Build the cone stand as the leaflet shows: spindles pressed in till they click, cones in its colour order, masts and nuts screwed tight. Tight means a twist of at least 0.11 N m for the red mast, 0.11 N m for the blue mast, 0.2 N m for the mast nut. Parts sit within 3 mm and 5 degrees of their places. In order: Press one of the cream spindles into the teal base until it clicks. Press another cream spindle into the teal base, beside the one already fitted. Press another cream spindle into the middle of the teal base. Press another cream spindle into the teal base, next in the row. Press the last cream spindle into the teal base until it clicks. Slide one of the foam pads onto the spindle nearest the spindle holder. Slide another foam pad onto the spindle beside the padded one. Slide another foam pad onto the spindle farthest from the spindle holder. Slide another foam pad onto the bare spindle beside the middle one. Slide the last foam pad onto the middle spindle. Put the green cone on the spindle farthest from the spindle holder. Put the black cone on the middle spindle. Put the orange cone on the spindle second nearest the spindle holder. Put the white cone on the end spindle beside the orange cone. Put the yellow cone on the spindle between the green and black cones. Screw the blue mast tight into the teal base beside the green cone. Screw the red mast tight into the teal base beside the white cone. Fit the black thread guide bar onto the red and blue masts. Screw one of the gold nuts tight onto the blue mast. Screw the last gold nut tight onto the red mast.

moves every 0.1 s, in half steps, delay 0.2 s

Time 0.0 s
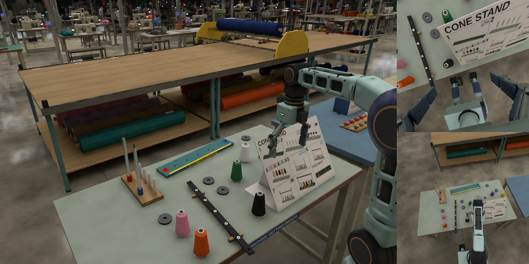C527 R576631470500600500585500552138e610564389

hold
R500496500
R500488500e500488500
R500476500e500474500
R500464500e500462500
R500454500e500458500
R500450500e500458500
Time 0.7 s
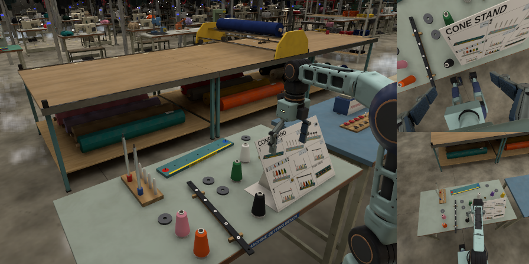C527 R576627470500600500585500552138e610562389

R500450500e500458500
R500456500e500458500
R500458500e500458500
R500460500e500458500
R500458500e500458500
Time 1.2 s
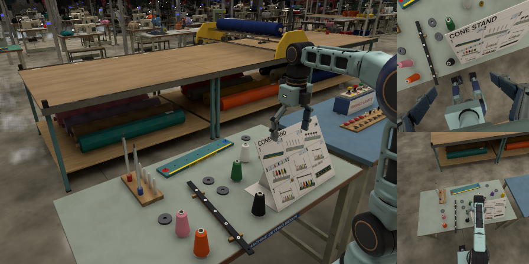C527 R576614470500600500585500552138e610550389

R500458500e500460500
R500462500e500460500
R500462500e500460500
R500462500e500460500
R500460500e500458500
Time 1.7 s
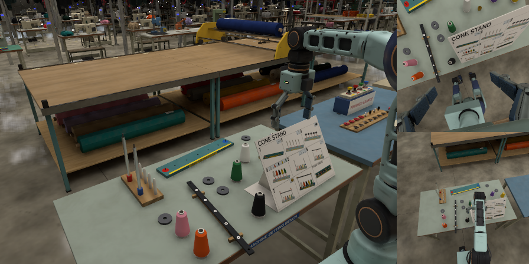C527 R576603470500600500585500552138e610539389

R500458500e500458500
R500458500e500458500
R500460500e500458500
R500468500e500458500
R500480500e500468500
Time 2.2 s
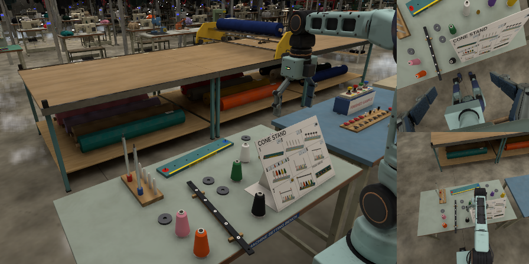C527 R576592470500600500585500552138e610528389

R500490500e500484500
R500498500
hold
hold
hold
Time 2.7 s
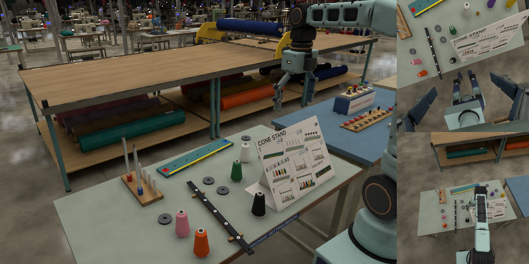C527 R576588470500600500585500552138e610521389

hold
B500502500
B500505500
B500507501
B501510501
B501512501
B501514501
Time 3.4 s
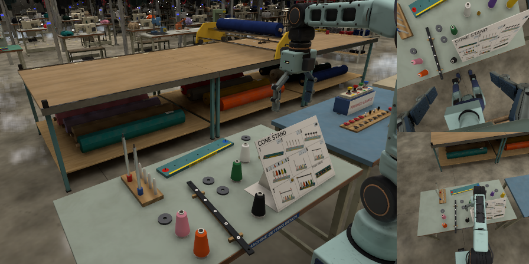C527 R574588469499600500585500552138e608521389

B501516501
B501518501
B501521502
B501523502
B501525502
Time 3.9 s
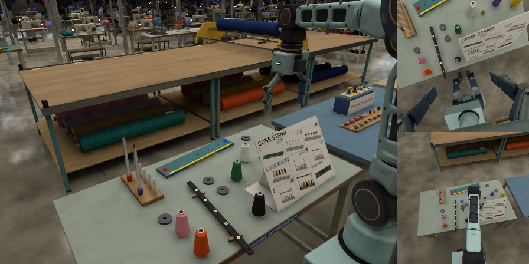C527 R566588465499600500585500553138e601521385

B501526502
B502528503
B502530503
B502532502
B502534502
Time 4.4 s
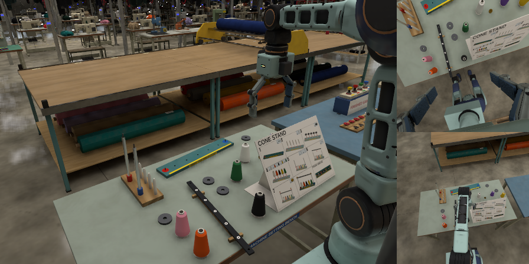C527 R553588458499600500585500553138e589521378

B502534503
B502535503
B502537503
B502538503
B502538503
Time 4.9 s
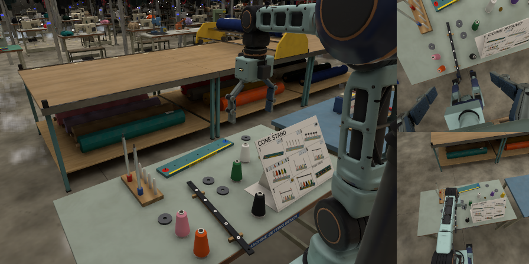C527 R535588448500600500584500554138e573521369

B502539503
B502540503
B502540504
B502540504
B502541503
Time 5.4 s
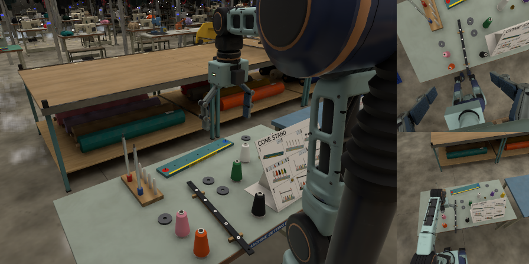C527 R516588437500600500583500555138e554521359

B502541503
B502541503
B502539503
B502539503
B502539503
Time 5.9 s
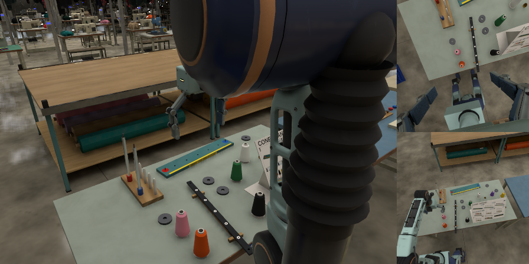C527 R496588425500600500583500556138e535521348

B502538503
B502538503
B502537503
B502535503
B502534503
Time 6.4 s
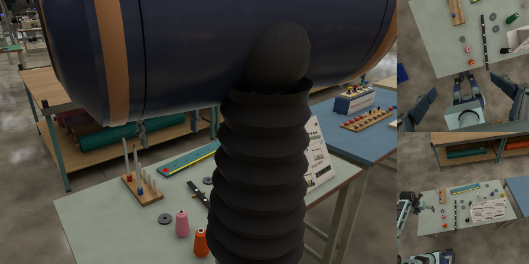C527 R477588414500600500582500557138e517521337

B502532503
B502531503
B501529502
B501528502
B501526502
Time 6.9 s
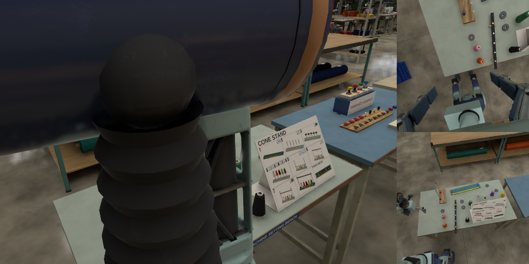C527 R461588405500600500581500558138e502521327

B502524502
B502522502
B501519502
B501517501
B501515501
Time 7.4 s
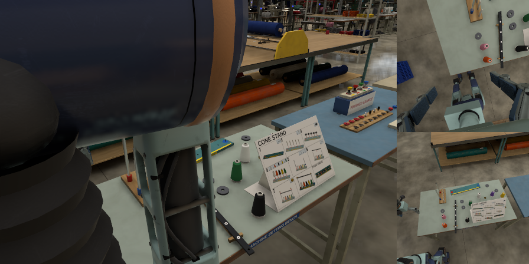C527 R449588397500600500581500559138e490521320

B501514501
B500511501
B500508501
B500506501
hold
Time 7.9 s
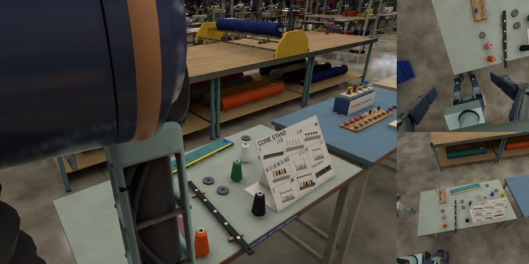C527 R442588393500600500581500559138e483521315

B500502499
B500502497
B500504494
B500506490
B500509486
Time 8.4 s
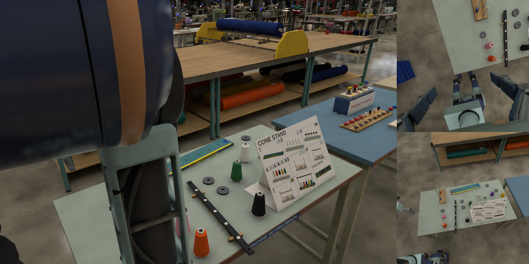C527 R441588392500600500581500559138e481521314

B500511482
B501514478
B501516474
B501519470
B500521467
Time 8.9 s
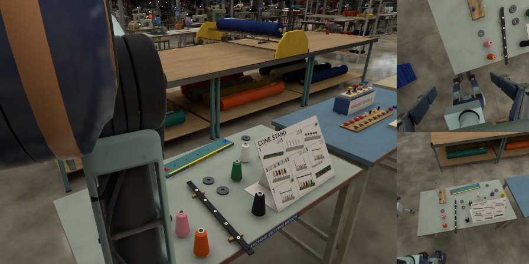C527 R443588392499600500585500553138e478521312

B500523463
B501524460
B501526457
B501529454
B501531451
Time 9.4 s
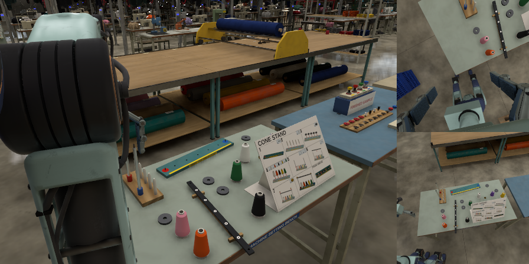C527 R445588391499600500591500541138e470521307

B502532449
B502533447
B502535443
B502536442
B502538440
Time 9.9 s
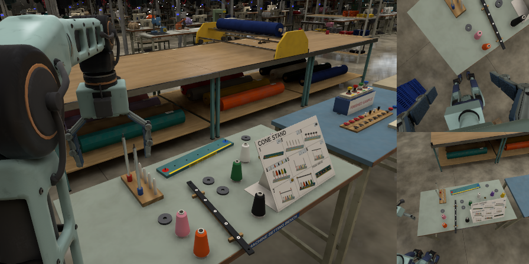C527 R448588389499600500597500523138e457521302

B502538439
B502539437
B502540435
B503539436
B503540434
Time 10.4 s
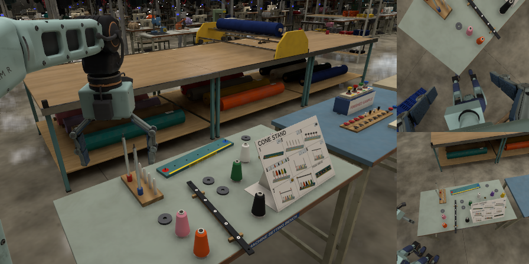C527 R451588386500600500600500500138e440521300

B502540435
B502541435
B502540437
B503540436
B503539437
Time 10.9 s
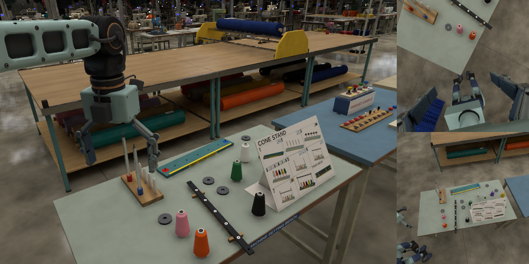C527 R454588382500600501597501476138e422521301

B502539436
B502538438
B502537440
B502535443
B502535444
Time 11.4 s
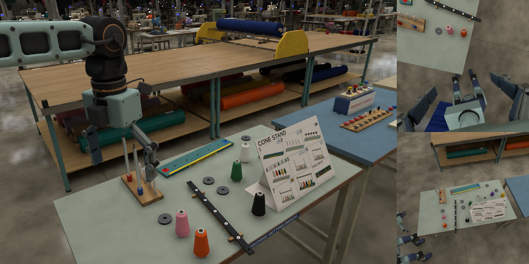C527 R456588378500600501589500454138e405521307

B501533447
B501532449
B501530451
B501528455
B501526457
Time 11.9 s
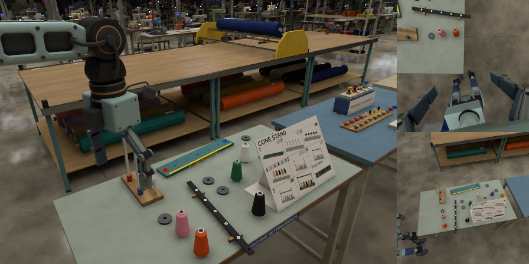C527 R456588374500600501577500437138e392521315

B501524461
B501522464
B501520468
B500518472
B500516475
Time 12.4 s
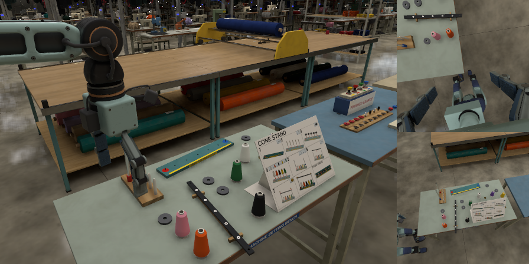C527 R457588372500600501567500426138e384521323

B500513479
B500511483
B500508487
B500506491
B500503495
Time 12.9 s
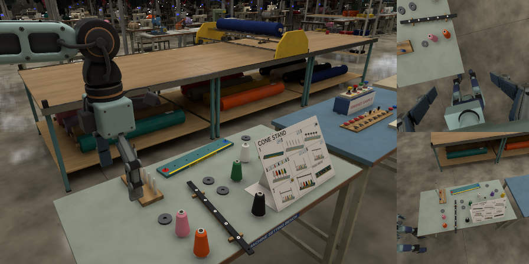C527 R456588370500600501561500421138e379521328

hold
B500502500
B500504500
B500507500
B500510500
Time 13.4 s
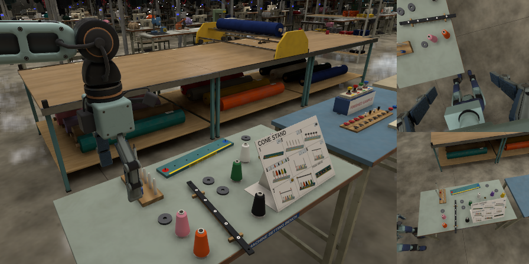C527 R456588370500600501560500420138e379521329

B500512500
B500514500
B500516500
B500518500
B500521500
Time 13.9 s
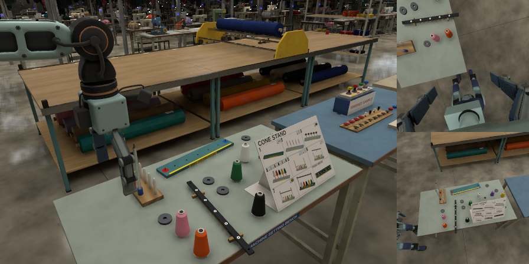C527 R452588375500600501560500420138e375521334

B500523500
B500525500
B500527500
B500529500
B500530500
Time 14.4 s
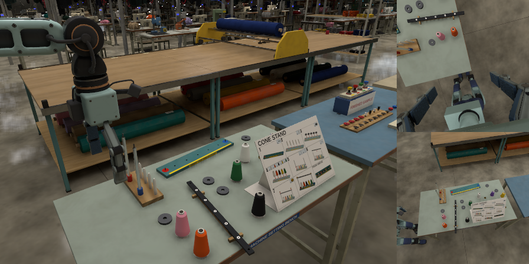C527 R445588385500600501560500420138e368521343

B500532500
B500533500
B500534500
B500536500
B500536500
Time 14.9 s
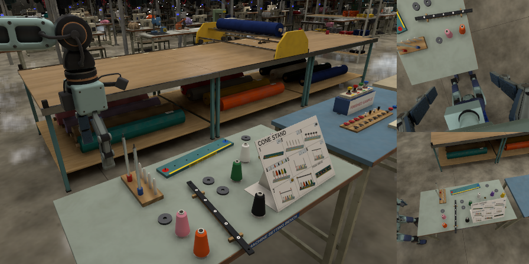C527 R435588399500600501560500420138e359521356

B500538500
B500539500
B500540500
B500539500
B500540500
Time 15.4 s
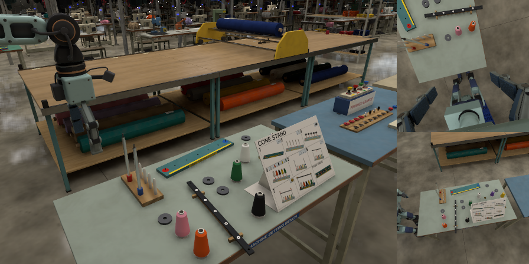C527 R423588415500600500560500420138e347521373

B500541501
B500540501
B500540500
B500540500
B500540500
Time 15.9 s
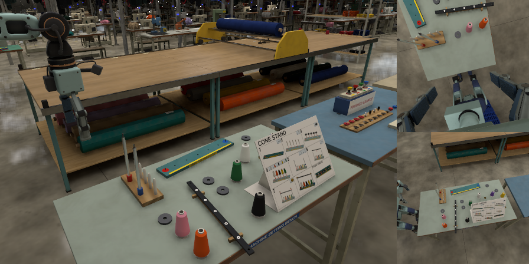C527 R410588433500600500560500420138e334521390

B500539500
B500539500
B500538500
B500537500
B500536500
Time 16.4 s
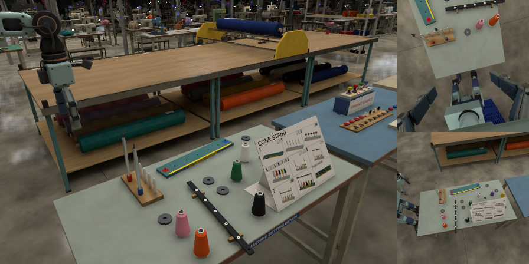C527 R397588450500600500560500420138e321521407

B500534500
B500533500
B500532500
B500529500
B500528500
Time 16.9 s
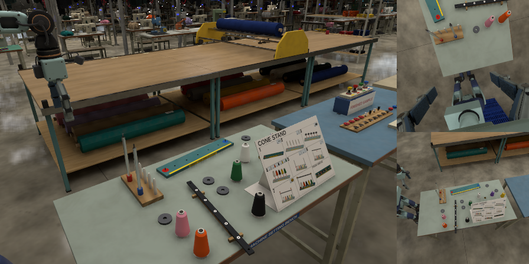C527 R386588465500600500560500420138e309521423

B500527500
B500525500
B500522500
B500520500
B500518500
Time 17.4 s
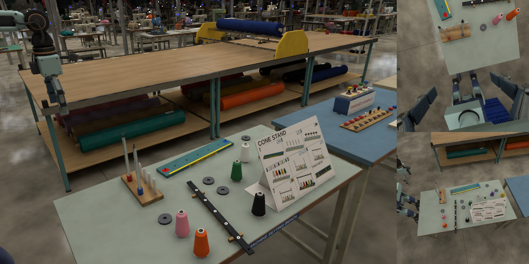C527 R377588477500600500560500420138e300521435

B500516500
B500514500
B500511500
B500509500
B500507500
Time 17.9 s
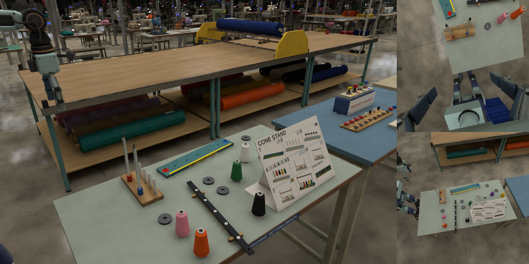C527 R372588484500600500560500420138e295521442

B500504500
B500502500
B500502499
B500503495
B500506491
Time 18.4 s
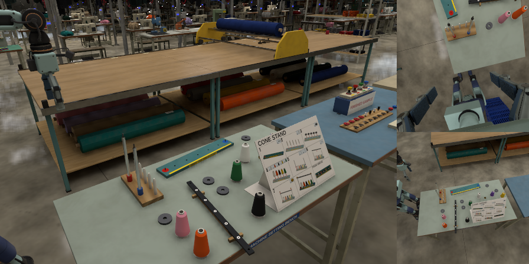C527 R370588486500600500560500420138e293521445

B500508487
B500511483
B501513479
B501516475
B501518471
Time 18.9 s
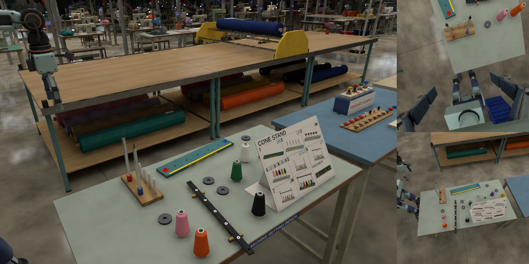C527 R370588485500600501556500417138e291521447

B500520467
B500522465
B501525461
B501527458
B501528455
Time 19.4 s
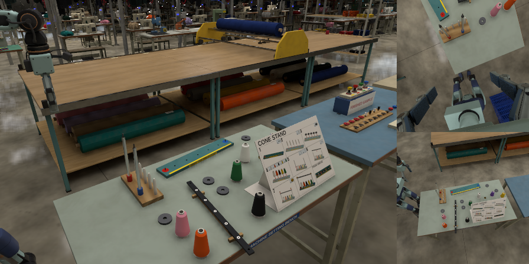C527 R369588483500600501546500411138e287521455

B501530451
B502532449
B502533447
B502535445
B502535443
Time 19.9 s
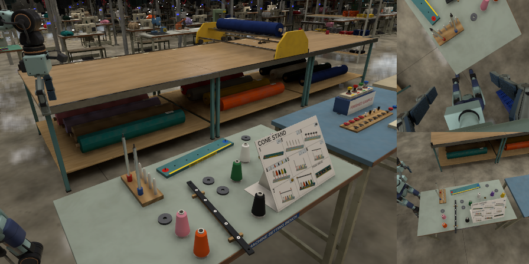C527 R368588480500600501529501404138e282521466

B502537441
B502537440
B502538439
B502539438
B502539438
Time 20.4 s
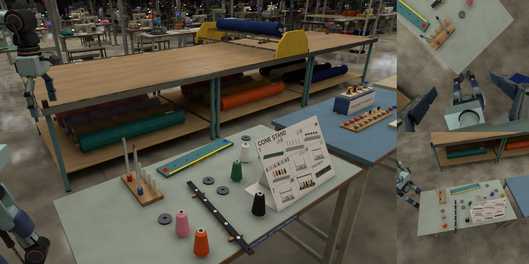C527 R365588477500600501507500400138e278521482

B502541435
B503541434
B503540436
B502540436
B502540436
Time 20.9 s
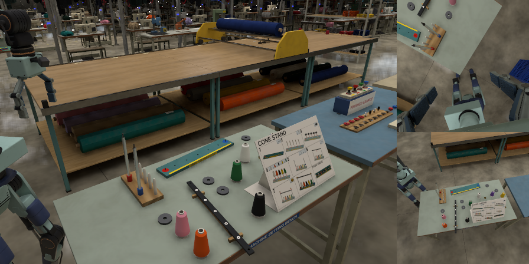C527 R362588475501600500483500401138e278521500

B502539438
B502538438
B502538439
B502538440
B502536444
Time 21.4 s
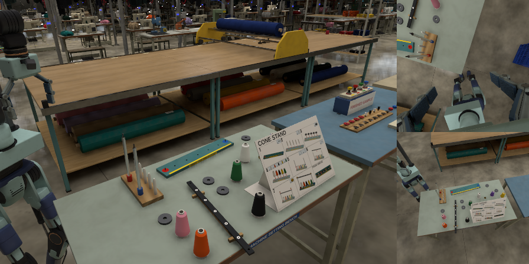C527 R358588472501600500460500408138e283521517

B502534445
B502533446
B501531449
B501530452
B501528455
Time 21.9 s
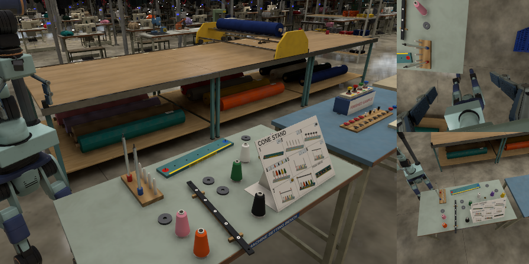C527 R354588472501600500442500419138e290521532

B501527457
B501525461
B501523464
B501520468
B501518470
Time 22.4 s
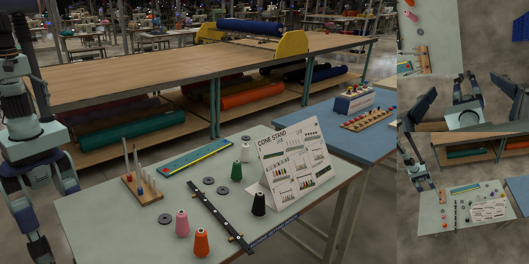C527 R351588472501600500429500429138e298521542

B500516474
B500513479
B500511482
B500509486
B500507490
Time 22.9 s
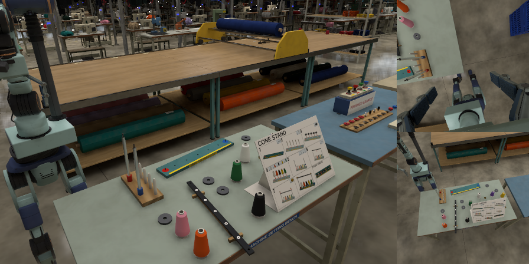C527 R349588472501600500423500436138e304521547

B500504495
hold
B500501500
B500503500
B501506500
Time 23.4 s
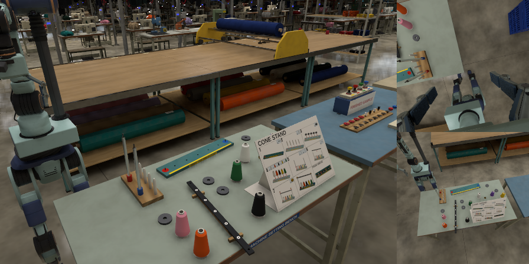C527 R349588472500600500421500438138e306521549

B501509500
B501511500
B501513500
B502515500
B502517500
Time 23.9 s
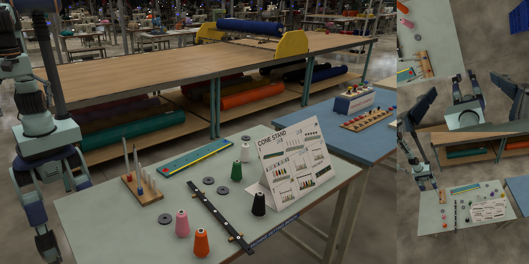C527 R352588474501600500421500438138e309521550

B502520500
B502522500
B502523500
B502525500
B503527500
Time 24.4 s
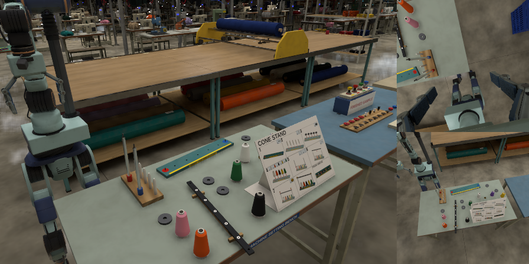C527 R361588480500600500421500438138e317521556

B503529500
B503531500
B503532500
B503533500
B503534500
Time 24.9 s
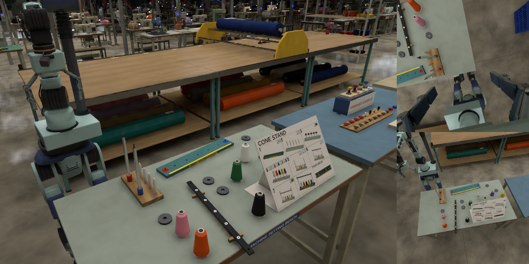C527 R374588488500600500421500438138e330521564

B504535500
B504536500
B504539500
B504539500
B504540500
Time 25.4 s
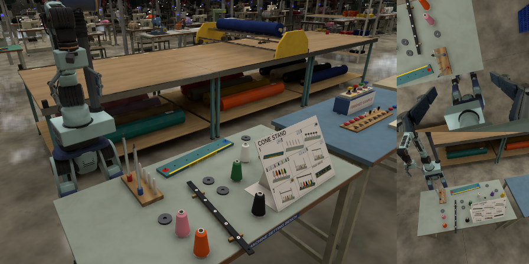C527 R390588498501600500421500438138e346521574

B504540501
B504540501
B504540500
B504540500
B504540500
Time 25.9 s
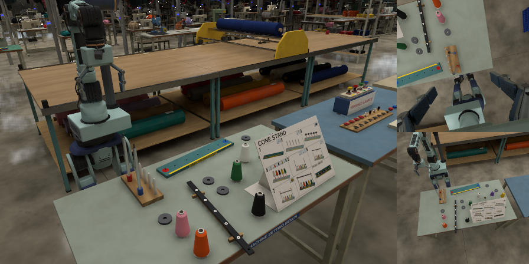C527 R409588510500600500421500438138e364521585

B504541500
B504540500
B504540500
B504540500
B504539500
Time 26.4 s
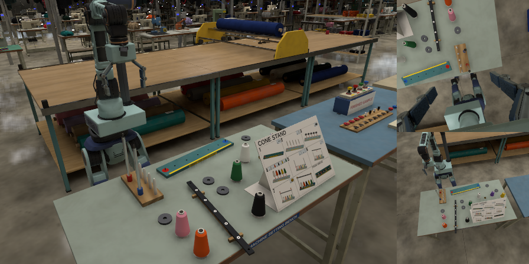C527 R428588522500600500421500438138e383521597

B503538500
B503537500
B504536500
B504535500
B503533500
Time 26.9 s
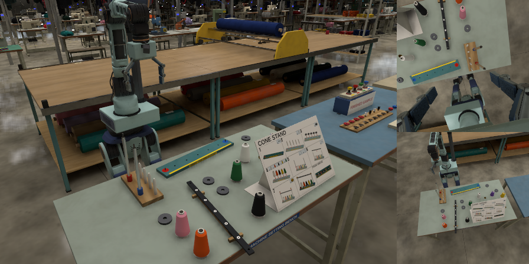C527 R445588533500600500421500438138e401521608

B503532500
B503530500
B503529500
B503528501
B502526501
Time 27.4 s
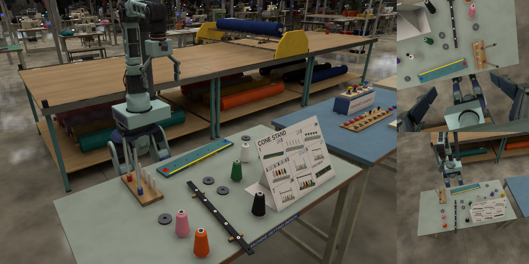C527 R460588542500600500421500438138e416521618

B502524500
B502522500
B502519500
B502518500
B502516500
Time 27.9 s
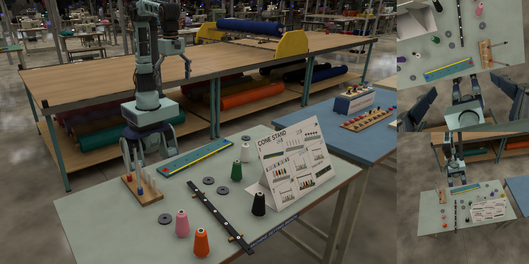C527 R472588549500600500421500438138e428521625

B501513500
B501511500
B501509500
B501506500
B500504500
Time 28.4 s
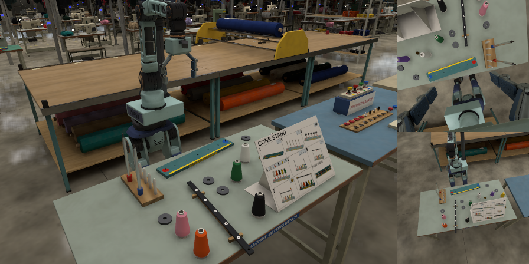C527 R478588553500600500421500438138e434521629

hold
hold
hold
R491510482
R480522463501498502500
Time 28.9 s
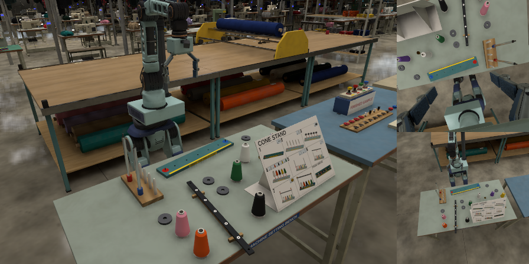C527 R479588554500600500421500438138e436521630

R469536444
R464546431503498501500
R459554424504498502500
R457560421502498503460
R458562422499498503460
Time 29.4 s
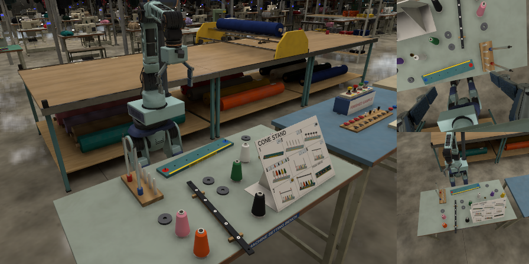C527 R472596541500600502422501437138e438522622

R460564426501498502460
R463566429501498502460
R461572428499498503460
R465574433499498503460
R467578436501498502460
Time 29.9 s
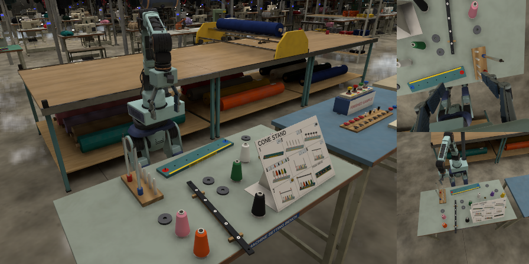C527 R462614520497600505424501435098e441528602

R469584440501498502460
R469586444502496503460
R473588451499496503460
R477592458499498503470
R481598465499498503500
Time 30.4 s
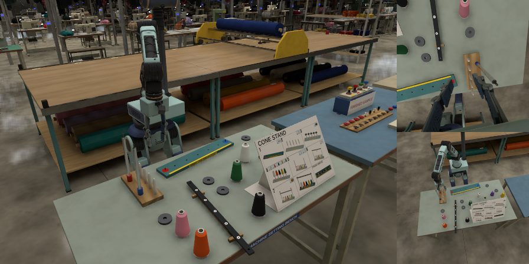C527 R453636504495600507425501434050e442540583

R488600472501498502500
R494586485501498502500
R496570493
R499548498498498501500
R500532500
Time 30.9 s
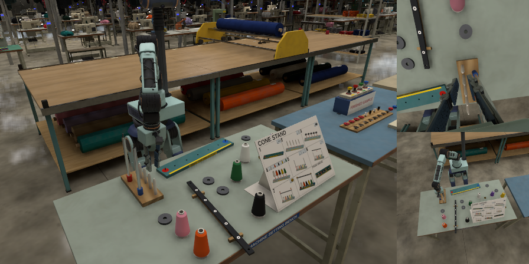C527 R449661496493599509426501432027e442553569

R500518500
R500508500
hold
hold
R500520500
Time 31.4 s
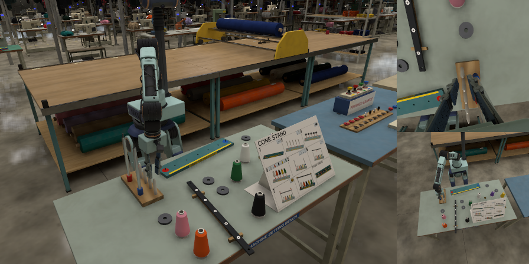C527 R449667496492599508427500432027e443556566

R500542500
R500552500500502500500
R500548500
R498540501
R500532500
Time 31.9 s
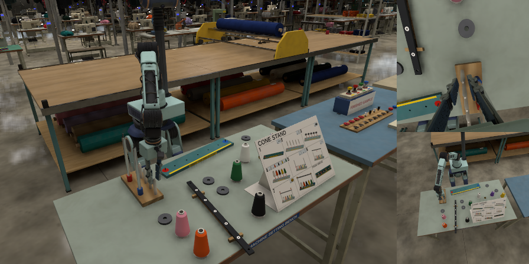C527 R449676496492599508426500433027e443559564

R500522500
R500510500
R500502500
R500500500500500500473
hold
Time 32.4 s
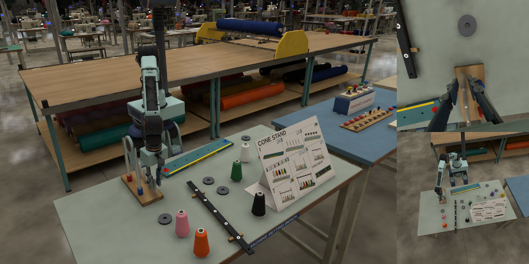C527 R449682496493599508426500433027e444563562

hold
hold
hold
hold
hold
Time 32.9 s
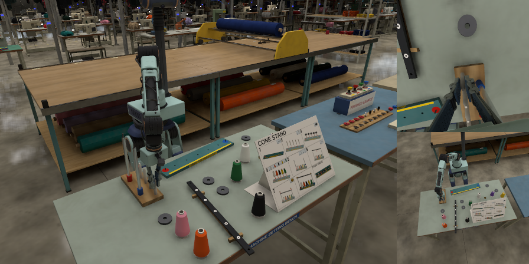C527 R449682496493599508426500433013e444563562

hold
R500478500
R503456505
R520450530500502500500
R542458559500504500500
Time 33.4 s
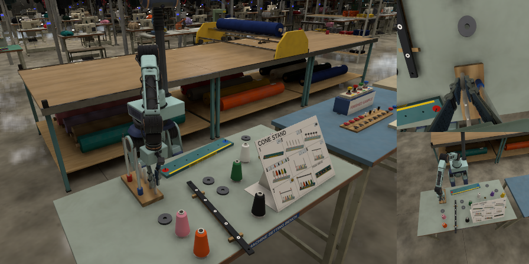C527 R449679496493599508426500433012e444562562

R555468577500506500500
R559478584502506499500
R561484587503506501500
R562486589503506501500
R562486589502506499500
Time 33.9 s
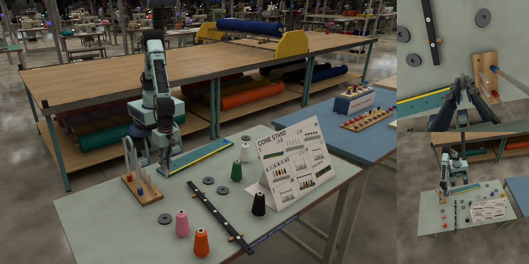C527 R461670514493599508423500436012e448548574

R561488587502508499500
R562490589502508499500
R562492589503506501500
R563492590503506501500
R562492589502506499500
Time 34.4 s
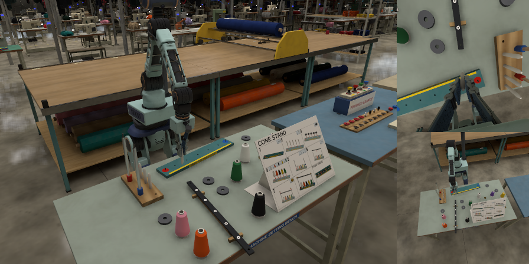C527 R478667539494599509419500441012e454538589

R562492589502506499500
R563494590502506499500
R564496588502506499500
R565496589502506499500
R563496590502506499500
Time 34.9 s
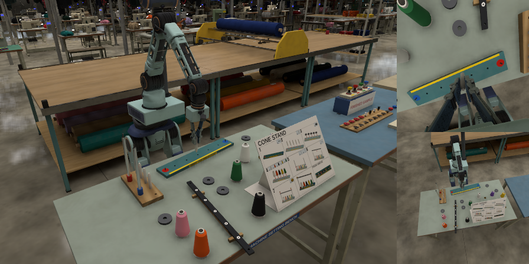C527 R495665563494599509416500446012e459533601

R563500590502506499500
R562502589502506499500
R563502590500508500500
R561506587500506500500
R559512584502506499500
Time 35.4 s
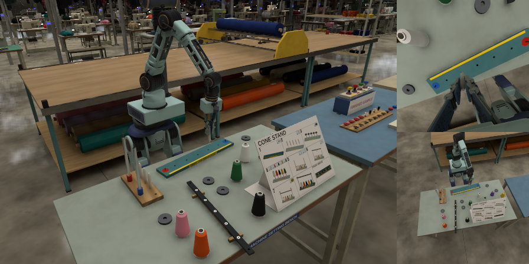C527 R512665588495599510413500451012e464531611

R544524562
R528536539502504499500
R514536520
R506530506
R500518500
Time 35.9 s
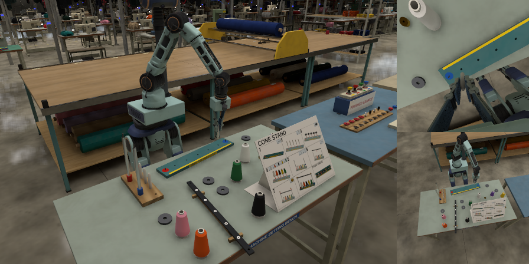C527 R523671605495599511411500455012e473534615

R499510498
R499506498
hold
hold
hold
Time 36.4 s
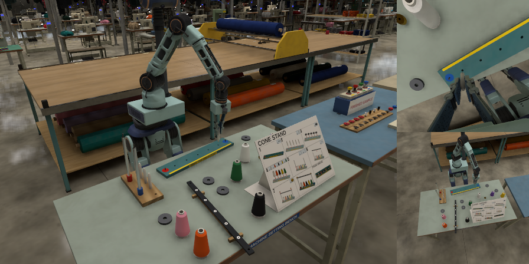C527 R523675605495599511411501455012e476536614

hold
R500510500
R499520498
R499522498
R500516500
R500516500
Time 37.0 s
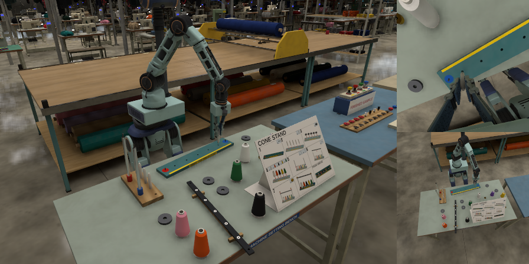C527 R523677605495599511411501455012e478537613

R500516500
hold
hold
R500500500
hold
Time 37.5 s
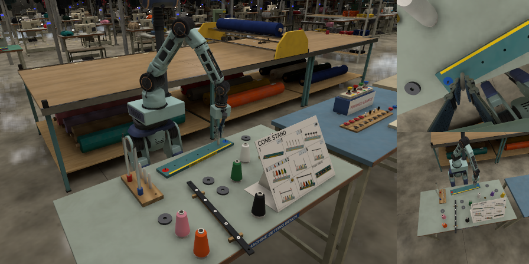C527 R523681605495599511411501455012e480539612

R500502500
R500506500
R500514500
R500520500
R500520500
hold
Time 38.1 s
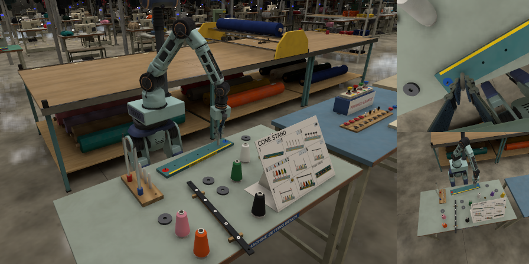C527 R523683605495599511411501455012e481540611

hold
R500506500
R500496500
R500494500
hold
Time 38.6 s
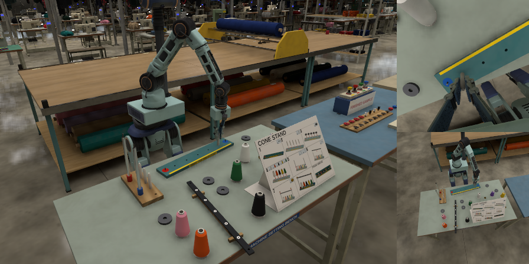C527 R523683605495599511411501455012e481540611

hold
R500496500
R500498500500500500512
R500500500
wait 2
R500500500
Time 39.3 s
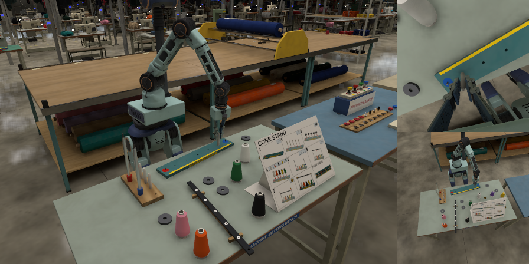C527 R523683605495599511411501455020e481540611

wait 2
R500478500
R500454500
R500428500499498498500
R498416497
R483418482497498499500
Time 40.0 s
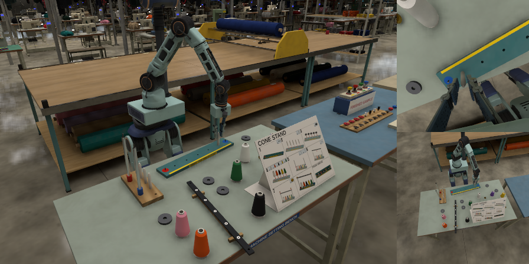C527 R523678605495599511411501455024e478537613

R462426464
R442448446498496501500
R433468435498496501500
R428482429498496501500
R425488428497498499503
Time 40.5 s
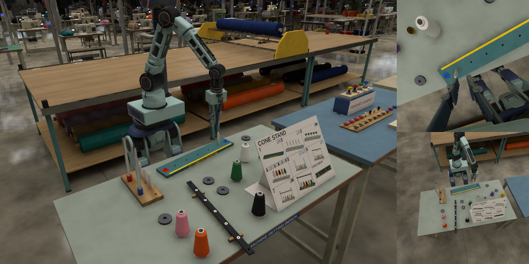C527 R516658598497600508412501453024e462528619

R425492428497498499500
R426494427497496499500
R424498427
R424498427498498501500
R425500428496498500500
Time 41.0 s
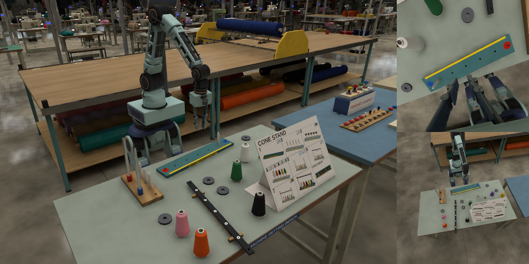C527 R496654578498600507413501450027e451525618

R428502429496496500500
R425504428
R426504427497498499500
R424506427496498500500
R424506427496496500500
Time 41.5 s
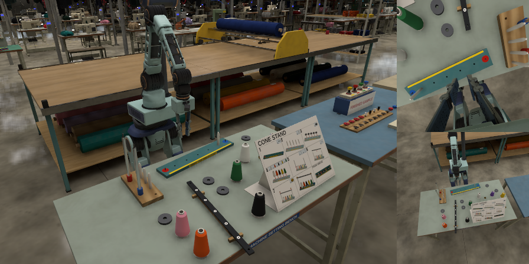C527 R476655558499600505415501448027e447526612

R425508428
R426510427497498499500
R426512427496496500500
R425512428496496500500
R426516430496498498500
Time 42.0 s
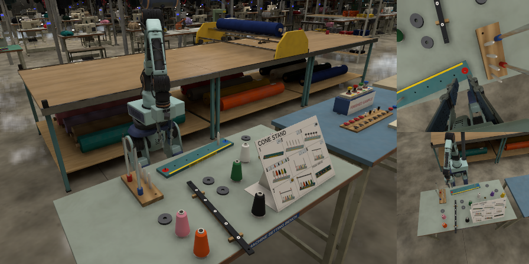C527 R456657538500600503416501446027e444529601

R429520431496498498500
R443526443
R458528457496498500500
R478528478
R491526493
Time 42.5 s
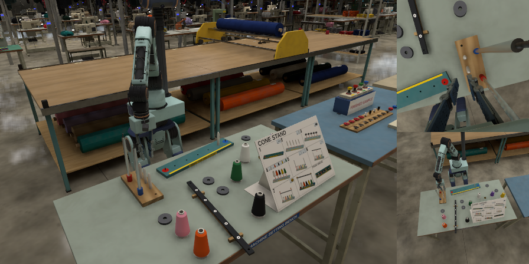C527 R437662520501600501418501443027e438536587

R500520500
R503512501
hold
hold
hold
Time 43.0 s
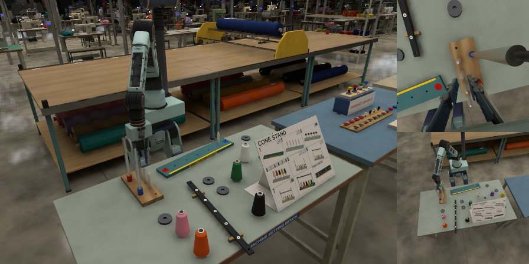C527 R435668517501600499418500443027e438540583

hold
R500520500501500502500
R500540500
R500550500
R500548500
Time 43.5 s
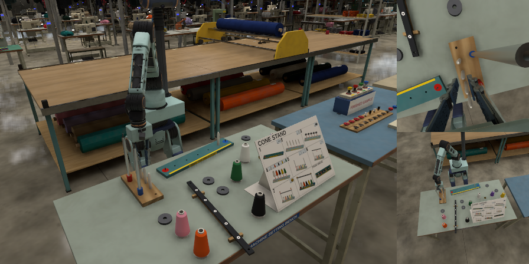C527 R435670517500600500418500443027e438540582

R500540500
R500532500
R501520502
R500510500
hold
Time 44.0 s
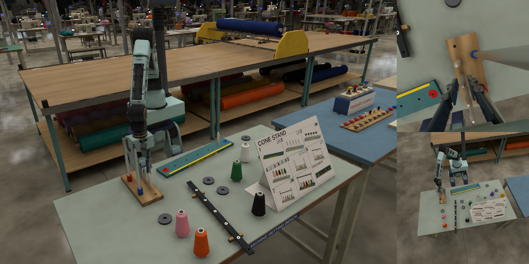C527 R435681517500600500418500443027e438546575

hold
R500500500500500500472
hold
hold
hold
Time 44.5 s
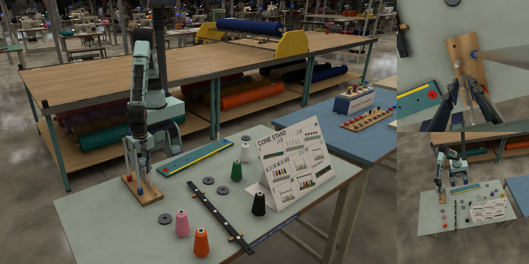C527 R435682517500600500418500443021e438546575

hold
hold
hold
hold
R500478500
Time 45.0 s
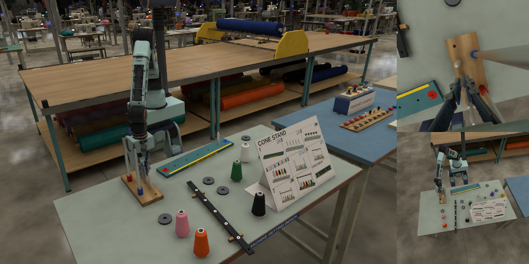C527 R435682517500600500418500443012e438546575

R505456504
R524448525
R548456549502498499500
R566466563500496500500
R572476571
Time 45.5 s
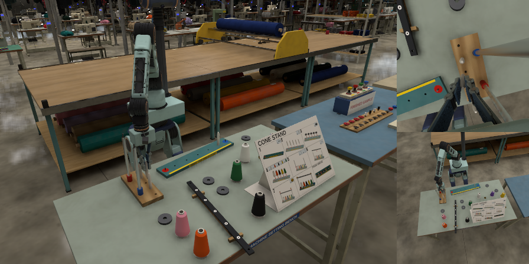C527 R438674520500600499418500443012e439542580

R574482573503496501500
R575484574
R576486576502496499500
R576488576502496499500
R577490575502496499500
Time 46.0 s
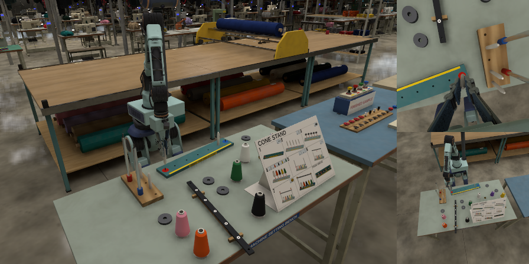C527 R458668540500600499420499440012e446532596

R577492575502496499500
R575492574502496499500
R575494574502496499500
R577496575
R577496575502496499500
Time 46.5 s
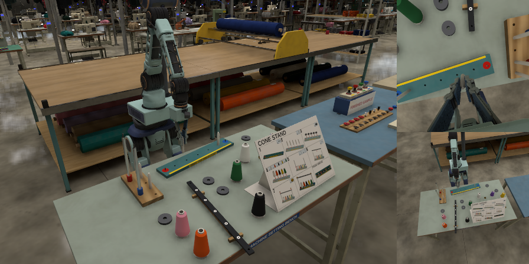C527 R478665561500600499422500437012e450527609

R575498574
R576502576502496499500
R578506577
R575512572502496499500
R555526553
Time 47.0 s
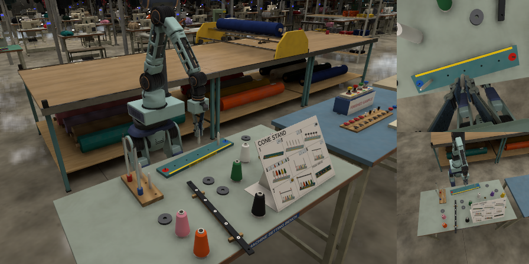C527 R498665582500600500424500435012e456526616

R533536532
R515536514
R505530504499498498500
R500518500
R497510499500500500500
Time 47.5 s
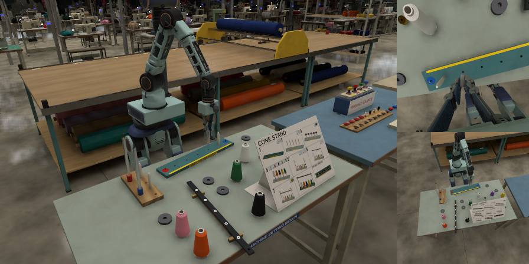C527 R509672592500600501425500433012e466530616

R499504498
hold
hold
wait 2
R500510500
R500520500
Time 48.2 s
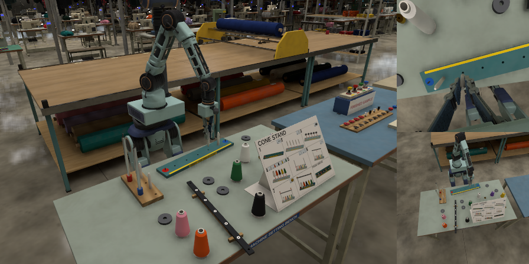C527 R509675592500600500426500433012e467531615

R502522499
R502518499
R500516500
R498516501
R500510500
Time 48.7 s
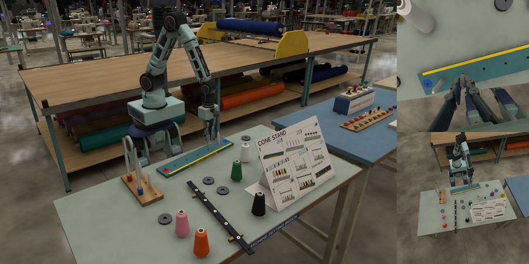C527 R509679592500600501426500433012e471533613

hold
hold
R500506500
R500514500
R500520500
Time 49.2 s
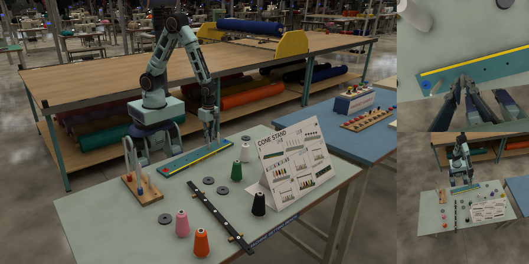C527 R509681592500600500426500433012e472534612

R500520500
R500520500
R502518499500500500500
R502508499
R502496499
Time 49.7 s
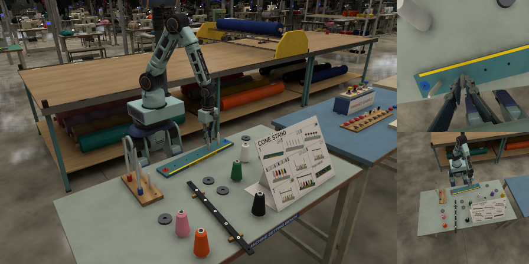C527 R509683592500600500426500433012e474535611

R500494500
hold
hold
R502496499
R502500499500500500512
hold
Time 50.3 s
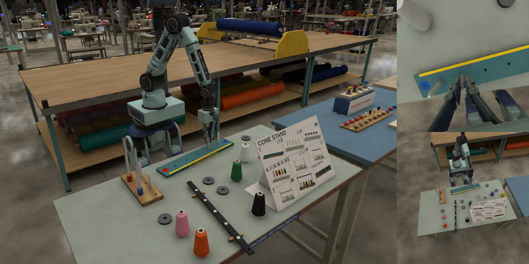C527 R509683592500600500426500433012e473535612

hold
hold
hold
hold
R498478501
R498452501
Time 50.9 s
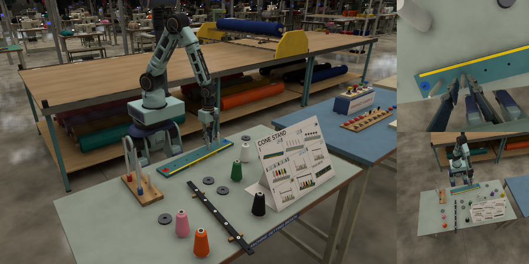C527 R509683592500600500426501433024e473535612

R498428501501494502500
R497416499501490502500
R482416485501488502500
R460426468504486502500
R438448451504486502500
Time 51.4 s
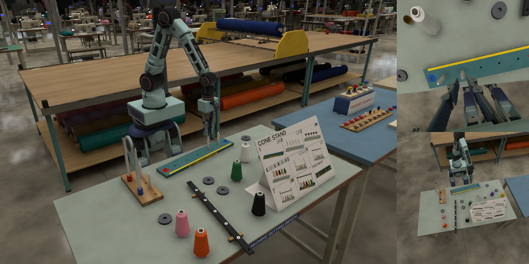C527 R508666592500600500429500430024e463528618

R422468439502486503503
R415482436503488505500
R416488434502488503500
R416494434502486503500
R415498436500486504500
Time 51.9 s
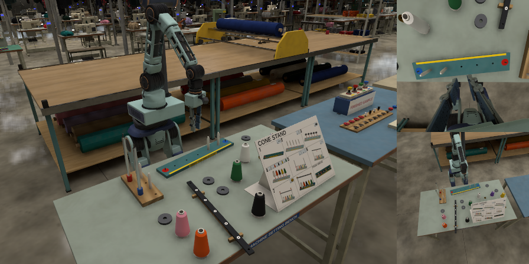C527 R490655577498600503438501421027e449524621

R414500435500486504500
R414502435500488504500
R416504434500488504500
R416504434500486504500
R416508434500486504500
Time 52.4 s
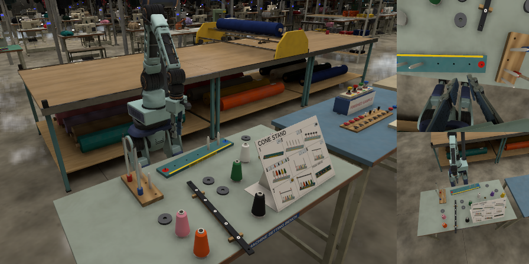C527 R467655559495600504448501414027e445524615

R416510434500486504500
R417512435500488504500
R417514435499488503500
R417518435499486503500
R422522439498486504500
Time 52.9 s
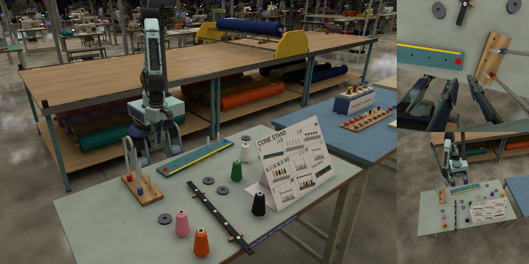C527 R445657541492600505460501408027e443528603

R435528450498490504500
R452532463499492503500
R474530480
R494526494
R503518501
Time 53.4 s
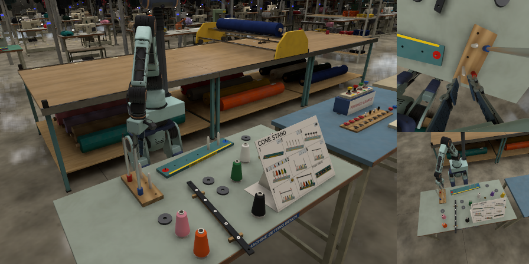C527 R428664527490599504469501405027e439535590

R501510502
R500504500
hold
hold
R500540500
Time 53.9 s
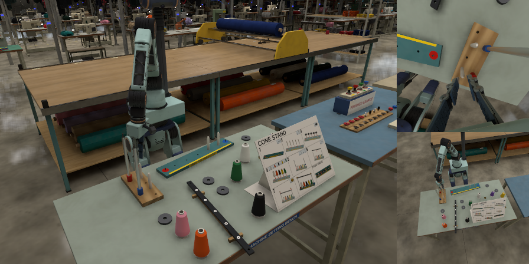C527 R428668527490599503469500405027e439537587

R499576498
R499574498501500502500
R500542500
R501520502
R501510502
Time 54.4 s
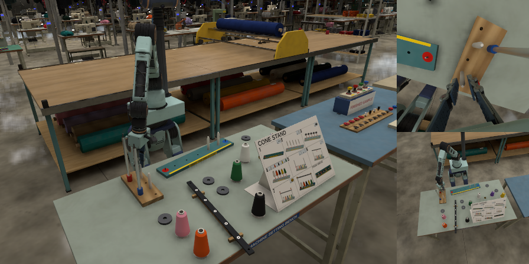C527 R428680527489599504469500405027e440542580

hold
R500500500
R500500500500500500472
hold
hold
hold
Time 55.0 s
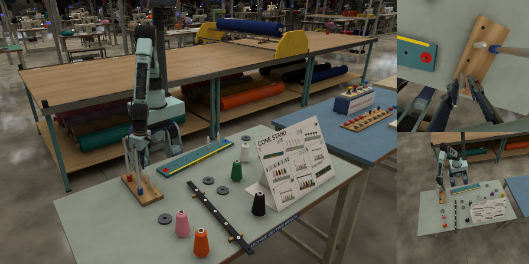C527 R428682527489599504469500405027e440544578

hold
hold
hold
hold
R500476500
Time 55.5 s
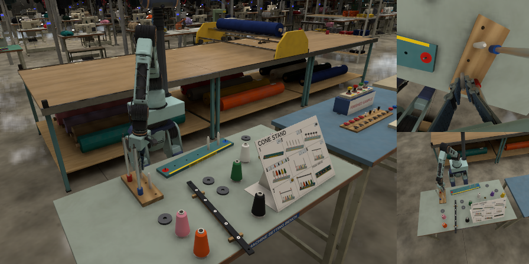C527 R428682527489599504469500405012e440544578

R504454502
R527446521
R553452543
R573464556
R585472564
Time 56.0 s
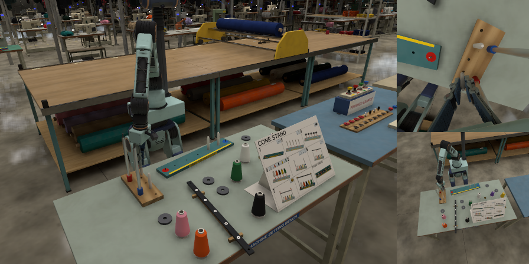C527 R430674529489599503469500405012e441539584

R587480564
R588482566
R588486566
R588488566
R588492566
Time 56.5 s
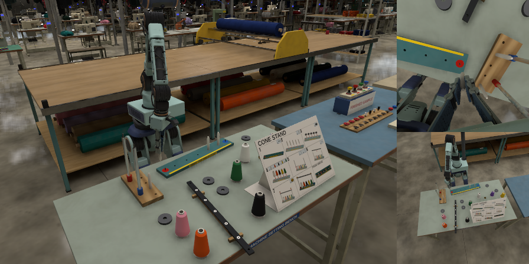C527 R452667546488599503469499405012e448531599

R588494566
R587496567
R587498567
R588504566
R586510563
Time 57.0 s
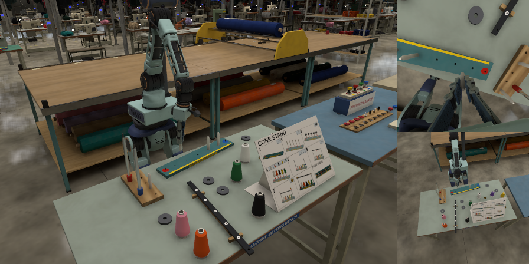C527 R475665564488599503469500405012e454528609

R564526548
R538538529
R517540513
R504530502
R499518498499500498500
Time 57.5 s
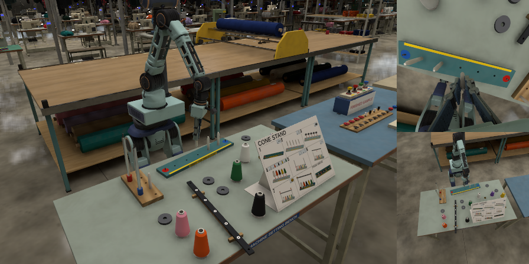C527 R494670579488599504469500405012e463530611

R499510498
hold
R500502500
hold
hold
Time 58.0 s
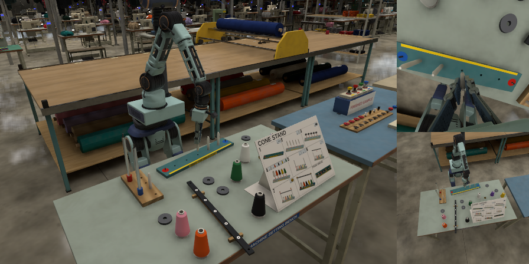C527 R494675579489599504469500405012e466532609

hold
R500512500
R500522500
R501522502
R501516502
R498516501
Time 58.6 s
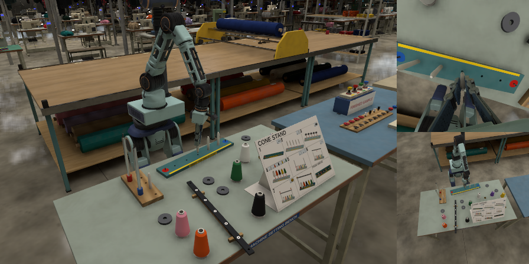C527 R495678579489599504469500405012e467534607

R500516500
R500510500
R500504500
hold
hold
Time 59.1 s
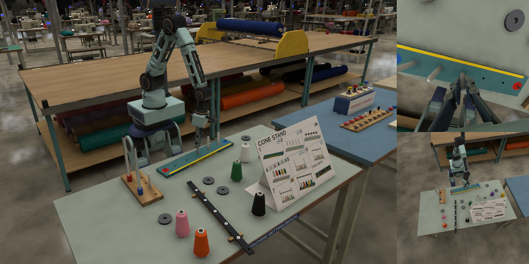C527 R495681579489599504469500405012e470536605

R500506500
R500514500
R500518500
R500520500
R500520500
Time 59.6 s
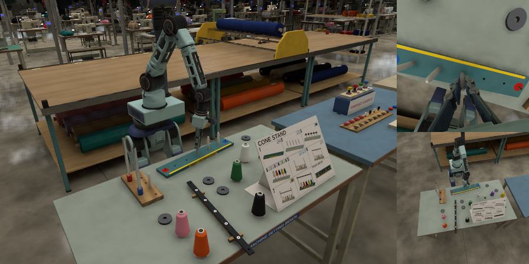C527 R494683579489599504469500405012e471536604

R500518500
R500508500
R500498500
R500494500
hold
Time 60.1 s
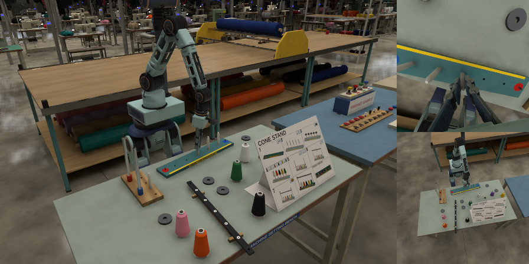C527 R495683579489599504469500405012e471537604

hold
R500498500
R500500500500500500512
hold
hold
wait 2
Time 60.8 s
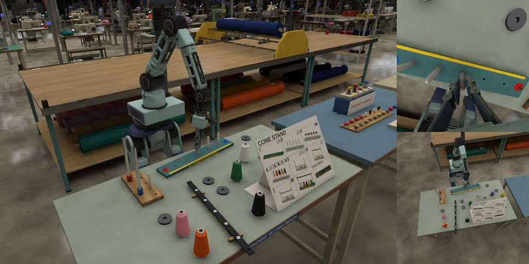C527 R494683579489599504469500405020e471536604

hold
R500480500
R500454500
R495430496500496500500
R488418488500492500500
R478416471501490502500
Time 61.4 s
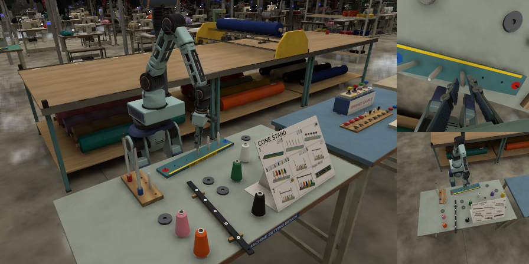C527 R495678579489599503469500405024e468534607

R466420455501488502500
R457436439501488502500
R449448430500488500503
R442464423500490500500
R439476420501490502500
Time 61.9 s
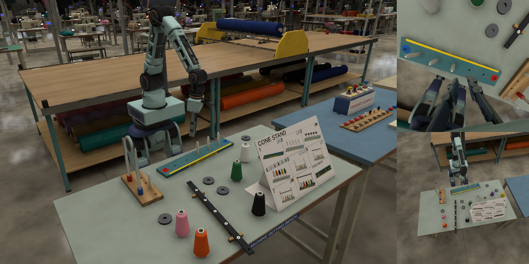C527 R488657570489599502478500402024e453526614

R438486416501488502500
R439494417498488501500
R436500417498490501500
R436506417498490501500
R438512416498488501500
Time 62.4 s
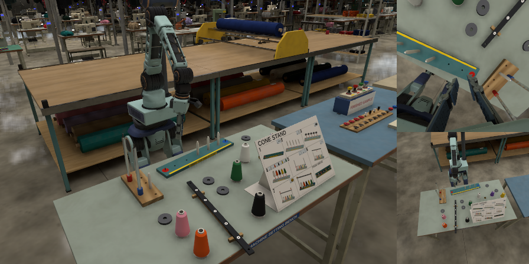C527 R472651548489599502489500401027e449527609

R438516416498488501500
R440518419498490501500
R440524419498490501500
R440530419498488501500
R444534426497490499500
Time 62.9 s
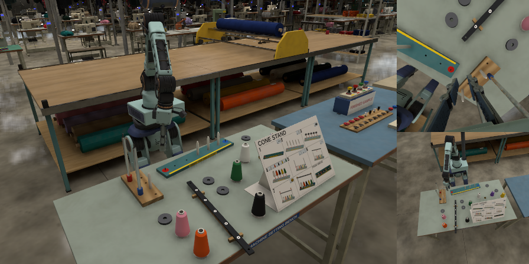C527 R455654525489599501499501400027e447533594

R455538441497492499500
R470540457498492501500
R487534478
R497528495
R500518500
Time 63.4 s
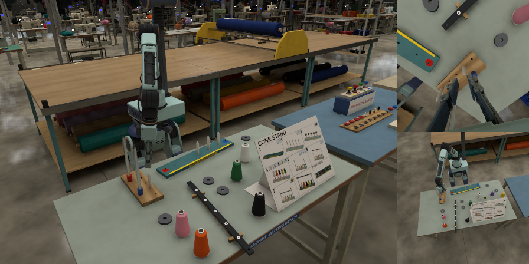C527 R442663507489599500508501400027e443543579

R501510502
R500504500
hold
R500500500
hold
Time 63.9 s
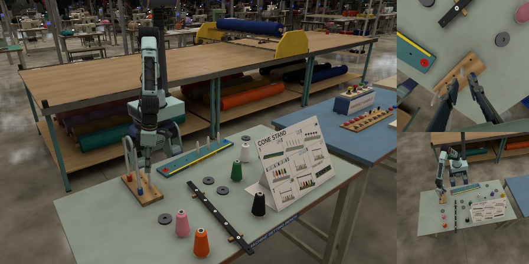C527 R442668507488599499508500400027e444545577

R500506500e507502500
R500540500499500498500e510516485
R503572501
R503568501
R502542499
R500520500
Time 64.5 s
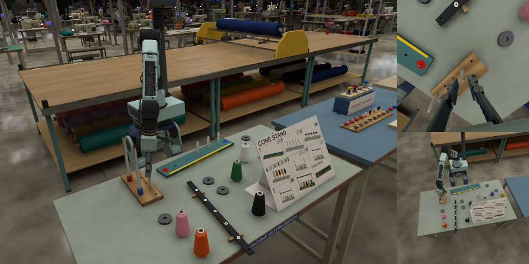C527 R442676507489599499508500400027e445549573

R500510500
hold
R500500500
R500498500500500500473
hold
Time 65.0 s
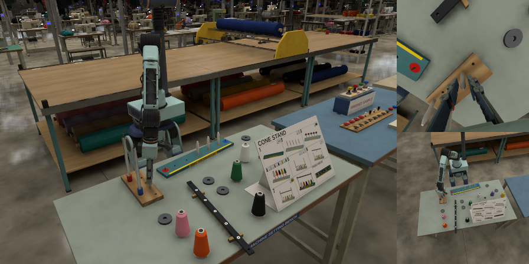C527 R442682506489599499508500400027e446552570

R500500500
hold
hold
hold
hold
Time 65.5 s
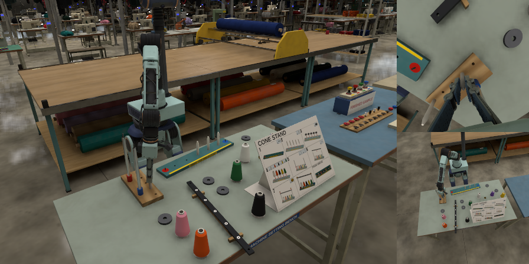C527 R442682507489599499508500400013e446552570

hold
R500478500
R503454505
R517446529500496500500
R536450553500492500500
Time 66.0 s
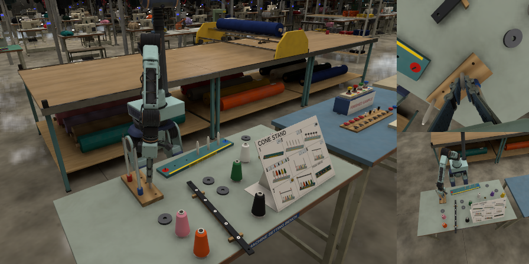C527 R442680506489599498508499400012e446551571

R549458575500490500500
R556468586501490502500
R558478589503490501500
R559484588503490501500
R559486591502488499500
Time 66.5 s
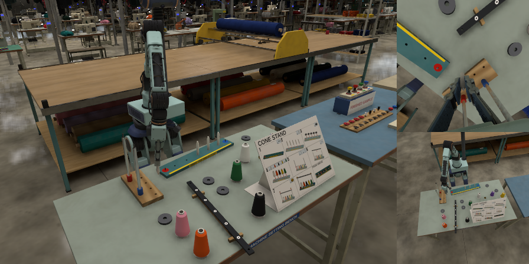C527 R452668522489599496515498401012e448538587

R559488591502488499500
R559492588503490501500
R561496591503490501500
R559502591502490499500
R556510586502490499500
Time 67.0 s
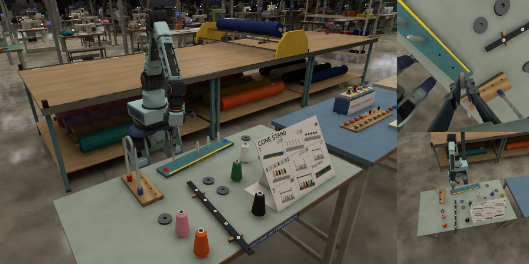C527 R467665546489599496525499403012e451530602

R542526563502492499500
R526540536502494499500
R511540514
R503532505
R501518502
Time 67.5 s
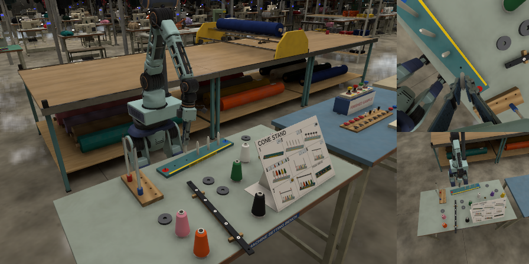C527 R480669566489599495533499406012e455529609

R498510501
R499504498
hold
hold
R500500500
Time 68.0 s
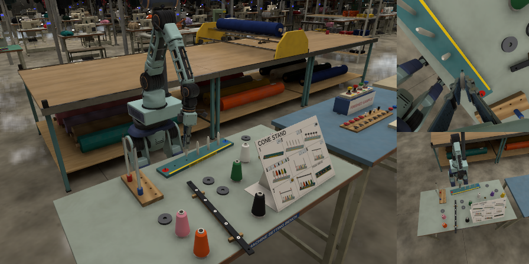C527 R480675566490599496533499406012e458531605

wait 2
R501510502
R501520502
R501522502
R500518500
R500516500
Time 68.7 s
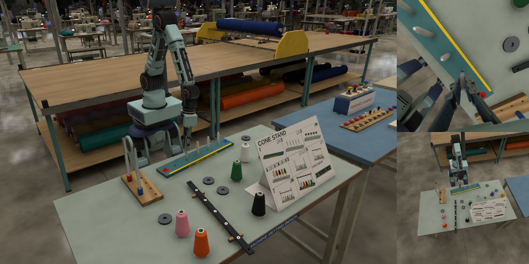C527 R480677566490599496533500406012e459532604

R500516500
R500510500
hold
hold
R500508500
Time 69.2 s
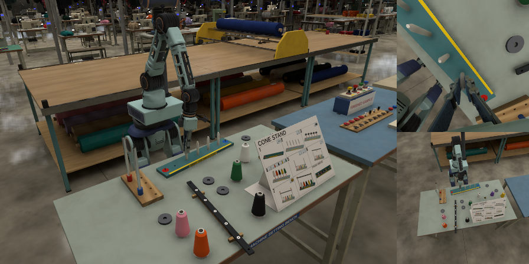C527 R480681566490599496533499406012e462534602

R500514500
R500520500
R500520500
R501520502
R501518502
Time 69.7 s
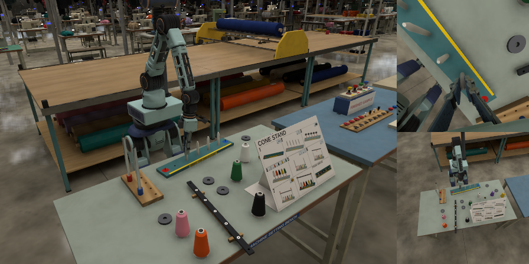C527 R480683566490599496533499406012e463535600

R501508502
R501498502
R501494502
hold
hold
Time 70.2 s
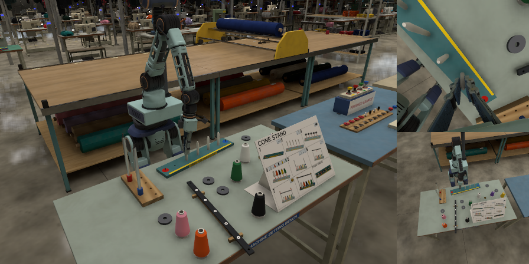C527 R480683566490599496533499406012e463535601

R501498502
R501500502500500500512
hold
hold
hold
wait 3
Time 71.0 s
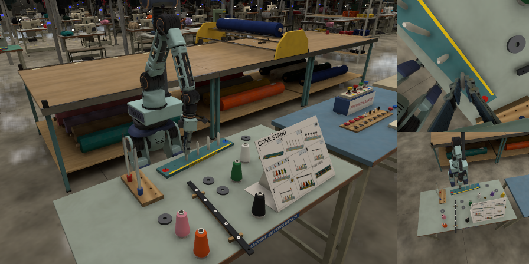C527 R480683566490599495534499406016e463535601

hold
R500478500
R497452499
R487428494500502500500
R473416486501504502500
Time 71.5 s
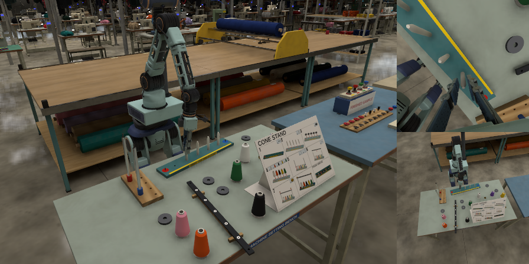C527 R480679566490599495533499406024e462534602

R450420474501506502500
R427436467501506502503
R413454459
R406468456500504500500
R401482454501506502500
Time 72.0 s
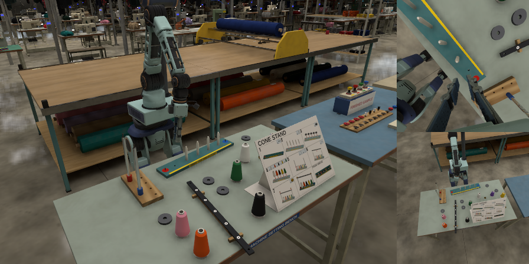C527 R467660560489599496530499405024e447525613

R397490452501506502500
R397500452501506502500
R401506454499506503500
R402516453499506503500
R406524456
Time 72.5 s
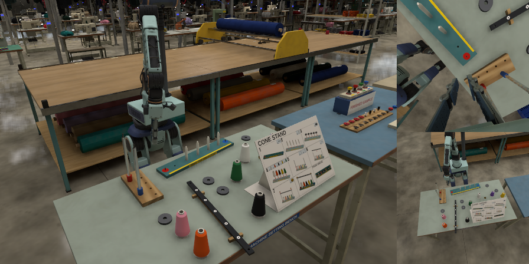C527 R441657547490599497525500403027e440525612

R422532463498504501500
R445536474
R474534488498502501500
R492528495
R500518500
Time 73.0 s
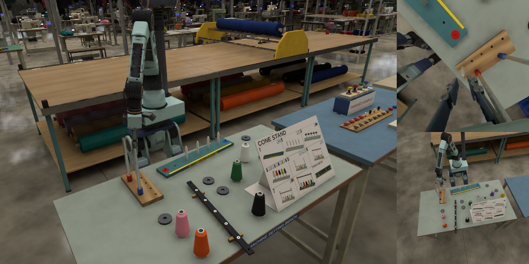C527 R421664538489599498522500402027e435530599

R501510502
hold
hold
hold
R502540499e512518470
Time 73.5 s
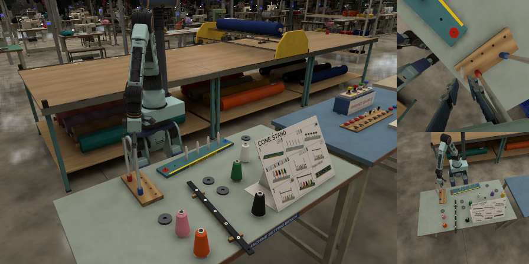C527 R420668538489599497521500402027e435531595

R502576499
R501568497
R500540500
R499520503
R501510502
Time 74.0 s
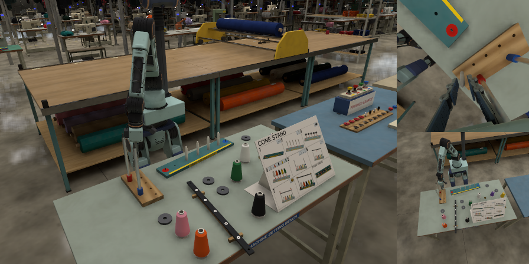C527 R421680537489599498521500402027e437537587

hold
R500500500
R500500500498500501472
hold
hold
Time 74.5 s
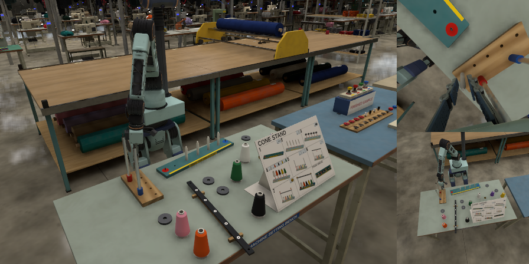C527 R421682537489599497521499402027e437538584

hold
hold
hold
hold
hold
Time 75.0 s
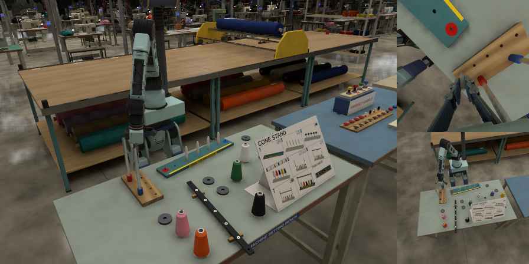C527 R421682537488599497521499402012e438538585

R500476500
R505454501
R529442510502494499500
R559444521502488499500
R584454527501486502500
R598466532501484502500
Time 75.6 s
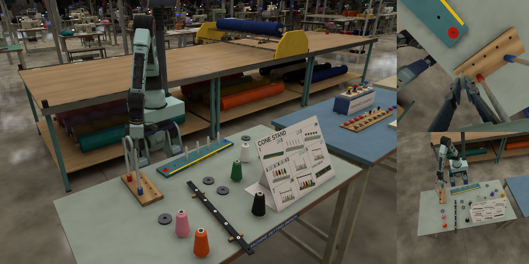C527 R423674538489599496523499403012e438533592

R602476535500484500500
R602484535501484497500
R605492535502484499500
R602504535502486499500
R574526523502488499500
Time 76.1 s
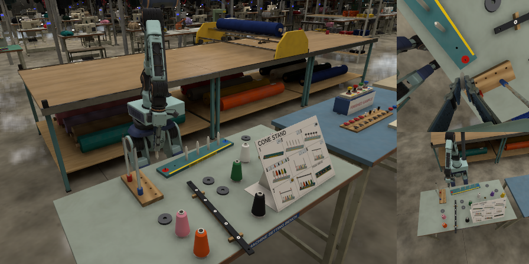C527 R449665547489599494537499407012e445528605

R543542514501492497500
R519542505501496497500
R504530502
R498518501
R500510500
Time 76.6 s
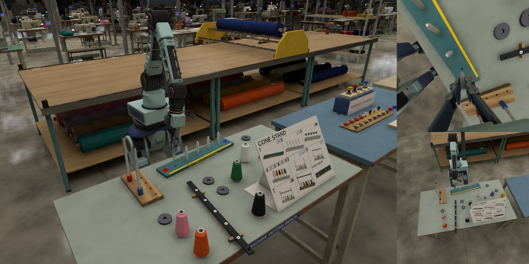C527 R466672553489599494545500411012e453530603

R500506500
hold
hold
hold
hold
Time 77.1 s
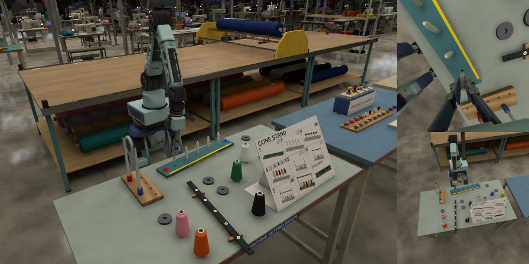C527 R466675553490599494545500411012e454532601

R502510499
R502520499
R500520500
R500516500
R500516500
R500516500
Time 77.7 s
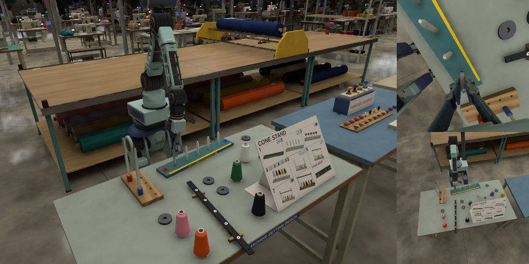C527 R466678553490599495545500411012e455533598

R500510500
hold
hold
R500506500
R500514500
R500520500
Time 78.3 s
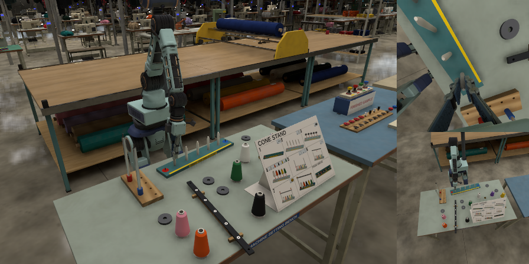C527 R466681553490599494545500411012e457535596

R500520500
R500520500
R500518500
R500506500
R500496500
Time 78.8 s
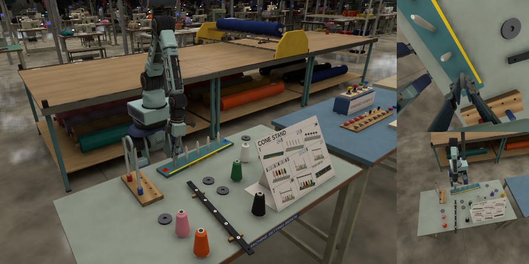C527 R466683553490599494545499411012e458536595

R500494500
hold
hold
R500496500
R500498500500500500512
R500500500
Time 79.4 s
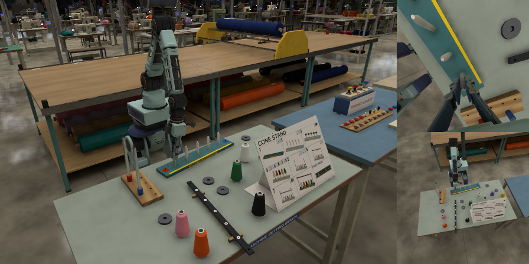C527 R466683553490599494545499411012e458536595

R500500500
hold
hold
hold
R500478500
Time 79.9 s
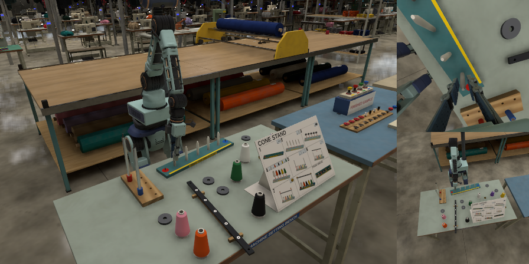C527 R466682553490599494545499411024e458536595

R502452499
R510430494501506497500
R525422483502512496540
R550438463504514495540
R573466447504516495540
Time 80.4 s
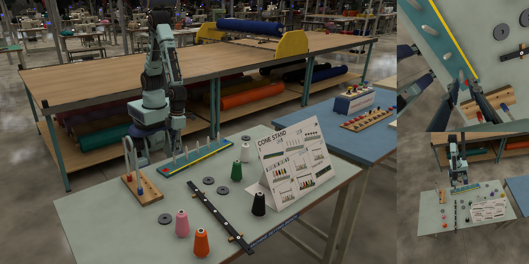C527 R467671552491599494543499410024e453531601

R585498440504516495536
R589520438501516495500e553542448
R584536438500516493500
R580546443500514493500
R577556445500514493500
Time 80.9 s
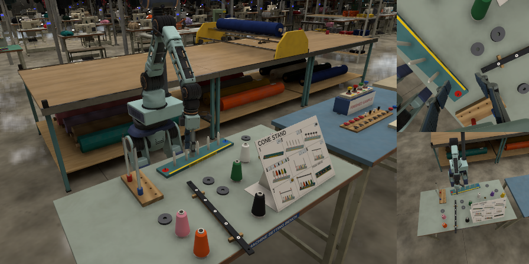C527 R488667538495600499529500404072e459536596

R570562449499514494500
R555562460499514494500
R536556474499510494500
R518544487
R504532495
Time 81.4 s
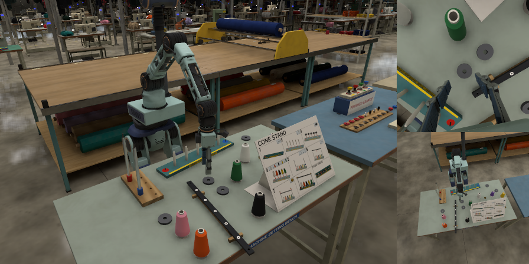C527 R506682525499600501517501401072e471552581

R499520498
R498512501
hold
hold
hold
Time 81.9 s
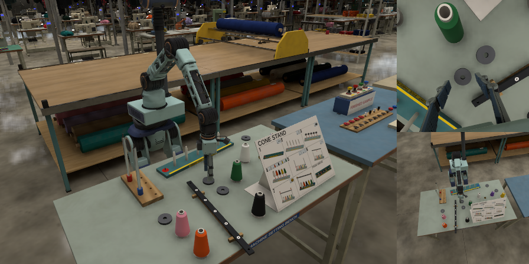C527 R507689524501600500516500401072e473558577

R500516500500502500500
R500532500
R500534500
R500528500
R500518500
R500510500
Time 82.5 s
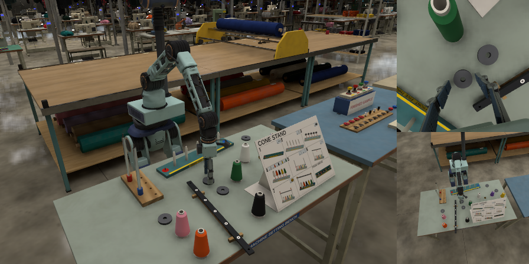C527 R507694524501600500515500401072e475561576

R500504500
hold
hold
R500500500500500500477
hold
hold
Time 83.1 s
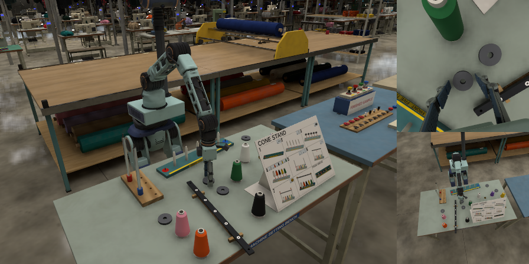C527 R507696524501600500515500401072e475562575

hold
hold
hold
hold
hold
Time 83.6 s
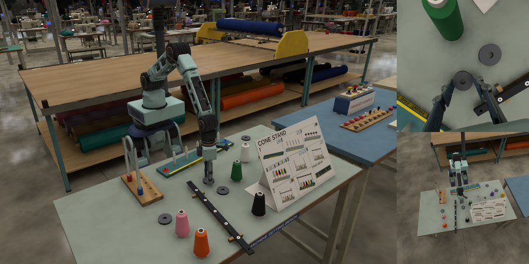C527 R507696524501600500515500401052e475562575

R498480501500500500496
R493458504
R475442517
R457438530500498500500
R445436540
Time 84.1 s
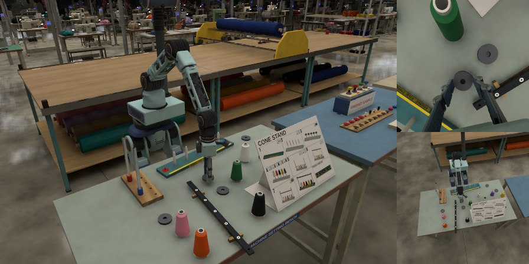C527 R506691525501600500515500401051e474559576

R437440547501496502500
R433446547
R431450548503498501500
R429452549503498501500
R428454552503496501500
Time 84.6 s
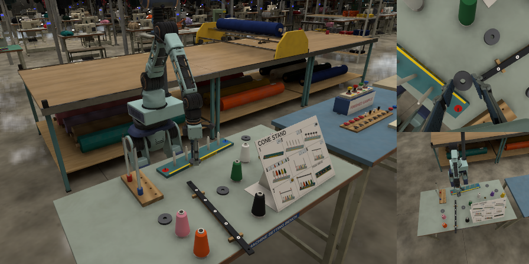C527 R490675536501600499517498401051e462542588

R425458554
R426466551502498503500
R438484541502498503500
R454504532501498502500
R474518518
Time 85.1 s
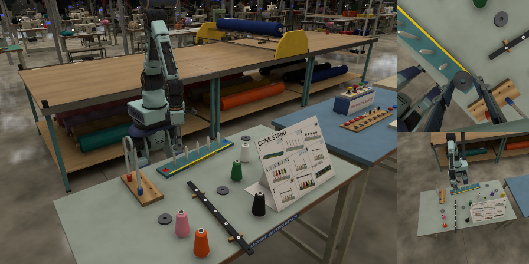C527 R470664550501600499520499402051e448529603

R490524506
R500518500
R502510499
R500504500
hold
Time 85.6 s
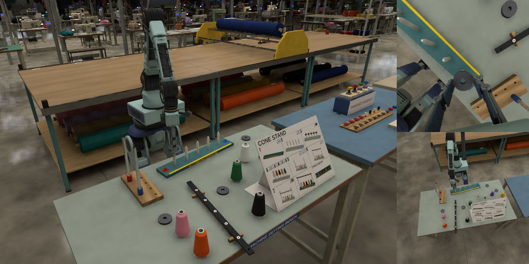C527 R465668553500600499520499402051e446529603

hold
hold
R502508499499500503500
R502516499499500505500
R503518501e521508492
R500520500
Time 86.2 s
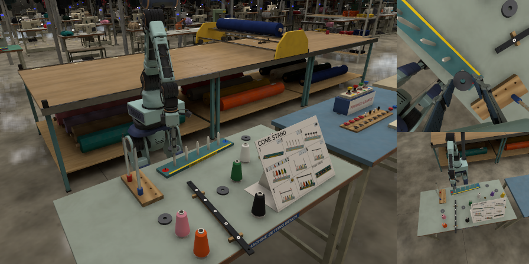C527 R465669553500600499520499402051e447529602

R498542501
R500562500
R500572500
R500570500498500501500
R500554500
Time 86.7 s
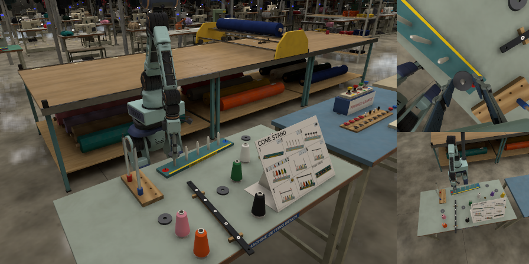C527 R465679553498600499520500402052e452534595

R500536500
R500520500
R500510500
hold
hold
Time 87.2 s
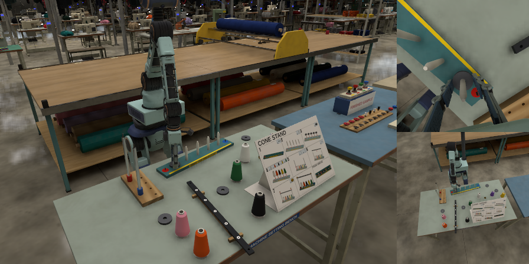C527 R466692553498600498520499402054e457541586

R500500500500500500512
hold
hold
hold
hold
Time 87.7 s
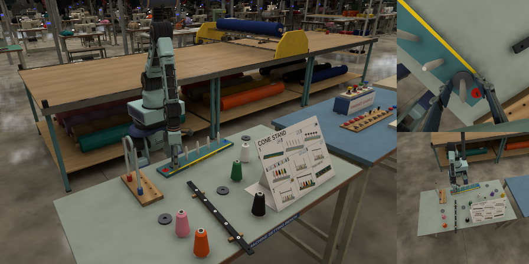C527 R465692553498600499520499402066e456541585

hold
R500480500
R500456500
R500430500
R502418499
R515414486502502499500
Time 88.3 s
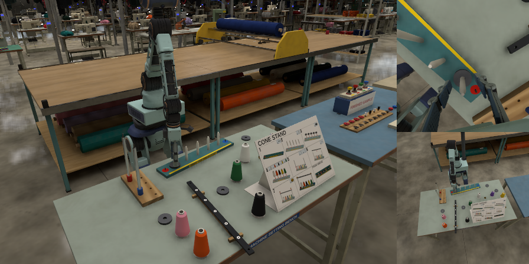C527 R466686553498600498520499402066e455538589

R532426472502502499506
R554452454502502499500
R572478441
R579500434
R578508432502502499500
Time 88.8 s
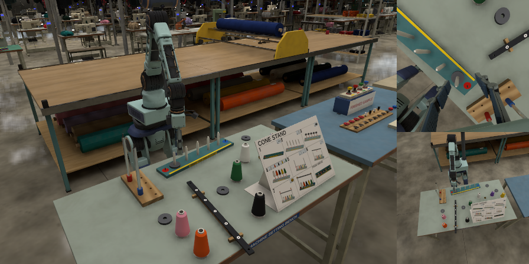C527 R474667546499600499519499402072e451531600

R575512434
R575516434499502498500
R578522435
R578526435498502497500e547558458
R573528435
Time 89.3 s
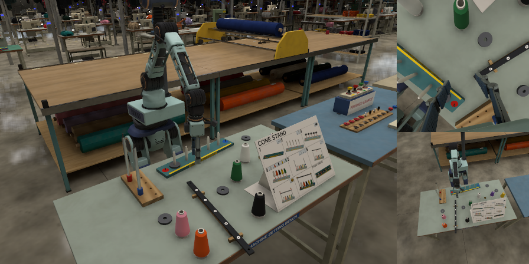C527 R495670528499600500518501402072e462542587

R573530435
R572534436499502498500
R567540441
R554542454
R539542468498502497500
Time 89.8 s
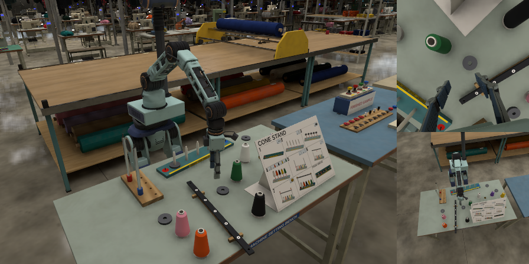C527 R516678511500600501516501401072e474561575

R519536482
R503528493
R499518498
R500510500
hold
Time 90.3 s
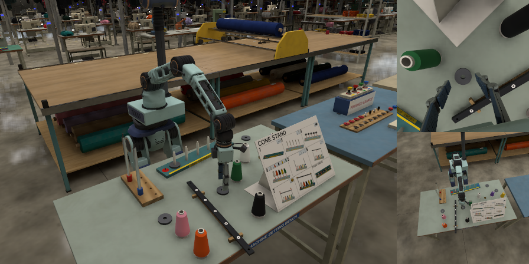C527 R523688505501600501515501401072e480576569

hold
hold
R500516500498500501500
R498532501
R498536501
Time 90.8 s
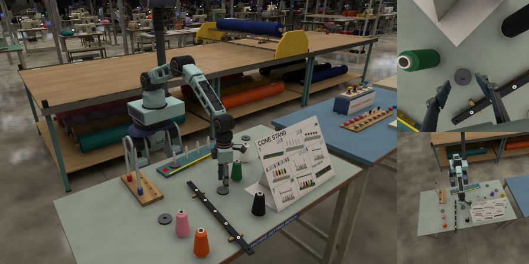C527 R523689505501600500515500401072e480576569

R500528500
R500518500
R500510500
hold
hold
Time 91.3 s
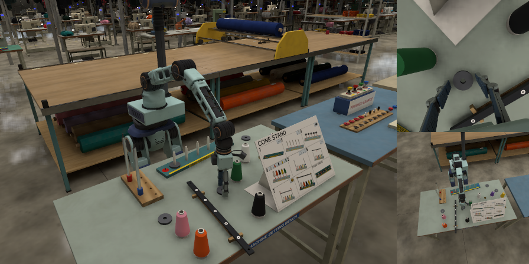C527 R522696505501600500515500401072e481580568

R500500500500500500476
hold
hold
hold
hold
hold
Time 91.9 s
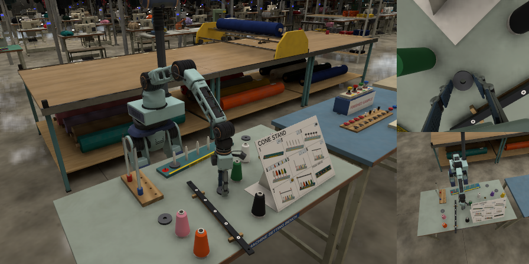C527 R522696505501600500515500401055e481581568

hold
hold
R498478504
R493456511
R477442535500498500500
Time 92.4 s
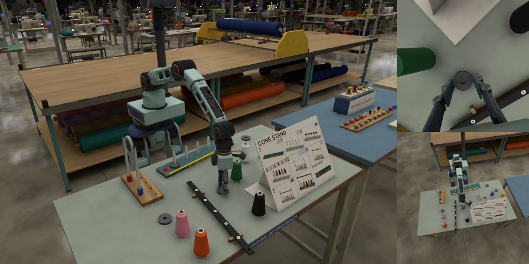C527 R522696505501600500515500401051e481581568

R460444559
R449444575501498502500
R443446580
R444452582503496501500
R443456585
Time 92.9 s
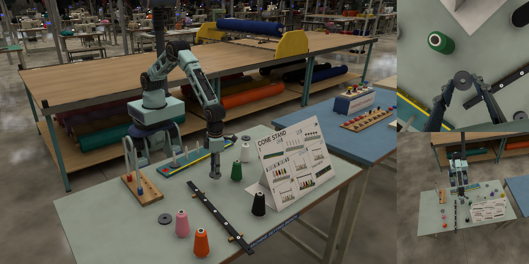C527 R513681519501600499516498401051e475560576

R442458586
R440458587502498503500e464434565
R440462587e463442566
R439466590503498501500e457446568
R438470591503496501500e453452570
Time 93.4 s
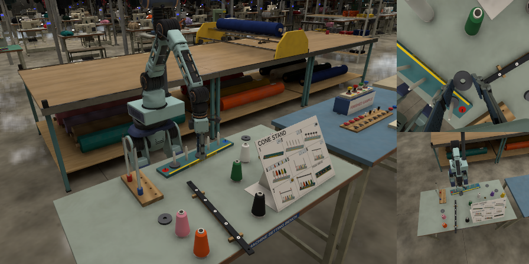C527 R497669542501600499519499402051e464539592

R439476585
R449490575
R461506556
R481520530
R493524509501498502500
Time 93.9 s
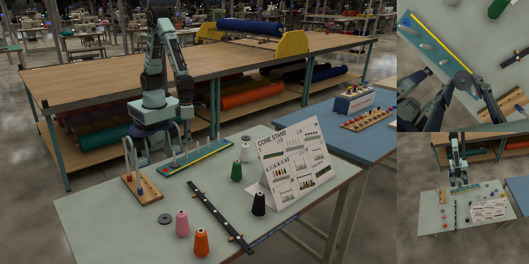C527 R481664564501600499520499402051e451527610

R500518500
R502510499
R500504500
R500502500
hold
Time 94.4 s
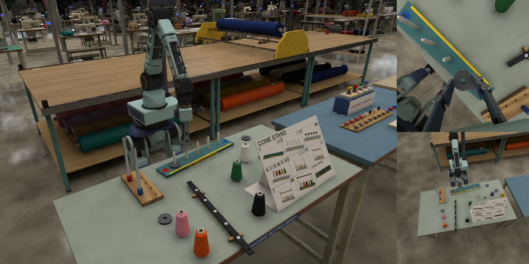C527 R480668566500600500521500402051e452527610

hold
R500514500499500503500
R502532499498500504500
R502554499498500504500
R500566500
R500572500
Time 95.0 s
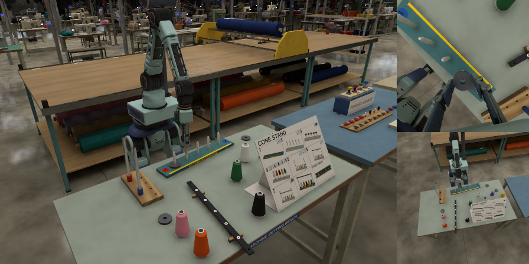C527 R480672566499600499521499402051e454529607

R500568500
R500556500
R500536500
R500518500
R500510500
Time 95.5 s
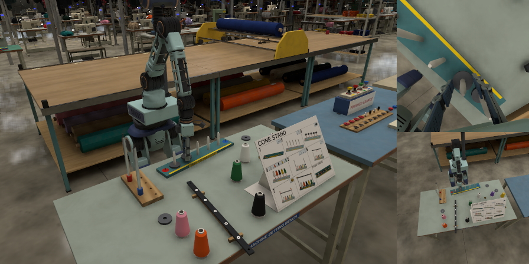C527 R480689566497600499521499402053e464538595

hold
hold
R502500499500500500512
hold
hold
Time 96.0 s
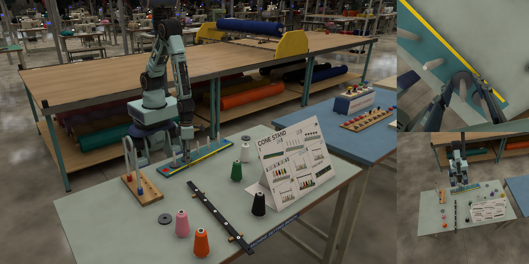C527 R480692566498600498521499402054e466540593

hold
R498500501
hold
R500500500
hold
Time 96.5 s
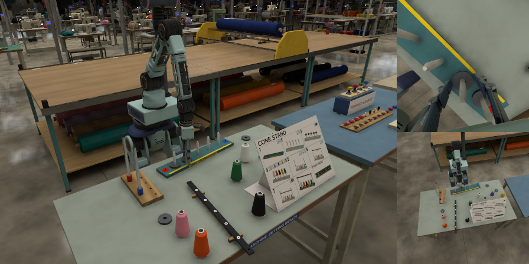C527 R480692566498600498521499402066e466540593

hold
R500478500
R501452502
R509428507
R518416515500502500500
R538416529
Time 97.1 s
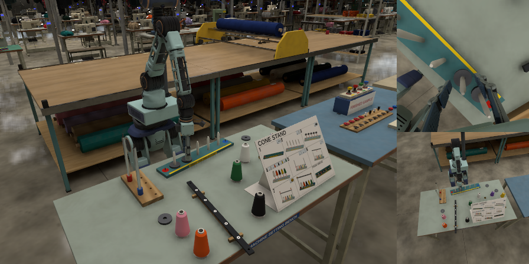C527 R480685566498600498521499402066e463537596

R558426542
R574446554502502499500
R583464562502502499506
R586480563
R589490563503502501500
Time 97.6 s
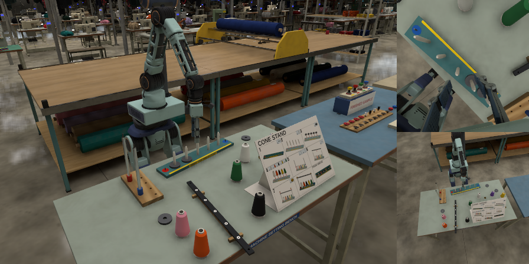C527 R494666577499600498520498402066e456527614

R590498565
R587504564
R586510563501502497500
R587514564
R587518564
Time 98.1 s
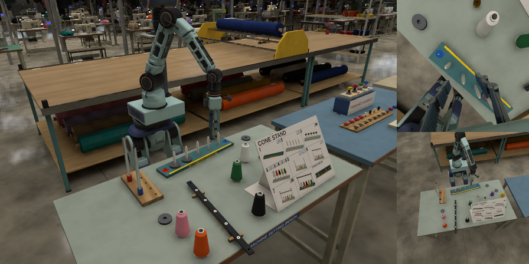C527 R517665594498600499518499402072e465529619

R586520563502500496500
R585524561502502496500
R586528563e563536523
R586532563
R583534562501502497500
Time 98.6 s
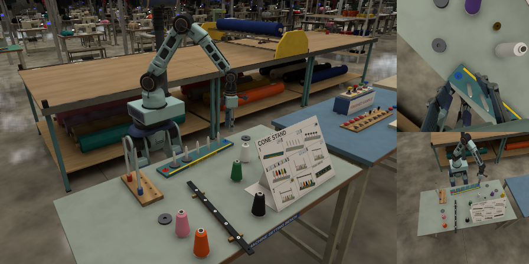C527 R541670612499600500517500401072e480536622

R579538558
R577542554
R564544545
R547542532501502497500
R523536514
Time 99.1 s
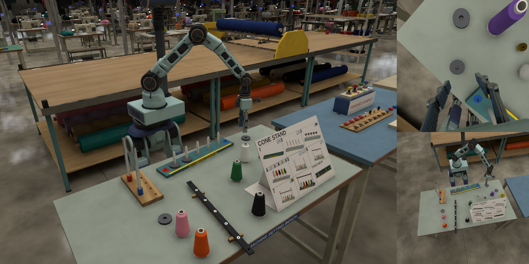C527 R562680628499600500516501401072e498549630

R507528503
R500518500
R499510498
hold
hold
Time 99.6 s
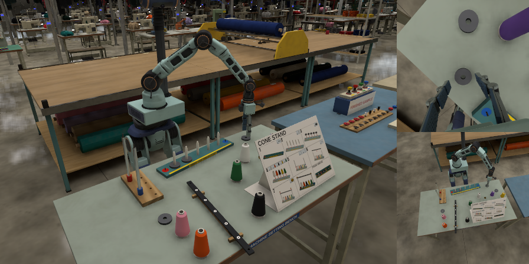C527 R567688632500600501515501401072e504557632

R500500500
hold
R500504500
R500516500
R499530498499498498500
R499534498
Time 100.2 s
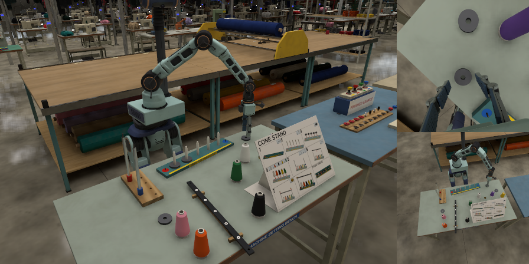C527 R567689632500600501515501401072e504557632

R498530501500500500500
R500520500
R503510501
R500504500
hold
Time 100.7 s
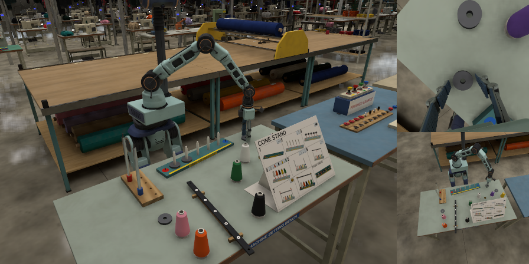C527 R567696631500600501515501401072e507561631

hold
R500500500500500500476
hold
hold
hold
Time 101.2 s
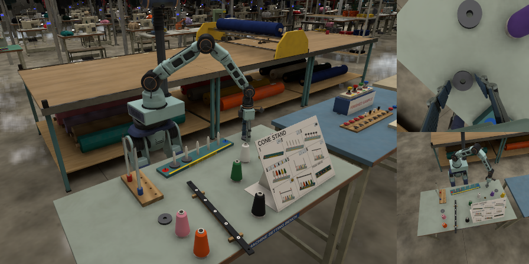C527 R567697631501600501515500401065e508562631

hold
hold
hold
hold
R497480499
R492458495
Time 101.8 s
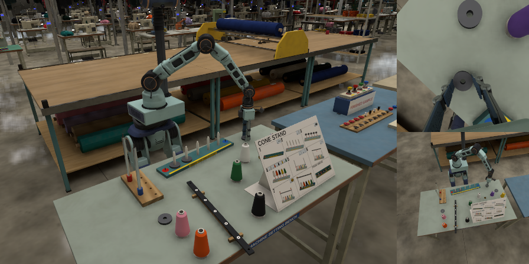C527 R567697632501600501515501401051e508562632

R475442485500502500500
R456438473
R442438465500502500500
R433440461501504502500
R427444460499504503500
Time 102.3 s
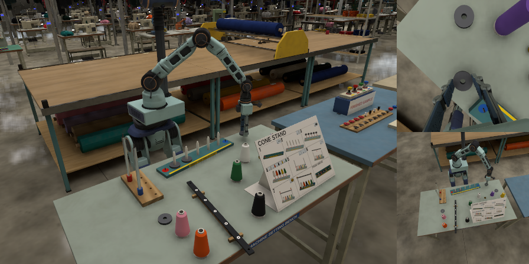C527 R562686628501600500514500401051e500552630

R428448457499504503500
R425452456
R424454454501504502500
R422458455
R422466455499504503500
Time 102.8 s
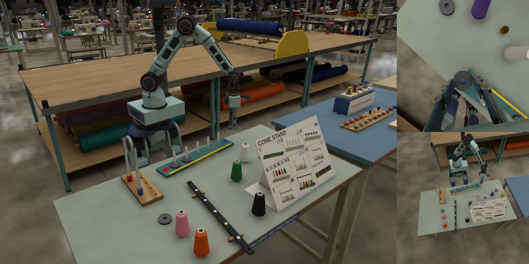C527 R542671617501600500511500401051e482537626

R435486462
R450504471
R475518485
R492522495
R499520498
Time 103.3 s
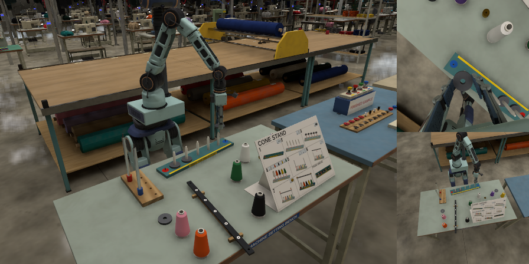C527 R524665606501600500509500400051e468529623

R500512500
hold
hold
hold
R503508501499502503500
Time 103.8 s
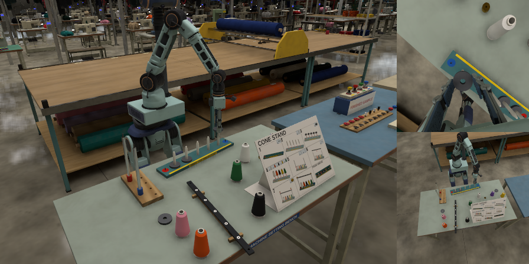C527 R523669605500600500509500400051e470531622

R503516501496502505500
R503520501498500504500
R500522500
R500540500
R498562501
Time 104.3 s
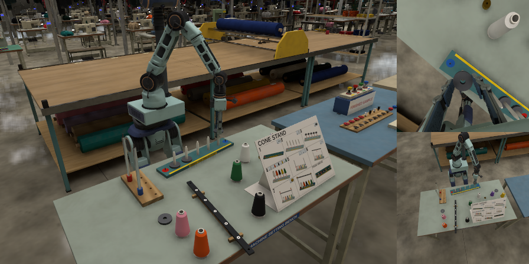C527 R523672606498600499508499400051e474532622

R500572500e553536492
R500570500
R500552500
R500534500
R500520500
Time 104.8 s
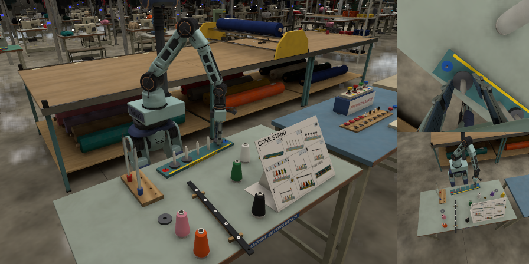C527 R523688606497600499508499400053e485540620

R500510500
hold
hold
R500500500500500500512
hold
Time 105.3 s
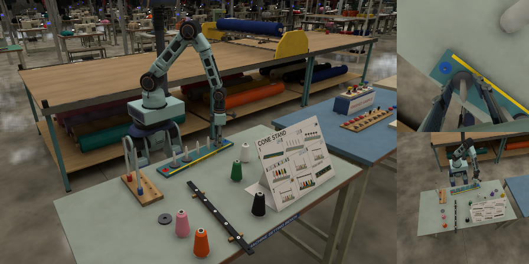C527 R523692605498600499508499400053e489543618

hold
hold
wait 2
R500478500
R505456501
R535452507499496498500
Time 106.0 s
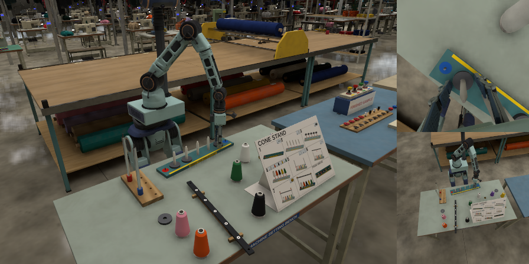C527 R523692605498600499508499400065e489543618

R569460515501490497500
R595472518501488497500
R600482520501490497506
R603488520502490496500
R607490523501488495500
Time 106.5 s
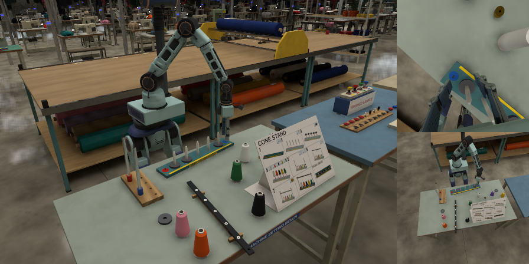C527 R536682608500600499514499401065e486541621

R606494521501488495500
R606496521500488493500
R603498520501488495500
R606500521503488493500
R606504521503490493500
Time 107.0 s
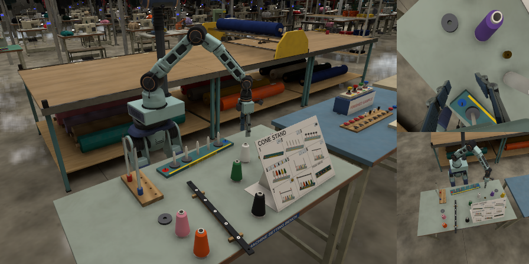C527 R564679614503600501524500403071e498551622

R606506521500490493500
R604510522500488493500
R603514520501488495500
R584522515501490495500
R561528513501492495500
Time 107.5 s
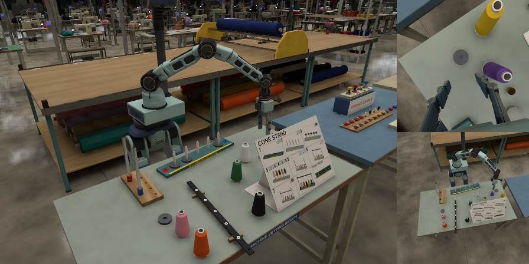C527 R593680620507600503534500406071e511569623

R534530506501496495500
R513528502
R502518499
R500508500
hold
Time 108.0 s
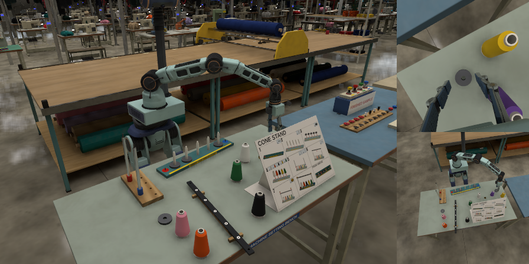C527 R606687623509599505540501408071e518587625

R500502500
hold
hold
R499516498
R499532498
R499536498
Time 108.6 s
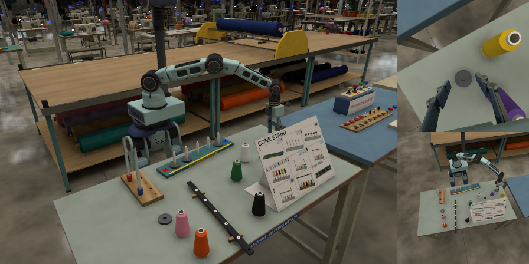C527 R607688623510599505540500408071e518587624

R500528500
R500518500
R500512500
hold
hold
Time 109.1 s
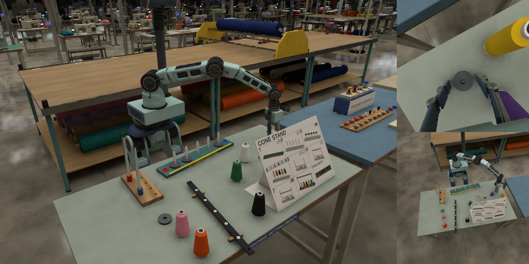C527 R606696623510599505540501408071e519591624

R500500500500498500477
hold
R500500500
hold
hold
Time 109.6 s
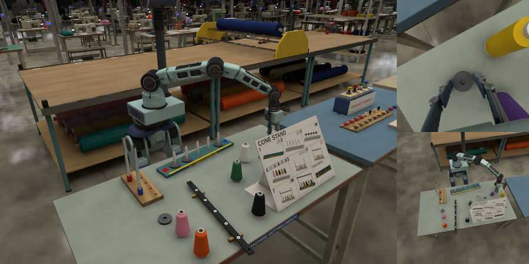C527 R606696623510599505540501409057e519592624

hold
hold
hold
R497480499500498500500
R489460497500494500500
R462450488500486500500
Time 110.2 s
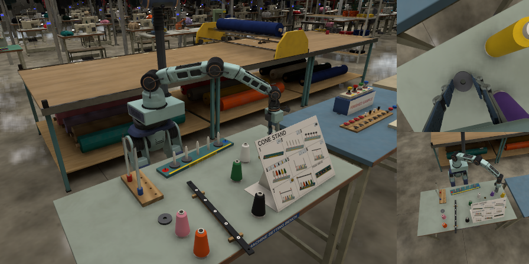C527 R606696623510599505540501409051e519592624

R434454479500478500500
R417456475500472500500
R410458474499470503500
R409464473499470503500
R407466474501470502500
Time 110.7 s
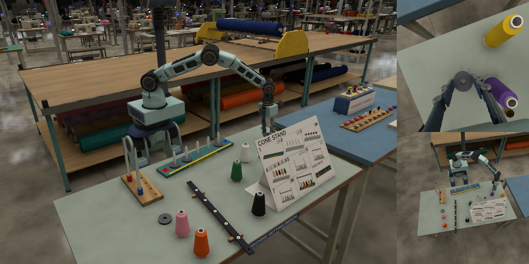C527 R594685619510599506554499416051e511571619

R404468471502470503500
R404468471502470503500
R406470472501470502500e437446480
R406470472501470502500
R404472471499468503500
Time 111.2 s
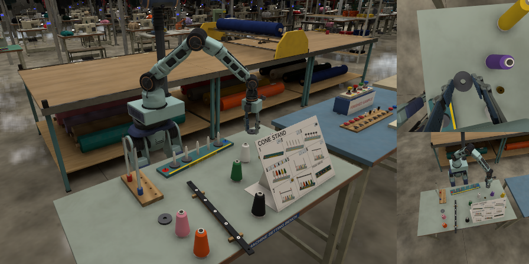C527 R569675611508599508575499434051e495552610

R405474470499470503500
R405476470502470503500
R405476470502470503500
R405478470501470502500
R405480473501470502500
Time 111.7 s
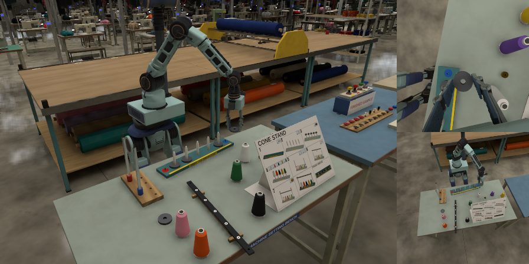C527 R543668603505599509591499459051e476539606

R404484471501470502500
R405488470499472503500
R420498475499476503500
R443510483501480502500
R471522490501488502500
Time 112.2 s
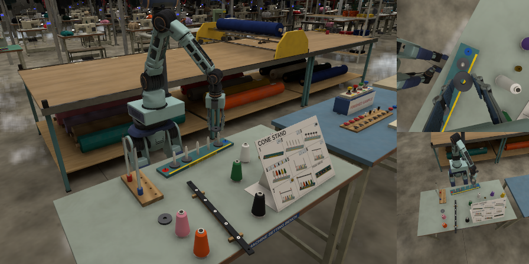C527 R517663595503599510599499486051e457530606

R491524496
R498520501
R500510500
R500504500
hold
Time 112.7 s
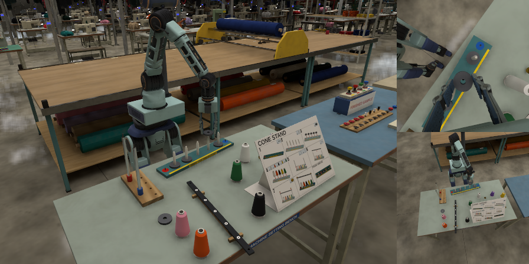C527 R509668592501599510600500495051e455531604

hold
hold
R500514500497500499500
R498534501
R498552501
R499566498
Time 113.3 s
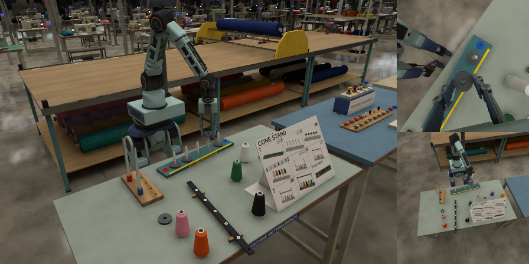C527 R509669592501600509600499495051e457531603

R500572500
R500570500
R500552500
R500534500497500499505
R500518500
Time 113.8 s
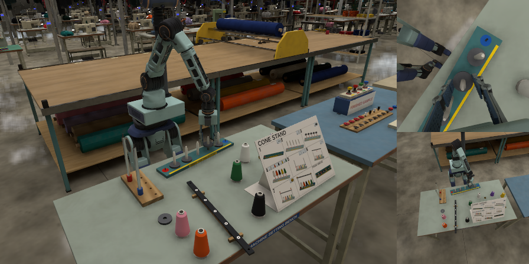C527 R509687592501600510600500495053e467540594

R500510500
hold
hold
hold
hold
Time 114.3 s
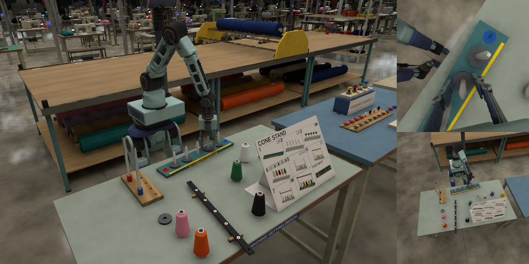C527 R509692592501600509600499495053e471543593

hold
R500500500500500500512
hold
hold
hold
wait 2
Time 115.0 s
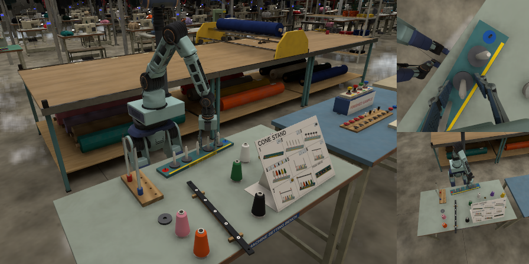C527 R509692592501600509600499495066e471543593

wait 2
R500466500
R500434500
R500420500e451454539
R500422500
R501422502
R498428501
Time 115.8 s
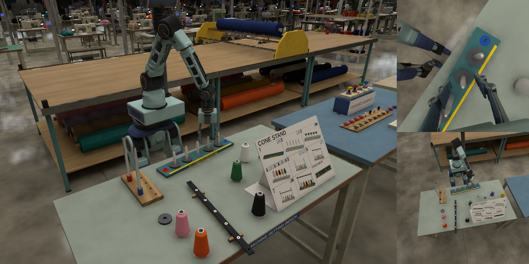C527 R508681592501600508600499495066e464536598

R500456500
hold
R501500502
hold
hold
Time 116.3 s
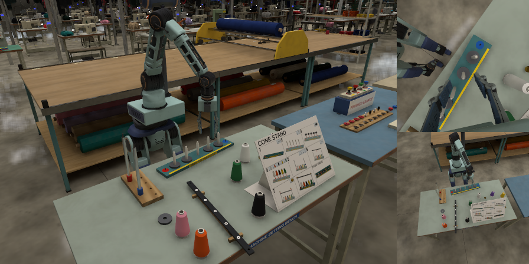C527 R508667592501600508600499495066e455530606

R500500500 B501498500
B503494499
B505488499
B506483498
B508479498
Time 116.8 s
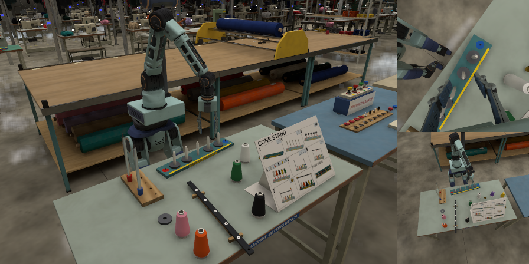C527 R508666591501600508600500495066e455530605

B510476498
B512473498
B513470497
B513467496
B514465496
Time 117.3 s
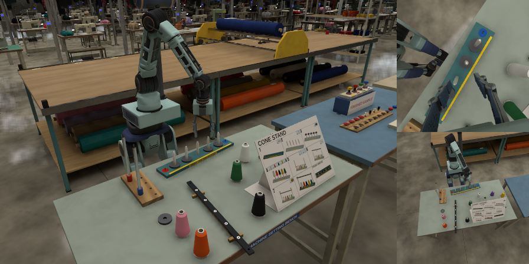C527 R501667580501600508600500494066e448530594

B515463497
B515463497
B515462496
B515463496
B515464497
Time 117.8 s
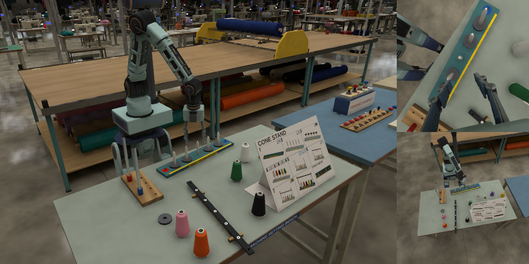C527 R490667561501600508600500493066e437530575

B514466497
B513468497
B512471497
B511474497
B510477498
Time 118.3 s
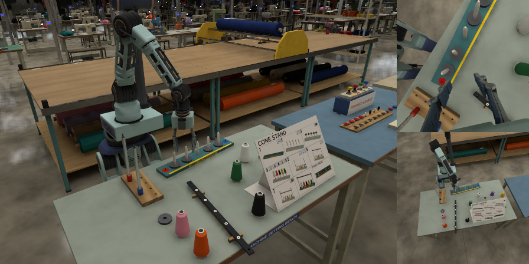C527 R478667542501600509600499492066e426530557

B508482498
B505486499
B503491499
B502495499
hold
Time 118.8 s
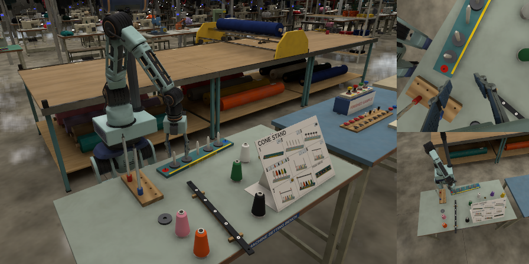C527 R472667531501600509600499491066e419530547

hold
hold
hold
R501500497
R497502483500508500500
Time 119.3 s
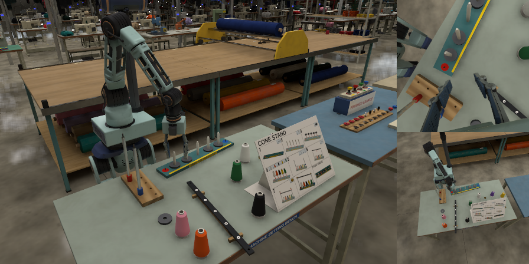C527 R471667530501600508600499491066e418530545

R494506466498516501500
R492510447498524501500
R491512431497528499500
R489512423497532499500
R488512421497534502506
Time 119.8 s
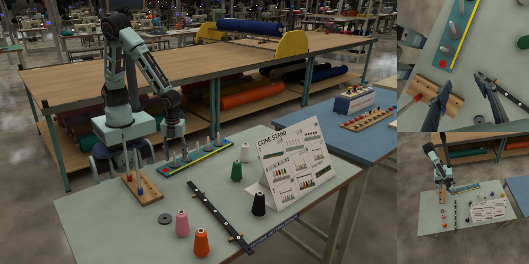C527 R470668523502600508598500480066e418531543

R489514423497534502500
R490516420497536502500
R488516421497536502500
R488516421496534500500
R490518420496534500500
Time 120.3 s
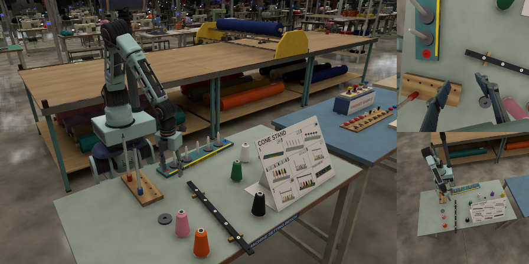C527 R467671501503600505587500450072e420536534

R490518420497534502500
R488520421497536502500
R488522421497536502500
R489526423497536502500
R490528429497532502500
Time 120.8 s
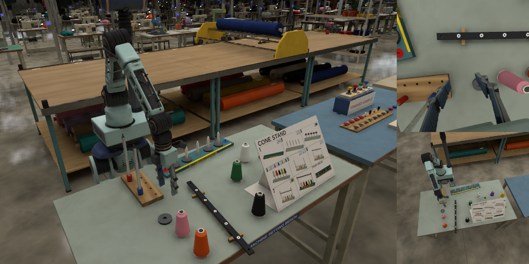C527 R464676480503600502566500425072e422544524

R493532441497528502500
R494534459497522502500
R498532480498512501500
R499526494498504501500
R500516500
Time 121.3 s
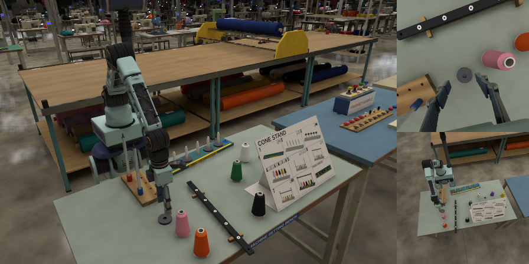C527 R462684463501600501542500409072e427554515

R501510502
hold
hold
hold
R500516500
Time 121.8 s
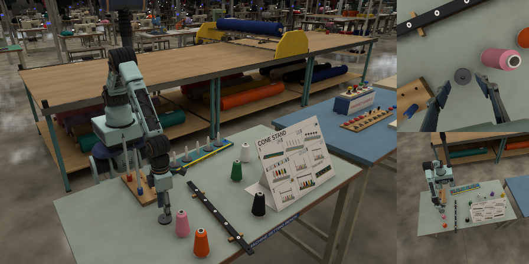C527 R462689462500600500540500409072e428557513

R501532502
R501536502
R500526500499502498500
R498518501
R500510500
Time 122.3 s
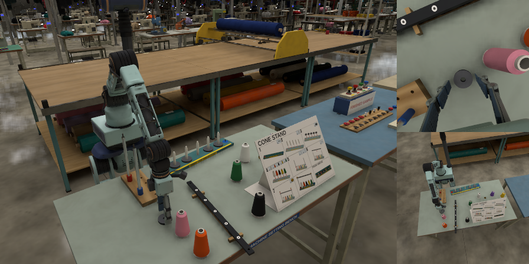C527 R462694462500600500540500409072e429559512

R500504500
hold
R500500500500500500477
hold
R500500500
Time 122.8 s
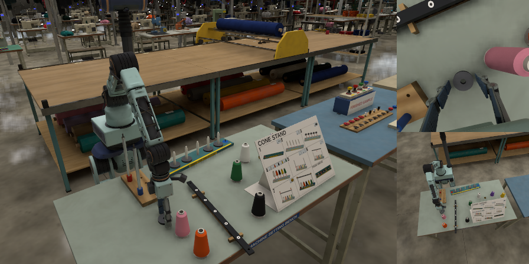C527 R462696462501600500540499408072e429561511

hold
hold
hold
hold
R500500500500500500497
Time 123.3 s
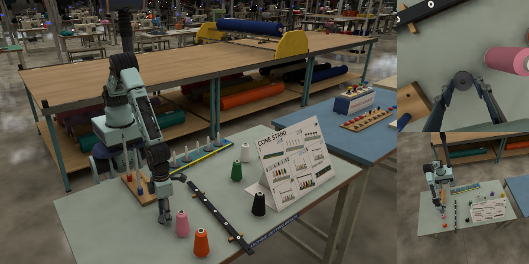C527 R462696462501600500540499408051e429561511

R500500500500500500497
R500500500500500500497
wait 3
R500480504
R505458516
R514450543
R521456571
R527462589
R528464598501502502500
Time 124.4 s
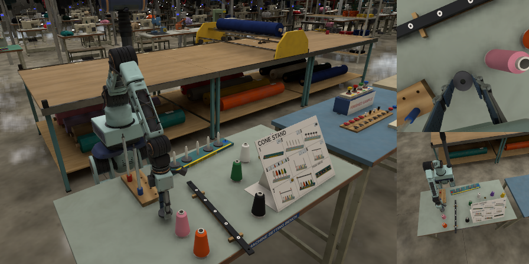C527 R463689467501600499540499408051e429555515

R528466602
R529468599503502501500
R530470601502502499500
R529472599
R528472602503502501500
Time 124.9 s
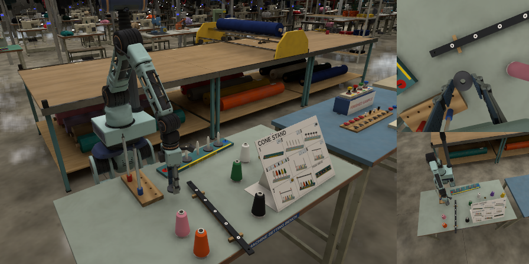C527 R470680493501600499538499408051e431542532

R529474599
R530474601501502502500
R529476599
R529476604502502499500
R529478604
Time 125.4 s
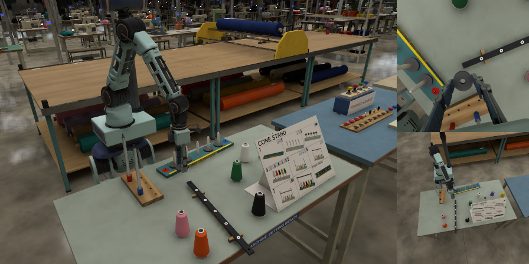C527 R478672520501600499537499407051e431533549

R530480601503502501500
R530480601
R531482603
R529482604500502500500
R529486604
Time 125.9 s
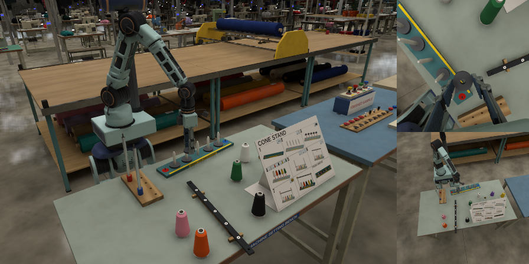C527 R486666548501600500535500406051e431529562

R529492599502502499500
R525502585e518506531
R520510565
R510520536
R503524510
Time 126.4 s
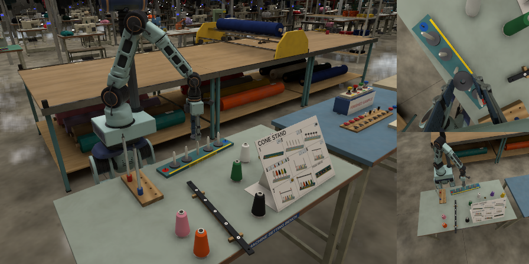C527 R493664575501600499534499406051e433529572

R499520498
R500510500
R500504500
hold
hold
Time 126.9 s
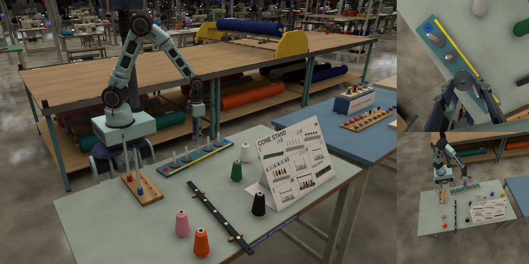C527 R494668580501600500534500406051e438531574

hold
R499514498
R499532498
R501554497
R502566499
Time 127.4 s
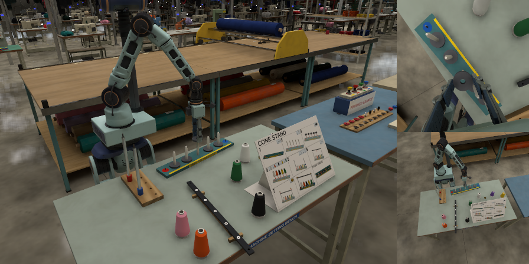C527 R494671579501600500534500406051e439532573

R500572500
R500568500
R498552501500500500505
R500536500
R500520500
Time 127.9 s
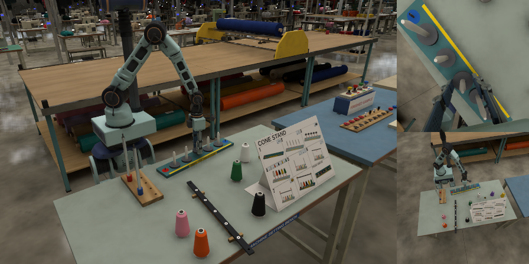C527 R494688579500600500534500406053e452540573

R500510500
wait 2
R500500500
hold
R500500500500500500512
hold
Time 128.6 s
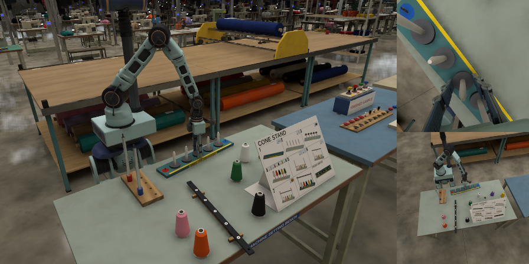C527 R494692579500600500533500406053e456543574

hold
hold
hold
hold
R500478500
R500452500
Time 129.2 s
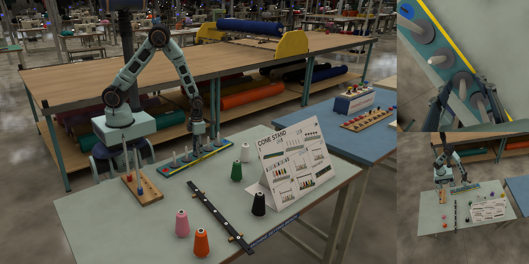C527 R494692579500600500533500406066e456543574

R499426498500504500500
R501412497500506500500
R514410485500506500500
R532414464500506500496
R549436445501506502500
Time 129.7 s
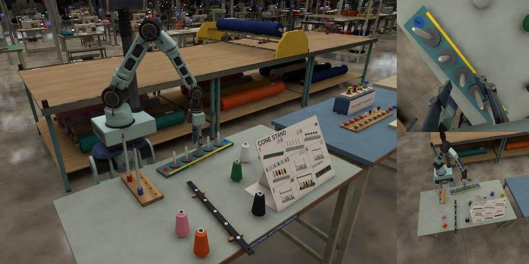C527 R494677579501600500532500405066e445535573

R563454430501508502500
R568472422501508502500
R569478420500506500500
R570484419500506500500
R572490418500506500500
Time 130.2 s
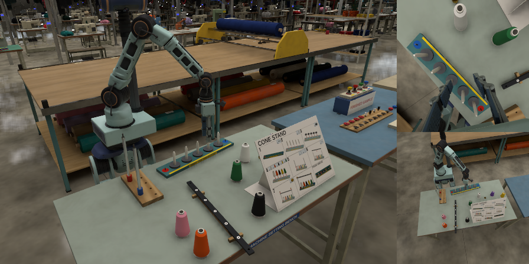C527 R508661564500600501525501403062e441534567

R573496415497508499500
R570500419497508499500
R570506419499506498500
R570514421499506498500
R555522437499506498500
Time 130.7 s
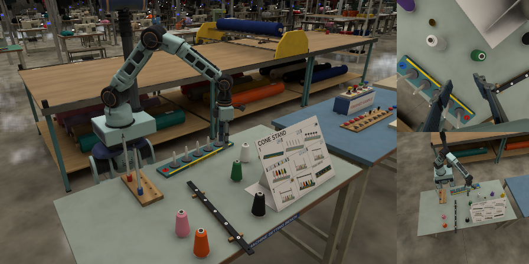C527 R527658542499600501519501402062e453544557

R541530455499504498500
R521532476
R507528491
R500518500
R500508500
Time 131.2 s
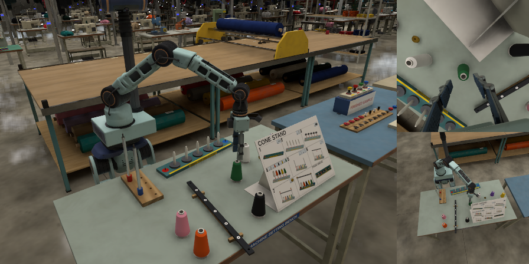C527 R540665527499600501515501401062e464559550

R500504500
hold
hold
hold
R498522501
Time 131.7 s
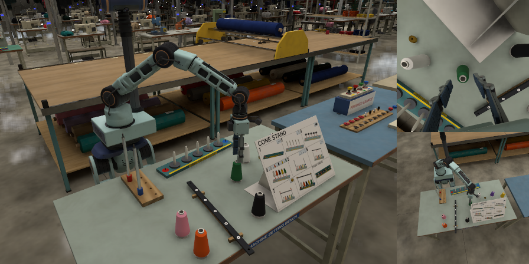C527 R540667527500600501515501401062e465559549

R497544502
R498554501499502498500
R500550500e515518502
R500542500500500500500
R500534500
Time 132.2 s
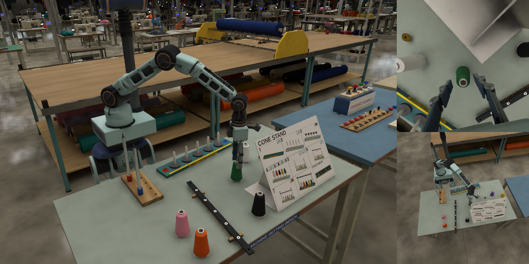C527 R540676527501600500514500401062e466562549

R500522500
R500510500
hold
hold
R500500500500500500473
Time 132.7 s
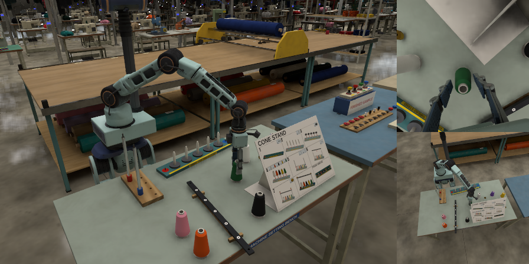C527 R540683527501600500515500401062e469566549

hold
hold
hold
hold
hold
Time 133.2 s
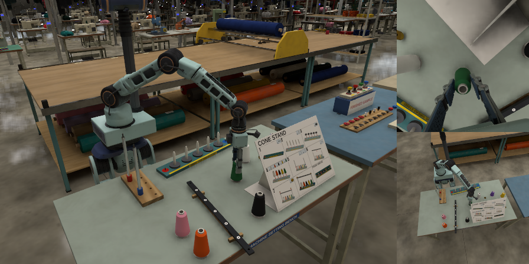C527 R540683527501600500515500401044e469566549

hold
hold
R498480504
R497458514
R493444539
R487444564500502500500
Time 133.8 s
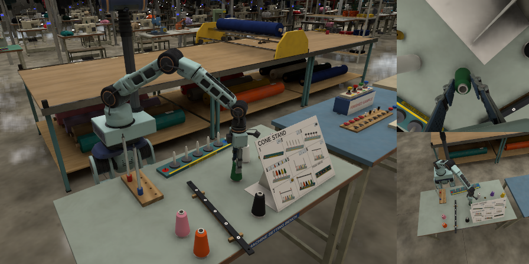C527 R540682528500600500515500401043e468565549

R484448582
R483452589500502500500
R482456595501504502500
R480458596
R481462593501502502500
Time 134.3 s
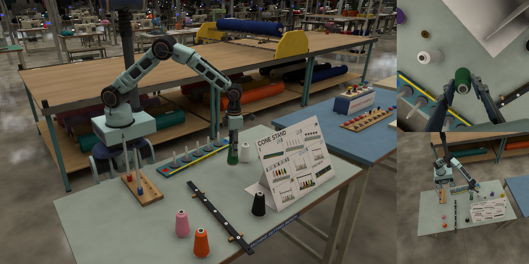C527 R536667545502600500513500401043e462552559

R482462595
R480464596501502502500
R479466598501504502500
R481470597
R481472597500502500500
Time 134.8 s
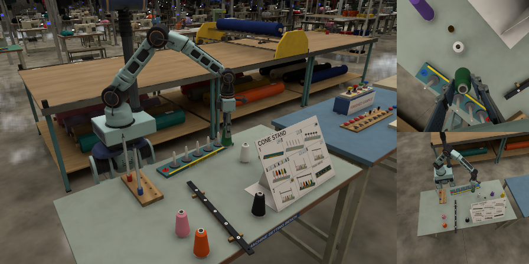C527 R530657571501600500511500401043e455542571

R481476597500502500500
R479480598
R482494583503502501500
R488506563
R495518531500502500500
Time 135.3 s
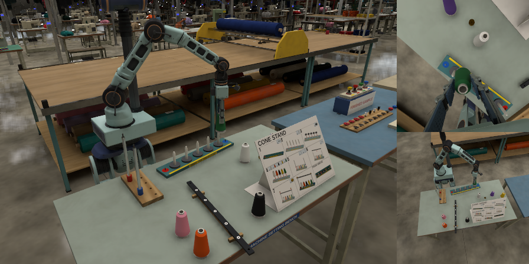C527 R525650597501600500509500400043e449538582

R499524510
R500518500
R499510498
hold
hold
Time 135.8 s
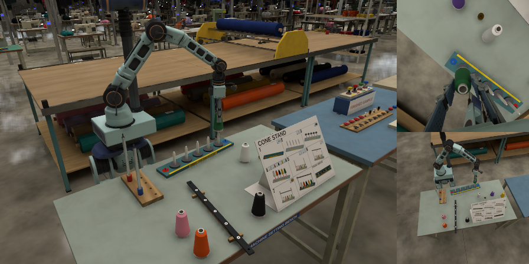C527 R523654606500600500507500400043e450539585

hold
R500514500501500502500
R500532500502500503500
R500548500502500503500
R499556498
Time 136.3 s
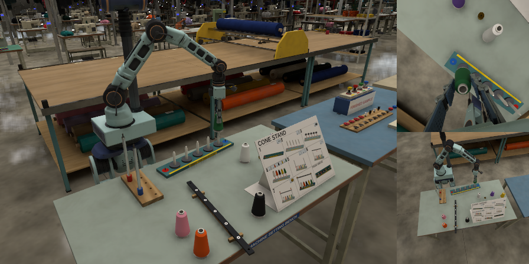C527 R523656606500600500507500400043e451540585

R499562498
R499560498
R498548501
R498532501
R498520501
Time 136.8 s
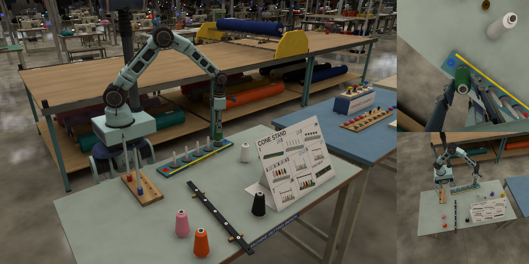C527 R523671605499600501507501400043e458546585

R498510501
hold
hold
R500502500500500500513
hold
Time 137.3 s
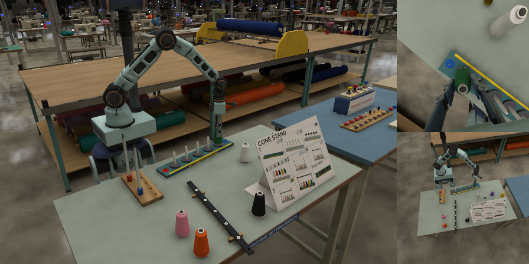C527 R523676605499600501507501400043e461548586

R500500500
hold
hold
hold
R500478500
R500452500
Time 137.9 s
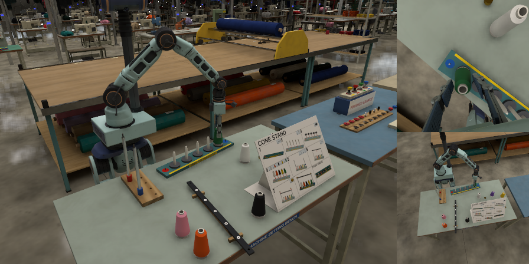C527 R523676606499600501507501400056e461548586

R500426500501506497500
R497414495501512497500
R488418472500514496500
R477432446500514496500
R467456422500516496500
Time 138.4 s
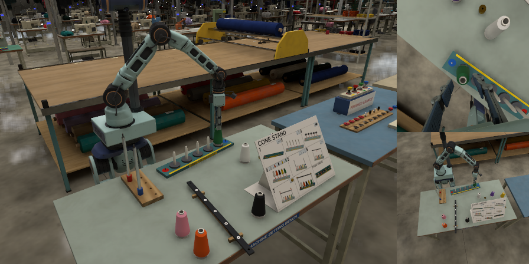C527 R522662605501600501503501400056e453541585

R464476408500516496500
R466486399500516496500
R469490397500514496506
R472494398498514497500
R477498395497516495500e476490484
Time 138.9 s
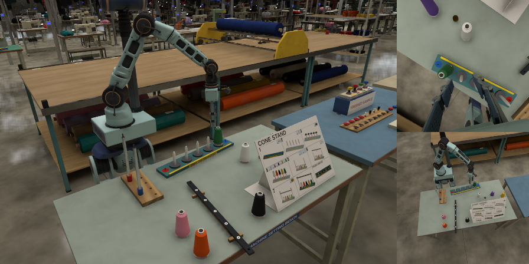C527 R515651584506600501489502401056e439531577

R484500395497516495500
R491500396497514495500
R496502395498514497500
R501504392497516495500
R508506393497516495500
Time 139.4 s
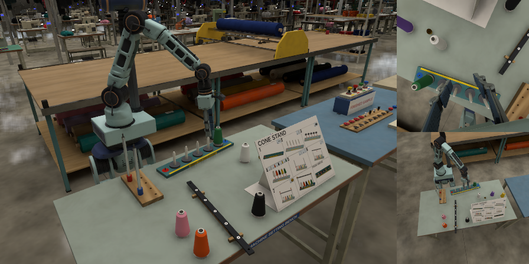C527 R510650556511599499475501403062e433529571

R515506393497516495500
R523508398497516495500
R528508399497514495500
R536510400496514493500
R540512404496516493500
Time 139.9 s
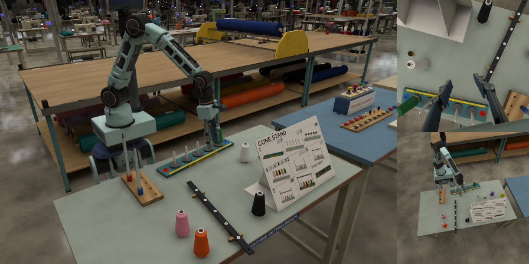C527 R513651527515599495461501408062e438532561

R548512404494516494500
R552512408494516494500
R558512414496514493500
R563514414496516493500
R566516419494516494500
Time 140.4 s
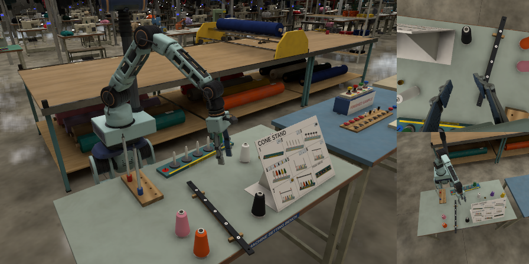C527 R525654501519598490448501414062e449543550

R570518421494516494500
R574520425494514494500
R575522430494514494500
R564526443494512494500
R549526461497510495500
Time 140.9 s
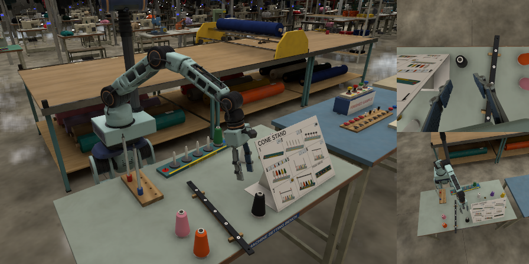C527 R543659479521597484437501423062e462563539

R529526478
R512526493
R503518501
R501510502
R500504500
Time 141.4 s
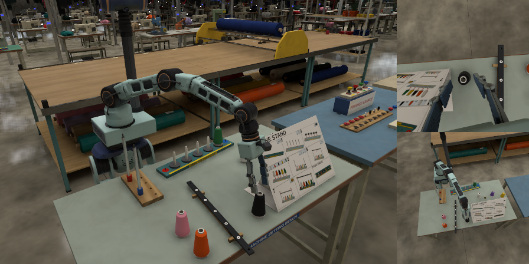C527 R554666469521596481431501427062e469582533

R500502500
hold
hold
R500524500497502499500
R500546500
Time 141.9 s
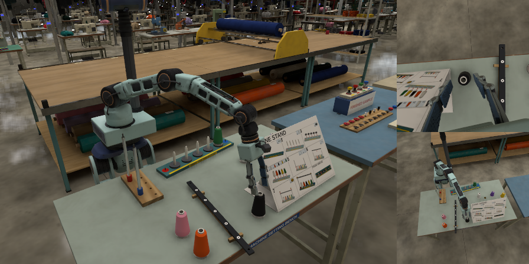C527 R554667469522596481431501427062e469582533

R500556500
R500552500
R500542500
R500532500
R500520500
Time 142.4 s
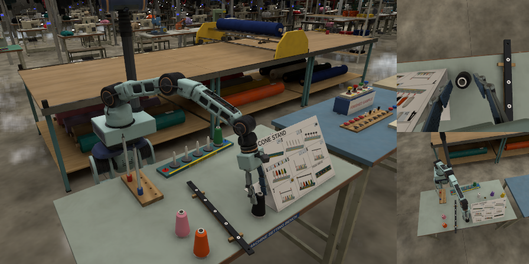C527 R554679469522595479431500428062e471586533

R500512500
hold
hold
R500498500500500500473
hold
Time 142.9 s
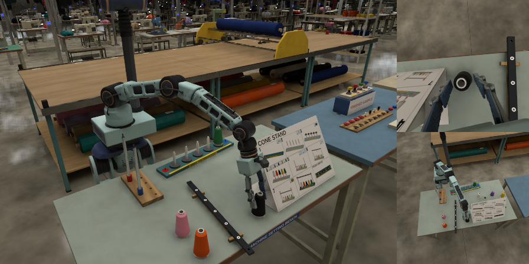C527 R554683469522595479431500428062e471589533

hold
hold
hold
hold
R500500500500500500492
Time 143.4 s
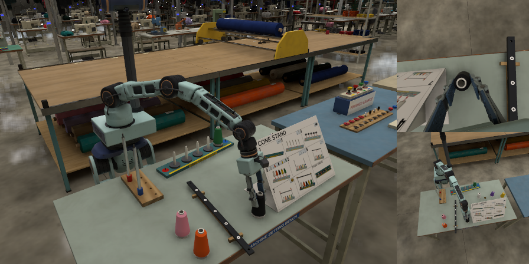C527 R554683469522595479431500428042e471588533

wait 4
R495480503500502500500
R489460509500506500500
R469450530500516500500
R446456551500524500500
R434460565500530500500e486400574
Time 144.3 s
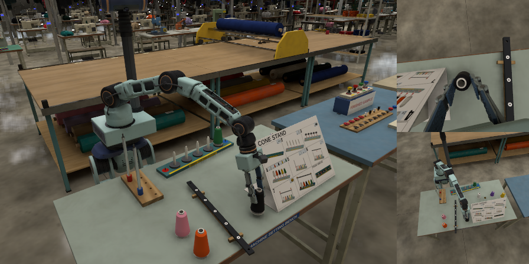C527 R552678471522595479428501430042e471584534

R432464569501532502500
R435468574502532503500
R434470577500532504500
R436470580499532503500
R440472582501532502500
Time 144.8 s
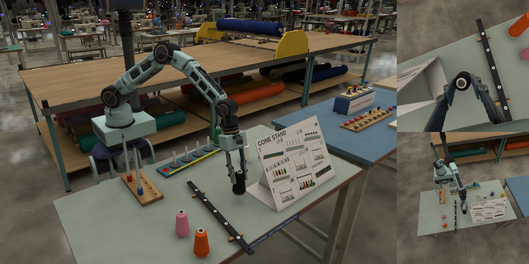C527 R534668489516595474412501453042e465559553

R442472583501532502500
R443474585502532503500
R447476590502532503500
R451476590499530503500
R454476590499532503500
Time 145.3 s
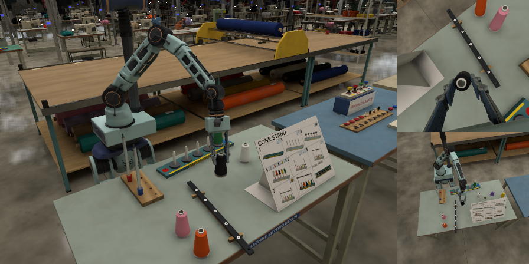C527 R518661511507595471402501481042e457545573

R457476596501532502500
R461478595501532502500
R464480596499532503500
R468480598499532503500
R471480599501532502500
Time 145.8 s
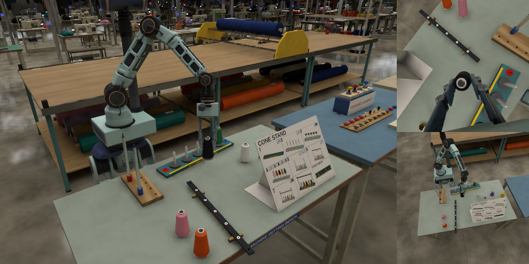C527 R505655536498596471400501510042e446537591

R475482599501532502500
R477486602500532500500
R481488605500532500500e477502547
R483492601501530502500
R488502589501526502500
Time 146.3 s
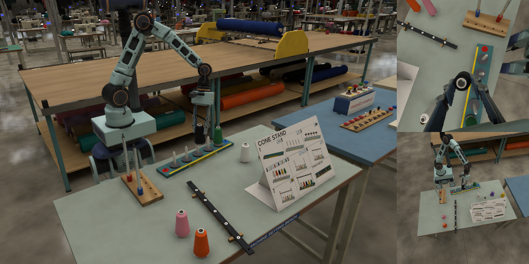C527 R497651563489596473408501538042e436534602

R492512565501520502500
R495520535500512500500
R500524512
R500518500
R502510499
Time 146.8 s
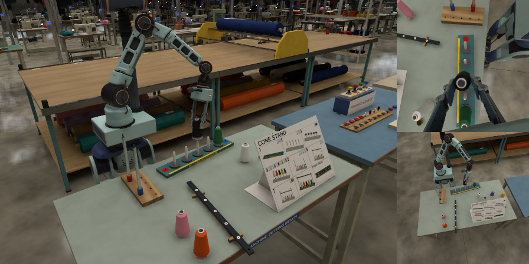C527 R494653581484595475416500555042e434536611

R500504500
hold
hold
R498514501
R499532503
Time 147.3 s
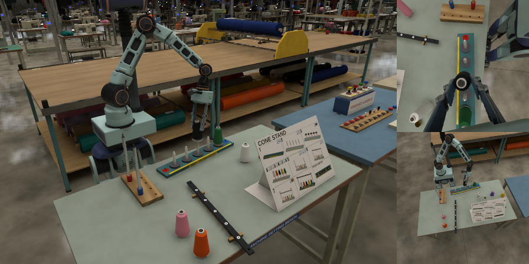C527 R495655580484596475416500555042e436537612

R501548502
R500558500
R499562498
R500558500502500499500
R500548500
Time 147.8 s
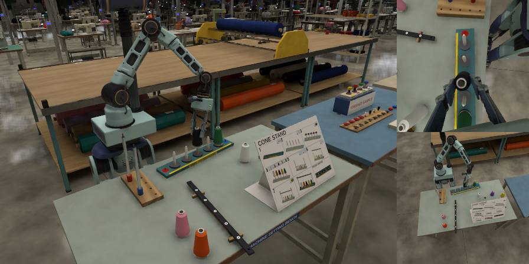C527 R494667581483595475416500555042e441542615

R500534500
R500518500
R500510500
hold
hold
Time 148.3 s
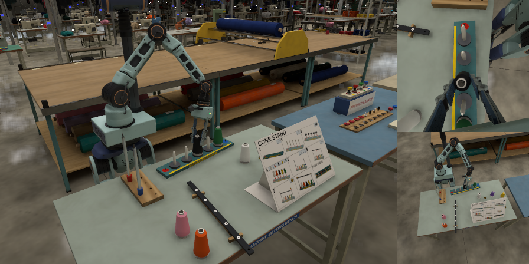C527 R494677581484596476416500555042e447547617

R500500500500500500514
hold
hold
hold
hold
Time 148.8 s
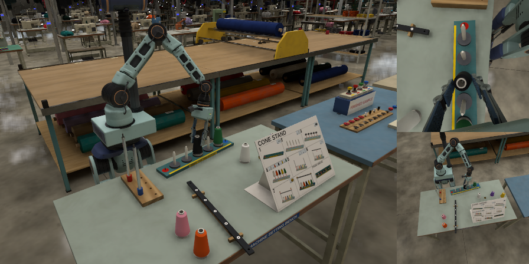C527 R494677581484596476416499555055e447547617

hold
R500478500
R499452498
R499426487500496500500
R499416470500492500500
R501420446500490500500
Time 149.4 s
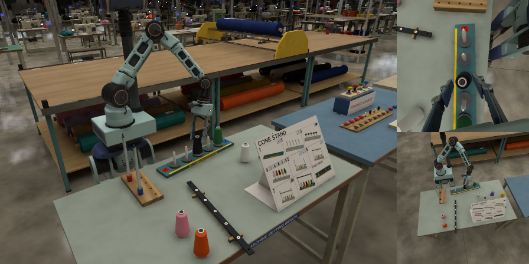C527 R494670580484596476416500554056e445545616

R501428423498488501500
R501442408499488503500
R501454400501490502500
R500466395500490500500
R500474395498490501506
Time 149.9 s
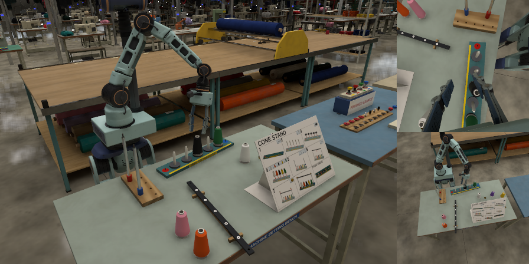C527 R495651562487596475411499545056e436534604

R501480392498488501500e516500467
R502486390497488499500
R500490391497490499500
R500492391500490500500
R500496391500488500500
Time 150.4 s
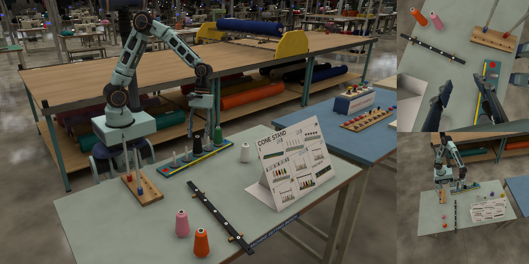C527 R495645533489596473407500536062e439533593

R501498392499488498500
R501500392499490498500
R501504392497490499500
R502506390497488499500
R500508391500488500500
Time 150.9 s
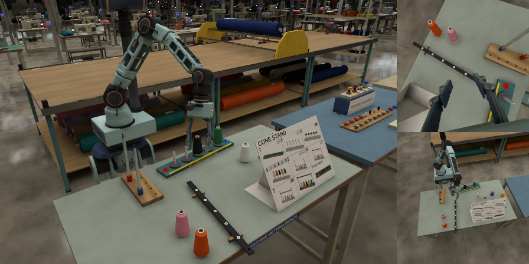C527 R496644503492596473404500527062e446536579

R499510389499490498500
R502512390499490498500
R501514392499488498500
R501516392499488498500
R501520392499488498500
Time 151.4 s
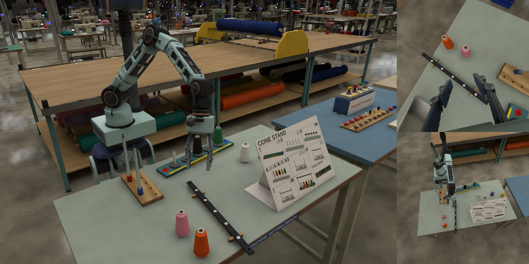C527 R497647473495596472401499517062e454544561

R502522394499488498500
R502524394499490498500
R501528397499490498500
R501536397499488498500
R502542401499488498500
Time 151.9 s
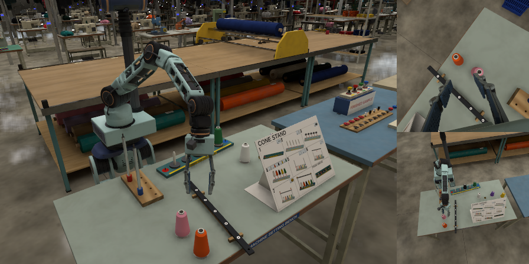C527 R497652444498596472400499507062e457557539

R503546426498490497500
R503548450496492498500
R504540475
R503530493
R503518501
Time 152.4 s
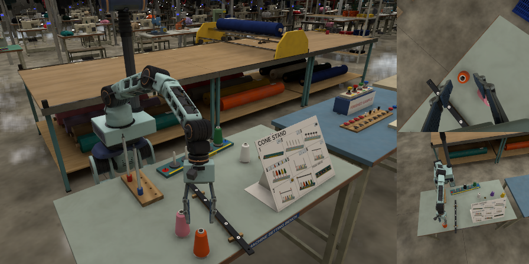C527 R497664423501596472400500498062e456576519

R503510501
hold
hold
hold
R501522502
R503544501
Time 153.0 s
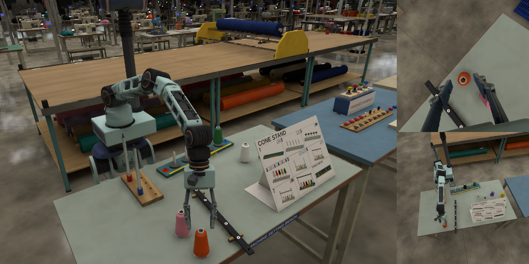C527 R497668423501596471400500498062e456579518

R502556499
R502552499e510528497
R500542500e511524498
R500532500
R500520500
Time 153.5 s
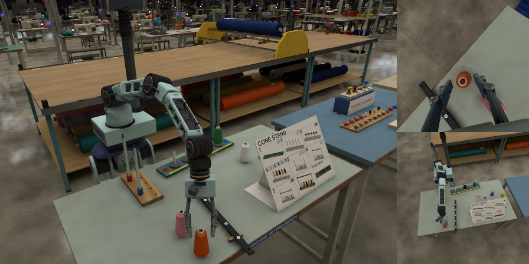C527 R498678423501596471400500498062e458584517

R500510500
hold
hold
R499500498500500500473
hold
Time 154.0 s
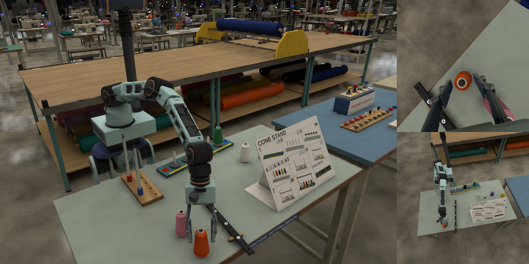C527 R498683423501596471400500498062e459587517

R498500501
hold
hold
hold
hold
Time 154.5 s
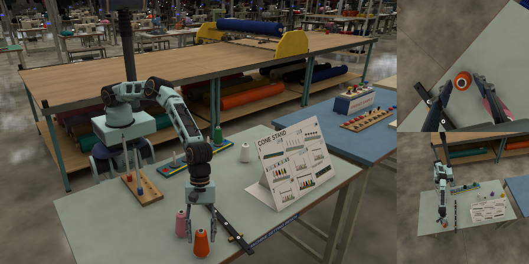C527 R498683423501596471400501498062e458587517

hold
hold
hold
hold
hold
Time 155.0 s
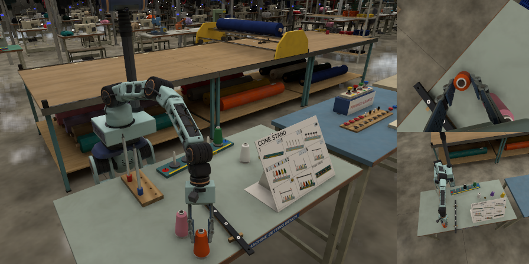C527 R498683423501596471400501498043e458587517

R501480506500502500500
R503460517500504500500
R510452545500510500500
R515458575500514500500
R518462596500516500500
R515466603501518502500
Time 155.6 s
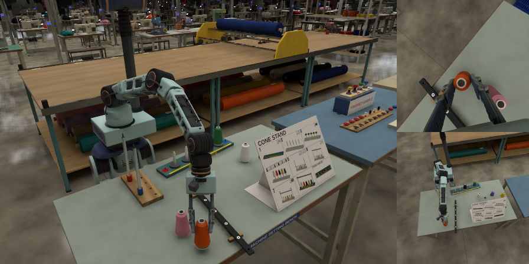C527 R499676430500596471400501503043e460580521

R513470604501518502500
R511472605501518502500
R511472608503520501500
R508474607503520501500
R503474607501518502500
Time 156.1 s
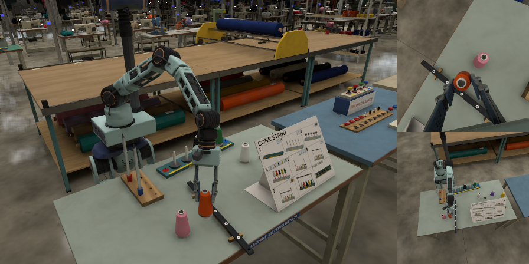C527 R502667458496596471402501519043e465563544

R499474608501518502500
R497476609501518502500
R495478605501518502500
R492478607501518502500
R489478607501518502500e481476577
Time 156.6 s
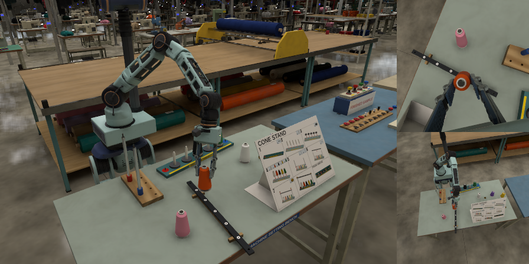C527 R502661488491596473406501535043e463551566

R486480606501518502500
R485480607501518502500
R480480607501520502500
R476482605501518502500
R474484604501518502500
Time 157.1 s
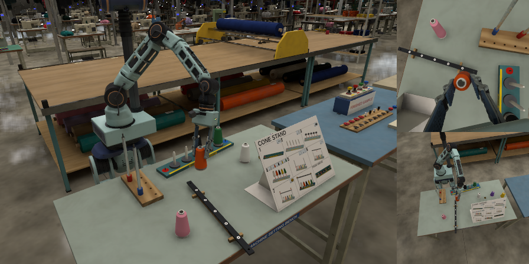C527 R498655517486596475414501550043e456544586

R470484606501518502500
R468484607501518502500
R467486601500518500500
R464490603503520501500
R460494601503518501500
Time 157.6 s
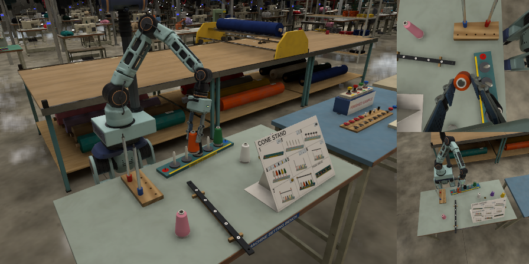C527 R490651545482596478423501564043e443537600

R466502583501514502500e462492530
R474512562501512502500
R487520533501508502500
R496524509
R500518500
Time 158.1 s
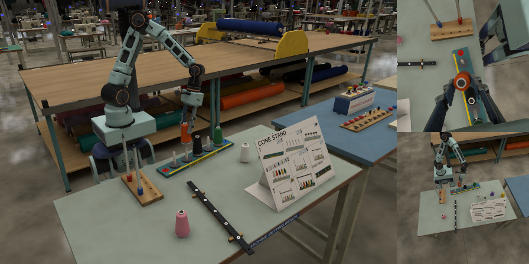C527 R480652567479596481433500574043e430533608

R500510500
hold
hold
hold
R501516502
R501534502
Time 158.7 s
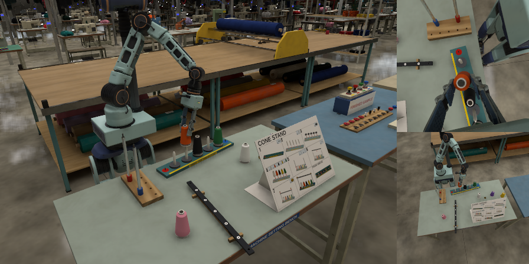C527 R480655567478596481433499574043e432535610

R500548500
R500556500
R500560500
R500560500
R500548500
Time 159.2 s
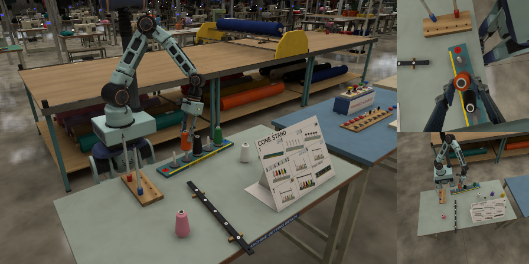C527 R480665567478596481433499574043e439539612

R500534500
R500518500
R500510500
hold
hold
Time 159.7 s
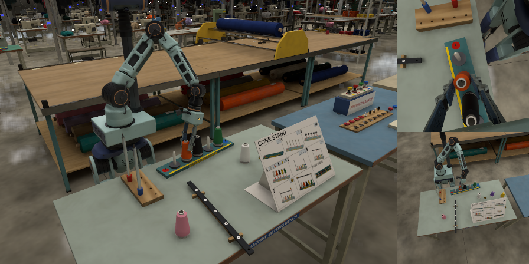C527 R480676567478596481433499574043e446545614

R500502500500500500513
hold
hold
hold
hold
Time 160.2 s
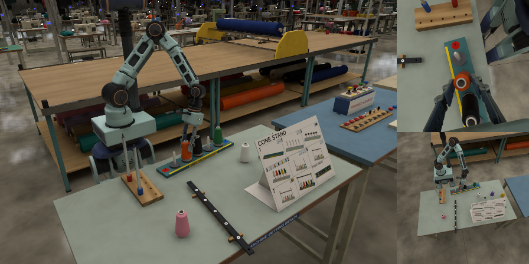C527 R480677567478596481433499574051e447545614

hold
R500464500
R500430500
R498416501
R500422500500500500500
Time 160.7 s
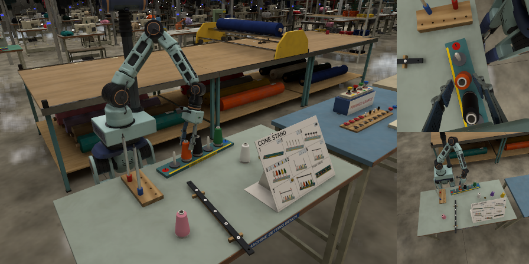C527 R481672567478596481433499574056e445544613

R500452500
R499484498
hold
hold
hold
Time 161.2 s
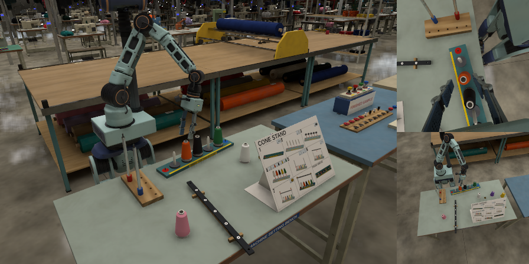C527 R480659567479596482433499574056e434536610

B499502500
B498506500
B497511500
B496515500
B495519500
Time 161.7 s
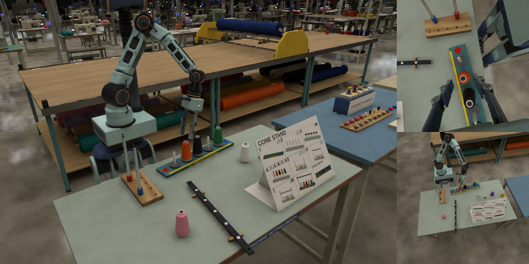C527 R481659569479596482433499574056e435536611

B494523500
B493526500
B493529500
B492532501
B491534501
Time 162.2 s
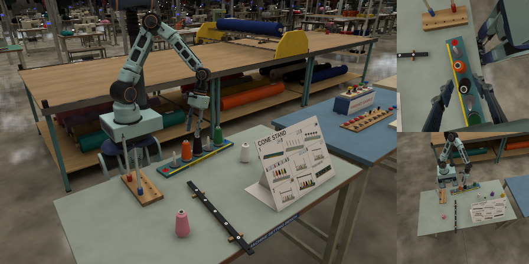C527 R489659578479596482433499574056e443536620

B490535500
B490536500
B490538500
B490539500
B490538500
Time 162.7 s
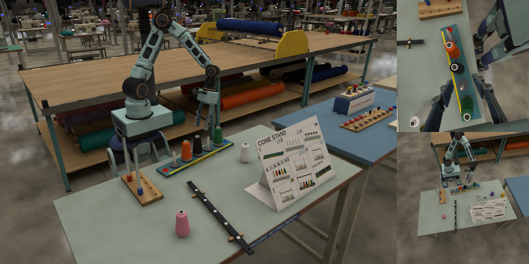C527 R502659593479596481433499574056e455536634

B490536501
B490536501
B491534500
B492531500
B493529500
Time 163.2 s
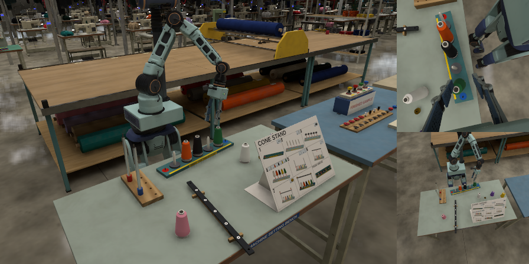C527 R515659610479596481433499574056e468536651

B493525500
B494523500
B495519500
B496515500
B497510500
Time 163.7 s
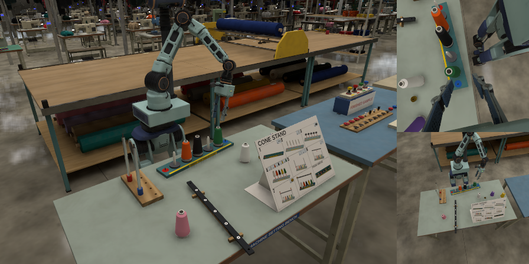C527 R525659621479596481433499574056e478536663

B498506500
hold
hold
hold
hold
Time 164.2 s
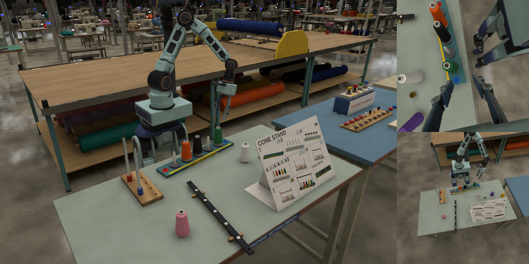C527 R527659624478596481433499574056e481536667

hold
R509498480502496499500
R519498461504490495500
R530498440506486494500
R536498427508484493506
R540498418509482492500
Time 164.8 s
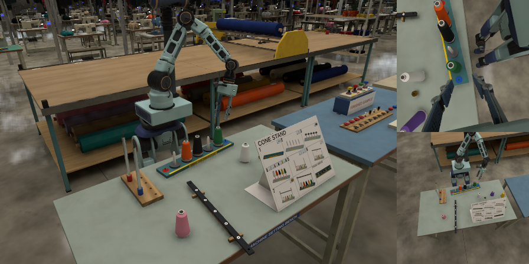C527 R529659620481596482430499572056e483536664

R541498413509480492500
R542500410510480489500
R543502412510480489500
R542502414511480491500
R542504414509480492500
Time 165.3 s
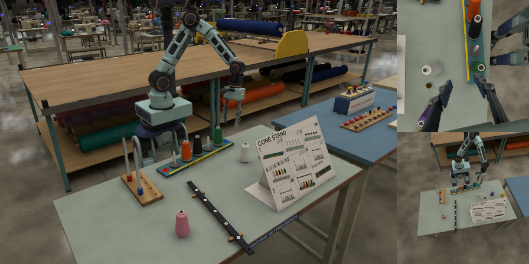C527 R540658598490599488419499559062e492537649

R544510413509480492500
R541516417510480494500e541534432
R532524429510482494500e536536439
R522530452509486495500
R512528477
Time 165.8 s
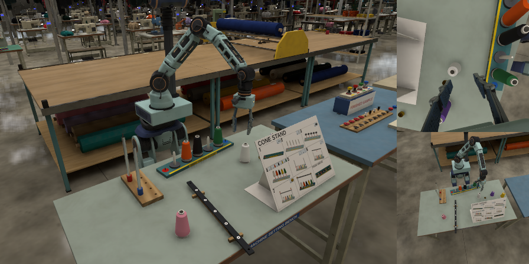C527 R552660575498600497409499542062e503543631

R504526495
R501518502499500498500
R500510500
hold
hold
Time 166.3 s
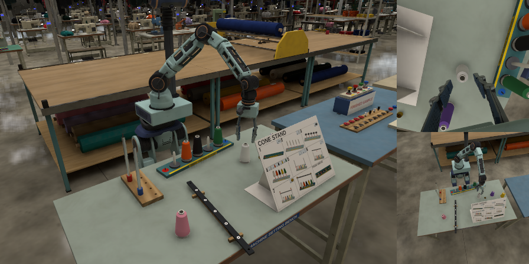C527 R556667568500600501407500536062e508549623

hold
R501522502
R501544502499500498500
R500554500
R500550500
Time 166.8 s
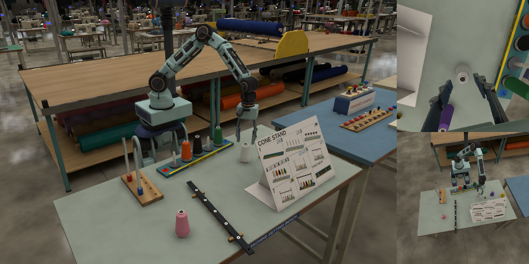C527 R556671568500600501407500536062e509550623

R500544500
R499532498
R500520500
R500510500
hold
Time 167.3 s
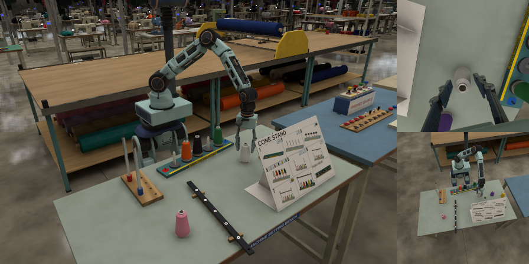C527 R556682568501600500407501537062e513556620

hold
R500500500500500500473
hold
hold
hold
hold
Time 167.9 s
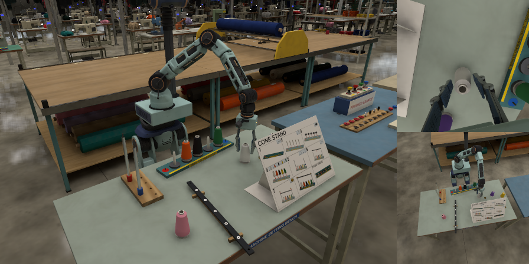C527 R556683568501600500407501537055e513556620

hold
hold
hold
R497476499500498500500
R492452498500496500500
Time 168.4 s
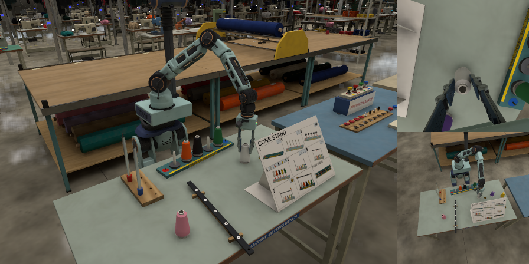C527 R556683568501600500407501537042e513556620

R470436497500494500500
R445432493500490500500
R424434489500488500500
R409440484501486502500
R405448485501486502500
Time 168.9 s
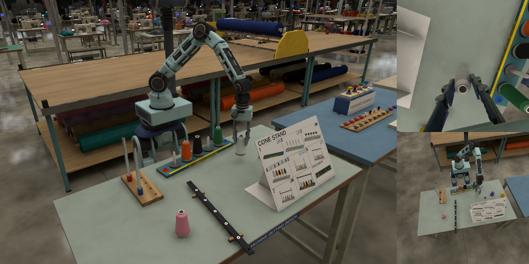C527 R547669567502600500405502531042e505547621

R402454484501486502500
R399458486501486502500
R400462485501488502500e438466505
R399464483499488503500
R397466484499486503500
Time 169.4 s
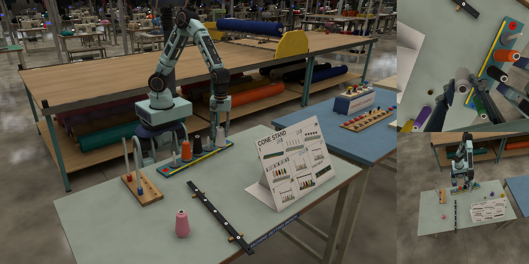C527 R521656563502600500402502518042e485532621

R394470482501486502500
R392474483501486502500
R395478484499486503500
R392482483499486503500
R392492483501488502500
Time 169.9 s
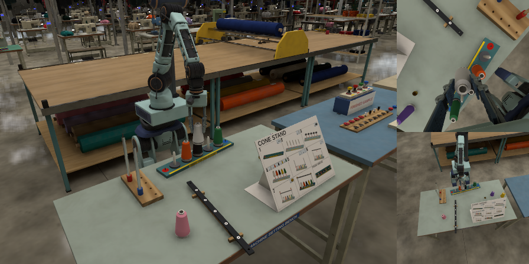C527 R492648558502600500400502505042e466525622

R395502484501488502500
R420520487499490503500
R445534491499490503500
R474538495
R492530498
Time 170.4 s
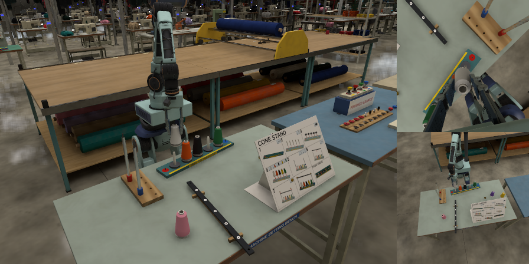C527 R467649554502600500400502494042e455523621

R500518500
R502510499
R500504500
hold
hold
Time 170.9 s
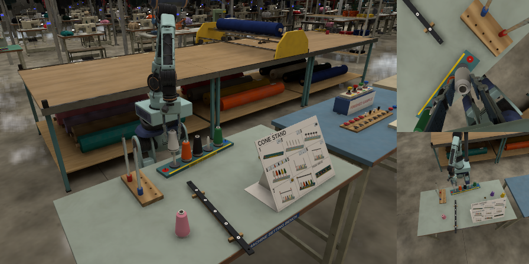C527 R465655553501600500400501492042e461524617

R500514500
R502532499
R502548499
R500556500
R500560500e541524455
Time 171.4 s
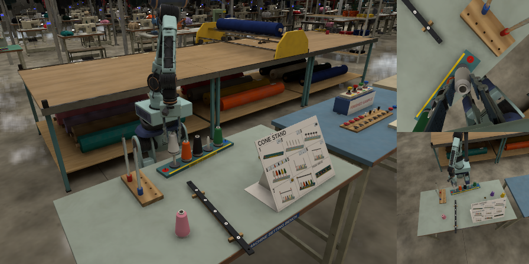C527 R465660553501600500400501492042e463526614

R500560500e535526453
R500548500
R498534501
R501518502
R501508502
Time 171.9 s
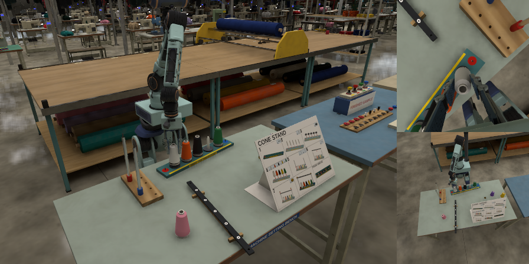C527 R465675553501600500400501492042e472532602

R500502500
hold
hold
R500500500500500500513
hold
hold
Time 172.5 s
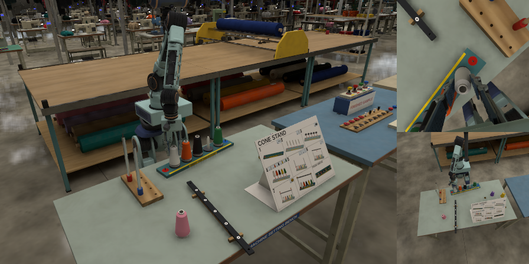C527 R465677553501600500400501492042e473533600

hold
hold
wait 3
R500476500
R500450500500498500500
R500424500498488501500
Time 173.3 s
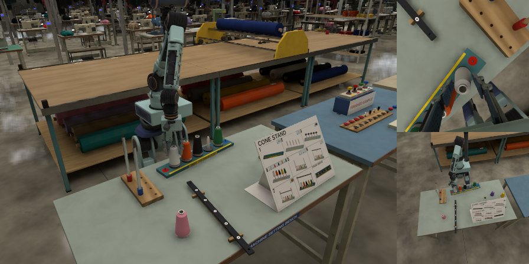C527 R465677553501600500400501492055e473533600

R505412501496480500500
R534418510496476500500
R566436521496476500500
R593460526496474500500
R605476531497474499500
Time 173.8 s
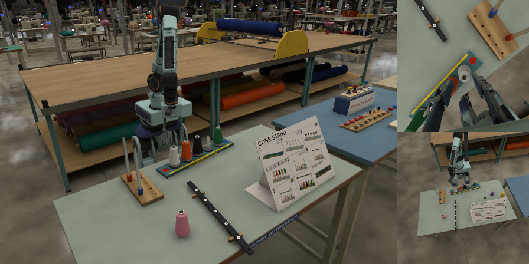C527 R468658554502600497402501480055e462524617

R606488533496474498500
R611492534496474498500
R608494533496474498500
R610498532497474495506
R607500532497474495500
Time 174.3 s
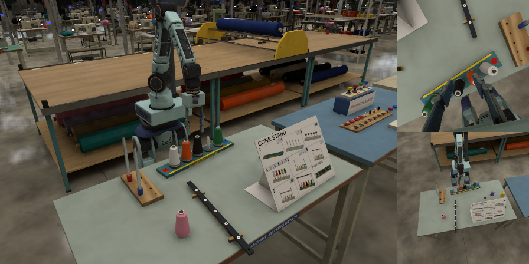C527 R495651563503600493410500457055e460523624

R607500532497474495500
R611502534497474495500
R607504532497474495500e550516510
R607504532497474495500
R606504533497474495500
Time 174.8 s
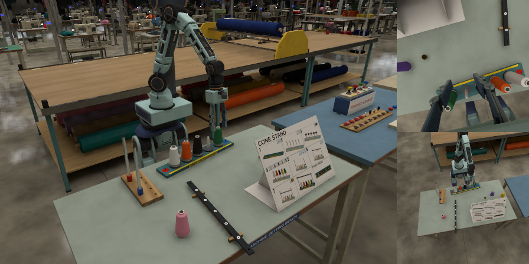C527 R524651572508599491423500437061e471525626

R608504533496474493500
R608506533496474493500
R606508533497474495500
R606508533499476494500
R606508530499476494500
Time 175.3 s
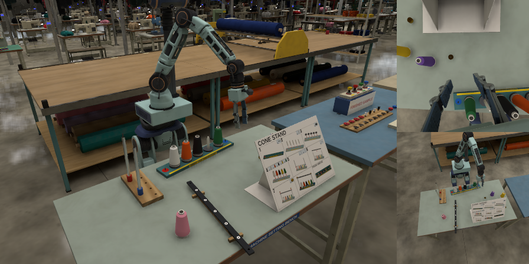C527 R554652581514599490441500420061e485531628

R609508531498474492500
R607512532498474492500
R606512533499474494500e555546502
R610512532499474494500
R609514531498474492500
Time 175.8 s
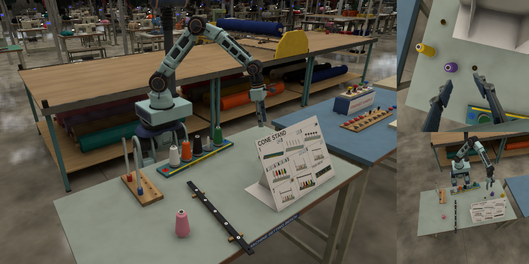C527 R582654590520598492461501408061e500541627

R607514532498474492500
R607516532498474492500
R607520532500474493500
R603524529500476493500
R585526522500480493500
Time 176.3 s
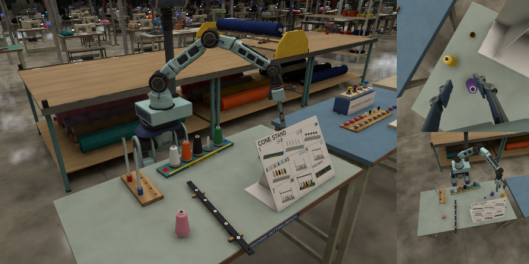C527 R611658600526597497485501401061e516558627

R562528519500482493500
R535528507
R512526500
R501516497499500498500
R499510498
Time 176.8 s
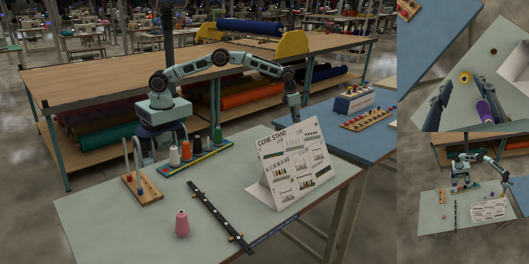C527 R631665606529596502502501400061e527579623

hold
hold
hold
R499522498
R499544498
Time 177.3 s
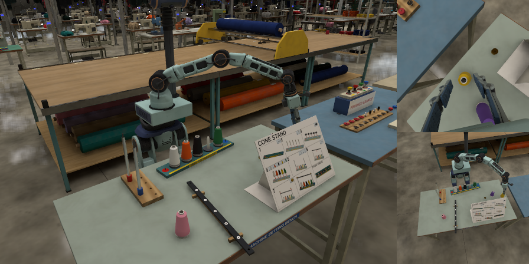C527 R631667606530595501502501400061e527580623

R501556497
R501550497
R499542498
R500530500
R500520500
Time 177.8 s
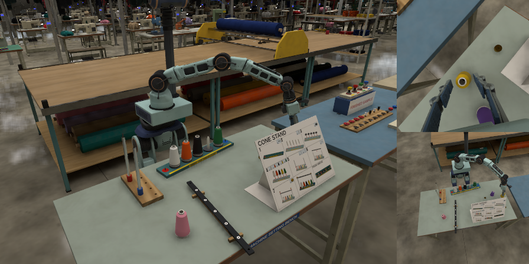C527 R631678605530595501502501400061e529585623

R500510500
hold
hold
hold
R500500500500500500473
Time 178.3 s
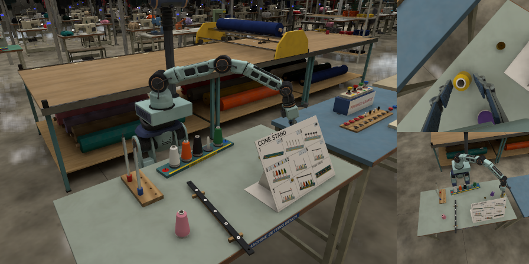C527 R631683605530595501502501400061e529587622

hold
hold
hold
hold
hold
R500500500500500500491
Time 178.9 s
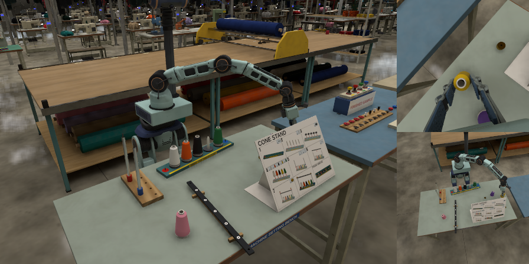C527 R631683605530595501502501400043e529587622

hold
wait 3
R500478500500498500500
R497452499500494500500
R485424498500488500500
R468414498500482500500
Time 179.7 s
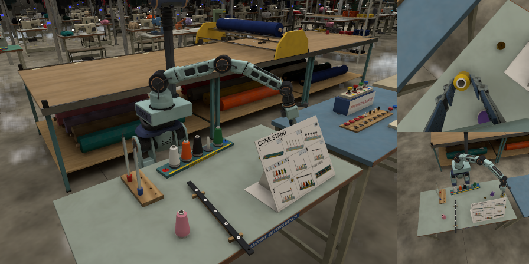C527 R631681605530595501502501400042e529586622

R449412496500476500500
R429420494501474502500e445402491
R413434491501476502500
R405446489501476502500
R400456488501474502500
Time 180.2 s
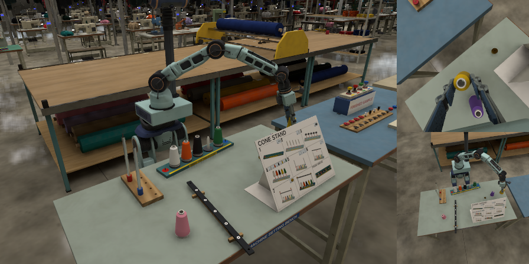C527 R621660604530595506520500402042e519564620

R395462488501474502500
R393472489499474503500
R392476490499474503500
R391480488502476503500
R391484488502476503500
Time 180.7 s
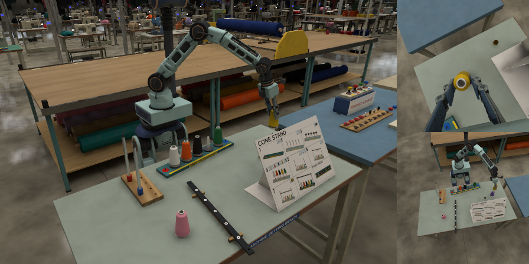C527 R593648601529595512542499409042e499543615

R391488488501474502500
R391492488501474502500
R390494487501474502500
R390498487499474503500
R388500488499474503500
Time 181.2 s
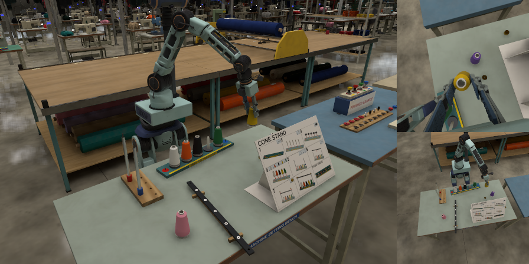C527 R564645598525595518562499422042e479531613

R391502488501476502500
R392506487501476502500
R391510488500474504500
R391512488499474503500
R395518488501476502500
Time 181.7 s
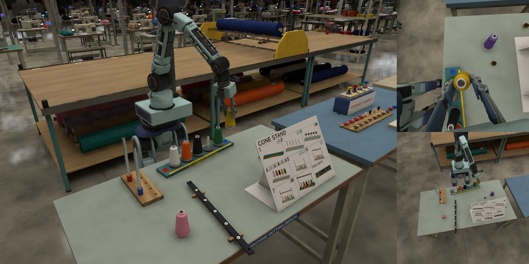C527 R534645594520595523579498438042e463525617

R415524490501480502500
R438528493499484503500
R465530495499490503500
R487526498
R499520498
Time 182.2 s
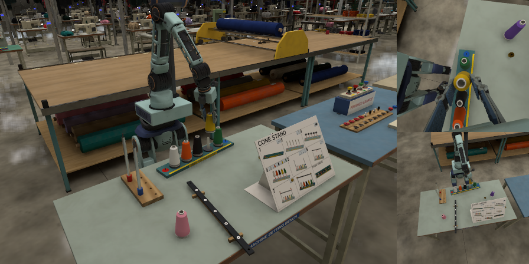C527 R509651591514595527590499456042e456523618

R502510499
hold
hold
hold
R502516499
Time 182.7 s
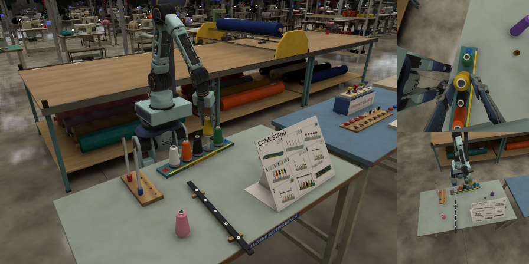C527 R508655591513595527590500457042e458524616

R502532499
R502548499e531514470
R500556500
R499562503
R500560500
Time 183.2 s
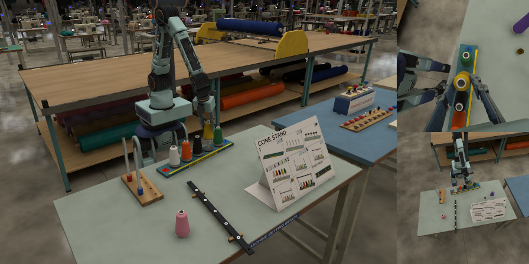C527 R508663591513595527590500457042e461526611

R500548500
R500534500
R500516500
R500508500
R500504500
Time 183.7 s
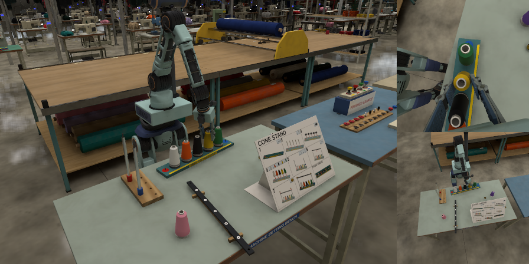C527 R508676591513595527590500457042e469531601

hold
hold
R500502500500500500514
hold
hold
hold
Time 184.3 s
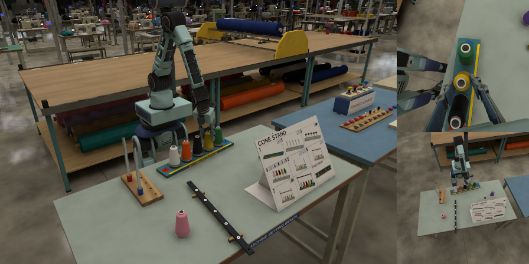C527 R508676591513595527590499457045e469532600

hold
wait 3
R500464500
R500430500
R498414501
R498424501
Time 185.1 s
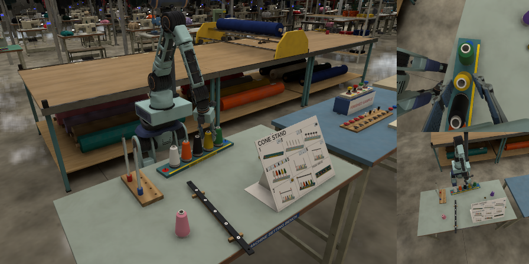C527 R509674591513595527590499457056e468531602

R502452499
hold
hold
hold
B499499500
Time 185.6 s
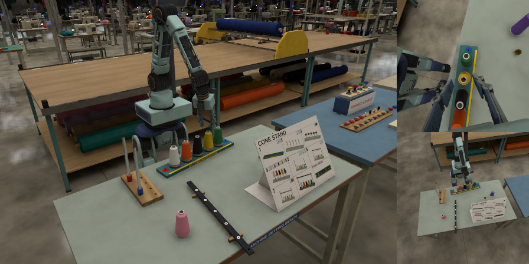C527 R508658591514596526590499457056e460525614

B492496500
B479491500
R497498502 B464486500
B454481500
B450479499
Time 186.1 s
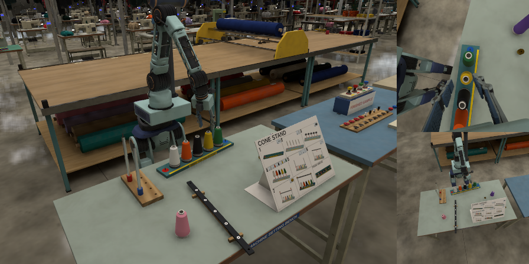C527 R505659593513595527590500457056e457525615

B452480499
B460484500
B473489500
B489496500
hold
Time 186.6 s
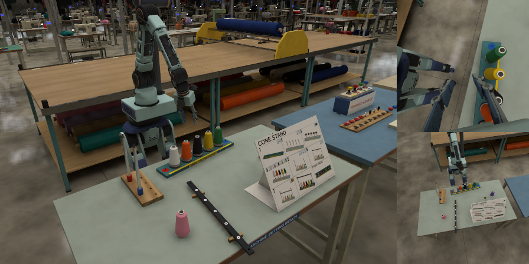C527 R482658607514595527590499457056e434525630

hold
hold
hold
hold
R491492482498506501500
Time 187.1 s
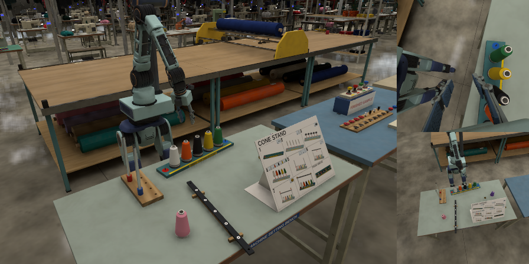C527 R480659609513595527590499457056e432525631

R483484459497512502500
R473476435497516502500
R467470422495520503500
R462466413493524504500
R460464410493524504500
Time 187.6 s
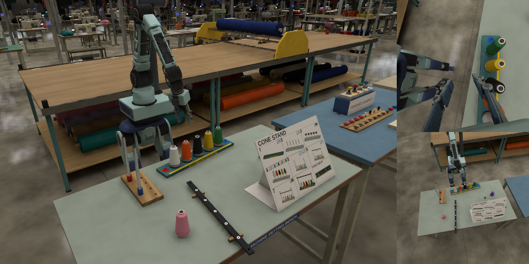C527 R476655601514596524587499450056e430525631

R459466408494524506500
R459466408494526506476
R460466410494526506500
R459466408494524506500
R462468409494524506500
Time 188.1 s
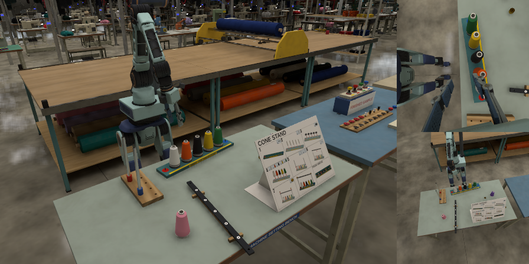C527 R466646576515598515573499432056e427525629

R461468407495524508500
R460468410495524508500
R458468406494526506500
R458468406496526505500
R460468405497526507500
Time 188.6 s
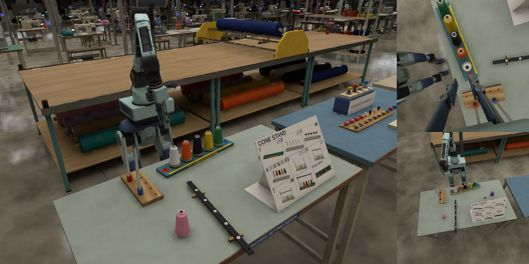C527 R455637551512599508555500417032e427527621

R461470407495524508500
R458470406495524508500
R459470408497524507500
R461472407497524507500
R461476407497524507500
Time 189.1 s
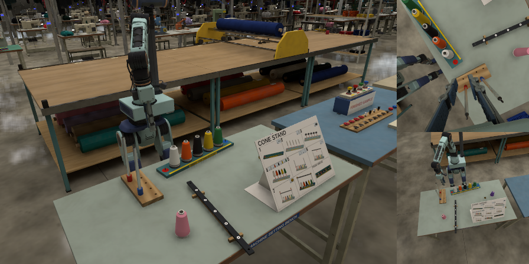C527 R444628526508600503534500406032e429534607

R459480408497524507500
R465492421497522507500
R475504438497518507500
R487516466
R496524489
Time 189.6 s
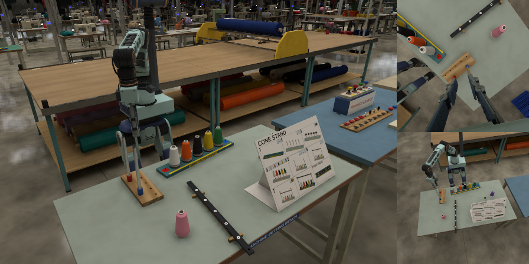C527 R434622501502600501513500401032e429549589

R500518500
R501510502
hold
hold
hold
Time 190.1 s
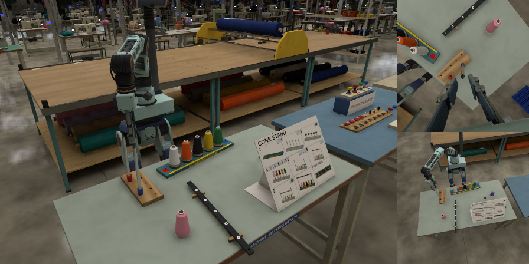C527 R432626497501600500509500400032e429553585

R502524499e508506498
R500550500502502499500e511510496
R500562500
R500560500
R500548500
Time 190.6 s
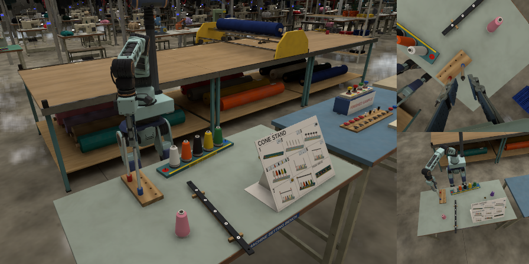C527 R432631497501600500508500400032e430554584

R502532499
R500518500
R500510500
hold
hold
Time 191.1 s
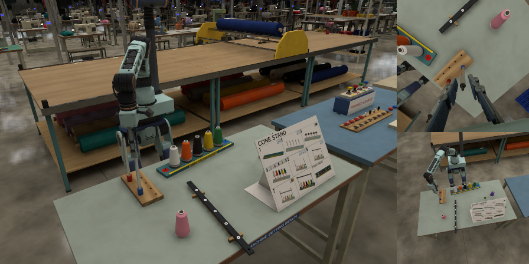C527 R432642497501600500508500400032e431556583

R500500500500500500467
hold
hold
hold
hold
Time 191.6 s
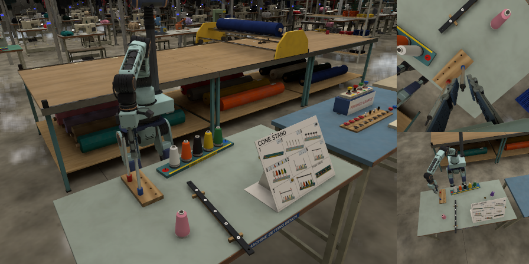C527 R432643497501600500508500400021e431556583

hold
hold
hold
R500478500
R502454503500498500500
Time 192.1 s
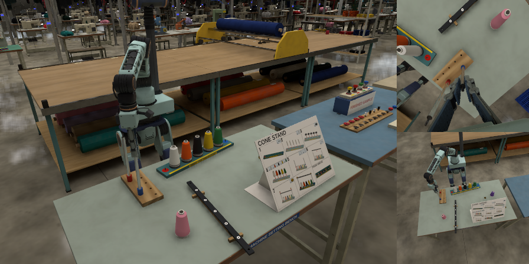C527 R432643497501600500508500400013e431556583

R516436519497492499500
R533432536500486500500
R550438556500482500500
R560454566500478500500
R566462575500478500500
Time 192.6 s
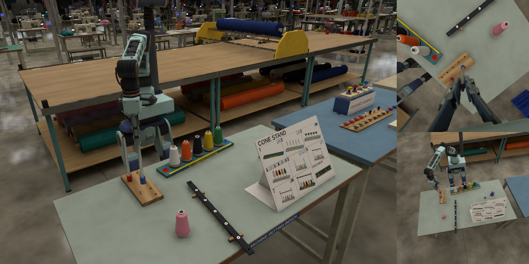C527 R437629502501600499515499401013e432550588

R568466578503478501500
R567472577503478501500
R568474576502478499500
R568474576502480499500
R569476577502478499500
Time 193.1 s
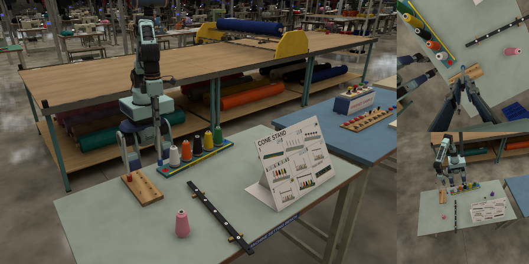C527 R455621523501600499535499406013e435536606

R569480577503478501500
R570480579503478501500
R569482577500478500500
R569482580500478500500
R568484578502478499500
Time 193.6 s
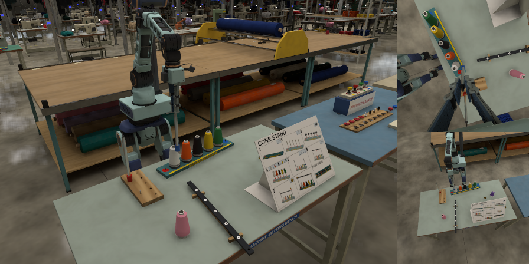C527 R473615545500600500554500416013e435529621

R569486577502478499500
R569486577502478499500
R570486579502480499500
R571488581502478499500
R570490579500478500500
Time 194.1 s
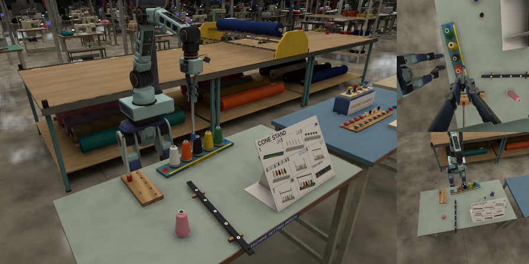C527 R492611566501600500570499429013e434526631

R569492577500478500500
R571492581502478499500
R570494579502478499500
R569498577500478500500e529506513
R570502579502478499500
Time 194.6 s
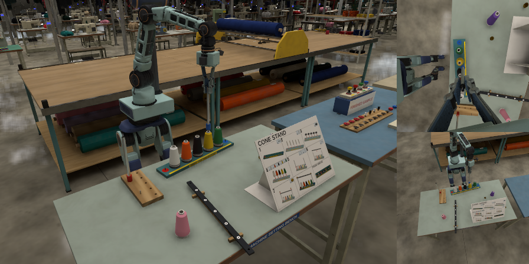C527 R510608588500600500583500444013e437525635

R570504579502478499500
R569510577500478500500
R565522573500480500500
R549538555502484499500
R526546529501490497500
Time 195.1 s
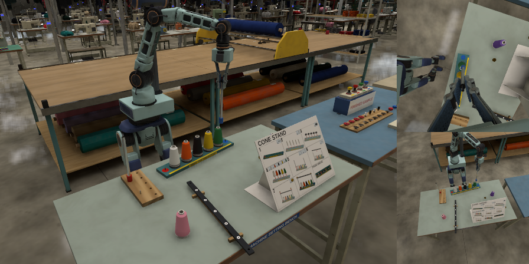C527 R529610610499600500593500463013e446528638

R509542511501494497500
R501530502
R499518498
R499510498
R500504500
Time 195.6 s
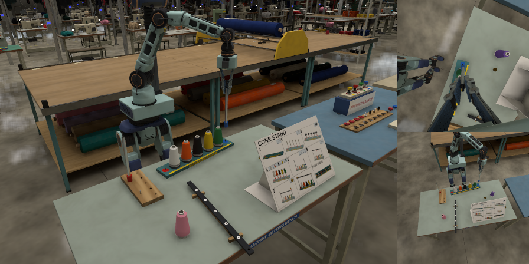C527 R534620616500600500595500469013e451530638

hold
R500500500
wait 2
R498526501
R497550502
R498562501
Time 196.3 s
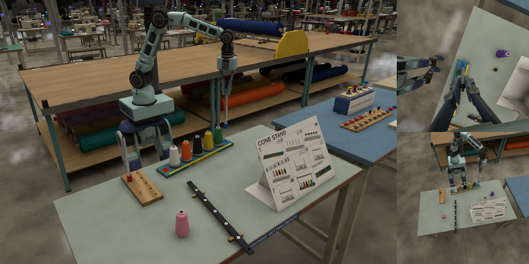C527 R534621615500600500595500469013e452530637

R500558500
R500546500
R500532500
R500522500
R498518501
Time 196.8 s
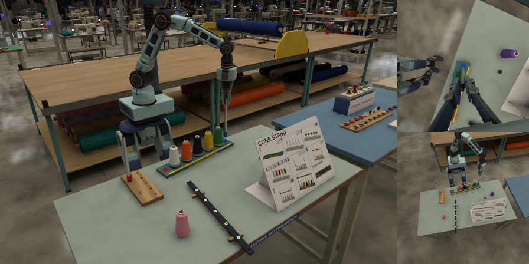C527 R534636616500600500595500469013e455532636

R500518500
R500516500
R500510500
hold
hold
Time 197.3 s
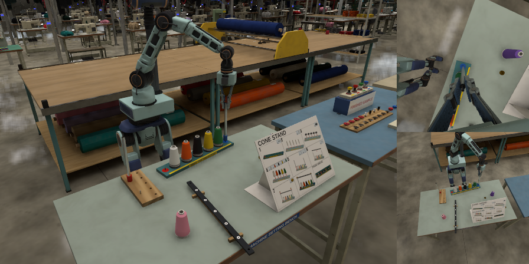C527 R534641616500600500595500469013e457533635

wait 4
R502498499
hold
hold
hold
R500506500
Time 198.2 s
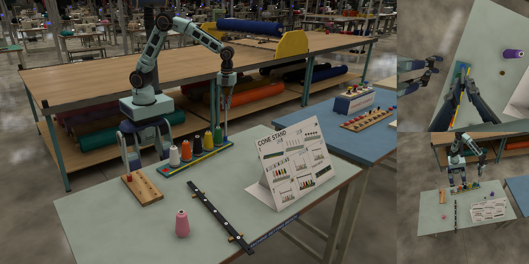C527 R534641616500600500595500469013e457534635

R501510497500508500500
R501508497500544500500
R502504499500584500500
R502504499500606500500
R502504499500608500500
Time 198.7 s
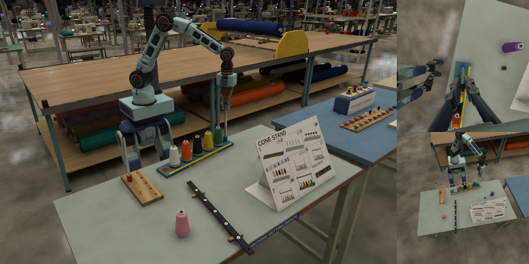C527 R534642615500600500586500449013e458534635

R502504499500608500500e508500525
R500502500500608500500
R500502500500608500500
R500502500500606500500
R500502500500606500500
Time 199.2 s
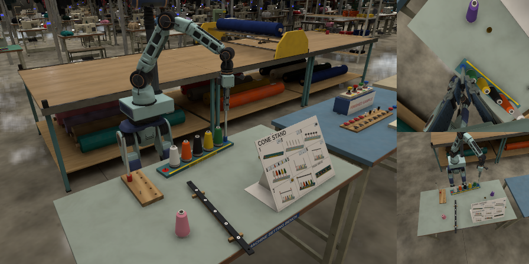C527 R534643615501600501503501400013e460534641

R500502500500608500500
R500502500500606500500
R500502500500610500500
R502502499500608500500
R502502499500606500500e514506527
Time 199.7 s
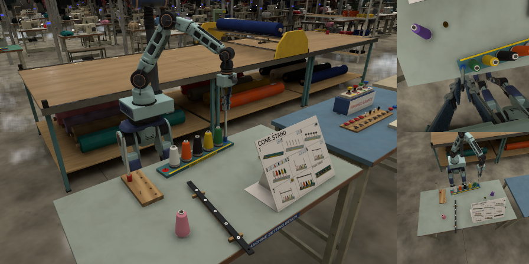C527 R534643615501600501417501444013e461534646

R500502500500604500500
R500502500498606501500
R502502499498610501500
R502502499500610500500
R502502499500606500500
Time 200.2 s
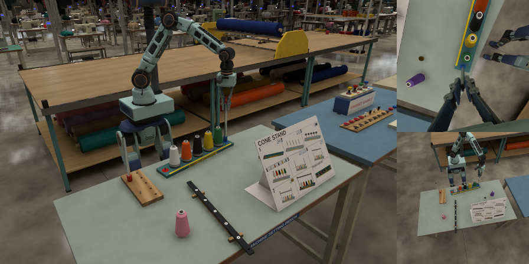C527 R534643615501600501408500540013e464535652

R502502499500604500500
R502502499500608500500
R502500499498602501500
R502500499498564501500
hold
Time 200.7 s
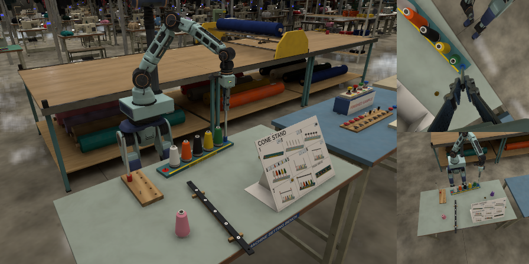C527 R534643615501600501483499599013e466537658

hold
R502500499499500498500
hold
hold
R502502499500500500510
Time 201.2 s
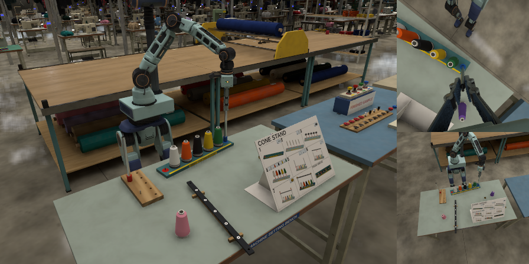C527 R534643615500600501502499600013e467538660

R502502499500500500508
hold
hold
R498500501500492500500
R500500500500456500500
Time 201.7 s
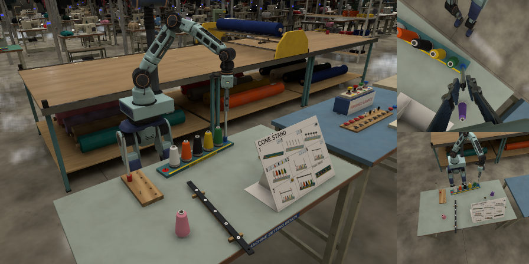C527 R534643615500600501502499600021e468538660

R500500500500416500500e494494485
R500500500500398500500
R500500500500394500500
R500498500500394500500
R500498500500396500500
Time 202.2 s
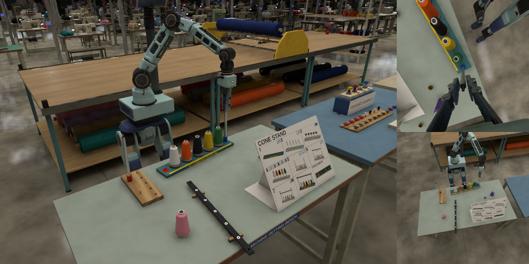C527 R534643615500600501444500583021e466537657

R500500500500396500500
R500500500500392500500
R500500500501392502500
R500500500501394502500
R500500500502396499500
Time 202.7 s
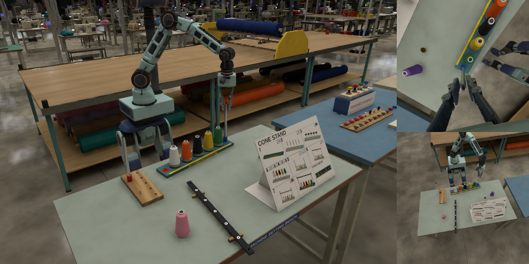C527 R534643615500600500400500498021e463535650

R500500500502396499500
R500500500500394500500e495498487
R500500500500396500500
R501500502500396500500
R499500498500396500500
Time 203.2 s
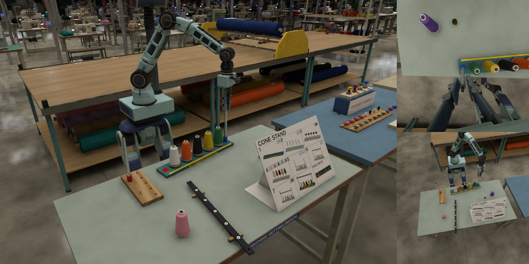C527 R534643615500600500447501415021e461534645

R500500500500396500500
R501500502500396500500
R500500500500394500500
R500500500500394500500
R500500500500394500500
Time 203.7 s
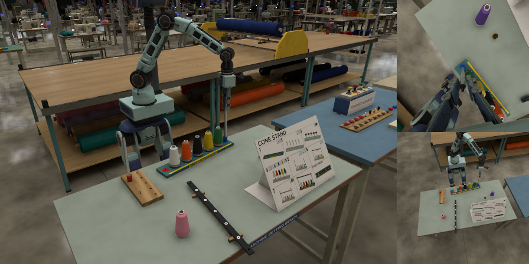C527 R534643615501600500541500409021e459534639

R500500500500394500500e496502486
R500500500500394500500
R501500502500396500500
R500500500500396500500
R500500500500394500500
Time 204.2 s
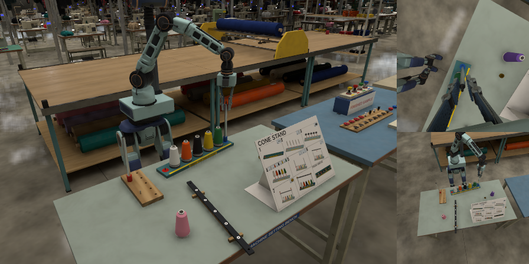C527 R534643615501600500599499485021e458534635

R500500500500394500500
R500500500500400500500
R500500500500438500500
R500500500500478500500
hold
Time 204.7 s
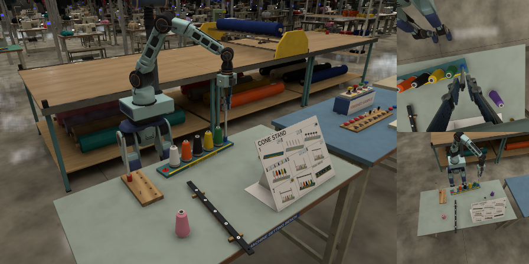C527 R534643615500600500571500570021e456535629

R500500500500500500479
hold
hold
hold
hold
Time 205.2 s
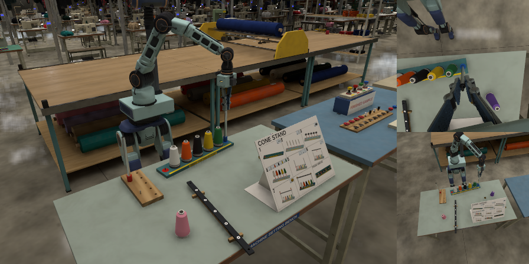C527 R534643615500600500568500573013e456535628

hold
hold
hold
R500500500502546499500
R500500500502590499500
R500500500500602500500
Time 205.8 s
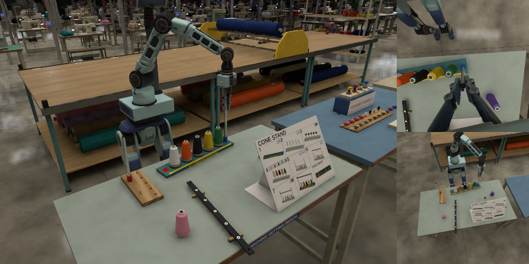C527 R534643615500600500571500570012e456535628

R501500502500602500500e509496527
R501500502500606500500
R501500502500606500500
R501500502500606500500
R503500501500606500500
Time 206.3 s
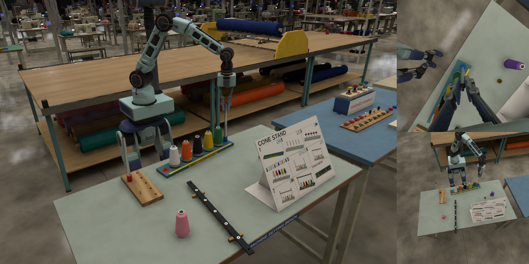C527 R534643615501600501598499481012e458534634

R503498501500604500500
R503498501500604500500
R503498501500604500500
R503498501500604500500
R502498499500604500500
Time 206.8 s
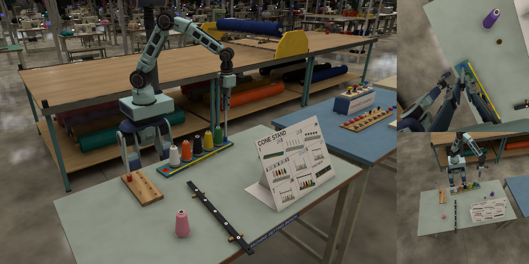C527 R534643615501600500537500407012e459534639

R502498499500606500500
R502498499500606500500
R502498499500604500500e510504524
R503498498500606500500
R503498498500604500500
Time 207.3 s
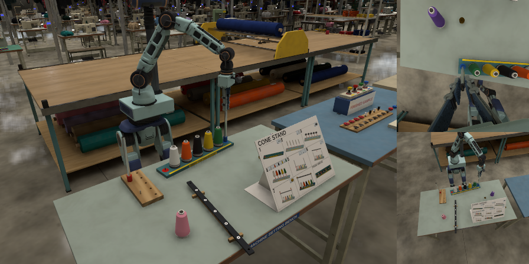C527 R534643615500600501443501418012e461534643

R502498499500608500500
R501498497499604498500
R501498497497604499500
R501498497498608501500
R501498497500606500500
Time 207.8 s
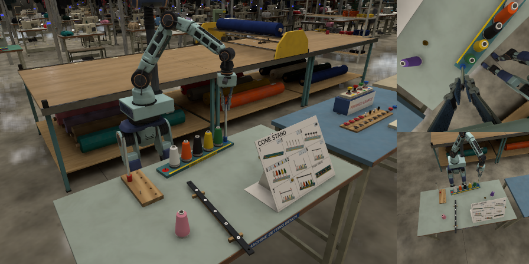C527 R534643616501600501400501503012e463535649

R501498497500606500500e510506529
R501498497498604501500
R499496498498606501500
R499496498498606501500
R499496498499600498510
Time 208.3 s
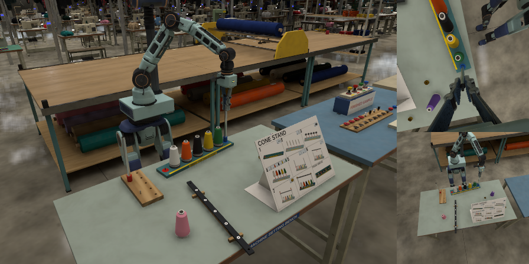C527 R534643615500600501447499585012e466537656

R499496498497560499508
R500496500498520501500
hold
R501502502500500500500
hold
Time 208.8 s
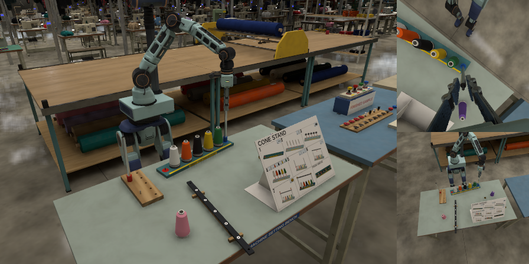C527 R534643615501600500502500600021e467538661

hold
R500502500501456502500
R500502500501412502500
R499500498500394500500
R497500499500392500500
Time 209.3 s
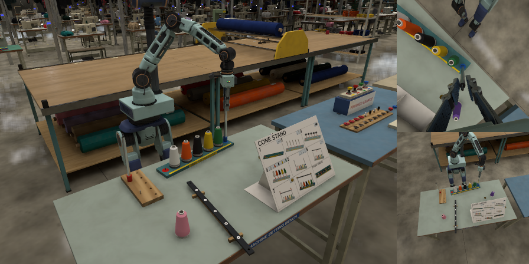C527 R534643615500600501481499598021e467538660

R500500500500396500500
R502500499500394500500
R500500500500396500500e491496482
R498500501502396499500
R500500500503394501500
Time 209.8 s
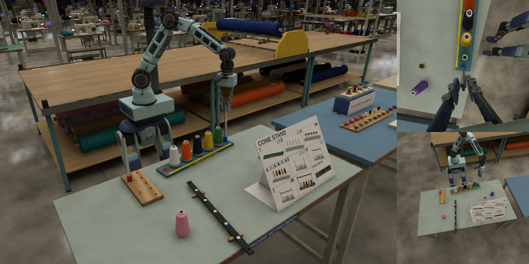C527 R534643615500600500407500537021e464536652

R501500497500396500500
R500500500500392500500
R499500503500394500500
R500500500500396500500
R500500500500394500500
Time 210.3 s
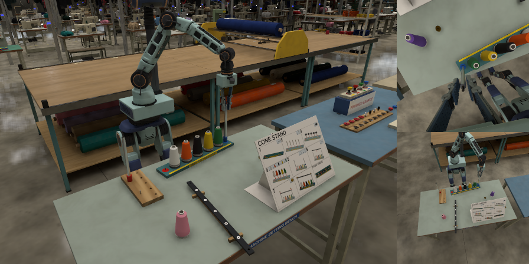C527 R534643615500600501418501442021e462535647

R500500500500394500500e496498486
R500500500500396500500
R500502500500396500500
R500500500500394500500
R499500498500394500500
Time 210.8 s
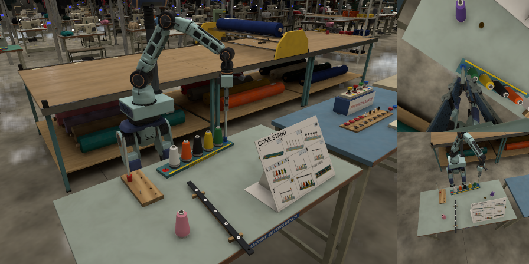C527 R534643615501600500503500400021e460534642

R500500500500394500500
R500500500501394502500
R500500500500394500500
R500500500500394500500
R500500500500394500500e496502486
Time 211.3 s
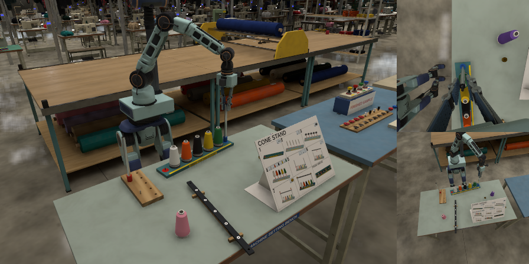C527 R534643615500600500585500448021e459534636

R500500500500394500500
R501500502502392499500
R500500500502394499500
R502500499500402500500
R500500500500440500500
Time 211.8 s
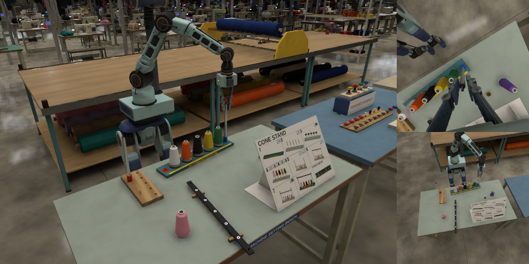C527 R534643615500600501590499544021e457534631

R500500500500476500500
hold
R500500500500500500479
hold
hold
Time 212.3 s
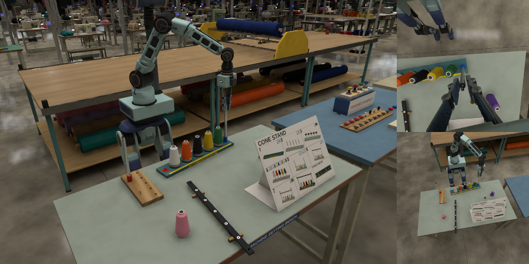C527 R534643615500600501568499573021e456535628

hold
hold
hold
hold
hold
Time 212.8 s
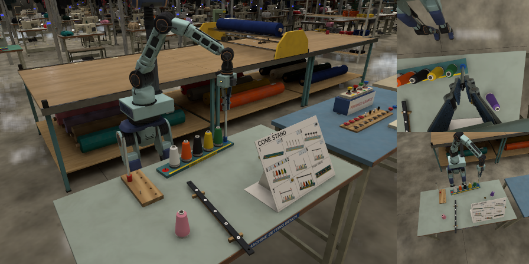C527 R534643615500600501568499573013e456535628

R500500500500544500500
R500500500500588500500
R501500502500606500500
R501500502500606500500
R501500502500606500500
R501500502500604500500e509498527
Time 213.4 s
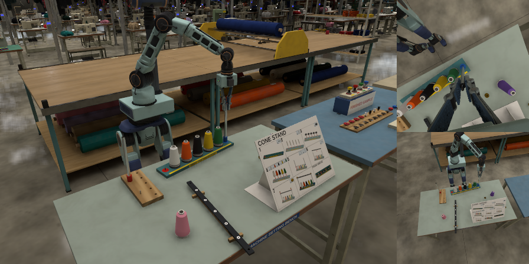C527 R534643615500600501595499530012e457534631

R501500502500604500500
R501500502498606501500
R503500501498606501500
R503500501500604500500
R503500501500604500500
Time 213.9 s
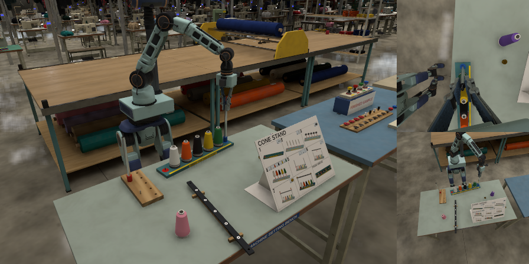C527 R534643615501600501577500436012e459534637

R503500501500604500500
R503500501500606500500
R502500499500608500500
R503500498500606500500
R503500498500604500500
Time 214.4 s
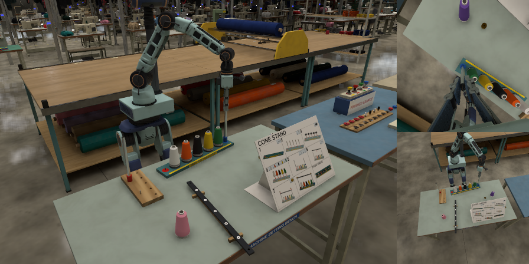C527 R534643615500600501489501401012e460534642

R503500498499604498500
R503498498499608498500e509502527
R503498498500604500500
R501498497498604501500
R501498497497606499500
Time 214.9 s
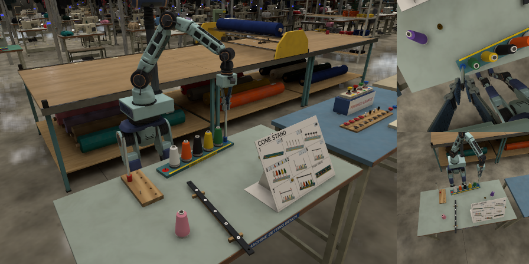C527 R534643616500600501411501455012e462535647

R501498497497608499500
R501498497498606501500
R501498497500606500500
R501498497500606500500
R499498498498608501500
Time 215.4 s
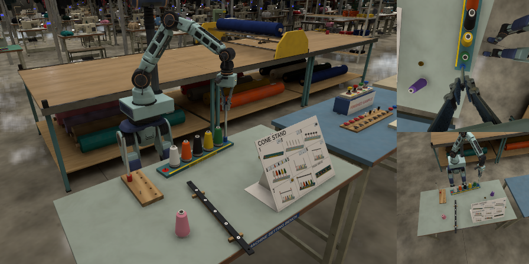C527 R534643616500600501413500550013e465536653

R499498498498604501500
R499498498498598501510e511512531
R499498498500562500508
R500498500500522500500
hold
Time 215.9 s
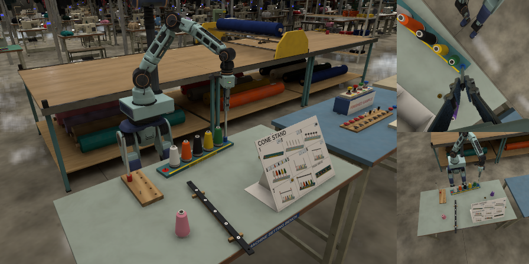C527 R534643615500600501492499600015e467538660

hold
hold
hold
R500500500500456500500
R500502500500414500500
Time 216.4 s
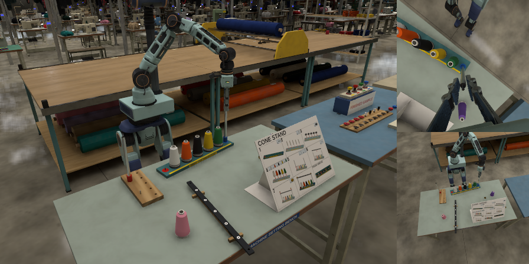C527 R534643615500600501502499600021e468539660

R499500498500396500500
R498500501500394500500
R500500500500396500500
R500500500500396500500
R500500500500394500500
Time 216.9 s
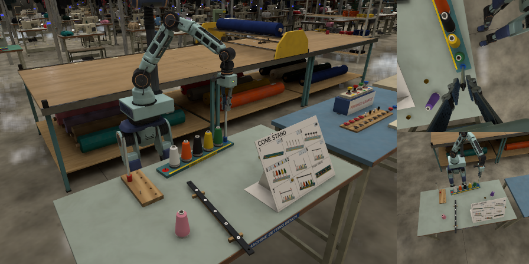C527 R534643615500600501429500571021e465536655

R500500500500396500500e493496484
R500500500500396500500
R500500500500396500500
R500500500501396502500
R500500500501398502500
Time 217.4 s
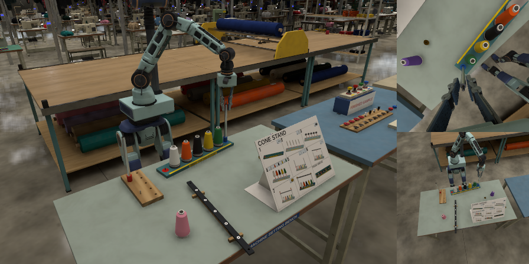C527 R534643615501600500402501480021e463535650

R500500500502398499500
R500500500502396499500
R500500500500396500500
R500502500500396500500
R500500500500396500500e496498486
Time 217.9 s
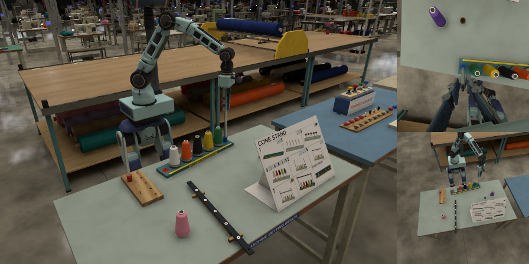C527 R534643615501600501462501407021e461534643

R500500500500396500500
R500500500500396500500
R500502500500396500500
R500500500500396500500
R500500500500396500500
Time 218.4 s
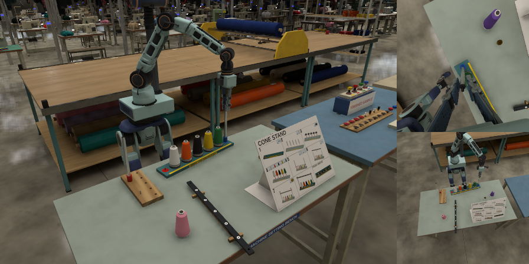C527 R534643615500600500556500417021e459534638

R500500500500394500500
R500500500500396500500
R500500500500396500500e496502486
R500500500500398500500
R501500502502396499500
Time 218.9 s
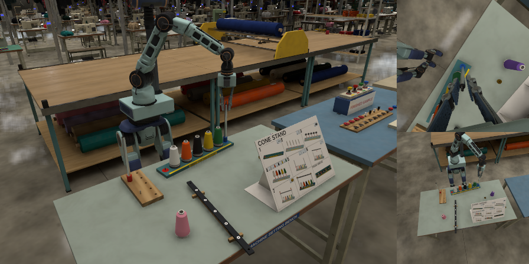C527 R534643615500600500600500501021e458534633

R499500498500404500500
R500500500500440500500
R500500500500480500500
hold
R500500500500500500479
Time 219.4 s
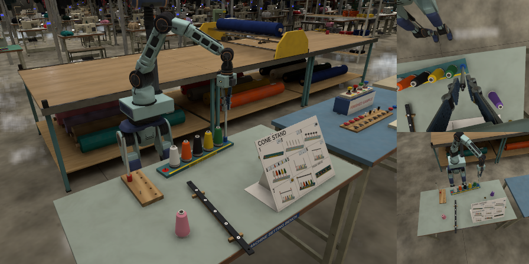C527 R534643615500600500572499569021e456535628

R500500500
hold
hold
hold
hold
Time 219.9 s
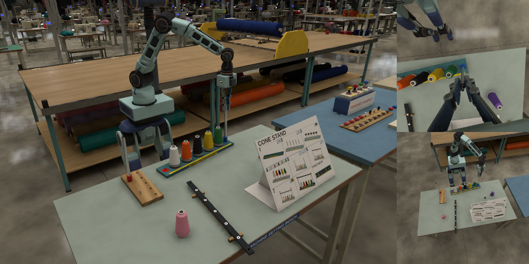C527 R534643615500600500572500570013e457535628

hold
hold
R500500500500544500500
R500500500500588500500
R501500502500604500500
R500500500500604500500
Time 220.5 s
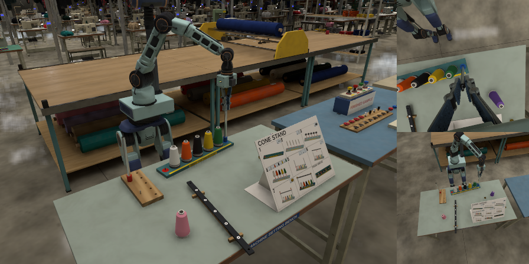C527 R534643615500600501580500560013e457535629

R500500500500604500500
R500500500500604500500
R503500501500606500500
R503500501500604500500e509500527
R503500501500602500500
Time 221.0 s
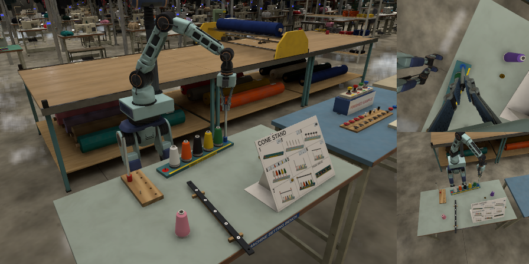C527 R534643615501600501594500467013e458534634

R503500501498604501500
R502500499500604500500
R502500499500602500500
R502500499500606500500
R502498499500606500500
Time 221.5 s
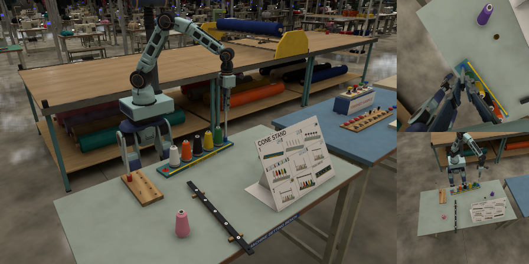C527 R534643615500600501526501403013e460534640

R502498499500604500500
R502498499500604500500
R502498499500606500500
R502498499500608500500
R502498499500604500500
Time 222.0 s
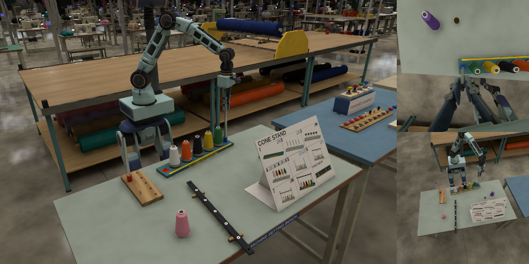C527 R534643615500600501434501425013e461534645

R502498499498606501500e512504528
R502498499498606501500
R502498499498604501500
R501498497500606500500
R501498497500606500500
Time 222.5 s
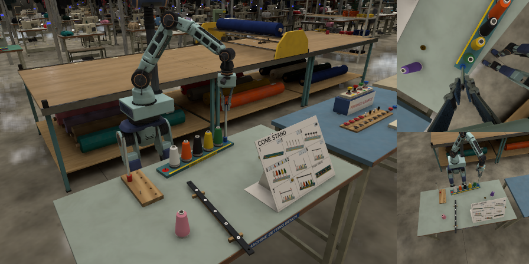C527 R534643616500600501401500513013e464535651

R501498497498606501500
R500498500498602501500
R500498500498602501500
R499498498500596500510e511512531
R499498498500562500508
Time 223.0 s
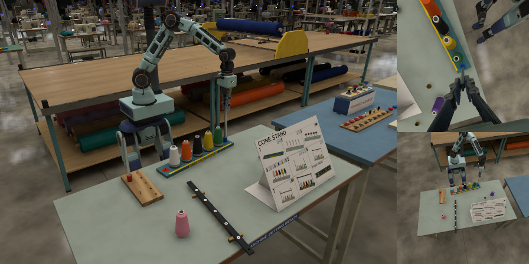C527 R534644615500600501457499590013e466537657

R500498500498522501500
R500500500498504501500
hold
hold
hold
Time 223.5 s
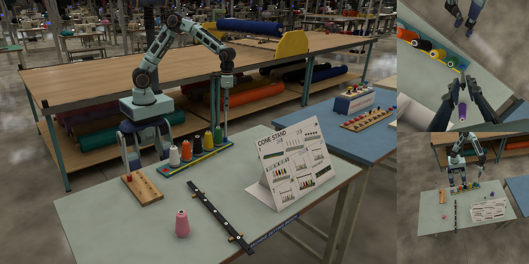C527 R534643615500600501502499600021e468539661

hold
R500500500500456500500
R500500500500412500500
R499500498500396500500
R500500500500396500500
R501500502500394500500
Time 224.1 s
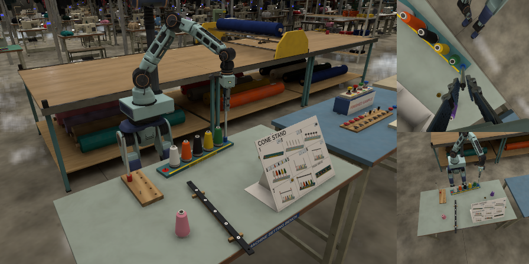C527 R534643615500600500471500596021e467538659

R500500500501396502500
R500500500501394502500
R500500500502394499500
R498500501502396499500
R500500500500398500500
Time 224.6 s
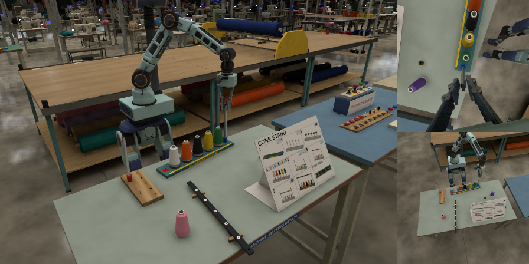C527 R534643615500600500404500529021e464536652

R502500499500396500500
R500500500500396500500e495498484
R500500500500396500500
R500500500500394500500
R500500500500396500500
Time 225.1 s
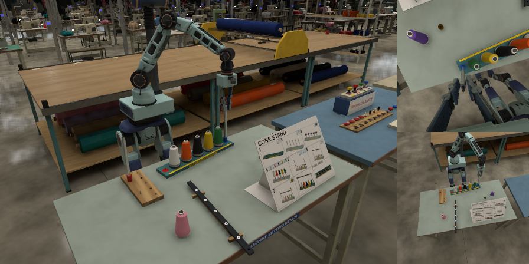C527 R534643615501600500423501437021e462534646

R500502500501398502500
R500502500501396502500
R500500500500396500500
R500500500502396499500
R498500501500394500500e495500487
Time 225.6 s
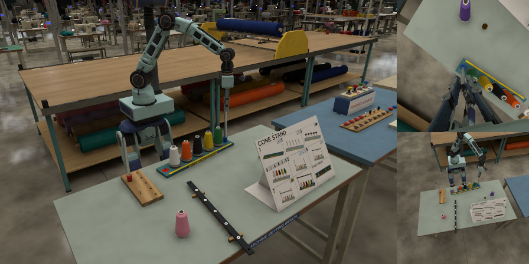C527 R534643615500600501511501401021e460534640

R500500500500394500500
R501500502500396500500
R499500498500396500500
R499500498500396500500
R500500500502396499500
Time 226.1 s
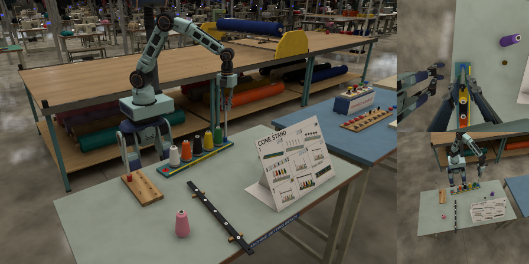C527 R534643615500600500589500454021e459534635

R501500502502394499500
R500500500500394500500
R500500500500402500500
R500500500500440500500
R500500500500480500500
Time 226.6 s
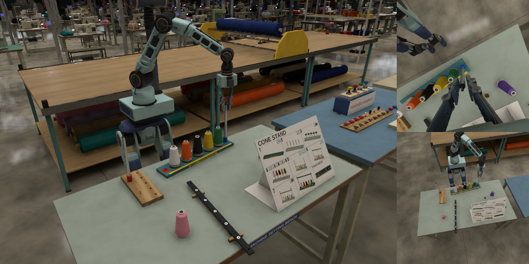C527 R534643615500600501588500548021e457535629

hold
R500500500500500500479
hold
hold
hold
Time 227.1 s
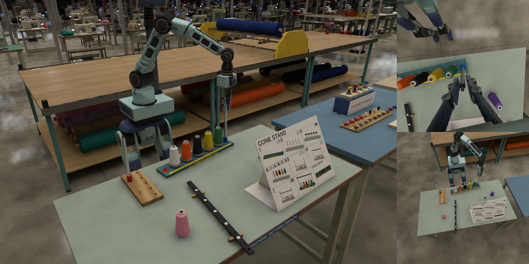C527 R534643615500600500572500570020e456535628

hold
hold
hold
hold
R500500500500544500500e505496516
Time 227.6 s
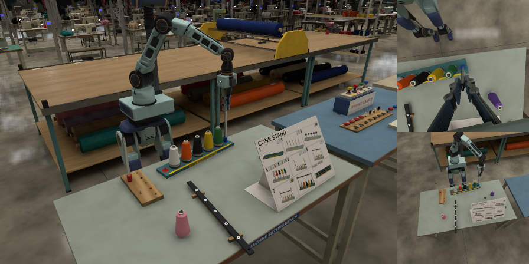C527 R534643615500600500572500569013e456535628

R500500500500586500500
R501500502500602500500
R500500500500604500500
R500500500500602500500
R501500502498602501500
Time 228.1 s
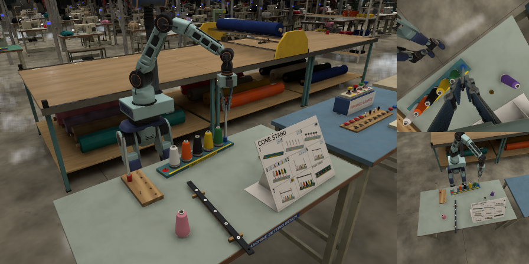C527 R534643615500600501599499515012e457534631

R503500501498604501500
R502500499500606500500
R502500499500606500500
R502500499500604500500
R502500499500604500500
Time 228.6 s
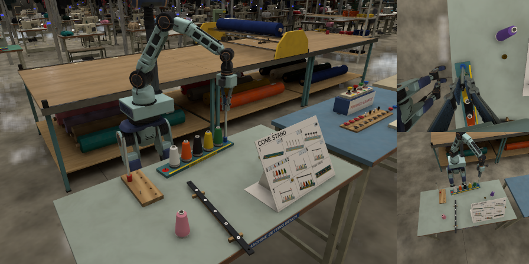C527 R534643615501600501568500427013e459534636

R502500499500606500500
R502500499500604500500e508502525
R502500499500604500500
R502500499500602500500
R502498499500604500500
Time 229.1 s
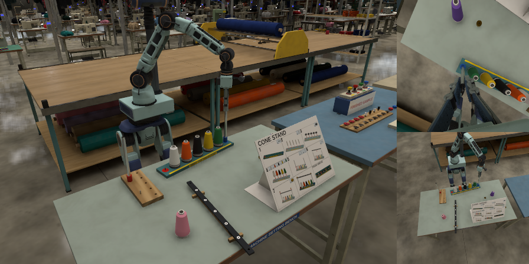C527 R534643615501600501477501403012e460534642

R502498499500604500500
R502498499500604500500
R502498499500604500500
R502498499500604500500
R502498499498606501500
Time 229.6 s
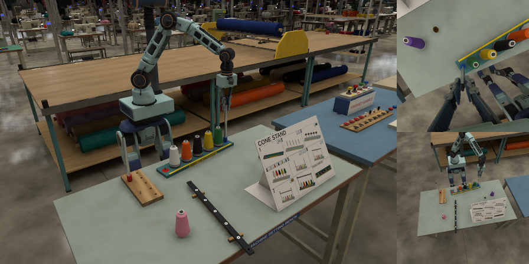C527 R534644615500600501407501464013e462535647

R501498497498602501500
R501498497497604499500e510506529
R501498497499604498500
R500498500500606500500
R502498499500604500500
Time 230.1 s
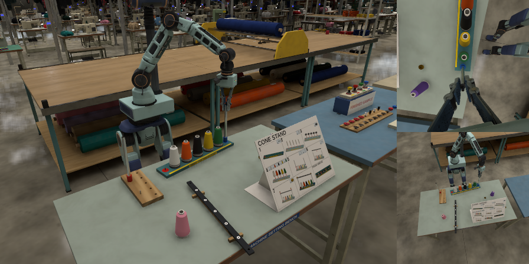C527 R534644615501600501418500557013e465536653

R502498499498606501500
R500498500498598501500
R499498498500564500500
hold
hold
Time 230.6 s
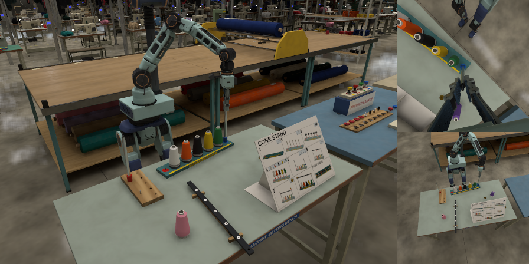C527 R534644615500600501495499600013e467538659

hold
R500498500500500500517
hold
hold
hold
hold
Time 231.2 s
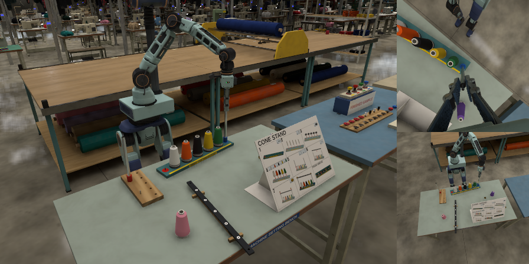C527 R534643615501600501499499600021e467538660

hold
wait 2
R500478500
R500454500498498501500
R499432498500486500500
R496424498500474500500
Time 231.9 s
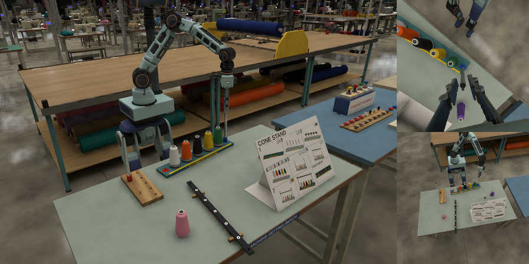C527 R534642615500600501499499600030e467538660

R486424488500466500500
R471428478500462500500
R450448462500464500500
R435464450500464500500e455476483
R428480445501464502500
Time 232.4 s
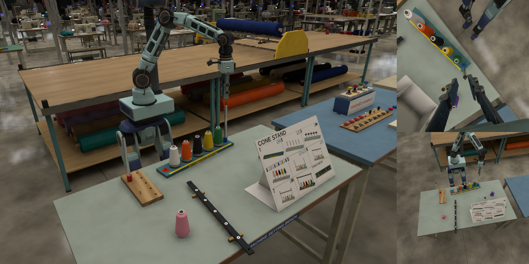C527 R531622613501600500475500597030e458532657

R427484444499462503500
R427488444499464503500
R427490444500464500503
R428492445500464500500
R427494444499464503500
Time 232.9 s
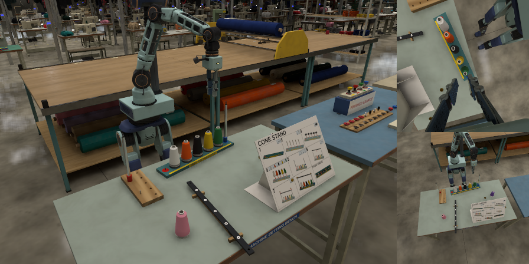C527 R512616598501600500444500583030e445526651

R426496442499464503500
R427498444501464502500
R428496445500464500500
R425498445498462501500
R425498445498462501500
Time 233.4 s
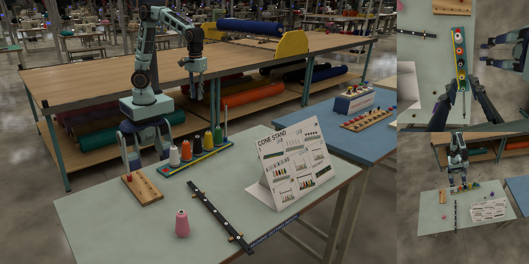C527 R492614582501600501419500559033e436524646

R427498444499464503500
R426500442499464503500
R426502442500462500500
R427502444500462500500
R426502442498464501500e516506479
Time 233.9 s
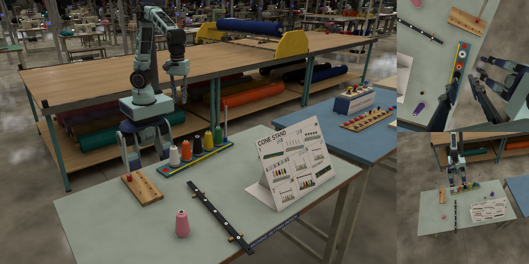C527 R472614567501600500404500528033e432523642

R426504442498464501500
R428504445498462501500
R425506445499462503500
R427506444499464503500
R430506444500464500500
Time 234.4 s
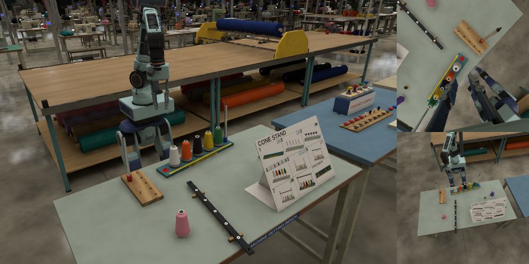C527 R453615551501600500400501493033e435525635

R428508445500464500500
R424510443498462501500
R426510442498462501500
R427512444498464501500
R431516446498464501500e492526444
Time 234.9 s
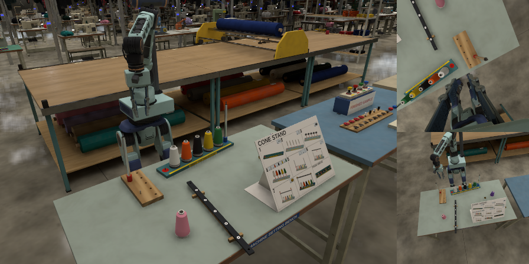C527 R433617536501600501409501460033e437529621

R441522456498468501500e492526451
R458526469498476501500e490520464
R478526483e495510480
R494524494497496499500e499504491
R500518500
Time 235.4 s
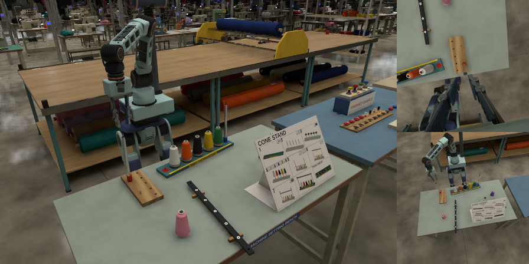C527 R416622523500600501425501434033e435536606

R501510502
R500502500
R500500500
hold
hold
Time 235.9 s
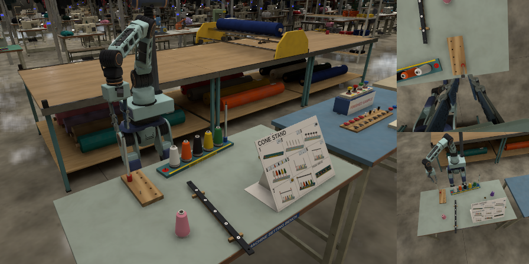C527 R415626522501600499426500433033e435537605

R500526500
R500552500
R499564498
R497558499
R498546501
R500534500500500500500
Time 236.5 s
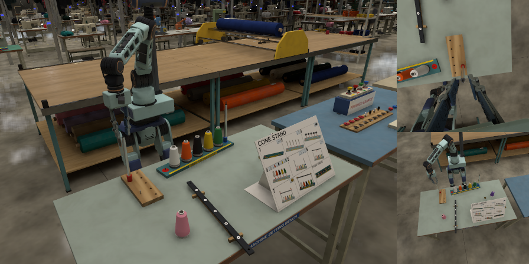C527 R415635521501600500426500433033e435539603

R501520502
R500510500
R502504499500500500500
hold
R500500500
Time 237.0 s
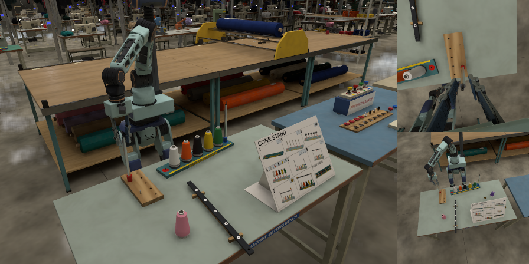C527 R415643522501600500426500433033e436541600

R500498500500500500467
hold
R500500500
hold
hold
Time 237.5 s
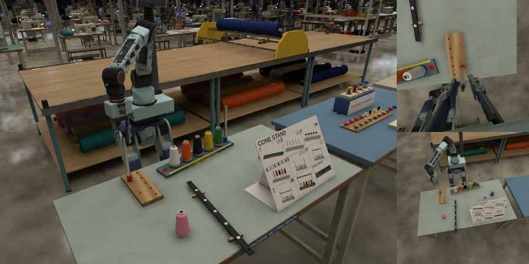C527 R415643522501600500426500433033e436541600

hold
hold
hold
hold
hold
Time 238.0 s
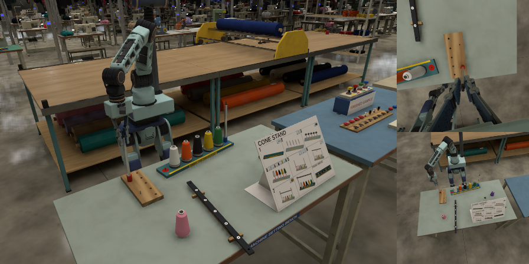C527 R415643522501600500426500433013e436541600

hold
hold
R500476500
R501454502500498500500
R510442506500488500500
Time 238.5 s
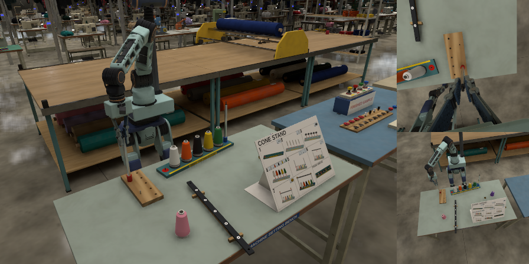C527 R415643522501600500426501433013e436541600

R522444513500474500500
R536448518500466500500
R544454523500462500500
R549462527500462500500e505480536
R549464527502464499500
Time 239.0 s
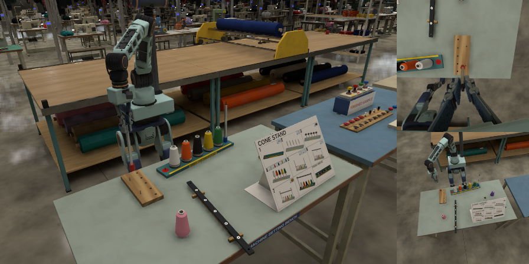C527 R421628525500600500441500419013e434536607

R551466528502462499500
R554468528500462500500
R554470528500462500500
R555470530500462500500
R555474530502462499500
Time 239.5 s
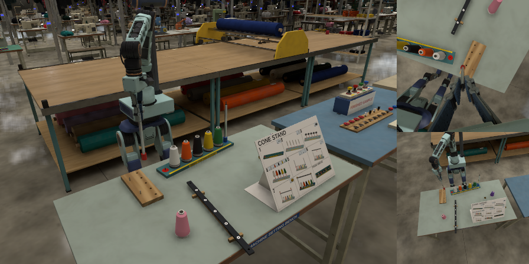C527 R435619532500600499473500404013e434530617

R555478530502462499500
R557484529500462500500
R557492529500464500500
R542512524502472499500
R524530513502480499500
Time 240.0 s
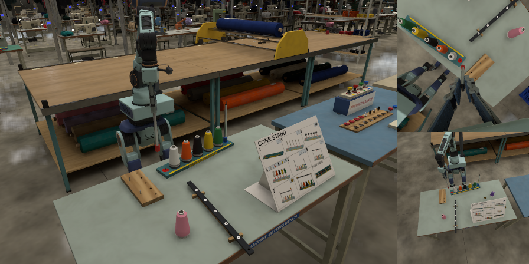C527 R450613541500600499509499400013e433527625

R509534504
R503528501
R500518500
R498512501
hold
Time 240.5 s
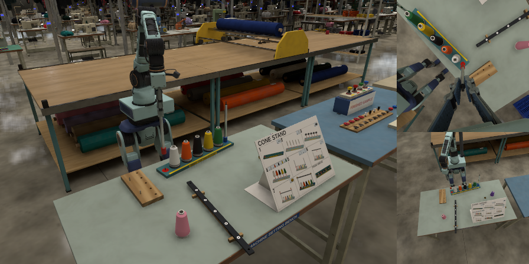C527 R454620543500600500521500402012e434527626

hold
hold
R500500500
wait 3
R501524497
R501550497
R502562499
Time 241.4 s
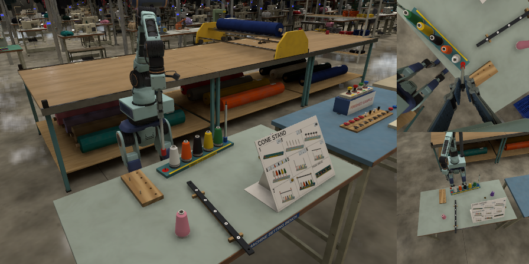C527 R454621543500600500521500402012e434527625

R500558500
R498548501
R500532500
R500522500
R500518500e511504496
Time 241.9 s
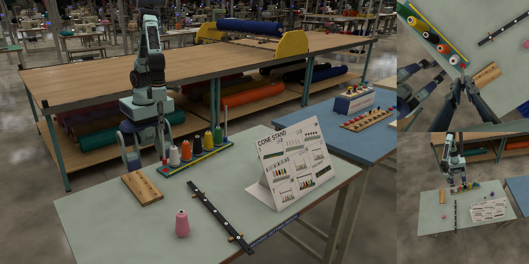C527 R454636543500600500521500402012e437530621

R500516500
R500516500
R500510500
hold
hold
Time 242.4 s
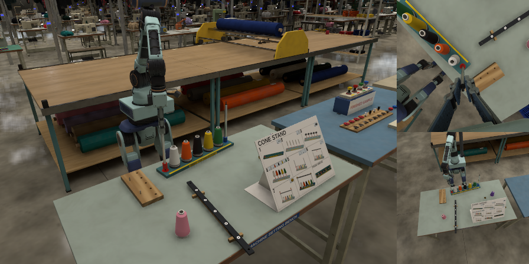C527 R455641543500600500520500402012e440531619

R500504500
R498510501499506498500
R498508501499544498500
R500504500499584498500
R500504500500600500500
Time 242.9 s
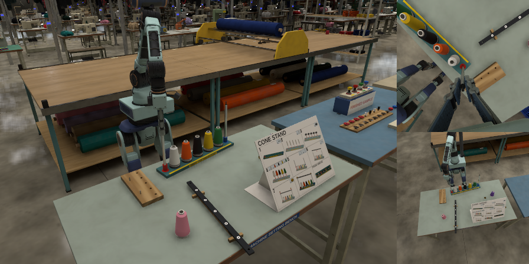C527 R454643543501600500514500401013e440531619

R500502500500604500500
R500502500500606500500e530510508
R500502500500608500500
R500502500500608500500
R499502498500608500500
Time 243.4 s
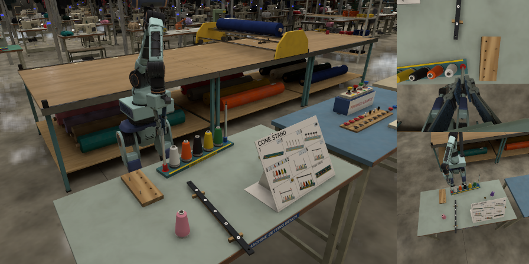C527 R454643543501600500429501430013e445532621

R500502500500606500500
R500502500500604500500
R500502500500604500500e538516505
R500502500500606500500
R500502500500604500500
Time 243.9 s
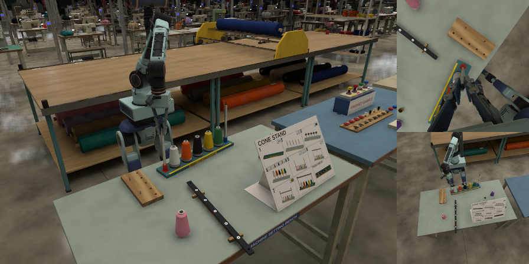C527 R454643543501600500402501522012e452535622

R500502500500606500500
R500500500500606500500e541524506
R500500500500604500500
R500500500500604500500
R500500500498606501500
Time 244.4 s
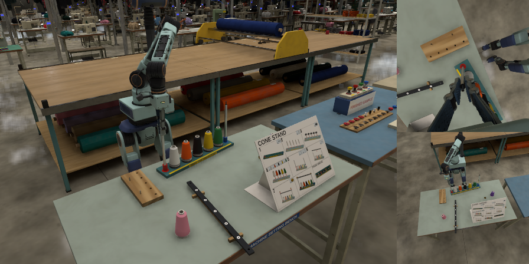C527 R454643543501600500465500594012e462540624

R502500499498606501500e547534505
R502500499500606500500
R500500500500606500500
R500500500500598500500
R502500499498560501500
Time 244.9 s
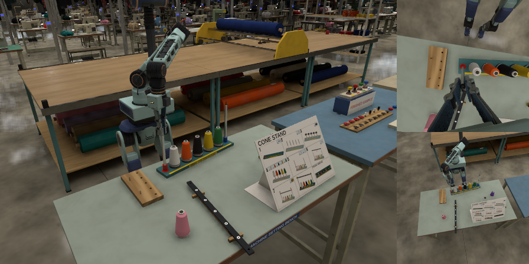C527 R454643543501600500559499581013e473548625

hold
hold
R500500500500500500500
R500500500500500500510
R502500499500500500508
hold
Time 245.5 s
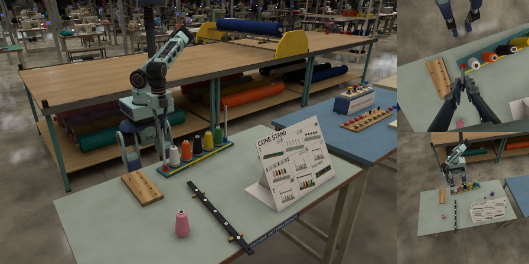C527 R454643543501600500584499554013e478552625

hold
R498500501500492500500
R498500501500456500500e488490500
R498500501500416500500
R500500500501398502500
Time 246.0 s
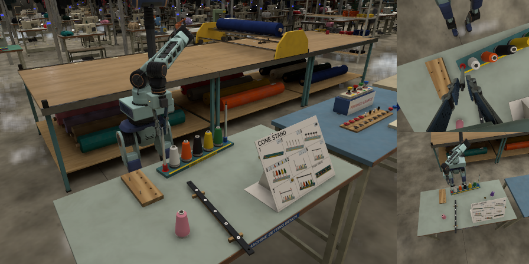C527 R455643543501600500583499556021e477552625

R499500498501396502500
R499500498500394500500e463468496
R500500500500394500500
R500500500500396500500
R500500500500394500500
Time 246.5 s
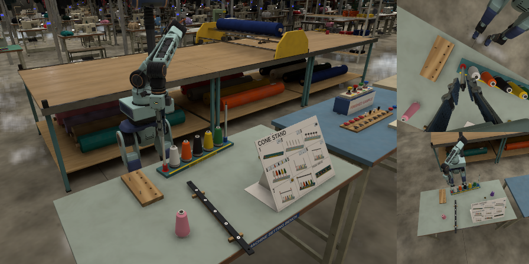C527 R454643543501600500508500600021e468544625

R500498500500396500500e463478496
R500498500500396500500
R500500500500396500500
R500500500500394500500
R500500500500394500500e469488495
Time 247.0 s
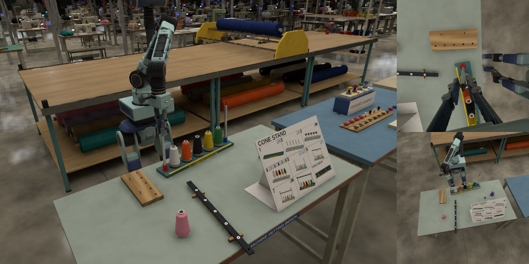C527 R455643543501600500421501562021e458537623

R500500500500396500500
R500500500500396500500
R498500501500394500500
R500500500500396500500
R500500500500396500500e481494495
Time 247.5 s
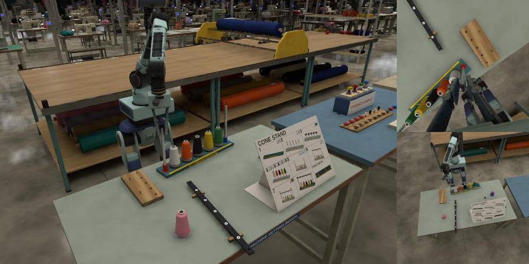C527 R455643543501600500406501467021e449534621

R500500500500394500500
R500500500500394500500
R499500498500394500500
R500500500500394500500
R500500500498396501500
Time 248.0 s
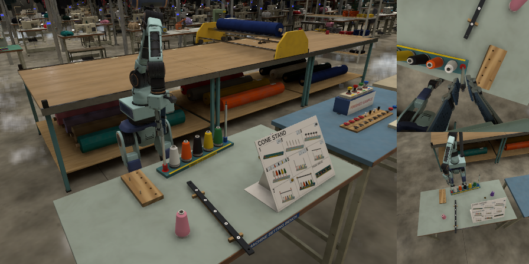C527 R454643543501600500475500403021e442532619

R500498500500396500500
R500500500500394500500e486498497
R500500500500394500500
R501500502500394500500
R500498500500402500500
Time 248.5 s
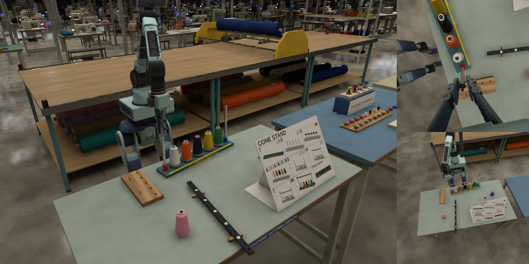C527 R454643543501600500567499426021e437531618

R500500500500438500500
R500500500500478500500
hold
R500500500500500500479
hold
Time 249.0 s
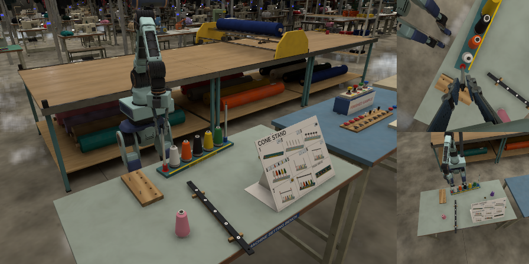C527 R454643543501600500599499484021e433530617

hold
hold
hold
hold
hold
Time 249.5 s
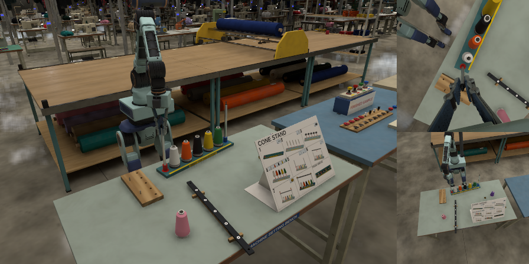C527 R454643543501600500599499485013e433530617

hold
R500500500500544500500
R500500500500590500500
R500500500500606500500
R500500500500604500500e523502507
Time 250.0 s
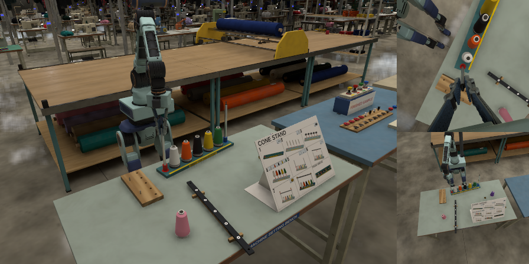C527 R454643543501600500596499473012e434531617

R500500500500606500500
R502500499500606500500
R500500500500604500500
R502500499500606500500
R502498499500606500500
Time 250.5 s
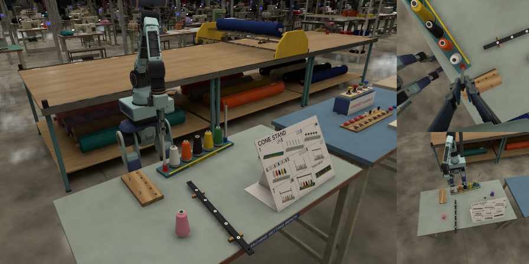C527 R454643543501600500530500404012e439531619

R502498499500606500500e526506508
R502498499500606500500
R502498499500604500500
R501498497500606500500
R501498497500606500500e530508508
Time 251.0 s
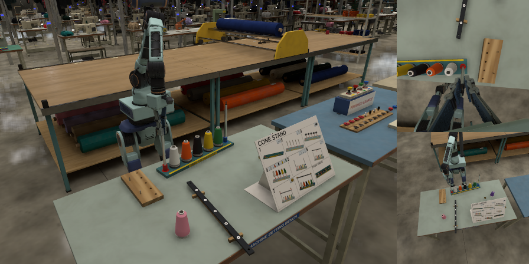C527 R454643543501600500436501423012e445532620

R501498497500604500500
R501498497500604500500
R499498498498606501500
R499498498498606501500e537516511
R499498498500606500500
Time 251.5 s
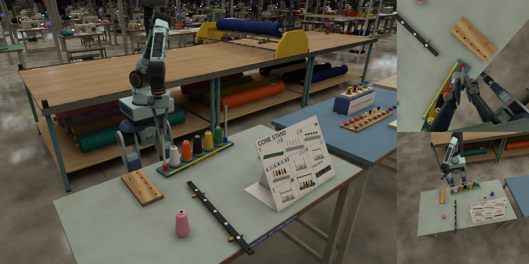C527 R454643543501600500401501511012e452535622

R499498498500606500500
R499496498498606501500
R500496500498606501500e543524509
R500496500498604501500
R500496500500606500500
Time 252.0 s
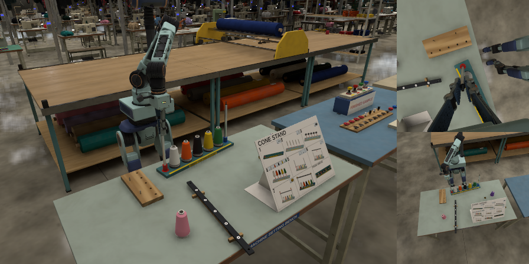C527 R454643543501600500455500589012e462540624

R500496500500606500500
R500496500500604500500e543534505
R500496500498606501500
R500496500498596501510
R500496500500560500508
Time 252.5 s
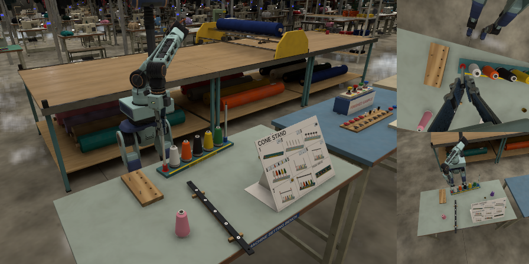C527 R454644543502600500551499586012e473548625

hold
hold
hold
hold
hold
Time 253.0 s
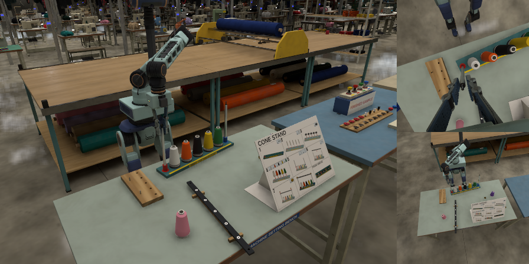C527 R454643543501600500584499554021e477552625

hold
R500500500500458500500
R500500500500414500500
R498500501500396500500e466468502
R500500500498392501500
R500500500498394501500
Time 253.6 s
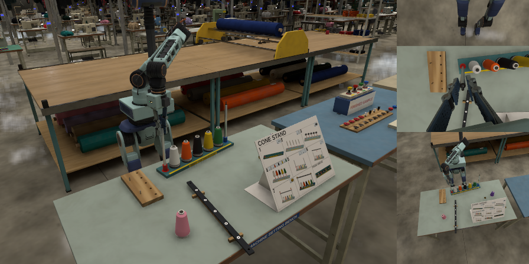C527 R454643543501600500555499583021e474549625

R500500500501396502500
R500500500501394502500
R500500500500396500500e465476495
R498500501500396500500
R500500500500396500500
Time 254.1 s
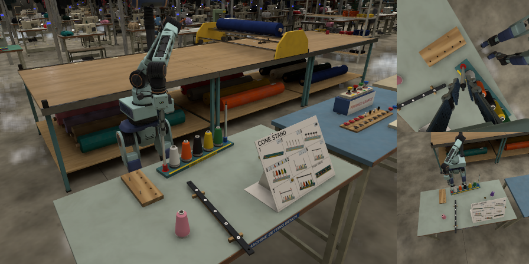C527 R455643543501600500459501591021e463541624

R500500500500394500500
R500498500500396500500
R500500500500394500500e471490494
R500500500500394500500
R500500500500394500500
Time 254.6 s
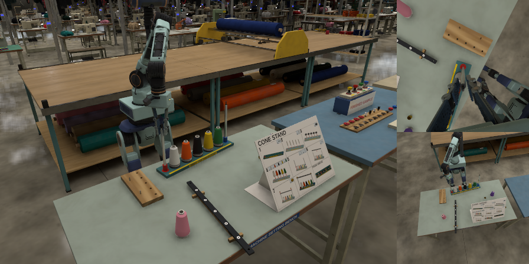C527 R454643543501600500401501517021e453535622

R499500498500394500500
R500500500500396500500
R500500500500394500500
R500500500500396500500e484494496
R500500500498394501500
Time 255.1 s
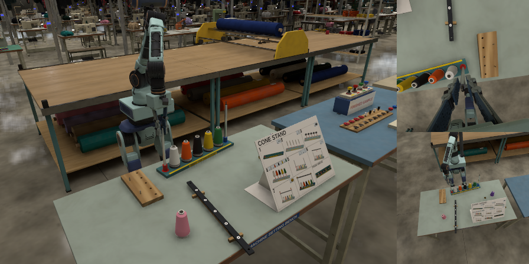C527 R454643543501600500432501427021e445533620

R500502500498396501500
R500500500500396500500
R500500500500394500500
R500500500500394500500
R500500500500396500500
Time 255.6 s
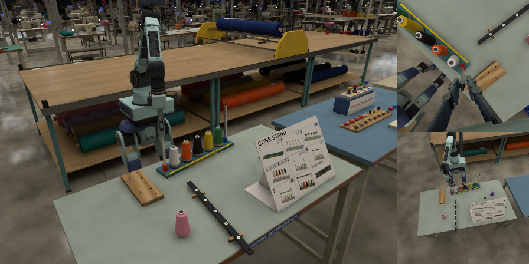C527 R454643543501600500525499403021e440531619

R500500500500394500500
R500500500500396500500e489498497
R500500500498404501500
R500500500500436500500
R500500500500478500500
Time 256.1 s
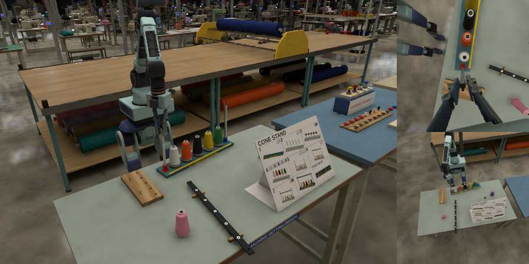C527 R454643543501600500594499466021e435530617

hold
R501500502500500500479
hold
hold
hold
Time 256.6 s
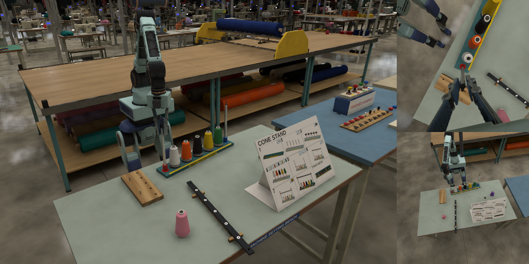C527 R454643543501600500599499485016e434530617

hold
hold
hold
hold
R500500500500546500500
R500500500500590500500
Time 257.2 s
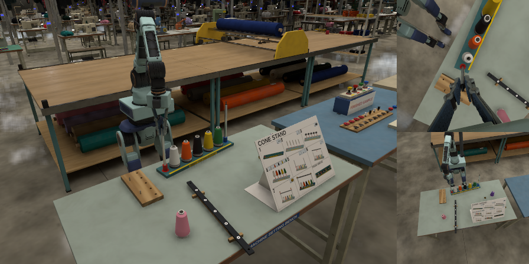C527 R454643543501600500599499485013e434530617

R500500500500602500500
R500500500500604500500
R500500500500606500500
R500500500500604500500e523504507
R500500500500606500500
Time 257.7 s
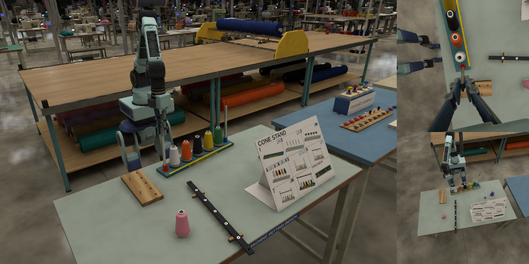C527 R454643543501600500564499423013e437531618

R502498499500606500500
R500498500500606500500
R500498500500608500500
R500498500500606500500e527508507
R499498498500606500500
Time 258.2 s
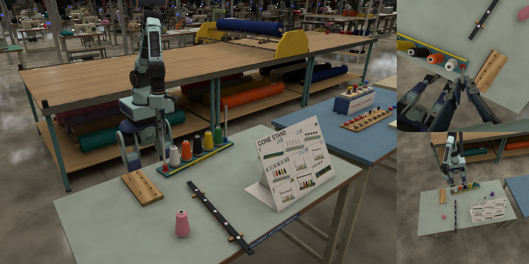C527 R454643543501600500471500404013e442532619

R500498500500606500500
R500498500500606500500
R500498500500604500500
R500498500500606500500e535512507
R500498500500606500500
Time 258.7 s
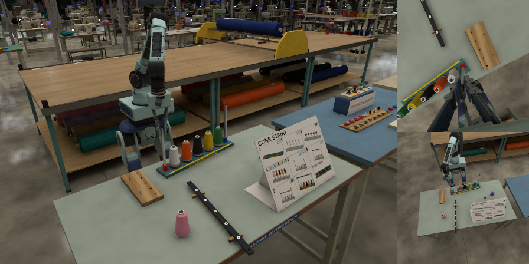C527 R454643543501600500404501472013e449534621

R500498500500604500500
R500498500500604500500
R500496500498606501500e540520509
R500496500498606501500
R500496500500604500500
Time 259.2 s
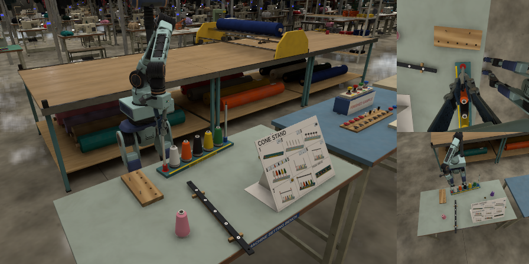C527 R454644543501600500424501565013e457537623

R500496500500604500500
R500496500500608500500e544530507
R500496500500606500500
R500496500500606500500
R500496500498604501500
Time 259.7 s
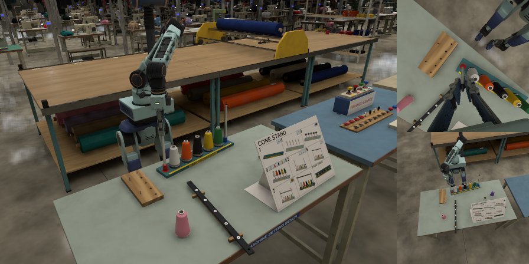C527 R454644543501600500513500599013e468544625

R500496500498596501510e537536504
R500496500500560500508
R500498500500522500500
hold
hold
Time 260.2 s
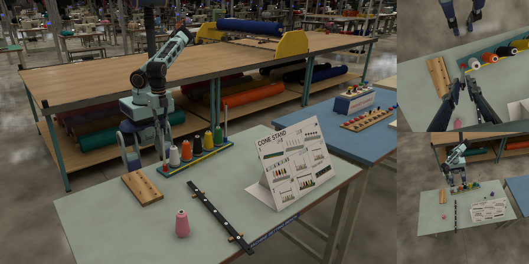C527 R455643543501600499583499556021e477552626

hold
hold
hold
R498502501
hold
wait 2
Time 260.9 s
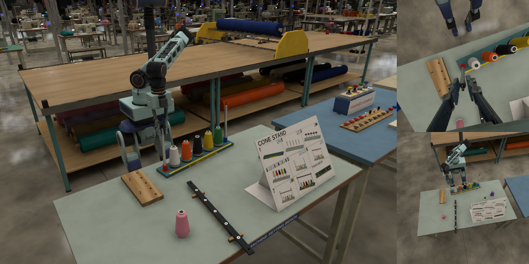C527 R454643543501600499584499554021e478552626

R500500500501456502500
R500500500501412502500
R500500500500396500500
R500500500500396500500e464468498
R500500500500396500500
R500500500500396500500
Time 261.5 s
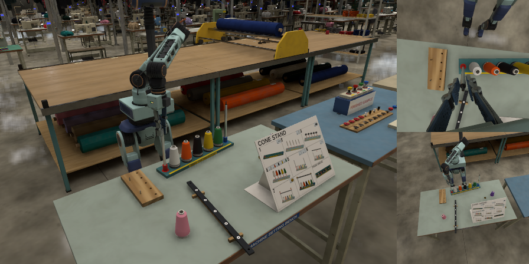C527 R454644543501600500546500589021e472547625

R500500500500394500500
R500500500500394500500e463478496
R500500500500394500500
R500500500500396500500
R500498500500396500500
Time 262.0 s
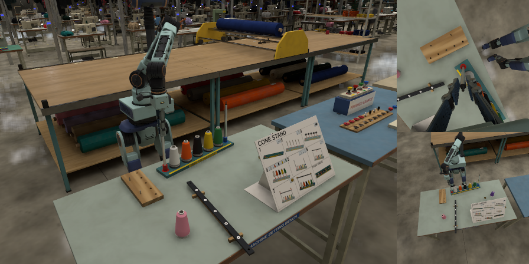C527 R454644543501600500451501587021e461539624

R500500500500396500500
R500500500500394500500e474486495
R500500500500396500500
R501500502500396500500
R500500500498396501500
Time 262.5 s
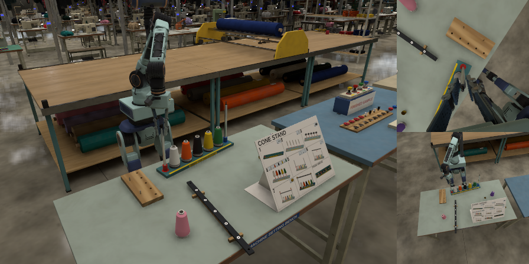C527 R454643543501600500400501507021e452535622

R500500500500396500500
R500500500500396500500
R499500498500396500500e481496495
R500500500500394500500
R501500502500394500500
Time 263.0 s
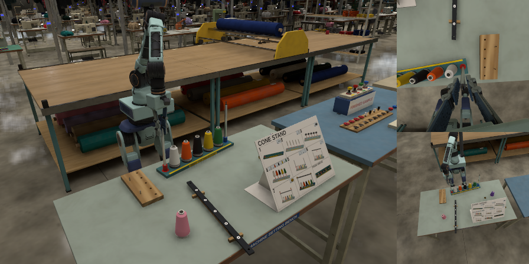C527 R454643543501600500439501421021e444532620

R500500500498396501500
R500500500500394500500
R500500500500396500500
R500502500500394500500
R500500500500396500500e489498497
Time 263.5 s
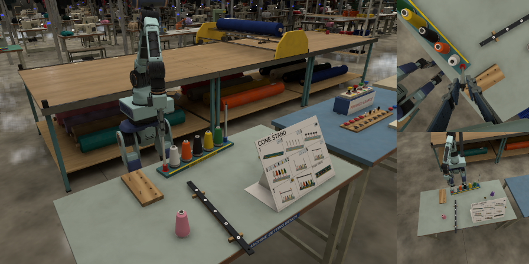C527 R454643543501600500533499406021e438531618

R500500500500396500500
R500500500500400500500
R500500500500440500500
R500500500500478500500
hold
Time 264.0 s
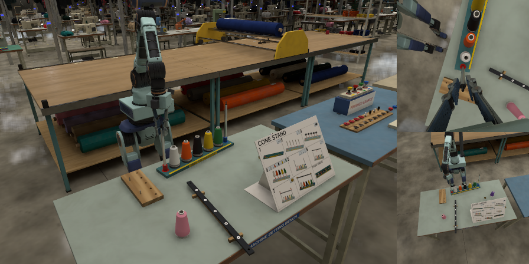C527 R454644543501600500597499474021e434531617

R500500500500500500479
hold
hold
hold
hold
hold
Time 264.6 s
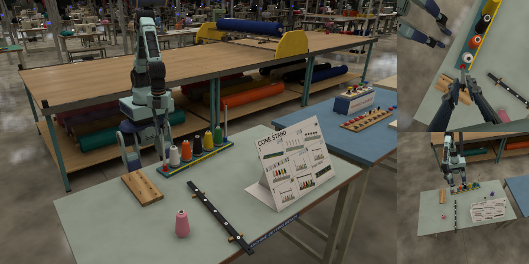C527 R454643543501600500599499484020e434530617

hold
hold
hold
hold
R500500500500544500500
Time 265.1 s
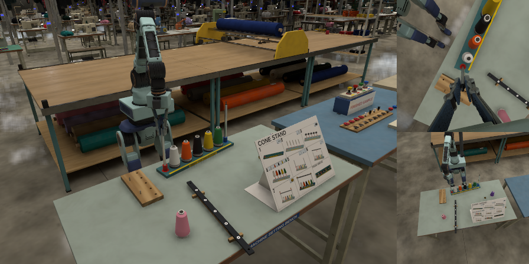C527 R454644543501600500599499484013e434530617

R500500500500588500500
R500500500500606500500
R500500500500606500500
R500500500500606500500e521502508
R500500500500606500500
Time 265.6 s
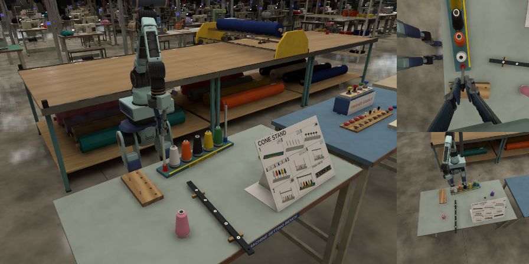C527 R454644543501600500571499430012e436531617

R500500500500606500500
R500500500500606500500
R500498500500604500500
R500498500500606500500e526506508
R500498500500608500500
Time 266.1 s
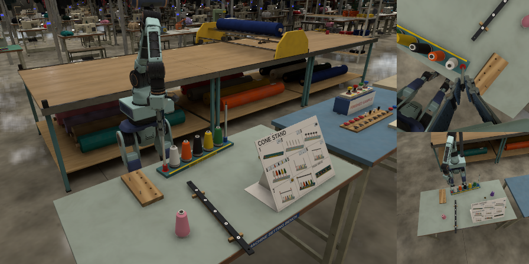C527 R454644543501600500481500402012e441531619

R500498500500606500500
R499498498500606500500
R499498498500606500500
R500498500500606500500e535512507
R500498500500606500500
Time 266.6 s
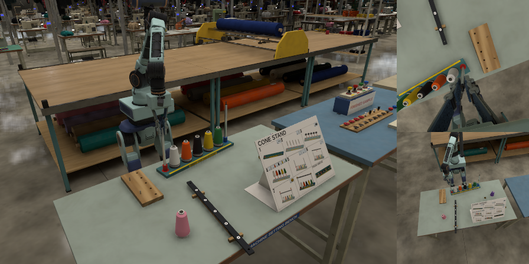C527 R454644543501600500407501463012e447533621

R500498500500606500500
R499498498500604500500
R499498498500608500500
R500496500500606500500e540520509
R500496500500604500500
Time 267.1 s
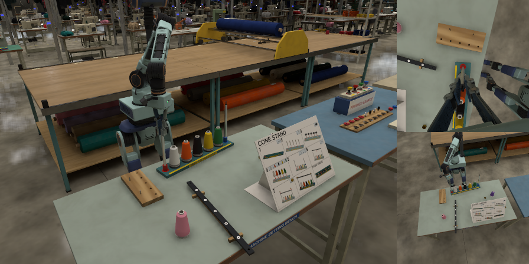C527 R454644543501600500418501557013e456536623

R500496500498606501500
R500496500498606501500
R500496500500608500500
R500496500500604500500e543532505
R500496500498604501500
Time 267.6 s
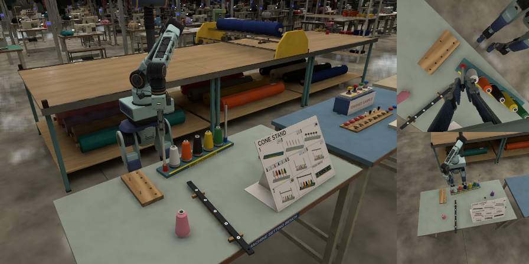C527 R454644543501600500503500600013e466542624

R500496500498606501500
R500496500500598500510
R500496500500562500508
R500496500498522501500
hold
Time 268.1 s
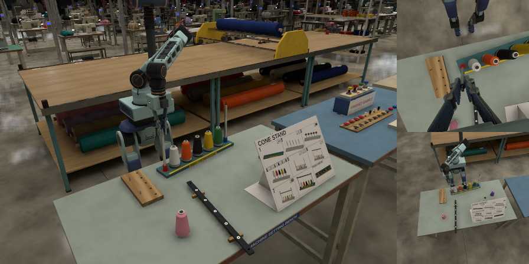C527 R454644543501600500582499557015e476551625

R498502501500500500500
hold
hold
hold
R501500502500456500500e490490499
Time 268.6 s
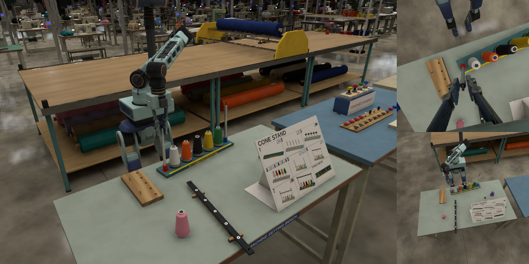C527 R454644543501600499584499554021e477552625

R500500500501412502500
R500500500501396502500
R500500500500396500500
R500500500500396500500
R500500500500396500500e461472497
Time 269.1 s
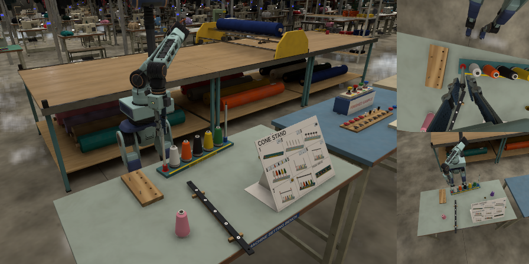C527 R454644543501600500538500593021e472547625

R499500498500394500500
R500500500500396500500
R500498500500396500500
R498500501500394500500e466482494
R500500500500396500500
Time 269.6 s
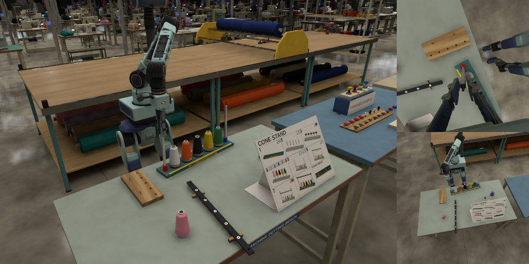C527 R454644543501600500444501583021e461539624

R500500500500398500500
R500500500500394500500
R500500500500396500500
R500500500500398500500e475490494
R500500500500398500500
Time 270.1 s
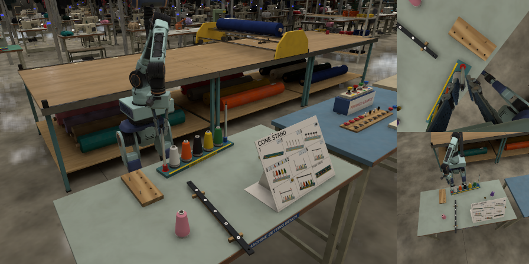C527 R454644543501600500400501498021e452535622

R500500500500396500500
R500500500500394500500
R500500500500396500500
R500500500500396500500
R500500500500398500500e486498497
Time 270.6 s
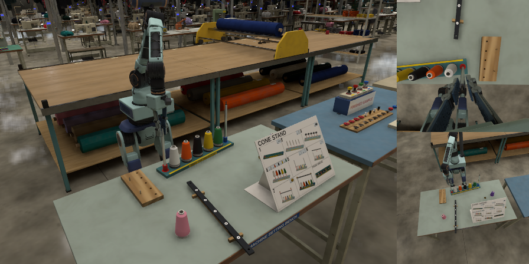C527 R454644543501600500446501416021e444532620

R500500500500396500500
R503500501500394500500
R499500498498396501500
R500500500500396500500
R501500502500396500500
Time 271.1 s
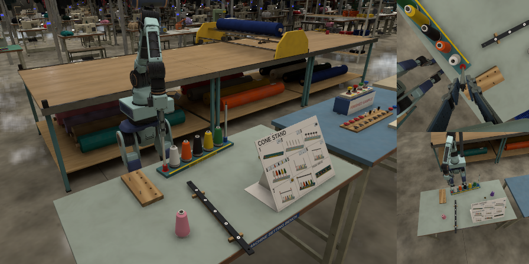C527 R454644543501600500539500408021e439531618

R500500500500396500500
R498500501500400500500
R500500500500440500500
hold
hold
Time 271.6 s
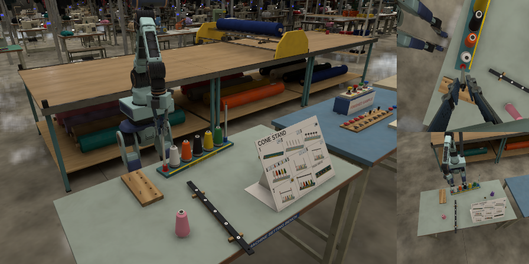C527 R454644543501600500597499476021e434531617

R500500500499500498479
hold
R500500500
hold
hold
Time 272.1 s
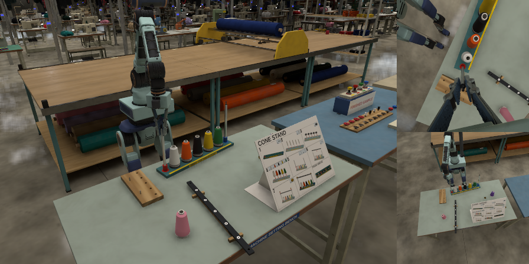C527 R454644543501600499598499479013e433530617

hold
hold
hold
R500500500500544500500e515502502
R500500500500588500500
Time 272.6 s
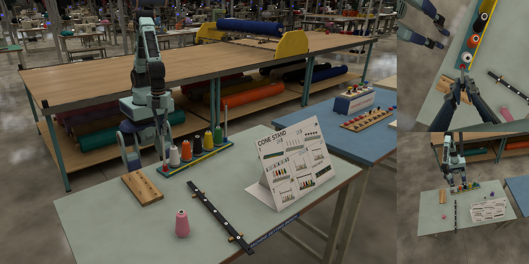C527 R454644543501600499598499479013e433530617

R500500500501602502500
R500500500502604499500
R500500500500606500500
R500500500500604500500
R500500500500604500500
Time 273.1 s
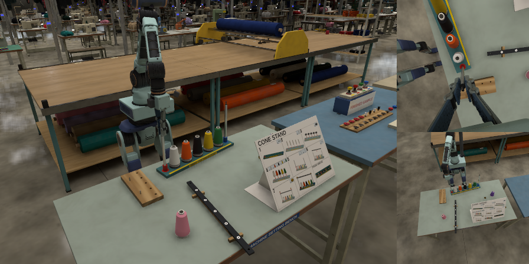C527 R454644543501600500553499415013e437531618

R500500500500606500500e525506506
R500500500500606500500
R500500500500604500500
R500500500500606500500
R500500500500604500500
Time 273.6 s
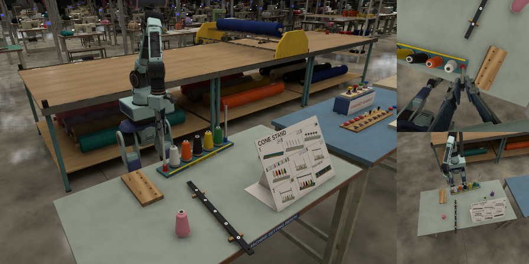C527 R454644543501600500459500409013e442532620

R499500498500606500500e529508506
R499498498500604500500
R499498498500604500500
R499498498500606500500e533512508
R499498498500606500500
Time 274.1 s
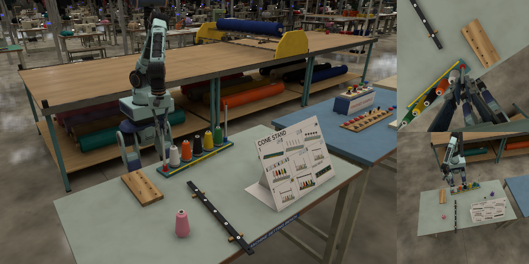C527 R454644543501600500401501483013e449534621

R499498498500606500500
R499498498500606500500
R499498498498606501500e538520510
R500498500498602501500
R500498500498604501500
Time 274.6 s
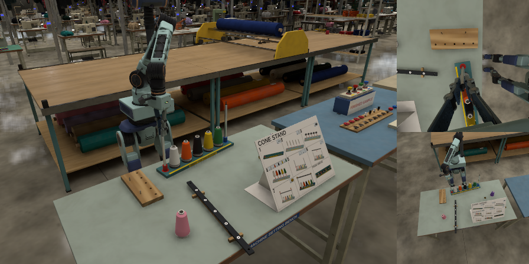C527 R454644543501600500432501573013e457537623

R499498498500606500500e544526507
R500498500500606500500
R500498500500604500500
R500498500500606500500
R500498500500606500500e541536503
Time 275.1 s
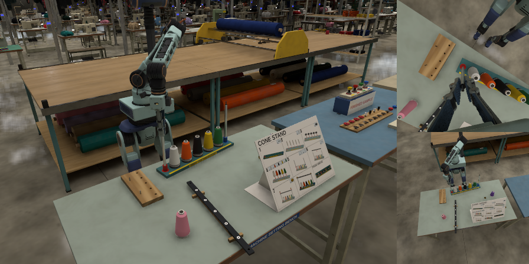C527 R454644543501600500522500598013e468544624

R500498500500598500500
R500498500500562500500
hold
hold
hold
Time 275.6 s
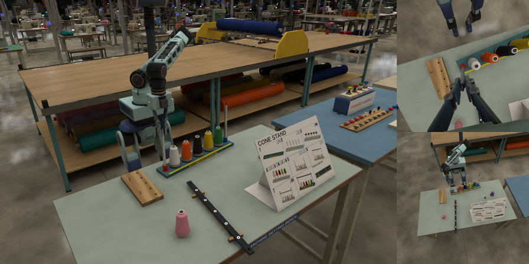C527 R454644543501600500583499555013e477552625

hold
hold
R498496501
hold
hold
R501496502498500501517
hold
R498496501500500500500
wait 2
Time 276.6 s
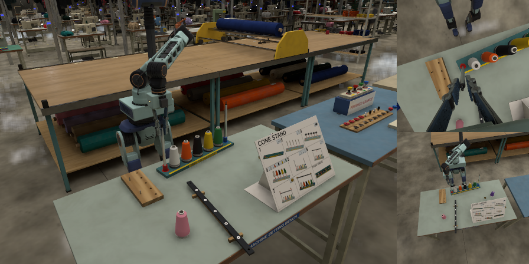C527 R454643543501600499584500555025e477552626

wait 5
R502502499
hold
hold
hold
R500464500
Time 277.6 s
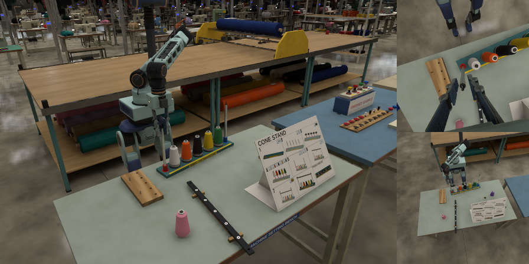C527 R454644543501600500584499555030e477552625

R500430500
R498416501
R499422503e487482513
R501454502
R502486499
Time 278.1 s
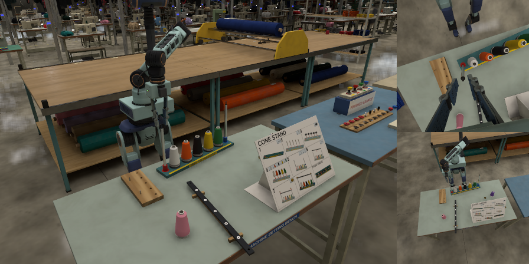C527 R454630543501600499583499555030e474548628

hold
hold
B501500500
B508502500
B521506500
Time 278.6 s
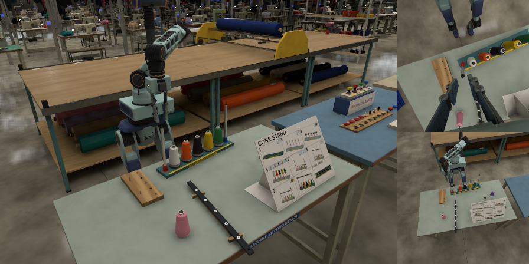C527 R454626543501600500584499555030e474547629

B535510500
B547513500
B555515500
B557516500
R500500500 B554515500
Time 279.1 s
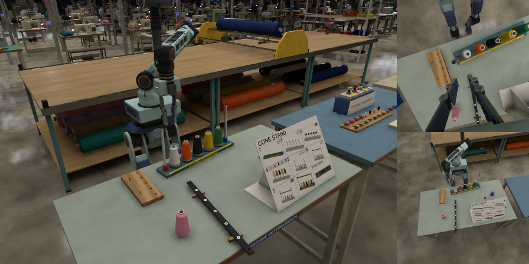C527 R468626533501600499583499555030e484547620

B547513500
B538510499
B523506499
B510503500
hold
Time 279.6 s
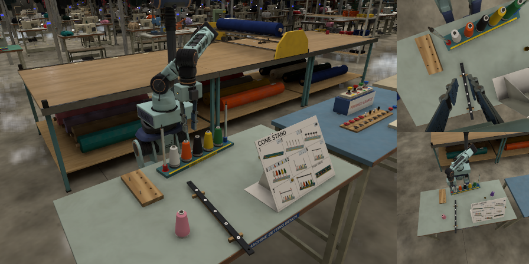C527 R488626515501600500584499555030e506547602

hold
hold
hold
hold
hold
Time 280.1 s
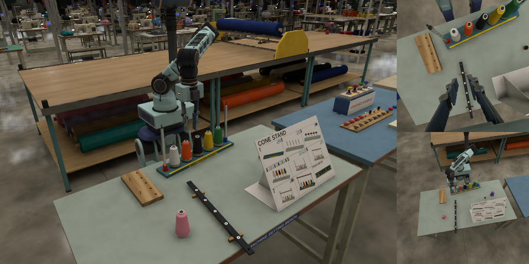C527 R489626515501600500584499555030e508547601

hold
R501504497501494502500
R501510495502486503500
R501518490504476507500
R502524485506466510500
R502530480509456511500
R503538477511446510500
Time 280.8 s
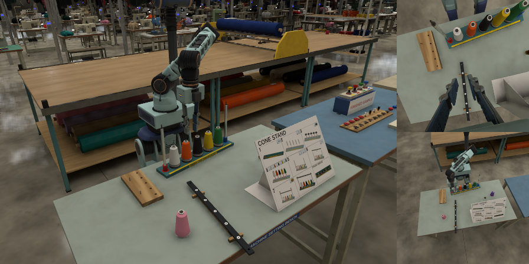C527 R489628514498600501578501563030e509548599

R505544474512438509500e495516461
R508548470515430510500e492518456
R511554468517424509500e492524451
R513562464519418505500e490528448
R517562462522414501500e485528444
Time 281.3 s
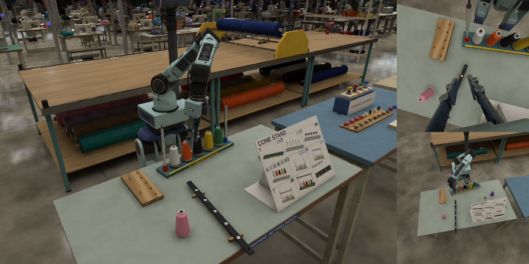C527 R490638508486599508535498594030e508553588

R520564460522412498500e480528442
R525562460522410494500e476528444
R527560459522410489500e472528445
R528558458520410486500e467528445
R532554456518412483500e464528447
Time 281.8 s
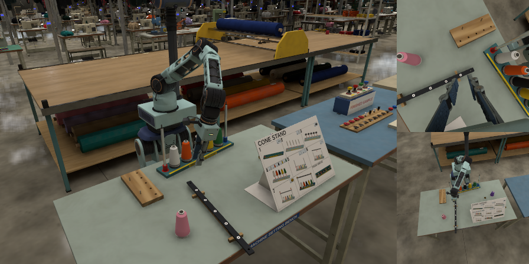C527 R496655497476596512456479587030e504562572

R535546453517414481500e459528450
R534536452511420479500e460526452
R531528454508426479500e459524459
R529520455504432479500e460520464
R523512453499440479500e460516468
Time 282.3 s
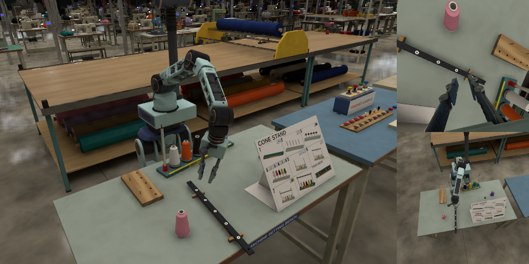C527 R505668485482598510405480524030e495571557

R520506455498446480500e462516471
R515502459497454483500e465516477
R511498463496462486500e468512482
R508496467496468489500e475512485
R506496475495478491500e480506491
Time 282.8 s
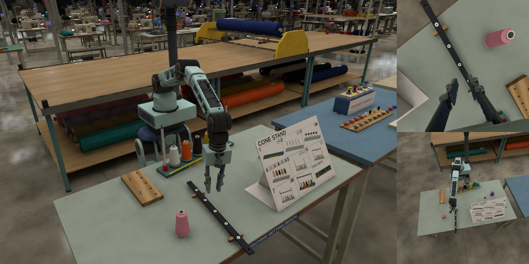C527 R511671473495600504405496470030e485577549

R504496484496486493500
R500498493498492497500
hold
R500500500
hold
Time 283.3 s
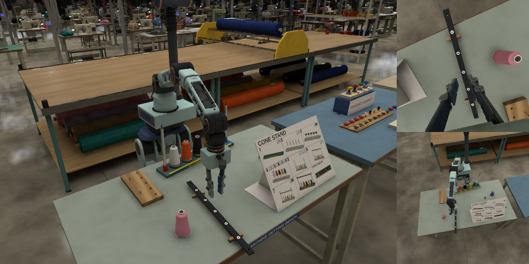C527 R512670467502600501412502452030e480579546

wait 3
R498500501
hold
R498500501
hold
hold
R499518498498500501512
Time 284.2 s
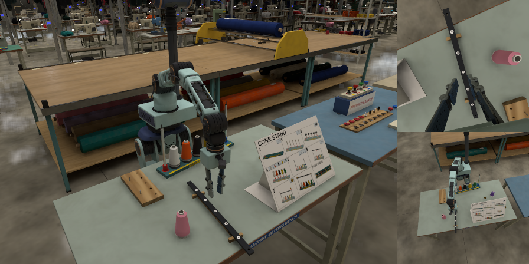C527 R512670467502600501412502452030e480578546

R499538498
R502550499
R502552499
R500542500
R500532500
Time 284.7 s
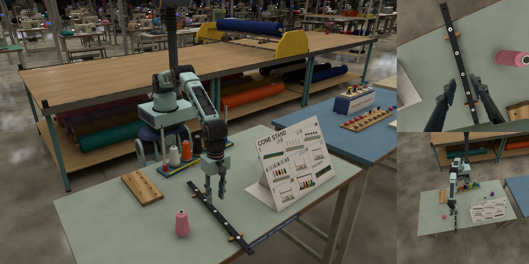C527 R512678467501600500412501452042e481581545

R500518500
R500510500
R500504500
hold
hold
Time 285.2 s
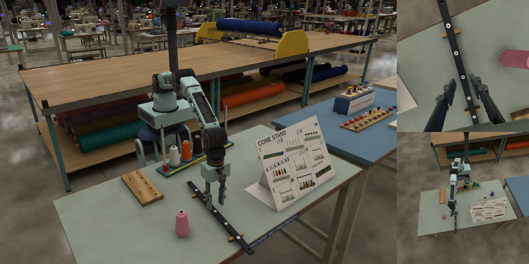C527 R512685467501600500412501452042e481585544

R500520500
R498538501
R498542501
R500530500
R500520500
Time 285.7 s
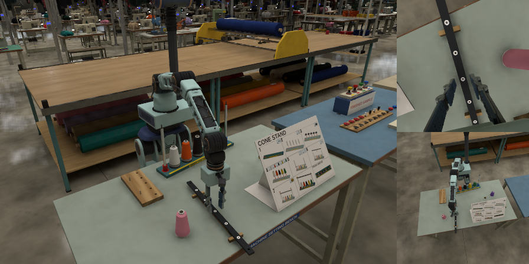C527 R512690467501600500412501452042e481587543

R502510499
R500504500
hold
R500500500500500500460
R500500500500500500460
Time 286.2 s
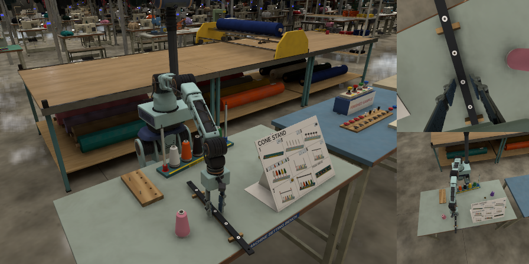C527 R512694467501600500412501452042e482590543

R500500500500500500460
hold
hold
hold
hold
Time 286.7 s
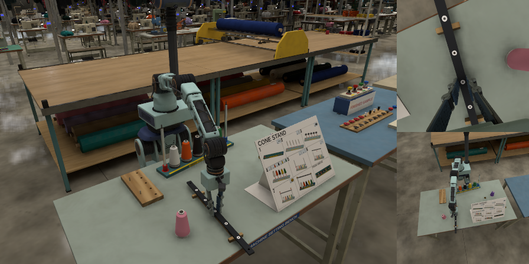C527 R512694467501600500412501452021e482590543

hold
R500466500
R500432500
R500412500
R498418501501500502500
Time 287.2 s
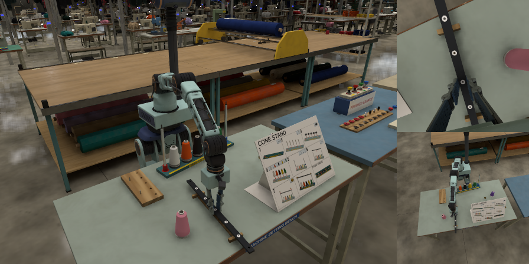C527 R512689467501600500412501452021e482589543

R500418500
R500418500
R500418500
R500426500
R500454500
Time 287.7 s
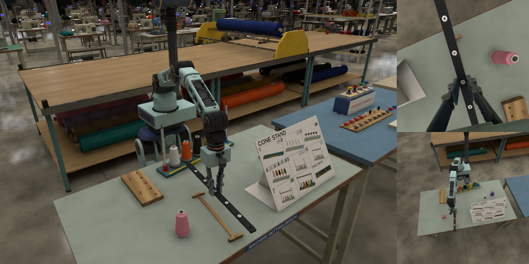C527 R512667467501600499412500452021e480577547

R500484500
R500500500
hold
hold
hold
R500498500
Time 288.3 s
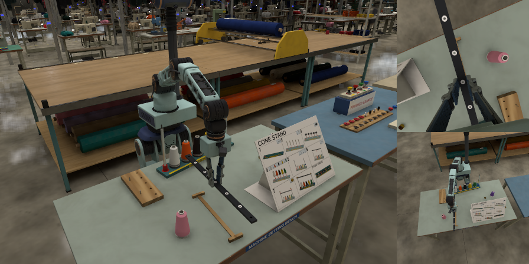C527 R512659467501600500412500452021e480574548

hold
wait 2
B499500500
B493503500
B483509500
B470516500
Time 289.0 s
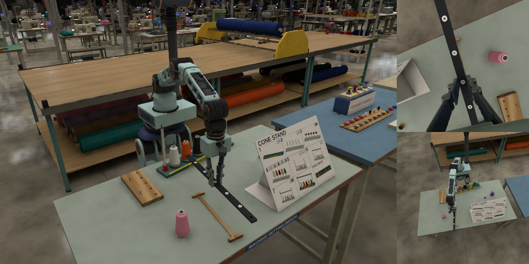C527 R512658467501600500412500452021e480574548

B459521501
B452525501
B448527501
B447528500
B451525500
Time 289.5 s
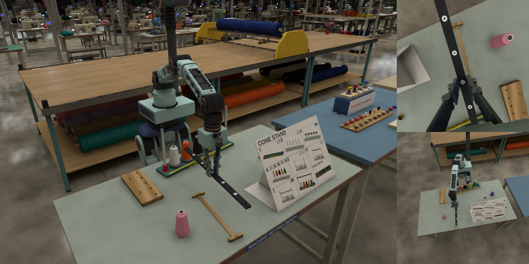C527 R509658486501600500413500451021e477574567

B458522500
B468516501
B481510501
hold
hold
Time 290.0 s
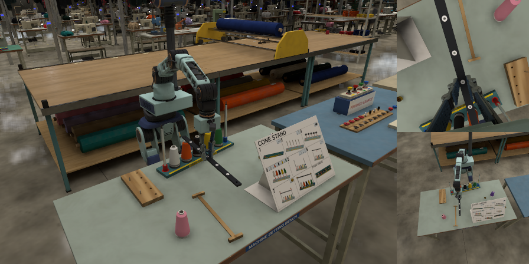C527 R505658514501600499413500451021e473574595

hold
hold
hold
hold
R499498503
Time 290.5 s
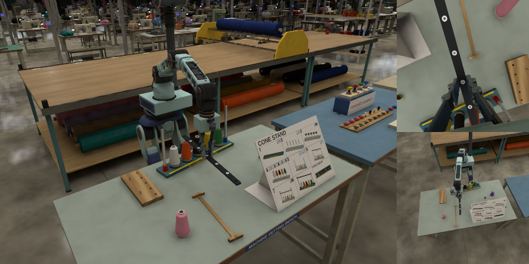C527 R505658516501600500413500451021e473574596

R498490513500508500500
R495480524500516500500
R493470539500524500500
R492464549500530500500
R491460555500534500500
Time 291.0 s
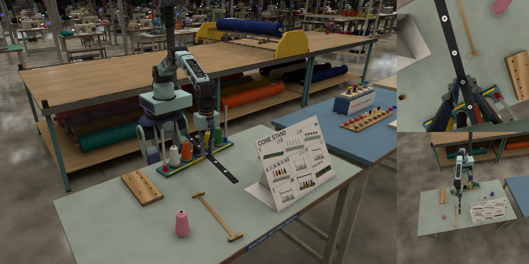C527 R505656519501600500410500457021e473569599

R492460556503534501500
R491458559503536501500
R491458559501536502500
R490458557500534500500
R491460559502536499500
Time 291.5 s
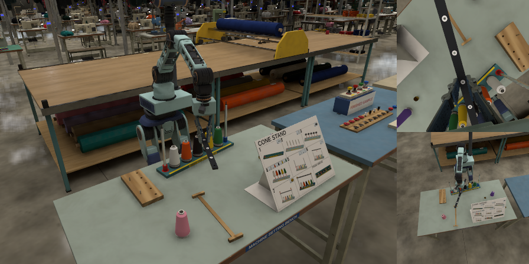C527 R502646533501600499401501487021e471551612

R489460560503536501500
R490460557503536501500
R491460559503536501500
R489462560501536502500
R490462562500534500500
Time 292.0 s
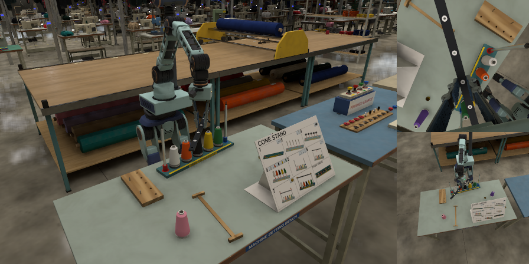C527 R500636549501600499402501521021e469538627

R489462560500534500500
R489462560503536501500
R490464562503536501500
R490468562502536499500
R489476560500534500500
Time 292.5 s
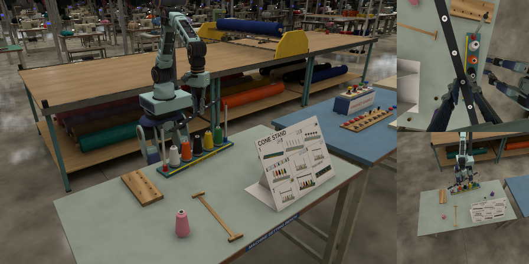C527 R496626565501600499415501552021e463529642

R491498547501526502500
R495520531503518501500
R500528512
R499526503
R500518500500500500500
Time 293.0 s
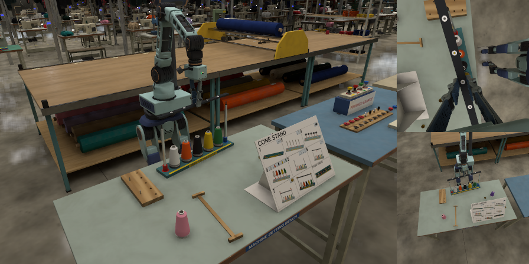C527 R494623579501600499432501573021e457524653

R500510500
R500506500
hold
hold
hold
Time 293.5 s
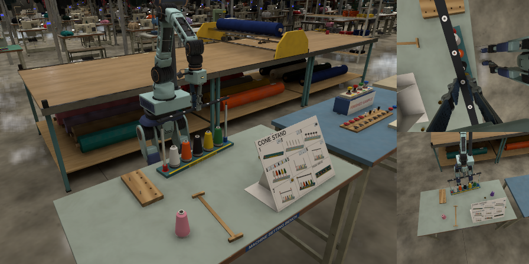C527 R494627579501600500433500574021e458525652

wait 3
R502498499
hold
R502500499
hold
hold
R498508501
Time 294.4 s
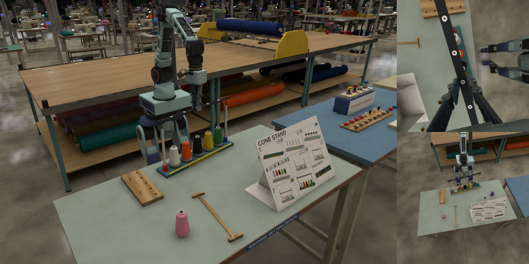C527 R494627579501600500433500574021e458525652

R498518501
R500518500
R500512500
R498512501
R498514501
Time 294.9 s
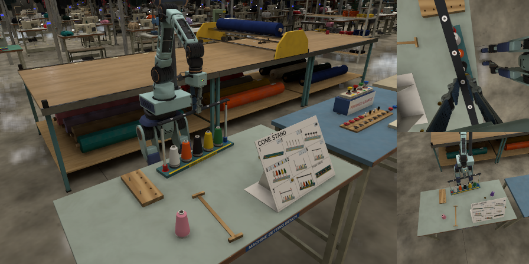C527 R494631579501600500433500574021e459525651

R500510500
hold
hold
R500506500
R500514500
R500514500
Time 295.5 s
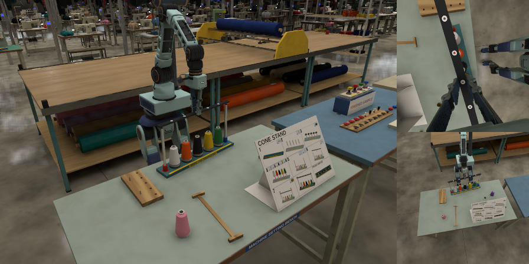C527 R494633579501600500433500574021e460525650

R500510500
hold
hold
hold
R500500500500500500517
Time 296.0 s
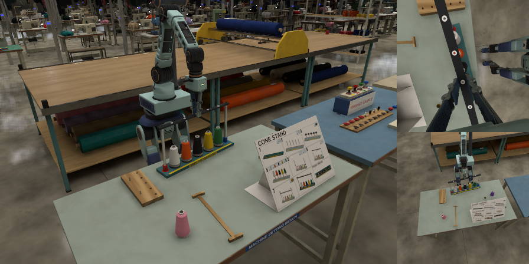C527 R494636579501600500433500574021e460526650

hold
hold
hold
hold
hold
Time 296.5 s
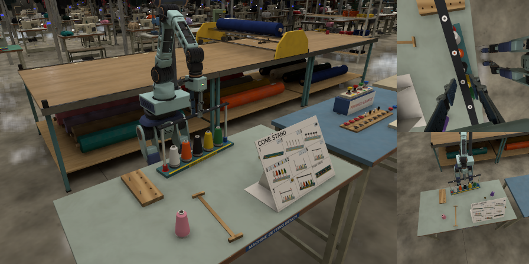C527 R494636579501600500433501574038e460526650

R500478500
R504458500500496500500
R522452498500486500500
R546462498500472500500
R567486495500466500500
R578504493500462500500
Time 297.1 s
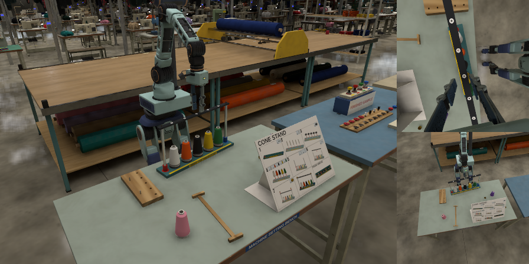C527 R497628579501600500428501569038e459525651

R578518493500462500500
R578524493500464500500
R576528494500464500500
R573532494499462498506
R573534494499462498500
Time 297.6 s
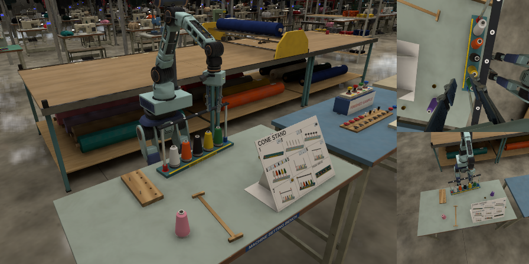C527 R518630578500600500408500540038e468529645

R573536494499462498500
R571538495499464498500
R571540495499464498500
R569540494499464498500
R567542495500462500500
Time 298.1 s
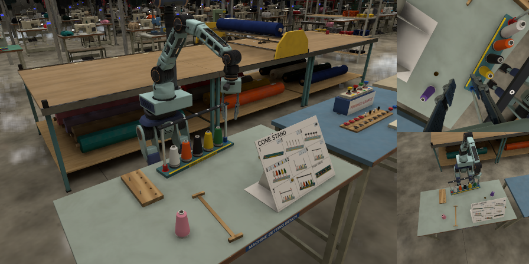C527 R537640576500600500400500506044e480537637

R567544495500462500500
R567546495499464498500
R564548494499464498500
R562552495499462498500
R561556496499462498500
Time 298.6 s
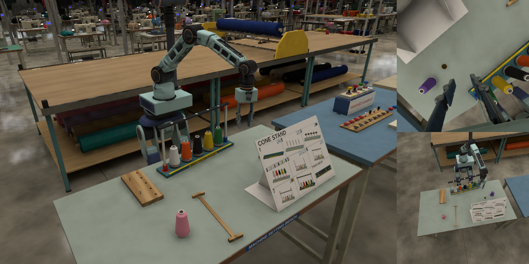C527 R556652575500600500404500471044e492550629

R558558496499462498500
R552558494499464498500
R549562496499464498500
R545566497499464498500
R536568497499464498500
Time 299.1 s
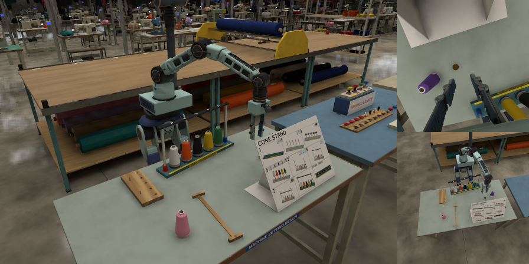C527 R571667574500600500420500439044e503567623

R524562497499470498500
R513554499499476498500
R506540499499486498500
R500530500
R499518498
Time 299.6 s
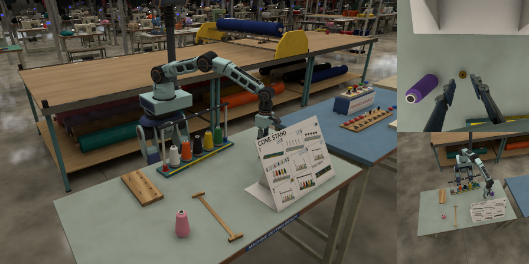C527 R578683574500600500440500420044e509583619

R500510500
R500504500
hold
hold
hold
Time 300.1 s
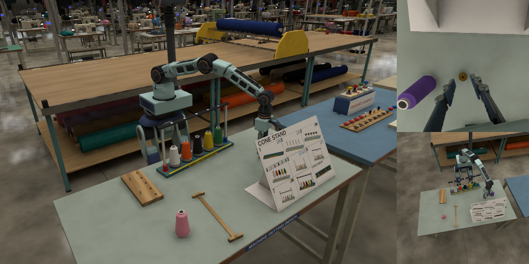C527 R578687574501600500441500420044e510585619

R500518500
R500536500502498499500
R500540500
R502530499500500500500
R500520500
R500512500
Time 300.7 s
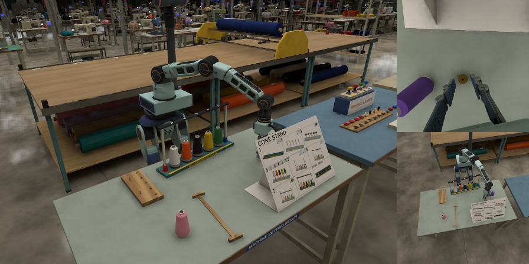C527 R578693574501600501441501419044e511589618

hold
R500500500
R500500500500500500460
R500500500500500500460
R500500500500500500460
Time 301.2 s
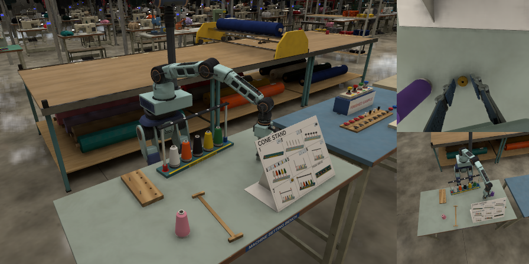C527 R578696574501600500441501419044e511591618

hold
hold
hold
hold
hold
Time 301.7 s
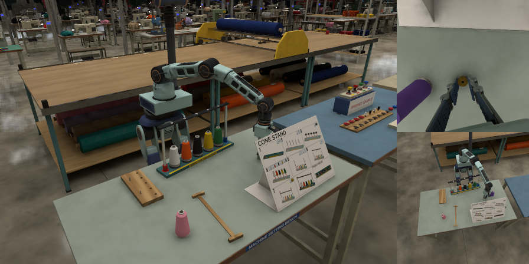C527 R578696574501600500441501419026e511591618

R498478501500498500500
R496454505500492500500
R486434515500482500500
R475424524500472500500
R466416532500464500500
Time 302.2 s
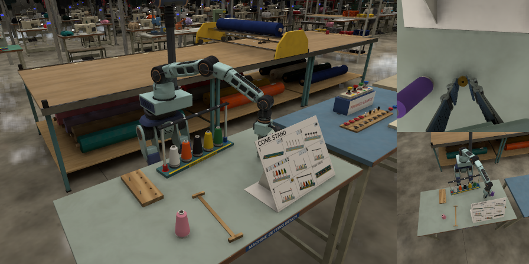C527 R578691574501600500443501418025e510587618

R461416537501462502500
R460418538502462503500
R461418540502462503500
R458420539501462502500
R456418540503462501500
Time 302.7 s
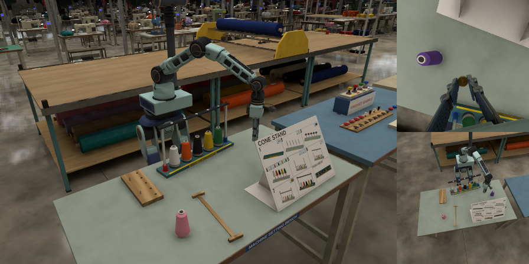C527 R569670583501600500472500404025e500563623

R457420542503462501500
R457422542501462502500
R457420542501462502500
R456420543501462502500
R456422543501462502500
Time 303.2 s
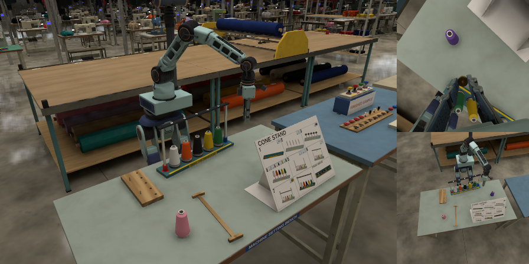C527 R558648593502600500507500400025e485544630

R456422543501460502500
R456424543501462502500
R454422544501462502500
R453424546501462502500
R455432545501464502500
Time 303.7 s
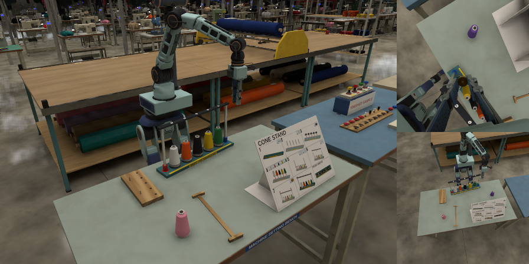C527 R545627605502600499542499409025e470531642

R463464536503472501500
R473496525504480502500
R488518512501490502500
R498524504
R500518500
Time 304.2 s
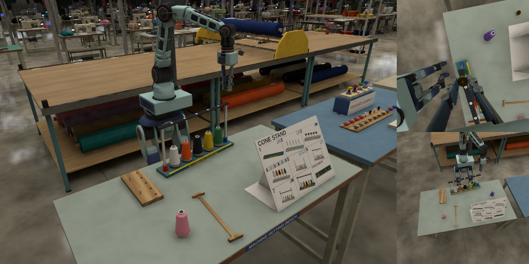C527 R534615615501600500566499425025e458524655

R499510498
R500506500
hold
hold
hold
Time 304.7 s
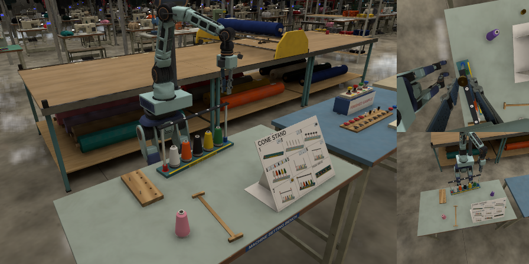C527 R534619616501600500567499426025e459524654

hold
R499508498503500498500
R498516497504500495500
R498522497
R499524498
R500528500
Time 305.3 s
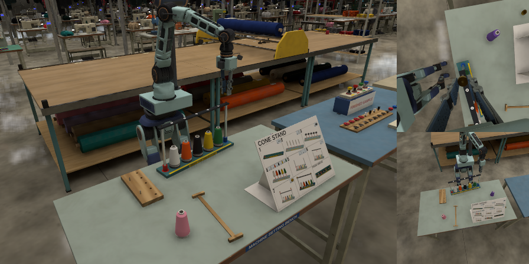C527 R534621615502600502567500426025e459524654

R500528500
R500522500
R501518502
R501518502
R500516500
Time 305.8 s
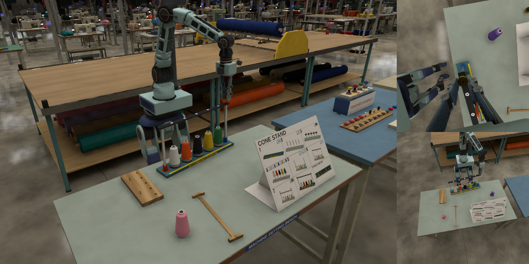C527 R534628615503600502567500426025e460525652

hold
hold
hold
R500504500499500503500
R501506502497506507500
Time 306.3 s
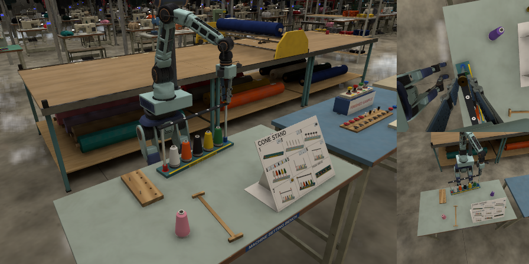C527 R534631615503600502567499426025e461526651

R501504502499546505500
R500504500499588503500
R500504500500606500500
R500504500500612500500
R500504500501614502500
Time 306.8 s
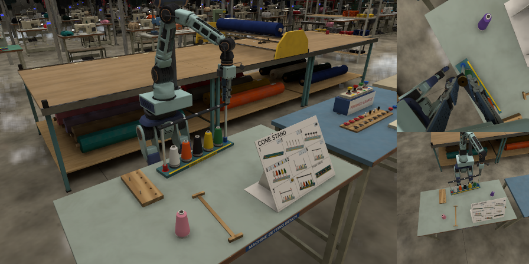C527 R534631615501600500531500405025e462526651

R500504500501610502500
R500504500501612502500
R500504500500612500500
R500504500498612501500
R500504500500612500500
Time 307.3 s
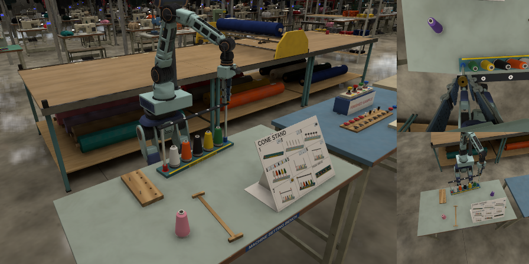C527 R534631615500600501433501425025e464526653

R499504498500612500500
R499504498501610502500
R500504500501612502500
R500504500498610501500
R499504498498612501500
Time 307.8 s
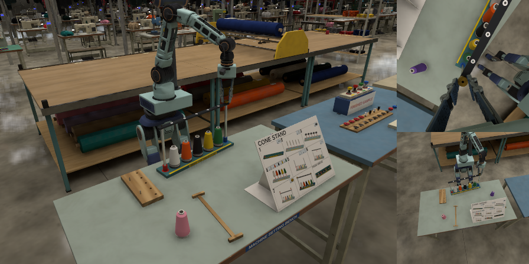C527 R534631615501600501402500519025e465525655

R499504498501614502500
R499504498501612502500
R497504499500612500500
R497504499500614500500
R500504500501606502500
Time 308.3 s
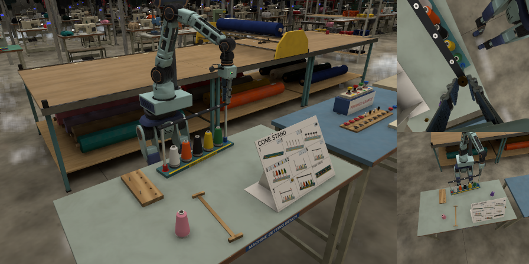C527 R534631615501600500465500594025e466525657

R500504500501566502500
hold
hold
hold
R498504501500500500510
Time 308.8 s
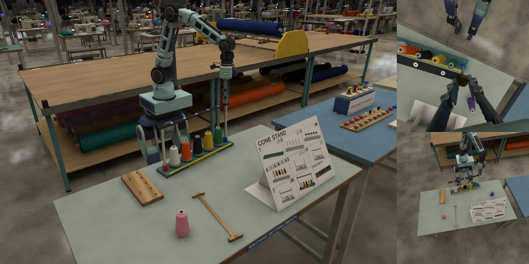C527 R534631615501600500525499597025e467525658

R498504501500500500509
hold
hold
R500498500500478500500
R500500500500436500500
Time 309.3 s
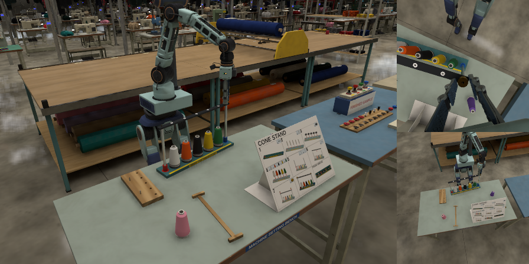C527 R534632615501600500525499597035e467525658

R499500498500406500500
R499500498500398500500
R502498499500394500500
R503498501500394500500
R500500500500396500500
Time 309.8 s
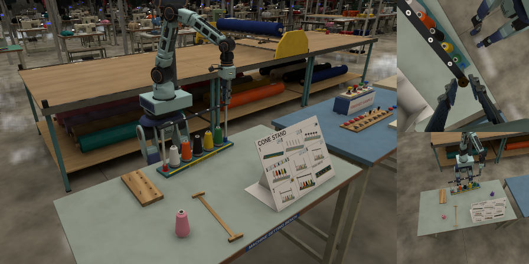C527 R534632615500600500457500590035e466525657

R500500500500398500500e492500486
R500500500500394500500
R499500498500394500500
R500500500501394502500
R500500500501396502500
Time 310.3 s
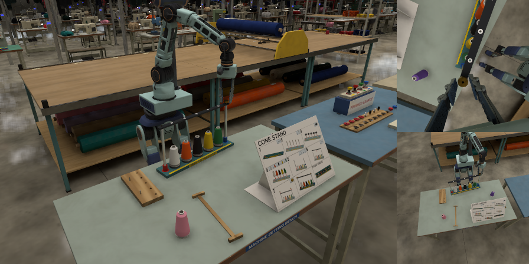C527 R534632615500600500401500514035e465525655

R500500500502394499500
R500500500502398499500
R500500500500398500500
R500500500500394500500
R500500500500394500500
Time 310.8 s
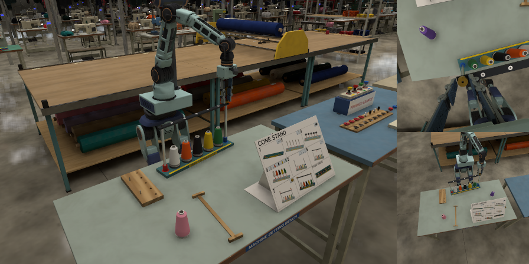C527 R534631615500600500433501426035e464526653

R500498500500396500500
R500500500500396500500
R500500500500396500500
R500500500500396500500
R500498500500396500500
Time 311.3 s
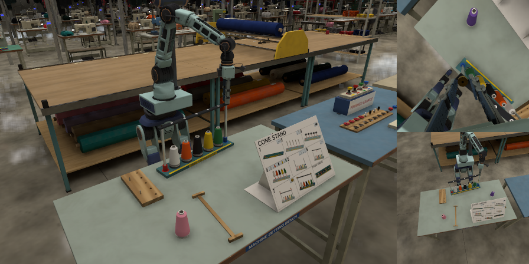C527 R534631615500600500525500403035e463526651

R500498500502396499500
R500500500502396499500
R500500500500420500500
R500500500500462500500
hold
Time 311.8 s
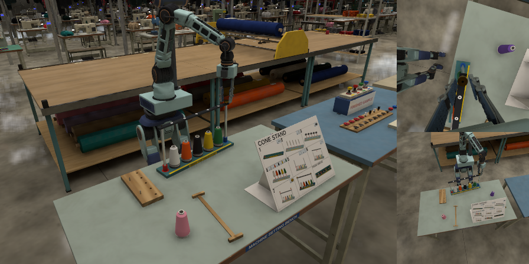C527 R534631615500600501594500465035e461526649

hold
R500500500500502500465
hold
hold
hold
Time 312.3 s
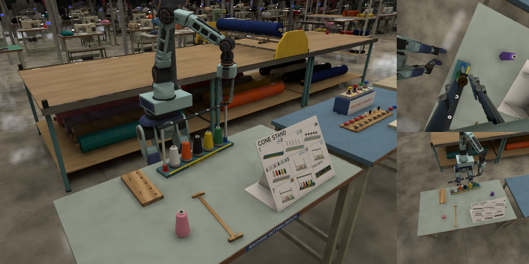C527 R534631615500600501597500474033e461526648

hold
hold
hold
hold
R500500500500542500500
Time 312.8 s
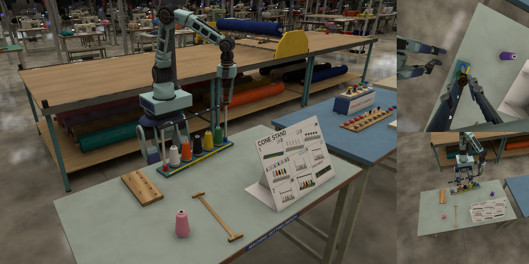C527 R534631615500600501597500474026e461526648

R500500500500586500500
R500500500498604501500
R500500500498604501500
R500500500500604500500
R500500500500604500500
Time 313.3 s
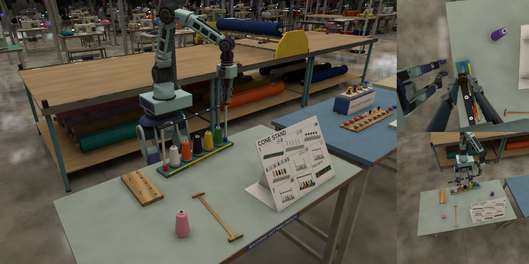C527 R534631615500600500565500424025e462526650

R500500500500604500500
R500500500500606500500
R500500500501606502500
R500500500501606502500
R500500500500606500500
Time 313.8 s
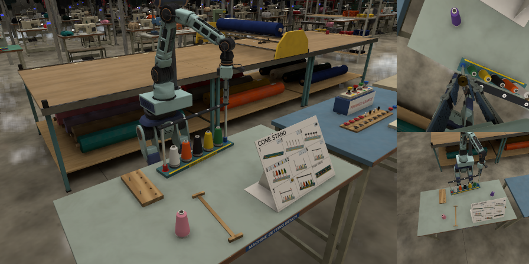C527 R534631615500600500473500404025e463526652

R500500500500606500500
R500500500500604500500
R500500500500604500500
R500500500498604501500
R499500498498604501500
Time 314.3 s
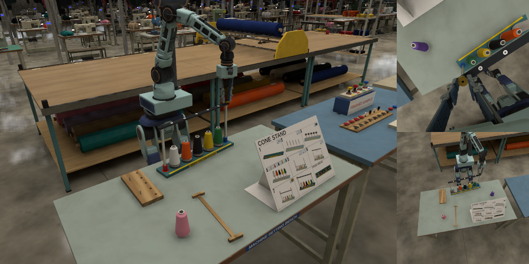C527 R534631615500600501405501470025e464525654

R499500498500604500500
R499500498500606500500
R500500500501604502500
R500500500501606502500
R499500498498606501500
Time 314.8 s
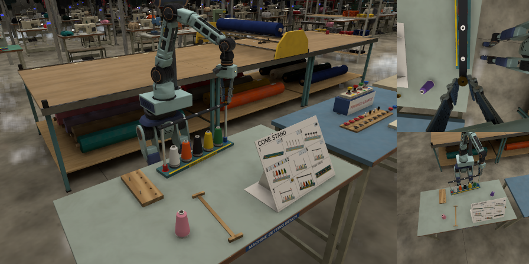C527 R534631615501600500421500562025e465525656

R497500499498604501500
R499500498501606502500
R499500498501596502510
R498500501500560500509
R498500501500522500500
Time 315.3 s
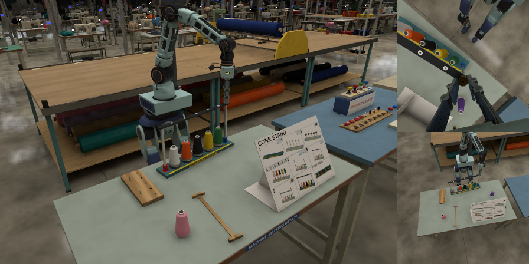C527 R534631615500600501508499600025e466525658

R500500500
hold
hold
hold
R500500500500456500500
R500500500500414500500
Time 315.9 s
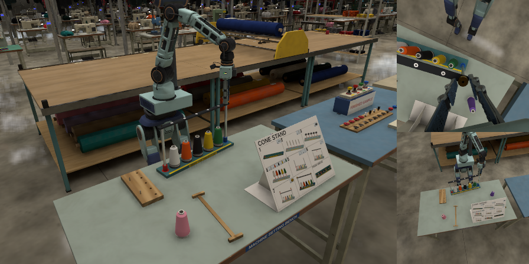C527 R534631615500600501526499597035e467525658

R500500500500396500500
R500500500500396500500
R500500500500396500500
R500500500500396500500
R500500500502396499500
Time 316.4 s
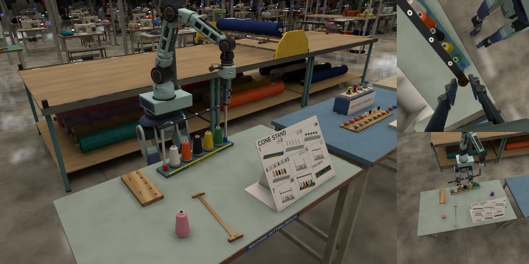C527 R534631615500600500456500590035e466525657

R500500500502396499500
R500500500500396500500
R500500500500394500500
R500500500500396500500
R500500500500396500500
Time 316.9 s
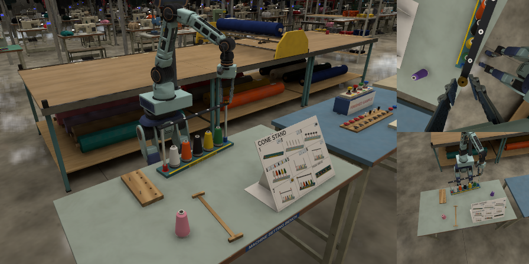C527 R534631615500600500401500513035e465525656

R500500500500394500500
R500502500500394500500
R500502500500394500500e494502485
R500500500500396500500
R500500500500396500500
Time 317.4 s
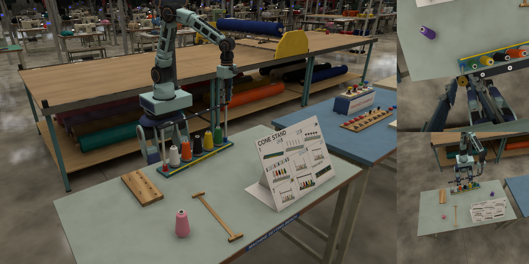C527 R534631615500600500433500425035e464525654

R501500502500394500500
R500500500500394500500
R500500500501394502500
R500500500500396500500
R500500500502396499500
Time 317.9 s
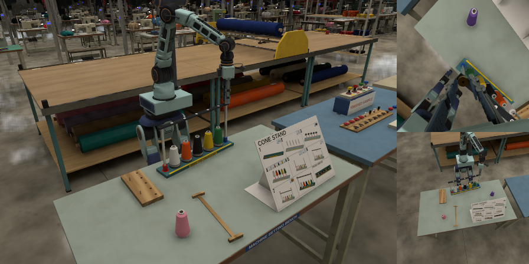C527 R534631615500600500525500403035e462526651

R500498500500396500500
R502500499500402500500
R500500500500440500500
R497500499500478500500
R498500501
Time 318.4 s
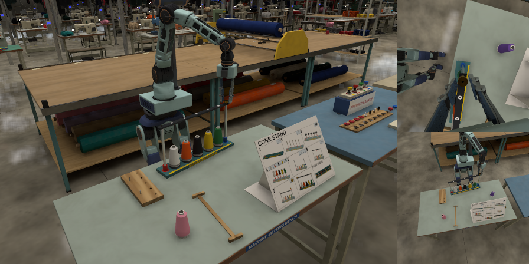C527 R534631615500600500594500465035e461526648

R501500502500500500465
hold
hold
hold
hold
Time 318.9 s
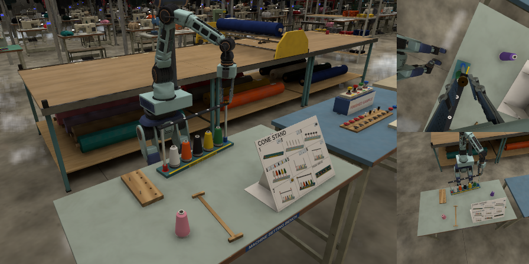C527 R534631615500600500597500475028e461526648

hold
hold
hold
R499500498500544500500
R499500498500588500500
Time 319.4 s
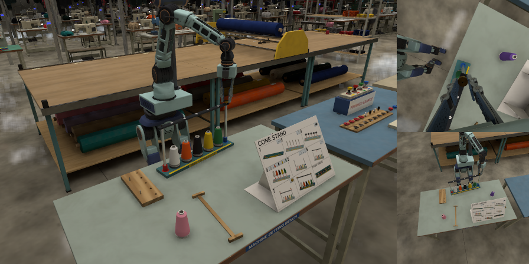C527 R534631615500600500597500475025e461526648

R500500500500606500500
R500500500500606500500
R500500500500604500500
R499500498500606500500
R499500498500606500500
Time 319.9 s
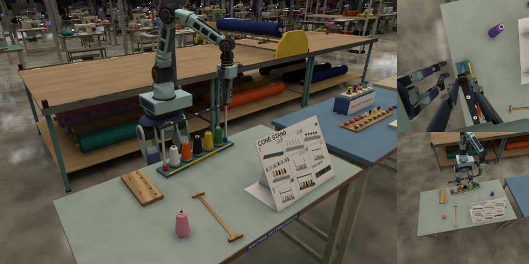C527 R534631615500600500557500418025e462526650

R500500500499606503500
R500500500499604503500
R500500500500604500500
R498500501500604500500
R498500501500606500500
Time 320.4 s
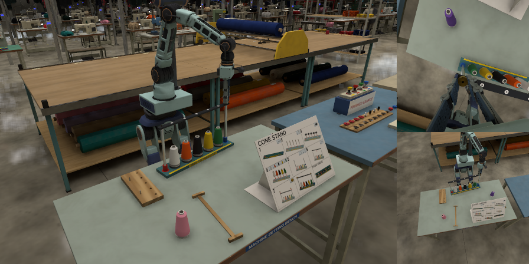C527 R534631615500600500463500407025e464526652

R500500500498606501500
R500500500498604501500
R500500500500606500500
R500500500500604500500
R500500500498602501500
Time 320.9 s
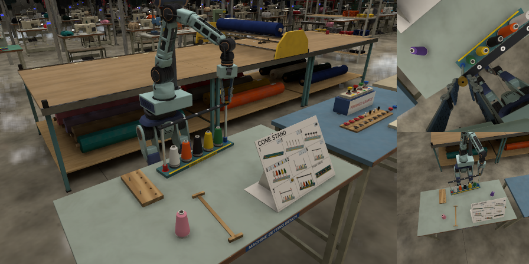C527 R534631615500600500402500479025e465525655

R500500500498604501500
R500500500500604500500
R500500500500604500500
R500500500500604500500
R500500500500604500500
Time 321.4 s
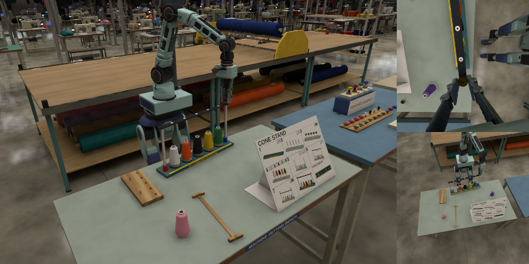C527 R534631615500600500428500570025e466525656

R500500500500606500500
R500500500500598500510
R500500500500560500500
R500500500500522500500
hold
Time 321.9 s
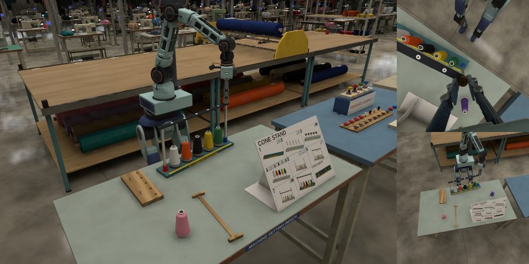C527 R534632615501600500516500599028e467525658

hold
hold
R500500500500456500500
R500500500500412500500
R499500498500394500500
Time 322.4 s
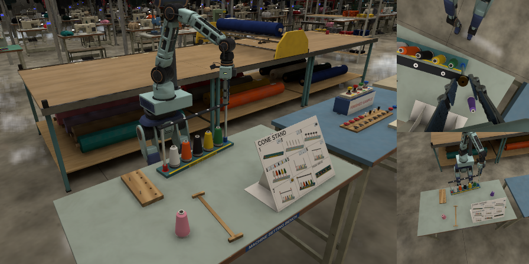C527 R534632615501600500523500597035e467525658

R500500500500394500500
R500500500500394500500
R500500500500396500500
R500500500500394500500
R500500500500396500500
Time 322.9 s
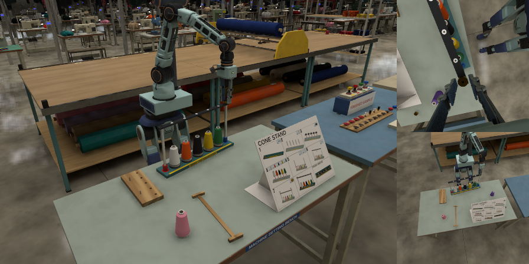C527 R534632615501600500432500573035e466525657

R500500500501396502500
R500502500501396502500
R500502500502394499500
R500500500502396499500
R500498500500396500500
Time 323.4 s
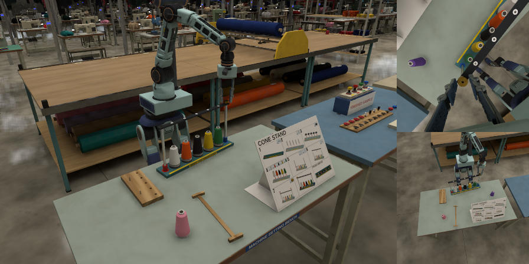C527 R534632615500600500401500484035e465525655

R500500500500396500500e492502486
R500500500500394500500
R499500498500396500500
R501500502500396500500
R500500500500394500500
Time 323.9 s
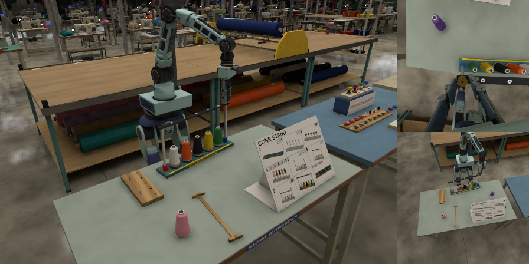C527 R534631615500600500458500409035e463526652

R499500498502396499500
R500500500502396499500
R501500502500396500500
R501500502500396500500
R500500500500396500500
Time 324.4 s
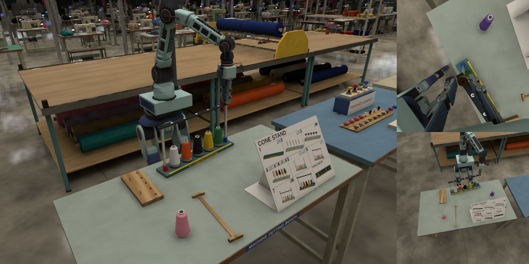C527 R534632615500600501552500415035e462526650

R499500498500404500500
R500500500500440500500
R500500500500478500500
hold
R500500500500500500464
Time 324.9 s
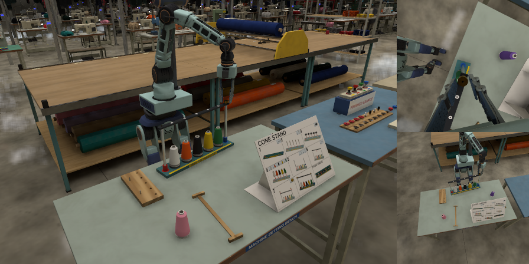C527 R534632615500600500597500474035e461526648

hold
hold
hold
hold
hold
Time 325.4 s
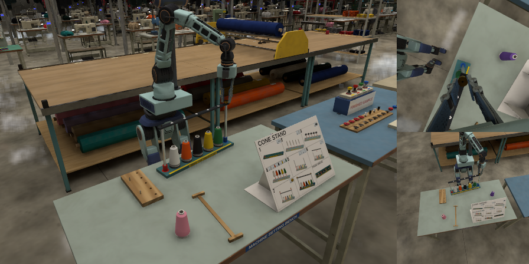C527 R534632615500600500597500475024e461526648

hold
hold
R500500500500544500500
R500500500500588500500
R500500500500604500500
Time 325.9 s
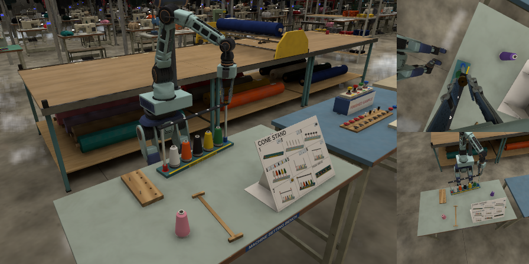C527 R534632615500600500596500471024e461526648

R500500500500606500500
R500500500500604500500
R500500500500606500500
R500500500498606501500
R500500500498604501500
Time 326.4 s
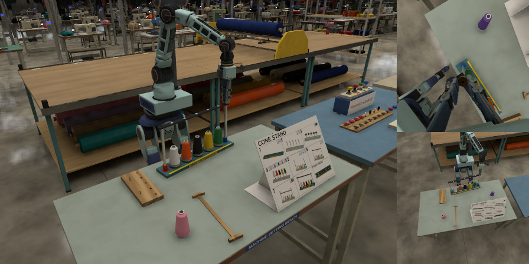C527 R534632615500600501530500405024e462526651

R500500500500604500500
R500502500500606500500
R500502500500606500500
R500502500501606502500
R500502500501604502500
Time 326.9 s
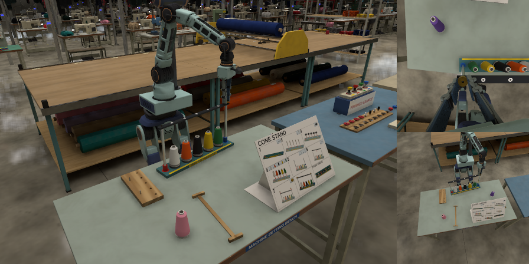C527 R534632615501600500438501422024e464526653

R500500500500604500500
R500500500498606501500
R500502500499604503500
R499502498500602500500
R499502498500606500500
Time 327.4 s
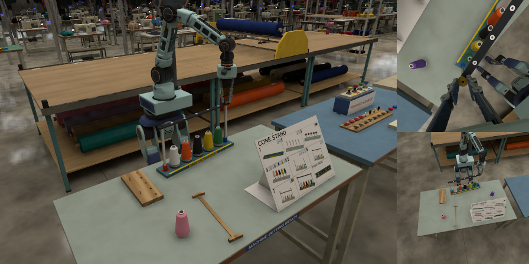C527 R534632615500600500400500508024e465526655

R500500500501604502500
R500500500501606502500
R500500500500604500500
R500500500498604501500
R500500500501606502500
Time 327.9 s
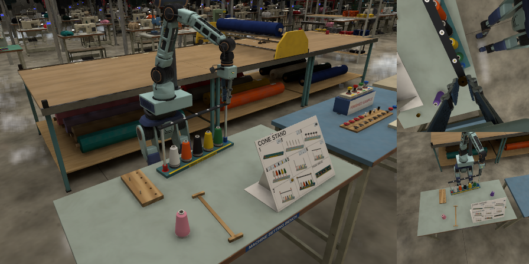C527 R534632615501600500451500587024e466525657

R499500498500596500511
R500500500500562500500
R500500500
hold
R500500500500500500500
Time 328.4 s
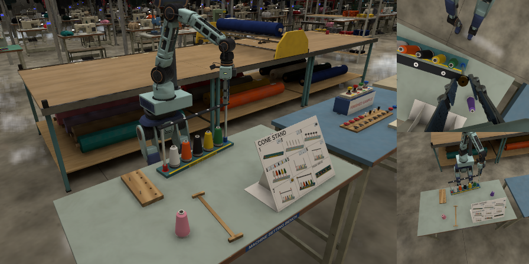C527 R534632615501600500525499597035e467525658

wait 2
R500500500500456500500
R500500500500412500500
R500500500500396500500
R500500500500396500500
R500500500500394500500
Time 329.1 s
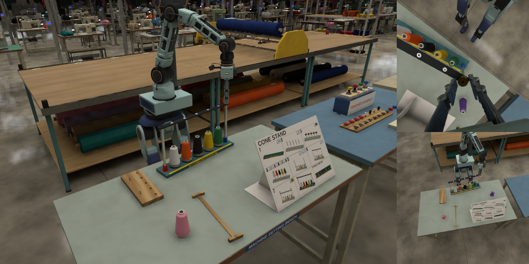C527 R534632615501600500494500600035e466525658

R500500500500396500500
R500502500500396500500
R500502500500398500500
R500500500500396500500
R500500500501394502500
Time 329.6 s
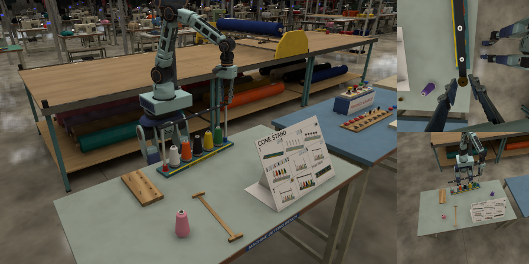C527 R534632615500600500414500551035e466525656

R500500500501396502500
R500500500502396499500
R500500500502394499500
R500500500500396500500
R500500500500396500500e492500486
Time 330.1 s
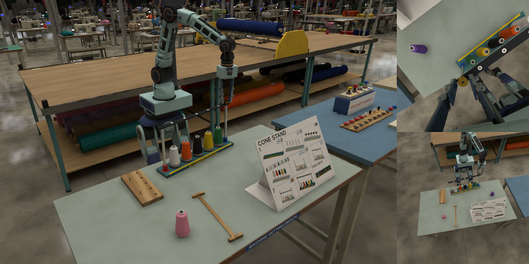C527 R534632615500600501410500456035e465526654

R500500500500396500500
R499500498500394500500
R501500502500394500500
R500500500500396500500
R500500500502396499500
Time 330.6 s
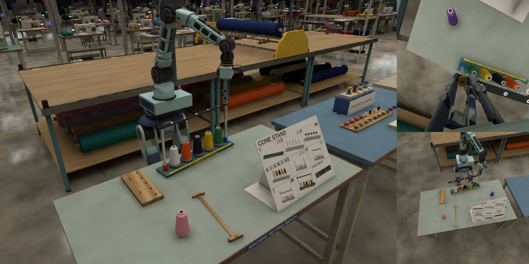C527 R534632615500600500486500401035e463526652

R500500500502396499500
R500500500500396500500
R500500500500394500500
R500500500500402500500
R500500500500440500500
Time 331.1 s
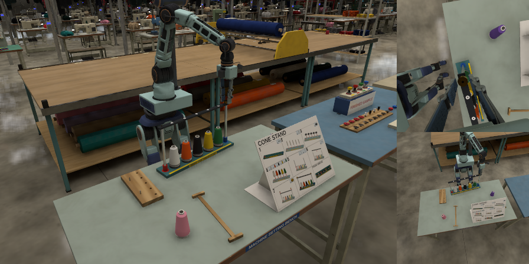C527 R534632615500600500574500433035e462526649

R500500500500480500500
R500500500
R500500500500500500465
hold
hold
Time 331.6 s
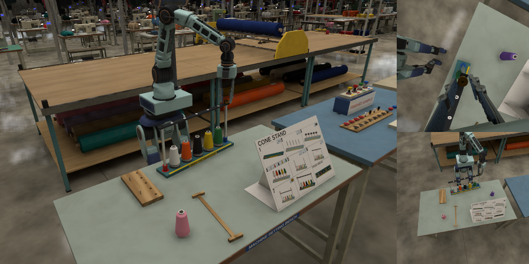C527 R534632615500600500597500474035e461526648

hold
hold
hold
hold
hold
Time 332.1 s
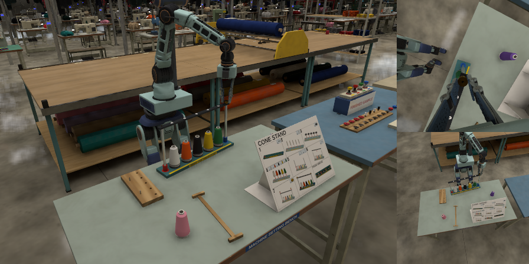C527 R534632615500600500597500475025e461526648

R500500500500544500500
R500500500500588500500
R500500500500602500500
R500500500500602500500
R500500500500606500500
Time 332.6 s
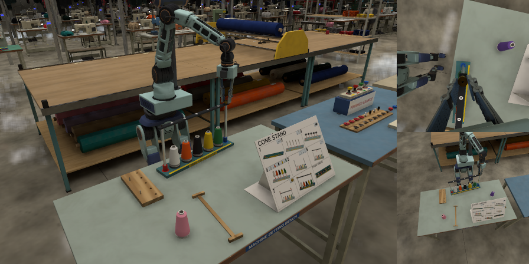C527 R534632615500600500583500445025e462526649

R500500500498604501500
R500500500498604501500
R500500500500604500500
R500500500500604500500
R500500500500606500500
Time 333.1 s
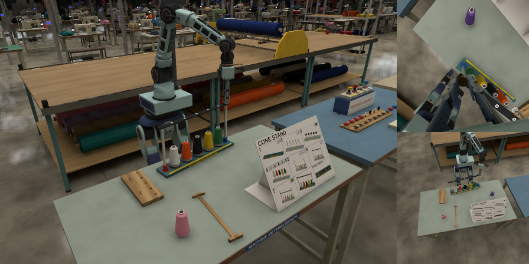C527 R534632615500600500501500400025e463526652

R500500500498604501500
R500500500498606501500
R500500500500604500500
R500500500500602500500
R500500500500606500500
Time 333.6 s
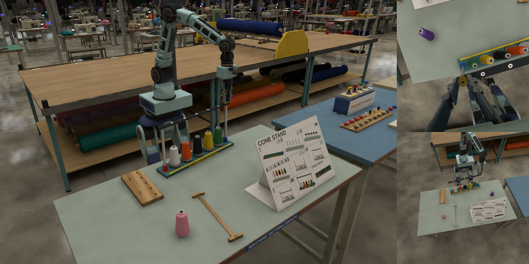C527 R534632615500600500417500444025e464525654

R500500500500604500500
R500500500501604502500
R500500500501606502500
R500500500500606500500
R500500500498606501500
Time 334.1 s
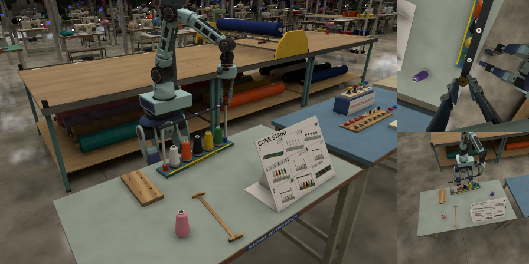C527 R534632615501600500407500537025e465525656

R499500498500604500500
R499500498500604500500
R500500500500606500500
R500500500500598500510
R500500500500560500500
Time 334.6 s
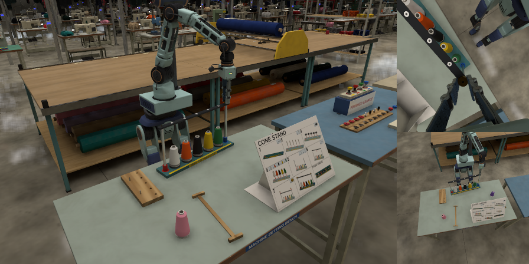C527 R534632615501600501478500598025e467525657

hold
hold
hold
hold
R500500500500458500500
R500500500500414500500
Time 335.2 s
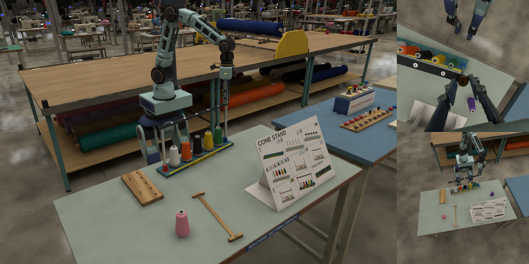C527 R534632615501600501525499597035e467525658

R499500498500396500500
R500500500500396500500
R500500500500394500500
R500500500500396500500
R500500500500396500500
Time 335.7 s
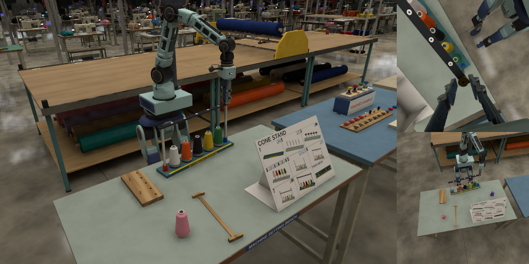C527 R534632615500600500456500590035e466525657

R500500500500396500500
R500500500500394500500
R500500500500396500500
R500500500500398500500
R500500500501394502500
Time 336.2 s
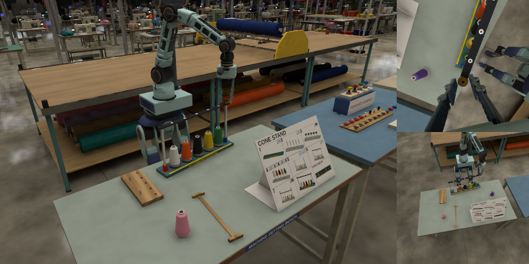C527 R534632615500600500401500513035e465525655

R500500500501396502500
R500500500502394499500
R500500500502394499500e490502487
R500500500500396500500
R500500500500396500500
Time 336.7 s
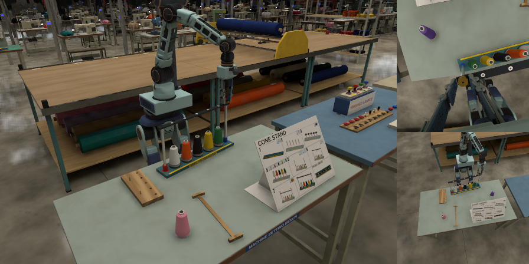C527 R534632615500600500434500425035e464526654

R501500502500396500500
R500500500500396500500
R500500500500394500500
R500500500502396499500
R500500500502398499500
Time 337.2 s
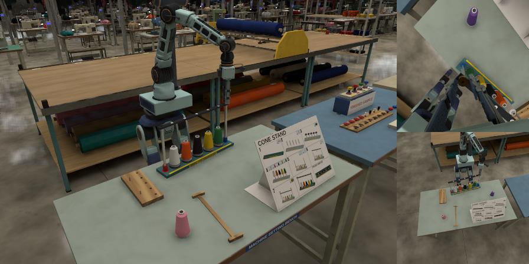C527 R534632615500600500526500403035e463526651

R499500498500396500500
R500500500500400500500
R500500500500438500500
R500500500
hold
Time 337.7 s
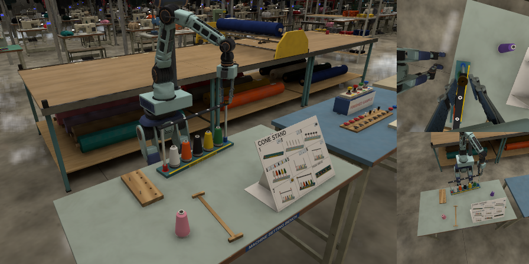C527 R534632615500600500594500465035e461526648

R500500500500500500465
R500500500
hold
hold
hold
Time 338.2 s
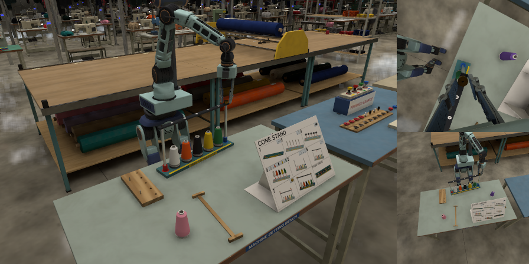C527 R534632615500600500597500475028e461526648

hold
hold
hold
R500500500500544500500
R500500500500588500500
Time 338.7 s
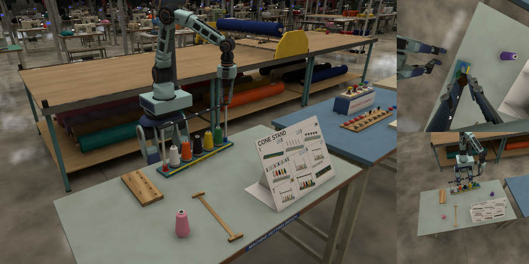C527 R534632615500600500597500474025e461526648

R500500500500604500500
R500500500500604500500
R500500500500604500500
R500500500498606501500
R500500500498606501500
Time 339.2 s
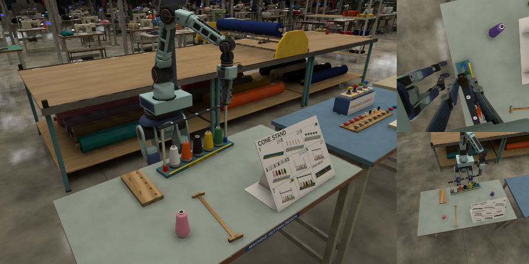C527 R534632615500600501557500418025e462526650

R500500500500606500500
R500500500500604500500
R500500500498604501500
R500500500498604501500
R499500498498604501500
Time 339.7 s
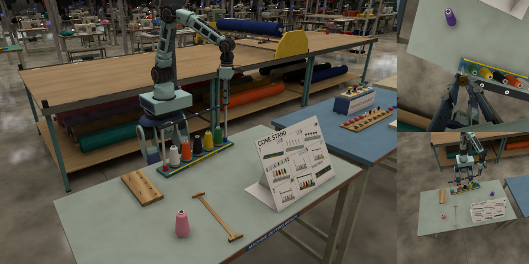C527 R534632615500600501463501407025e464526653

R500500500498606501500
R500500500499602503500
R499500498501604502500
R499500498500604500500
R500500500498604501500
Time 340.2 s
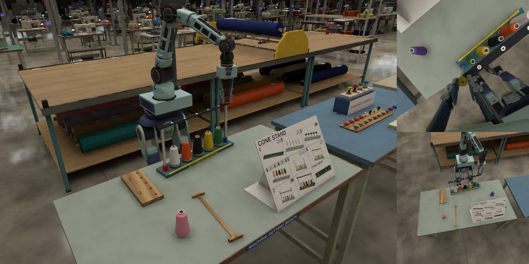C527 R534632615501600500402501479025e465526655

R499500498499608503500
R499500498500608500500
R500500500500600500500
R501500502500562500500
hold
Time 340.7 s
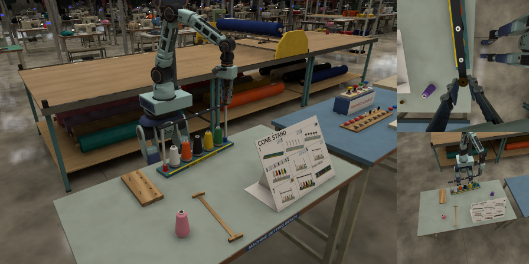C527 R534632615500600500428500570025e466526656

hold
hold
R501500502500502500518
hold
R500500500
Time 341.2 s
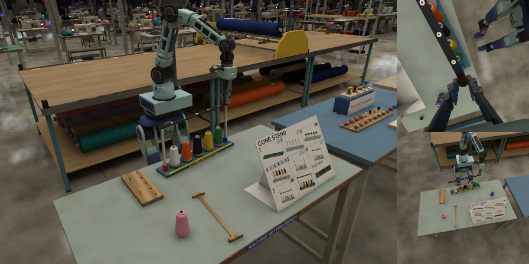C527 R534632615500600500449500586024e466526657

hold
hold
hold
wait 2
R500468500
R500442500
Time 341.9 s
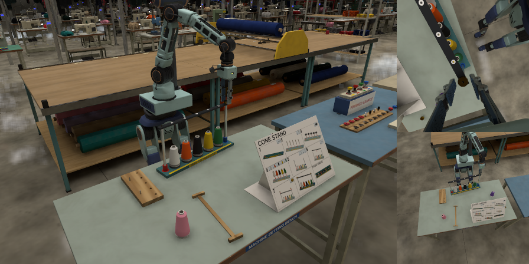C527 R534632615500600500450500586042e466526657

R498454501
hold
hold
hold
hold
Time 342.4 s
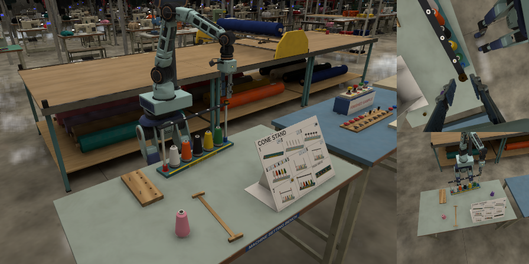C527 R534624615501600500450500586042e464525659

B503501500
B510505500
R502500499 B521512500
B531519500
B540524500
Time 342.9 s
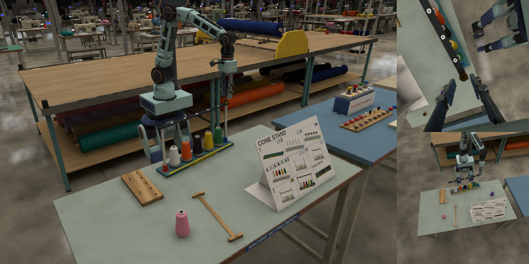C527 R535624615501600500450500586042e465525658

B547528500
B552531500
B554532500
B555532500
B552531500
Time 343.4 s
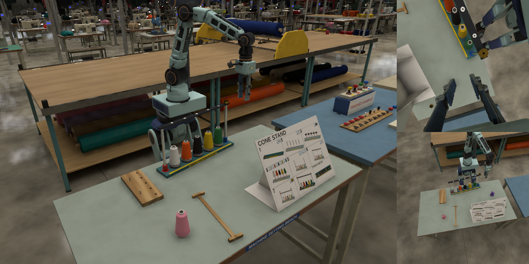C527 R559624604500600500450500586042e489525647

B549529500
B543525500
B535520500
B526516500
B515509500
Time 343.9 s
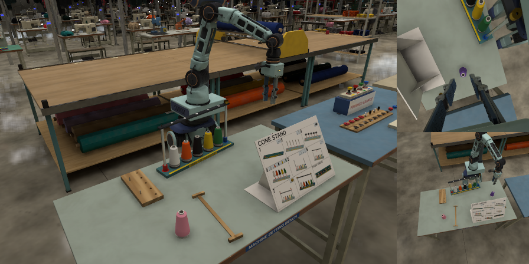C527 R589624591500600501450500586042e518525634

hold
hold
hold
hold
hold
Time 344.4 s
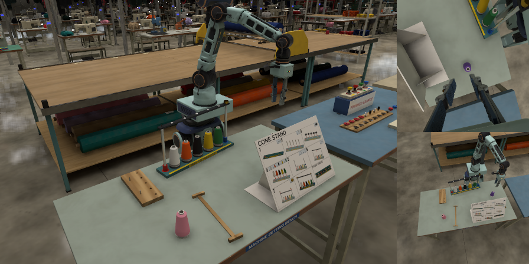C527 R596624588500600501450500586042e526525631

R500500500
hold
hold
R520510502500496500500
R543520505500490500500
R568532504500484500500
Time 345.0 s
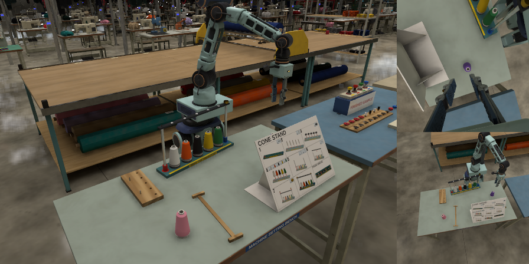C527 R596624588500600500450500586042e526525631

R581540503500482500500
R589546496500480500500
R592550490499478498500
R589554482499478498500
R587556474499478498500
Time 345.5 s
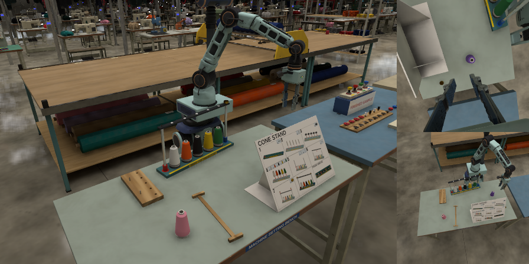C527 R614633588499600501438499578042e541532624

R583558464499478498500
R579560457500478496500
R574564452500478496500
R568568446498478497500
R561572445499478498500
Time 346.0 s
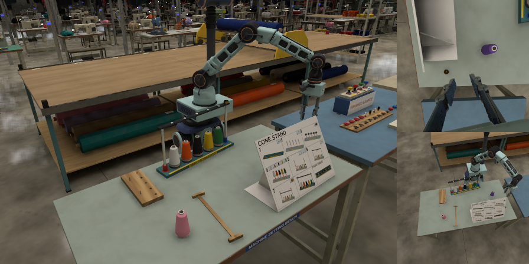C527 R637648581499600501423499564042e562549613

R553576448499478498500
R534588459498478497500
R520596474498478497500
R509588488498480497500
R502570496499486498500
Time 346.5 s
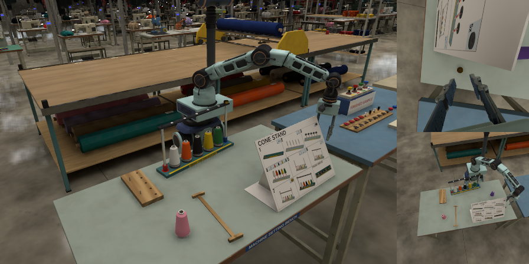C527 R652668568499600501412499547042e576575604

R499550498499492498500
R499532498
R500518500
R500510500
hold
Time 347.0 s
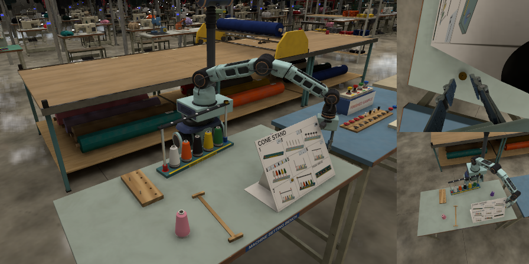C527 R653686567500600501407500536042e579584602

hold
hold
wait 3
R499500503
hold
hold
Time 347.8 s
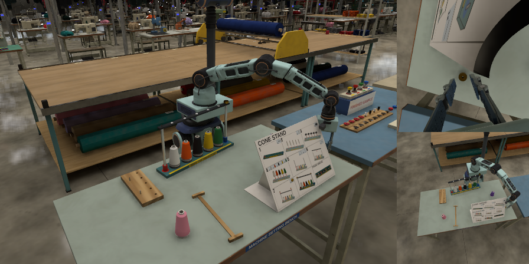C527 R653687567501600500407501537042e579585602

hold
R501520497
R501538497
R500542500
R500530500
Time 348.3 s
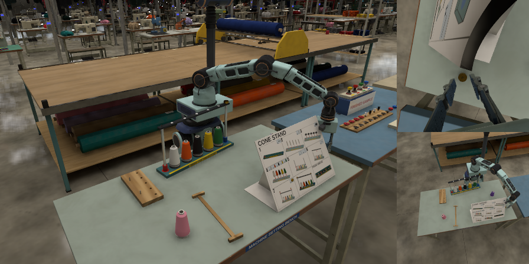C527 R653690567501600500407500537042e580585601

R500520500
R502510499
hold
hold
R498500501500500500460
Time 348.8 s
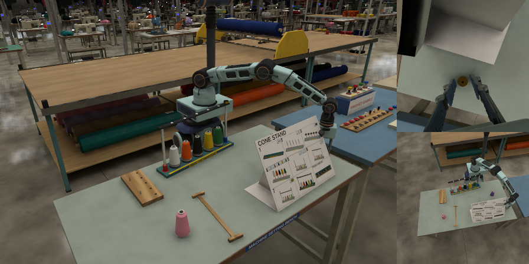C527 R654696567501600500407501537042e581590601

R500500500500500500460
R500500500500500500460
hold
hold
hold
R500500500500500500462
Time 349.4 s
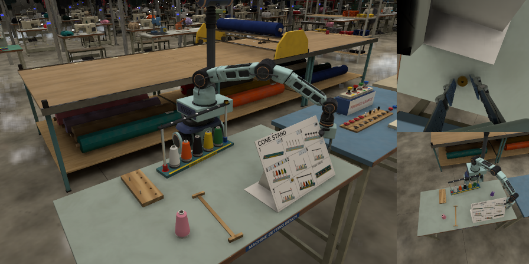C527 R653696567501600500407501537041e581590601

hold
hold
hold
hold
hold
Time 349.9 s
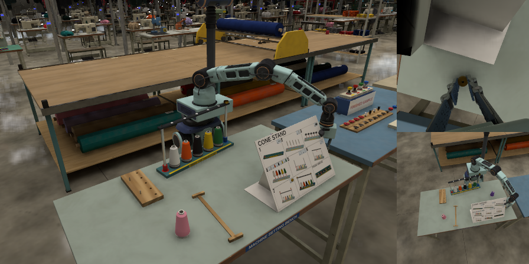C527 R653696567501600500407501537024e581590601

R500476500
R499450505
R496426521
R490416538501498502500e479428515
R481410551501496502500
R466410553501492502500
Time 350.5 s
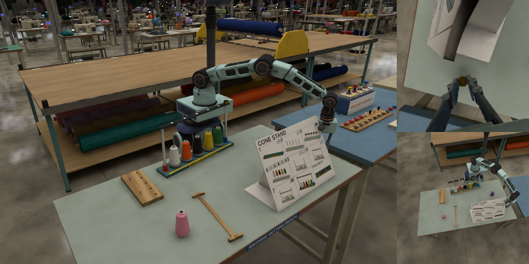C527 R653687569501600500407501536024e579582603

R448414550503484501500
R430420539501478502500
R416430522501474502500
R407442509501474502500
R399450495502474503500
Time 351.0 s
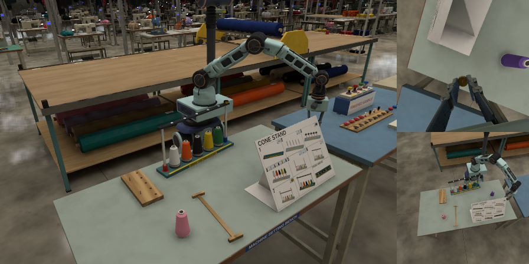C527 R642664581502600500403502525024e567556609

R396458485502474503500
R395466481502476503500
R392470476501474502500
R392472471501474502500
R394476470501476502500
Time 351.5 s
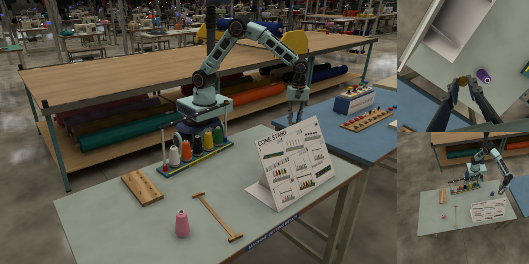C527 R615651580501600500400501502024e545538612

R392480467501474502500
R393482468501474502500
R394482470501476502500
R391480469501476502500
R394482470501476502500
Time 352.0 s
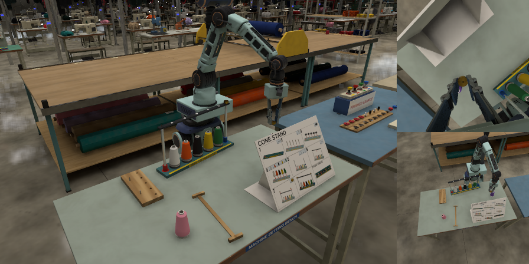C527 R586645572502600500403502478024e527528617

R392482471499474503500
R390480472499474503500
R391480474501474502500
R394480475501476502500
R395480476499474503500
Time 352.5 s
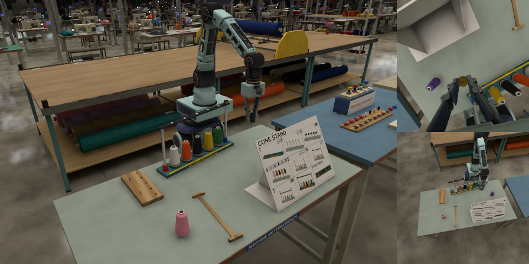C527 R557640563501600500411501455024e514524625

R392476478499474503500
R392474478501476502500
R393474477500476500500
R394474479498474501500
R394472482499474503500
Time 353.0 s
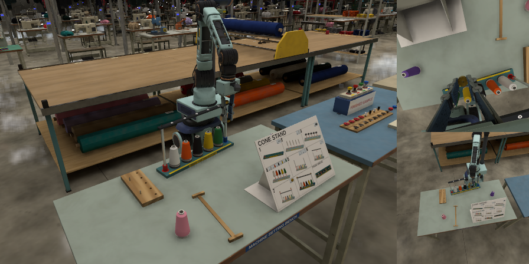C527 R528634557501600500423501436024e508522631

R392472483499474503500
R395472484501476502500
R394470482501476502500
R394468482499474503500
R394468482499476503500
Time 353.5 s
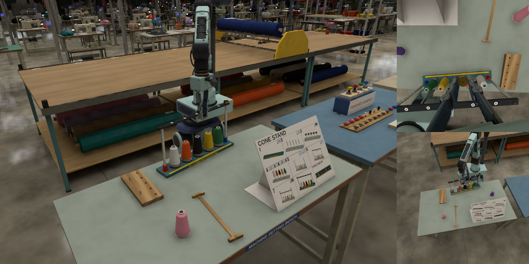C527 R499626551501600500441501419024e504522632

R395468484501482502500
R395468484500488500500
R394468482
R401472482
R429490486499500503500
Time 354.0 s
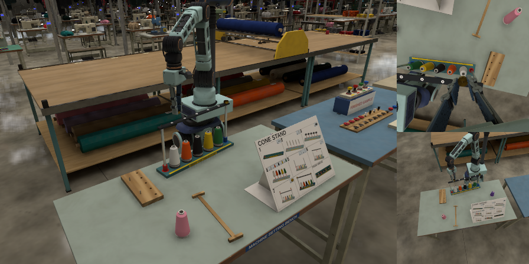C527 R470617546501600500457501410024e499524625

R465510493
R489522497
R498526501
R500520500
R502510499
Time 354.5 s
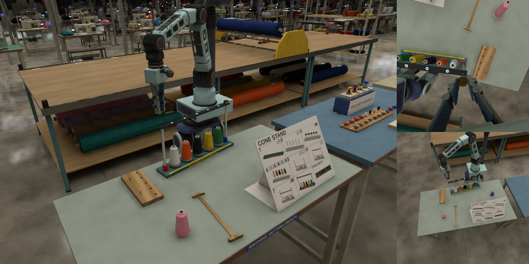C527 R454616543501600500458500409024e495526618

R502504499
hold
hold
hold
R501500502
hold
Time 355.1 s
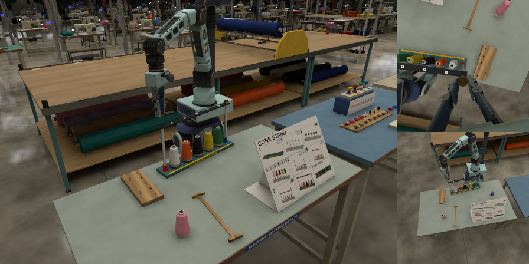C527 R454619543500600500458500409024e495526617

R500500500
hold
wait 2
R500518500e492502498
R500538500
R498540501
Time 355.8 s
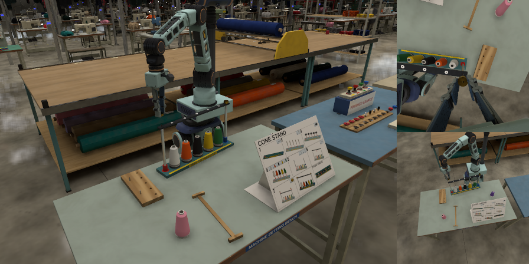C527 R454619543500600500458500409024e495526617

R500530500
R500522500
R500518500
R500516500
R500516500
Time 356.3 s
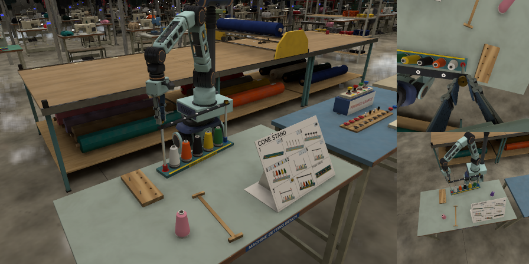C527 R454628543500600500458500409024e493527615

hold
R500502500
hold
R500500500
hold
R500502500
R500504500500508500500
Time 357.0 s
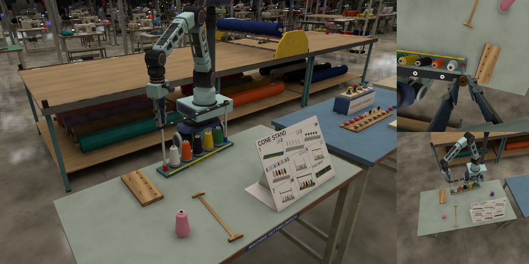C527 R454631543500600500458500409024e493527614

R500504500500546500500
R500504500500586500500
R500504500500606500500
R500504500500612500500
R500504500500610500500
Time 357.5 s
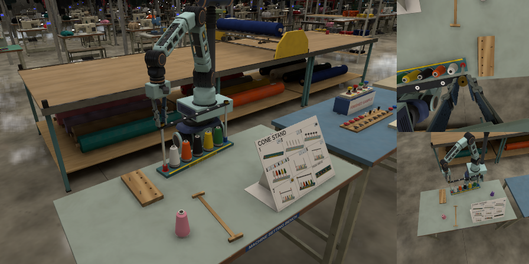C527 R454631543501600500424500435024e493528613

R500504500500612500500
R500504500500612500500
R500504500500610500500
R500504500500612500500
R500504500500612500500
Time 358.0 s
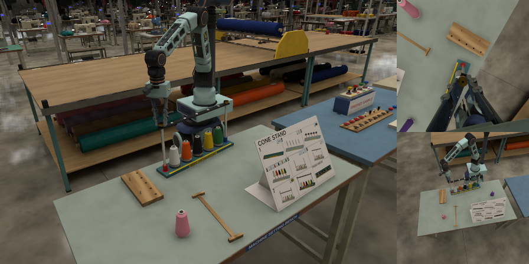C527 R454631543501600499405501531024e496528612

R500504500501610502500
R500504500501612502500
R498504501500612500500
R498502501500612500500
R498502501501610502500
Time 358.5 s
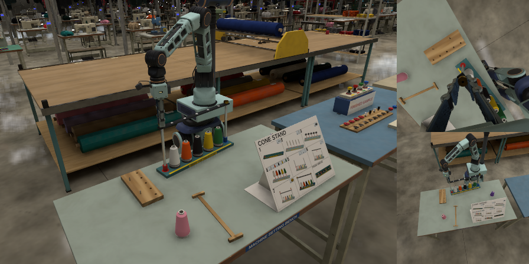C527 R454631543501600499478501597024e500528610

R498502501501612502500
R498502501500608500500
R498502501500608500500e511502491
R498502501501608502500
R498502501500610500500
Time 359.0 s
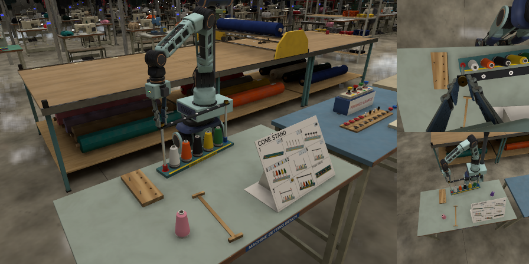C527 R454632543501600499572500569024e504529608

R498502501500610500500
R500502500500604500500
R500502500500564500500
R500502500500522500500
hold
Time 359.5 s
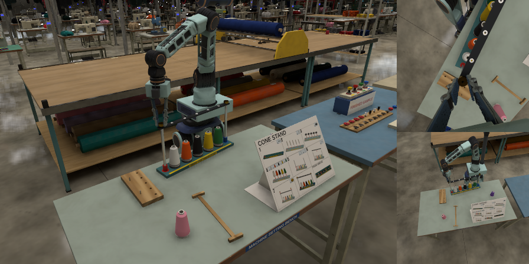C527 R454632543501600499598499480024e509531604

hold
R500502500500500500511
hold
hold
hold
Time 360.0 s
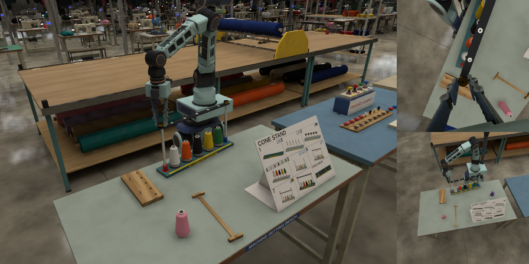C527 R454632543501600499597499476032e509531604

R500500500500476500500
R500500500500434500500
R498498501500404500500
R500498500500396500500
R500500500500396500500
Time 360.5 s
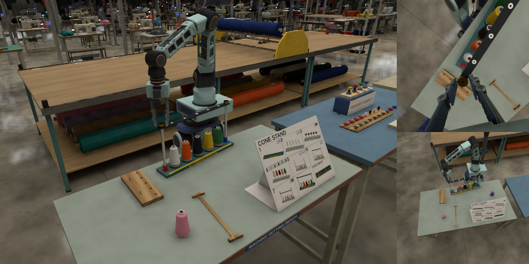C527 R454632543501600499600499508035e508530605

R500500500500394500500
R500500500500396500500
R500500500500396500500
R500500500500394500500
R500500500500394500500
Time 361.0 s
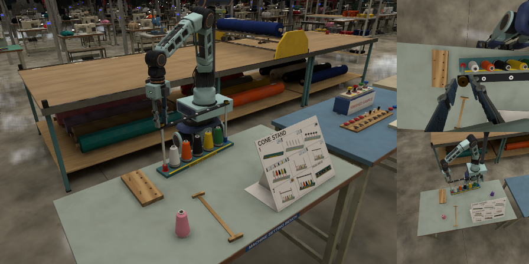C527 R454632543500600499549500587035e503529608

R500500500500394500500
R500500500500396500500
R500500500500396500500
R500500500500396500500
R500498500500396500500
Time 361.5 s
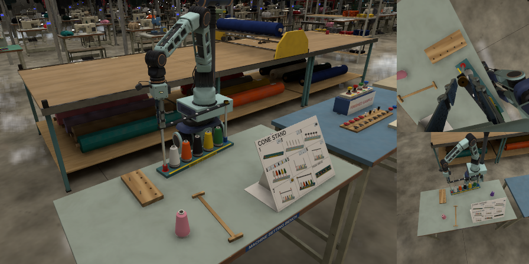C527 R454632543500600499455501589035e499528611

R500498500500396500500
R500500500500396500500
R500500500500396500500
R500500500500394500500
R500500500501396502500
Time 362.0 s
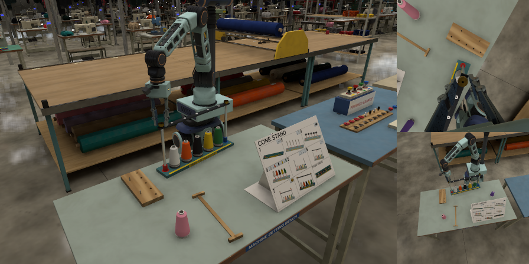C527 R454631543501600499401501512035e496527612

R500500500501398502500
R500500500500396500500
R500500500500396500500
R500498500500396500500
R500498500500418500500
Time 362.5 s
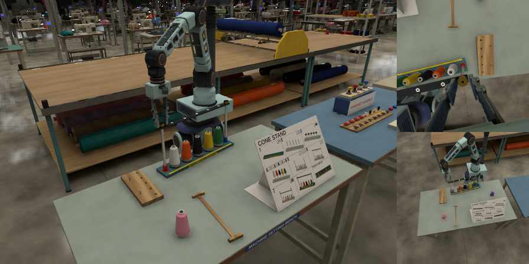C527 R454631543500600499435500424035e493527614

R500500500500458500500
hold
hold
R500500500500502500465
hold
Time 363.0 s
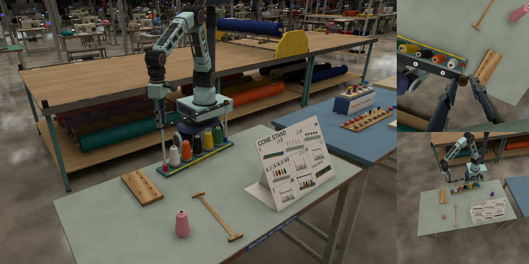C527 R454631543500600499477499403035e492527614

hold
hold
hold
hold
hold
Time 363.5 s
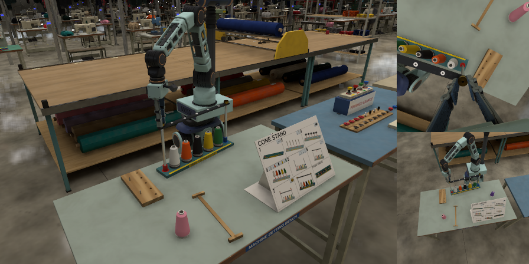C527 R454631543500600499476499403024e492527614

hold
R500500500500542500500
R500500500500586500500
R500500500500604500500
R500500500500606500500
R500500500500604500500
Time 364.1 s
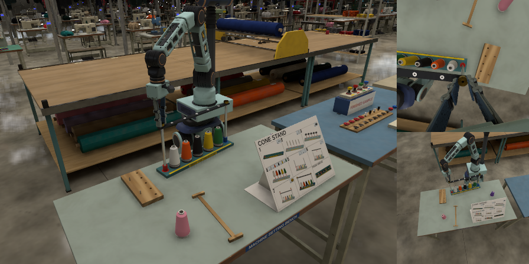C527 R454631543500600499448499415024e493527614

R500500500500606500500
R500500500500606500500
R500500500500604500500
R500500500500606500500
R500500500500606500500
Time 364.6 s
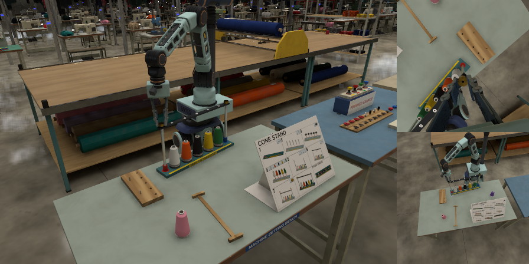C527 R454631543500600499400500496024e496527613

R500500500500606500500
R500500500500604500500
R498498501500604500500
R498498501498606501500
R498498501498602501500
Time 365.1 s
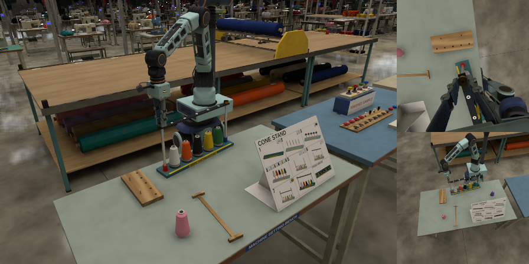C527 R454631543500600500441501581024e499528611

R498498501500604500500
R498498501500604500500
R498498501500606500500
R498498501500606500500e511502496
R498498501501604502500
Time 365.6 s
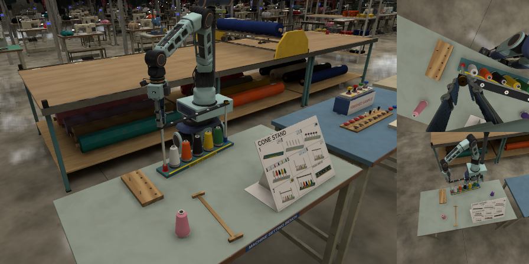C527 R454632543501600500535500594024e502529608

R498498501501602502500
R498498501498604501500
R498498501498606501500
R498498501501598502511
R500498500501560502500
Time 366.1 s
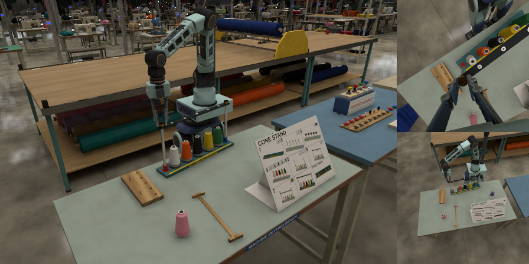C527 R454632543501600499597499523024e506530606

R500498500500522500500
R501500502500504500500
hold
hold
R500500500
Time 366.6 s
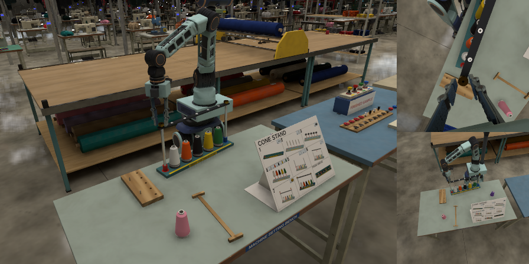C527 R454631543501600499597499476035e509531604

hold
hold
R500500500500456500500
R500500500500412500500
R500500500500396500500
R500500500500396500500
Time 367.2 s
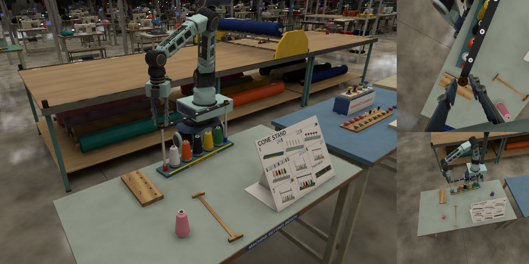C527 R454632543500600500599500488035e508531605

R500500500500396500500
R500500500500394500500
R500500500500396500500
R500500500500398500500
R500500500500396500500
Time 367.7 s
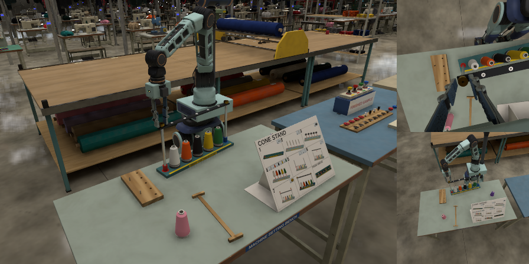C527 R454631543500600499565501576035e503529608

R500500500502394499500
R500500500502398499500
R500500500500396500500
R500500500500394500500
R500500500500396500500
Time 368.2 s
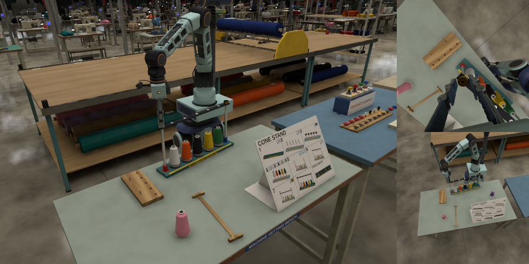C527 R454631543501600500474500596035e499528610

R500500500500396500500
R500500500500396500500
R500500500500394500500
R500500500500396500500
R500502500500396500500
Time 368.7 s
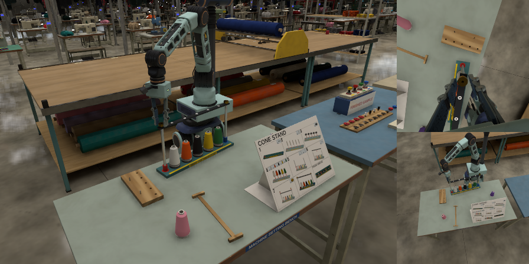C527 R454631543500600499405500531035e496528612

R500500500500398500500
R500500500500394500500
R500500500500396500500
R500500500500396500500
R500500500500402500500
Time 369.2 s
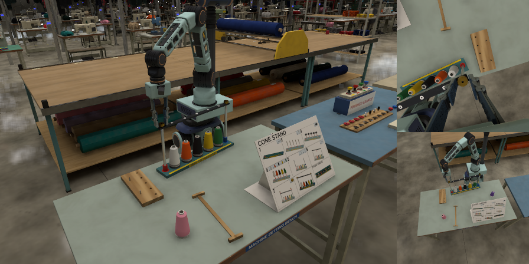C527 R454631543500600499422500438035e494527614

R500500500500440500500
hold
R500500500
R500500500500500500465
hold
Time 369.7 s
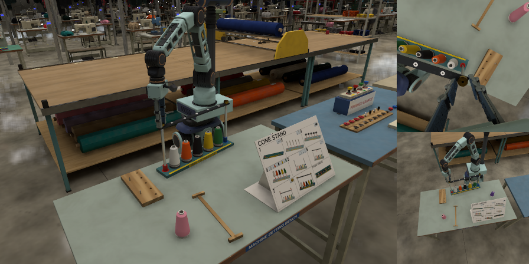C527 R454631543501600499476499403035e492527614

hold
hold
hold
hold
hold
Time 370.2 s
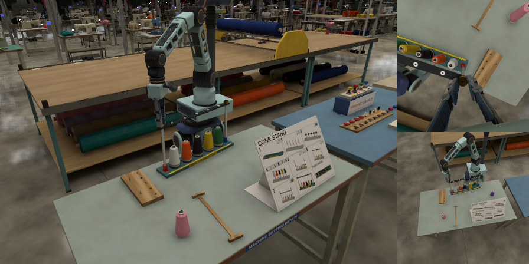C527 R454631543501600499476499403024e492527614

hold
R500500500500544500500
R500500500500588500500
R500500500500604500500
R500500500500604500500
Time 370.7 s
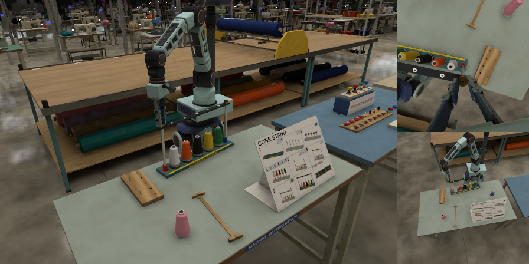C527 R454631543501600499456500410024e492527614

R500500500500606500500
R500500500500606500500
R500500500500606500500
R500500500500604500500
R500500500500606500500
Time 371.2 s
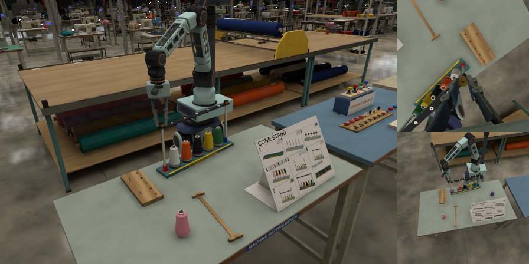C527 R454632543500600499401500486024e495527613

R500500500500604500500
R500500500500606500500
R500500500500606500500
R498500501500604500500
R498498501500606500500
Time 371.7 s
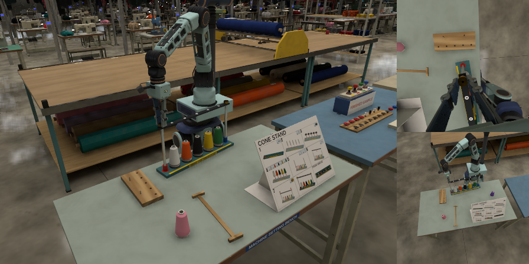C527 R454632543500600499434501575024e498528611

R500498500500602500500
R500498500500606500500
R498498501500604500500
R498498501500606500500e509502495
R498498501500604500500
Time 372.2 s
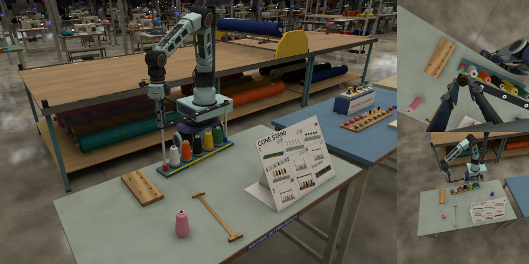C527 R454632543501600500526500597024e502529609

R498498501498606501500
R500498500498604501500
R498498501500604500500
R498498501500604500500
R500498500501596502511
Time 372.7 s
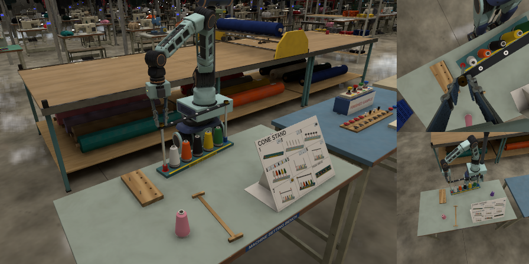C527 R454632543501600499595499532024e505530607

R500498500501560502500
hold
hold
hold
hold
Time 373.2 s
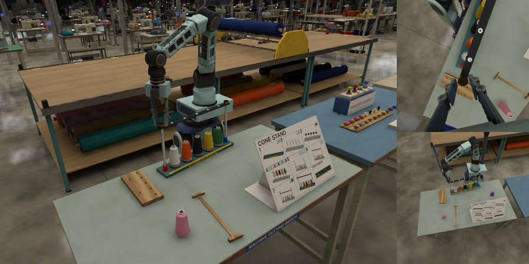C527 R454632543500600500597500476035e509531604

R500500500500456500500
R500500500500412500500
R498500501500396500500
R500500500500396500500
R500500500500394500500
R501500502500396500500
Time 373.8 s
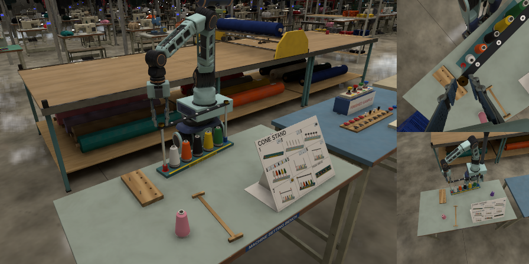C527 R454632543500600500596500527035e506530606

R501500502502394499500
R500500500502396499500
R499500498500396500500
R500500500500396500500
R500500500500396500500
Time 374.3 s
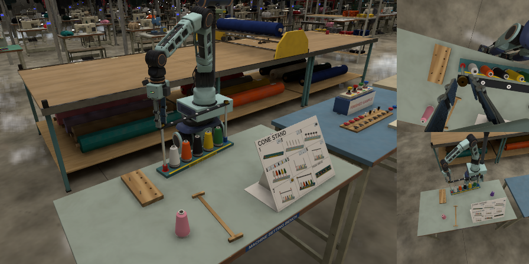C527 R454632543500600500531500595035e502529609

R500500500500398500500
R500500500500398500500
R500500500502396499500
R500502500502396499500
R500502500500394500500
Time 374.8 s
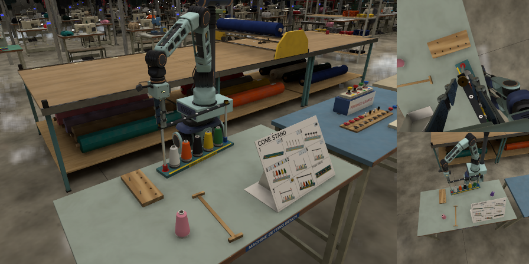C527 R454631543500600499438501579035e498528611

R500500500500394500500
R500500500500396500500
R500500500500396500500
R502500499500394500500
R502500499500394500500
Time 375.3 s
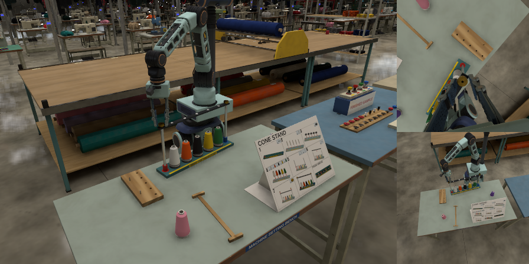C527 R454632543500600499400500493035e495528613

R500500500500396500500
R498500501500396500500
R500500500500402500500
R500500500500440500500
R500500500500480500500
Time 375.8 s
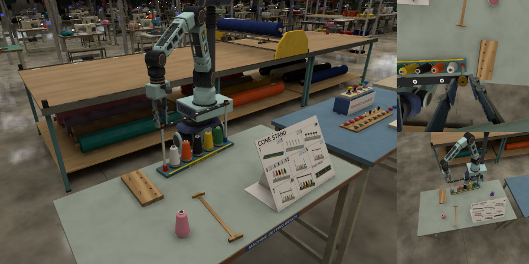C527 R454632543500600499451499413035e493527614

hold
R500500500500500500465
hold
hold
hold
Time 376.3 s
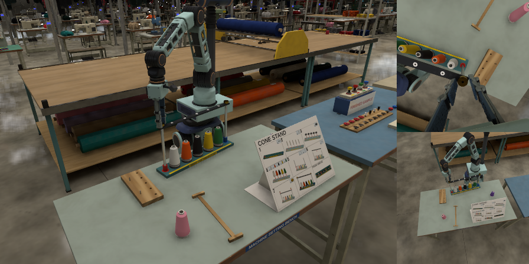C527 R454632543501600499476499403035e492527614

hold
hold
hold
hold
R500500500500544500500
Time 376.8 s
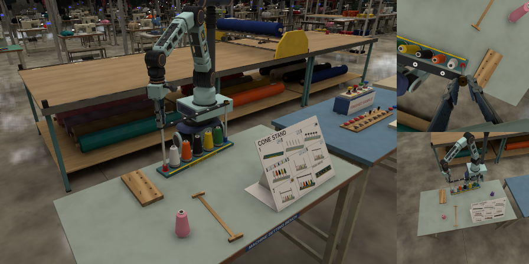C527 R454632543501600499476499403024e492527614

R500500500500588500500
R500500500500604500500
R500500500500604500500
R500500500500606500500
R500500500500606500500
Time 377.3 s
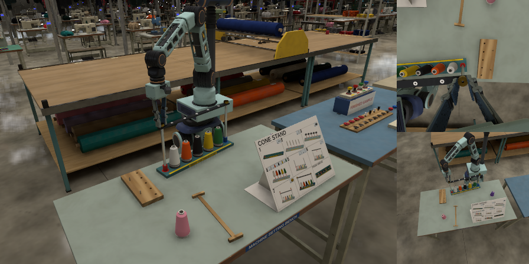C527 R454632543500600499432500427024e493527614

R500498500500604500500
R500498500500604500500
R500498500500604500500
R500498500500604500500
R499498498500606500500
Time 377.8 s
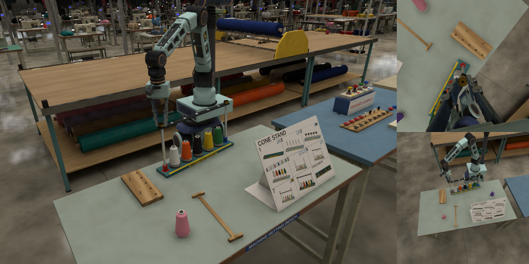C527 R454632543500600499401500517024e496528612

R499498498500606500500
R498498501500606500500
R498498501500604500500
R498498501500604500500
R498498501500604500500
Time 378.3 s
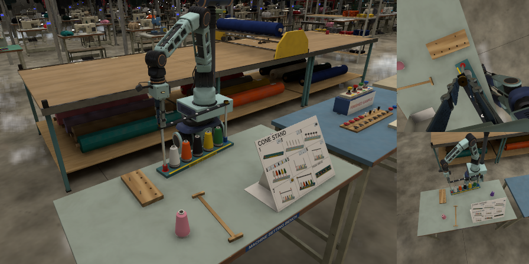C527 R454632543500600500459501591024e499528610

R498498501500606500500e508502498
R498498501498604501500
R498498501498602501500
R498498501500604500500
R498498501500606500500
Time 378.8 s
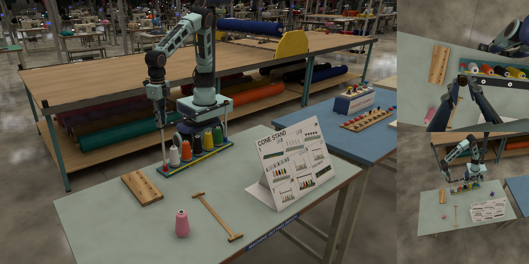C527 R454632543501600499553500585024e502529609

R498498501501604502500
R498498501501604502500
R498498501500598500511
R500498500500562500500
R500498500501522502500
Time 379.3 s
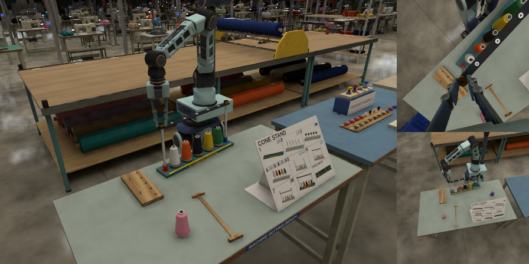C527 R454632543501600500600499504024e507530605

hold
hold
hold
R500500500500456500500
R500500500500412500500
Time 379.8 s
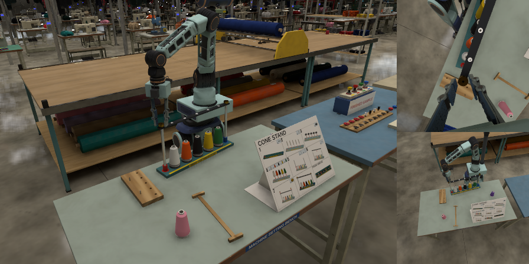C527 R454632543500600500597500476035e509531604

R500500500500396500500
R500502500500396500500
R500500500500394500500
R501500502500394500500
R501500502500396500500
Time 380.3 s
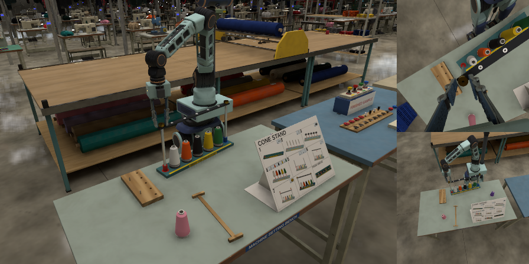C527 R454632543500600499589500545035e505530607

R500500500502396499500
R500500500502394499500
R500500500500396500500
R500500500500398500500
R500500500500396500500
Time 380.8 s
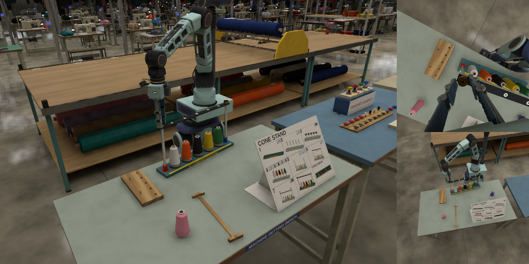C527 R454632543500600500511500599035e501529610

R499500498500396500500
R500500500500396500500
R500500500502396499500
R500500500502396499500
R500502500500398500500
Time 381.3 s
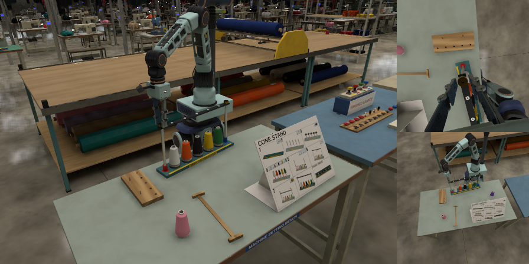C527 R454632543500600499424501565035e497528612

R500500500500394500500
R500500500500394500500
R500500500500396500500
R500500500500398500500
R500500500500396500500
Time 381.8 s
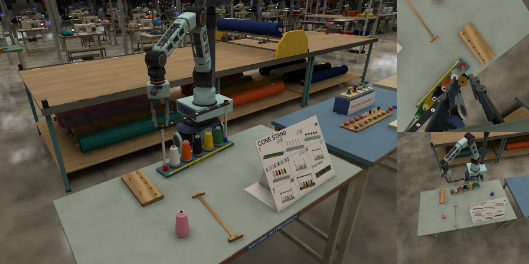C527 R454632543500600499404500472035e494528613

R500500500500396500500
R500500500500402500500
R500500500500440500500
R500500500500478500500
hold
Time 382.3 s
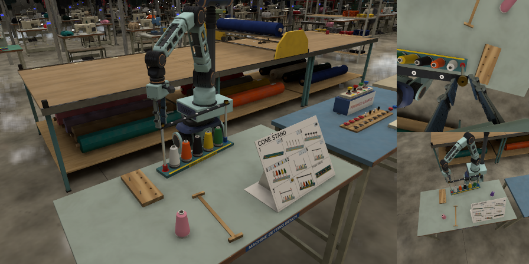C527 R454632543500600499467499406035e492528614

R500500500500500500465
hold
hold
hold
hold
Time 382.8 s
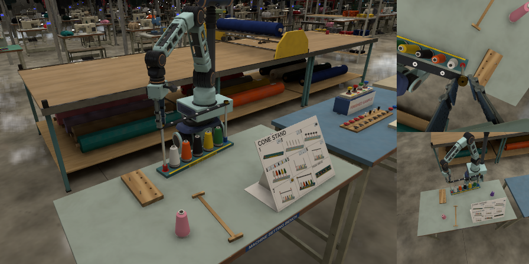C527 R454632543500600499477499403026e492528614

hold
hold
hold
R500500500500544500500
R500500500500588500500
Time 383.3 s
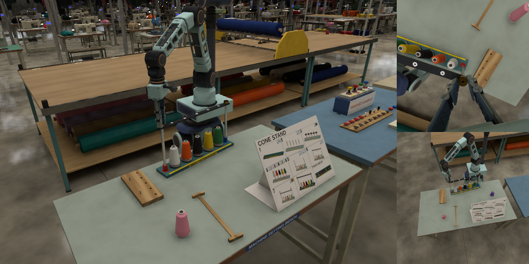C527 R454632543500600499476499403025e492528614

R500500500500604500500
R500500500500604500500
R500500500500606500500
R500500500500604500500
R500500500500606500500
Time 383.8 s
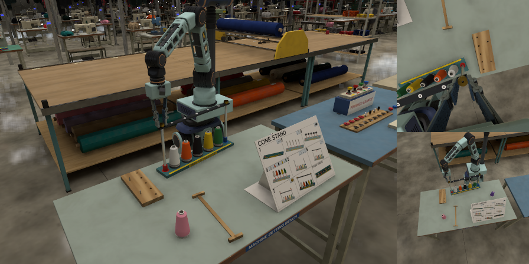C527 R454632543500600499414500450025e494528613

R500500500500606500500
R499500498500606500500
R499500498500602500500
R499500498500604500500
R499500498500604500500
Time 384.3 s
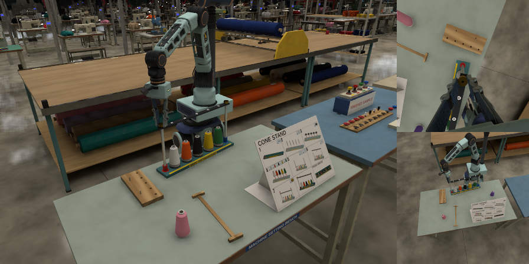C527 R454632543500600500410501545025e497528612

R498500501498606501500
R498498501498604501500
R498498501500604500500
R497498499500606500500
R500498500500604500500e509500495
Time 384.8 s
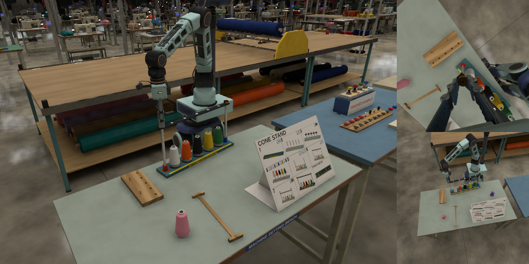C527 R454632543501600499487501599025e500528610

R500498500500604500500
R500498500500604500500
R500498500501606502500
R500498500500606500500
R500498500500604500500
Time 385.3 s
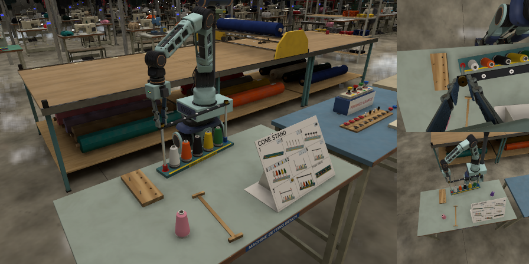C527 R454632543501600499575500566024e503529608

R500498500501604502500
R500498500501598502511
R500498500498560501500
hold
hold
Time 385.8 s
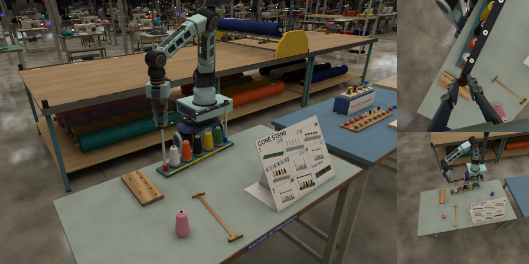C527 R454632543501600499598499480027e508531604

R500500500503500501500
hold
hold
hold
R500502500500456500500
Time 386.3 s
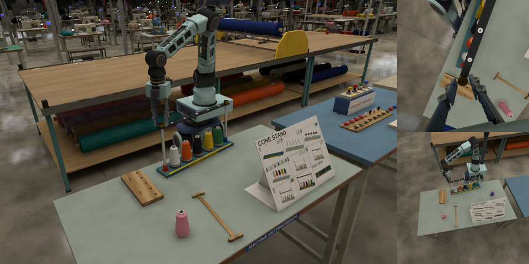C527 R454632543500600500597500476035e509531604

R500502500500412500500
R498500501500396500500
R499500503500394500500
R500500500500396500500
R500500500500396500500
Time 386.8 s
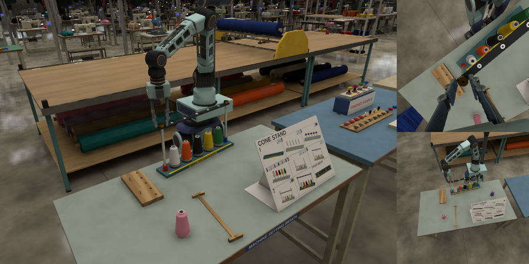C527 R454632543500600500593500537035e506530606

R500500500502394499500
R500500500502396499500
R500500500500396500500
R500500500500396500500
R500500500500394500500
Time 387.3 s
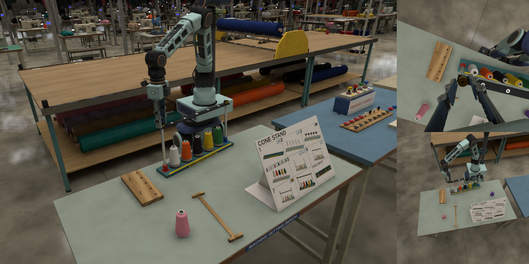C527 R454632543500600500522500598035e501529609

R502500499500396500500
R500500500500394500500
R500500500502394499500
R500500500502396499500
R500500500500396500500
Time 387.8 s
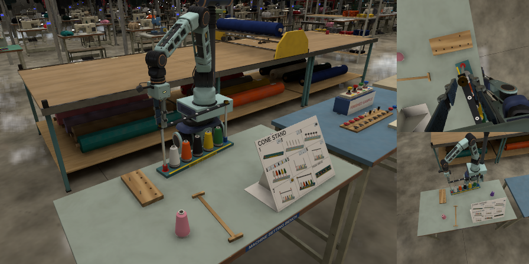C527 R454632543500600499431501572035e498528611

R500500500500394500500
R500500500500394500500
R500500500500396500500
R500500500500398500500
R500500500500396500500
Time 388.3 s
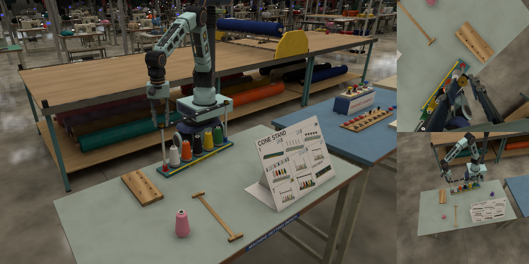C527 R454632543500600499402500482035e495528613

R500500500500396500500
R500500500500394500500
R500500500500402500500
R500500500500440500500
hold
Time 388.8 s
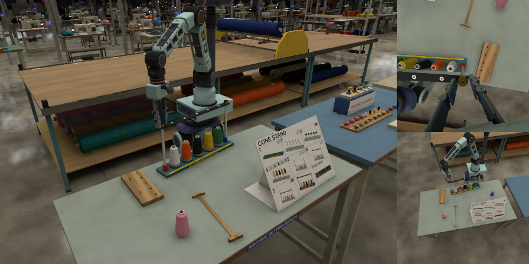C527 R454632543500600499460499409035e492527614

R500500500500498500500
R500500500500500500465
hold
hold
hold
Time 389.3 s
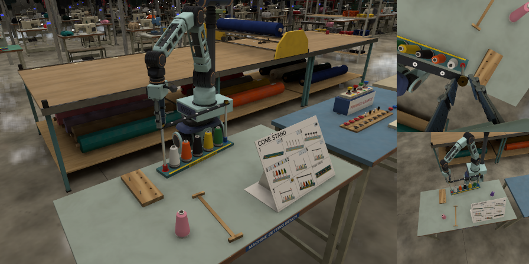C527 R454632543501600499477499403032e492527614

hold
hold
hold
hold
R500500500500544500500
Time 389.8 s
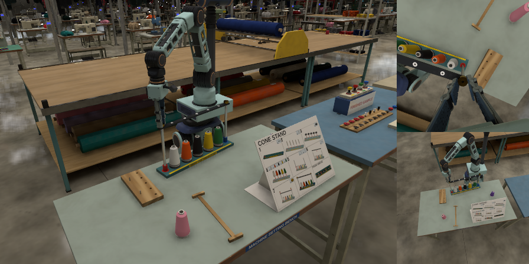C527 R454632543501600499476499403025e492527614

R500500500500588500500
R500500500500604500500
R500500500500604500500
R500500500500606500500
R500500500500606500500
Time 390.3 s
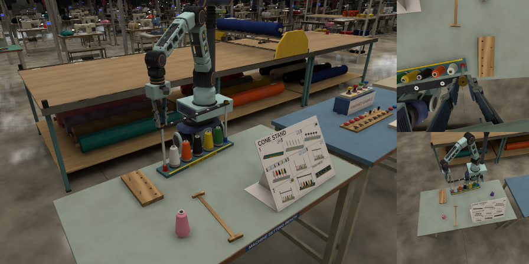C527 R454632543500600499425500434025e493527614

R500500500500604500500
R500500500500606500500
R500500500500606500500
R500500500500604500500
R499500498500604500500
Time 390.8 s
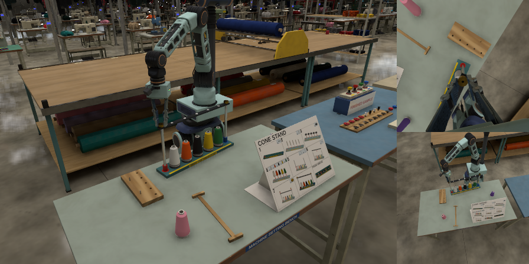C527 R454632543500600499404500527025e496528612

R499498498500604500500
R498498501500606500500
R498498501500608500500
R498498501500610500500
R500498500500608500500e507502496
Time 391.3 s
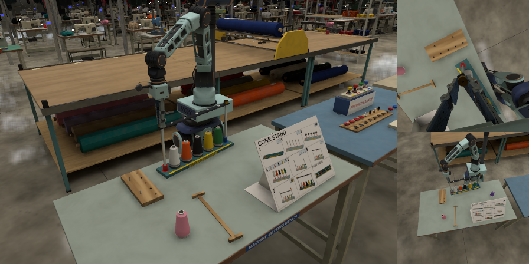C527 R454632543500600499467501595025e499528610

R500500500500608500500
R500500500500600500500
R500500500500566500500
hold
hold
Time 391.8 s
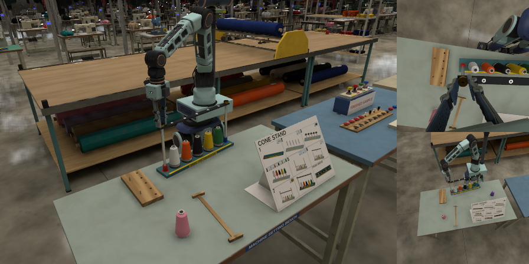C527 R454632543501600499556500583026e502529609

hold
R500500500500502500516
hold
hold
hold
hold
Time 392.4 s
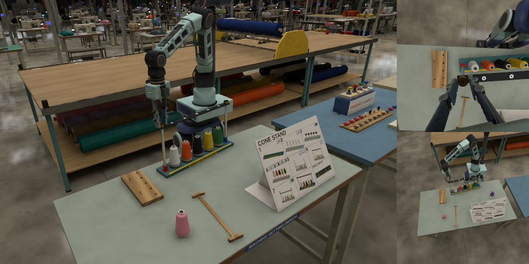C527 R454632543501600499560500580036e502529608

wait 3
R500480500
R502458503500500500540
R509442518500500500540
R517434532500500500540
R524432548500500500540
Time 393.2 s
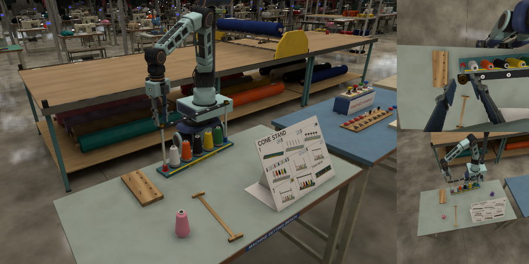C527 R454628543501600499560500580043e502528610

R529438557500500500534
R527448554
R523462542
R513480522
hold
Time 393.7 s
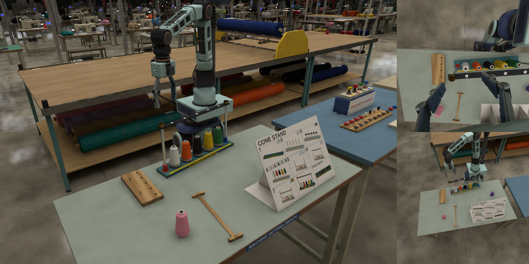C527 R460611556500600498560502580100e502522631

R500502500
hold
hold
hold
hold
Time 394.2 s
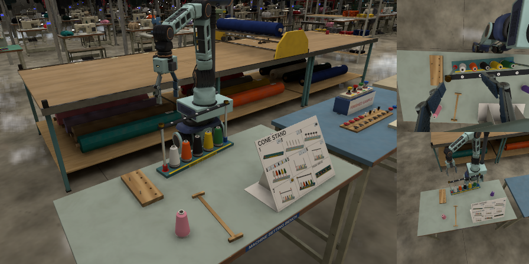C527 R462609559500600499560501580100e501522636

hold
hold
hold
hold
hold
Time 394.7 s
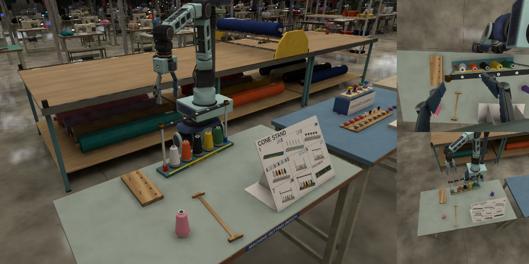C527 R462609559500600499560501580100e501522636

hold
hold
hold
hold
hold
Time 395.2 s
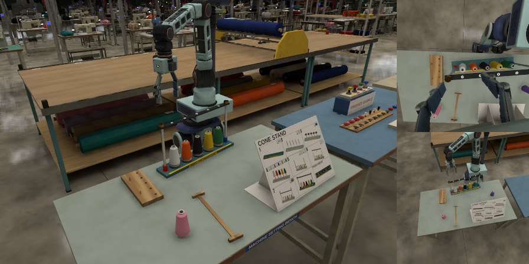C527 R462609559500600499560501580100e501522636

done
